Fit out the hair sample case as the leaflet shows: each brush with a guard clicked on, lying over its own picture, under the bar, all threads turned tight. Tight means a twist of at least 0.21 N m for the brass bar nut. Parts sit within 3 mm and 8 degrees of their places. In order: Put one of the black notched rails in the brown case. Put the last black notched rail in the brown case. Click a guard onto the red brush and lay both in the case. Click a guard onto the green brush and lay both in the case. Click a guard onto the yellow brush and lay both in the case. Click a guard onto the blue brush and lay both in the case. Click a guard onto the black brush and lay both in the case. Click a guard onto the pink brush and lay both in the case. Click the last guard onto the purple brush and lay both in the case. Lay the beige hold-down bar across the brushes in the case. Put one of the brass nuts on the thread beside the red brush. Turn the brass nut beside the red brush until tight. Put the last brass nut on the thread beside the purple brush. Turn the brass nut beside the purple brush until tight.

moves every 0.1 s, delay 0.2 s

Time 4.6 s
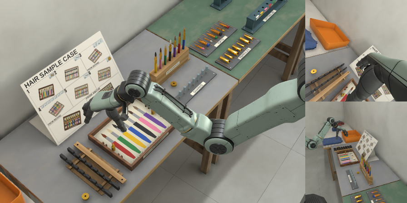C550 R456805478500600500405500532115t519487648i527625649m505626650r484626645e555797457

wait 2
Ri501500500m501500500r500488501
Ri502500500m502500500r500451492
Ri503500500m502500500r502430465
Rm502500500r503440438
Rr504472445
hold
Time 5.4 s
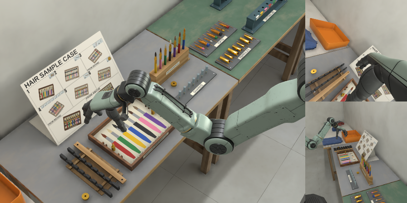C550 R456805478500600500405500533115t519487648i529625649m507626650r483576636e555797457

Rr500500491
Ri500499500
R499499499500498500500t500504501i500494501m500496500
R497498497500495500500t500507501i500491501m500493500
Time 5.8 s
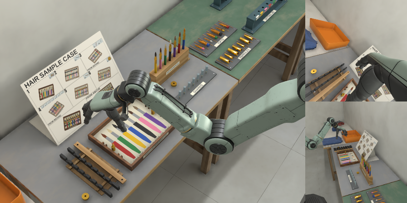C550 R456805478500600500405500533115t519487647i530625649m508626650r487548581e555797457

R494496495500491500500t500510501i500489500m500490500
R491495493500487500500t500510500i500489500m500489500
R489494491500484500500t500510500i500490500m500489500
R488493490500482500500t500510500i500490500m500489500
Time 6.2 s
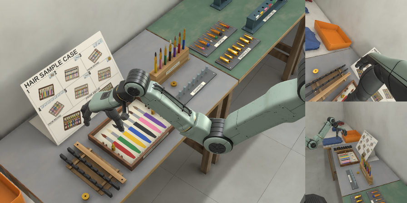C550 R455804477500600500403500525104t520494649i530615650m508619650r487548580e553796458

R488493490500482500500t500511500i500489500m500489500
R488493490499482500500t500511500i500489500m500489500
R488493490499482501500t500511500i501489500m500489500
R488493490500482501500t500510500i500489500m500489500
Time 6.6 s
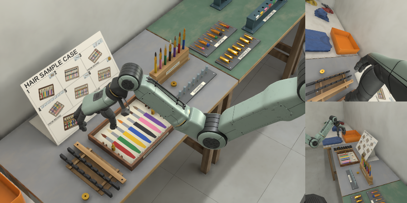C550 R449802473501600501400501499077t520507649i530601650m508605650r487548580e548792460

R489493490500482500500t500510500i500489500m500489500
R488492490499482500500t500509500i500489500m500489500
R488492490499482500500t500509500m500489500
R488493490500482500500t500510500i500494500m500494500
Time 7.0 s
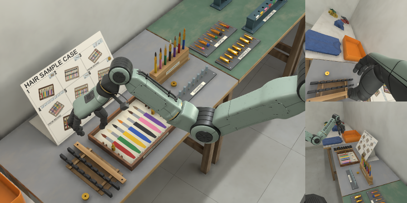C550 R444799468500600501404500471050t520520649i530587650m508591650r487548580e542786462

R488493489500482501500t500510500i500496500m500495500
R488493489499482501500t500503499i500496499m500497499r500500499
R489493490500483500500t501515496i499490498m500490497r500500497
R489493491500483500500t500501500i500499500m500498500r500500499
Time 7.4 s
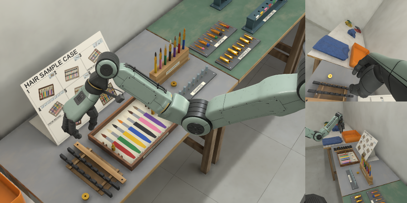C550 R439796463500600500416500446029t520531649i531578650m508580650r487548580e535778464

R491494492500486500500t500505499i500498500m500499500
R494496495499491500500t501513496i499495498m500495498r500501498
R497498497499495500500t500497501i500503501m500502501r500500501
R499499499
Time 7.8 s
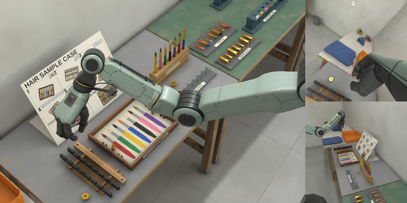C550 R434793459500600501432501426018t520538648i530574650m508576649r487548579e528768465

hold
hold
hold
R500503500e500504500
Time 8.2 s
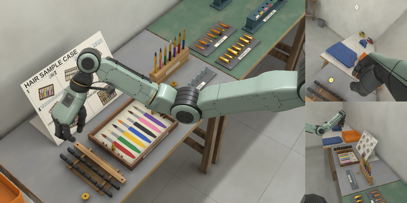C550 R433792458500600500436500423021t520536648i530576650m508577650r487548579e526766466

R500508500e500509500
R500513500e500513500
R500517500e500518500
R500522500e501522500
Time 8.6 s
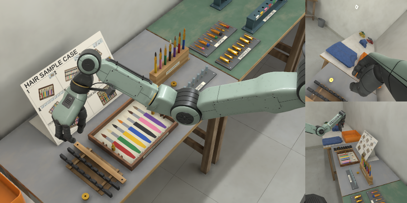C550 R433794458500600500436500424023t520535649i530577650m508577650r487548580e526768466

R500525500e501524500
R500527500e501524500
R500524500e501523500
R500522500e501522500
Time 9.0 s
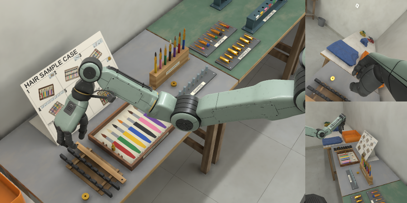C550 R433804458500600500436500424023t520535649i530577650m508577650r487548580e526777466

R500521500e501521500
R500520500e500521500
R500520500e500521500
R500521500e500521500
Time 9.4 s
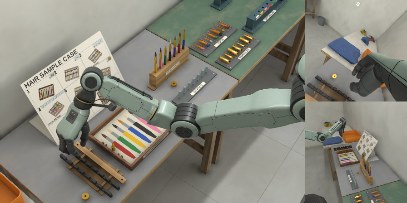C550 R433814458500600500436500424023t520535649i530577650m508577650r487548580e527787466

R500520500e500521500
R500521500e500522500
R500521500e500522500
R500522500e501522500
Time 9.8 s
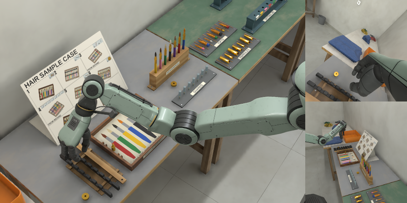C550 R433823458500600500436500424023t520535649i530577650m508577650r487548580e527796466

R500521500e501521500
R500520500e500520500
R500519500e500520500
R500520500e500521500
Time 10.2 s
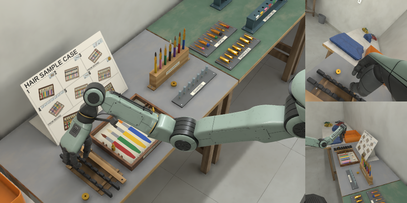C550 R433833458500600500435500424023t520535649i530577650m508577650r487548580e527805466

R500521500e500522500
R500520500e500522500
R500516500e499520500
R500510500e499514500
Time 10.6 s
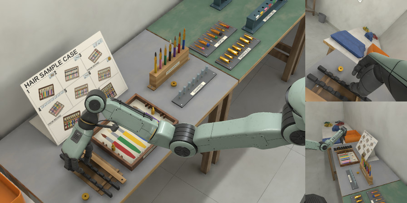C550 R433842458500600500435500424023t520535649i530577650m508577650r487548580e527815466

R500505500
hold
hold
hold
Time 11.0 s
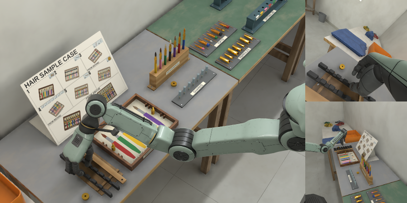C550 R433847458500600500436500424023t520535649i530577650m508577650r487548580e526821466

hold
hold
R501503501
R501507501
R501513501500500501500
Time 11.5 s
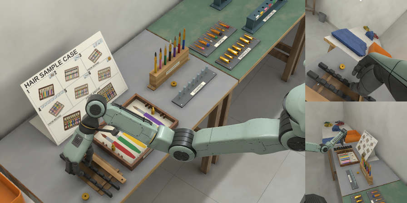C550 R433847458500600500436500424023t520535649i530577650m508577650r487548580e526821466

R500517500
R500517500
R501515500501500500500
R501511501
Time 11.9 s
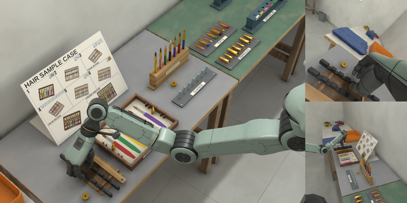C550 R433853459500600500436499424023t520535649i530577650m508577650r487548580e528823465

R500506500
R500503500
hold
hold
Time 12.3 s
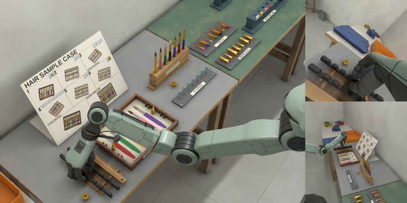C550 R433857459500600501436500424023t520535649i530577650m508577650r487548580e529825465

hold
Rt500503500i500495500m500496500
R500501500t500505500i500493500m500495500
Ri500493499m500495500
R500502500t500504500i500493499m500495500
Rt500504500i500494500m500495500
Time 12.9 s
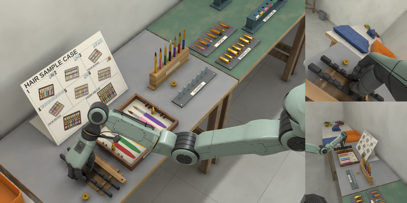C550 R433857459500600501436500424017t520538649i531573651m508574650r487548580e529825465

R500501500i500495500m500495500
Rt499504500i500495500m500494500
R500499500t499499500i500500499m500494500
R501492500t500502499i500498499m500499499
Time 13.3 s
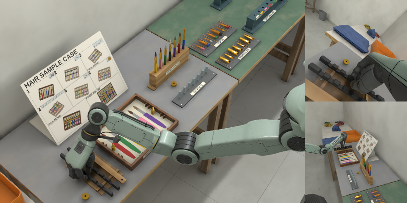C550 R433858459500600501436500424007t520542649i531566651m508568650r487548580e529825465

R501484501t501509497i499496498m500498498r500500499
R503476505500504500500t501515495i499493498m500497497r500500496
R506472510500509500500t502517495i498492498m500494497
R510477516500513500500i498492497r500500496
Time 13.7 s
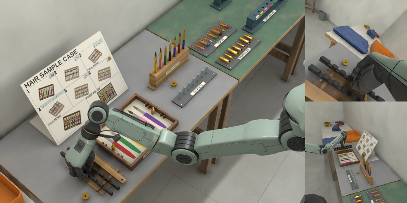C550 R434855459499600501436500424005t520541649i531565650m508566650r487548579e529824465

R512486521500516500500m499493497r500500497
R514494524500517499500r500500497
R515497525500518500500r500500497
R516500526500518500500r500501497
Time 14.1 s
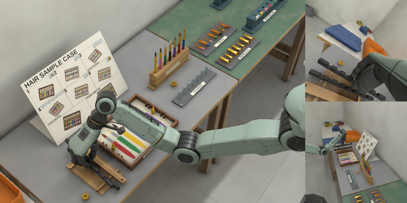C550 R437845466499600501422500437003t519543648i531564650m508566650r487548574e531828467

R516501526500518499500
R515500526500518499500r500501497
R515500525501518500500
R516500526501518500500
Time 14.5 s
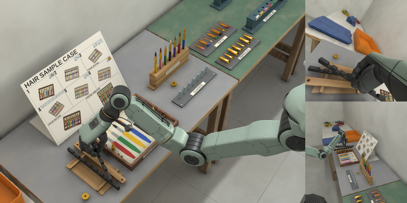C550 R444844477500600500408500461003t519543648i531564650m508566650r487549571e538835470

R516499526500518499500r500502499
R515500526500518499500
R515500526501518500500
R516500525501518500500
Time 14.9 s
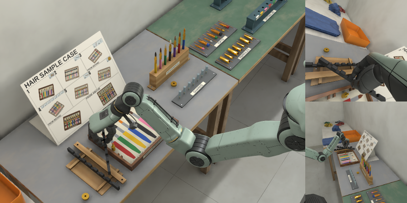C550 R451844488500600500401500488003t519543648i531564650m508566650r487550568e544840471

R516499526500518499500
R515500526500518499500
R515500526501518500500
R515500526501518500500
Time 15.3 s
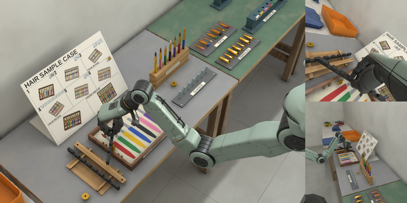C550 R458844500500600500401500516003t519543648i531564650m508566650r487551568e548843473

R515500525501518499500
R515503524500518499500
R514507523500517500500
R512512520501515500500
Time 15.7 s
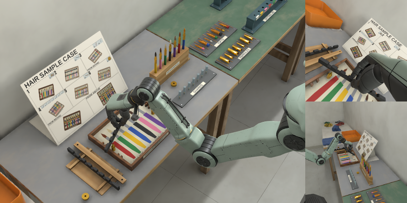C550 R465844512500600501410500543003t519543648i531564650m508566650r487551568e551845474

R509516514501512499500
R505515508501507499500
R502510503501503500500
R500505500500501500500
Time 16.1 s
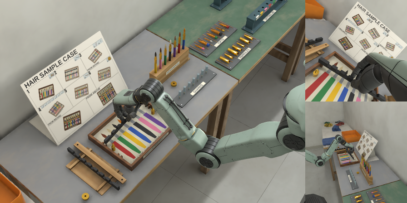C550 R470849520501600500422500562003t519543648i531564650m508566650r487551568e554847474

hold
R500500500
hold
hold
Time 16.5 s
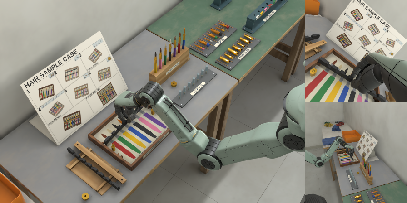C550 R471852521501600501423500564003t519543648i531564650m508566650r487551568e556848473

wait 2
R500500500499501501500
R500501501498502501500
R500502502497502502500
R499502501497502502500
R500504501
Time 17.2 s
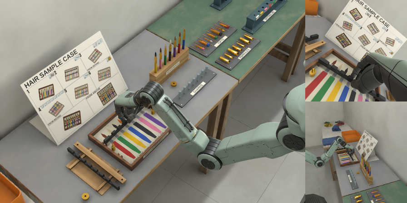C550 R471853521500600499425501566003t519543648i531564650m508566650r487551568e556849474

R500505501
R500506500
R500504500
R500503500
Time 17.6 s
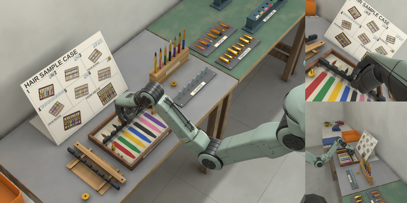C550 R470855522498600497426501567003t519543648i531564650m508566650r487551568e557849474

R499501501
R499502501
R499502501t503515495r499500499
R499502501
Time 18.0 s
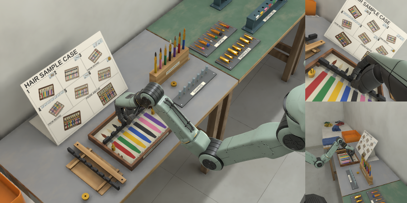C550 R470856522498600497426501567003t519543648i531564650m508566650r487551568e557849474

R500502500
R501504499
R500506499
R500507500
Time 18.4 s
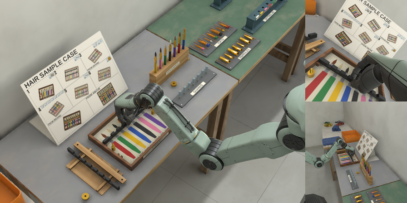C550 R470857522498600497426501567003t520543648i531564650m508565650r486551567e558850474

R501506500
R501504500
R500502500
hold
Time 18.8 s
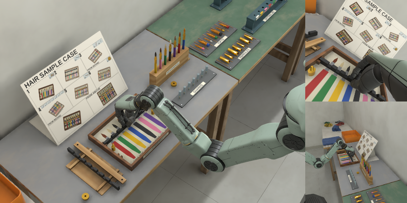C550 R470860522498600497426501567003t520543648i531564650m508565650r486551567e559851473

hold
Rt502508498i499496499m500497499
R500499500t500499500i500499500m500499500
Ri500501500m500501500
R500498500
R500495500t500500499i500501500m500501500
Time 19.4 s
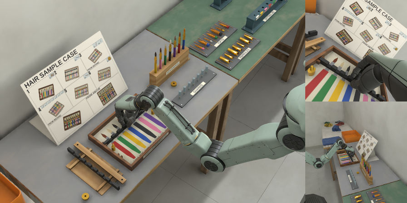C550 R470860522498600497426501567005t520542649i531565650m508566650r486551567e559851473

R500492500t500499500i500501500m500501500
R500489500t500495500i500505500m500505500r500500501
R499486498500499500500t500491500i500511500m500510500r500498506
R497483494500495500500t500493500r501497508
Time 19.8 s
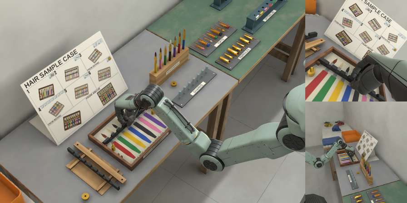C550 R470857522498600497426501567007t519541648i531567650m508568650r486551567e558850473

R494483490500491500500t500498500r501497508
R491489484500487500500r500499506
R489495480500484500500r500500504
R489498479500483500500
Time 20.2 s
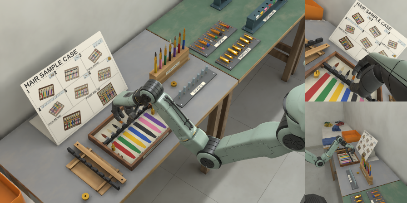C550 R468851519498600497420501559024t519534648i531577650m508577650r487548576e555848475

R489498479500483500500r500500502
R488499479500482501500
R488499479500482501500
R489499479500483500500
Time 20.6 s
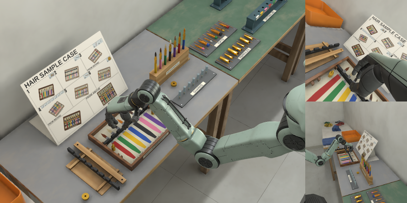C550 R463849509499600497407500536023t519535648i531577650m508577650r487548579e553846474

R489499479500483500500
R488499479500482501500
R488498479500482501500
R489499479500483500500
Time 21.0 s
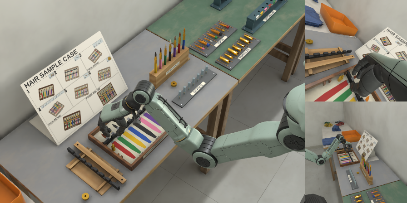C550 R458849500500600498400500510023t519535648i531577650m508577650r486548580e550845474

R489499479500483500500
R489499479500483501500
R489499479500483501500
R489498480500482500500
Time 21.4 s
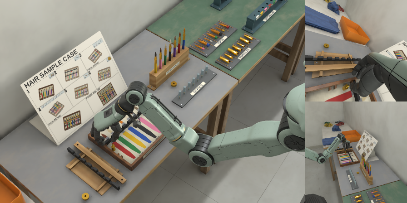C550 R453849490500600498402500483023t519535648i531577650m508577650r486548580e547841473

R489498479500482500500
R488498479500483500500
R488499479500483500500
R488499479500483501500
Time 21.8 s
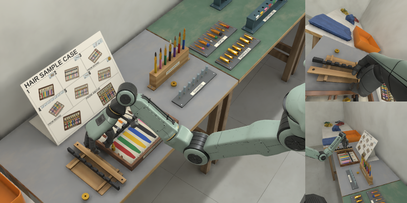C550 R448848481500600499410500457023t519535648i531577650m508577650r486548580e541837473

R489499479500483501500
R490498480500483500500
R490498482500485500500
R492499486500489500500
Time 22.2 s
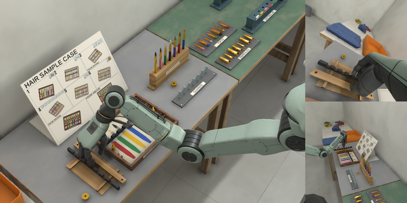C550 R443848472500600500424500435023t519535648i531577650m508577650r486548580e535831471

R495500491500493501500
R498499496500496501500
R500500499
hold
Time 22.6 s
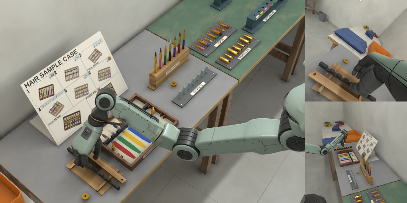C550 R440847466500600500435500424023t519535648i531577650m508577650r486548580e531825470

hold
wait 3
R500503500
R500506500
R500511499
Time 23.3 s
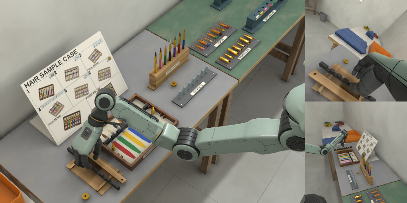C550 R440847467500600500436500423023t519535648i531577650m508577650r486548580e530825470

R500515499
R500517500
R500515500
R500511500
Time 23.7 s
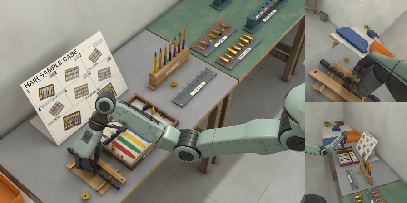C550 R440853466500600500436500423023t519535648i531577650m508577650r486548580e532827469

R500506500
hold
R500500500
hold
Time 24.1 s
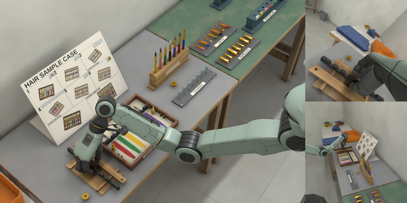C550 R440857466500600500436500423023t519535648i531577650m508577650r486548580e533829469

hold
R500500500t500503500i500495499m500496499
R500501500t500504500i500494499m500494499
Rt500504500i500494500m500495500
R500501500t500504500i500496500m500496500
R500501500t500504500i500496500m500496500
R500501500t500504500i500495500m500495500
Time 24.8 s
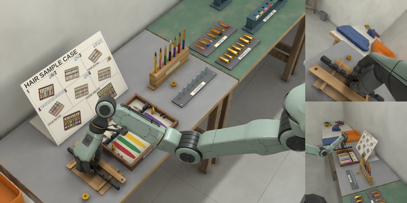C550 R440857466500600500436500423015t520538648i531572650m508572649r486548580e533829469

Rt500504500i500495500m500495500
R500498500t500504500i499495500m500495500
R500492500500501499500t500502499i499499499m500499499
R501484501t501508497i499497498m500498498r500501498
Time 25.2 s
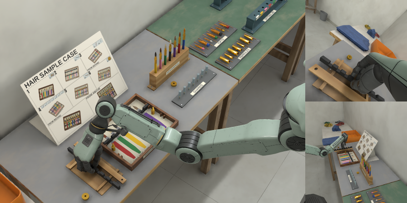C550 R440858466500600500436500423006t520542649i531567650m508567650r486548580e533829469

R504476503500504500500t501514495i499495497m500496497r500500496
R507472506500508500500t501515495i499493498m499494497
R512477510500513500500r500500496
R516486513500517500500i498493498r500500497
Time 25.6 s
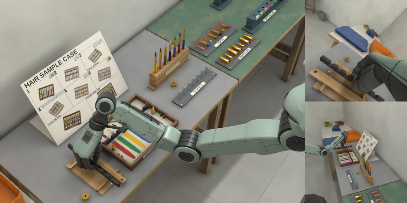C550 R440851467500600500433500425004t520544648i531566649m508567649r486549578e532828469

R518494516500518500500r500500497
R519498517500518500500t502513496r500501497
R520500517500518499500
R520500517500518499500r500501497
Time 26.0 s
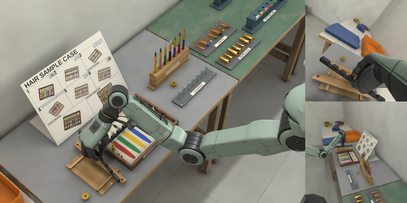C550 R447844472500600500418500443003t519544648i531566650m508566649r486548574e537833470

R520500517500518500500
R520500517500518500500r500501497
R520500518500517499500
R520500518500517499500
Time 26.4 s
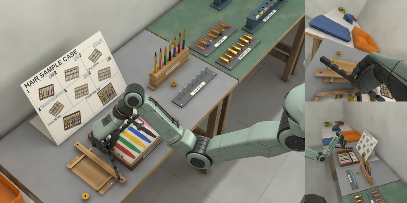C550 R456844480499600500405499468003t519544648i530566650m507566649r486550570e545841470

R520500517501518500500r500501499
R520500517501518499500
R520499517500518499500
R520499517500518500500
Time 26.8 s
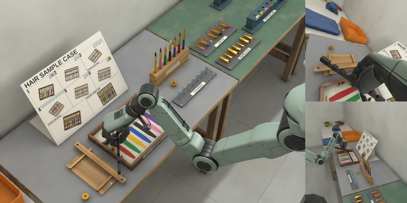C550 R465844488499600500400499495003t519544648i530566650m507566649r486551568e552847470

R520500517500518500500
R519500517500518499500
R520500517501518499500
R519500517501518499500
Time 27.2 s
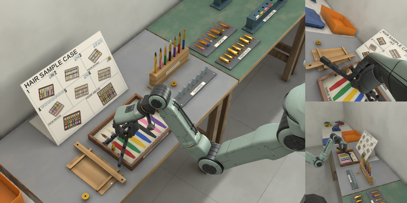C550 R473844495499600499403499523003t519544648i530566650m507566649r486551568e557851469

R519503516500518499500
R518507515500517499500
R514512513501515500500
R510516509501512500500
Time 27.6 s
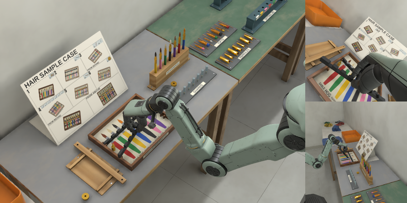C550 R482845503499600499413500549003t519544648i530566650m507566649r486551568e561853469

R506515505500507499500
R502510502
R500505501
R500502500501500500500
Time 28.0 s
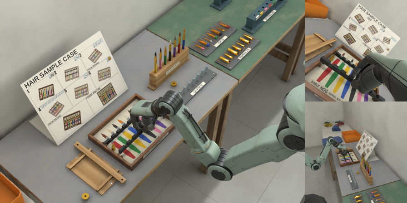C550 R487850507500600500423500564003t519544648i530566650m507566649r486551568e566857466

hold
hold
hold
hold
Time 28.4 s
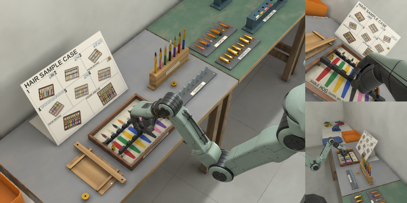C550 R487852507500600500423500564003t519544648i530566650m507566649r486551568e566857466

hold
R499502499500500501500
R499504499499501503500
R500506500
R500506501500500501500
R499506500
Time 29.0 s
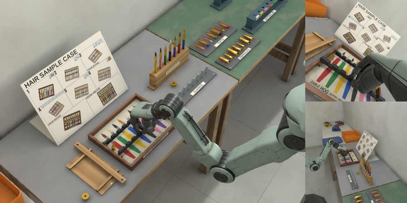C550 R487853507497600500424498565003t519544648i530566650m507566649r486551568e568858465

R500505500
R500503500
R500502501t501512496i499493497
R499502501
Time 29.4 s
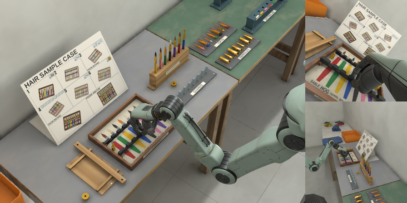C550 R487855507497600500424498565003t519544648i530566650m507566649r486551568e570859464

R499503501
R499504501
R500505500
R500504499
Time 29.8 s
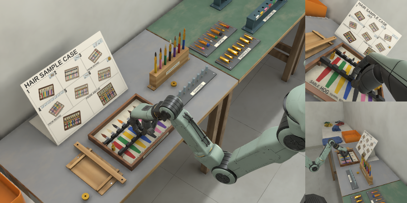C550 R486856508497600500424498565003t519544648i531566650m507566649r486551568e570859464

R501505499
R501506500
R500505500
R500504500
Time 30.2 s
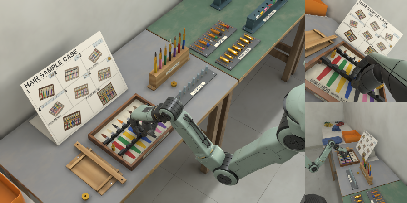C550 R487858507497600500424498565003t519544648i531566650m507566649r486551568e571860464

hold
R500501500
hold
hold
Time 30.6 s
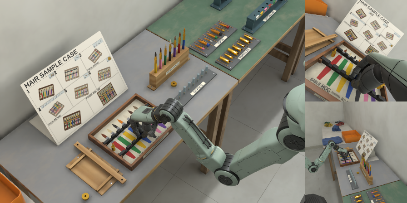C550 R486860508497600500424498565003t519544648i531566650m507566649r486551568e572860463

R500500500t501509497i499495498m500496498
Rt500503499i500498499m500499499
R500499500t500499500i500501500m500501500
R500498500
R500495500t500499500i500501500m500501500
R500492500i500501500m500501500
R500488500t500497500i500503500m500503500
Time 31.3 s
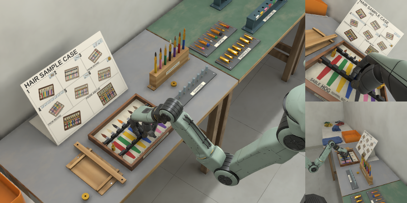C550 R486859508497600500424498565006t519543648i531567650m508568649r486551568e572860463

R501484501501499500500t500496500i500504500m500504500
R505479503504497499500i500505500m500504500r500499503
R509477506507495499500m500503500r500498507
R513480509511493499500m500502500r500497508
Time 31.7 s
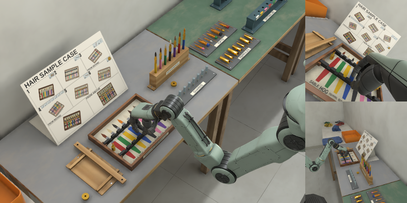C550 R487853508497600501423497564012t519539648i531571650m508571649r486551568e569859465

R516486511514491498500i500501500r500498508
R518489511515490498500
R518489512515490498500r500500503
R518490512514490498500
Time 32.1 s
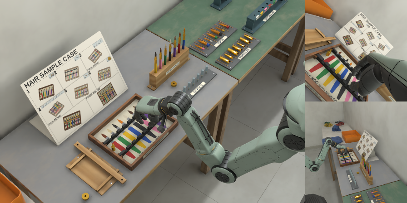C550 R493845513498598519416488553016t519538648i531574650m508574649r486548577e569859465

R518490512514490499500m501501501r500500501
R519490513515490499500
R519490513515490498500
R518490512515490498500
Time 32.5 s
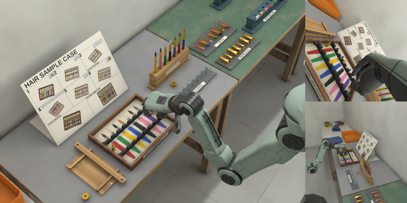C550 R501840519495592540409480535017t519538648i531574650m508574650r486548579e576861464

R518491512515490498500
R518494514515490499500
R518499515514490499500
R518504515514490498500
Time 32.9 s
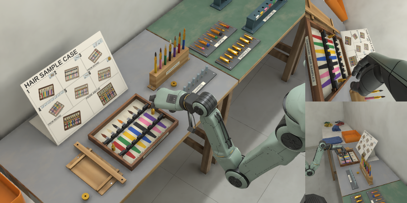C550 R509836525489580559404476515017t519538648i531574650m509575650r486548579e584864463

R518508515515490498500
R518510516515490499500
R518511516515490499500
R518511517515490499500
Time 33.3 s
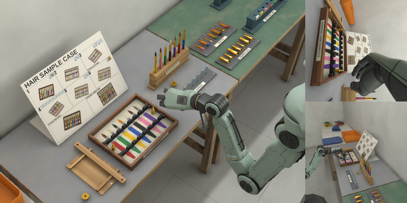C550 R516837533481566573403478494017t519538648i531574650m509575650r486548579e596868459

R518511517515490498500
R518511517515490498500
R518511517515490499500
R517512517515491499500
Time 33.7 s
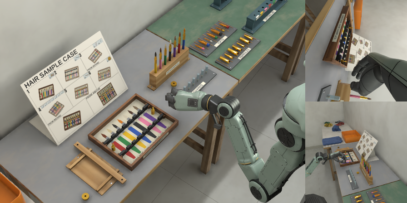C550 R524841541469549582405483475017t519538648i531574650m509575650r486548579e606870451

R515513516515491498500
R512515513514490498500
R510515512514491498500
R507512509511494499500
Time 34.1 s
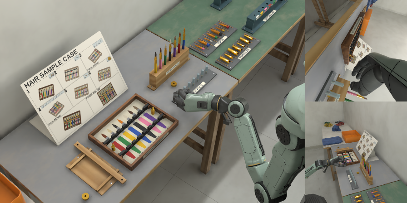C550 R531846548458531585410492458017t519538648i531574650m509575650r486548579e610870446

R504507505507496499500
R502503502
R501501501
R500500500500500500500
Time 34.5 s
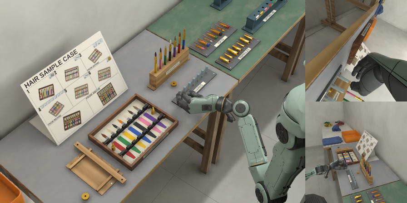C550 R533850551450519585414500449017t519538648i531574650m509575650r486548579e611870445

hold
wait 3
R498503502502500501500
R497507505505500503500
R494513508508499505500
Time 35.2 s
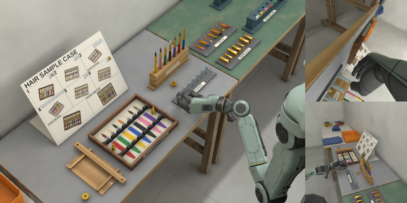C550 R533850551450519585414500449017t519538648i531574650m509575650r486548579e611870445

R493517510509500506500
R493515510507500504500
R494511509505500502500
R496506507
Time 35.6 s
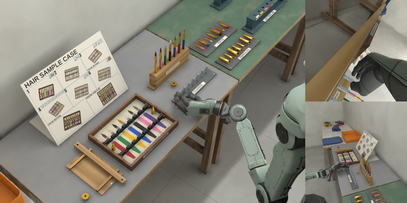C550 R530855555449506586414500449017t519538648i531574650m509575650r486548579e611870443

R498503504
R499501502500500500500
hold
hold
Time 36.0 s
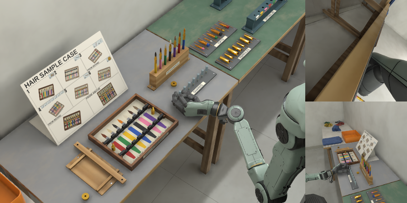C550 R529858558449502586414500449017t519538648i531574650m509575650r486548579e611870445

R500499500i500499501m500497500
Rt500503501i500496501m500494500
R500498500i500495500
R500498500t500504500i500493499m500494499
R500495500t500501500i500493500m500494500
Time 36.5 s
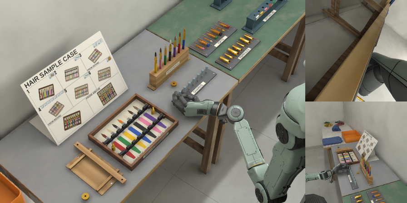C550 R529857558449502586414500449015t519539648i531573651m509572650r486548579e611870445

R500490500t501505499i499498499m499498499
R500480500500499500500t502515496i498495498m499495497r500501498
R500471501500498500500t503524492i498492496m499492495r500500496
R502465508500496500500t503525491i498490496m499490495
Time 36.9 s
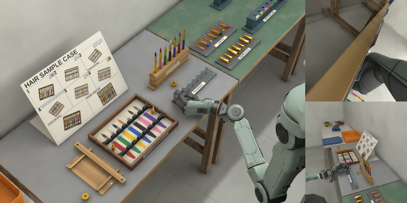C550 R529855558449502586414500449009t519539649i531567651m509567651r486548579e610870446

R503462516500494500500i498488495m499489495r500500497
R505464527500493500500r500500497
R506468535500493500500t502523492r500500497
R506470540500492500500r500501497
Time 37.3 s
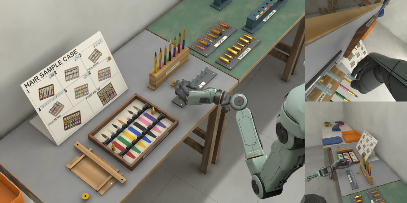C550 R529840561444502583417500444007t520542649i531568650m508568650r486548575e608869456

R506470541500492500500r500501497
R507470541500493500500
R507470541500493500500i498489496r500501497
R506471541500493500500
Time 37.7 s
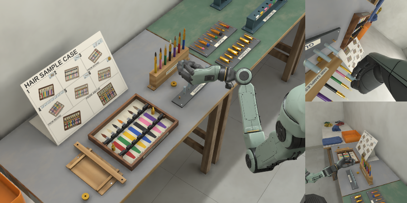C550 R531827578434502575425500434007t519542649i531567650m508568650r486549572e605863481

R506471541500493500500
R505472541500493500500r500501498
R503474539500494500500
R497481534500496500500
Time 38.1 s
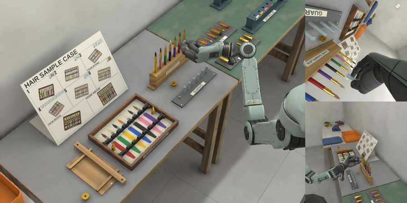C550 R534814596426502567433500426007t519542649i531567650m508568650r486550569e605849505

R491489528500497499500
R489497519
R491501510
R495502504
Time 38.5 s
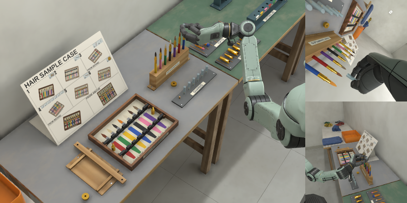C550 R533805611421502561439500421007t519542649i531567650m508568650r486551567e604833522

hold
hold
hold
hold
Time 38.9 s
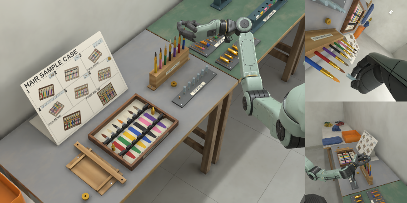C550 R530805614421502561439501421007t519542649i531567650m508568650r486551567e603831524

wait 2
R500502499499500501500t503529488i497486494m499486493r500501500
R500505499t503530488m499485493
R500510500499500501500t503531487i496485494
R500515500
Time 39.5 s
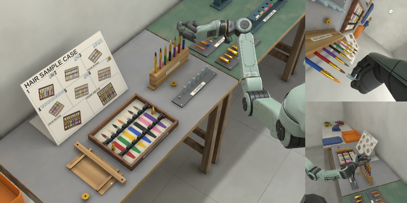C550 R530806613421502561439499421006t519542649i532567650m508568650r486552567e603831524

R500519500
R500520500
R500516500
R500512500
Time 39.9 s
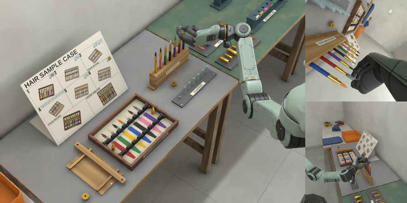C550 R530813613421502561439498421006t518543648i530568650m509568650r486552567e603833522

R500509499
R500507499
R499508500
R499509501t506530488m498484492
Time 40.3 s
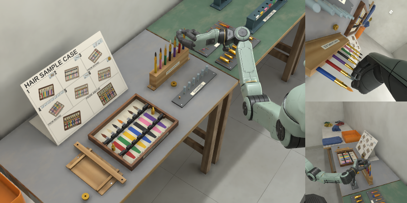C550 R530818613421501561439499421006t517543648i530567650m509568650r486552567e603835521

R500509501
R500508500
R500502500
R499496501
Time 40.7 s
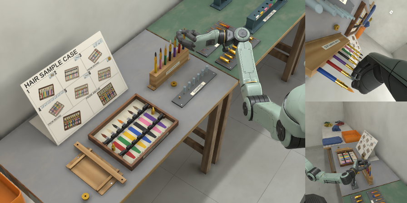C550 R530818613421501561439499421006t517543648i530567650m508568650r486552567e603835521

R499490501
R500485500
R501485499
R500488499
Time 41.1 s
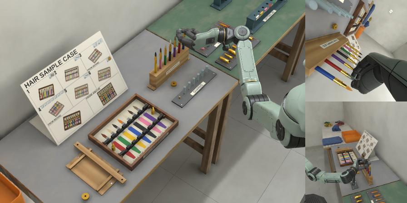C550 R530816614421502561439498421006t518542649i530567650m509568650r486552567e603834521

R500493500
hold
hold
hold
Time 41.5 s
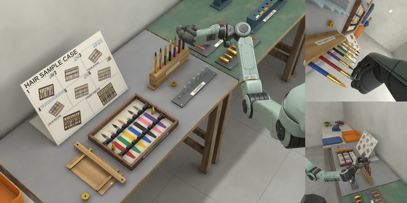C550 R530811613421502561439498421006t518542649i530567650m509568650r486552567e603833522

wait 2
R500492500t505528489i498487495m498485492
R500481500t505527490
R500467499t505526490i498488495m499486493
R500458497t504525491m500487494
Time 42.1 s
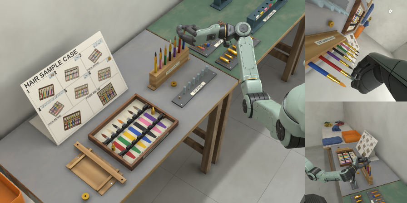C550 R530810613421502561439498421006t518542649i530567650m508568650r486552567e603833522

R500459489498500498500
R501467478496499496500t504524491i498488496
R502478465494499494500i498489496
R502488455492498492500
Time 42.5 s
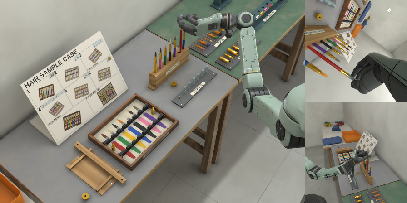C550 R530794611421504561439498421006t519542649i530567650m509568650r486552567e602828526

R496495451490498491500
R488499452489498491500
R479502454489497490500
R473505456489497490500
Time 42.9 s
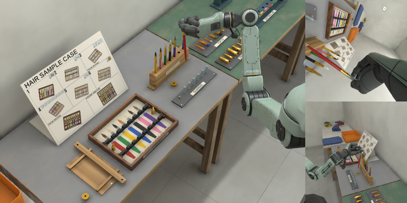C550 R530788593421520559440496420007t519542649i531568650m509568650r486552567e601832523

R469507458489497490500
R468509460489497490500
R466510462489497490500
R465513464490497490500
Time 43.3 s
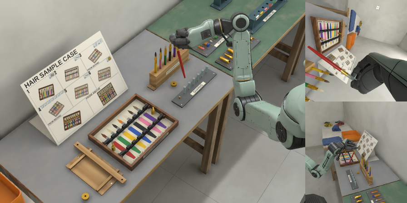C550 R520791573424541551441492420007t519542649i531568650m509568650r486552567e592834520

R465514465490498491500
R464515465490498491500
R464517467490498491500
R464519468490498491500
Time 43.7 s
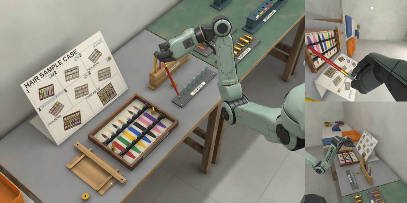C550 R505797557430559541442488420007t519542649i531568650m509568650r486552567e580834516

R464521469490498491500t503523492m498488494
R464521470490498491500
R465523471490498491500
R465525472490498491500
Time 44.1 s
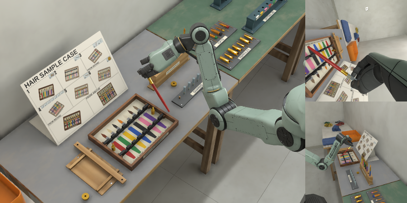C550 R489806542439574529442484420007t519542649i531568650m509568650r486552567e568834509

R465527473490498491500
R465528474489498490500
R465529476489498490500
R465531477489498490500
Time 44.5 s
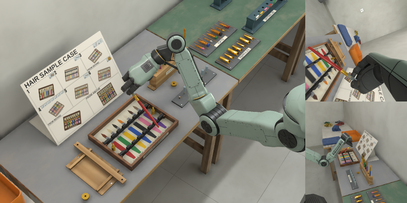C550 R473818529450585515442480421007t519542649i531568650m508568650r486552567e558833502

R467532479489498490500
R469533482489498491500
R473532486490499491500
R476530489491499492500
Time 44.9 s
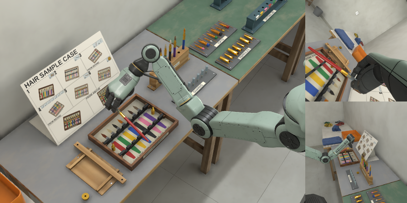C550 R459832518465594498441476423007t519542649i531568650m508568650r486552567e549829498

R479525490492499493500
R484519493494499495500
R490513496496500497500
R496506498
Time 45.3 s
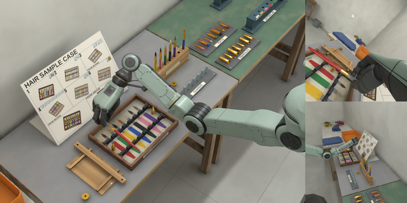C550 R448846511479596483439473425007t519542649i531568650m508568650r486552567e542821497

hold
R500499501
hold
hold
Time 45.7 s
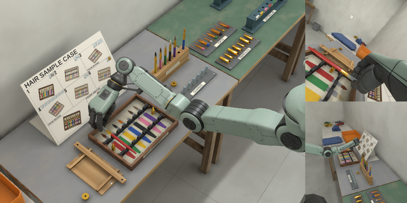C550 R446849509481596479438472426007t519542649i531568650m508568650r486552567e539818497

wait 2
R500501500
R500503500501499501500
R500507500502499502500t502523492
R500509501502499502500
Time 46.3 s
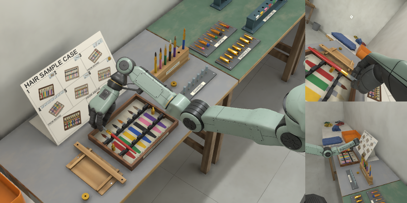C550 R446850510481596480438472426007t519542649i531568650m508568650r486552567e539818497

R500510501
R500511500501499501500
R501511500
R501510500
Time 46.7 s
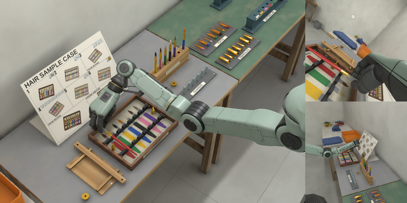C550 R446854510479596482440473425007t518542649i530568650m508568650r486552567e540819497

R500509500
R500509500
R500506500
R500503500
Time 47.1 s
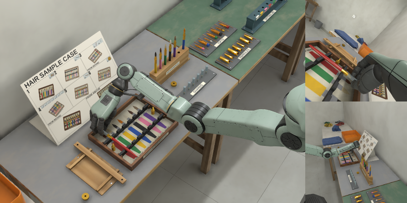C550 R446858510479596482441473424007t518542649i530568650m508567650r486552567e541821496

R500501500
hold
hold
Rt502518494i499492497m500491496
R500499500t501506498i500497499m500497498
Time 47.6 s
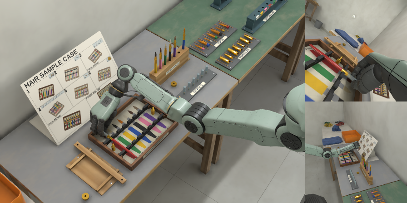C550 R446860510479596482441473424007t518542649i530568650m508567650r486552567e541821496

R500498500t500499500i500501500m499500500
Rm499501500
R501498501i499501500
R501498501t500500499i500501500m500501500
R501496501t500498500i500503500m500503500
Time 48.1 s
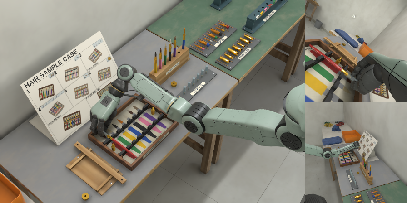C550 R446859510479596482441473424011t519539649i531569650m507569650r486552567e541821496

R502493501t500496500i500505500m500506500r500498503
R503490501501500501500m501505500r500497507
R505487502502500502500t501500500i500502500r500497508
R513486506504501503500r500498508
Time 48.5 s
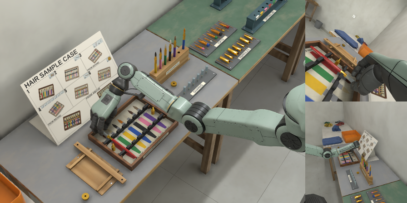C550 R446857511478596482441473424017t518537649i530573650m507573650r486551569e541821496

R521486509506502504500r500500506
R527487511508503505500
R530490513509503507500r500500502
R532493514510503507500
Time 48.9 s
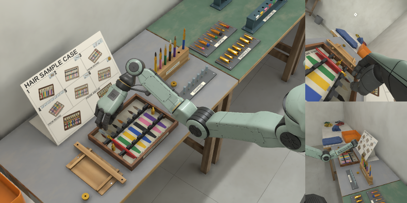C550 R453850514473596491440475424018t519538649i531574650m508575650r486548578e546827496

R536494516511504508500
R540493518512504509500
R543492519513504509500
R543492520514504509500
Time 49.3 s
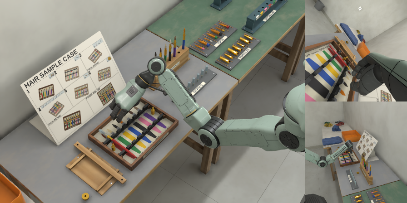C550 R468847521461592508439480424018t519538649i531574650m508575650r486548580e558840493

R543493520514505509500
R543494520514505509500
R544498520514504510500
R544502521514504510500
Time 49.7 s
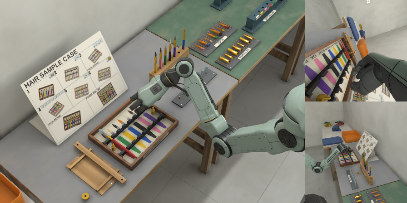C550 R486842531449581530435487425018t519538649i531574650m508575650r486548580e572851490

R543506521514505509500
R543509521514505509500
R543510521514505510500
R543510521514505510500
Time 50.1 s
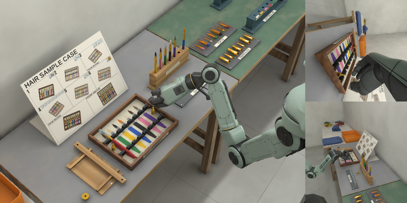C550 R505843541441564549432493427018t519538649i531574650m508575650r486548580e588859483

R543510521514505510500
R542510521515505510500
R539511520514505509500
R536512518513505509500
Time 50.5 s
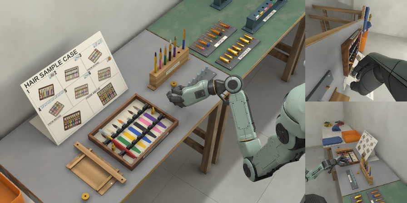C550 R524846551436542565428497431018t519538649i531574650m508575650r486548580e602866471

R528511514511504507500
R518508509507503505500
R508504505504502502500
R502502502
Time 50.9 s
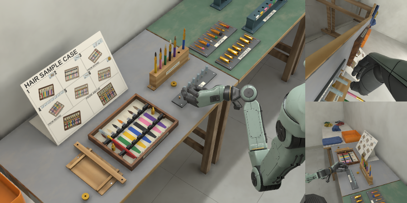C550 R538849558436521574424500435018t519538649i531574650m508575650r486548580e608869460

hold
hold
hold
hold
hold
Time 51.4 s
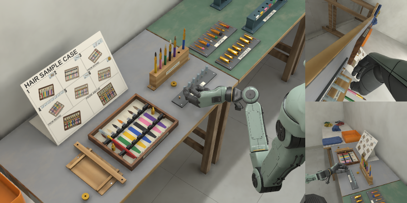C550 R540850559437519575423501436018t519538649i531574650m508575650r486548580e609869459

R498503502502500502500
R496508504504500504500
R494513506506500506500
R492516509508500507500
R492515509507500506500
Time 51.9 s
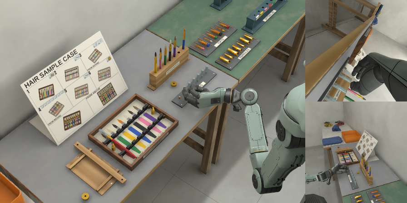C550 R538852560436513576423500436018t519538649i531574650m508575650r486548580e609869458

R493511508504500504500
R495506506
R497503504
hold
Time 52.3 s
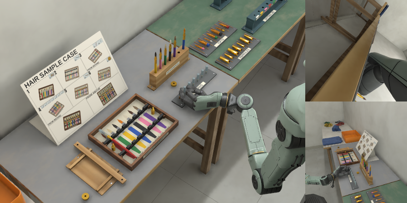C550 R535857564436502577423499436018t519538649i531574650m508575650r486548580e609869457

hold
hold
R500499500t500504500i500495500m500495500
Rt500505500i500494500m500494500
R500499500t500505500i500494500m500494500
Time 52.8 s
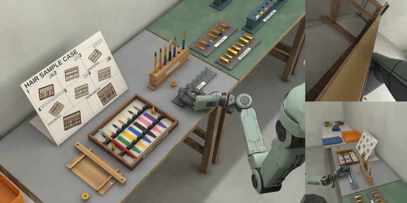C550 R535858565436502577423499436018t519538649i531574650m508575650r486548580e609869458

R500498500t500501500i500493500m500494500
R500494500t501506498i500496498m499497498
R500488500t501515495i499494497m499494496r500500497
R500477500t502524491i498491495m499492494r500500496
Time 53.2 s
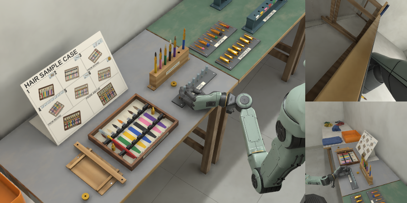C550 R535857565436502577423499436010t519540649i531569651m509569651r486548580e609869458

R499467502501499500500t502524491i497489496m499490495
R496460507500497500500t503522492r500500496
R492456513500496500500
R488456520500495500500r500500497
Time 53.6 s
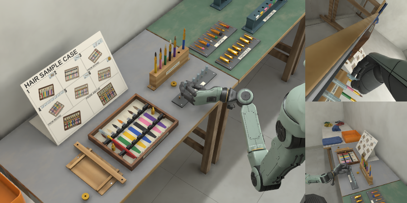C550 R534848565435502576424500435006t519543648i531568650m508569649r486548576e608868461

R485457526500495501500m500490496r500501497
R483457528500495501500
R483458528500495500500r500501497
R483459528500495500500
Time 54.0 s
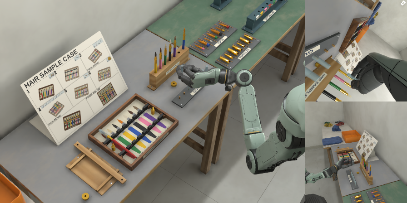C550 R529828573430502572428499430006t519543648i530568650m508568649r486549572e604863480

R482461528500496500500r500501497
R481470526500497500500
R480482523500498500500
R483493517r500502499
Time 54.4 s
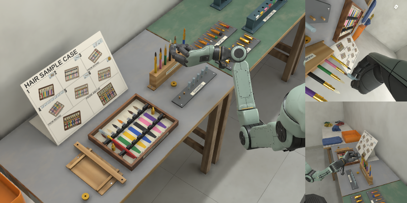C550 R521810586425502566434499425006t519543648i530568650m508568650r486550569e599852501

R488499511
R495501505
R499501501500500500500
hold
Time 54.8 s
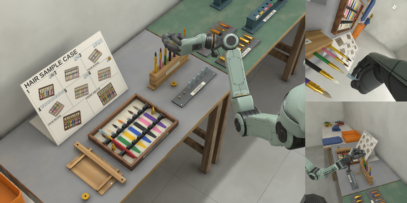C550 R514806594424502565435499424006t519543648i530568650m508568650r486552567e595845509

hold
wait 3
R500502500t503527489i498486494m499488494
R500506501t503528489i498485494m499487494
R500511501499500500500
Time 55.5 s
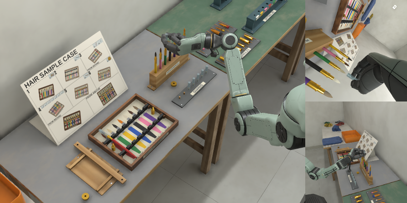C550 R513806594424502565435499424006t519543648i530568650m508568650r486552567e595844510

R500515500
R500518500
R499519500
R499516500
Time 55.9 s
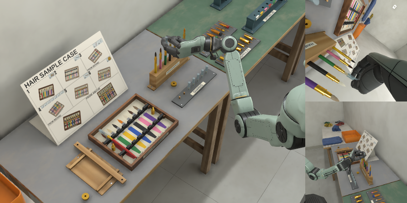C550 R513811594424503565435498424006t519543648i531568650m508569650r486552567e595846508

R500511500
R500508500
R500507500
R500509500
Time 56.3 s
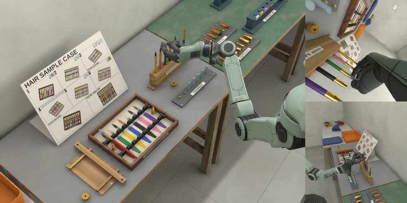C550 R513817594424502565435498424006t518543648i531567650m508569650r486552567e595848506

R500510501t506529488
R500509501
hold
R500502500
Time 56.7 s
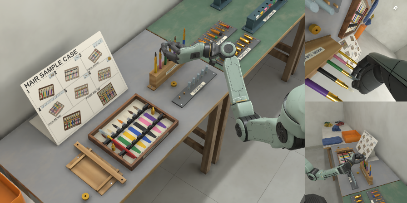C550 R513818594424501565435498424005t516544648i531567650m508568650r486552567e596848505

R500495500
R500490500
R500485500
R500485500t507528489i497485494
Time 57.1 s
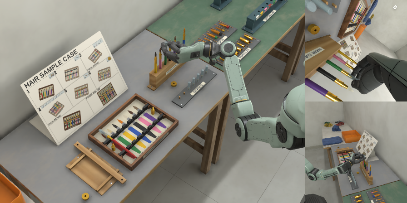C550 R513817594424503565435498424005t518544648i531568650m508569650r486552567e596848506

R500488500
R500494500
R500498500
hold
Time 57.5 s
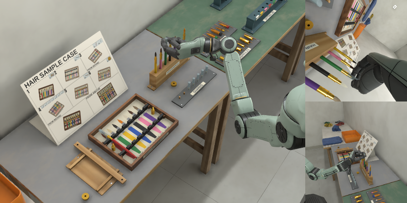C550 R513812594424503565435499424005t519544648i532568650m508568650r486552567e595846508

hold
hold
hold
hold
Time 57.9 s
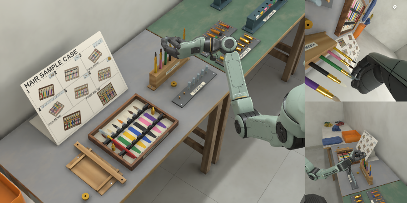C550 R513812594424503565435498424005t519544648i532568650m508568650r486552567e595846508

R500491500
R500480499t506526490
R500466498
R500459495499500499500t506524491i496487495m499489495
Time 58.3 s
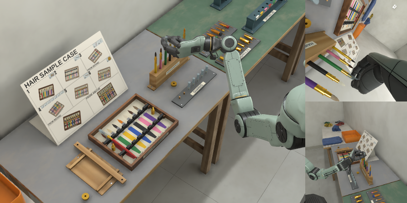C550 R513809594424502565435498424005t519544648i532568650m508568650r486552567e595846508

R500464485496499496500t506523491
R500476473492498493500t506521492i497488495m499490495
R496489462489497491500
R491500457487496490500
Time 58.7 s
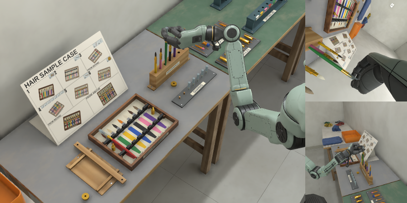C550 R513794590423509564436498423006t519544648i530568650m508568650r486552567e593840514

R483507457486496489500
R477510460486496488500
R472513462486496488500
R470515463486496488500
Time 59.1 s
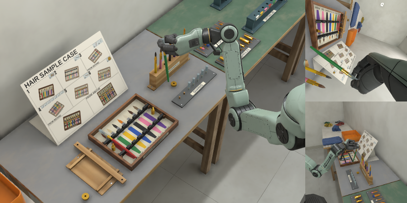C550 R508795571424533556439492421006t520543648i531569650m508568649r486552567e589840513

R468517464486496488500
R466518465486496488500
R466521467486496489500
R466523468486496489500
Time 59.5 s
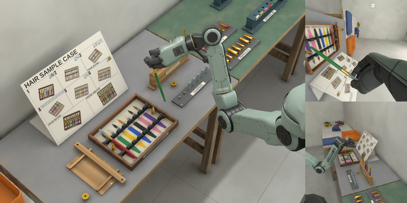C550 R495803554429557542441487420006t520543648i531569650m508568649r486552567e578838510

R466525469486496489500t504521492m499491496
R466526471487497489500
R466527472487497488500
R467529473486496488500
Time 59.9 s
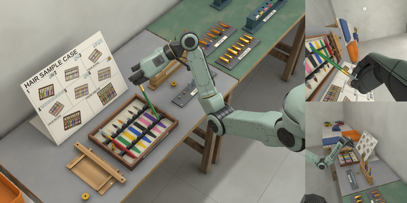C550 R480815540439575525443480421006t520543648i531569650m508568649r486552567e567836506

R468531475486496489500
R469532478486497489500
R471532481487497489500
R474531484487497490500
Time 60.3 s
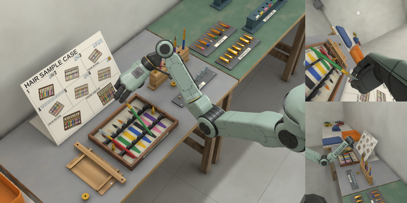C550 R466829527454589504443474422006t520543648i531569650m508568649r486552567e557833501

R478529487488497491500
R481526490489498491500
R484523492491498493500
R488518494493499495500
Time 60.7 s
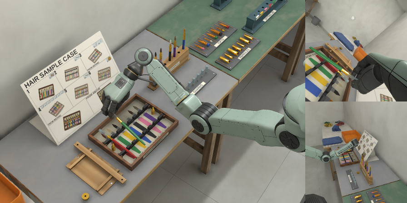C550 R456843519469594484442468425006t520543648i531569650m508568649r486552567e549826500

R492512496496499496500
R496505498498500498500
hold
hold
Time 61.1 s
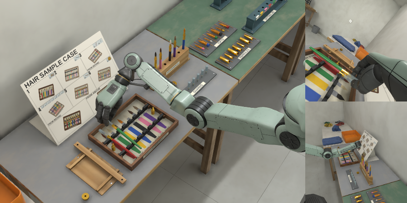C550 R451850516478594474441466427006t520543648i531569650m508568649r486552567e543819501

hold
hold
hold
hold
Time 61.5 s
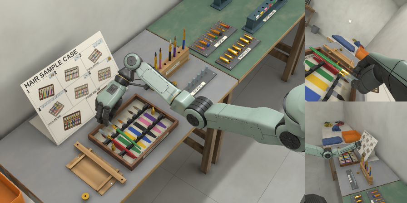C550 R451850516477594474440466428006t520543648i531569650m508568649r486552567e543819501

hold
R500501500
R500504500501499500500
R500507500501498501500
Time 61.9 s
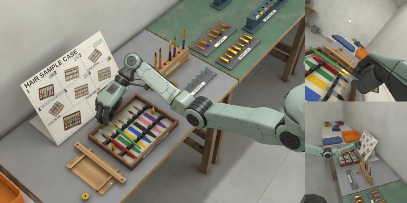C550 R451850516477594474440466428006t520543648i531569650m508568649r486552567e543819501

R499508500501497501500t503521493i498487495m499492497
R499509500
R500510500500498500500
R500511500
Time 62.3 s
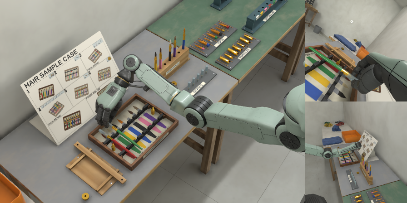C550 R451853516477594475443466425006t519543648i531568650m508568650r486552567e543818502

R500510500
R500509500
R500508500
R500506500t505521492i497487495m500490495
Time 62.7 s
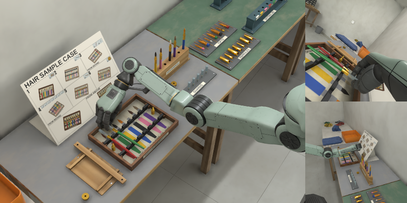C550 R451858516477594474444466424006t518544648i531568650m508569650r486552567e542817502

R500504500501500501500
hold
hold
hold
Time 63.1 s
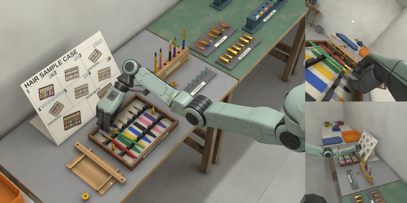C550 R451860516477594475444466424006t519544648i531568650m509569650r486552567e543817502

hold
R500500500500504500500
R501500500500507500500
R501500499501505502500
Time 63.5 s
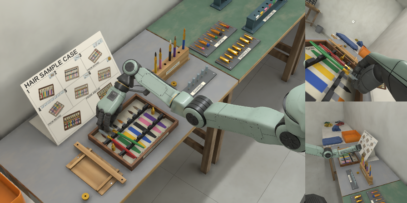C550 R451860516477594475444466425006t519544648i531568650m509569650r486552567e543817502

R501500499502502503500
R501500499503500504500
R500500499504500504500
hold
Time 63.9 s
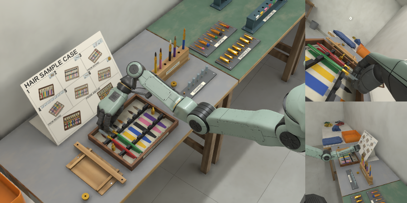C550 R451860516472594479440466428006t519544648i531568650m509569650r486552567e546824499

R500500500
hold
hold
hold
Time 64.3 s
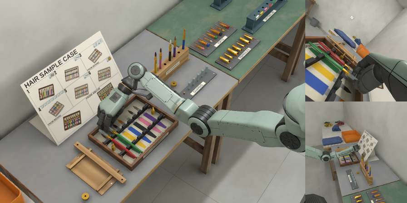C550 R451860516470594482441467427006t519544648i531568650m509569650r486552567e547827498

hold
Rt503514496i498492497m499493497
R500499500t501503499i500498499m500498499
Rt500499500i500501500m500501500
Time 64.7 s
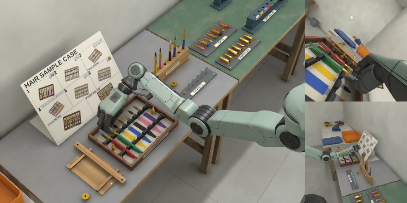C550 R451860516470594481441466427006t519544648i531568650m509569650r486552567e547827498

R501499500
R501498500t500500499i500501500m500501500
Ri500501500m500501500
R501496501t500497500i500503500m500504500
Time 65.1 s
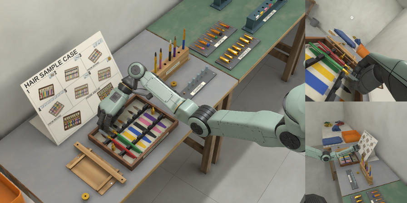C550 R451859516470594482441467427010t519541648i531570650m509570650r486552567e547827498

R502493501i500504499
R503489502501500501500i500503500r500500501
R506487503502500501500t501499500r500498505
R515485506504501503500m499500499r500499506
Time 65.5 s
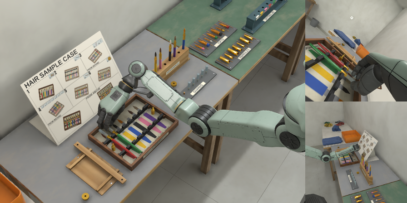C550 R452857517470594482441467427016t519539648i531573649m509574650r486552567e548827498

R524484510507503505500r500499506
R532486514510504506500r500499506
R537489516511504507500r500498505
R540491518512504508500r500498505
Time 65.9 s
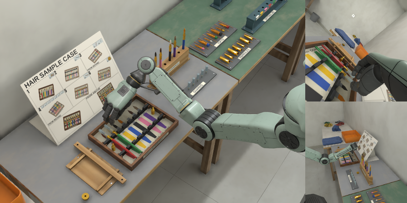C550 R459850521464593491440470426017t520538648i531574650m508574649r486551574e553833497

R542492519514504508500
R543492520514505508500
R544491520514505509500
R544492520514505509500
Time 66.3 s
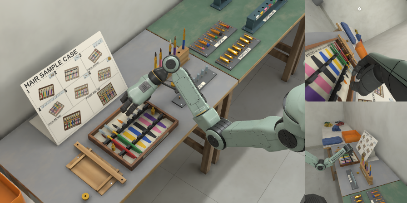C550 R477846530453587512438477425017t520538648i531574650m508574649r486548580e566844494

R544493521514505508500
R543497521514504508500
R543501521514504508500
R544505521514505508500
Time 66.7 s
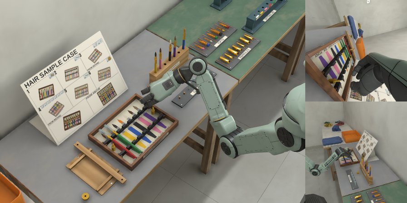C550 R496842539443575534435485425017t520538648i531574650m508574649r486548580e580853490

R544508521515506509500t500500501
R543510521515505509500
R543510521514505509500
R543510522514506509500
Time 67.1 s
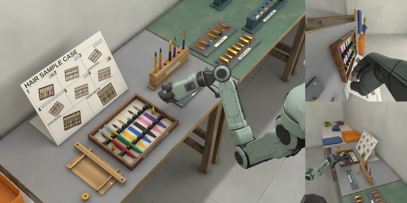C550 R515843549437557553431492428017t520538649i531574650m508574649r486548580e594861482

R542510521514506508500
R539511520514505508500
R536512519514505508500
R529510515511505506500
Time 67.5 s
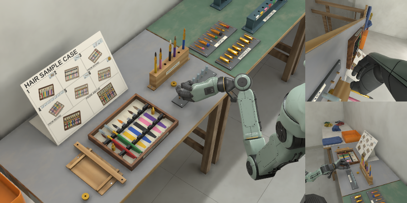C550 R534847559436536568427497432017t520538649i531574650m508574649r486548580e605866472

R519507509507503504500
R509504505504502502500
R503502502502501501500
hold
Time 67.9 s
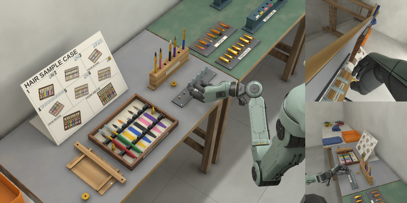C550 R545850565437520575424500436017t520538649i531574650m508574649r486548580e609868465

hold
hold
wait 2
R498503502502500501500
R496507504504500503500
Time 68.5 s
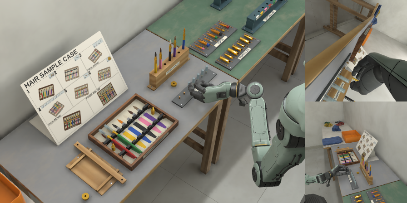C550 R545850565437519575423500436017t520538649i531574650m508574649r486548580e610868464

R493513507506500506500
R491516509508500507500
R491515510507500506500
R493511509504500504500
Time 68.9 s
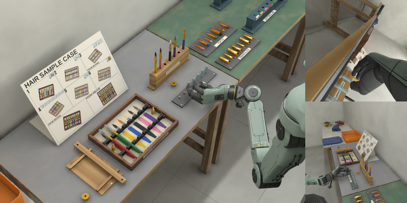C550 R543854568436509576423500436017t520538649i531574650m508574649r486548580e609868463

R495506506
R497503503
hold
hold
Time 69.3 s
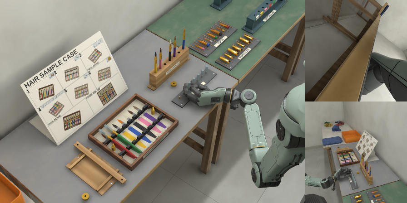C550 R540857571436502577423500436017t520538649i531574650m508574649r486548580e609868463

hold
R500499500t500505500i500496500m500497501
Rt500506500i500495500m500496501
R500499500t500506500i500495500m500495500
R500498500t500501500
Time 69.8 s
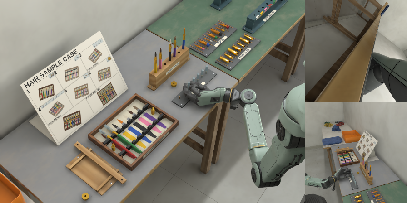C550 R540858571436502577423500436013t520541649i531572650m508573650r486548580e609868464

R500493500t501510497i499496499m500496498r500500499
R500487500t502518493i498492497m499492496r500500496
R499476500t502525490i498489495m499490494
R497465500t502523491m499489495r500500496
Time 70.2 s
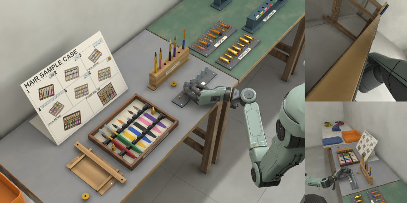C550 R540855571436502577423500436008t520543649i531570650m508570650r486548579e609868464

R491458501i498488496r500500497
R483456502r500500497
R473457504m499488495r500501497
R467459505r500501497
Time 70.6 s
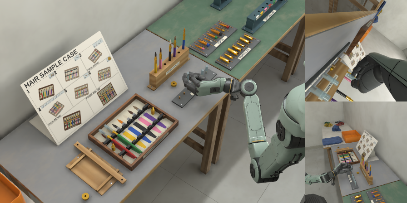C550 R537840572436502577423500436007t520545648i531570650m508571650r486548574e608867468

R465459505
R464459504r500501497
R464460504
R465462505
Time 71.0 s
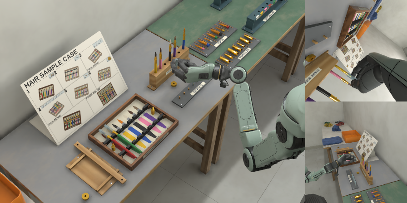C550 R523821574436502577423500436007t520544648i531570650m508570650r486549571e602863479

R467470509m500489495r500501498
R469481512
R477492512
R486500510
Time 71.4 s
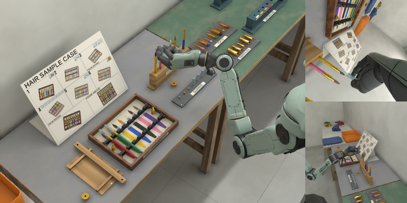C550 R507807577436502577423500436007t520544648i531570650m508570650r486551568e593857491

R494502506
hold
hold
hold
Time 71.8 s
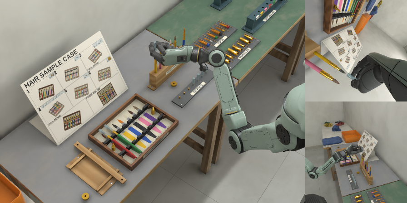C550 R502806581436502577423500436007t520544648i531570650m509570650r486551567e589853495

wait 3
R501503500t503527489i497485494m499486493r500501500
R501506501499500500500t503529488i497484493
R501510501
R500515501i497485494
R500519501
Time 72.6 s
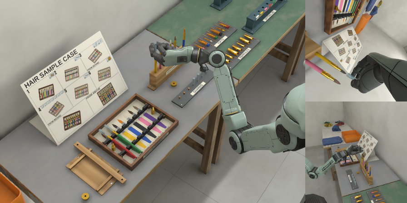C550 R502807581436503577423499436006t520544648i531569650m509570650r486552567e589854495

R500519500
R500515500
R500512500
R500509500
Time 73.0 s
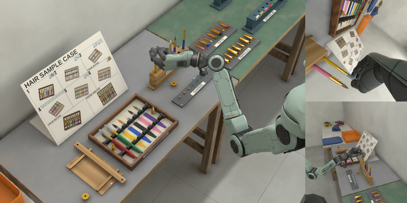C550 R502815581436503577423499436006t519544648i530569650m509570650r486552567e591856492

R500507500
R500509500499500500500
R499510500
R499510501t507529488m498485493
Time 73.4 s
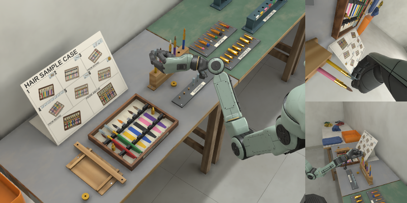C550 R502818581436502577423499436006t518544648i530569650m509570650r486552567e591857490

R499508501
R500502501
R500496501
R499490501
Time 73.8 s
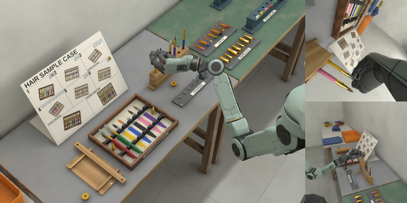C550 R502818581436501577423498436006t517544648i530569650m509570650r486552567e591857490

R500485500
R500485499
R500488500
R500494500
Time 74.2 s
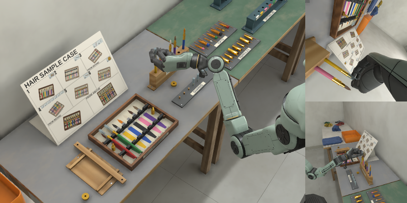C550 R502815581436503577423498436006t519544648i530569650m509570650r486552567e591856492

R500498500
hold
hold
hold
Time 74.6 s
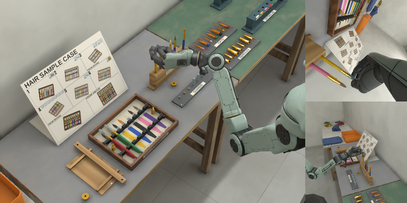C550 R502812581436503577423499436006t519544648i530569650m509570650r486552567e590855493

R500490500t506529488
R500478500t506527490i498487495m498487494
R500465499t506526490
R499458496499500499500t506525490i498488495m499488494
R494465487495499496500t505524491m499489495
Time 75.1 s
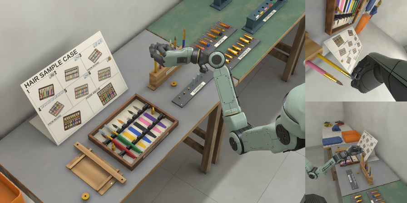C550 R502807581436503577423498436006t519544649i530569650m509570650r486552567e589853495

R489480478491497494500
R484494471488496492500t504523491
R480504468486495490500
R478511469485494489500
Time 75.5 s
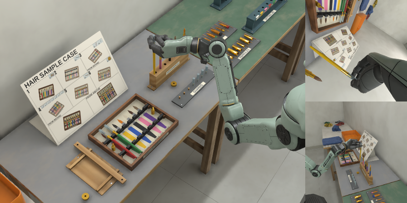C550 R500793576435512575425498434007t520544649i530570650m508569650r486552567e584847503

R478514471485495490500
R477516472485495490500
R476518472486494489500
R477519473486494489500
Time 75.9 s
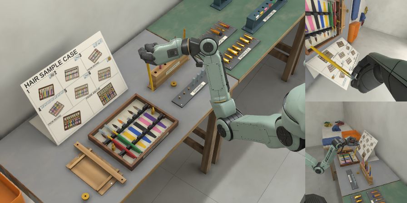C550 R490798562433537565429494430007t520544649i530570650m507569650r486552567e576843504

R477521474485495490500
R478523475485495490500t503522492i498488496m500490496
R478523476485495490500
R479524478485495490500
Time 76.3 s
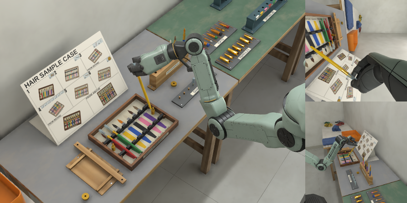C550 R480808549437560549433489426007t520544649i530570650m507569650r486552567e567839503

R479526479485494490500
R480526481485494490500
R482526483486495490500
R482528483486495489500
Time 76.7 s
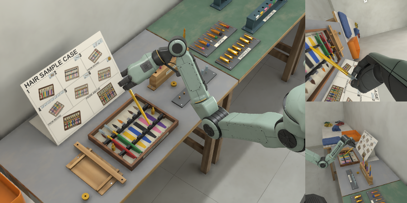C550 R471820538445579528437482424007t520544649i530570650m508570650r486552567e561836501

R483528484485495490500
R484528486485495490500
R486528489486495490500
R488527491487496491500
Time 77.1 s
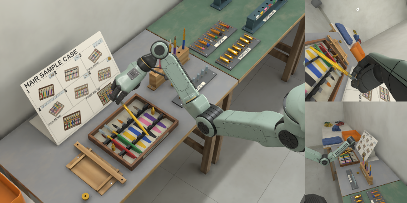C550 R463833530457590505440475424007t520544649i530570650m508570650r486552567e555831501

R489525492488496492500
R491520494490497493500
R493515495492498494500
R496509497496499497500
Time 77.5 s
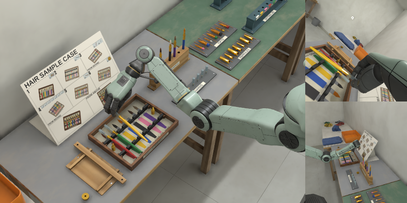C550 R458845524471594483441468426007t520544649i530570650m508570650r486552567e549823503

R499503499499500499500
hold
hold
hold
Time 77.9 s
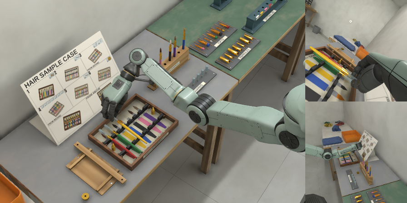C550 R457850522477594475441466427007t520544649i530570650m508570650r486552567e546818505

hold
hold
R500502500500499500500
R500504500
R500506500501499501500
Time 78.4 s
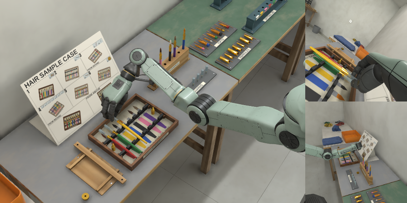C550 R457850523477594475441466427007t520544649i530570650m508570650r486552567e546819505

R500509500501498501500
R500510500501498501500
R500510500
R500511499
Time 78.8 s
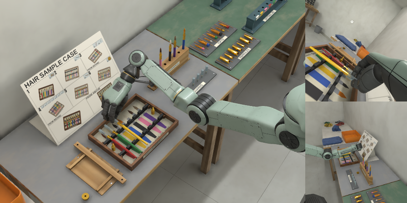C550 R457853523477594475443466425007t520544649i530570650m508570650r486552567e546818505

R500511500500500501500
R500510500
R500508500
R500506500
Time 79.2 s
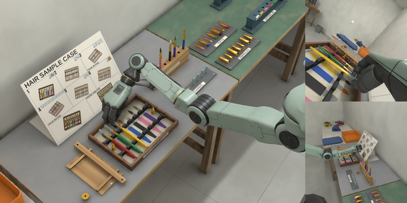C550 R457858523476594476444466425007t520544649i530570650m508570650r486552567e546819504

R500504500
Rt502521492m499489495
hold
hold
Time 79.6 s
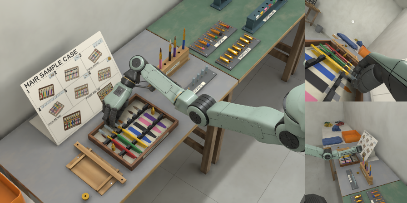C550 R457860523476594475444466425007t520544648i530570650m508570650r486552567e546819504

R500500500t501511497i499493498m500495498
Rt501500500i500499500m501500500
R500499500t500499500i500501500m500501500
hold
R500499501t500499500i500501500m499501500
R501498501i500501500
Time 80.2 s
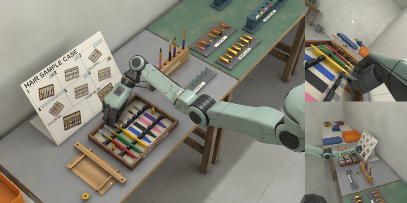C550 R457860523476594476444466425010t519542649i530572650m508571651r486552567e546819504

R501495501t500496500i500504500m500504500
R502493501
R503489502501500500500i500502500m500502500r500499502
R506487503502500501500i500499500r500497507
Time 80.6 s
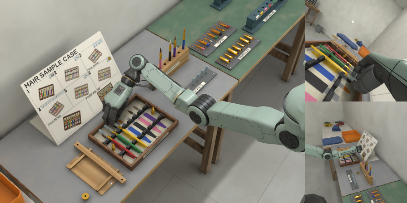C550 R457858523476594476444466425015t519540649i530574650m508574651r486552567e547819505

R513486506504501503500r500497508
R520486509506503504500m500499499r500498508
R525487511508503505500r500499506
R529490512509503506500
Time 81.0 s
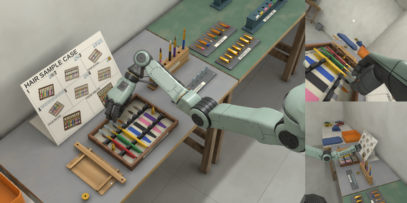C550 R461853526473594481444468424017t519538649i530574650m508575651r486549575e549823504

R533492514510504507500r500500502
R537492516512504508500
R541492518513505509500
R543491519514505509500
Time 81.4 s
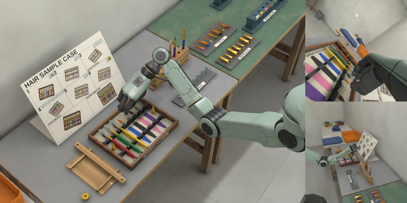C550 R474848532462593497442474423017t519538649i530574650m508574650r486548579e560835502

R543491520514505509500
R543492520514505509500
R543494520514505510500
R543498520515505510500
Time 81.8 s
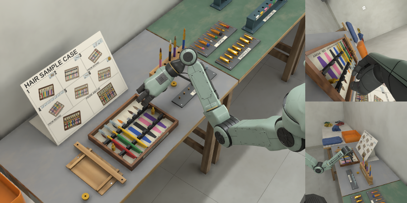C550 R493843541450584520439482423017t519538649i530574650m508574650r486548579e574846498

R543502521515505509500
R543505521514506509500
R542508521514506509500
R542510520515505509500
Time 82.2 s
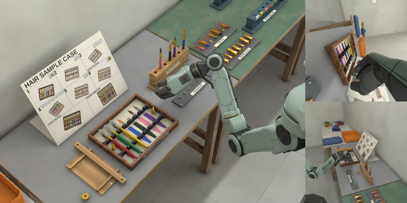C550 R511842551441569542435489425017t519538649i530574650m508574650r486548579e588855493

R543510520515505510500
R543510521514506510500
R542510521514506509500
R539511520514506509500
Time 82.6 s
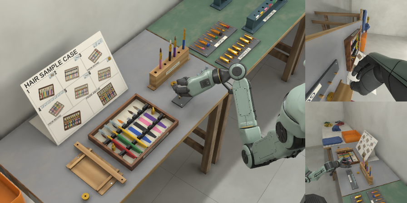C550 R530845561436548560430495429017t519538649i530574650m508574650r486548579e601862483

R536512518514506509500
R528510514511505507500
R518507509508503505500
R508504505504502502500
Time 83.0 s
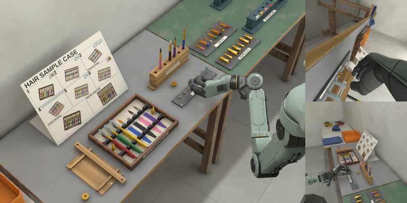C550 R547849570436525573425499434017t519538649i530574650m508574650r486548579e609866473

hold
hold
R500500499500500500500
hold
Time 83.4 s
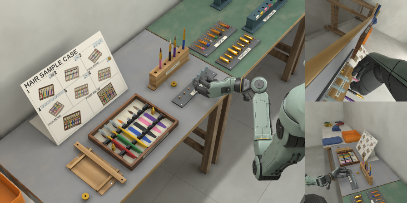C550 R551850572437519575423500436017t519538649i530574650m508574650r486548579e611866470

hold
hold
R498504502502500502500
R495508504504500504500
R493513507507500506500
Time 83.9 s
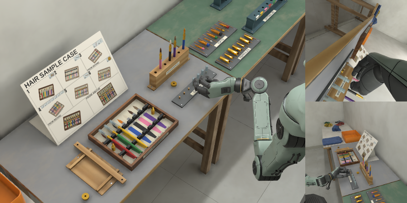C550 R551850572437519575423500436017t519538649i530574650m508574650r486548579e611867470

R492516509509500507500
R492515509507500505500
R493510509504500503500
R494506506502500502500
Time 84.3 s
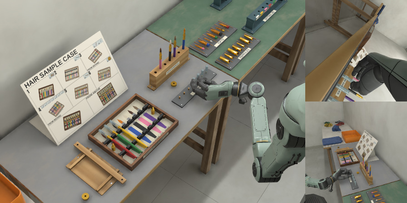C550 R548855575436507576423500436017t519538649i530574650m508574650r486548579e610867468

R496503504
hold
R500500500
hold
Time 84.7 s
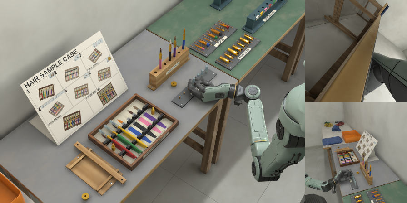C550 R545858578436501577423500436017t519538649i530574650m508574650r486548579e610867469

hold
R500499500t500502500i500497500m500499500
Rt500505500i500494500m500495500
R500499500t500505500i500493499
R500498500t500505500i500493499m500495500
R500494500t500504499i500497499m500499499
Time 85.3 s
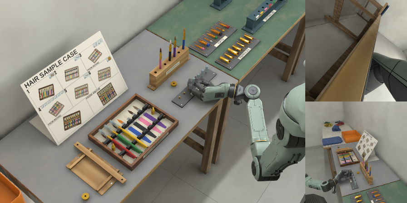C550 R545858578436502577423500436013t519540649i530572651m508572650r486548579e610867470

R500489500t501513496i499494498m500496498r500500498
R500480500t502522492i498491496m500492496r500500496
R500471501t503523491i498489496m499490495
R499464506t503522492i498488496m499489495r500500496
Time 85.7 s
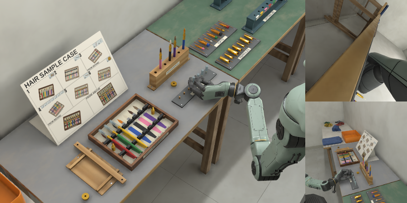C550 R545855578436502577423500436008t519542649i531568650m508570650r486548579e610866470

R498460513r500500497
R497460523r500500497
R496463531r500501497
R496464535
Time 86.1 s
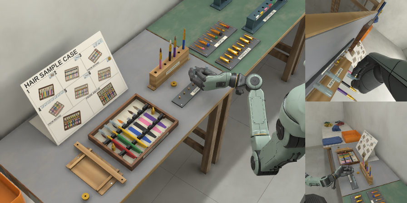C550 R545840581436502577423500436006t519544648i531568650m508570649r487548574e609864477

R496464535r500501497
R496464535
R495465535r500501497
R495466535
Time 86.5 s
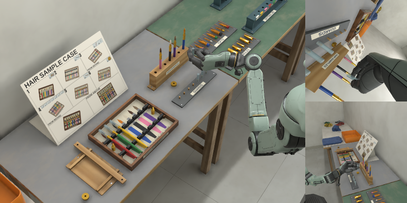C550 R543824595435502576424500435006t519544648i531568650m508570649r486549571e608856495

R494469534
R490478530r500502499
R486487526
R486495518
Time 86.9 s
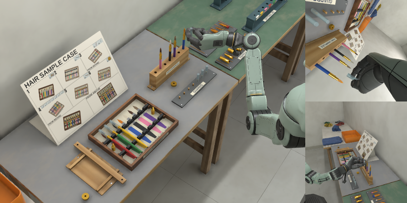C550 R541809611435502576424500435006t519544648i531568650m508570649r486550568e606844512

R489500510
R495502503
R499501500
hold
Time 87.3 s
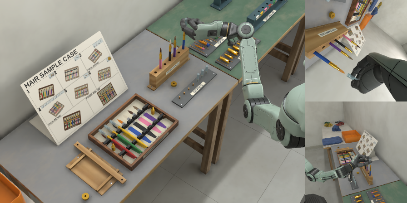C550 R535806620435502576424500435006t519544648i531568650m508570649r486552567e603837519

hold
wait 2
Rt504522492i497488495
hold
hold
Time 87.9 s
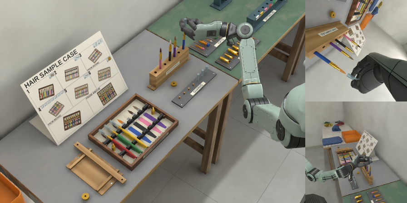C550 R535806620436502577423500436006t519544648i531568650m508570649r486552567e603837519

R500502501498500500500t505527489i497485494m499487494
R501505501496500501500t505529488i497484494
R501509501
R500514501498500500500
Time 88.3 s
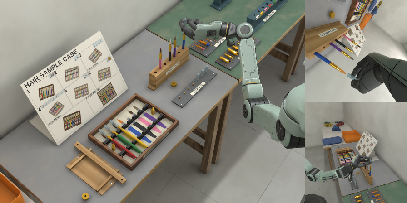C550 R535807620436503577423498436005t520544648i531568650m508569649r486552567e603837519

R500518501
R499520500
R500516500
R500511500
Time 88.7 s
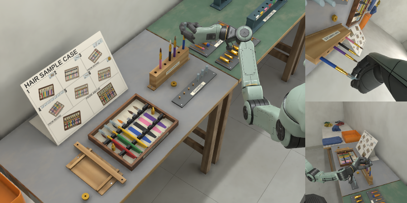C550 R535814620436505576423496436005t520544648i531568650m507569649r486552567e603838518

R500508500
R500507499
R500509499
R499510500
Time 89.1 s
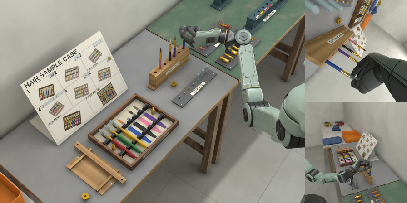C550 R535818620436504576423496436005t519544648i531567650m507569649r486552567e604839516

R499510501
R500508500
R500502500
R500496501
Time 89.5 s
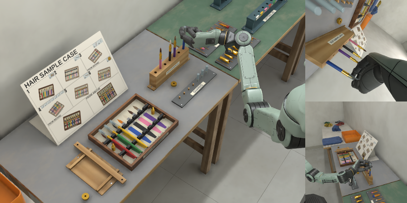C550 R535818620436504576423496436005t517544648i531567650m507569649r486552567e603840516

R500490501
R500485500
R500485499
R500488499i496483493
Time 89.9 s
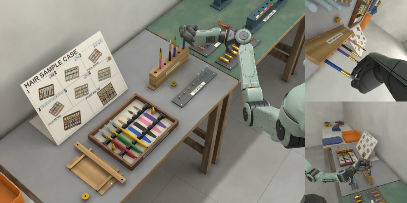C550 R535816621436505576423496436005t519544648i531568650m507569649r486552567e603839517

R500493500
hold
hold
hold
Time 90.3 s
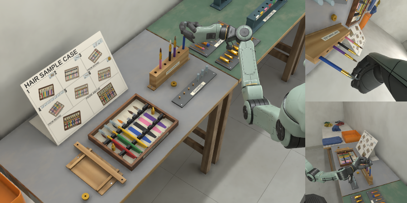C550 R535812620436505576423496436005t519544648i530568650m507569649r486552567e603838518

hold
R500491500t506527489i497484493m500489495
R500480499t506525490i497485493
R499466498
R497459496499500499500t505524491i498486494m499490496
R492464486496499497500t505523491i498486495m499491496
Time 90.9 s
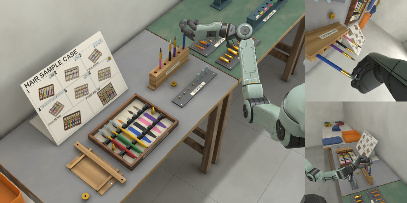C550 R535807620436505576423496436005t519544648i530568650m508569649r486552567e603837519

R486477474493498495500
R478491464491497494500t505522492
R473501459489496493500
R470507458488495491500
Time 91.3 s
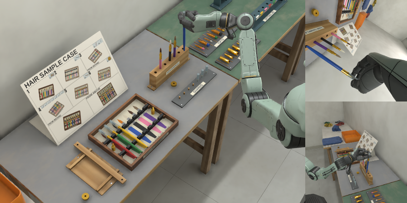C550 R531793614435512575424496435005t520544648i531568650m508569649r486552567e601832523

R468510459487495491500
R468512460487495491500
R468514461487495491500
R468515462487495492500
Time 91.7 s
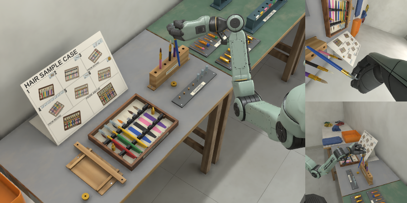C550 R519796596434533567427493432005t520544648i531568650m508569649r486552567e593834520

R467517462487495492500
R468518463487495491500
R468519463487495491500
R468521464487495491500
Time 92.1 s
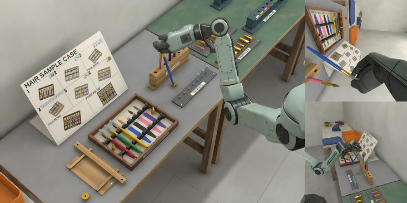C550 R504804578435553554431489429005t520544648i531568650m508569649r486552567e583835516

R469522465487495490500
R470523467486495490500
R470524468486495491500
R470526469486495490500
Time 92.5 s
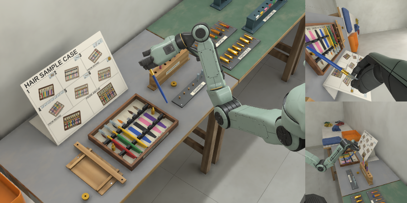C550 R491814561441572537434484426005t520544648i531568650m508569649r486552567e573834512

R472527470485495490500
R473528472485495490500
R474529474485495490500
R476528477486495490500
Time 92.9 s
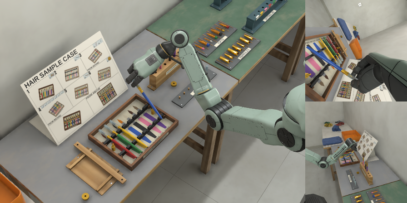C550 R478827547451586516437478426005t520544648i531568650m508569649r486552567e564832508

R479528480486495490500
R482527483487495491500
R484526486488496492500
R487520489490497494500
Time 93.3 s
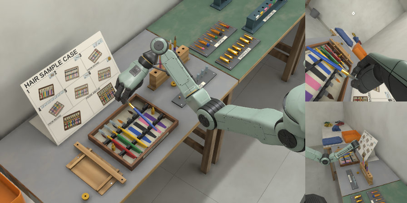C550 R468840535466594492439471427005t520544648i531568650m508569649r486552567e555827507

R491514492493498495500
R495508495496499497500
hold
hold
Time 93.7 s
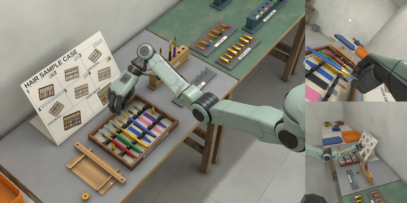C550 R462849529477594476439466428005t520544648i531568650m508569649r486552567e550819508

hold
R500500500t504521492
hold
hold
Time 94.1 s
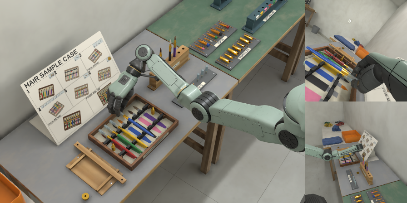C550 R462850529477594475439466428005t520544648i531568650m508569649r486552567e549818508

R500501500
R500503500501500501500
R500506500501500502500
R500509500502500502500
R500511500502501502500
R500511499
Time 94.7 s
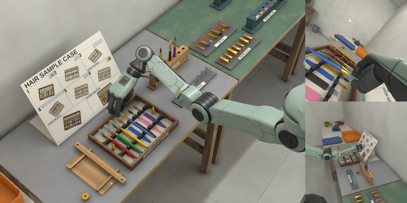C550 R462851529476594475440466428005t520544648i531568650m508569649r486552567e550820507

R500510499
R500510500
R500510500
R500508500501500501500
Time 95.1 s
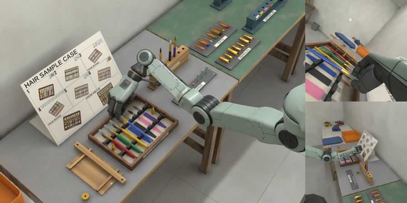C550 R462856529474594477440466428005t520544648i531568650m508569649r486552567e551822506

R500506500
R500503500500500500500
R500501500
hold
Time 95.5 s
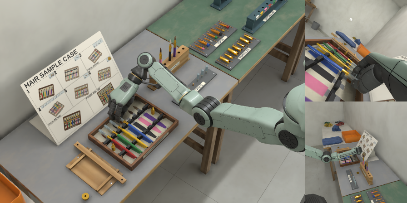C550 R462860529473594478440466428005t520544648i531568650m508569649r486552567e551823506

hold
Rt502511496i498493497m500495498
R501499500t501500500i500499500m500499500
Rt500499500i500501500m500501500
R500499500
R500498500t500500499i500501500m500501500
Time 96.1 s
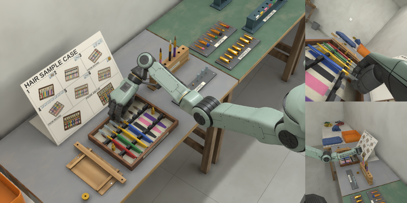C550 R462860529473594478440466428008t520542649i531569650m508569650r486552567e551823506

Rm500501500
R501496501t500497500i500504500m500504500
R502493502t500496500i500504499
R504489502t500497500r500500501
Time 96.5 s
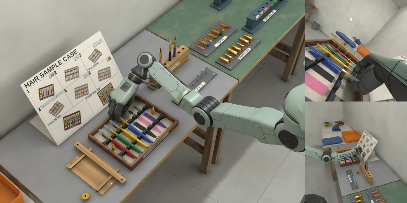C550 R462859529473594478440466428011t520541648i531570651m508571650r486552567e551823506

R506486503502501501500t500499500i500502500r500498505
R514485506505502503500r500499506
R523484510507502505500r500499506
R531487513510503506500r500499506
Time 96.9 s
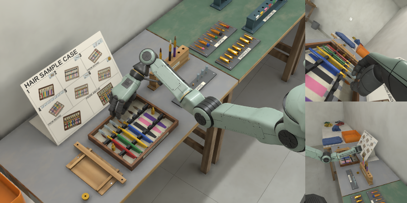C550 R464854530472594480439467428017t519538648i531574650m508574650r486551570e552824506

R535490515511504507500r500498505
R539491517512504508500r500498505
R541491519514504509500
R543492520514504509500
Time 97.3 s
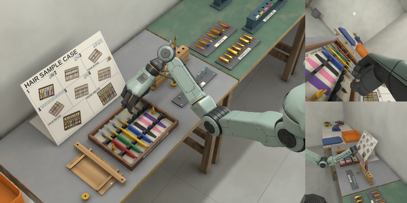C550 R478848537462592497439472426018t519538648i531575650m508574650r487549577e562835504

R544492520514505509500
R543492520514505509500
R543493520515504508500
R543496520515505508500
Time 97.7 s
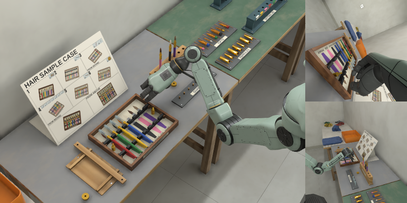C550 R496844547450584520436480426018t519538648i531575650m508574650r487548580e576846500

R543500520514505509500
R544504521514505509500
R543508521515505509500
R543510521515505509500
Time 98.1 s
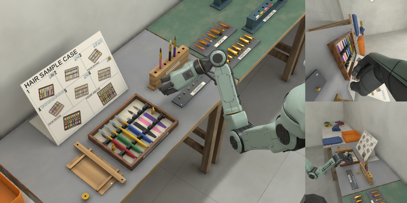C550 R515842557441569541433487427018t519538648i531575650m508574650r487548580e590853495

R543510521515505509500
R543510521515505509500
R542510521514505508500
R540510520514505508500
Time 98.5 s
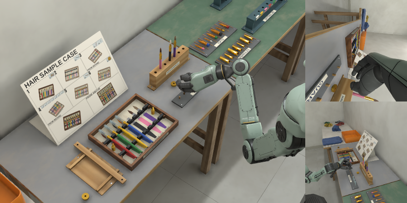C550 R534845567436549560429494429018t519538648i531575650m508574650r487548580e602860487

R537511519514505508500
R531511515512505507500
R521508510509504505500
R511505506506502503500
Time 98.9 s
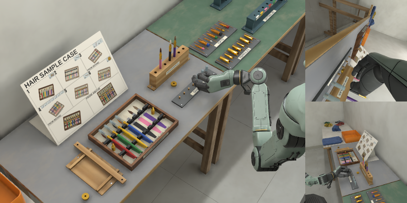C550 R552848576436527572425499434018t519538648i531575650m508574650r487548580e610864479

R504502503
R501501501
hold
hold
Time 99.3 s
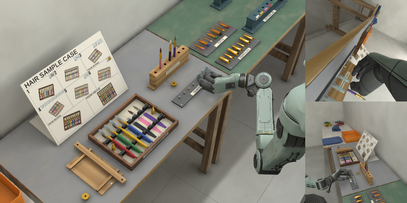C550 R556850578437519575424500436018t519538648i531575650m508575650r487548580e612865476

hold
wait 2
R498503501502500502500
R496507504504501504500
R494513507506500506500
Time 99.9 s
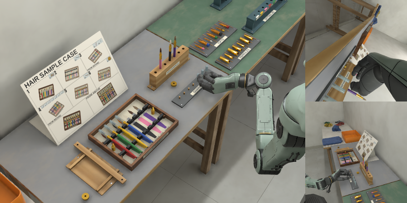C550 R556850578437518575423500436018t519538648i531575650m508574650r487548580e612865476

R492516509508500507500
R491514509507500506500
R492511508504500504500
R495506506
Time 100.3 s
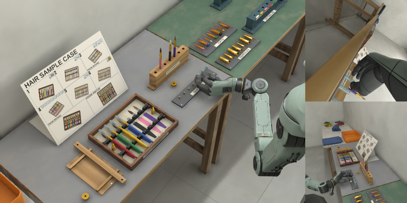C550 R553855582436505577423500436018t519538648i531575650m508575650r487548580e612865474

R497503504501501500500
hold
hold
hold
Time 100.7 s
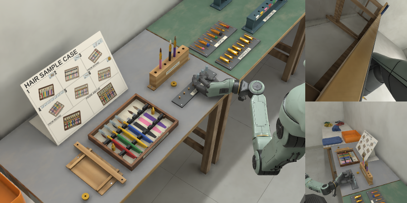C550 R551858584436501577423500436018t519538648i531575650m508575650r487548580e611865475

Rt500502501i499496500m500497500
R500499500t500503501i499494500m500495500
R500498500t500504500i500494500
R500497500t500506500i500494500m500495500
R500494500t500501500i500498500m500498500
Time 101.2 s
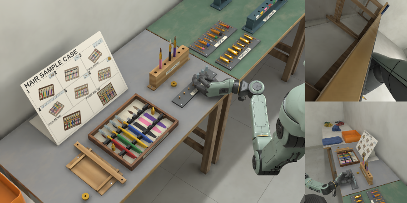C550 R551857584436502577423500436012t520540649i530570650m508571650r487548580e611865475

R500489500t501509497i499495498m500496498r500500499
R500478500t502518494i498492496m499493496r500500496
R498467500t503524491i498489495m499490495
R493459503r500500496
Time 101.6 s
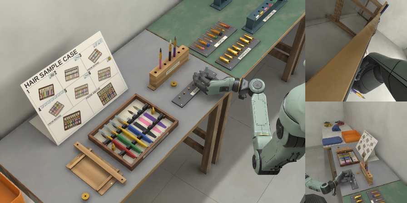C550 R551853584436502577423500436009t520541649i531568650m508569650r487548579e611865476

R486455506i498488496m499490495r500500497
R478455509t502522492r500500497
R473457511r500501497
R470458512500499501500
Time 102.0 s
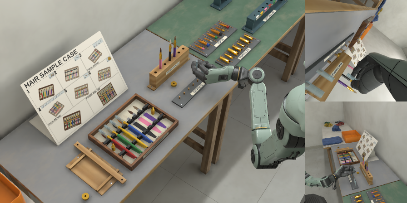C550 R546835586437502577423500437007t520543648i531568650m508569649r487548574e610863481

R470458512r500501497
R470458513
R470461513r500501497
R471471514
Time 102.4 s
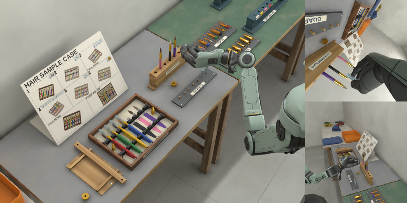C550 R533817592436502577423499436007t519543648i531568650m507569649r486550571e605857494

R473482515
R480492514r500501499
R487499510
R494502505
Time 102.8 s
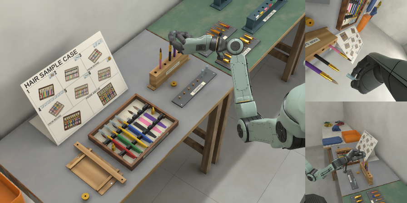C550 R521805598436502577423499436007t519543648i531568650m507569649r486550568e598849505

hold
hold
hold
hold
hold
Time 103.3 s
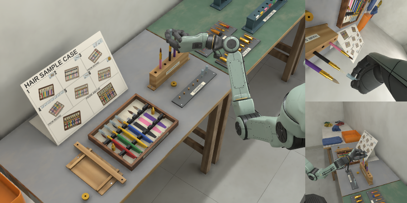C550 R519806600436501577423499436007t519543648i531568650m507569649r486551568e596847507

hold
R500503500t503527489i497485494m500487494
R500506500t503528488i497484493
R500510500t503529488
R500514500m498486493
R500519500
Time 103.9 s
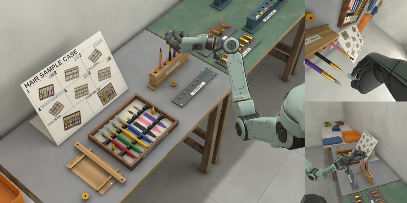C550 R519807600436501577423499436006t519543648i531568650m509569650r486551568e596848506

R500520500
R500516501
R500511500
R500509500
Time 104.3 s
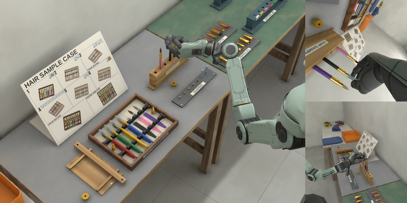C550 R519815600436501577423499436006t519543648i531567650m507569650r486551568e597850503

R500508500499500500500
R500509500t506529488
R500510500
hold
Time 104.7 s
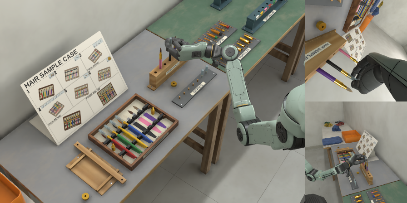C550 R519818600436501577423498436006t518543648i531567650m507569649r486551568e597851502

hold
R499503501
R499497501
R499491501
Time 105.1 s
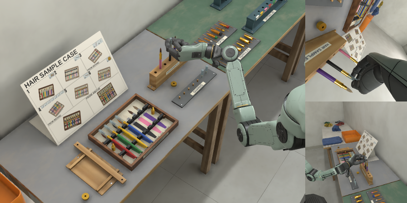C550 R519818600436500577423498436006t518543648i531567650m507569649r486551568e597851501

R500486501
R501485499
R501488499
R500493500
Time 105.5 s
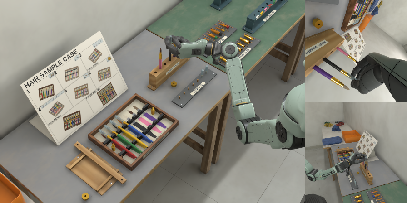C550 R519814601436502577423498436006t520543648i531568650m507569649r486551568e597850503

hold
hold
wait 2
R500492500t504527490m500487494
R500482500t504525490i496485494m500488494
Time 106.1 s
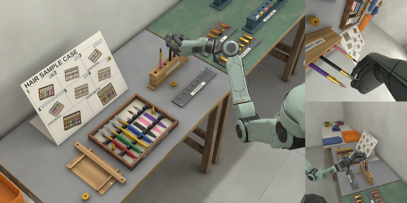C550 R519812600436502577423499436006t520543648i531568650m507569649r486551568e596849504

R499469499
R499461497499500499500t504524491i497486495m499489495
R495464490497499497500t504523492
R491474482494498495500m499490495
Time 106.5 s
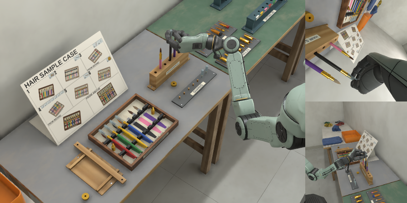C550 R518804600436502577423499436006t520543648i530568650m508569649r486551568e596847507

R485488474490497493500t503522492
R480500468487496491500
R477507467486495491500
R476510468486495491500
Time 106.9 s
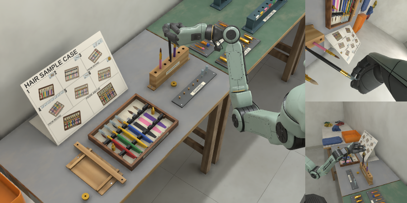C550 R515793593435514574425498434007t520542649i531568650m508569649r486551568e591841512

R476514469486495490500
R476516470486495490500
R475517471486495490500
R475518472486495490500
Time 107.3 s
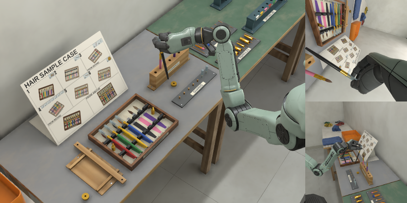C550 R504799578434538564429494430007t520542648i531568650m508569649r486551568e584839512

R475520473486494490500
R476521474486495490500
R477522475486495490500
R477523476485495490500
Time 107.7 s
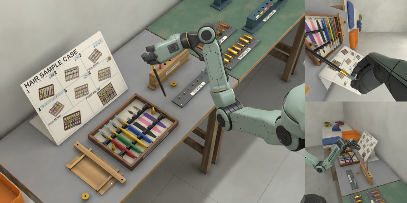C550 R493808565437560549433489426007t520542648i531568650m508569649r486551568e575836511

R478524477485495491500
R479524479486495491500
R480525480486495490500
R481526481486495490500
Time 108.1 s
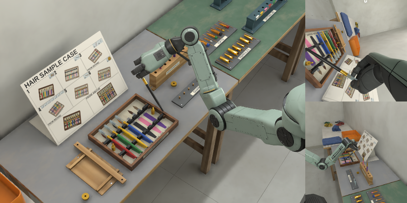C550 R483819553444578529436483425007t520542648i531568650m508569649r486551568e568833509

R481526483486495490500
R482526485487496490500
R485527487487496491500
R486527488486495491500
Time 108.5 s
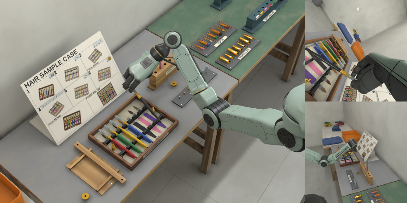C550 R475831544456590507439476424007t520542648i531568650m508569649r486551568e561829509

R487525491487496491500
R488522492489497492500
R491518493492497494500
R494512495494498496500
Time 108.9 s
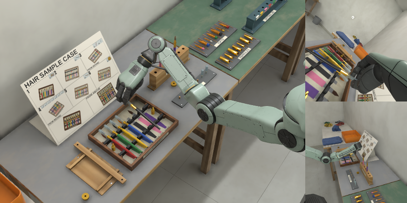C550 R469843538470594485440469426007t520542648i531568650m508569649r486551568e555822510

R497506498497499498500
R500502499499500499500
R500500500
hold
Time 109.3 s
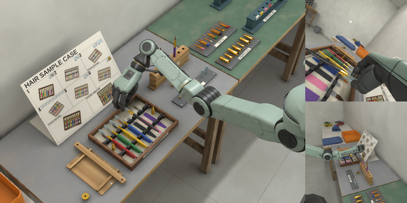C550 R467849535477594475441466427007t520542648i531568650m508569649r486551568e551815512

hold
hold
hold
R500502500
R500504500
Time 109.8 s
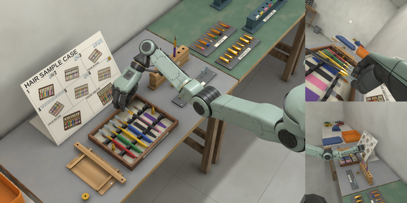C550 R467849535477594475440466427007t520542648i531568650m508569649r486551568e551815512

R500506500500501500500
R501509500
R501510500500501501500
R500511500500501501500
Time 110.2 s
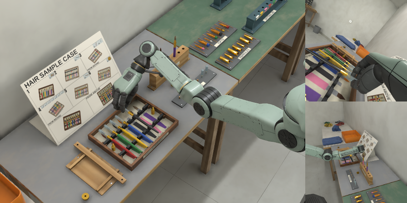C550 R467852535477594475440466428007t520542648i531568650m508569649r486551568e551816511

R500511500
R500511500
R500510500
R500509500
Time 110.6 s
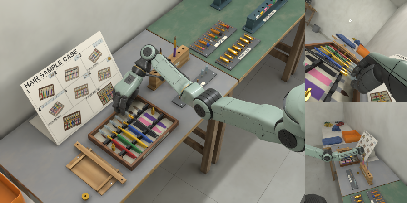C550 R467856535476594475439465428007t520542648i531568650m508569649r486551568e552818511

R500506500
R500503500
hold
hold
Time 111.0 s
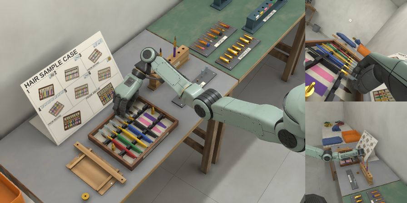C550 R467860535476594475439465428007t520543648i531568650m508569649r486551568e552818511

Rt501511497i498493497m500495498
R500500500t500499500i500499500m500499500
R501499500i500501500m500501500
Rt500499500
R500499500i500501500m500501500
R500498500t500499500
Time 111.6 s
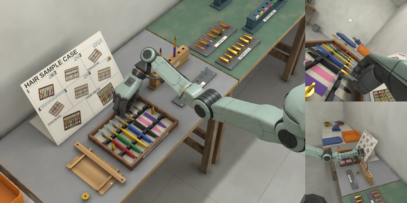C550 R467860535476594475439466428010t520541649i531569651m508570650r486551568e552818511

R501495501t500496500i500504500m500504500
R502493502i500504499
R503489502501501500500m500502500r500499502
R506486503502501501500t500501500i500502500r500498506
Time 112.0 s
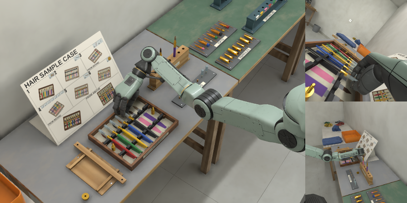C550 R467858536476594475439466428015t520538649i531572651m508573650r486551568e552818511

R514486506505501503500t500501500r500499506
R521486509507502505500r500499507
R526487511508503506500m500501500r500499506
R531490513510503506500r500499505
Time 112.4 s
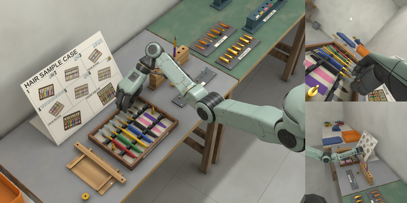C550 R471852538473594481439468428017t520538649i531575650m508574650r486550573e555822510

R533492514511504507500
R537492516512504508500
R542492519513504508500
R544492520514504509500
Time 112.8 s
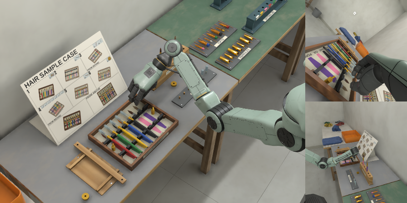C550 R485848545462592498438473427018t520538649i531575650m508575650r487549579e566834508

R543492520515505509500
R543492520515505509500
R543493520515504509500
R544498520515504509500
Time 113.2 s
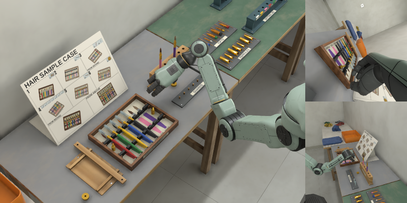C550 R503843555450584522436481426018t520538649i531575650m508575650r487549579e579844504

R543502520514505509500
R543506520514505509500
R543508520515505509500
R543510521515505509500
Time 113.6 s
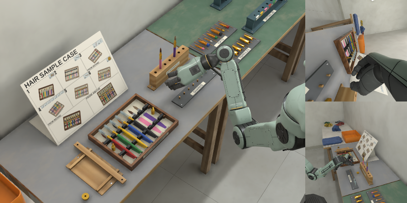C550 R522842564441569543433488427018t520538649i531575650m508575650r487549579e593852499

R543510521515505509500
R543510521515505509500
R542510521515505509500
R539511519515505509500
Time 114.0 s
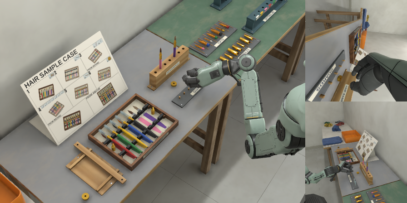C550 R542845574436548561429494430018t520538649i531575650m508575650r487549579e605858491

R536512517514505509500
R527510514511504507500
R517507509508503504500
R508503504504502502500
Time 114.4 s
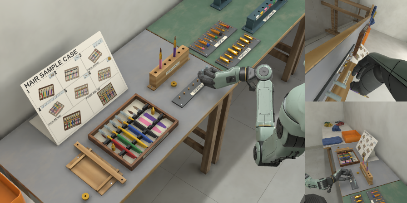C550 R558849583436525573425498434018t520538649i531575650m508575650r487549579e613862483

R503501501
R500500500
hold
hold
hold
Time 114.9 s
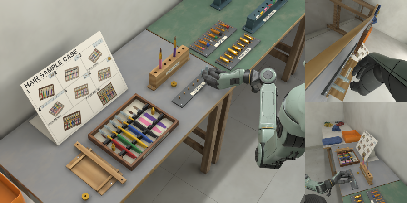C550 R562850585437519575423500436018t520538649i531575650m508575650r487549579e614863482

hold
R498503502502500501500
R496508504505500503500
R494513507507500506500
R492516509508501507500
R491514509507501505500
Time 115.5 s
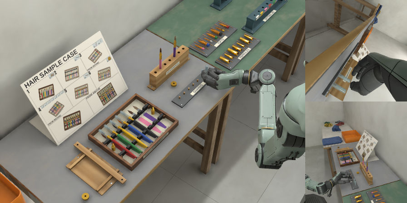C550 R561851586437515576423500436018t520538649i531575650m508575650r487549579e614863481

R492510508504500503500
R495506507502500501500
R497503504
R498501501500500500500
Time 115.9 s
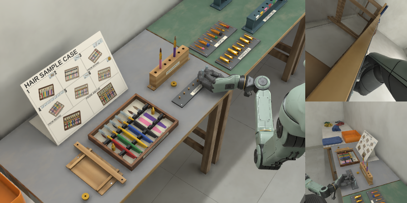C550 R557857590436503577423500436018t520538649i531575650m508575650r487549579e613863481

hold
hold
R500499500t500502500i500497500m500498500
Rt500505500i500494500m500495500
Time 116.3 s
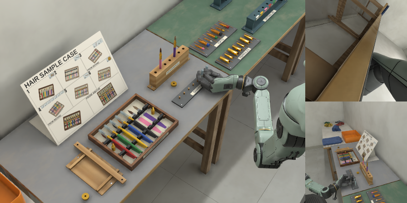C550 R556858591436502577423500436018t520538649i531574650m508575650r487549579e613863482

R500499500t500505500i500494500m500495500
R500498500t500505500i499494500m500495500
R500494500t500501499i499498499m500499499
R500488500t501510497i499495498m499496498r500500499
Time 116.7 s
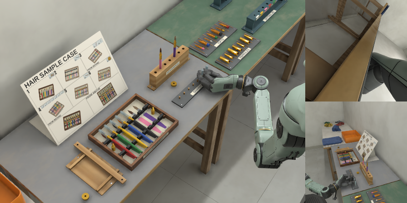C550 R556857591436502577423500436010t520541649i531570651m508571650r487549579e613863482

R500478500t502518493i498491496m499493496r500500496
R498469499t502523492i498489496m499490496
R491462498m500490495r500500496
R483459497i498489496r500500497
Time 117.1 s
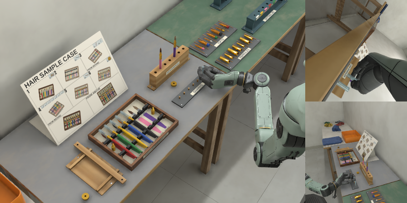C550 R556850591436502577423500436007t520543648i531569650m508570649r487549577e613862482

R473461495r500500497
R464464492r500501497
R461465491
R460465492r500501497
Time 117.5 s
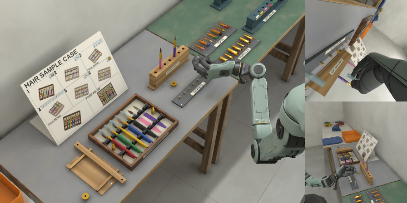C550 R547833589436502577423500436006t519543648i531568650m509569649r487549573e610861486

R460466492
R461466492r500501497
R461467492
R462469494
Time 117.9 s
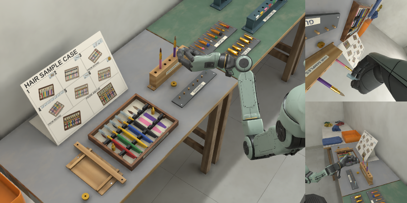C550 R529818586436502577423500436006t519543648i531568650m509569649r487550569e603859490

R464477499
R469486505
R478495508
R487501508
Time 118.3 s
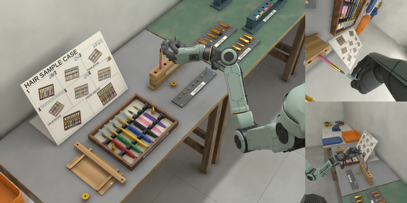C550 R513806584436502577423500436006t519543648i531568650m509569649r486551568e595854496

R495502505
hold
hold
hold
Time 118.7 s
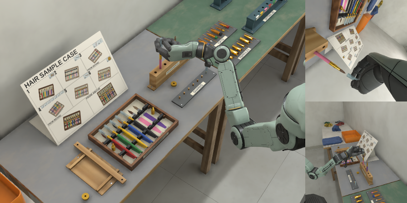C550 R508806587436502577423500436006t519543648i531568650m509569649r486551568e591852499

R500500500
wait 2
R500501500t503526490i498486495m498488495r500501499
R500503501498500500500t504528488i497486494m498488494
R500506502i497485494m499487494
R500509502498500501500
R499514501
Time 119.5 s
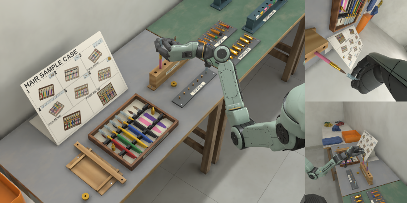C550 R508806587436503577423500436006t519544648i531568650m508569649r486551567e591852499

R499517500
R500517499
R500515499
R500511500
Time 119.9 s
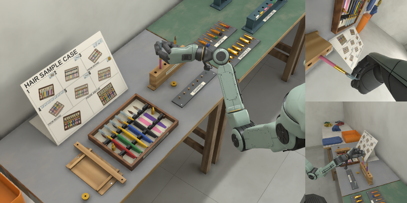C550 R507812588436504577423498436006t520544648i531568650m509569649r486552567e592853497

R500508500
R500507500
R500507500
R500509500
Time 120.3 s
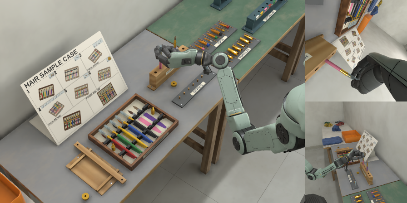C550 R507817588436503577423498436006t519544648i531568650m509569649r486552567e593855494

R499510501
R499509501
hold
R500502500
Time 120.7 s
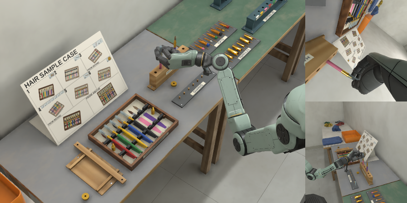C550 R508818588436502577423498436005t517544647i531568650m509569649r486552567e593855494

R500495501t508527489m498486493
R500490501
R500485500
R500485499
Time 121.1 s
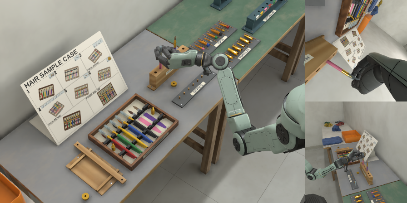C550 R507818588436503577423498436005t518544648i531568650m509569649r486552567e593855494

R500488499
R500493500
hold
hold
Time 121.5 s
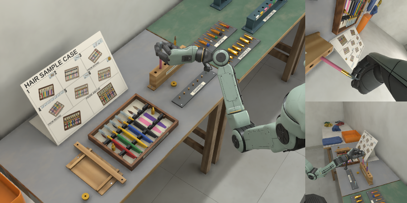C550 R508812588436504577423498436005t519544648i531568650m508569649r486552567e592853497

hold
hold
R500491500t506526490m499487494
R500479500t506524491i497486495
R499465499t506523492i498487495m499488495
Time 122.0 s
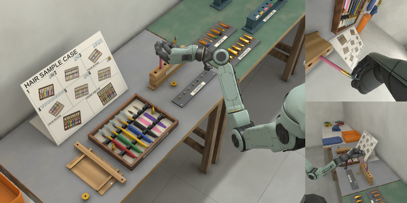C550 R508811588436504577423498436005t519544648i531568650m508569649r486552567e592853497

R499458497498499499500t505522492m498489495
R496465489495498496500
R493479482491497494500t505522492i497488495m499490495
R489494477488496492500
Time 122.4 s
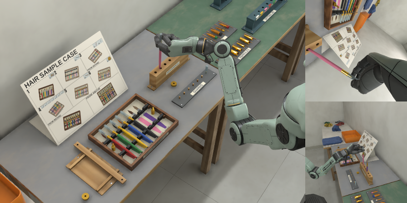C550 R507798587436505576423497436006t520544648i531568650m508568649r486552567e589848503

R486504475486495490500
R484510475486495490500
R482514477486495490500
R482517478485495489500
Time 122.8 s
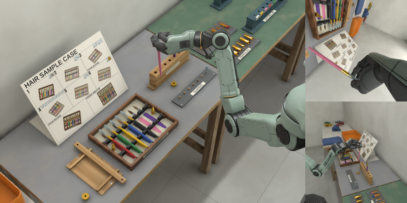C550 R503795578433525570427495432006t520544648i531568650m508568649r486552567e584842508

R482518478485495489500t504521493
R482520479485494490500
R482521480485494490500
R482522481485495490500
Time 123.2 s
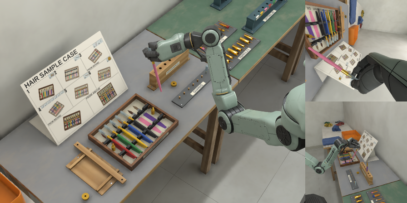C550 R495803567435550557431491428006t520543648i531568650m508568649r486552567e577839510

R483523482485495490500
R483525483485495490500
R483526484485495489500
R484527486486495489500
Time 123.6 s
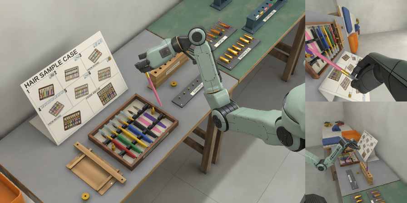C550 R487814558440571538435485426006t519543648i531568650m508568649r486552567e571835510

R485527487486495490500
R486528488485495490500
R487528488485495490500
R488529490486495490500
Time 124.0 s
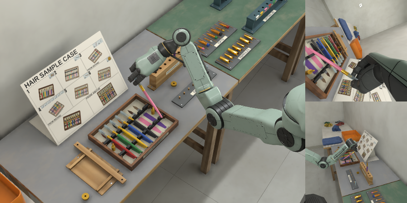C550 R481827550451586516438479425006t519543648i531568650m508568649r486552567e565831510

R488528492486495490500
R490526493487496491500
R492523495489496492500t505521492m499491496
R493520496491497493500
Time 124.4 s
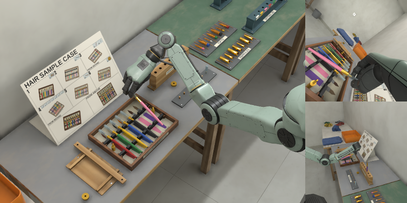C550 R475840545465593492440471426006t519543648i531568650m508568649r486552567e559824512

R494516496493498495500
R496511497495499497500
R498504499498499498500
hold
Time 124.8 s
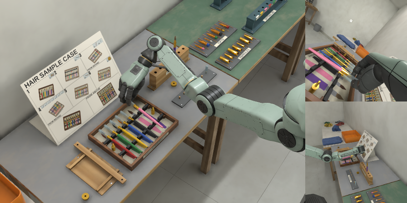C550 R473849542476594476440466427006t520543648i531568650m508568649r486552567e555816514

hold
hold
hold
hold
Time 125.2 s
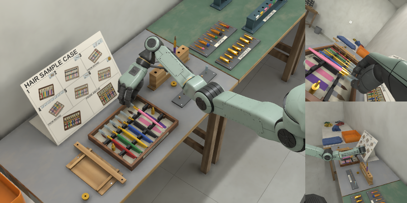C550 R472850541477594474440466427006t520544648i531568650m508568649r486552567e553813515

hold
R501502500
R501504500
R500506500500499501500
R500508499
R500510499
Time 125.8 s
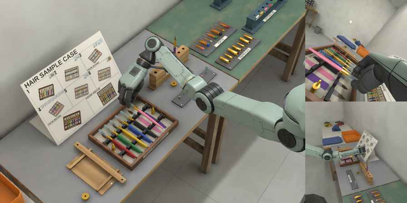C550 R473851542477594475440466428006t520544648i531568650m508568649r486552567e554814515

R500510500501499500500
R500510500
R500510499
R500509499
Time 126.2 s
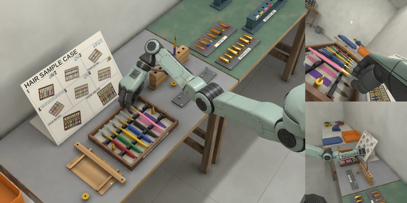C550 R472855541477594475442466426006t520544648i531568650m508568649r486552567e554814515

R500508500
R500505500
R500503500
hold
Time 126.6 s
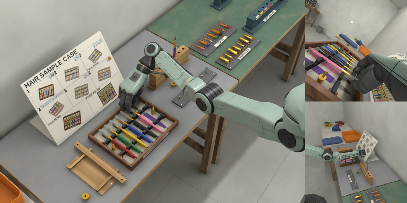C550 R472859541477594475442466426006t520544648i531568650m508568649r486552567e554814515

hold
R501500500t502516495i498491497m499493497
R501499501t501505498i499497499m500498499
Rt500499500i500501500m500501500
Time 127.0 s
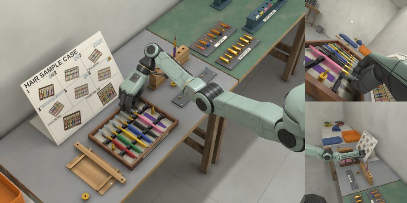C550 R472860541477594475442466426006t520544648i531568650m508568649r486552567e554814515

R500498500
Rt501500500m500501500
R500498500t501500500i500501500
R501496501t501498500i500503500m500503500
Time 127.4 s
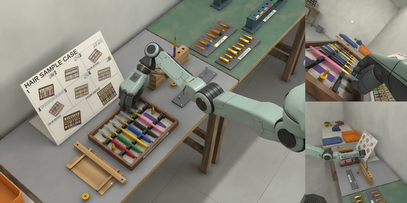C550 R473859541477594475442466426010t519541648i531570650m508570650r486552567e554814515

R502493502500500501500t500497500i500503500
R504489502
R506487503502501501500i500502500m500501500r500498505
R512486506504502503500m500501500r500498506
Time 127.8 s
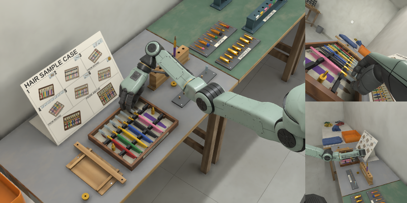C550 R473857542476594475442466426015t520539648i531573650m508573650r486552567e554814515

R519486508506502504500r500500508
R525487510508502505500m500501500r500499507
R529490513509503506500r500499506
R532493514510504507500r500498504
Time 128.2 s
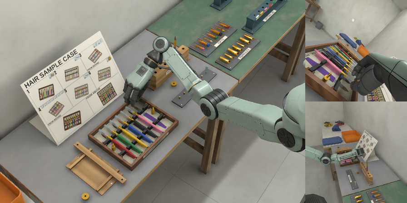C550 R479851545471594483441469425017t520538648i531575650m508574650r487550574e559821514

R536492516512504508500
R541491518513505509500
R544491520514505509500
R544492520514505509500
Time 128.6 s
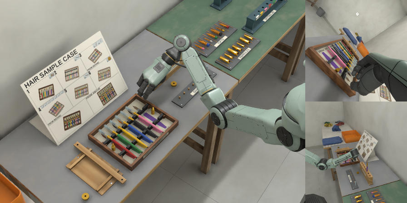C550 R494847553460591502440475424017t520538648i531575650m508574650r487548579e570833511

R543492520514505510500
R543493520515505510500
R543497520515505509500
R543502520514505509500
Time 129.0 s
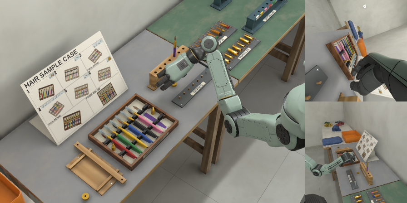C550 R513843563447581525437482425017t520538648i531575650m508574650r487548580e584843508

R543506520514505509500
R543508520515505509500
R543509521515505509500
R543509521514505510500
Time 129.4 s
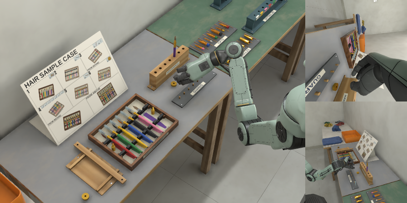C550 R532843573440565546433490426017t520538648i531575650m508574650r487548580e598851502

R542510521514506510500
R542511520515506509500
R540511519515506509500
R537511518514505509500
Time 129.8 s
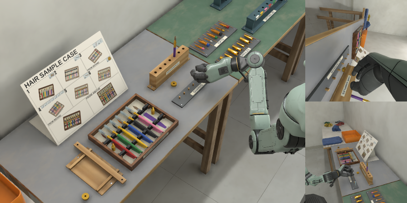C550 R551846583436543563428495430017t520538648i531575650m508574650r487548580e609857494

R529510515512504507500
R519508510508504505500
R510504505504503503500
R503501501502501501500
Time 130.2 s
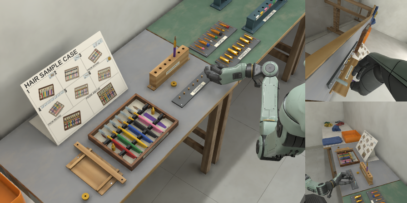C550 R566850590436522574424499435017t520538648i531575650m508574650r487548580e615860489

hold
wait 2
R500500500
hold
hold
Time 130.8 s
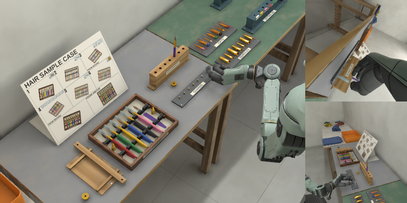C550 R567850591437519575423499436017t520538648i531575650m508574650r487548580e616860487

R498504502502500501500
R496508504504500503500
R493513507506500505500
R491516510508500506500
R491514510507500505500
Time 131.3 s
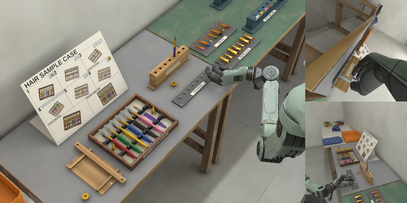C550 R566852593436514576423500436017t520538648i531575650m508574650r487548580e616860487

R493510509505500504500
R495506506
R497503503
hold
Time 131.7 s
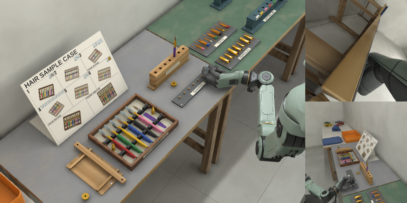C550 R562857597436502577423500436017t520538648i531575650m508574650r487548580e615860488

hold
R500500500
hold
Rt500501500i500497500m500498500
R500499500t500504500i500494500m500495500
Ri500494500
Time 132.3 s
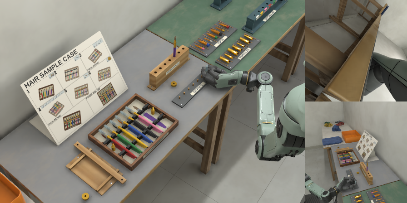C550 R562858597436502577423500436017t520538648i531575650m508574650r487548580e615860488

R500498500t500504500i500494500m500495500
R500498500t500501500i500498500m500499500
R500494500t501509497i499495498m500496498r500500499
R500487500t502517494i498491496m500493496r500500496
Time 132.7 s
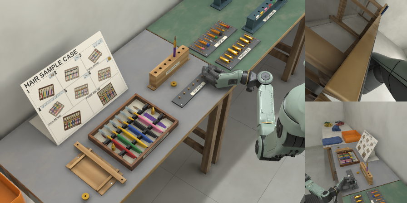C550 R562857597436502577423500436010t520540649i531569651m508570650r487548580e615860488

R499476500t502523492i497488495m499490495
R497465500t502521492r500500496
R491458501t502521492m499490495r500500497
R483456502r500500497
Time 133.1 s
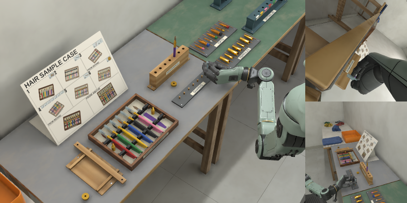C550 R562849598436502577423500436007t519543648i531568650m508569650r487548576e615859489

R473457503r500501497
R467458504
R465459505r500501497
R465459505
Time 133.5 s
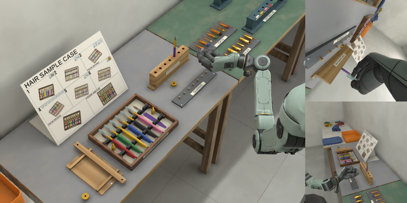C550 R553830599436503577423500436007t519543648i530568650m508569649r487549572e612857494

R465459504r500501497
R465461505
R466471509
R470482512500500500500r500502499
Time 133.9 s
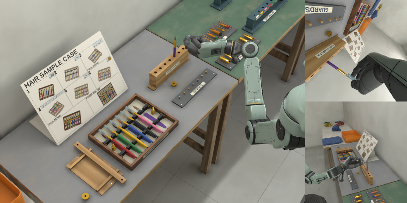C550 R537812601436502577423500436007t519543648i530568650m508569649r487550569e606851503

R478492511
R486499509
R493501505
hold
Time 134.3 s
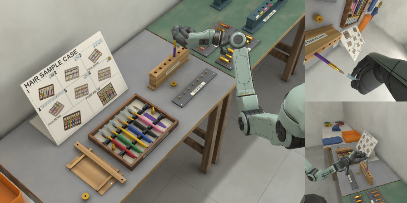C550 R525806606436503577423500436007t519543648i530568650m508569649r487552567e599845510

hold
hold
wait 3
R500502500t503526490i498485494m499487494
R501504501t503527489m499486493
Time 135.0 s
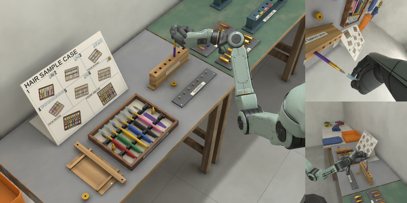C550 R524806607436502577423500436007t519543648i530568650m508569649r487552567e598844511

R501507501500500501500
R500510500
R500514500
R500516500
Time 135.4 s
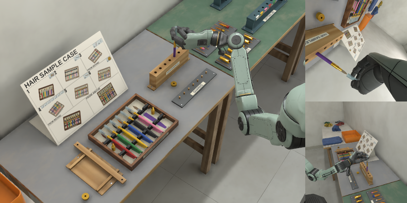C550 R524808607436502577423500436006t519543648i532568650m508569649r487552567e598845510

R500517500
R499516500
R499512500
R500507500
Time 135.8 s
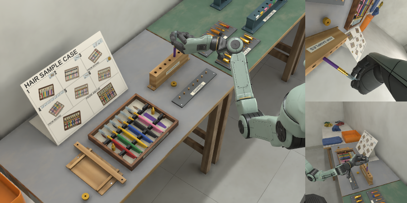C550 R524815607436502577423500436006t519543648i532568650m508569649r487552567e599847508

R500506500
R500508500499500500500
R500509500t505527489
R500510500
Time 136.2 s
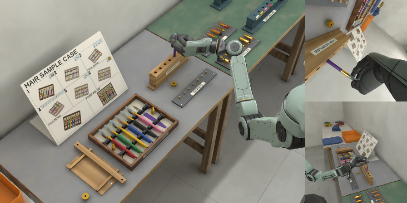C550 R524818607436501577423500436006t518543648i532568650m508569649r487552567e599848506

R500511501
R499509501
R499503501t508528489i496485494
R499496501
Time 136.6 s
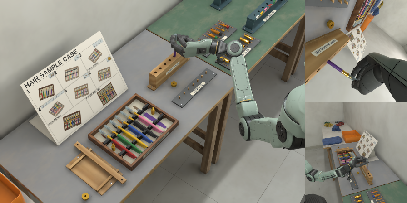C550 R524819607436501577423499436006t517543648i532568650m508569649r487552567e599848506

R500491501
R500486500
R501484499
R500487499
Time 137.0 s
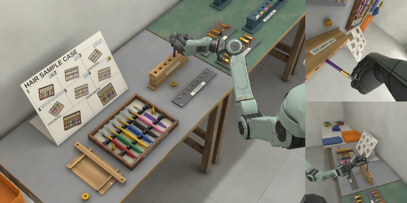C550 R524816607436502577423499436006t519543648i530568650m508569649r487552567e599848507

R500494500
hold
hold
hold
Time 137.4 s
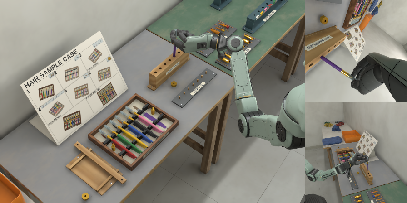C550 R524812607436502577423499436006t519543648i530568650m508569649r487552567e599846509

hold
R500491500t506527489m499487494
R500480500t506525490i498486494m499488494
R499467499t506524491i498486495m499489495
R498459496499500499500t505523491i498487495
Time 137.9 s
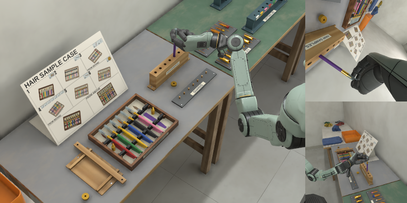C550 R524809607436502577423499436006t519543648i530568650m508568649r487552567e599846509

R495465488496499496500t505523492
R490477480493498494500t505522492m499490495
R484491472489497492500
R480503467487496489500
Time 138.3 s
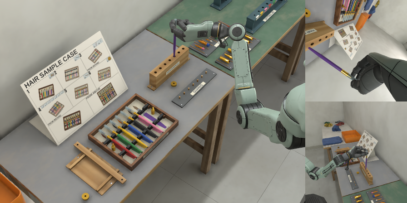C550 R523795603435508576424499435007t520543648i532568650m508568649r487552567e597840515

R477510468486496488500
R476513469485496489500
R476515470486496489500
R476517471486496488500
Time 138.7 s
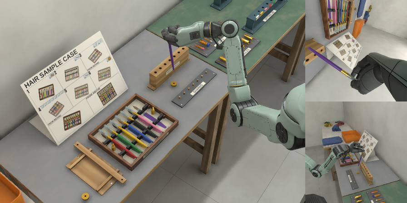C550 R513797589435533569427498432007t520543648i532568650m507568649r487552567e590837516

R476519472485496488500
R476521473485496489500
R476523474486496489500t504521493m500491496
R477524476486495488500
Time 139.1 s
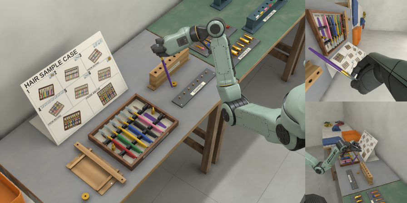C550 R503807576439557555430495429007t520543648i532568650m507568649r487552567e581834516

R478525477486496488500
R479525478486496488500
R479526479485496489500
R480527481485496489500
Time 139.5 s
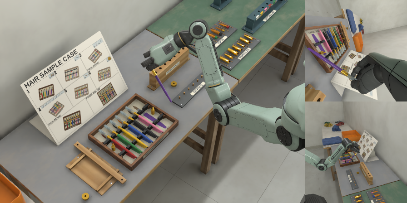C550 R493819565449577537433492426007t520542648i532568650m508568649r487552567e573832514

R482528483486496489500
R482528484486496489500
R483528486486497488500
R485528488487497488500
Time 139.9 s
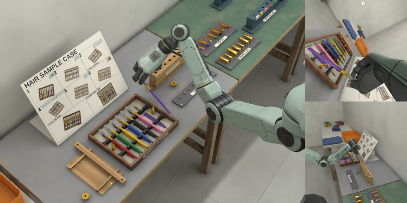C550 R485831556462591515436486424007t520542648i532568650m508568649r487552567e565827513

R488527490488497490500
R489524492488497491500
R491519494490497493500
R493514495494498495500
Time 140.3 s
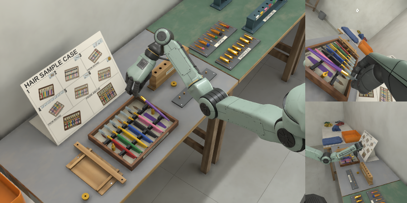C550 R480844550478597495437482424007t520542648i532568650m508568649r487552567e558820514

R496508497497499497500
hold
hold
hold
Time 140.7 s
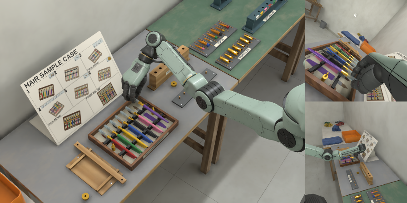C550 R478850547485598485438479424007t520542648i532568650m508568649r487552567e554813516

hold
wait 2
R500501500
R500504500
R501507500
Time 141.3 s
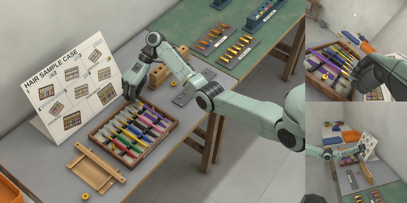C550 R478849547485598485438479424007t520542648i532568650m508568649r487552567e554813516

R501509499500501500500
R501510499
R500511500
R500511500
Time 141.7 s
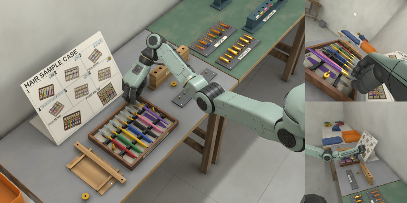C550 R478853547485598486437479425007t520542648i532568650m508568649r487552567e554814516

R500510500
R500510500
R500508500
R500506500
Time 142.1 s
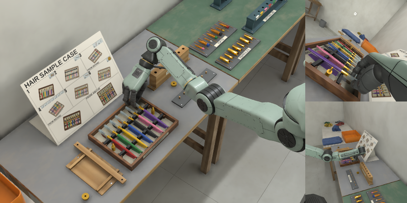C550 R478858547485598485437479425007t520542648i532568650m508568649r487552567e555815515

R500503500
R500501500
hold
hold
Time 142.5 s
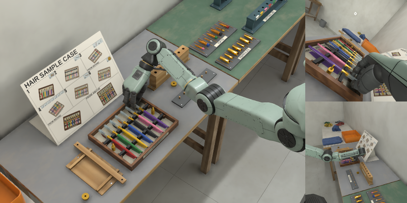C550 R478860547485598485437479425007t520542648i532568650m508568649r487552567e555815515

R500499500t502511497i498493498m500495498
Rt500499500i500499500m500499500
R500498500i500501500m500501500
hold
R500499500t501500500i500501500m500501500
R500498500i500501500m500501500
R501495500t500497500i500504500m500504500
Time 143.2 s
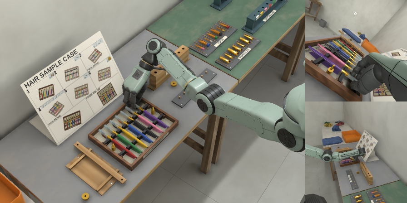C550 R478859547485598486437479425011t519540649i532570650m508570650r487552567e555815515

R501492501t500497499
R501488500r500499502
R499483496t500499500i499502500r500498506
R494477486501500499500t500501501r500499506
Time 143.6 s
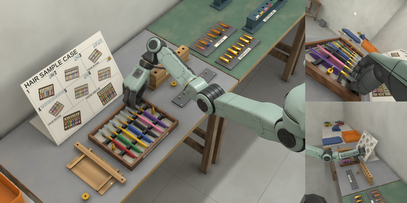C550 R478857548485598486437479425016t520538649i532573650m508573650r487552567e555815515

R489474476502500498500i499500500r500499507
R484481464502500497500t500501500r500499506
R480491455502500497500r500498505
R478498451502500497500r500499503
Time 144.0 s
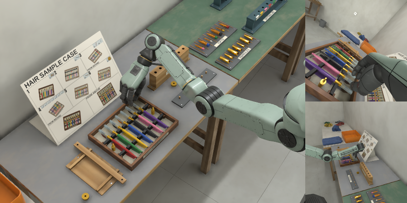C550 R476848542486598487437481425018t519538649i531575650m508574650r487550574e553817512

R477500450502500497500
R477500450502500497500
R478500450502500498500
R478500450502501498500
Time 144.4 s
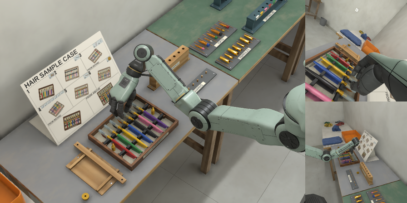C550 R466846522491599491436487424017t520538648i531574650m508574650r487549579e547824500

R478500450502501497500
R478500450502500497500
R478501451502500498500
R479504453503500498500
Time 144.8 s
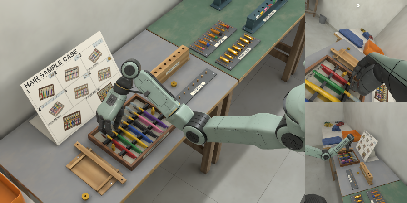C550 R457846500495600495435493424017t520538648i531574650m508574650r487549579e541828488

R481508457502500498500
R486510469501500498500
R492509481501500499500
R496505492
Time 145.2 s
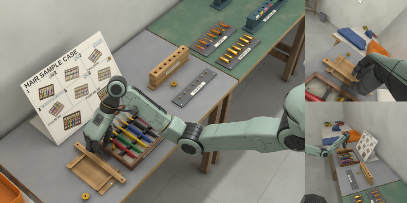C550 R448848479499600499435499424017t520538648i531574650m508574650r487549579e535828476

hold
hold
hold
hold
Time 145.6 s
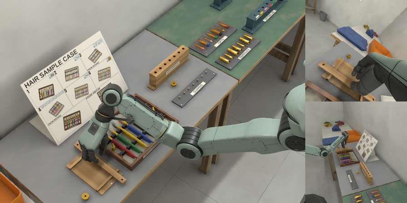C550 R445850474500600500435500424017t520538648i531574650m508574650r487549579e534829473

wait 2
R500502500t500497500i500503500m500504500
R500506500t500493500i500507500m500507500
R500511500
R500515500
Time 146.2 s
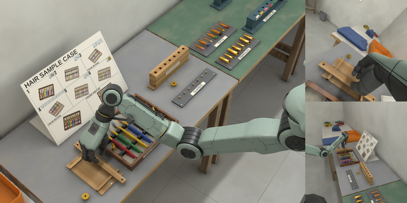C550 R445851474500600500435500424020t519537648i531575650m508576650r487549579e534829473

R500517500
R500515499
R500510500
R500506500
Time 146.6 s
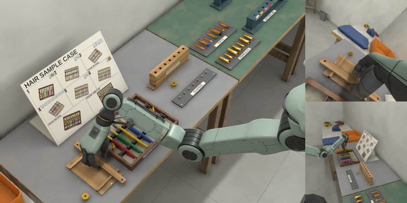C550 R445857474500600500435500424030t519531648i531581650m508581650r487549579e536831473

hold
hold
hold
R500500500t500503500i500495500m500496500
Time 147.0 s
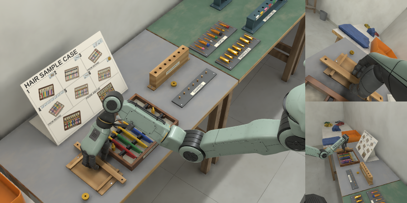C550 R445860474500600500435500424031t519531648i531581650m508581650r487549579e537832472

R500501500t500505500i500493500m500495500
Rm500495500
R500501500t500504500i500493499m500495500
R500502500t500503500i500493499m500495500
Rt500499500i500499500m500495500
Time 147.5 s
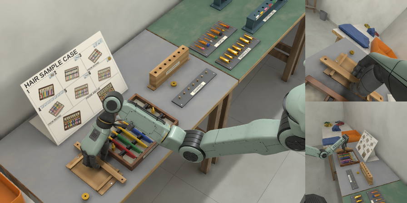C550 R445860474500600500435500424021t519535649i531575651m508576650r487549579e537832472

Rt500505499i499497499m500498499
R500499500t501515496i499493498m500495497r500500498
R500492500t503525492i498489496m499491495r500500496
R501484501500501500500t503526491i498488495m499489495
R503478503500504500500i498486495m499488495r500500497
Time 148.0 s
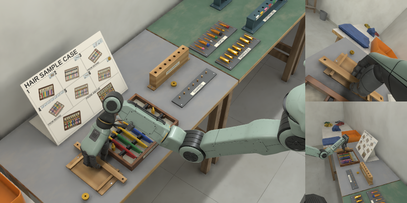C550 R445860474500600500435500424018t519535649i531572650m508573650r487549579e537832472

R505477507500507500500r500500497
R509484511500511500500r500500497
R511492514500515500500r500501497
R513497515500517500500t503525492r500501497
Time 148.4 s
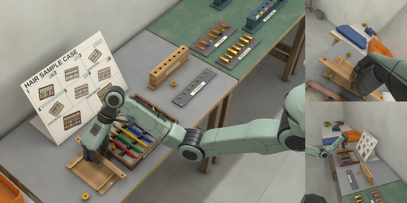C550 R447852475500600500430500428016t519537648i531572650m508573650r487549574e536831473

R513499516500518499500
R513499516500518499500r500501497
R513498516500518500500
R513499516500518500500
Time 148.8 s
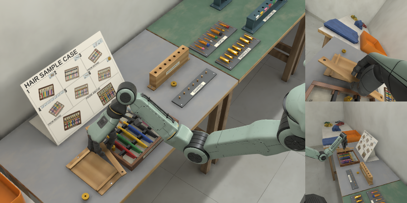C550 R452850482500600500415500448016t519537648i532572650m508573650r487550571e542837474

R513499516500518500500r500501498
R513499516501517500500
R514499516501517499500
R513499517500518499500
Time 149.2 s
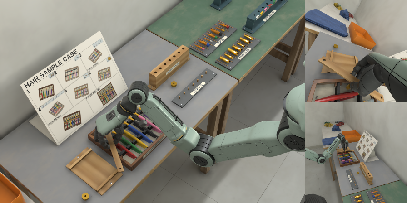C550 R458849489499600499404499474016t519537648i532572650m508573650r487551568e548843473

R513499516500518500500
R513498516500518500500
R513499516500518499500
R513499516501518499500
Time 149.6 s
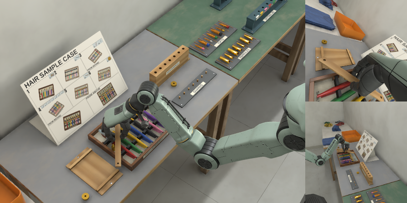C550 R464848497500600500400500501016t519537648i532572650m508573650r487551567e553847473

R513499516501517500500
R513499516500517500500
R513498516500518500500
R513498516501518499500
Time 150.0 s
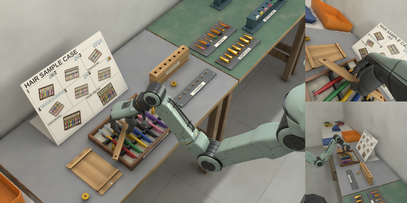C550 R469848504500600500404500528016t519537648i532572650m508573650r487551567e556849472

R513499515501517499500
R512502514500516500500
R510504512500513500500
R506504508501508499500
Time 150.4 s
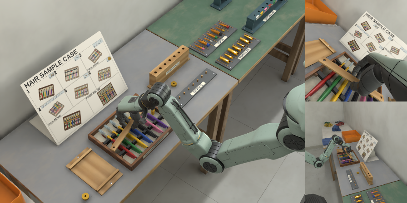C550 R475847511500600500415500553016t519537648i532572650m508573650r487551567e558851471

R502505503501504499500
hold
R500501500
R501500501500500500500
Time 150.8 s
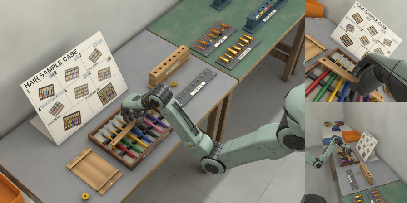C550 R478849515500600500423500564016t519537648i532572650m508573650r487551567e559852471

hold
hold
hold
Rt504525491i497486495
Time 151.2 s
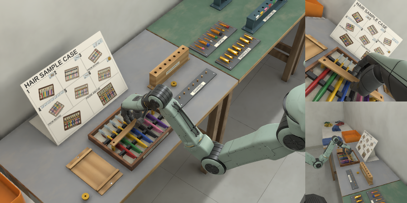C550 R478850515500600500423500564016t519537648i532572650m508573650r487551567e559852471

hold
hold
R500500500499501501500
R500500500499503502500
R501500500499503503500
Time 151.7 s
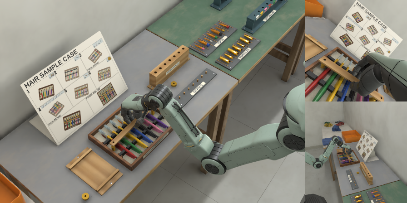C550 R478850515500600500424500564016t520537648i531572650m508573650r487551567e559852471

R501501500499503503500
R502501500499502502500
R501501499499500501500
R499501500499499501500
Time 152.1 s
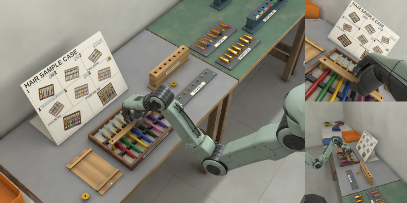C550 R478850515496600498427498568016t520537648i531572650m508573650r487551567e561853470

R498501502
R498501502499499500500
R498500502
R498500501500499500500
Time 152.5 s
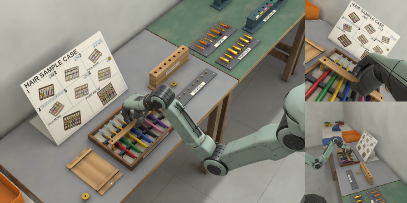C550 R478851515495600497426498567016t520537648i531572650m508573650r487551567e562853470

R499500499
R501500498500500501500
R502500497500501501500
R502500497
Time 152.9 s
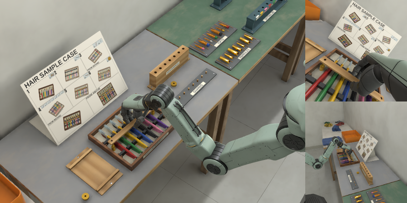C550 R478851515495600497425498566016t520537648i531572650m508573650r487551567e561853471

R503500497499501500500
R501501499
R499501501
R498500502500499500500
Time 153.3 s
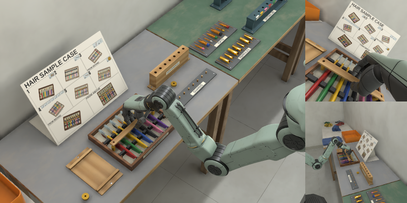C550 R479851514494600496426498567016t519537648i531572650m508573650r487551567e562854470

R498500502
R500501501499500501500
R501501500
hold
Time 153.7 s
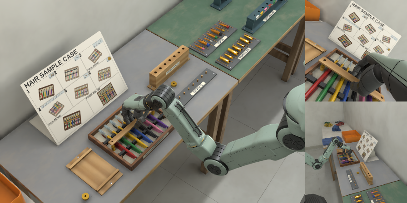C550 R478851515494600496426498567016t520537648i531572650m508573650r487551567e562853471

hold
R500501499501499500500
R501502498502498500500
R501502498502498500500
R500502499
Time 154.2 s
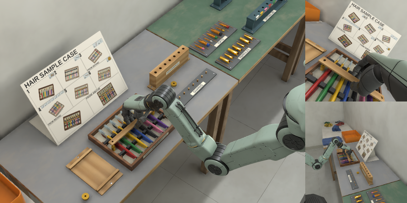C550 R478852515493600496425498566016t520537648i531572650m508573650r487551567e563854470

R499502500501501500500
R498501501501502499500
R498501501500502499500
R498501501500502500500
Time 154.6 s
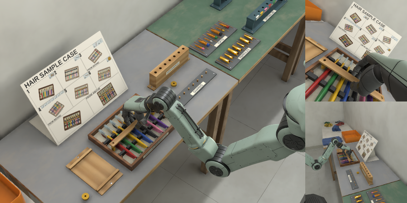C550 R478853515493600498425496566016t520537648i531572650m508573650r487551567e564855469

R500501500500500500500
R501501499
R501502498501498500500
R501502498
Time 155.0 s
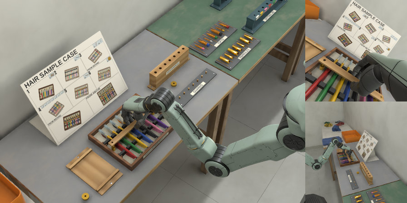C550 R478853515494600498426497567016t519537648i531572650m508573650r487551567e563854469

hold
R499501500500501499500
hold
hold
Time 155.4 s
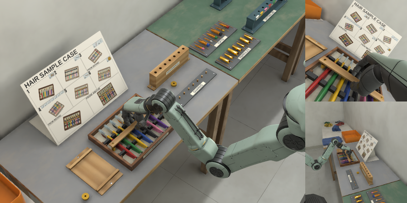C550 R478854515494600499425496566016t520537648i531572650m508573650r487551567e564855469

R500500500
hold
Rt503519494i498489496m499492496
R500503500501500500500t501507499i499496499m500497499
R499506499502500499500t500499500i500501500m500501500
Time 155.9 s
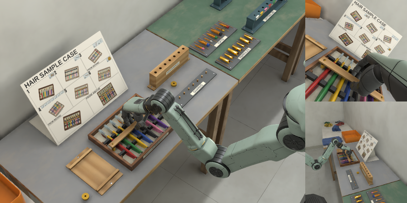C550 R478854515495600499425497566016t520537648i531572650m508573650r487551567e564855469

R499506499
R500504500i500501500m500501500
Rt501500500i500501500m500501500
R500501500t500498500i500503500m500503500
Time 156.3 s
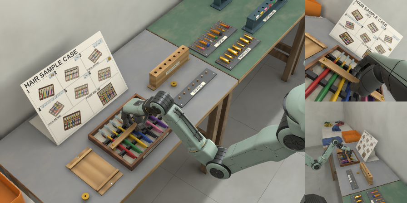C550 R478856515496600501425496566020t519535649i531573650m508574650r487551567e564855468

R500498500t500493500i500509500m500508500r500499504
R500493500t500491500r500498506
R499488499500499500500t500495500r500499506
R498486497500498500500t501500500r500499507
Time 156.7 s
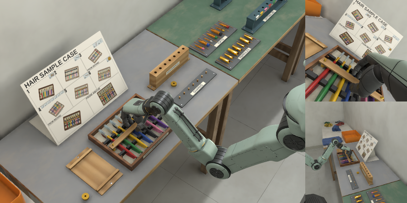C550 R478855514496600501425497566030t519531648i531579650m508580650r487551569e564855468

R495483492500493500500t500502500r500499506
R492482486500488500500r500499505
R488486481500485500500
R486492478500483500500i500499500
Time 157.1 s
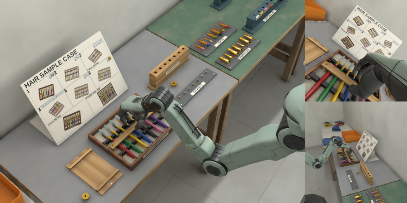C550 R476848512496600501420496560035t519529648i531583650m508583650r487549578e561853469

R485497476500482500500r500500501
R485500476500482500500
R485501476500482500500
R484501475500482500500
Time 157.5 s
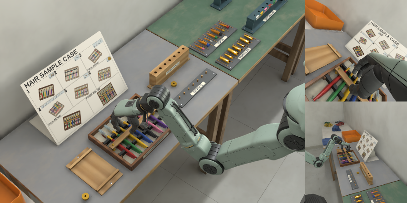C550 R470845502496600500407496538034t519529648i531582650m508583650r487549579e557851470

R484501475500482500500
R485501476500482500500
R485501476499482500500
R485501475499482500500
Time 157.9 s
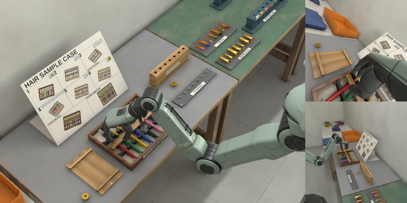C550 R463846491497600500401497511034t519529648i531582650m508583650r487549580e554849469

R484501475500482500500
R484501476500482500500
R485501476500482500500
R485501476500483500500
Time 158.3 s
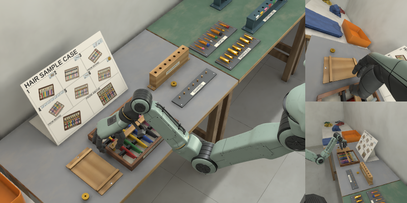C550 R456847480498600500402498483034t519529648i531582650m508583650r487549580e549845468

R485501475500483500500
R484501475500482500500
R484501476500482500500
R485501475500482500500
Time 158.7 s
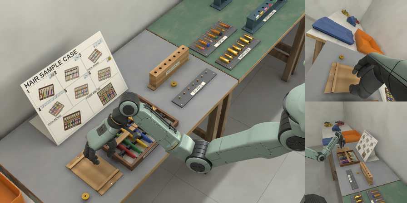C550 R449847469499600500410499457034t519529648i531582650m508583650r487549580e543841466

R485501475500482500500
R485500476499482500500
R484501476500483500500
R484501476500483500500
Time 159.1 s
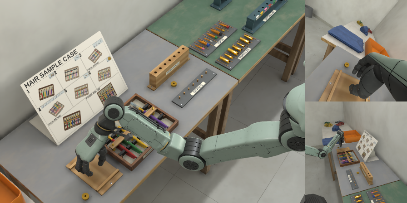C550 R443848458500600500426500433034t519529648i531582650m508583650r487549580e535834464

R485502475500482500500
R485504476500482500500
R486507478500483500500
R488510481500484501500
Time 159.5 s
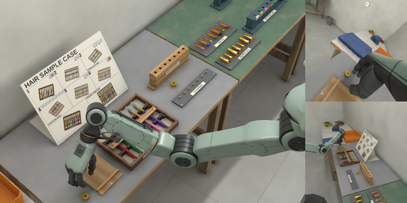C550 R436849447501600500447500415034t519529648i531582650m508583650r487549580e527824461

R491509486500488501500
R495506491500493500500
R498502496500497500500
hold
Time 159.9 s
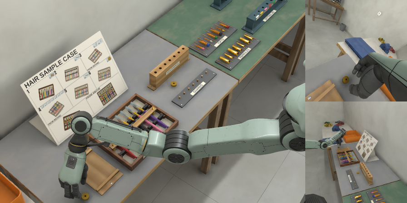C550 R431853440501600500466501406034t519529648i531582650m508583650r487549580e520812458

hold
R500500500
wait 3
R503504499
R506509498
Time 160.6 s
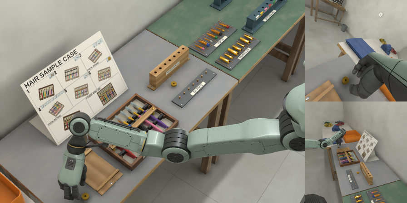C550 R431853439501600500467500406034t519529648i531582650m508583650r487549580e519811457

R509515497499499501500
R510518497
R508519498
R504515499
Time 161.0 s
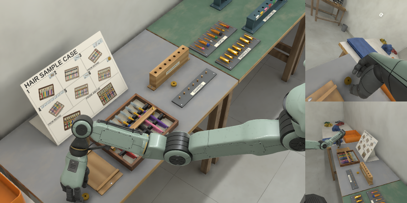C550 R433857438500600500468500405034t519529648i531582650m508583650r487549580e521815457

R502510499
R501506500
R500503500
hold
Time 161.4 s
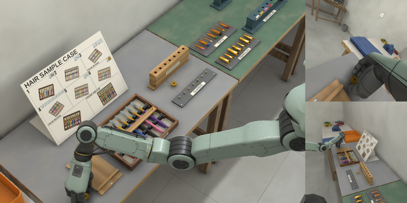C550 R435863438499600499468499405034t519529648i531582650m508583650r487549580e524820457

Rt500501501
Ri499501500
Rt500501500i499497499m500498500
R500502500500499500500t500504500i500493500m500495500
R500501500500497500500t500507500i500494500m500495500
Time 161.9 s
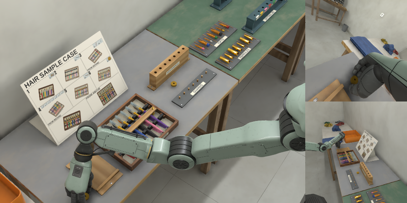C550 R435863438499600500468500405034t519530649i531582650m508583650r487549580e524820457

R500500500499496500500t500506500i500495500m500495500
R500500500499496500500t500506500i500494500m500495500
R500500500500497500500t500507500i500494500m500495500
R500501499500497500500t500502500i500500499m500494500
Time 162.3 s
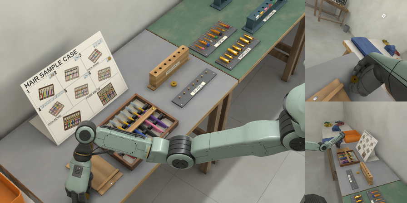C550 R435863438500600500471500404024t520534649i531576650m508577650r487549580e523819457

R500501500500497500500t500506498i499497499m500498499
R500501500500497500500t501513496i499495498m500496497r500500497
R500501500500496500500t501517495i499492498m499495497r500500496
R500500500500496500500t501514496i499493498
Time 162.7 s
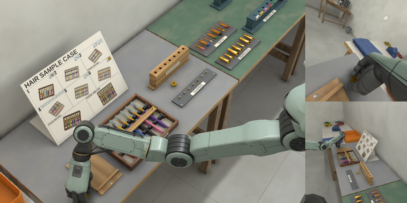C550 R435863438500600500476500403021t520534650i531574650m508574651r487549580e522816457

R500500500500497500500t501514496r500500497
R500499500500497500500r500500497
R500492500m500493497r500500497
R500485500500501500500i499492497r500501497
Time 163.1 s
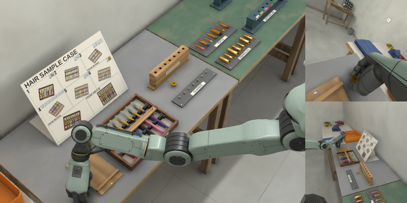C550 R435863438500600500481500402019t519536649i531573650m508575650r487549576e521814457

R500482500500506500500t501514496r500501497
R500484500499510500500
R500490500499510500500t502515496r500501497
R500496500500508500500t502517495m500493497r500501497
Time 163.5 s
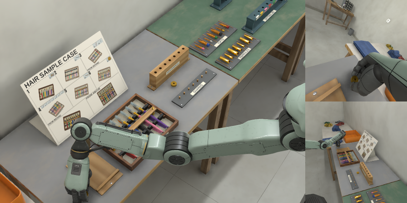C550 R435858438500600500479500402019t519536649i531573650m508575650r487550572e521814457

hold
Rr500501498
hold
hold
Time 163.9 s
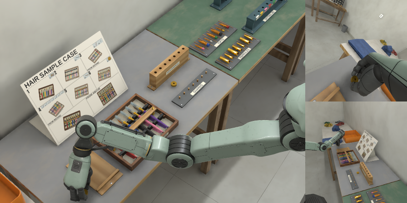C550 R435855438499600499468499405018t519536649i531573650m508575650r487551568e523818457

R500499500
R500496500e500497500
R500491500e500492500
R500487500t503516496i498492498m499492497e500487500
R501483500e500483500
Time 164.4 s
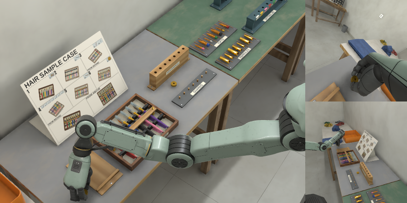C550 R435855438499600499468499405018t519537649i531573650m508575650r487551567e523818457

R501480500e500480500
R500476500e500478500
R500475500e499478500
R500477500e500479500
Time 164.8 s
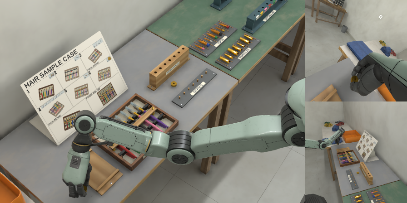C550 R435847438499600499468499405018t520537649i531573650m508575650r487551567e523811457

R500479500e500479500
R500479500e500479500
R500479500e500480500
R500481500e500481500
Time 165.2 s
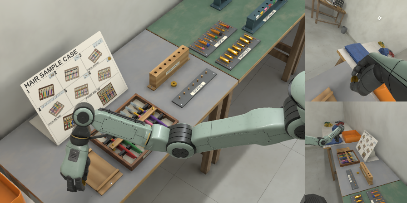C550 R435837438499600499468499405018t520537649i531573650m507575650r487551567e523801457

R500482500e500481500
R500480500e500481500
R501481500e500482500
R501482500e501482500
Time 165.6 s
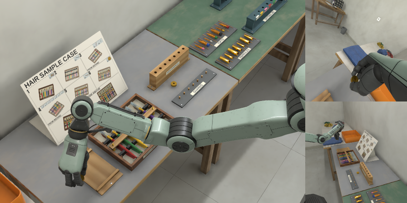C550 R435828438499600499468499405018t520537649i531573650m507575650r487551567e523792457

R500481500e500480500
R500480500e500479500
R500479500e500479500
R500480500e500480500
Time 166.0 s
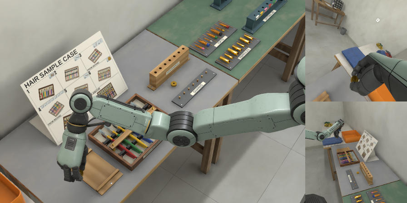C550 R435820438499600499468499405018t520537649i531573650m507575650r487551567e523784457

R500479500e500480500
R500480500e500480500
R500480500e500480500
R500480500e500480500
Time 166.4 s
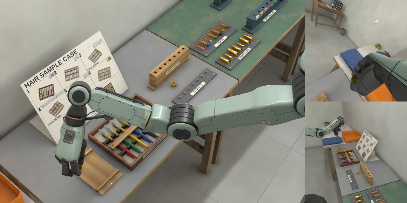C550 R435811438499600499468499405018t520537649i531573650m507575650r487551567e523775457

R500480500e500480500
R500479500e500480500
R501480500e500481500
R501481500e501481500
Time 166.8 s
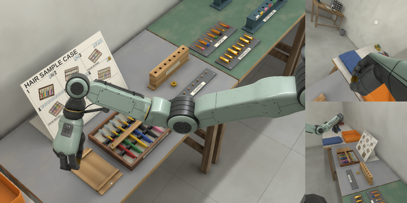C550 R435802438499600499468499405018t520537649i531573650m507575650r487551567e523766457

R500480500e500479500
R500479500e500479500
R500481500t501516496i499491497m500492497e500480500
R500485500e501481500
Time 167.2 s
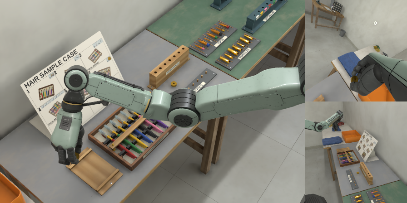C550 R435793438499600499468499405018t520537649i531573650m507575650r487551567e523757457

R500489500e501485500
R500493500e501492500
hold
hold
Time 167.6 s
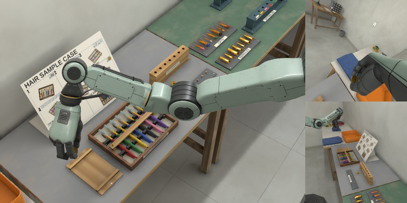C550 R435786438499600499468499405018t519536649i531573650m508575650r487551567e523749457

hold
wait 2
B504500500
B515500500
R499500501 B529500499
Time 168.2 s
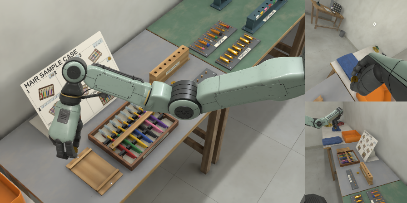C550 R435786438499600499468499405018t519536649i531573650m508575650r487551567e523749457

B540500499
B547500499
B550500499
B548500499
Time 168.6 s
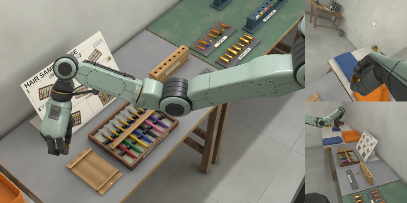C550 R425785441499600500468499405018t519536649i531573650m508575650r487551567e513749460

B541500499
Rt503516495m500492497 B530500499
B516500500
hold
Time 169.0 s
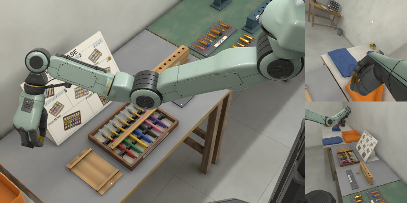C550 R405786449500600499468499405018t519536649i531573650m508575650r487551567e493748468

hold
hold
hold
hold
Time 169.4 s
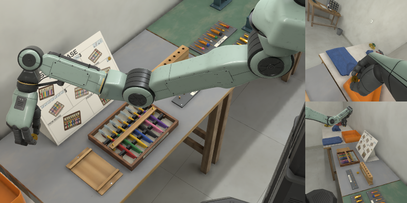C550 R401785450500600499468499405018t519536649i531573650m508575650r487551567e489748469

hold
hold
hold
hold
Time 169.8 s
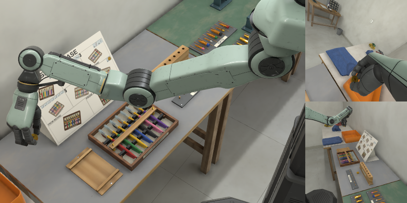C550 R401786450500600499468499405018t519536649i531573650m508575650r487551567e489749469

hold
R505507505500498500500
R513515510500496500500
R523525516500493500500
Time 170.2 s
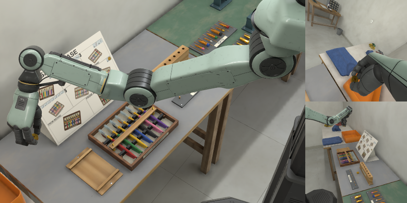C550 R402785450499600500468499405018t519536649i531573650m508575650r487551567e489749469

R530532521500490500500
R533535524500489499500
R532536524500489499500
R532537524500489500500
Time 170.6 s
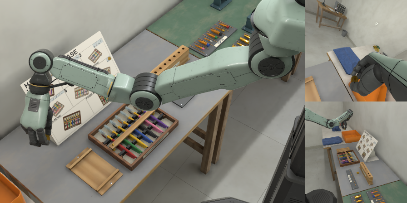C550 R411796457499600500478499403018t519536649i531573650m508575650r487551567e495757472

R533536523500489500500
R533535523501489499500
R533536524501490499500
R533536524500490499500
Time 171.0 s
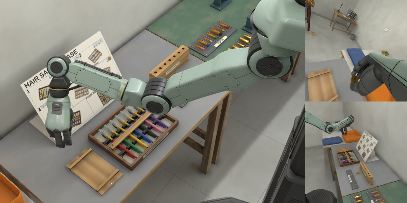C550 R425812467499600499495499400018t520536649i531573650m508575650r487551567e504767476

R532536523500489499500
R532536523501489499500
R533536523501489500500
R533535523500489500500
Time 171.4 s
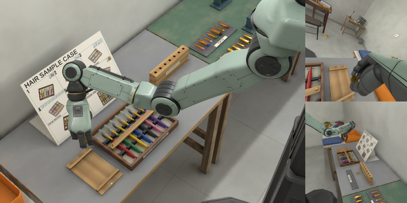C550 R439828478499600499511499401018t520536649i531573650m508575650r487551567e512773479

R531533522500490499500
R524526518501492499500
R516518512501494500500
R508509505
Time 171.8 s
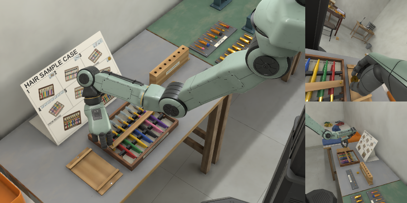C550 R454843488500600499527499404018t520536649i531573650m508575650r487551567e519778482

R502502501
hold
hold
hold
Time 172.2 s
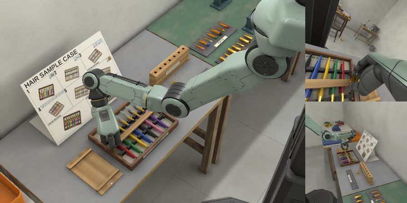C550 R458848491500600499532500405018t520536649i531573650m508575650r487551567e521779483

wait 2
R501501500
R501503500
R501505500
R500504500t504516496
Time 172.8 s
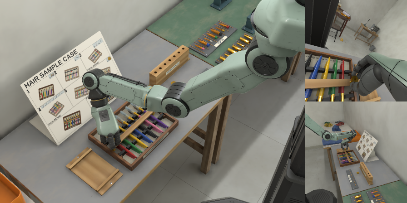C550 R458849491500600500532500405018t520536649i531573650m508575650r487551567e520779483

R500503500
R500502499
R501501499
R502501500
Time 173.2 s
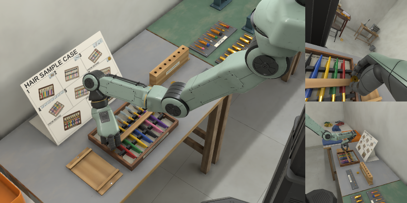C550 R458850491500600500532500405018t521536649i531573650m508574650r487551567e520779483

hold
R501501502
R500501502t501517495i498491497
R499500501
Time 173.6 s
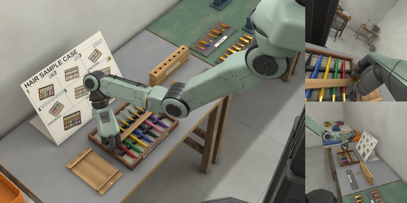C550 R459851491500600500532500405018t521536649i531573650m508574650r487551567e521779483

R499501500501500499500
R500501500
R500501500500500500500
R500500500
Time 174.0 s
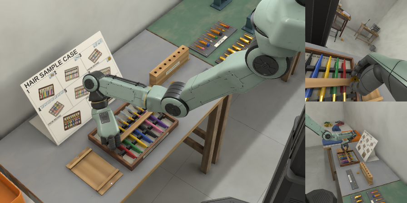C550 R459851491500600500532500405018t521536649i531573650m508574650r487551567e520778483

hold
hold
R501501500t501517495
R501503500t501518495i498490497m500492497
R500503500500502500500
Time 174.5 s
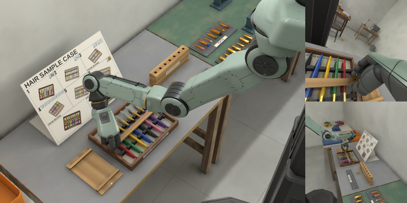C550 R459852491500600500532500405018t521536649i531573650m508574650r487551567e520778483

R500502500500506500500m500491496
R500501500500518500500
R500501500500531500500
R500501501500539500500
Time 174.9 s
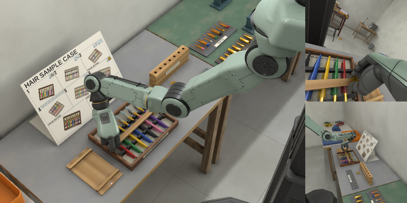C550 R459853491500600500525500403018t520536649i531572650m509574650r487551567e521779483

R501501500500544501500
R501501500500545501500
R500501500500545500500
R500501500500544500500
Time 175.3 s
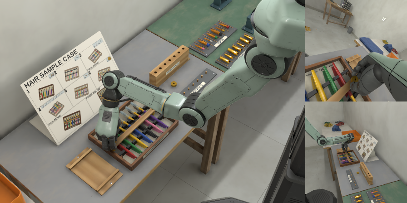C550 R459853491500600500465500406018t519537649i531572650m509575650r487551567e536788479

R501501500500541501500
R501501500501539501500
R501501500501536500500
R501501500500534500500
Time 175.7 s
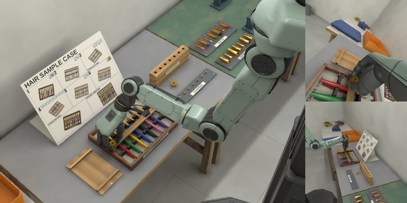C550 R459853491501600499416500445018t519537649i531572650m509575650r487551567e553796470

R501501500500532501500
R501501500501530501500
R501501500501529500500
R501501500501528500500
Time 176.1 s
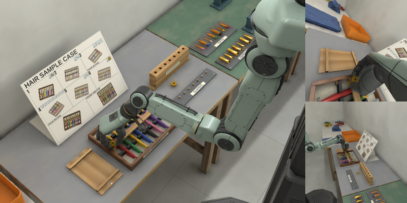C550 R459853491500600499400500493018t519537649i531572650m509575650r487551567e565799462

R501501500501527500500
R501501500500526500500
R501501500500527500500
R501501500500528499500
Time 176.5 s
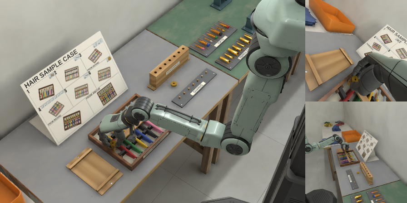C550 R458853491500600500406500534018t519537649i531572650m509575650r487551567e570800458

R501501500501528499500
R501501500501528500500
R501501500500530500500
R501501500500532499500
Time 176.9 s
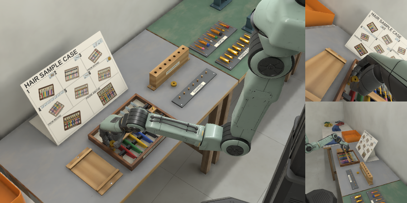C550 R458853491499600500428500569018t520537649i531572650m509575650r487551567e569800458

R500501500500533499500
R500501500500536499500
R501501500500539499500t503519494i498491497
R500501500500542499500
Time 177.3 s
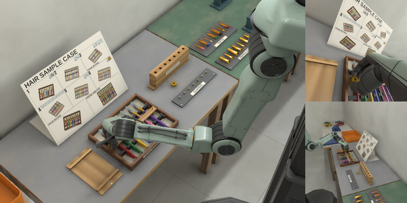C550 R458853491499600500469500595018t520537649i531572650m509575649r487551567e560799457

R500501500499543499500
R500501500499541499500
R500501500500538499500
R500501500500526499500
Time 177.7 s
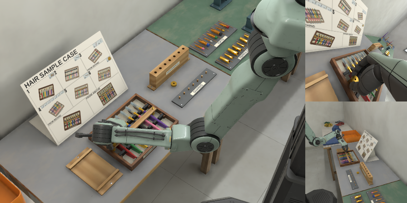C550 R458853491499600500532500595018t520537649i530572650m509575649r487551567e541794457

hold
R501500500499502500500
hold
R500501499t501517495i499492497m499492497
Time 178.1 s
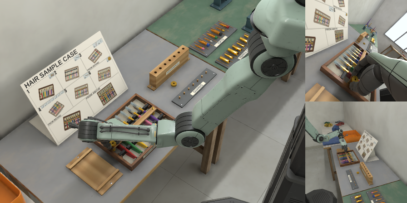C550 R458853491500600501559500580018t521537649i530572650m509574649r487551567e529788458

R500501499500500500500t500508498i499496499m500497499
R501501499500501500500t499500500i499500500m500501500
Rt500499500i500501500
R500500500499498500500m500501500
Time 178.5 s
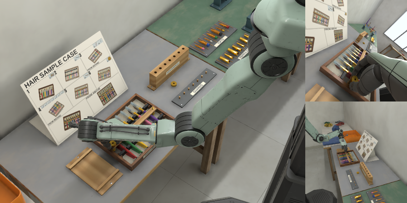C550 R458853491500600501561500579019t521536649i530573650m509575649r487551567e529788458

R500500500499486500500t500500499i500501500m500501500
R500499500500470500500t500499500i500502500m500502500
R500499499500461501500t499496500i500506500m500505500r500499502
R501498500500458501500t499496500i500507500m500504500r500498506
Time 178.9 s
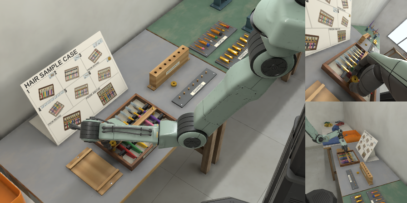C550 R458853491500600500549500587023t521534649i530575650m509576650r487551567e531789458

R500498500500457501500t499498499r500497508
R499499501501458501500t499500500i500501500m499501500r500498508
R499499501501460501500t499501500r500499506
R500499500500463502500r500500504
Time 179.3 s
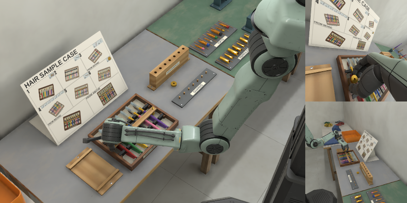C550 R459852491501600499489501599032t520530648i531582650m509580650r487549574e549796457

R500498500500466502500
R500498501500468501500r500500502
R499498501500469501500r500500501
R499499500500471502500
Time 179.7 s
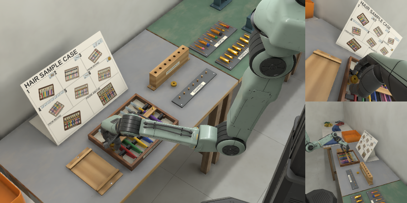C550 R459852491501600500439501579031t520531649i531581650m508581650r487548579e564799457

R500499500500473502500
R500499501500473501500
R500499501500473501500
R500500501500473501500
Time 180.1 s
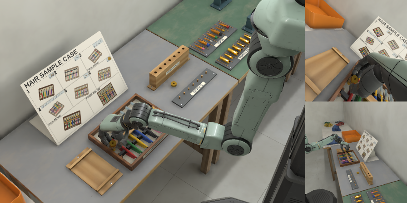C550 R459852491500600500411500546031t520531649i531581650m508581650r487548580e570800458

R499500501500474500500
R499499500500473500500
R500500500500472500500
R500500501500471500500
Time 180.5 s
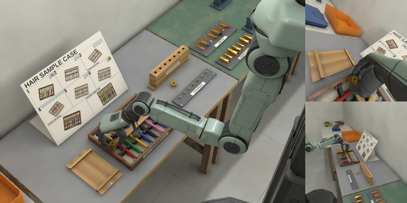C550 R458852491500600500400500507031t520531649i531581650m508581650r487548580e569800459

R500500501500468500500
R500500500500466500500
R500500500500465499500
R500500501500461499500
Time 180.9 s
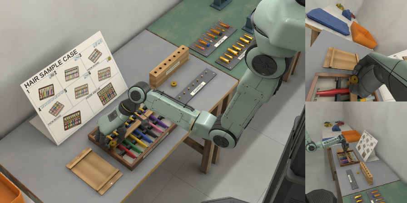C550 R459852491499600500408500461031t520531649i531581650m508581650r487548580e561799465

R500500501499458499500
R500500500500458499500
R500500500500459499500
R500499500500469499500
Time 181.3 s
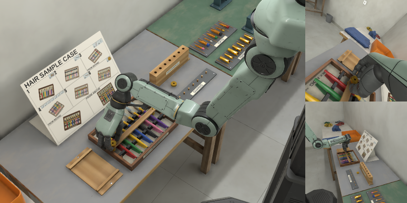C550 R459852491499600500446500416031t520531649i531581650m508581650r487548580e547794474

R500499500500484499500
R501500499500494499500
hold
R500500500
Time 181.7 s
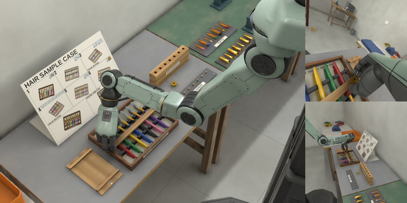C550 R458852491500600500481500402031t519531649i531581650m508581650r487548580e534788480

hold
hold
R500501500500499500500t500504500i500496500m500497500
R500501500500497500500t500505500i500494500m500496500
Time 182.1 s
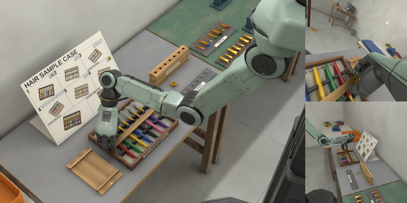C550 R458852491500600500482500402031t519531649i531581650m508581650r487548580e534787480

R500501500500496500500t500505500m500496500
R500500500500497500500t500504500i500494500m500495500
R500500500500497500500t500499500i500494500m500496500
R500500500500497500500i500499500m500495500
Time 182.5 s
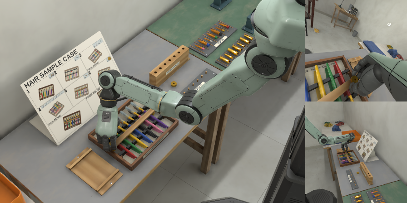C550 R458853491500600500486500401022t520535649i531576650m508577650r487548580e532786481

R500500500501497500500t500506499i499497499m500499500
R500500500501499500500t501514497i499495498m500497498r500501497
R500500501500513499500t501515496i499493497m500496497r500500496
R500500500500529500500t500513496m500495497
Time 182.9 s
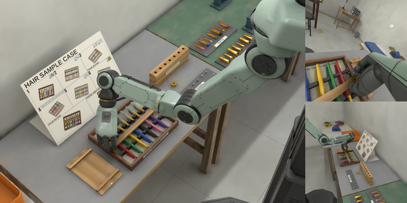C550 R458852491500600500490500400020t520535649i531574650m508574650r487548580e531786481

R500500500500539500500t501513497i499491498m500494498r500500497
R501500499500543501500t501515496i498490498m500493498r500500497
R500500499500542501500t502517495i498489497m500492497r500500497
R500500500500540500500t503518495r500501497
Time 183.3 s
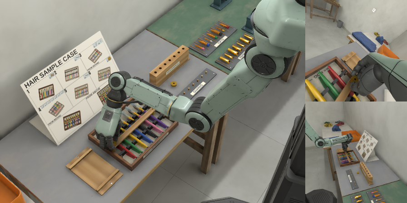C550 R458853491501600500447501415018t519537649i532573650m508574649r487549575e541791477

R500500500500538500500m499492497r500501497
R500500500501535501500r500501497
R500500500501533501500
R500500500500531501500r500501497
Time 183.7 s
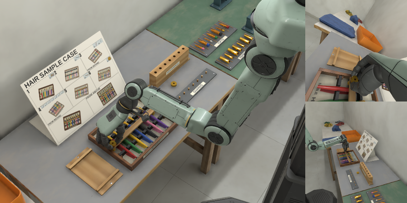C550 R459853491501600499408501460017t519537649i531572650m508574649r487549571e557798467

R500500500500529500500
R500500500500528500500
R500500500501527500500t504518494r500501499
R500500500501527500500
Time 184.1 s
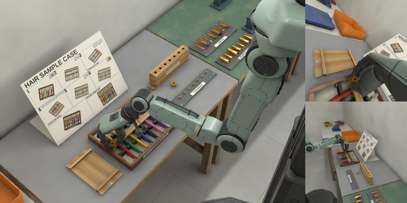C550 R459853491500600499400500506017t519537649i531572650m507573649r487550568e567800461

R500500500500527500500
R500500500500527500500
R500500500500527500500
R500500500500527500500
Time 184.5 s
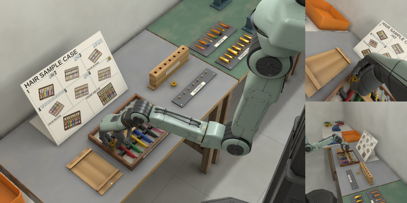C550 R459853491500600500411500545017t520537648i532573650m507573649r487551567e570800458

R500500500500528500500
R500500500500530500500
R500500500500532499500
R500500500500534499500
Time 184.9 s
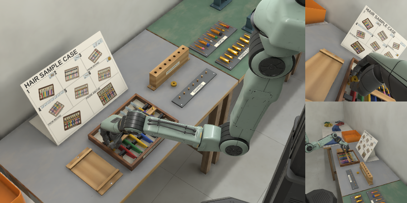C550 R459853491499600500437500578017t520537648i532573650m507573649r487551567e567800457

R500500500500537499500
R500500500500540499500
R500500500500542500500
R500500500500543500500
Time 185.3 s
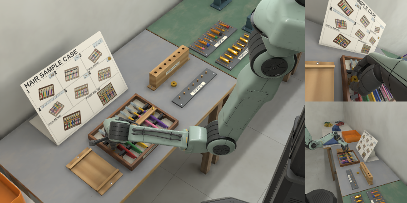C550 R459853491499600500487500599017t520537648i532573650m507573649r487551567e555798457

R500500500499541499500
R500500500499537499500
R500500500500523499500
R500500500500508499500
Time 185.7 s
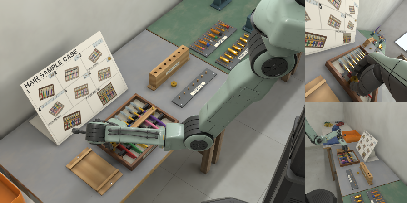C550 R458853491499600500548500588017t520537648i532573650m507573649r487551567e536792457

hold
hold
R500500500499501500500t501510498i498494498m500497499
R500500500499502500500t500501500i500499500m500499500
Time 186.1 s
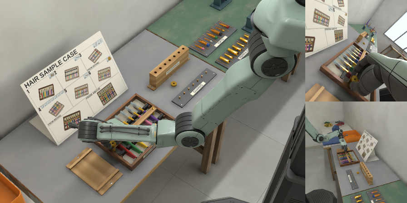C550 R458853491500600501560499580017t520537648i532573650m507573649r487551567e529788458

R501499500500500500500t500499500i500501500m500501500
R500499500500495500500
R500500500500482500500t500500499i500501500m500501500
R500500500500468501500i500501500m500501500
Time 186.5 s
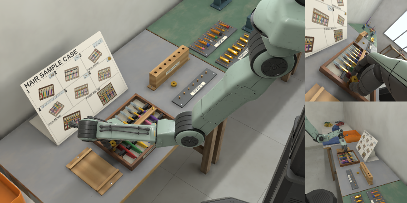C550 R459852491500600500560500580020t520535649i532574651m507574650r487551567e529788458

R501500500500460501500t500496500i500505500m500505500
R501499500500458501500t500494500i499508499m500506500r500498505
R500500500500459500500t499495500i499505499m501506500r500497508
R500500500500460501500t499499500m501502500r500498509
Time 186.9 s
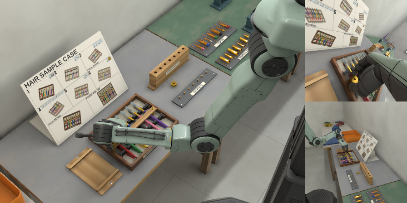C550 R459852491500600500515500599025t520533648i532578651m507577650r487551567e542794457

R500500500500462501500t500502500r500499507
R500500500500465501500
R500500501500467501500t500501500r500500503
R500501501500469501500
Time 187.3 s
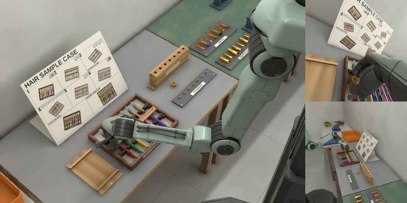C550 R459852491501600500456501590031t520531648i531581650m508581650r487548578e559799457

R500501500500471501500i500499500
R500500500499473501500
R500500500499473501500
R500500501500473501500
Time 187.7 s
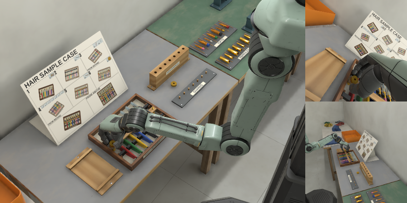C550 R459852491501600500420500561030t520531648i531581650m508581650r487548580e568800458

R500500501500474501500
R500500501500474500500
R500500501500474500500
R500500500499473500500
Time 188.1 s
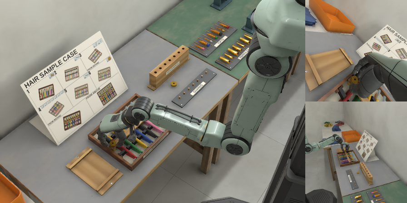C550 R459852491500600500403500524030t520531648i531580650m508581650r487548580e570800458

R500500500499471500500
R500500501500470500500
R500501501500468499500
R500500500500465499500
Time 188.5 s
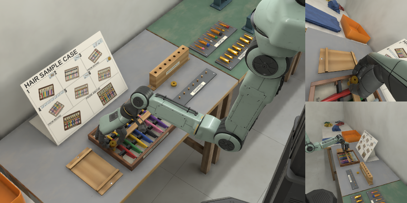C550 R458852491500600500402499482030t520531648i531580650m508581650r487548580e565799462

R500499500500463500500
R500500501500461500500
R500500501500458499500
R500500500500458499500
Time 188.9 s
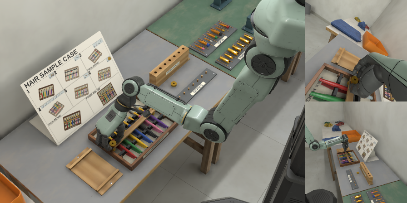C550 R459852491499600500425500434030t520531648i531580650m508581650r487548580e554797470

R499500500500461499500
R500500500500473499500
R500499500500487499500
R501500499500496499500
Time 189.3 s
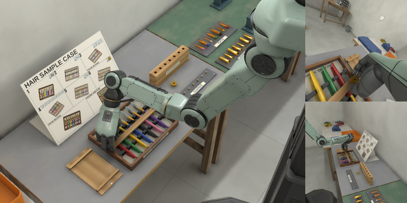C550 R458852491499600500475500403030t520531648i531580650m508581650r487548580e537789479

hold
hold
hold
R500500500500499500500t500502500i500498500m500498500
R500500500500497500500t500504500i500496500m500496500
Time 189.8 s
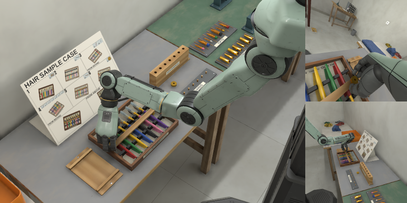C550 R459852491500600500482500402030t520531648i531580650m508581650r487548580e534787480

R500500500500497500500m500496500
R500500500500497500500t500499500i500496500m500496500
R500500500500496500500i500496500m500496500
R500500500500496500500i500496500m500496500
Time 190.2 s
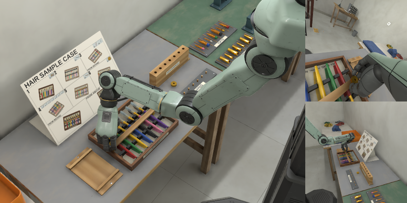C550 R459853491500600500485500401025t520533649i531577650m508577650r487548580e533787481

R500500500500497500500i500496500m500495500
R500500500500500499500t500503500i500499500m500499500
R500500501500514499500t501510498i499497499m500497498r500500497
R500501501501529500500t501517496i499494498m499494497r500500496
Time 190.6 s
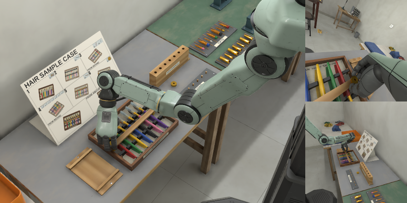C550 R458852491500600500490500400023t520532648i531574650m508574650r487548580e531786481

R501501500501538501500t501516495i498492497m499492496
R501500500500543501500t502516496i498490497m499491497r500500497
R501500500500543500500r500500497
R500500500500541500500r500500497
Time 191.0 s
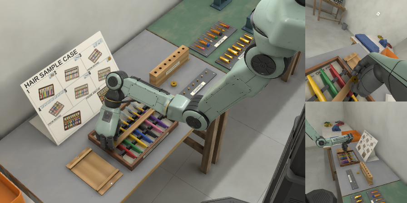C550 R458853491501600500455501411019t519535648i531573650m508573649r487548576e541791477

R501500500500539501500m500491496r500501497
R501500500500536501500r500501497
R501500500501533501500
R501500500501531500500r500501497
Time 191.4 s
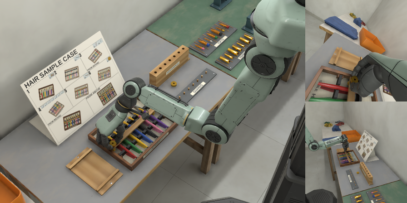C550 R458853491501600499411500454019t519535648i530573650m508573650r487549572e557798467

R501500499500530500500
R501500499500528501500
R501500500501527500500r500502498
R501500499501527500500
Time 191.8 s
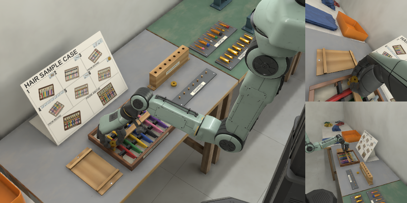C550 R458853491501600499400501500019t519535648i530573650m508573649r487550569e567800461

R501500499501527500500
R501500499500527500500
R501500499500527500500
R501500499501528500500
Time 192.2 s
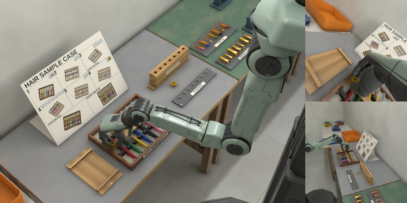C550 R458853491500600500408500540019t519536648i530573650m508573649r487552567e570800458

R500500499501529499500
R500500499500530499500
R501500499500532499500
R501501499500534499500
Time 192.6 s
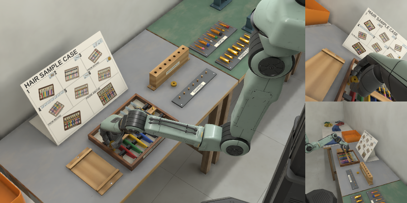C550 R458853491499600500433500574019t519535648i530573650m508573649r487552567e567800457

R500501499500537499500
R500500499500540499500
R500500499500543499500
R500501499500544499500
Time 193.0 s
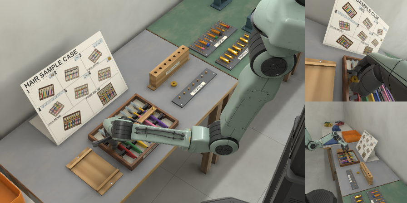C550 R458853491499600500479500598019t519536648i530573650m508573649r487552567e556798457

R500500499500541499500
R500500499500537499500
R500500499499523499500
R500500499499509499500
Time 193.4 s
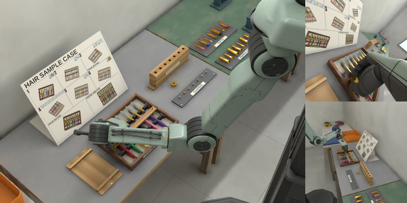C550 R459853491498600501541500591019t520535648i530573650m508573649r487552567e537792457

hold
hold
R500500499500501499500t501513497i499492498m500494498
R500500499500502499500t500505499i500497499m500498499
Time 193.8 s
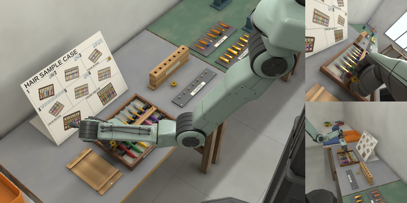C550 R459853491499600501560500580019t520535648i530574650m508573649r487552567e530788458

R500500499499500500500t500499500i500501500m500501500
R500499500499495500500
R500500500500482500500t500499500
R500500499500468500500t500499500i500501500m500501500
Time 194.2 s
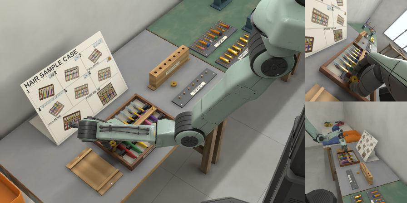C550 R458853491500600500561500579020t520535648i531575650m508574650r487552567e529788458

R501500499500459500500t500497500i500502500m500503500
R500500500500456501500i499503500m500504500
R500500501500457501500t500499500i499503499m500504499
R500500501500459501500i500501500
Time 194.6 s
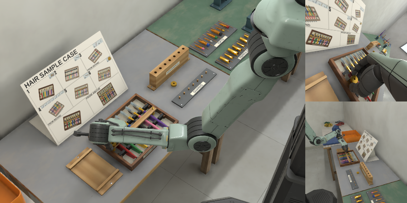C550 R459853490501600499522500597024t520533648i531577651m508576650r487552567e542794457

R500500500500462501500i500502500m500502500r500498504
R500499500501466501500r500497508
R501499501500468502500i500501500m500501501r500497509
R501500501500469501500r500498507
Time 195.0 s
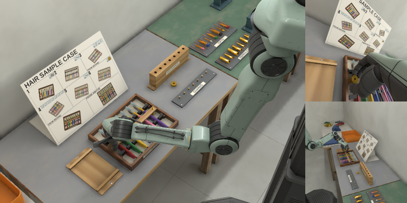C550 R459853490501600499461501592029t520532648i530580650m508580649r487552568e559799457

R500500501500471501500r500499505
R499500501499472501500r500500503
R500501500499473501500
R500500500500474501500
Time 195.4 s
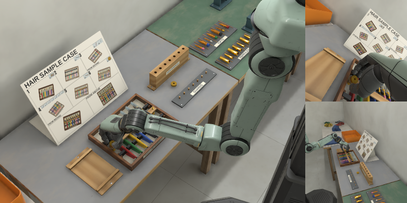C550 R459852491500600500423500564030t520532648i530581650m508581650r487548578e569800458

R500500501500474500500
R500500501500474500500
R500500501500473500500
R500500501500472500500
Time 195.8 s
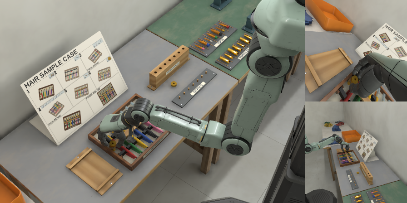C550 R459853491500600500404500528030t520532648i530581650m508581650r487548579e570800458

R500500500499472500500
R500500500499470500500
R500500501500468500500
R500500501500466500500
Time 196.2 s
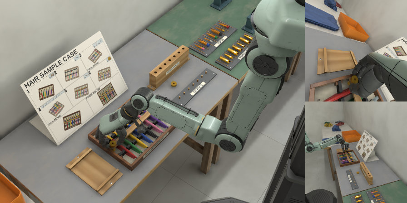C550 R458853491500600500401500487030t520532648i530581650m508581650r487548579e565799462

R500500500500463499500
R500500500500460499500
R500500500500458499500
R500500501500458499500
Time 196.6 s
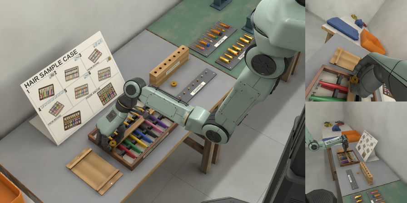C550 R459853491500600500421500439030t520532648i530581650m508581650r487548579e554796470

R500500501500462499500
R500499500500475499500
R500499499500489499500
R501500499500496499500
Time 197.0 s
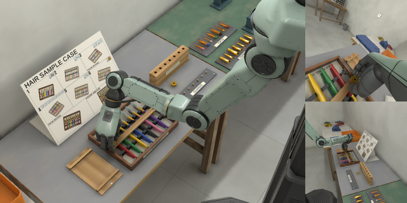C550 R458853491499600500471500404030t520532648i530581650m508581650r487548579e537789479

R501500500
hold
hold
R500501500500499500500i500498500m500499500
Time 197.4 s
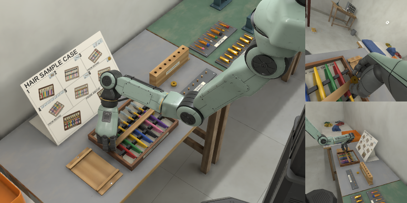C550 R459852491500600500481500402030t520532648i530581650m508581650r487548579e534787480

R500501500500497500500t500504500i500494500m500495500
R500500500500497500500
R500500500500497500500t500504500i500494500m500495500
R500500500500497500500t500499500i500494500m500495500
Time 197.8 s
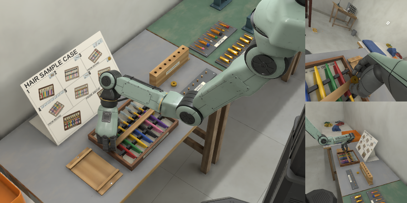C550 R459853491500600500483500401027t520533648i530579650m508579650r487548579e533787481

R500500500500497500500i500494500m500499500
R500500500500496500500t500504499i500497499m500498499
R500500500500499500500t500512498i499496498m500496498r500500498
R500501501500514500500t501517496i499494497m500493497r500500496
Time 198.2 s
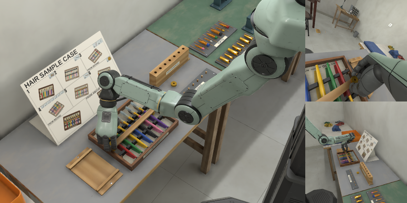C550 R459853491500600500488500401021t520533649i531573651m508575650r487548579e532786481

R500500500500529500500t501513497i499495498m500495498
R501500500500539500500t501513497i499492498m500493498r500500496
R500500500500543500500t502515496i498491498m499491497r500500497
R500500500500542500500t502517495i498490497m499490496r500500497
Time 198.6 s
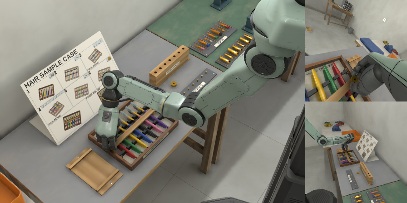C550 R459853491501600500469500405018t520536648i531573650m508575650r487548576e537789479

R501501500501541501500r500501497
R501500500501539501500r500501497
R500500500500535501500t503517495r500501497
R500500500500532500500
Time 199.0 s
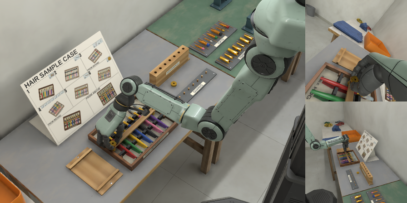C550 R459853491501600500418500442017t519537648i531572650m508574650r487549572e554797469

R501500500501531500500r500501498
R501500500501529500500
R501500500501528500500
R501500500501527500500r500501499
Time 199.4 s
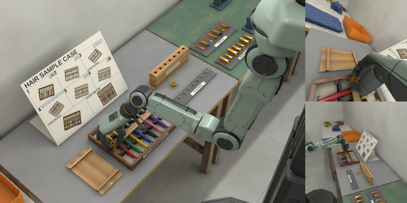C550 R459853491501600499401500490017t519537648i531572650m508574650r487550569e565799462

R501500500500526500500
R501500500500526500500
R501500500501527500500
R501500500501527500500
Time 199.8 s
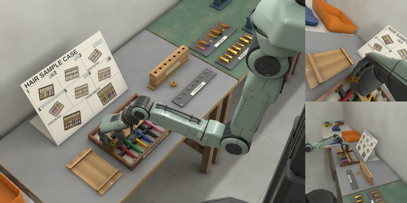C550 R459853491500600499405500531017t519537648i531572650m508574650r487551568e570800458

R501500500500527500500
R500500500500528499500
R500500500500531499500
R501500500500533499500
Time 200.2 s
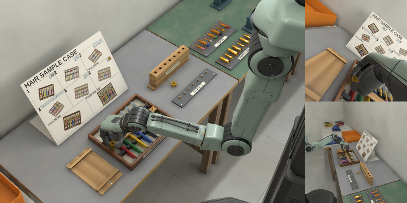C550 R459853491499600500425500566017t520537648i531572650m508574650r487551567e569800457

R501500500500534499500
R500500500500537500500
R500500499500540500500
R500500499500542499500
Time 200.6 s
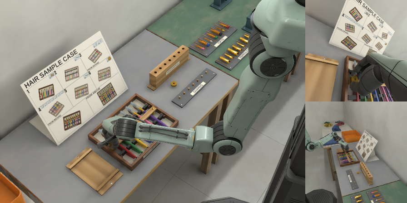C550 R459853491500600500466500594017t520537648i531573650m508574650r487551567e559799457

R500501500499542499500
R500500500499540499500
R501500500500537499500
R501500500500523499500
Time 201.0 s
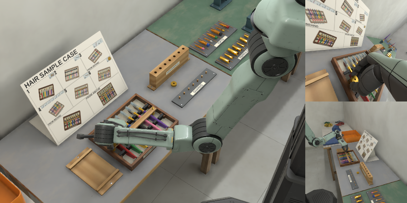C550 R458853491499600500527500596017t520537648i531572650m508574649r487551567e541793457

Ri498489496m500493497
hold
R501500499500500500500
hold
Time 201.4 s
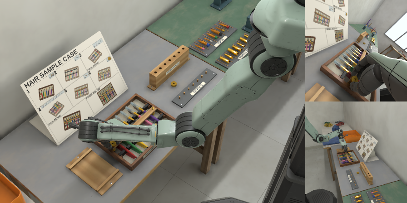C550 R458853491500600501559500580017t520537648i531572650m508573649r487551567e530788458

hold
R501500500499501500500t502514496i498492497m500494498
R501500500499502500500t501505499i499497499m500498499
R500500499500500500500t500499500i500501500m500501500
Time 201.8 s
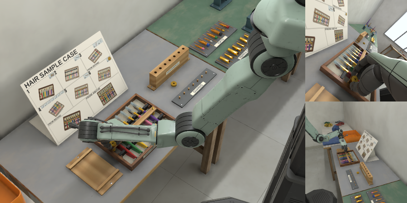C550 R458853491500600501560500580017t520537648i532572650m508573649r487551567e529788458

R500499499500495500500
R501499500500481500500i500501500m500501500
R500499500500467500500t500499500
R500499500500460501500t500498500i500502500m500502500
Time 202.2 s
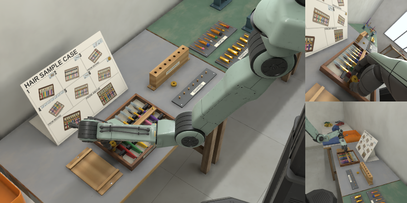C550 R459853491500600500559500581020t520535649i532574650m508575650r487551567e530788458

R500500500500457501500t499495500i499506500m500506500r500499503
R500500500500457501500i499507499m500505500r500499506
R500500500500459501500t499498500i499505499r500499506
R500499500500461501500t500501500i499501500r500499507
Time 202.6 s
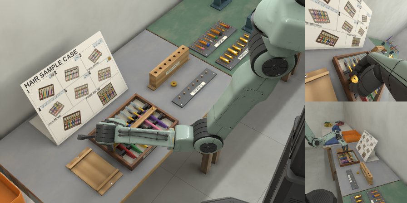C550 R459853490500600499507501600026t520533649i532577651m508577650r487551568e547796457

R500499500501465501500r500499506
R500499501500468502500t500501500r500499505
R500500501500469501500i500499500r500499503
R500499501500470501500
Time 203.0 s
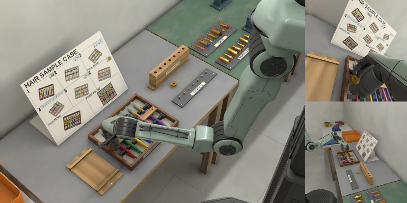C550 R459853490501600500450501587031t520531649i530582650m508581650r487549577e562799457

R499499500500472501500
R500500500500473501500
R500500501499473501500
R500499501499474501500
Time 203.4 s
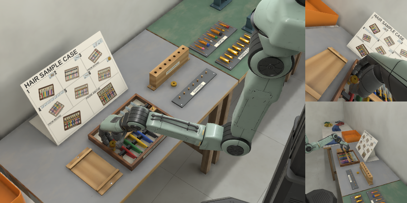C550 R459853490501600500417501556030t520531649i530581650m508581650r487548580e570800458

R499499501500474501500
R499500501500474500500
R500500501500473500500
R500500500500472500500
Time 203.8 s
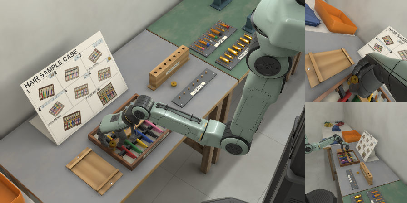C550 R459853491500600500402500519030t520531649i530581650m508581650r487548580e569800459

R500500500500470500500
R500500501500468500500
R500500501500466500500
R500500500500463499500
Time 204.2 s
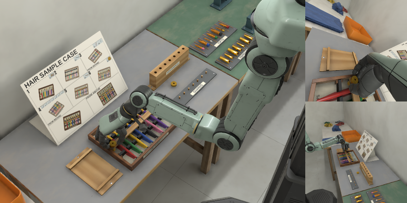C550 R459853491500600500403500476030t520531649i530581650m508581650r487548580e563799463

R500500500500460499500
R500500500500458499500
R500500501500459499500
R500500501500462499500
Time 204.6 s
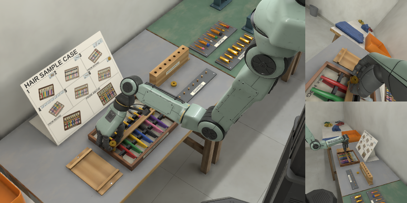C550 R459853491499600501431500428030t520531649i530581650m508581650r487548580e550795472

R500499500500475499500
R500499499500489498500
hold
R500500500500499500500
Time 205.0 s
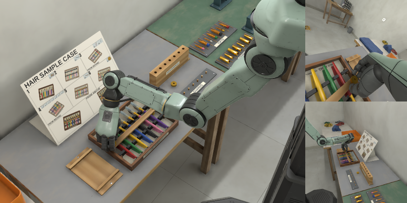C550 R458853491499600500476500403030t520531649i530581650m508581650r487548580e536788480

hold
hold
R500501500500499499500t500501500i500498500m501499500
R500501500500498500500t500505500i500494500m501496500
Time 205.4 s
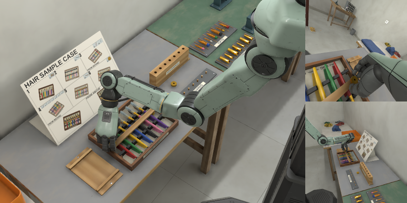C550 R458853491500600500480500402030t520531649i530581650m508581650r487548580e534788480

R500501500500497500500m500495500
R500500500500496500500t500505500i500494500m500495500
R500500500500496500500t500499500i500494500m500495500
R500500500500497500500i500499499m500495500
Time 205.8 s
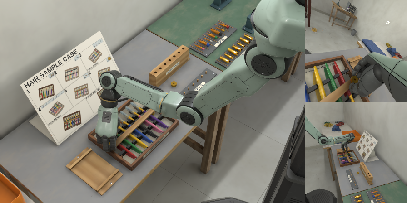C550 R458853491500600500483500402024t520534649i531576650m508577650r487548580e533787480

R500500500500497500500t500503499i500497499m499500500
R500500501500499500500t500511498i499495499m500498499r500500498
R500500501500513500500t501517496i499492498m500496498r500500496
R500500500500529500500t501514497m500495498
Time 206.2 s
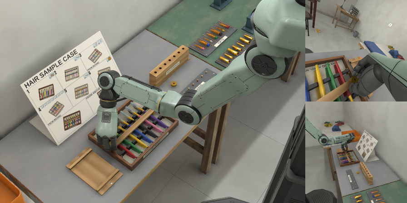C550 R458853491500600500488500401021t520533649i531574650m508573650r487548580e532786481

R501500500500539500500t501513496i498491497r500500496
R500500500500543500500t502516496i498490497m500493497r500500497
R500500500500543500500t503517495r500500497
R500500500501541501500r500501497
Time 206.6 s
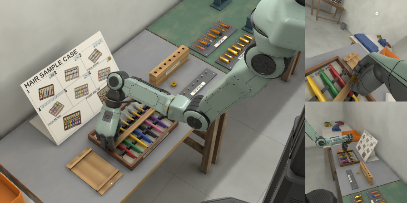C550 R459853491501600500453500412018t519537649i531574650m508574650r487548575e542792477

R500500500501538501500r500501497
R501500499500535501500i498489497m499493497r500501497
R500500500500533500500
R500500500501531500500i498489496r500501497
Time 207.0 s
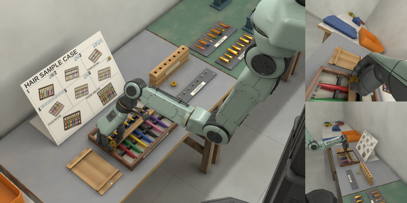C550 R459853491501600500410500456018t519537649i531574650m508574649r487549571e558798467

R500500499501529500500
R500500500500528501500
R500500500500527500500r500501499
R500500500501526500500
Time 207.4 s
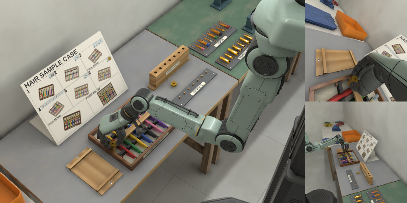C550 R459853491501600500400501502017t520537649i532573650m508573649r487550568e567800460

R500500500501526500500
R500500500500527500500
R500500500500527500500
R500500500500527500500
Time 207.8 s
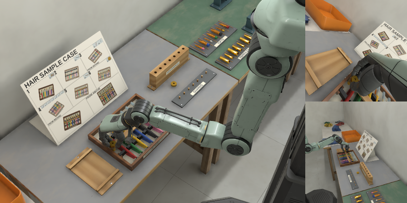C550 R459853491500600500409500542017t520537648i532573650m508573649r487551567e570800458

R500500500500529500500
R500500500500531500500
R500500500500532499500
R500500500500534499500
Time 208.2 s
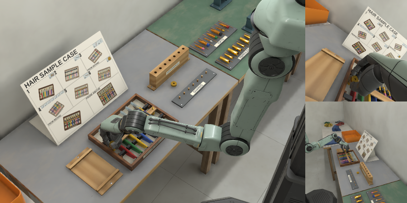C550 R459853491499600500434500575017t520537648i532573650m508573649r487551567e567800457

R500500500500537500500
R500500500500540500500
R500500500500542499500
R500500500500543499500
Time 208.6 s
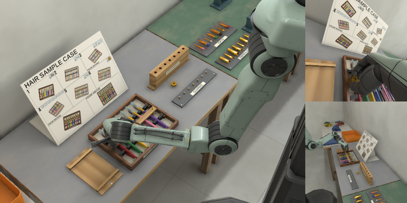C550 R458853491499600500481500598017t520537648i532573650m508573649r487551567e555798457

R500500500499540499500
R500499500499535499500
R501499500500521499500
R501499500500507499500
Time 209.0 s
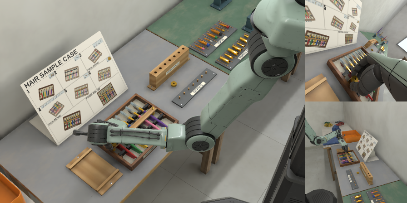C550 R458853491499600500543500590017t520537648i532573650m508573649r487551567e535791457

hold
hold
R500500500500501500500t500509498i498495499m500497499
R500500500500502501500t499500500i500499500m500501500
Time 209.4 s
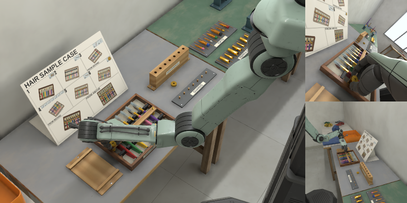C550 R458853491500600501560499580017t520537649i532573650m508573649r487551567e529788458

R501499500499500501500t500499500i500501500
R501499500499495500500m500501500
R500499500500481500500t500500499i500501500
R500499499500467500500t500500499m500502500
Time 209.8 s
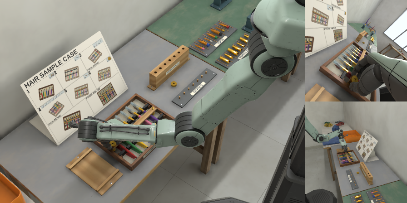C550 R459853491499600500561500579020t520535649i532574651m508574649r487551567e529788459

R501499499500460500500t500495500i500505500m500505500r500500501
R500499500501458501500i499506499m500506500r500498506
R500500501501459501500t499497500
R500501501500460501500t499500500i499502500r500499506
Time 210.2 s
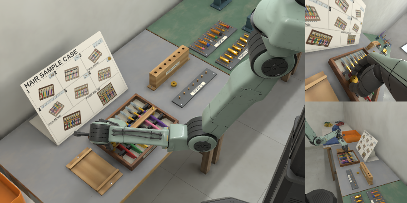C550 R459853490501600499522501597024t520534648i532577651m508577649r487551567e542794457

R500500500500462501500m501500500r500499507
R500500500500465501500
R500500501500467501500r500499504
R500500500500469501500
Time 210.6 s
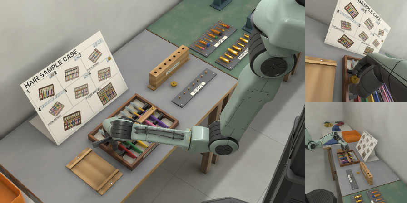C550 R459853491501600500462500593031t519531648i531581650m508581650r487549575e559799457

R500500500499471501500r500500501
R500500501499472501500
R500500501500473501500
R500500500500474501500
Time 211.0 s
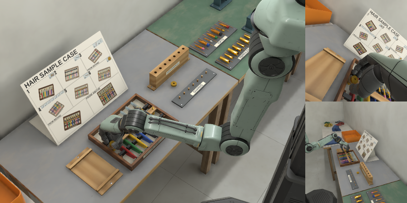C550 R459853491501600500424500565031t519531648i531581650m509581649r487548579e568800458

R500500500499474500500
R500500501500473500500
R500500501500473500500
R500500501500473500500
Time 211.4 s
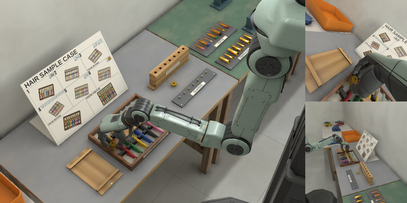C550 R459853491500600500404500529031t519531648i531581650m509581649r487548580e570800458

R500500500499471500500
R500500500499470500500
R500500501500468500500
R500500501500465500500
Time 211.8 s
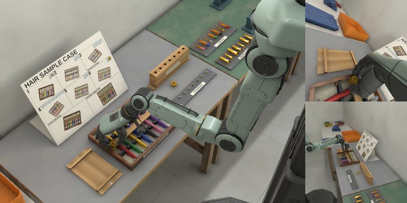C550 R459853491500600500401500487031t519531648i531581650m509581649r487548580e565799462

R500500500500463499500
R500500500500460499500
R500500500500458499500
R499500501500458499500
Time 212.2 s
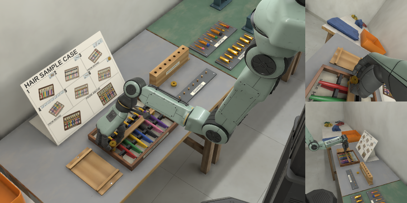C550 R459853491500600500421500439031t519531648i531581650m509581649r487548580e554796470

R500500500500461499500
R500500500500473499500
R500500500500487499500
hold
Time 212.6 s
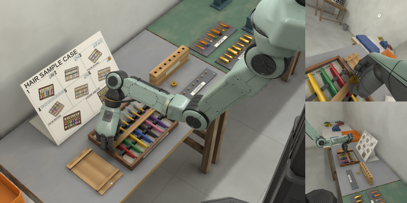C550 R458853491499600500471500404031t519531648i531581650m509581649r487548580e537789479

hold
hold
R500500500
Ri500498500
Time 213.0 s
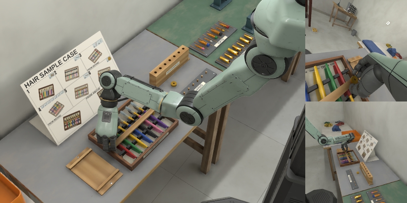C550 R459853491500600500483500402031t519531648i531581650m509581649r487548580e533787480

R500500500500499500500t500504500i500495500m500496500
R500501500500497500500i500494500
R500501500500496500500t500504500i500494500m500495500
R500501500500497500500t500499500i500494500m500495500
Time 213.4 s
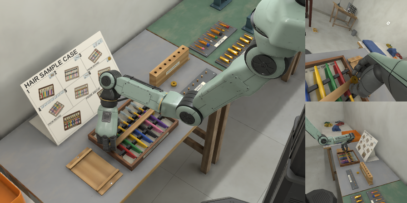C550 R458853491500600500484500401026t519533648i531578650m509579650r487548580e533787480

R500500500500497500500i500499500
R500500500500496500500t500501500i500498499m499500500
R500500500500496500500t501509498i499495498m499498498r500500498
Rt501514497i499492498m499495498r500500496
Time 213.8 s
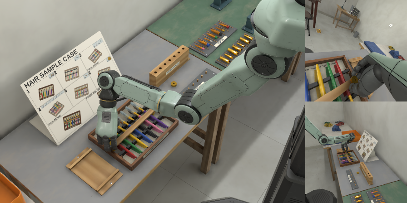C550 R458853491500600500489500401023t519533649i531574651m509574650r487548580e532786481

R500500500500511500500i499492498m500495498
R500500500500527500500r500500496
R501500500500537500500t501513496i498491497m500495498r500500497
R501500500500543500500t502515496m500494498r500500497
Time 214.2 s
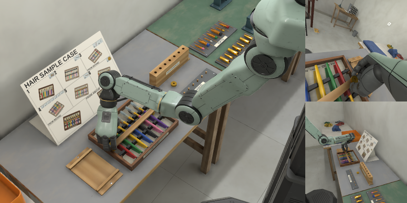C550 R458853491500600500479500402019t519535648i531573650m508573649r487548576e533787481

R501500500500543500500t503517496i498490497m500493498r500501497
R501500500500541500500t503517495m500493497r500501497
R500500500501539501500r500501497
R500500500501536501500r500501497
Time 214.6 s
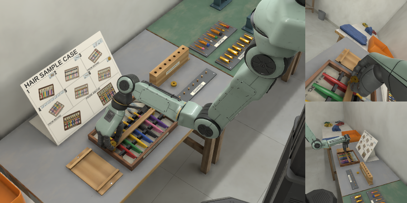C550 R459853491501600499426500433019t518536648i531573650m508574649r487549572e549795473

R501500500500534501500
R501500500500532500500
R500500500501530500500t504516495m499492497r500502499
R500500500501529500500
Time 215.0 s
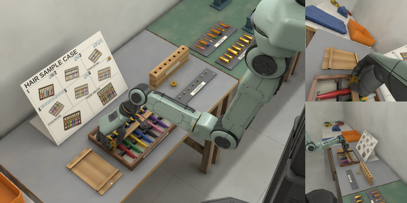C550 R459853491500600499402500480019t518536648i531573650m508574649r487550569e562799464

R501500500501528500500
R501500500501527500500
R500500500500527500500
R500500499500527500500
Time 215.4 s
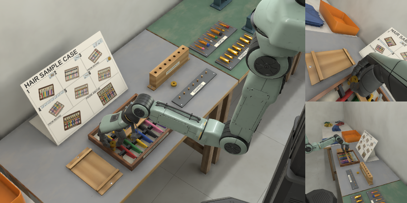C550 R459853491500600499403500524018t519536648i531573650m508574649r487552568e569800459

R501500499501527500500
R501500500501527500500
R500500499500528500500
R500500499500530499500
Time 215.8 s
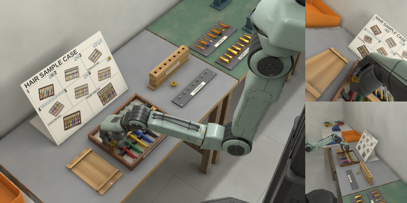C550 R459853491499600500421500561018t520536648i531573650m507573649r487552568e570800458

R500500500500532499500
R500500500500533499500
R500500499500536499500
R500500499499539500500
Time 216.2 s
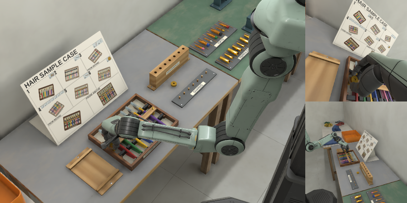C550 R459853491499600500457500590018t520536648i531573650m507573649r487552568e563799457

R500500500499542500500
R500500499499543499500
R500500499500542499500
R500500500500538499500
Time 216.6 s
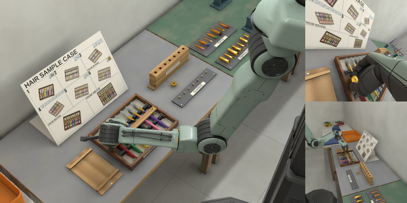C550 R459853491499600500516500599018t520536648i531573650m507573649r487552568e547796457

R500499500499526499500
R500499500499511499500
hold
Rt502517496i498489496m500494498
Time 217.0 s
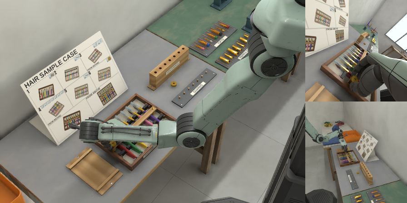C550 R458853491500600501559500581018t520536648i531573650m507573649r487552568e530789458

Rt501515496i498490496m500495498
R500500500500501500500t500507498i499495498m500498499
R500500499500502500500t500500499i500500501m499500500
Ri500501501m500501500
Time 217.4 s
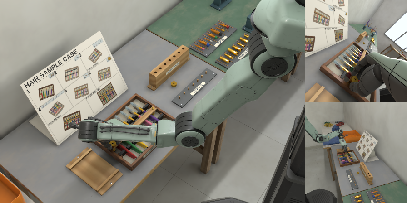C550 R458853491500600501560500580019t520535648i531573650m508573649r487552568e529788458

R500499500499498500500t501499500i500501500
R500499500499486500500i500501499m500501499
R500499500500472500500t500498500i500502499m500502499
R501499499500463501500t500497500i500503500m500504500
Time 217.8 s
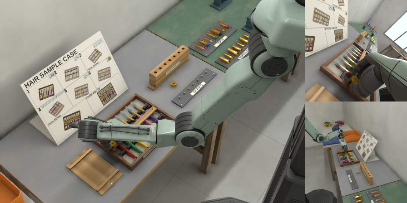C550 R458853491500600500558500582022t520534648i531575651m507575649r487552568e529788458

R501499500500459501500t500498500i499503500
R501500500501458501500i500502500
R501500501501459501500t500501500i500502499r500498504
R501500501500460501500i500502500m500501501r500499506
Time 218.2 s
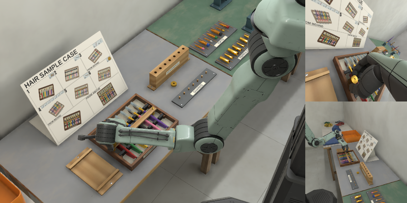C550 R458853490500600499505501600028t520531648i531579650m507579649r487552568e545795457

R500500500500463501500t500500501m501502501r500499506
R500500500500466501500r500499506
R500500501500468501500r500498505
R500500501500470501500r500498505
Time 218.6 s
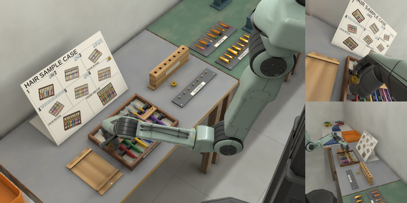C550 R459853490501600500449500586030t520532648i531581650m508580650r487551574e562799457

R500500500500472501500
R500500500500473501500
R500500501499474501500
R500500501499474500500
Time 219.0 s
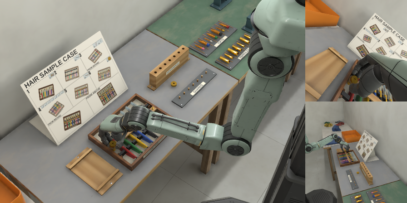C550 R459853490500600500416500555030t520531649i531581650m508581650r487548579e569800458

R500500500500474500500
R500500500500474500500
R500500501500474500500
R500500501500473500500
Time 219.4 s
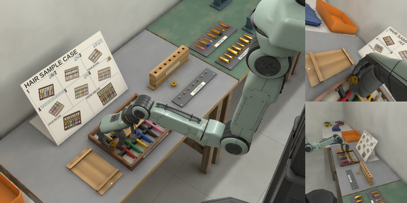C550 R459853491500600500402500518030t520531649i531581650m508581650r487548580e570800459

R500500500500471500500
R500500500500468500500
R500500501499467500500
R500500501499465499500
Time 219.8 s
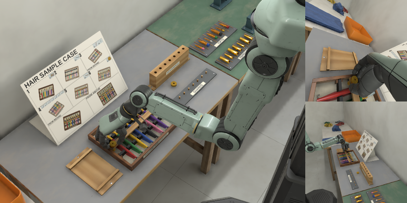C550 R459853491500600500403500475030t520531649i531581650m508581650r487548580e564799462

R500500501500462499500
R499500500500459499500
R500500500500457499500
R500500500500456499500
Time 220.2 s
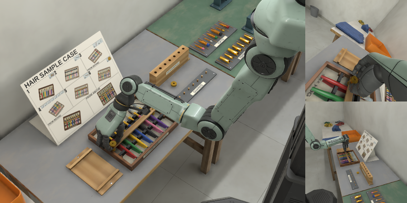C550 R459853491500600500431500428030t520531649i531581650m508581650r487548580e552796471

R500500500500458499500
R500500500500462499500
R500500500500475499500
R500499499500489499500
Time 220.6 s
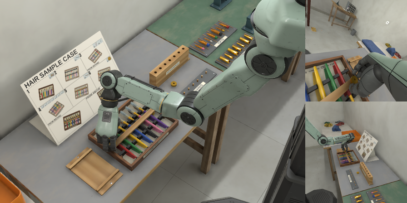C550 R458853491499600500488500401030t520531649i531581650m508581650r487548580e534787480

hold
hold
hold
hold
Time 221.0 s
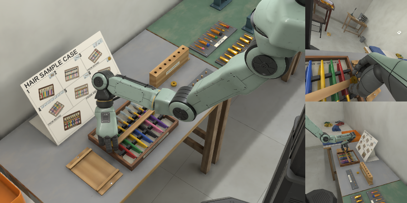C550 R458852491500600500505500400030t520531649i531581650m508581650r487548580e527783482

R500502500500498500500t500504500i500495500m500497500
R500502500500497500500t500506500i500493500m500495500
R500501500500496500500i500493500m500495500
R500501500500496500500t499500500i500493500m500495500
R500501499500497500500i500498500m500495500
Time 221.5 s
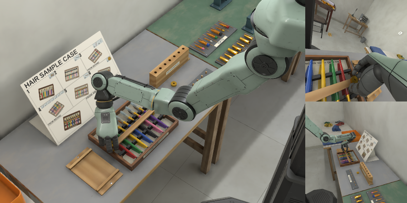C550 R458853491500600500507500400025t520534649i531577650m508578650r487548580e526783482

R500500499501497500500t499503499i499497499m500499500
R500500500501497500500t500511497i499495498m500498498r500500499
R500500501500499500500t501518495i499492497m499496497r500500496
R500500500500514500500t501516496
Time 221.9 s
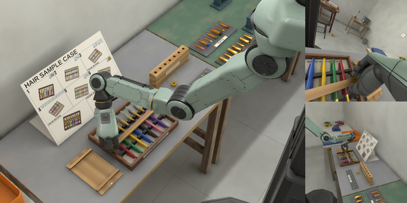C550 R459853490500600500512500401021t520533649i531573651m508574650r487548580e525782482

R500500500500531500500r500500496
R500499500500541500500m500495498r500500497
R500499500500545500500t503517496i498492498m500493498r500500497
R500500500500545501500t503519495i498491497m500492497r500500497
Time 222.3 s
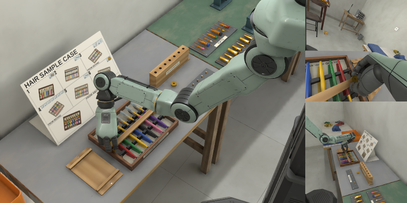C550 R459853491501600500491500400019t519536649i532572650m508574649r487548575e531786481

R500500500500543501500i498490497r500501497
R500500500500541501500r500501497
R500500499500538501500r500501497
R500500499500536500500
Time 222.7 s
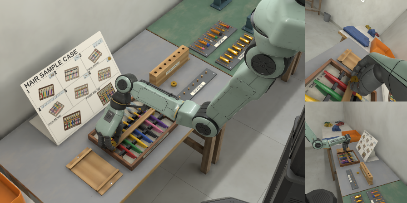C550 R459853491501600500431500428018t519536649i532572650m508575650r487549572e549795473

R500500500500534500500t504519495m500491497r500501498
R500500500501531500500
R500499500501529500500
R500500500500528501500r500502499
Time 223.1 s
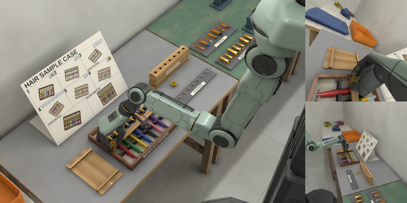C550 R459853491501600499403500476018t519536649i532572650m508575650r487550569e562799464

R501500500500527501500
R501500500500526500500
R500500500500526500500
R500500499500526500500
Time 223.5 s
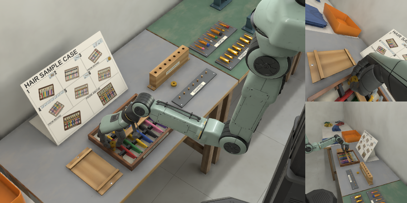C550 R459853491500600499402500519018t520537649i532572650m509575650r487552567e569800459

R500500499500526500500
R500500500500527499500
R501500500500528499500
R501500500500529500500
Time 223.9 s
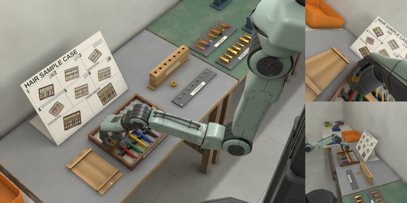C550 R458853491499600499417500555018t520537649i532572650m509575650r487552567e570800458

R501500499500531500500
R501500499500533499500
R500500500500535499500
R500500500500538499500
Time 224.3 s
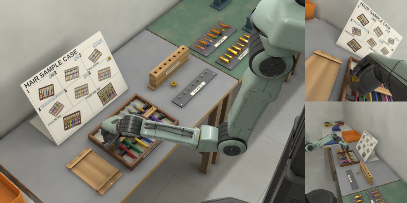C550 R459853491499600500449500586018t520537649i532572650m509575650r487552567e564799457

R501500499500541499500
R500500500499543499500
R500500500499542500500
R500500500500539500500
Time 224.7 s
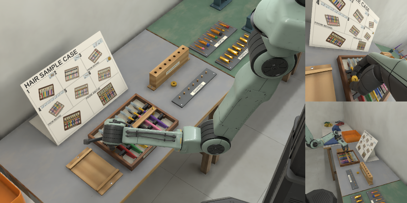C550 R458853491499600500504500600018t520537649i532573650m509575650r487552567e548796457

R501499500500527499500
Rt505518495m499490496
hold
R501499500499500500500
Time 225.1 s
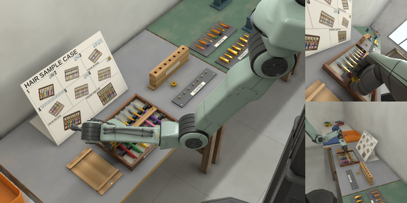C550 R458853491499600501556500583017t519537649i532571650m509575650r487552567e531789458

hold
Rt505516495i498492497m499491496
R500500500500501500500t502507498i499497499m500496498
R500499499500503500500t500499500i500501500m501500500
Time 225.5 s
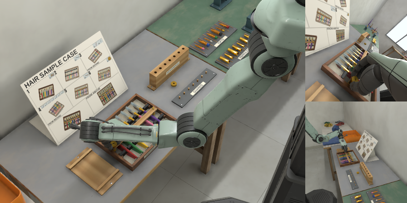C550 R459853491500600500557500582017t519537649i532571650m508575650r487552567e530789458

R500499499500502500500m500501500
R499499500500498500500i500501500
R499499500500487500500t500499500i500501500m500501500
R500499500500473501500t500498500i500502500m500502500
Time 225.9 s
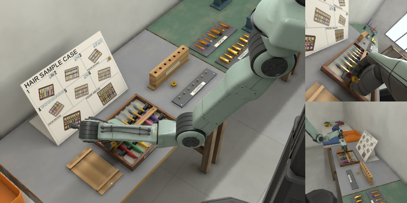C550 R459853491500600500559500581020t519535649i532572650m509577650r487552567e530788458

R501499500500463501500t500495500i500506500m500505500r500499502
R501499500500458500500t500495500i499509500m500506500r500497507
R501500500501457500500i499507500m500503500r500497508
R501500500501459501500t501499500r500498508
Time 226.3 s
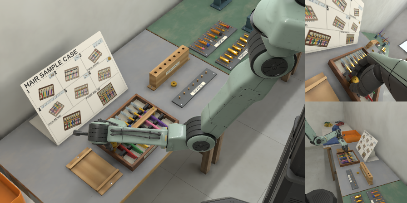C550 R458853491500600499526501596025t519533649i532575650m508579650r487552567e541793457

R500500500500461501500r500499506
R500500501500464501500
R501500501500466501500r500500502
R501500500500468501500r500500501
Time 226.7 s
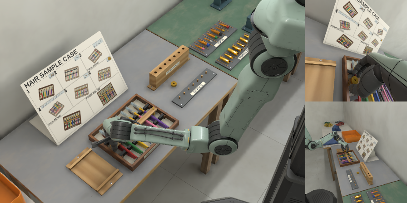C550 R459853490501600500465500594033t519530649i531582650m508583650r487549577e559798457

R500500500500471501500
R500500500499472501500
R500500500499472501500
R500500501500473501500
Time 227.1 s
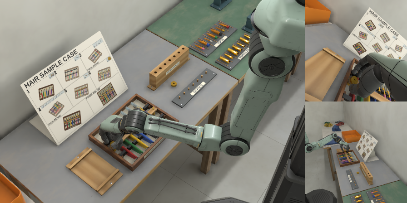C550 R459853491501600500425500566033t520530649i531582650m508582650r487548579e568800458

R500500501500474500500
R500500501500474500500
R500499501499473500500
R500500500499472500500
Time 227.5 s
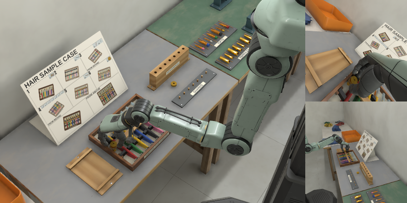C550 R459853491500600500405500530033t520530649i531582650m508582650r487548579e570800458

R500500500500471500500
R500500501500470500500
R500500501500471500500
R500500500500481500500
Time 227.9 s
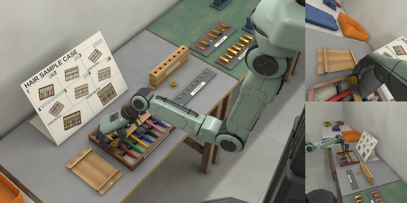C550 R459853490500600500401500488033t520530649i531582650m508582650r487548579e565799462

R500500500499492500500
hold
R500500500500500499500
hold
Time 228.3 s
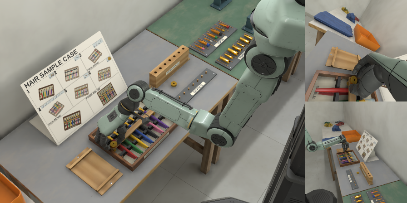C550 R459853491500600500409499459033t520530649i531582650m508582650r487548579e560798466

R500500500500500500500
hold
R500500500500501500500t500504500i500497500m500497500
R500501500500504500500t500506500i500494500m500494500
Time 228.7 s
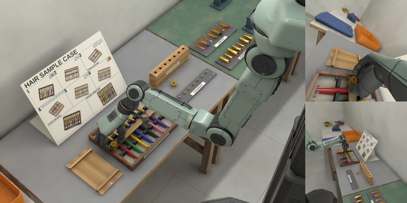C550 R459853491500600500409500459033t520530649i531582650m508582650r487548579e559798466

R501502500500507500500t500506500i500494500m500494500
R501501500500504500500t500501500i500494500m500494500
R500501499500499500500i500494499m500494499
R499501499500497500500i500494499m500494499
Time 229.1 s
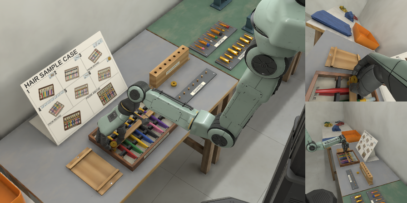C550 R459853491500600499407500464025t520534649i531577650m508577650r487548579e560798465

R500501500500496500500t500504499i500498499m500499499
R501500500500496500500t501516496i499495499m500496498r500500498
Rt502526492i498491497m499492496r500500496
R500500500500506500500t503530489i497487495m499487494
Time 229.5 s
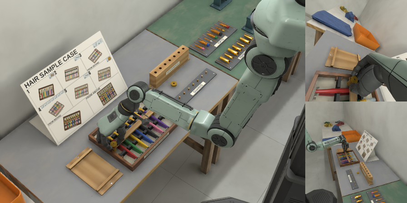C550 R459853490500600499408500461021t520532649i531573650m508573650r487548579e560798465

R499500500500514500500t503529490i498486495r500500496
R499499500500517500500i498486495r500500497
R499499500501517500500r500500497
R499500500501517500500r500501497
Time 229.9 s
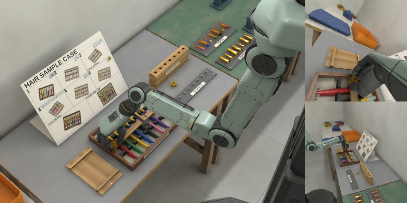C550 R459853491500600499405500469017t519536648i531573650m508573649r487548575e562799464

R499499500500517501500
R499499500500517501500t507528490m500488495r500501497
R499499501500517500500
R499499501500517500500t509528491r500501497
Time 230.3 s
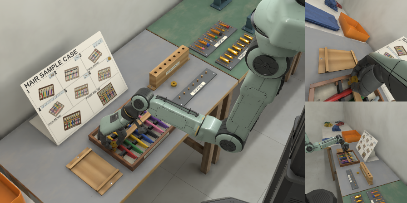C550 R459853490500600499400500495016t515537648i532571649m508572649r487549571e567800461

R499499501501517500500
R500499500501517500500
R500500500500518500500t510527490r499501499
R500500500500518500500
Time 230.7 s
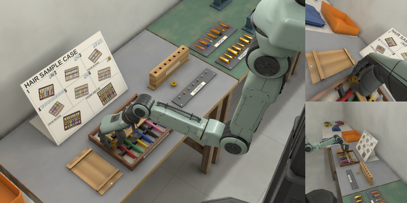C550 R459853491500600500402500520015t515537648i532571649m508573650r487550568e570800459

R501500500500517500500t511527491m499485494
R501500500500517500500
R501500500500518499500
R501500500500518499500t512526491m499484493
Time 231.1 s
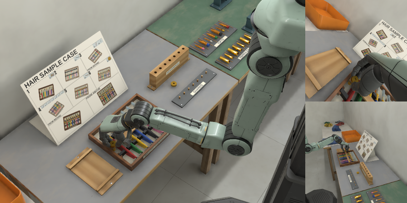C550 R459853491499600500411500545015t515538648i532571649m508574650r486551567e571800458

R500500500500516500500
R500500500500510500500
Rt513526490m499483492
hold
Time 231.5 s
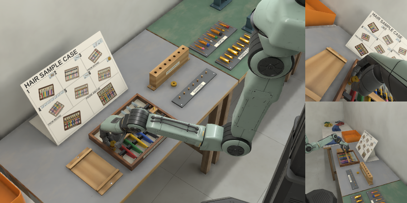C550 R459853491500600500425500566015t515538648i532570649m508575650r486551567e569800457

Rt514526490
Rt510519494i497491497m500488495
R501499500500502500500t502506499i499497499m500496499
R501500500499503500500t499500500i500501500m500500501
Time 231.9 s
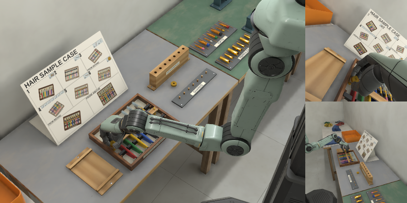C550 R459853491500600500426500568015t516538648i532571649m508575650r486551567e569800457

R500500500499501500500t499499500m499500500
R501499500500497500500i500501500m500500499
R501499500500488500500t501500500i500501500m500501499
R500499500500480500500t501497500i500503500m500503500
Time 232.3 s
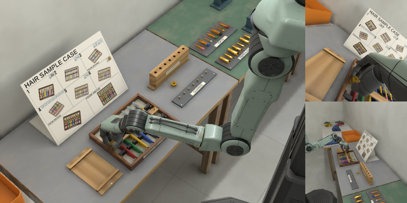C550 R459853491500600500427500569019t515536648i532572650m508577651r486551567e569800457

R500498500500476500500t502493500i500509500m500506499r500499504
R500498500500475500500t503493500i499509500m501506499r501497507
R500499500500475500500t503497500i499506500m501503499r501497508
R499499501500474501500m501500500r500499507
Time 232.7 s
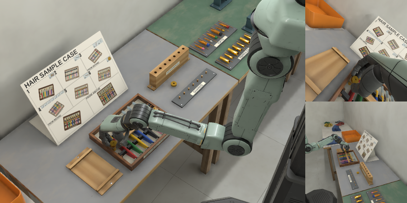C550 R459853490500600500412500547026t516533648i533576650m507580651r486551568e570800458

R500499501500475500500i499500500r500500505
R500500501500478500500m500499500r500500504
R500500500500486500500
R500500500500494500500
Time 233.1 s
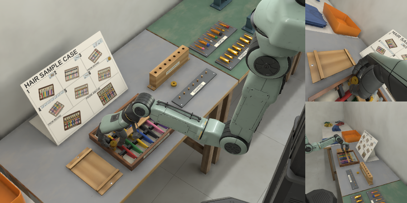C550 R459852491500600500401500510033t519530648i531582650m509583650r486548577e569800459

R500500500499498500500
hold
hold
R500501500500499500500m500498500
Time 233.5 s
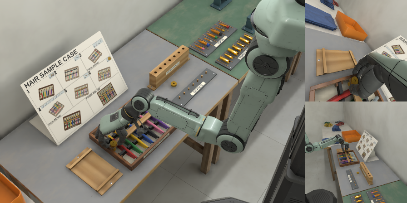C550 R459853491500600500400500496033t519530648i531582650m509583650r487548580e567800461

R500502501500497500500t501504500i500496500m500495500
R500502502500496500500
R500501502500497500500i500496500m500495500
R500501501500497500500t500498500i500496500m500495500
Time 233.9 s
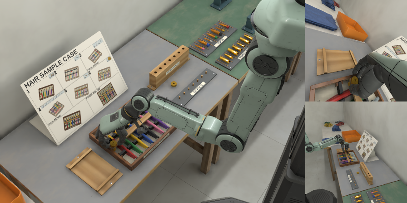C550 R459853491500600499400500494031t519531648i531581650m509580650r487548580e566799461

R500500500500496500500i500496500m500495500
R500500500500496500500i500496500m500495500
Ri500496500m500495500
R501500500500505500500i500501500m500499499
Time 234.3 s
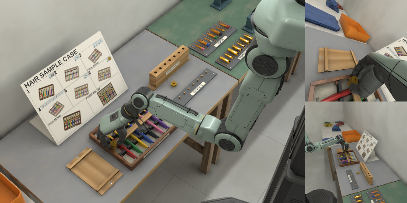C550 R459853491500600499401500488024t519532648i531576650m509574650r487548580e565799462

R501500500500513500500t501507499i499498499m499497498r500500499
R501500499500516500500t502516497i499494498m499493497r500500497
R501500500500516500500t502525493i498488496m499488495r500500496
R500500500500516500500t503525492i498488496m499486494
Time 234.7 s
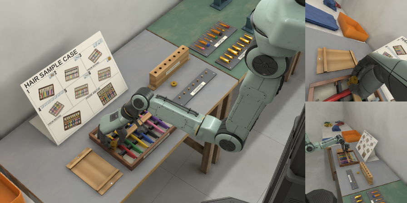C550 R459853491500600499400500496023t519532648i531574650m508573650r487548579e566799461

R500500500501516500500t504523493r500500497
R500500500501516500500t505524493i498489497m499485494r500500497
R500500501500517500500t507526492m499484493r500500497
R501500501500517500500r500501497
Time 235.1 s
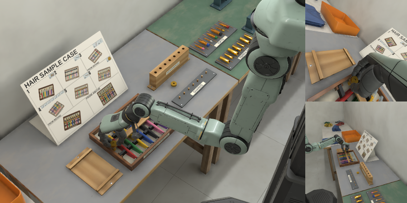C550 R459853491500600500402500520018t517535648i530571649m508573650r487548575e570800459

R501500501500516500500r500501497
R500500500500516500500
R500500500500515499500i498489496r500501497
R500500500500509499500
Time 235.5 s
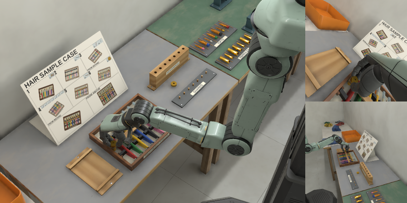C550 R459853491499600500410500543016t517536648i531571650m507572650r487549571e571800458

R501500501500504500500
Rt509525492r500502499
hold
Rt508519494i498492497m500488495r500501499
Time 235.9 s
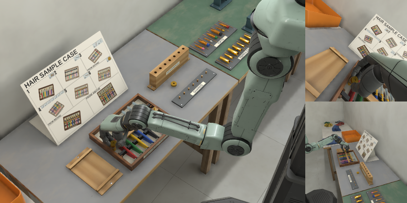C550 R459853491499600500417500556016t516536648i531570649m507572650r487550568e570800458

R500500500500501500500t503506498i499497499m500496498r500499500
R501500500500503499500t500499500i500501500m500501500
R501499500r500499501
Rt500499500i500501500
R500497501m500500499
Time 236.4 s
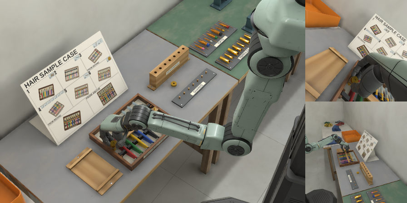C550 R459853491500600500418500558018t515535648i532571649m507573650r487551568e570800458

R500495501t500497500i499502500m500502500
R500491500t501494500i500508499m500509499r500499503
R501487500t503494501i499511500r500499506
R501484501t503497501i499508500r500498507
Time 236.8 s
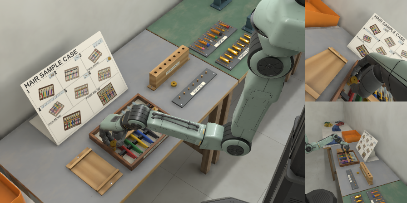C550 R459852491500600500419500558021t515534648i532574650m507574650r487550568e569800458

R502483503500502500500t503500501i499503501r500499507
R509484512500506500500m501500500r500499505
R517486522500510500500i500499500
R524492531500514500500r500500502
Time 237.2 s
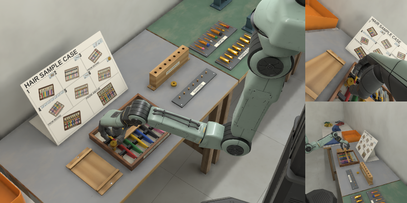C550 R459846492500600500419500559036t518529649i531583650m507583649r487548576e569800458

R528499538500518500500
R530503540500519500500
R530502540501519499500
R530502539501519499500
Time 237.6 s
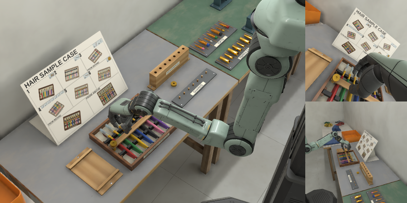C550 R469842505499600499433500574034t519529649i531582650m508583649r487548579e573800457

R530503540501519499500
R530503540501518500500
R530502540501518500500
R530502539500518499500
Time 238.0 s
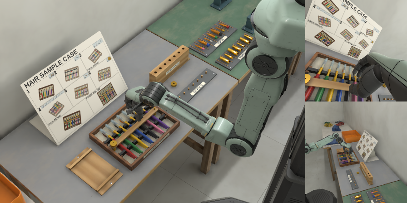C550 R482843522500600499457500590034t519529649i531582650m508583649r487548580e574800457

R528502537500518499500
R521502528501514499500
R513501519501509499500
R506501509
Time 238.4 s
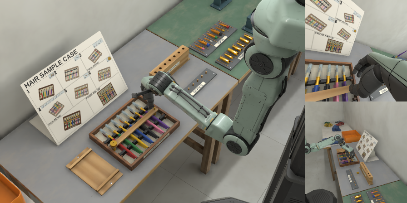C550 R495844539499600499483501599034t519529649i531582650m508583649r487548580e573800459

R502501502
R500500500
hold
hold
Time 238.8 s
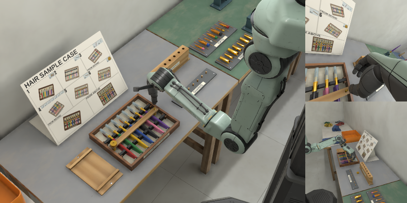C550 R499844544500600499491501600034t519529649i531582650m508583649r487548580e572800460

hold
R500498500
R500491500e500491500
R500483500e500482500
R500479500e500478500
R500481500e501479499
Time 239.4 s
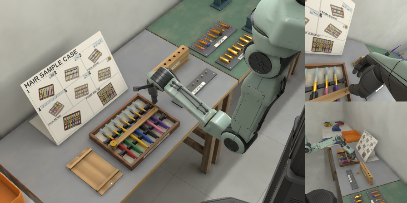C550 R499842544500600500491500600034t519529649i531582650m508583649r487548580e572799460

R500486500e501484499
R500494500
hold
hold
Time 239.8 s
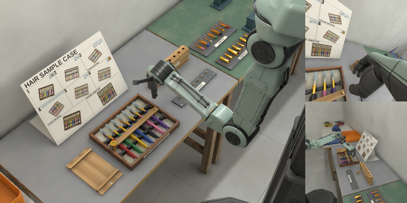C550 R499834544500600500491500600034t519529649i531582650m508583649r487548580e572790460

R500499500
hold
R501500501500501500500
R505503505500503500500
R509507512500506500500
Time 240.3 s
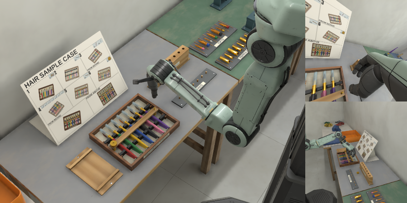C550 R499834544500600500491500600034t519529649i531582650m508583649r487548580e572790460

R516511522501511500500
R522515530501514500500
R525517534500516500500
R527518535500517500500
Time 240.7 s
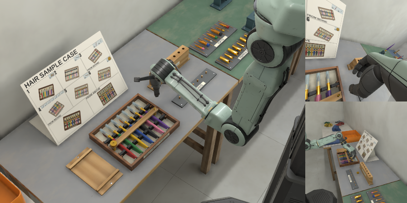C550 R503837550500600500501500600034t519529649i531582650m508583649r487548580e571790462

R527518535501518500500
R527519535501517499500
R526518534501516499500
R523516531501515500500
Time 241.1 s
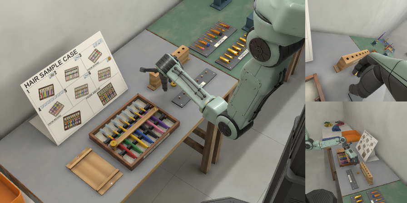C550 R515845565499600500526501597034t519529649i531582650m508583649r487548580e567789468

R517511523501512500500
R511507514501508499500
R505503506
R501500502
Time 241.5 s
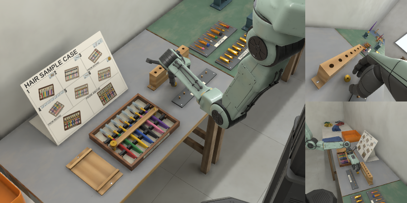C550 R524852578499600500546501589034t519529649i531582650m508583649r487548580e562787478

hold
hold
hold
hold
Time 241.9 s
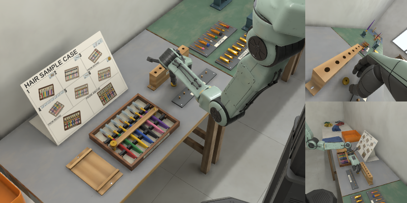C550 R526853580500600501549499587034t519529649i531582650m508583649r487548580e562786479

hold
R498503501
R496508502
R493514504
R492518504499499501500
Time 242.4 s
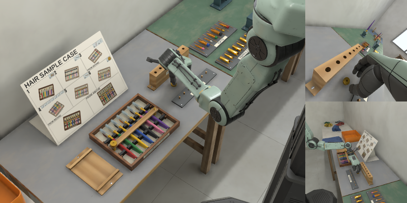C550 R525854580500600501549499587034t519529649i531582650m508583649r487548580e561786479

R494517504
R498515502500500500500
R499510500
R499505500
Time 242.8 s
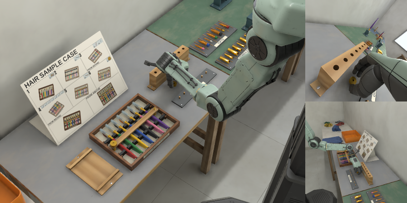C550 R523861582500600500548501588034t519529649i531582650m508583649r487548580e559785483

R500502500
hold
hold
R501501499500499500500t501505500i500497501m500498501
R501500499500497500500t501506500i500496501m500496501
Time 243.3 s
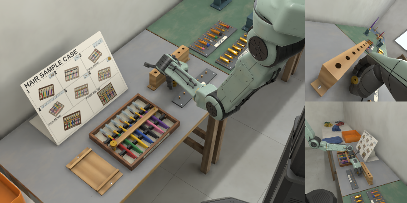C550 R522863582500600500548500588034t519529649i531582650m508583649r487548580e558784484

R500500500500496500500t500506500i500495500m500496500
R500500500500497500500t500505500i500493500m500494500
R500500500500497500500t500505500i500493500m500494500
R500500500500497500500t500505500i500493500m500495500
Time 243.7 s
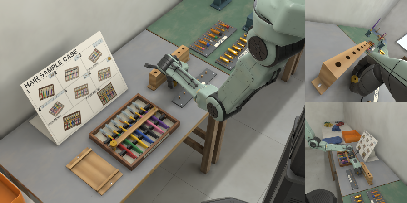C550 R522863582499600500544501590025t519535649i531578650m508579650r487548580e559785483

R500500499500496500500t500504499i500497499m500499499
R500500499500496500500t501511497i499496498m499497498r500500498
R500501500500497500500t502516495i499494497m499494497r500500496
R500500500500497500500t502517495i498492497m499493497
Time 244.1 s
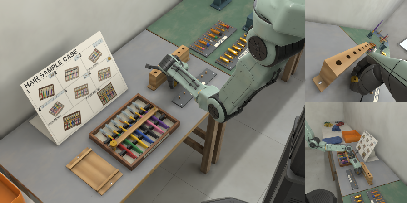C550 R522863581499600500540501592020t519536650i531574651m508576650r487548580e560785482

R500500500500496500500i499491497m500491497r500500496
R500499500500497500500r500500497
R500493499500498500500r500500497
R498487497501497500500r500501497
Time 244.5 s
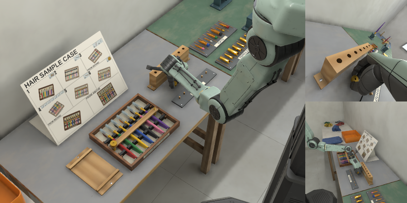C550 R522863581500600499535501594018t519538649i531574650m508576650r487548575e561785481

R495483492501493500500
R492483485500489500500r500501497
R489487479500485500500
R488492476500483500500r500501497
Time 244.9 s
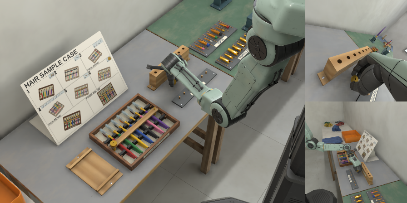C550 R521857579500600500527500596018t519538649i532574650m508576650r487549571e563787478

R487494475499482500500
R486494475499481500500
R486494475500481500500r500502499
R487494475500482501500
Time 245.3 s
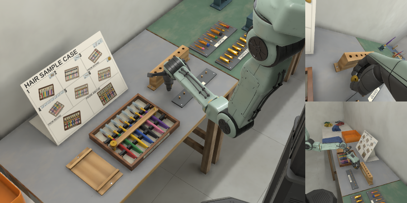C550 R515853568500600500501500600018t519538649i532574650m508576650r487550568e568789469

R487494475499482501500
R486495475499482500500
R486494475500481500500
R487494475500481501500
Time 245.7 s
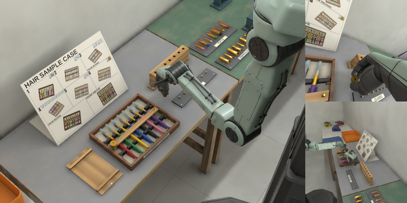C550 R509851557500600500473500596018t519538649i532574650m508576650r487552567e573790461

R487494476499482501500
R487495476499482500500
R487496477499483500500
R489498480499486501500
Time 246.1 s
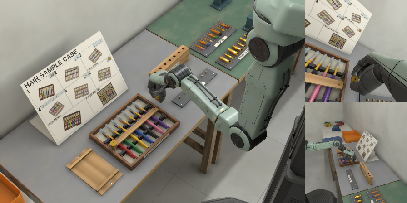C550 R503848546500600500447500585018t519538649i532574650m508576650r487552567e577790456

R493501487500490501500
R496503494500495500500
R498503497499498500500
hold
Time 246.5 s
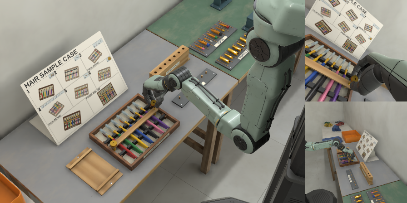C550 R499848539500600501432500573018t519538649i532574650m508576650r487552567e579790454

hold
hold
hold
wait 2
R502502499
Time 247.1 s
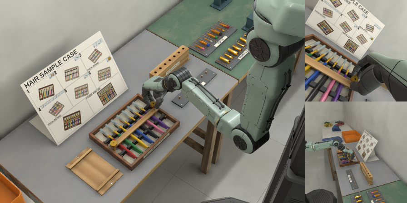C550 R499848538500600500431500572018t519538649i532574650m508576650r487552567e578790454

R504504497
R503504497
R501504499
R500503499
R500502499
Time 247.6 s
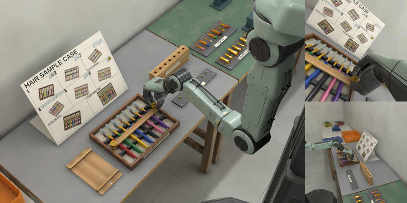C550 R500850538500600500431500572018t519538649i532574650m508576650r487552567e579790453

R501502499
R502501500
R502501501
R500501502
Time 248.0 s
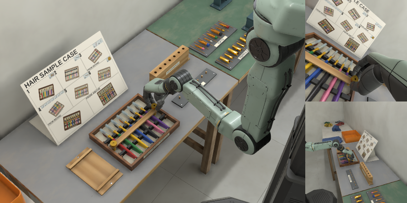C550 R500851537500600500431500572018t519538649i532574650m508576650r487552567e579790453

Rt503516495
R499500500
R499501500
R500501499
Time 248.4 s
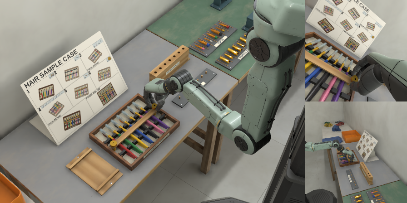C550 R500851538500600500431500572018t520538649i532573650m508576650r487552567e579790453

hold
hold
R500500500
hold
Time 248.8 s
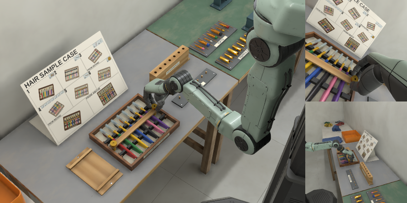C550 R500852537500600500431500572018t520538649i532574650m508576650r487552567e579790453

Rt502518495i497491498m500491496
R500501500i497490497
R500503500t502519494m499490496
R500503500501502500500m499491496
R500502500501505500500
R500501500500511500500
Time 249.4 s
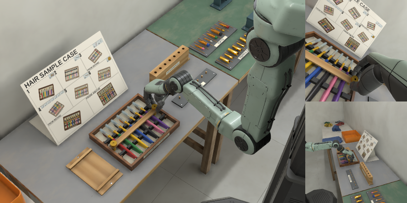C550 R500852538500600500431500572018t520537649i530574650m508575650r487552567e579790453

R500501500500518500500
R500501500500521500500
R500501500500523500500
R500501500500524500500
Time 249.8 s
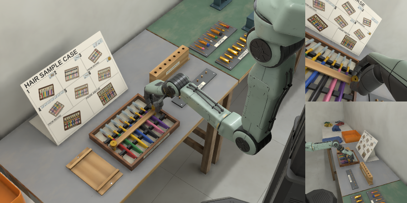C550 R500853537500600500444500583018t520537649i530573650m508575649r487552567e580790453

R500501500500526500500
R500501500500527500500
R499501500500529499500
R499501500499532499500
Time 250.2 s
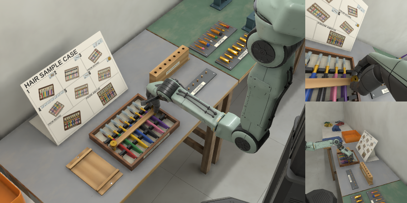C550 R500853537500600500478500598018t520538649i530574650m508575649r487552567e578790455

R499501500499535500500
R499501501500538500500
R499501501500540499500
R499501501499542499500
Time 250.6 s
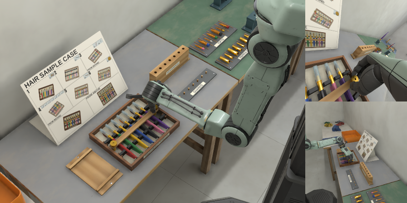C550 R500853538500600500526500597018t520538649i530573650m508575649r487552567e569789461

R499501501499544500500
R500501501499543500500
R500501501499541500500t502519494i499491497
R500500501499531500500
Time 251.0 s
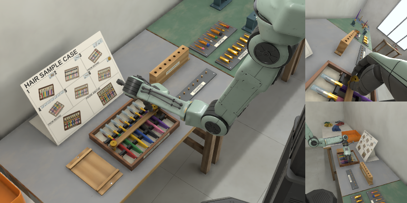C550 R500853538500600501578500562018t520538649i530573650m508575649r487552567e552786471

R499500500498514500500
hold
R500500500
R500500500500500500500
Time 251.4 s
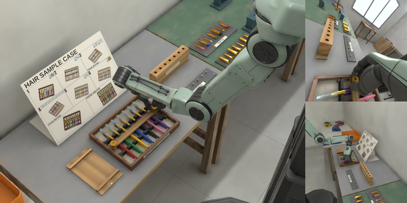C550 R500853538500600501597500523018t519538649i531573650m508576649r487552567e541780480

hold
hold
R501501500500501500500t501509498i499495499m500495499
R501501500500502500500t500499500i500499500m500499500
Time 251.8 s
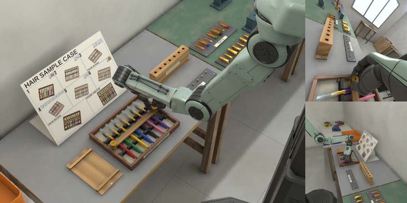C550 R500853538500600500597500523018t519538649i531573650m508576649r487552567e541780480

R501500500500501500500i500501500m500501500
R501500500500496500500
R500500500500482500500t501500500i500502500m500501500
R500499499500469500500i500502500m500502500
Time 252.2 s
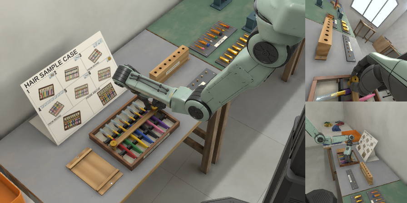C550 R500853538500600500598500521021t518535649i531573650m508576650r487552567e541780480

R501499499500461500500t500496500i500505500m500505500r500500501
R501499499500457500500t500496499i500505500r500498505
R501499500500456501500t500496499m500502500r500499506
R500499500501456501500t500499500r500499506
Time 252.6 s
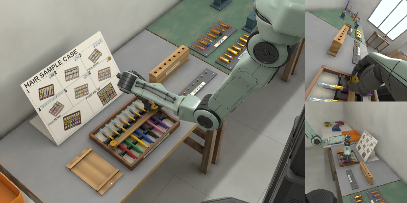C550 R500852538501600499581500558025t519534649i531576650m508579650r487552567e550785472

R500499500501459501500m500499500r500499506
R500500500501461501500r500498505
R500500500501464501500t500501500r500498504
R500499500501468501500r500499503
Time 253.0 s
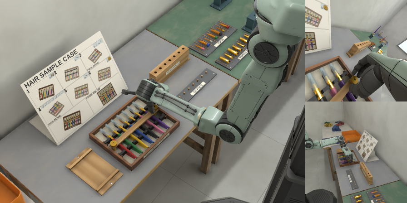C550 R500852538501600499529500596031t519531649i531580650m508581650r487550575e567789462

R500499501500471501500
R500500501500473501500
R500500500501474501500
R500500500501475501500
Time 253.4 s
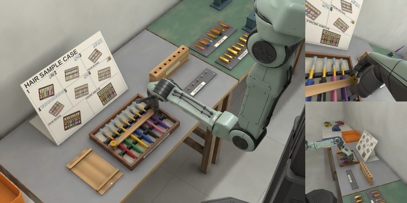C550 R500852538501600500480501598030t519531649i531580650m508581650r487548580e577790456

R501500500500476501500
R501500500499476500500
R500500501500476500500
R499500501500477500500
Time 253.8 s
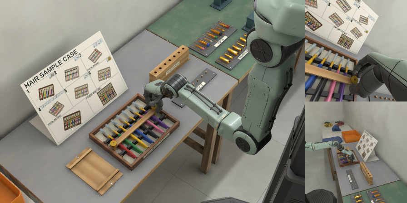C550 R500852538500600500444500583030t519531649i531580650m508581650r487548580e580790453

R500500500500476500500
R500499500500475501500
R500499501500474501500
R501500501500472500500
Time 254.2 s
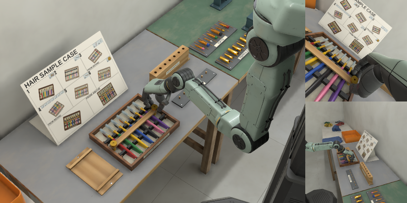C550 R500852538500600500418500558030t519531649i531580650m508581650r487548580e578790455

R500500501500469499500
R500500500500467499500
R500500500499464500500
R500501500499461500500
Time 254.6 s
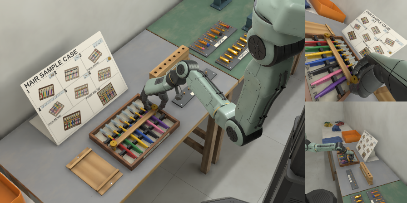C550 R500852538500600501402500518030t519531649i531580650m508581650r487548580e573790463

R500500501500458499500
R500500501500455499500
R500500500499456499500
R500500500499460499500
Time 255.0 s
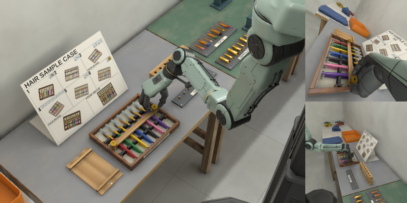C550 R500852538499600501408500461030t519531649i531580650m508581650r487548580e566787478

R500499500499472499500
R500499499500487499500
R500500499500496499500
R501500499500499499500
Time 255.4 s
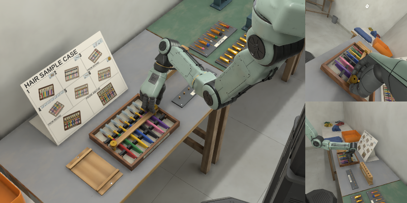C550 R500852538499600500444499417030t519531649i531580650m508581650r487548580e556780493

R500500500
hold
hold
hold
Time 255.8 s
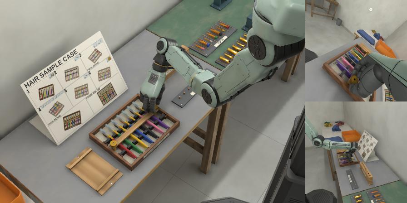C550 R500852538500600500447500415030t519531649i531580650m508581650r487548580e555780494

R501500500500499500500t500503500i500497500m500498500
R501501500500497500500t500505500i500494500m500495500
R500501500500496500500t500505500
R499500500500497500500t500505500i499494500m500495500
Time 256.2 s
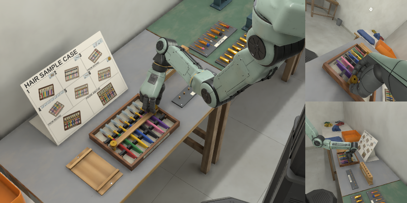C550 R500852538500600500448500415029t519532649i531580650m508580650r487548580e555780494

R500500500500497500500t500499500m500501500
R500500500500496500500t500506499i499496499m500497499r500500499
R500500500500496500500t501513496i499493497m500494497r500500496
R500500500500500500500
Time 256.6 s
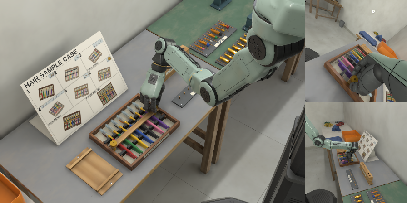C550 R500852538500600500452500412021t520535649i531575651m508576650r487548580e554779495

R500500500500515500500t501513496i499493498m500494498r500500496
R500500500500530500500r500500497
R500499500500541500500t501513497i499492498m499494498r500500497
R500500500501546500500t501516496i498491497m499492497r500500497
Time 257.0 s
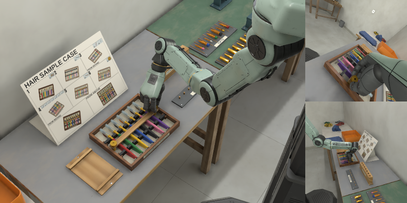C550 R500853538500600500447500415019t520537648i531574650m508575649r487548576e555780494

R500500500501546500500t501517495i498490497m499491497r500501497
R500500500500544501500t502517495m500492497r500501497
R499500500500541501500r500501497
R499500500501537500500r500501497
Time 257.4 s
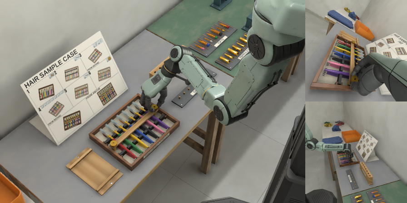C550 R500852538501600500406501466017t519538648i531574650m507575649r487549572e566787477

R499500500501534500500
R500500500501531500500
R499500500501528500500r500502499
R499500501500526500500
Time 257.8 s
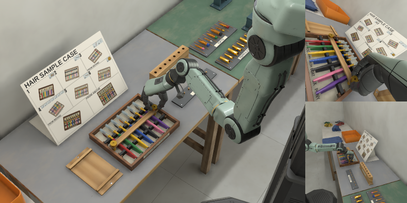C550 R500853538500600499403500523017t518537648i531573650m508574649r487550568e574790462

R500499501500525501500
R500500501501524500500
R500500500501524500500
R500500500500523500500
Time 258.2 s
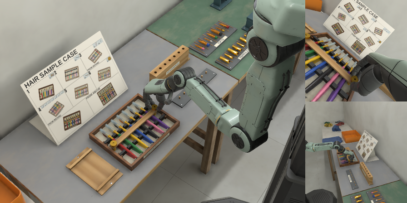C550 R500852538500600499420500560017t518537649i531573650m508574649r487552567e578790455

R500500501500523500500t504518495
R500500501500524500500
R500500501500524500500
R500500501500525499500
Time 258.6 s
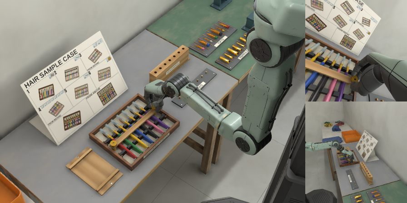C550 R500852538500600500446500584017t518537649i531573650m508574649r487552567e580790453

R500500500500526499500
R500500501500527500500
R500500501499530500500
R500500500499534499500
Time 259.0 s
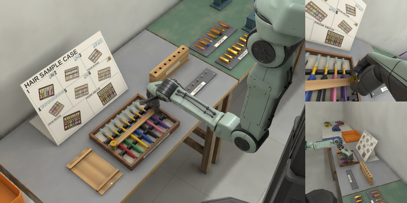C550 R500852538500600501481499598017t519537649i531573650m508574649r487552567e578790455

R500500500499537499500
R500500501499540499500
R500500500499543499500
R500500500499545499500
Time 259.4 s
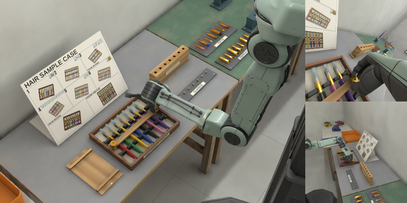C550 R500852538499600500531500595017t519537649i531573650m508574649r487552567e568789462

R500500501499546499500
R500500500498543499500
R500500500498538499500
R501499500498523499500
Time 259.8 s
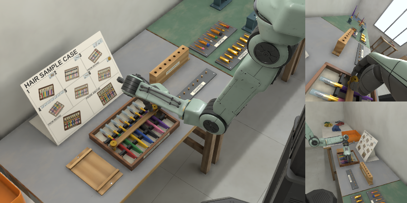C550 R500853538499600501583500556017t518537649i531572650m508574649r487552567e550785472

R501499500t506518495m500493498
hold
hold
R501500500499502500500t502509498i499495499m500497499
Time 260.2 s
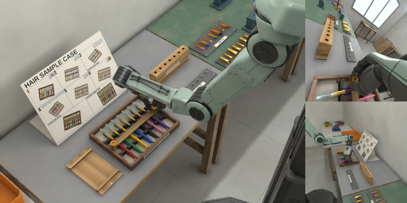C550 R500853538500600501597500523017t518537649i531573650m508574649r487552567e541781479

R501500500500503500500t499500500i500499500m500501500
R500499500500501500500t499500500i500501500
R500499500499495500500t500500499m500501500
R501500500499482500500t500500499i500501499m500501499
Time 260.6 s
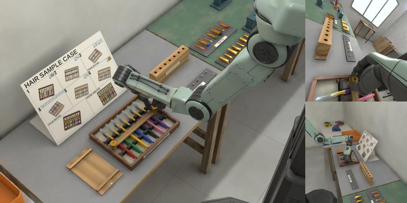C550 R500852538500600501598500521019t518536649i531573650m508575650r487552567e541780480

R501500499500469500500t500499500i500501500
R501500499500461500500t500496500i500505500m500505500r500500501
R501500499500457500500t500496500i499506500r500498505
R501500499501456500500t501497500r500499506
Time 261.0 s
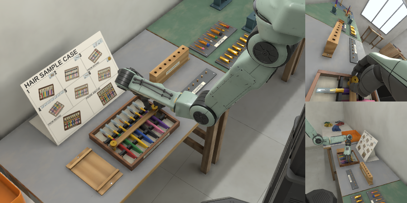C550 R500852538500600500589500545022t518534649i531575650m508576649r487552567e546783475

R501500499501457501500t501499500m500501500r500499506
R500501500500459501500t501501500r500499506
R500501500500461501500r500498505
R500500499501464501500r500498505
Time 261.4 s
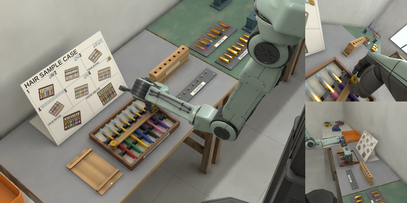C550 R500852538501600500544500590031t519531649i531580650m508581650r487551573e564789464

R501500499501468501500
R501500500500471501500
R500500500500473501500
R500501500500474501500
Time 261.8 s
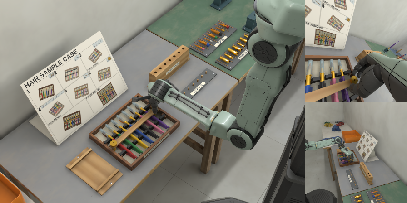C550 R500852538501600500491500600030t519532649i531580650m508581650r487548579e576790457

R500501500500475501500
R501500500500476500500
R501500500500476500500
R500500500500477500500
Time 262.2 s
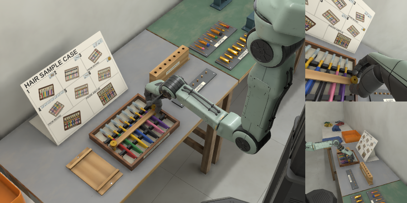C550 R500852538500600500452500588030t519532649i531581650m508581650r487548580e580790453

R500500500500477500500
R500500500500476501500
R500500500500475501500
R500500501500475500500
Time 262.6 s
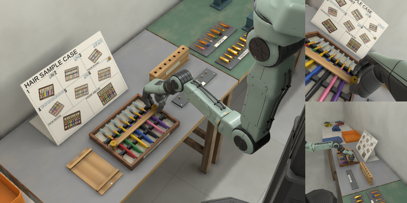C550 R500852538500600500424500565030t519532649i531581650m508581650r487548580e579790454

R500500501500473500500
R500500501500470500500
R500500500500468499500
R500500500499464499500
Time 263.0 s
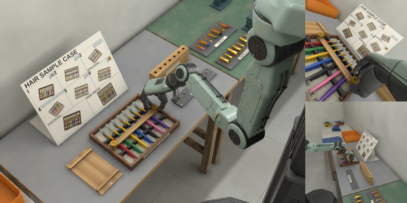C550 R500852538499600501405499531030t519532649i531581650m508581650r487548580e575790459

R500500500499461499500
R500500501499458500500
R500500501499455500500
R500500501500456499500
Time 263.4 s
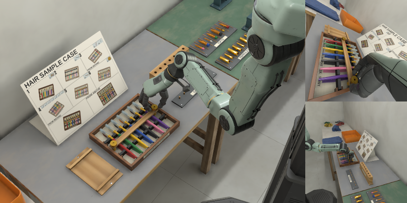C550 R500852538500600501402500478030t519532649i531581650m508581650r487548580e568788473

R500500500500459499500
R500500499500471499500
R500499499500485499500
hold
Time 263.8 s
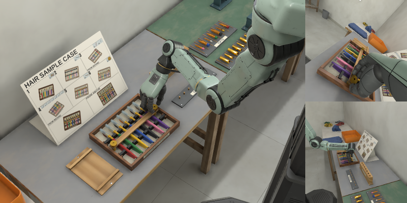C550 R500852538499600500436500423030t519532649i531581650m508581650r487548580e558782491

R501500500
hold
hold
hold
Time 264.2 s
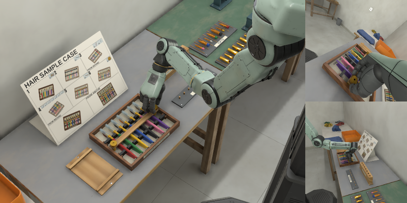C550 R500852538499600500447500415030t519532649i531581650m508581650r487548580e555780494

R500501500500498499500t500504500i500496500m500496500
R501501499500497500500t500505500i500495500m500495500
R500500499500497500500t500505500i500495500
R500500500500497500500t500504500i500495500m501495500
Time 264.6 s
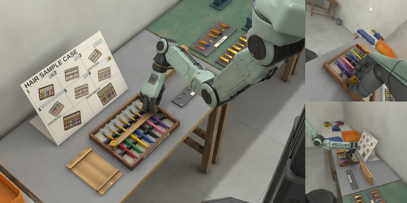C550 R500852538500600500448500415029t519532649i531580650m508580650r487548580e555780494

R500500500500496500500t500499500i500495500m501495500
R500500500500496500500t500501500i500499500m500499500
R500500500500497500500t501508498i499497499m499497498r500500499
R500500500500500500500t501516496i499495498m499495497r500500496
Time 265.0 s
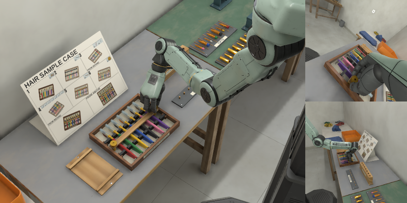C550 R500852538500600500452500412021t519535649i531574650m508576651r487548580e554779495

R500500500500514500500t502519494i499492497m500492496
R500500500500530500500r500500496
R500500499500541500500t501516495r500500497
R500500499500546500500t502517495i498491497m500492497r500500497
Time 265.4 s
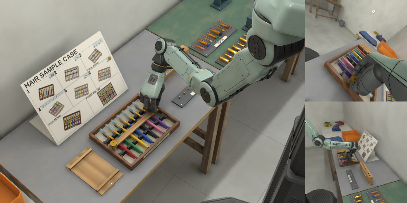C550 R500853538500600500447500415018t519537648i531574650m508575649r487548577e555780494

R500500499500546501500r500500497
R500500500501544501500r500501497
R500500500501541500500r500501497
R500500500501537500500
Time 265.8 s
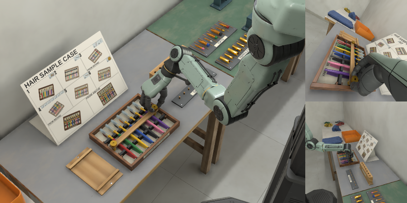C550 R500853538500600499406500466017t518538648i531573650m508575649r487548573e566787478

R500500500501534500500r500501497
R500500500500531501500
R500500500500528501500
R500500500501527500500t503518495r500502499
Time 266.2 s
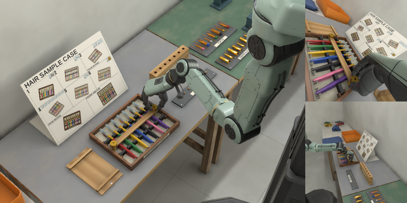C550 R500853538501600500403501523017t519538648i531573650m508575649r487550570e574790462

R500500500501525500500
R500500500500524500500
R500500500500524500500
R500500500500523500500
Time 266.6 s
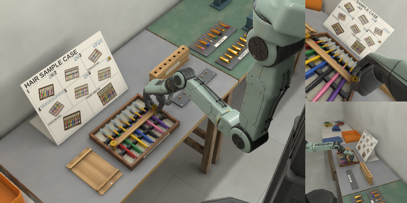C550 R500853538500600500420500560017t519538648i531573650m508575649r487552567e578790454

R500500500500523500500
R500500501500524500500
R500500501500524500500
R500500500500525500500
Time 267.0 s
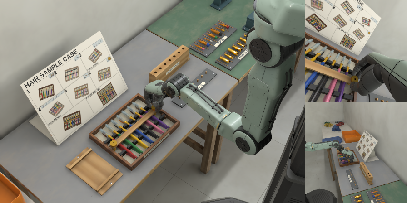C550 R500853538500600500446500584017t519538648i531573650m508575649r487552567e580790453

R500500500500526499500
R500500501500527499500
R500500501500530500500
R500500500500534500500
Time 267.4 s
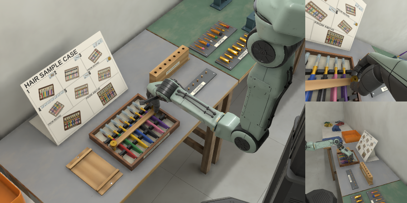C550 R500853538500600500481500598017t519538648i531573650m508575649r487552567e578790455

R501500500500537499500t504518495
R501500501499540499500
R500500500499542500500
R500500500499545500500
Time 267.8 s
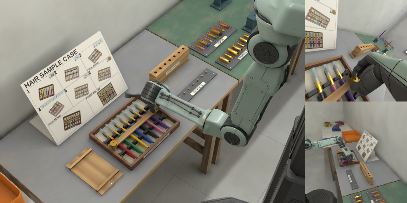C550 R500853538500600501531499595017t519537649i531573650m508575649r487552567e568789462

R501500501499545499500
R501500501499543499500
R501500500499537500500
R501500500499522500500
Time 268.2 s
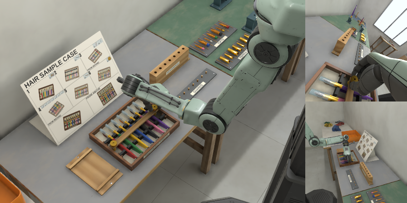C550 R500853538500600501583500556018t520537649i531573650m508574649r487552567e550785472

R501499500499508500500
hold
R501500500499500500500
hold
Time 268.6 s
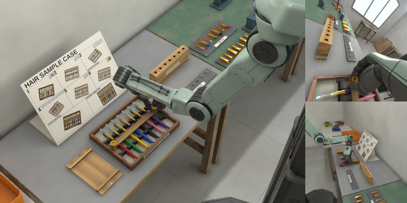C550 R500853538500600501597500523018t520537649i531573650m508574649r487552567e542781479

Rt502514496i499493498m499495498
R501500500499501500500t501505499i500498500m500498500
R501500500499502500500t500499500i500501500m500501500
R501500500500500500500
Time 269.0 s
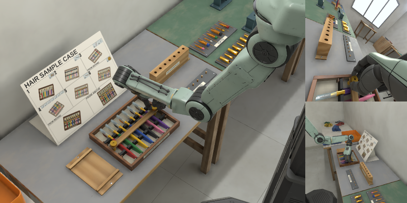C550 R500853538500600501597500522018t520537649i531573650m508574649r487552567e541781479

R501500500500495500500i500501500
R500500500500482500500t501500500i500501500m500501500
R500500500500469500500t500498500i500503500m500504500
R501500499500461501500t500496500i500505500m500506500r500498503
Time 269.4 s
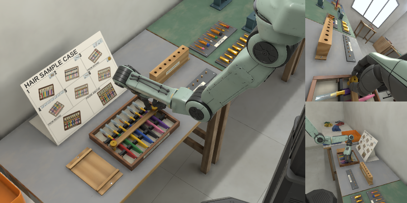C550 R500853538500600500597500524021t520535649i531575650m508576649r487552567e542781479

R501500499500457501500t499496499r500497507
R501500499500456500500t499498499m500502500r500497508
R500500500500457500500i499501500r500498507
R500500500501459501500t500501500r500500505
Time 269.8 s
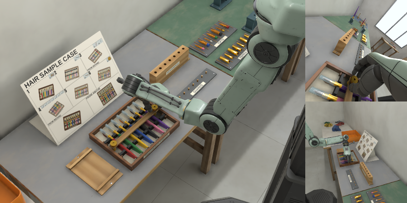C550 R500852538500600500570500571030t520531649i531579650m508581649r487550571e555787469

R500500500501461501500r500500504
R500500499500464501500
R500500500500468501500
R500500500501470501500
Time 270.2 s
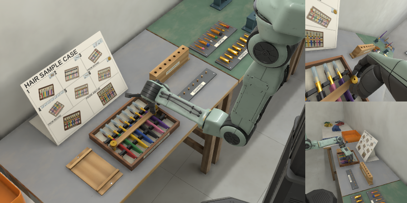C550 R500852538501600500515500599030t520531648i530580650m508581649r487549578e571790460

R500500500501472501500
R500500500500474501500
R500500501500475501500
R500500500500476501500
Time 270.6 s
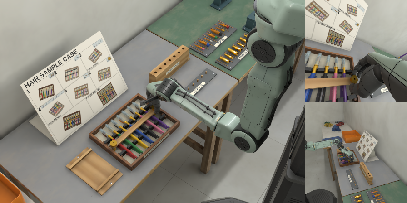C550 R500853537501600500469500595030t520532648i530580650m508581649r487548580e579790454

R500500500500476501500
R500500501500476500500
R500500501500477500500
R500500500500476500500
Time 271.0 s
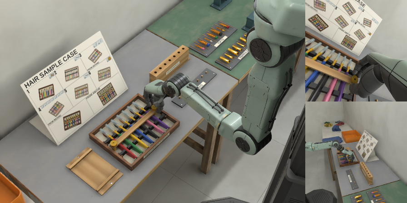C550 R500852537500600500436500577030t520532648i530580650m508581649r487548580e580790453

R501500500500475500500
R500499501500475501500
R500500500499473500500
R500500500499470500500
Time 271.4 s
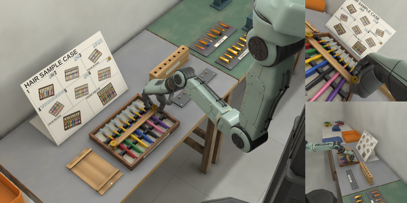C550 R500852538500600501413500549030t520532648i530580650m508581649r487548580e577790456

R500500501500468500500
R500500501500464499500
R500500500499460499500
R500500500499457499500
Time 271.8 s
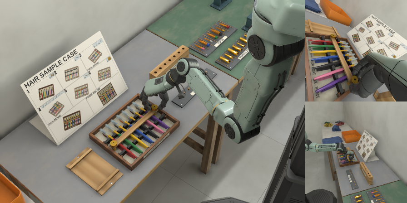C550 R500852538499600501400499507030t520532648i530580650m508581649r487548580e572789465

R500500501500455499500
R500500501500456499500
R500500500499460499500
R500500499499473499500
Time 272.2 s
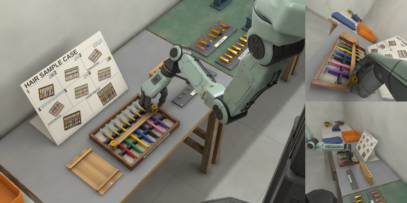C550 R500852538499600501416500445030t520532648i530580650m508581649r487548580e563785483

R500499499499487499500
hold
R501500500500499499500
hold
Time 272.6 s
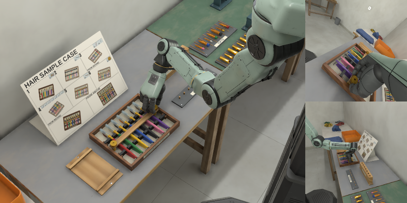C550 R500852538499600500446499416030t520532648i530580650m508581649r487548580e555780493

hold
R499501500500499500500
R500501500500497500500t500503500i500496500m500497500
R500500500500497500500t500504500i500495500m500496500
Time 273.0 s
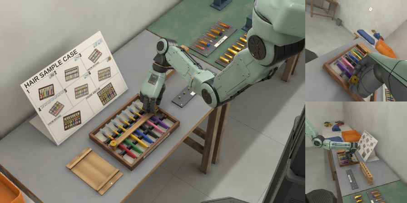C550 R500852538500600500447500415030t520532648i530580650m508581649r487548580e555780494

R500500500500497500500t500504500i500495500m500496500
R500500500500496500500t500504500i500495500m500496500
R500500500500496500500t499500500i500495500m500496500
R500500500500497500500i500499500m500501500
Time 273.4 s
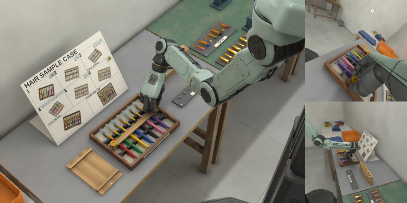C550 R500853538500600500450500413023t520535648i530576650m508578649r487548580e554779495

R500500500500500500500t500506499i500497499m500498499r500500499
R500500500500514500500t501514497i499495498m500495498r500500496
R500500500500530500500t502518495i499492497m500492497
R500500500501541500500t502515496m500494498r500500496
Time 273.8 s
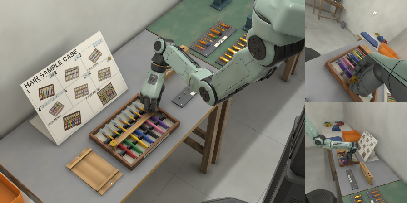C550 R500853538500600500454500411021t519535649i531574650m508577650r487548579e553779496

R500500499501547500500t502515495m499493497r500500497
R500500499500546501500r500500497
R500500500500544501500r500500497
R500500500501540500500t503515496m500494498r500501497
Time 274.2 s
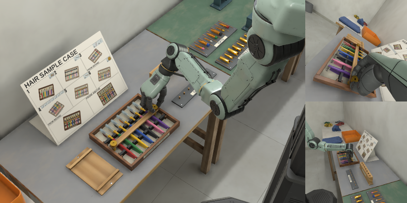C550 R500853538501600500413501451018t519538648i531573650m508576649r487548574e563786482

R499500500501536500500
R499500500501534500500i498492497r500501497
R500500500501532500500
R500500500501528501500
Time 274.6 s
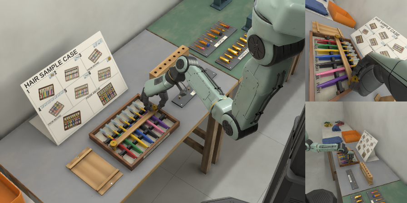C550 R500853538500600500401500510017t519538648i531573650m507575649r487549571e572789465

R500500500500526501500r500502498
R500499500500525500500
R500500500500524500500
R500500500500524500500
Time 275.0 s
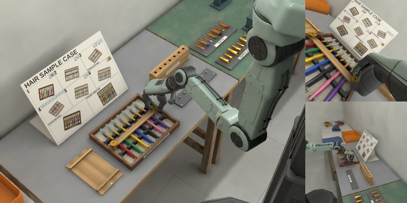C550 R500853538500600500415500552017t519538648i531573649m507575649r487550568e577790455

R500500500500524500500
R500500500500523500500
R500500500500523500500
R500500501500524499500
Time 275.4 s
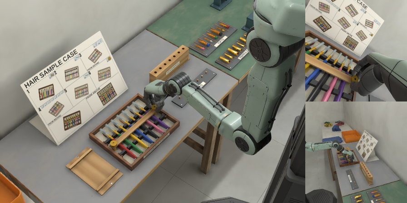C550 R500853537500600500439500579017t519538648i531574649m507575649r487552567e580790453

R500499501500525499500
R500500500500526500500
R500500500500528500500
R500500500500530500500
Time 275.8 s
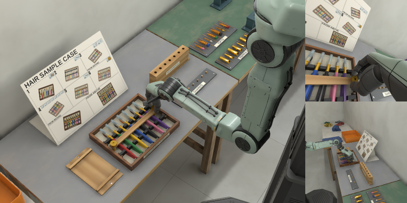C550 R500853537500600500472500596017t520538648i531574649m507575649r487552567e579790455

R500500501500533499500
R500500501500537499500
R501500500499540500500t503515495m500495498
R501500500499542500500
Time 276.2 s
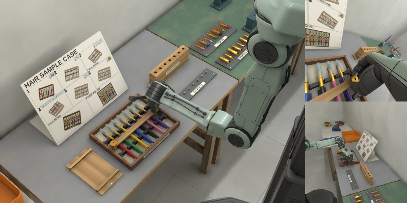C550 R500853538500600500517500599017t520538648i531573649m507574649r487552567e571790460

R501500501499545499500
R501500500499545499500
R500500500499543499500
R501499500499537499500
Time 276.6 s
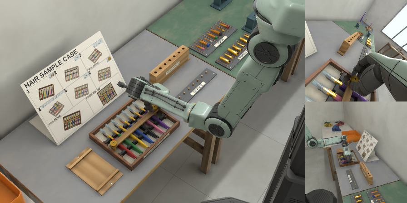C550 R500853538499600501573500569017t520537648i531573649m507574649r487552567e554786469

R501499500499522500500
hold
hold
R501499500500500500500
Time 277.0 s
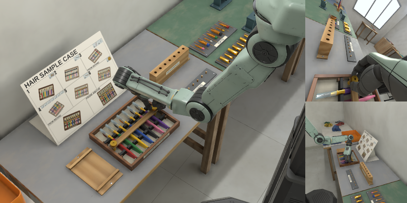C550 R500853538500600501597500523017t520537648i531573649m507574649r487552567e542781479

hold
hold
R501499500500501500500t502512497i498493498m500497499
R501499500500502500500t501504499i499498499m500499499
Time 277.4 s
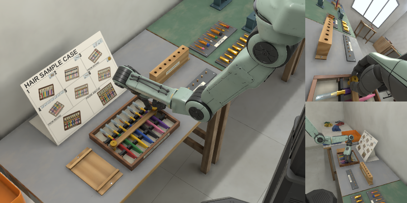C550 R500853538500600500598499522017t520537648i531573649m507574649r487552567e541780480

R501499500500500500500t500499500i500501500m500501500
R501499500499495500500
R500499499500482501500i500501500m500501500
R500499499500469501500t500500499i500501500m500501500
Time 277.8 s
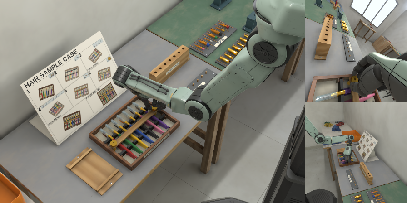C550 R500853538501600500598499521020t520536648i531574649m507575649r487552567e541780480

R500500499500461500500t500498500i500503500m500503500
R500500500500457500500t500498500i500503500
R500500500501456501500m500502500
R501500500501456501500i500502500r500499502
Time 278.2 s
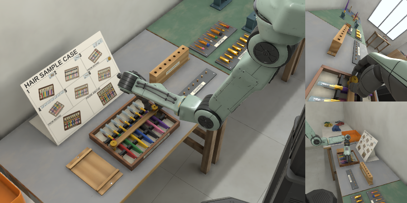C550 R500853538500600499581500558023t520534648i531576650m507577649r487552567e550785472

R501500500501459500500t500499500m500501500r500498506
R500500500501461501500t499499500r500497508
R499501499500464501500m501502501r500498508
R500500500500469501500r500499506
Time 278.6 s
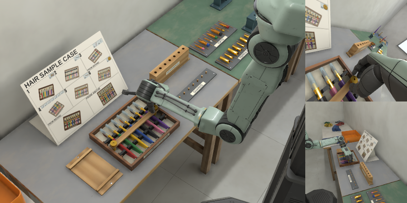C550 R500852538501600500529500596027t520533648i531579650m507579649r487550570e568789462

R500500501501471501500i500501501
R500500500501473501500i500501500r500500502
R500500500500474501500
R500500500500475501500r500500501
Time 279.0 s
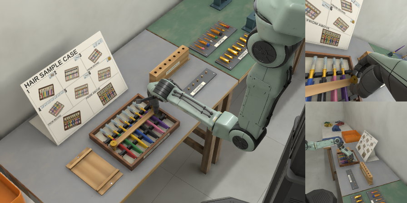C550 R500852538501600500480500598029t519532648i531580650m508581650r487548578e577790456

R501501500500476501500
R500500500500476501500
R500499501500476500500
R500500501500477500500
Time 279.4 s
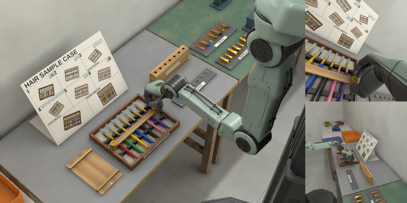C550 R500853537500600500444500583029t519532648i531580650m508581650r487548579e580790453

R500500500500477500500
R500500500500475500500
R500500501500474500500
R500500500499472500500
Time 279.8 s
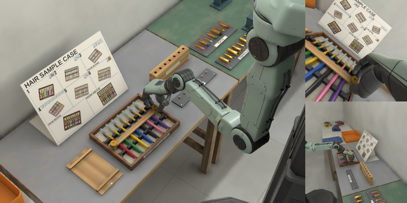C550 R500853538500600500419500558029t519532648i531581650m508581650r487548579e578790454

R500500500499470500500
R500500501500468500500
R500500501500465500500
R500500500500461499500
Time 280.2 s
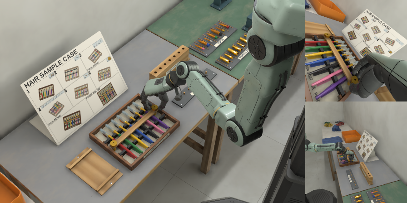C550 R500853538500600500402500519029t519532648i531581650m508581650r487548579e573790462

R500500500499458499500
R500500500499455499500
R500500501499456499500
R500500500499459499500
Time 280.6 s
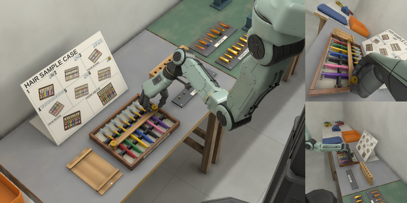C550 R500853538499600501407500462029t519532648i531581650m508581650r487548579e566787478

R500500500500471499500
R500499500500485499500
hold
R501500499
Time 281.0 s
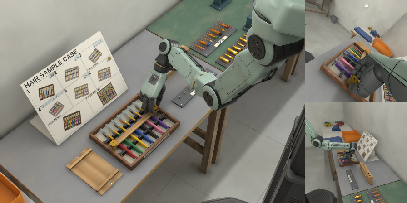C550 R500853538499600500443500418029t519532648i531581650m508581650r487548580e556781493

hold
hold
Rt500499500i500501500
R501501500500498500500t500502500i500497500m500496500
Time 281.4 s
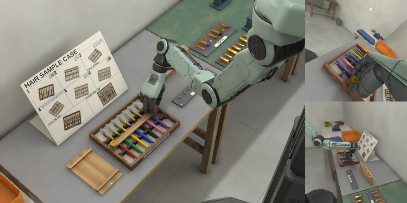C550 R500852538500600500447500415029t519532648i531581650m508581650r487548580e555780494

R501501499500497500500t500504500i500496500m500495500
R501500499500497500500m500495500
R501500500500497500500i500496500m500495500
R500500500500496500500t500498501i500496501m500499500
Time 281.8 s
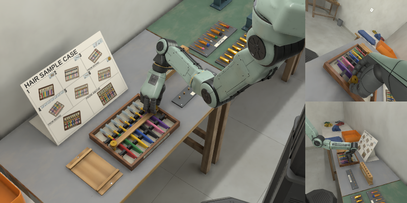C550 R500853538500600500449500414025t520534648i531578650m508578650r487548580e555780494

R500500500500496500500i500496500
R500500500500497500500t500498500i500495500m500500499
R500500500500500500500i500494500
R500500500500514500500t500503500i499499500m500498500
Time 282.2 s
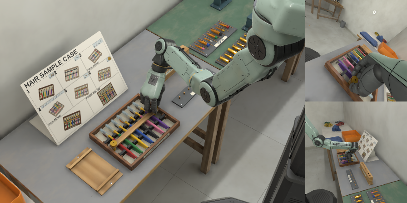C550 R501853537500600500454500411023t519533649i531574650m508576650r487548580e554779495

R500500500500530500500t501510498i499497498m500495498r500500499
R501500500500541500500t501516496i498495497m499492497r500500496
R501500500500546500500t502518495i498492497m499491496
R501500500500547500500r500500496
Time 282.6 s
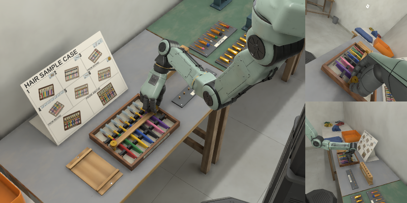C550 R500853537500600500436500423020t519535649i531572650m509576650r487548579e558782491

R500499500501545500500i499491497m500490496r500500497
R500499500501541500500r500500497
R501500500501537501500r500500497
R501500500501534501500r500501497
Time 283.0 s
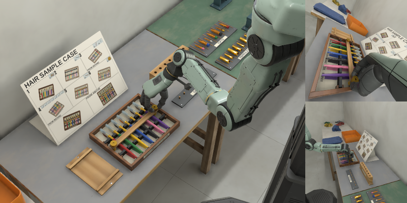C550 R500853537501600499402500482017t519537648i531572650m508575650r487548574e569788472

R501499500501531500500
R501499500501528500500r500501497
R501499500501527500500
R501499500501525499500
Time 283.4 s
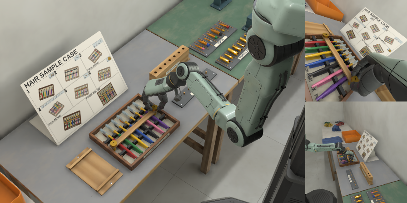C550 R500853537500600499406500534017t519538648i532572650m508575650r487549571e575790459

R501500500501524499500r500502499
R501500500500524500500
R501500500500523500500
R501500500501523499500
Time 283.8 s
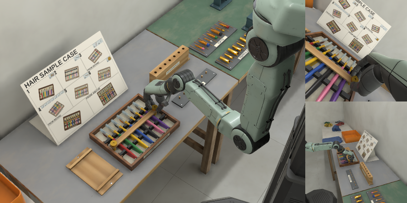C550 R500853537500600500426500567017t519537648i532572650m508575650r487550568e579790453

R501499500501524499500
R501499500500524500500
R501499500500524500500
R501499499500526499500
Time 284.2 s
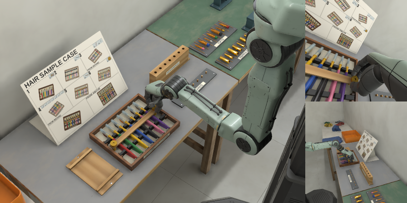C550 R500853537500600500454500589017t520537648i532572650m508575650r487552568e580790453

R501499499500528499500
R500500500500530500500
R500500500500533500500
R500499500499536499500
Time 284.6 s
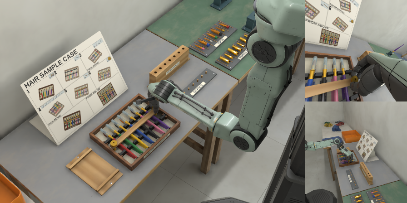C550 R501853537500600500492500600017t520537648i532572650m508575649r487552568e577790456

R500500500499540499500
R500500499500543500500
R500499499500544500500
R500500499499545499500
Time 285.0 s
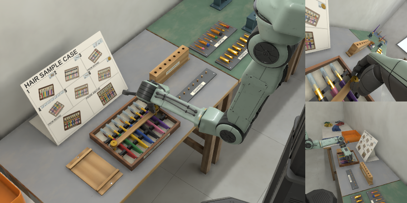C550 R500853537500600500546500589017t520537648i532572650m508575649r487552568e564789464

R500500499498543499500
R500499499499537500500
R500499499499522500500
hold
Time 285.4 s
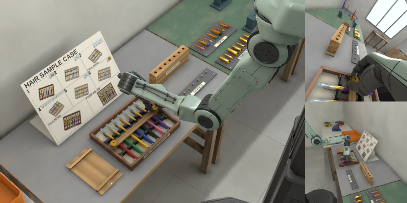C550 R500853538500600501591500541017t520537648i532572650m508575649r487552568e546783475

Rt501513496i497492497m500493497r499500499
Rt501515496i497491497m499492497
R500499499500500500500t501516495
hold
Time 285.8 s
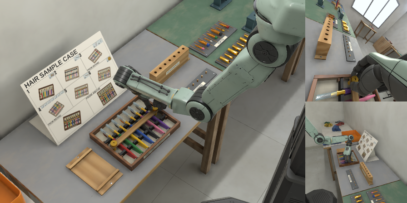C550 R501853537500600500597500522017t520537648i532572650m508575649r487552568e542781479

Rt501509498i499495499m500495499
R500499499500501501500t500501500i500499500m501500500
Rt500499500i500501500m501500500
R499499500500499500500t500499500m500501500
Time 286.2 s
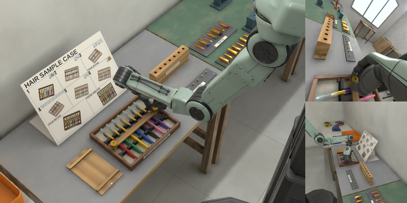C550 R501853537501600500598499522017t520537648i531572650m507575650r486552567e542781479

R499499500500491500500i500501499m500501499
R499499500500476501500t500499499m500501499
R500499500500465501500t500496500i500504500m500504499
R500500499500459500500t500497500
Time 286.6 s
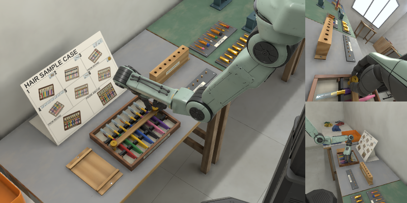C550 R501853537501600500597499526022t520535649i531575650m508577650r486552567e542781478

R500500499500456500500i500504500r500499501
R501500500501456501500t500499500i500503500r501498506
R501500500501458501500r500499507
R501500500501460501500r500500508
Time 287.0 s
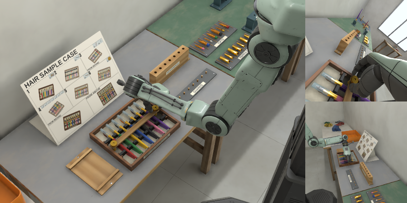C550 R500852537501600499565500576028t520533648i531579650m508581649r486551567e557787468

R500500500501462501500r500499506
R500501500501466501500r501498505
R501501500500469501500
R501500500500471501500
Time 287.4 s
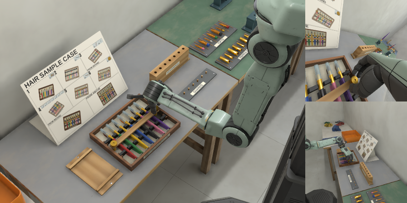C550 R500852537501600500510500599030t520532648i531580650m508581649r486550576e573790459

R500499501501473501500r500500501
R500500501501474501500
R500501500500475501500
R500500500500476500500
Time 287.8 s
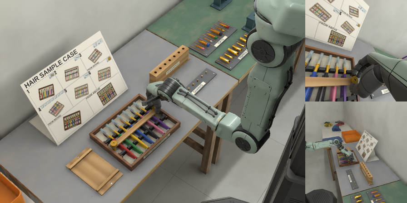C550 R501852537501600500466500594030t520532648i531580650m508581649r487548579e579790454

R500500500500477500500
R500500500500477501500
R501500501500477501500
R501499501500476500500
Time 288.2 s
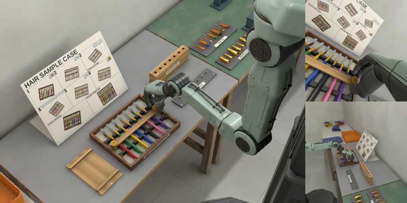C550 R501853537500600500434500575030t520532648i531580650m508581649r487548580e580790453

R500500500500474500500
R500500500500473500500
R500500500500471499500
R500500501500469500500
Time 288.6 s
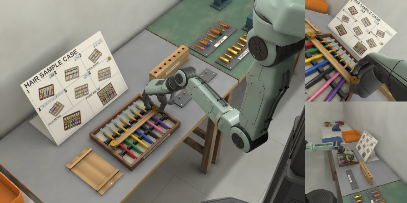C550 R501852537500600501411499546030t520532648i531580650m508581649r487548580e577790456

R500500501499466500500
R500500501499462499500
R500500501499459499500
R500501500500456499500
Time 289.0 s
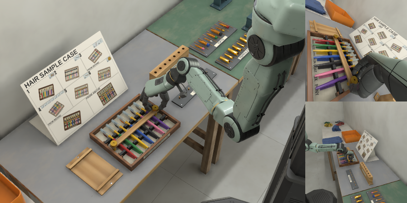C550 R501852537499600501400499500030t520532648i531580650m508581649r487548580e571789466

R500500500500455499500
R500500500499458499500
R500499500499466499500
R500499499499480499500
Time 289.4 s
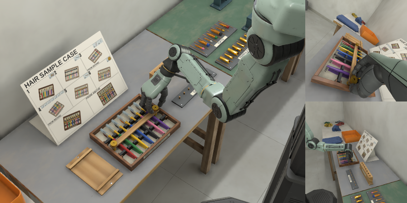C550 R500853538499600501420500439030t520532648i531580650m508581649r487548580e562785484

R500500499500492499500
R501500500500498499500
R501500500
hold
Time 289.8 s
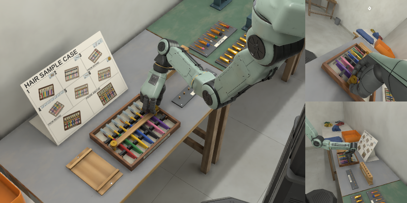C550 R500853537499600500445500416030t520532648i531580650m508581649r487548580e556781493

hold
R501501499500498500500t500501500i499498500m500499500
R501501499500497500500t500504500i499495500m500496500
R501501499500497500500i500495500
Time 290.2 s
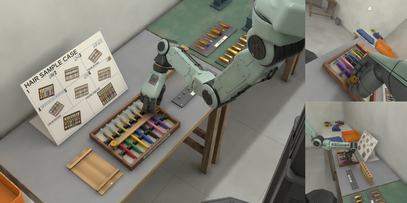C550 R501853538500600500445500416030t520532648i531580650m508581649r487548580e556780493

R501501499500497500500t500504500i500495500m500496500
R501500500500496500500t500500501i500495500m500496500
R500500500500496500500t500498500i500495500m500496500
R500500500500497500500t500502500i500499500m500499500
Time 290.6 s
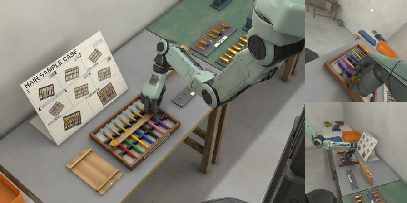C550 R501853537500600500449500414022t520535648i531575650m508577649r487548580e555780494

R500500500500500500500t501509497i499496498m500497498r500500498
R500500501500514500500t501516495i499494497m500495497r500500496
R500500500500530500500t501517495i499492497m500493497
R500499500500541500500t501513497m500495499r500500496
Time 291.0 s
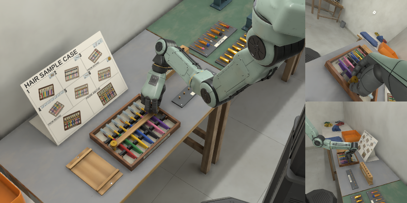C550 R501853537500600500453500412020t520535649i531573650m508575649r487548579e554780494

R500499499501546500500t502515496i498491497m500493498r500500497
R500500499501546500500r500500497
R500500500500544500500r500500497
R500500500500540501500r500501497
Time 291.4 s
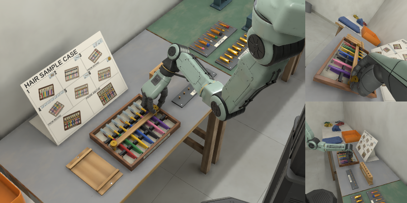C550 R501853537500600500413500451017t519537648i531573649m508575649r487548574e564786481

R500500500501536501500
R500500500501534500500r500501497
R500500500501531500500
R500500500501528500500
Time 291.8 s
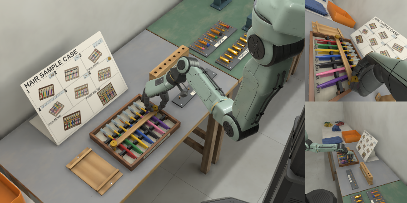C550 R501853537500600499401500511017t519537648i531573649m508574649r487549571e573790464

R500500500500526500500r499502499
R500499500500525500500
R500499500500524500500
R501500500500524500500
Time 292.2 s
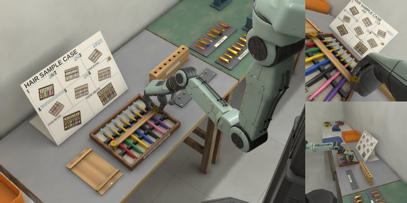C550 R501853537500600500415500553017t519537648i531573649m508574649r487550568e578790455

R501500500500523500500
R500500500500523500500
R500500500500524500500
R501499500500524500500
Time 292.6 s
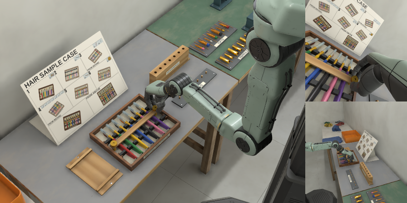C550 R501853537500600500439500580017t520537648i531573649m508574649r486551568e580790452

R501499500500525499500
R500500500500526499500
R500500500500527500500
R501499500500530500500
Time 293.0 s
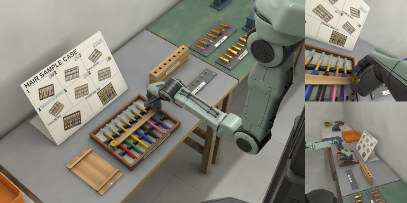C550 R501853537500600500472500596017t520537648i531573649m508574649r486551568e579790454

R501500500500533500500
R500500500500536500500
R500500500499540499500
R500500500499542499500
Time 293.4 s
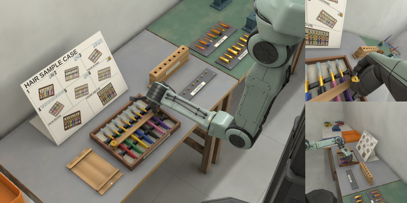C550 R501853537499600501517499598017t520537648i531573649m508574649r486551568e572790459

R500500500499544500500
R500499500499545500500
R500499500499543499500
R500499500499537499500
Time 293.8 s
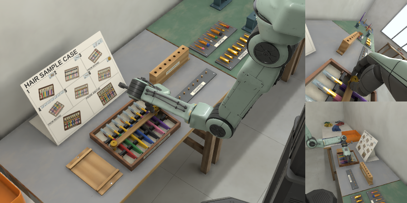C550 R501853537499600501573500569017t520537648i531573649m508574649r486551568e556787469

R500499499499522500500
hold
hold
hold
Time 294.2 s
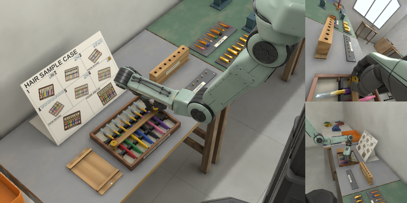C550 R501853537500600500597500523017t519537648i531573649m508574649r486551568e543781479

R500499499500501500500t501508498i499496499m500497499
R500499500500502500500t499500500i500499500m500500501
R500499500500500500500t500499500i500501500m500501500
R500499499500495500500
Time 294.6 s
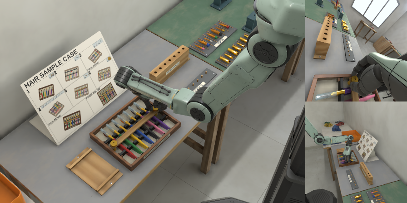C550 R501853537500600500598500521018t520537648i531573650m508574649r486551568e542781479

R500499499500482500500t500500499i500501499m500501499
R500499500500468501500t500499500i500501500m500501500
R500499500500460501500t500496500i500503500m500504500
R500499499501456500500
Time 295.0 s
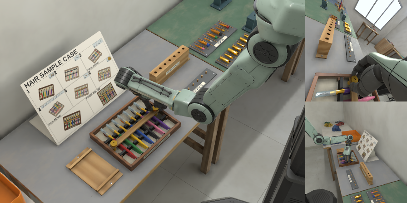C550 R501853537501600499595500532021t520535648i532575650m508576649r486551568e544782477

R501500500501456500500t500498500
R501500500501457501500i500501500r500499501
R500500500501459501500i499502500r500498506
R500500500501461501500r501497508
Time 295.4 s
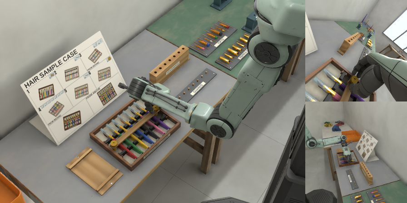C550 R501853537501600499557500582028t520532648i532578650m508580650r486551568e560788466

R500500500500464501500r501498508
R501500500500468501500i500501500m500501500r500499506
R501500500501471501500
R500500500501473501500
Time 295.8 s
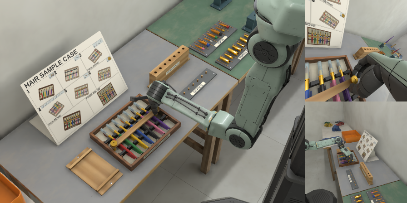C550 R501853537501600499501501600029t520532648i531580650m508580650r487548576e575790457

R500500500500475501500
R500500500500475501500
R500500501500476501500r500500501
R500500501500477500500
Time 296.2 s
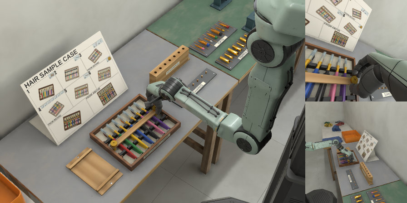C550 R501853537501600500460500592030t520532648i531580650m508581650r486548579e580790453

R500500500500477500500
R500500500500477501500
R500500501500476501500
R501500501500475500500
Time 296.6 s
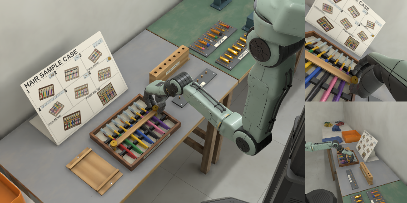C550 R501853537500600500430500571030t520532648i531580650m508581650r486548580e580790452

R501500500500474500500
R500500500500473500500
R500500500500470499500
R500500501500468499500
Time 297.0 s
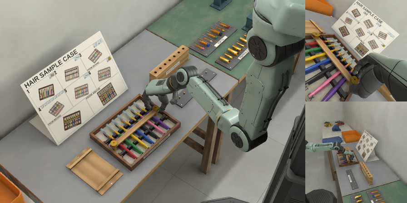C550 R501852537499600501408499540030t520532648i531580650m508581650r486548580e577790456

R500500501499465500500
R500500500499461500500
R500500500500457499500
R500500501500454499500
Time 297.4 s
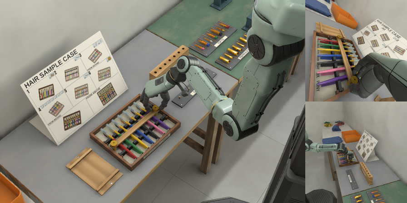C550 R501853537500600501400500493030t520532648i531580650m508581650r486548580e571789468

R500500501499455499500
R500500500499458499500
R500500499499468499500
R500499499500483499500
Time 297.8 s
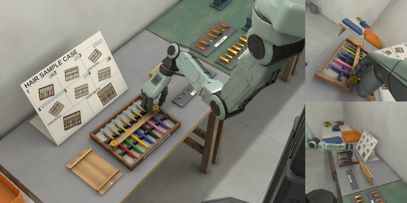C550 R501853537499600501427500432030t520532648i531580650m508581650r486548580e561784486

R500500499500493499500
hold
R500500500
hold
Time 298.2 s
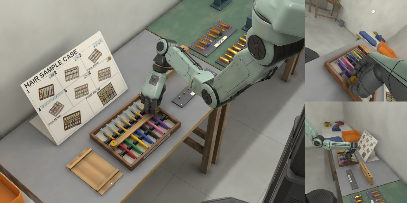C550 R501853537499600500452500413030t520532648i531580650m508581650r486548580e555780494

hold
R501501500500499500500t500502500i500498500m500497500
R501501500500497500500t500504500i500496500m500496500
R501501500500497500500i500496500m500496500
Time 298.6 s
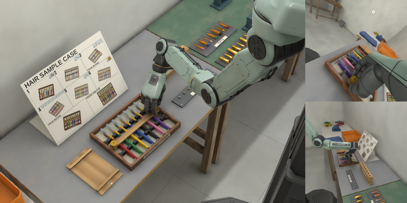C550 R501853537500600500452500412030t520532648i531580650m508581650r486548580e555780494

R500500500500497500500t500503500i500496500m500495500
R500500500500497500500t500503500i500496500m500496500
R500500500500496500500t500498500i500496500m500501500
R500500500500496499500i500495500
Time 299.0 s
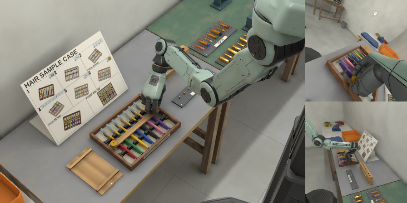C550 R501853537499600500456499410022t520535648i531576650m508577650r486548580e554779495

R500500500500500499500t500504499i500499499m500497499r500500499
R500500500500515500500t500511498i499496498m500493498r500500497
R500500500500531500500t501514497i499495498m500492498r500500496
R500500500501541500500t501510498m500494499
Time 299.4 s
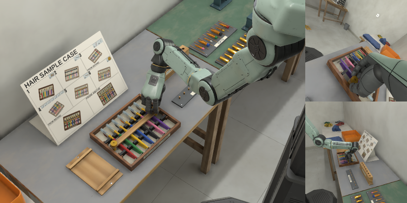C550 R501853537500600500459500409022t520534648i531573650m508577650r486548580e553779496

R500500500501546501500t502512497i499494498m499493498r500500496
R501500499500546501500t502514496i498493498m499492497
R500500500500544500500t502516495i498492497r500500497
R500500500501542500500r500501497
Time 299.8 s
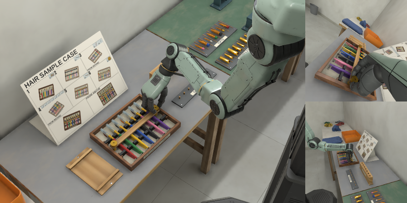C550 R501853537500600500416500446018t519537648i531573650m508575650r486548575e563785482

R500500500501538501500r500501497
R500500500501535501500t502515496r500501497
R500500500501532500500
R500500500501529500500r500501498
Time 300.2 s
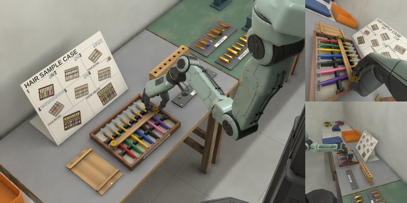C550 R501853537500600499400500507017t519537648i531573649m507574650r486549571e572789465

R500500500500527500500
R500500500500525500500
R500500500500524500500r500502499
R500500500500523500500
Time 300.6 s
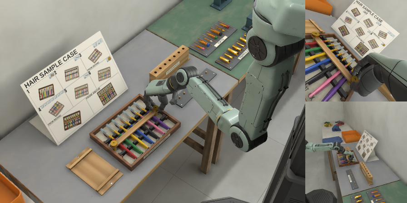C550 R501853537500600500413500550017t519537648i531573649m507574650r486550569e578790455

R500500500500523500500
R500500500500523500500
R500500500501524500500
R500500500501524500500
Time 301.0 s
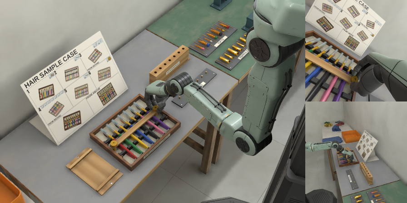C550 R501853537500600500437500577017t519537648i531573649m507574650r486552568e580790452

R501500500500525500500
R501500500499526500500
R500500500500527500500
R500500500500529499500
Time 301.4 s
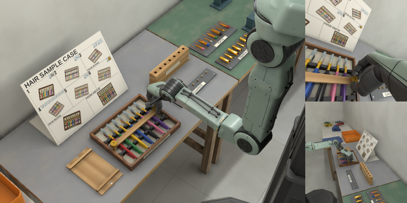C550 R501853537500600500469499595017t520537648i531573649m507574650r486552568e580790453

R500500500499532499500
R500500500499535500500
R501500500500539500500
R501500500500542499500
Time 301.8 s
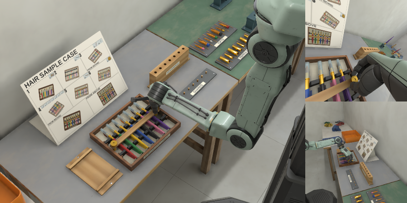C550 R501853537500600500513500599017t520537648i531573649m507574650r486552568e573790459

R500500500499544499500
R500500500499545500500
R501500500499543500500
R501499500499538499500
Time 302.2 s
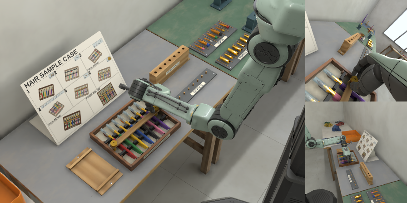C550 R501853537500600500569500572017t520537648i531573649m507574650r486552568e557787468

R501499500499523499500
R501499500500508499500
R501499499500501500500
hold
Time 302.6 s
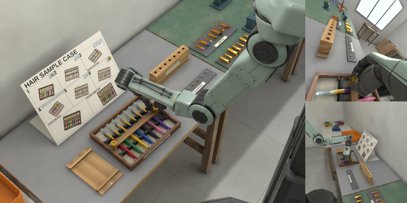C550 R501853537500600500596500528017t519537648i531573649m507574650r486552568e544782478

hold
R500500500500501500500t501512497i499495499m500494498
R500499500500503500500t500504499i500498500m500498499
R500499500500501500500t500499500i500501500m500501500
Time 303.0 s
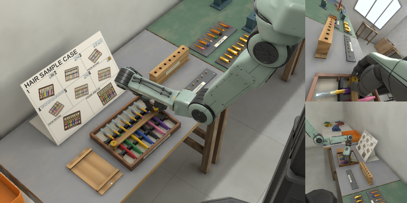C550 R501853537500600500596500526017t519537648i531573649m507574650r486552568e543782478

R500499500500495500500
R500499500500481500500t501499500
R500499500500468500500i500501500m500501500
R500499500500460501500t500497500i500503500m500503500
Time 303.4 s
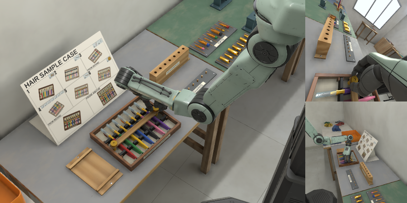C550 R501853537500600500596500527020t519535648i531575650m507575650r486552568e544782478

R500499499500456501500t499495500i500506500m500507500r500498503
R501499500501456500500t499495500r500497507
R500500500501457501500t500498500i500504500m501503500r500497508
R500500500501460501500r500499507
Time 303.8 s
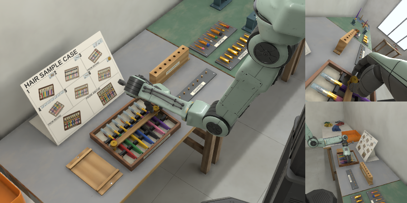C550 R501853537500600499566501575027t520532649i531578649m507579650r486551568e557787468

R501500500501464501500r500500505
R500500500501466501500
R500500500500469501500r500500502
R500500500500471501500
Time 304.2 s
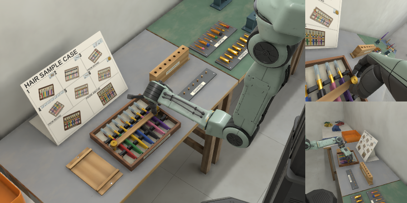C550 R501852537501600500512500599033t519530648i531582650m508582650r486549578e573790459

R500500500500473501500
R500500501501475501500
R501501500501476501500
R500500500500476501500
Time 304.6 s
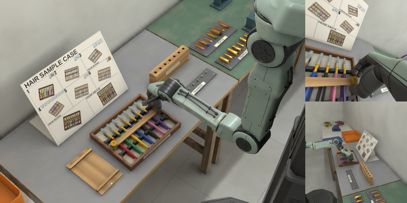C550 R501852537501600500467501594032t519530649i531582650m508582650r486549579e580790453

R500500500500476500500
R500500501500476500500
R500500501500477500500
R500499501500477500500
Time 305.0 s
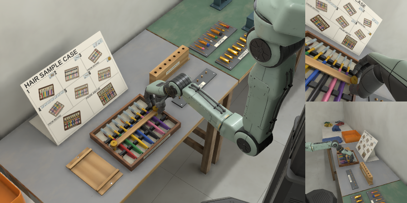C550 R501853537500600500435500576032t519530649i531582650m508582650r486549579e581790452

R500500500500475500500
R501500500500473500500
R500500500500477500500
R500500500499486500500
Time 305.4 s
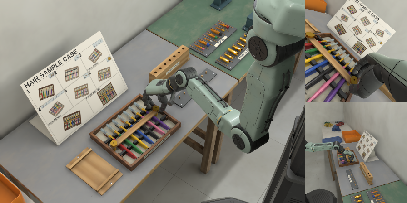C550 R501853537500600500412500548032t519530649i531582650m508582650r486549579e578790455

hold
R501500500500499500500
hold
R500500500
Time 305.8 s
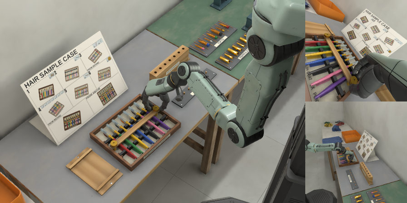C550 R501852537500600500404500526032t519530649i531582650m508582650r486549579e575790459

hold
R500501500500498500500t500503500i500498500m500496500
R500502500500493500500t500505500i500496500m500495500
R500502500500492500500m500495500
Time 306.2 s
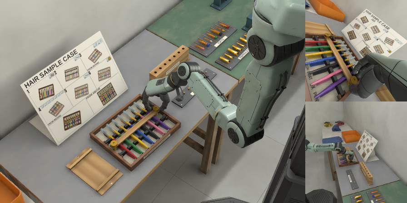C550 R501852537500600500404500526032t519530649i531582650m508582650r486549579e575790459

R500501500499494500500t500504500i500496500m500495500
R500501499499496500500t500499500i500496500m500495500
R500501499500496500500m500494500
R500501500500496500500i499496501m500499500
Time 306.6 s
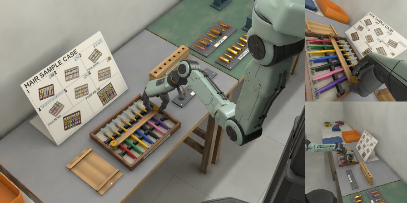C550 R502853537500600500401500517024t520534649i531578650m508576650r486549579e574790462

R500500500500497499500i499496500
R501500500500501499500i500495500m500501499
R501500500500509500500t501510498i499496498m500494498r500500499
R501500499500515500500t502520495i498491497m499488496r500500496
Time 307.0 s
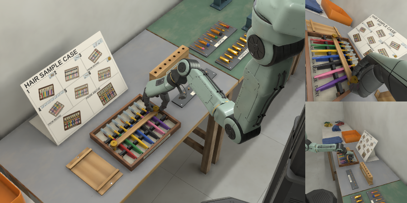C550 R501853537500600500401500511023t520532649i531574651m508574650r486549579e573790463

R501500499500517500500t503528491i497487495m499484494
R500500500500518500500r500500496
R500500500500518500500t503527491i498486495m499484493r500500497
R500500499501518500500m499485493r500500497
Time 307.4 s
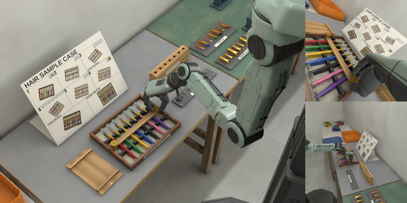C550 R501853537500600500404500529018t519535648i530573650m508573650r486549576e575790459

R500500499501518500500r500501497
R500500499500517500500
R501500500500517500500t504527491r500501497
R501500500500518500500
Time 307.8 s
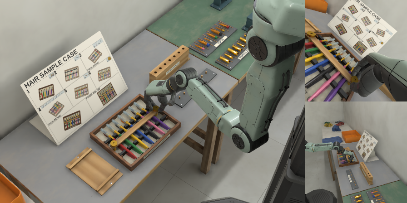C550 R501853537500600500416500554018t518535648i531572650m509572650r486549572e578790454

R501500499500518500500t505524492i498489496m499486494r500501497
R501500499500518500500t505527491i498488496m498484493
R501500500500517500500r500501498
R500500500500517500500t506527491r500501499
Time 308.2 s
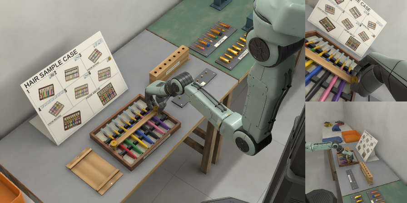C550 R501853537500600500433500574018t518535648i531572650m509573650r486550569e580790452

R500500500500518500500
R500500500500518500500t506520494i498490497m501488495
R500500500500517499500t506517495i498491497m501489495
R500500500500517499500t506520494i497490497m500488495
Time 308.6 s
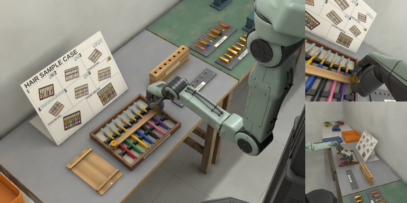C550 R502853537499600500455500589016t517537648i532572650m507571650r486552567e581790452

R500500500500518500500t507523492i497489496m499486493
R500500500500515500500t507526491i497488495m499484492
R500500500500508500500
hold
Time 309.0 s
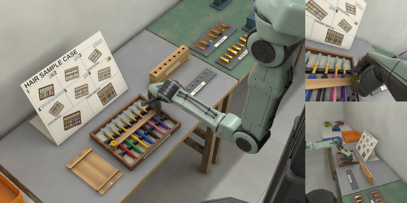C550 R501853537500600500480500598016t517537648i532571650m508572650r486552567e579790454

Rt509526491i497489496
hold
Rt505515496i498494498m500491496
R500500500500502500500t500501500i500499500m500499500
Rt500499500i500501500m500501500
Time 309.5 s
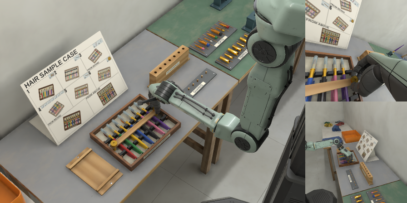C550 R501853537500600500486500599016t517537648i532571649m508572650r486552567e578790455

R501499500500500500500
R501499500500493500500t501500500i500501500
R500499500500483500500t501499500m500500499
R500499500500476500500t500496499i500504499m500504499
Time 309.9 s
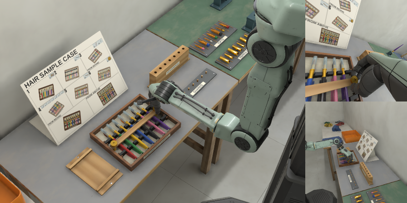C550 R501853537500600500486500599020t516534648i532573650m508574651r486552567e578790455

R500498500500475500500t501493500i500509500m500510500r500498505
R500499500500476500500t502494500i499508500m500511499r500499506
R500499500500476500500t502498501m500505500r500499506
R500499500500477501500t502502500r500499506
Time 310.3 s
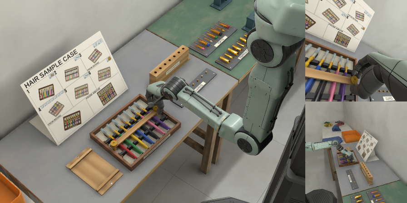C550 R502853537500600500453500588031t517529648i532579649m508580650r486550570e581790452

R500499500500478501500m500498500r500499506
R501500500500481500500t501502500r500499505
R501500501500488500500
R500500501500494500500
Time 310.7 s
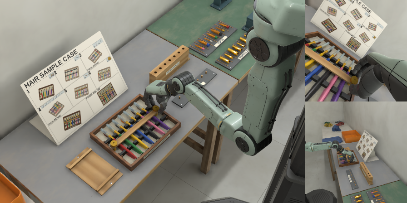C550 R501853537500600500426500567033t519530648i531582650m508583650r486549578e580790452

hold
hold
R500501499500496500500t500501500i499499500m500499500
R500502499500492500500t500504500i499496500m500496500
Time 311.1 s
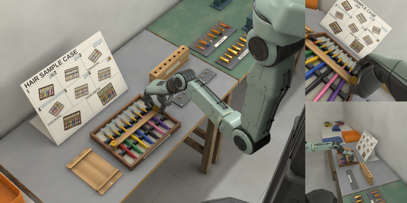C550 R501853537500600500420500560033t519531648i531582650m508582649r486549580e579790453

R500502500500493500500
R500501501500495500500t500504500i500496500m500496500
R500501500500496500500t500504500i500496500m500496500
R500500500500497500500t500499500i500496500m500496500
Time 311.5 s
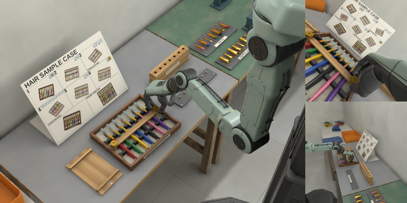C550 R502853537500600500415500553026t520534648i530578650m508579649r486549580e578790454

R500500500500497500500i500496500m500496500
Ri500501500m500496500
R500500501500505500500t500501500i501500500m501500500
R500500500500512500500t501512497i499496498m500497498r500500498
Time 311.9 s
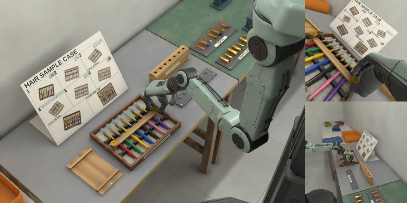C550 R501853537500600501413499549022t519533649i531575650m508575650r486549580e578790455

R500499499500515500500t502521494i499490497m500493496r500500496
R500499499500516500500t503525492i498488496m499490495
R500499500500516500500t504524492i498488496m499490496r500500497
R499499501500516500500t505525492i498487496m499489496r500500497
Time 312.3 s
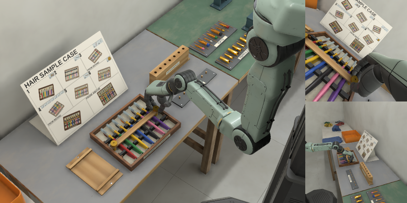C550 R502854537500600500423500563018t518537648i531574649m508573649r486549577e579790453

R499499501500516500500r500500497
R500499501500516500500t508525492r500501497
R500499500500516500500r500501497
R500499500500517500500
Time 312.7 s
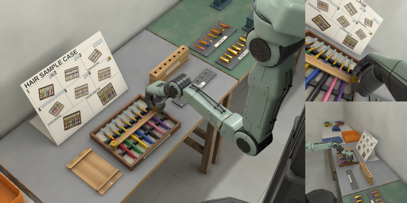C550 R502854537500600500440500580016t515537648i532573649m507573649r486549573e581790452

R499499500500517500500t511525491m500489495r500501497
R499499500500515500500
R498499500501509500500
Rt513524492i496487496m500492497r500501498
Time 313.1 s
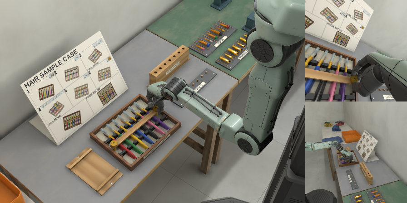C550 R502854537499600500461500592014t514539647i532573649m507571648r486550570e581790452

hold
Rt514524492i496485495
R499499500499501500500t511518494i497488496m500494497
R500500500499502499500t503506499i499496499m500498499
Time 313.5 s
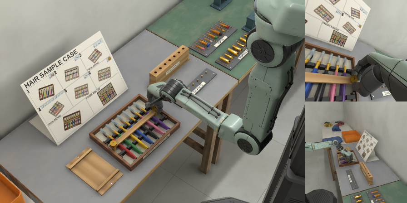C550 R502853537499600501466499594014t514539647i531574650m508570648r486552567e581790453

R500500500500503499500t499500500i501500500m500501500r500500501
R500499499500501500500t499500500i500501500
R500499499499497500500t500500499m500501500
R500499500500489500500i500501500m500501500
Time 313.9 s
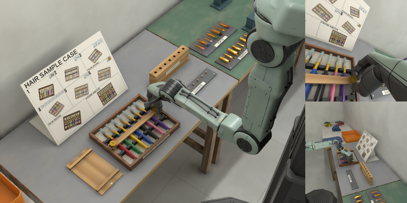C550 R501853537500600501468499595017t513537648i532575650m508571648r486552568e580790453

R500499500500481500500t501497500i500502500m500503500
R500499500500477500500t503493500i500506499m500509500r500498503
R500499500500477500500t504494501i499506499m500511500r500497507
R501499500500478500500t504496501i499504500m500508501r500497508
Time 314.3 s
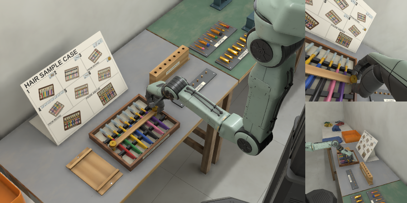C550 R501853537500600500449500586021t514536647i532578650m508574649r486551568e581790452

R500499500500478500500t503499501m500502501r500499507
R500499500500483500500r500500505
R500499500500491500500i500499500
Rt501500500
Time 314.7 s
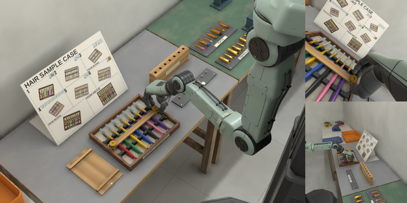C550 R501853537500600500424500565033t518530648i531583650m508583650r486548577e580790452

R500501500500499500500
hold
R501500500
Rt500499500
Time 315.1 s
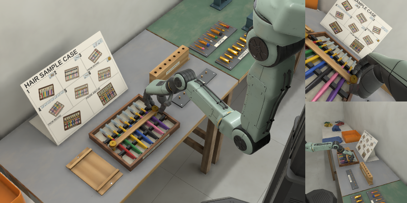C550 R501853537500600500420500560033t519530648i531582650m508582650r486548579e579790453

R500500499500501500500t500503500i500496500m500497500
R498501499500502500500t500504500i500495500m500496500
R498502499i500495500m500496500
R498502499500499500500t500504500i500495500m500496500
R499501499500497500500t500503500i499500500m500496500
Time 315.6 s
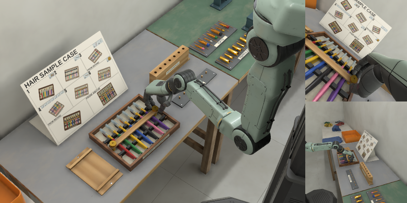C550 R501853537500600500421500562027t519533648i531578650m508579650r486548579e579790453

R500500500500497500500t500503500m500496500
R500500500500497500500t500499500m500495500
R500500500500497500500t500505499i500495499m500498499
R500500500500501500500t501515496i499490498m500495497r500500497
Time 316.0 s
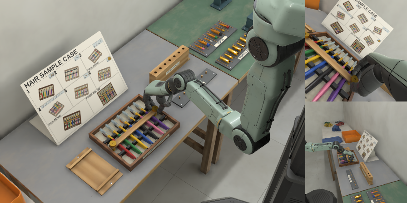C550 R501853537500600500419500559022t520536649i530578650m508575650r486548579e579790453

R500500500500509500500m500495497
R500500500500514500500t502516495i499491497m500493497r500500496
R500500500500516500500t502517494i499491497r500500497
R500500500500516500500t504518495i499490497m499492497r500500497
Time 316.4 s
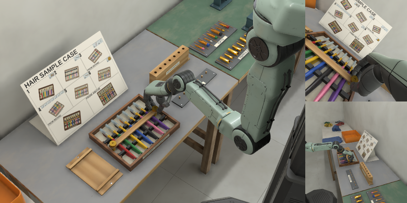C550 R501853537500600500423500564018t518537648i531575650m508574649r486549577e579790453

R500499500500515500500r500501497
R500499501500515500500t506519494i498490497m499491496r500501497
R500500501500516500500t507522493i497489497m500490496r500501497
R500499500500516500500t509525492i497487496m500488495r500501497
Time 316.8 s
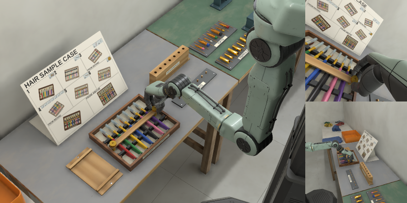C550 R501853536500600500440500580017t516538648i532574650m508574649r486549573e581790452

R500499500500516500500t510526491r500501497
R500500500500516500500
R499500500500515500500i497486495r500501498
R498499500500511500500
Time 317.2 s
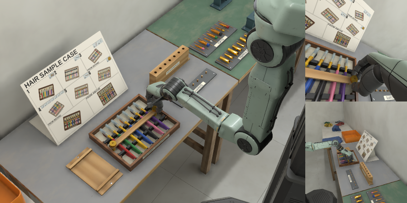C550 R501853537500600500461500592015t515539648i532574650m508572648r486550569e581790452

Rt513525491m500492497r500501499
R499499500500502499500
Rt515525491
Rt515524492
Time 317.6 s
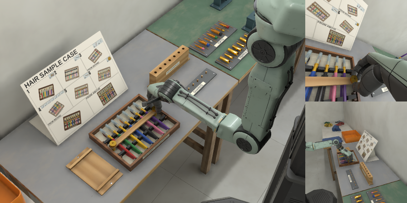C550 R501853537500600500473500596014t513539647i532574650m508571648r486552567e580790454

R498499500500501500500t507512497i498493498m499496498
R498500500500502500500t499500500i500499500m499500500
R498499500499503500500i500501500m500501500
Rt501500500
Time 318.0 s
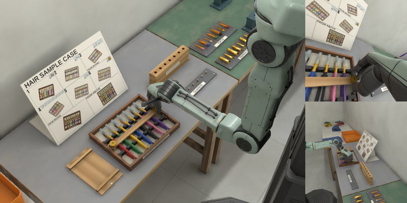C550 R501853537500600501474499597015t513538648i532574650m508571649r486552567e580790454

R499498499t502500500i500501500m501501500
R499496499t502499500i500502500m500502500
R500492500t502495500i500506500m500506500r500499501
R500488500t505492500i499507500m500509500r500498506
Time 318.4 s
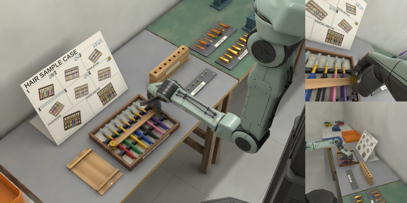C550 R501853537500600500477500597019t512536648i532576650m508574649r486552567e579790454

R500486499500499500500t505494501i499505500
R500484499m500504501r500499506
R500476500t502500501r500499506
R500465500500499500500r500499506
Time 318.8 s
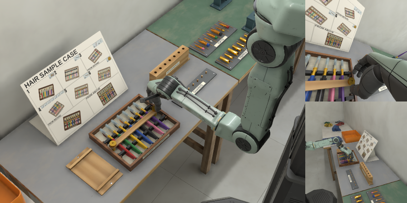C550 R501847536500600500476500597034t517529648i531582650m508583649r486550573e579790454

R500465500500498500500
R500474500t501500500
R500486500
R500495500
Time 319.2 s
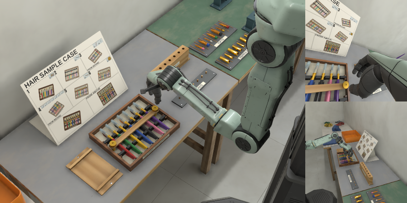C550 R501834536500600500474499597034t519530649i531582650m508583650r486549579e579790454

hold
hold
hold
hold
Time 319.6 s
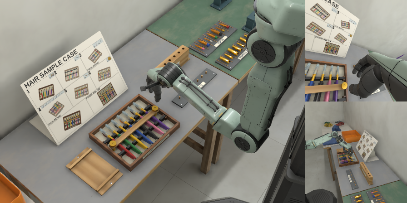C550 R501831536500600500474500597034t519530649i531582650m508583650r486549579e578790455

hold
hold
hold
hold
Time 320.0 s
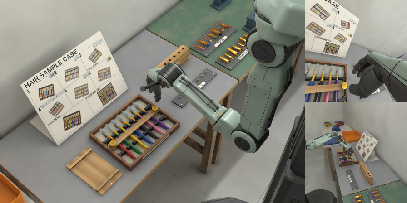C550 R501831536500600500474500597034t519530649i531582650m508583650r486549579e578790455

hold
hold
hold
hold
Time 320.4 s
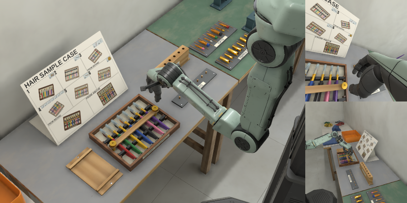C550 R501831536500600500474500597034t519530649i531582650m508583650r486549579e578790455

done
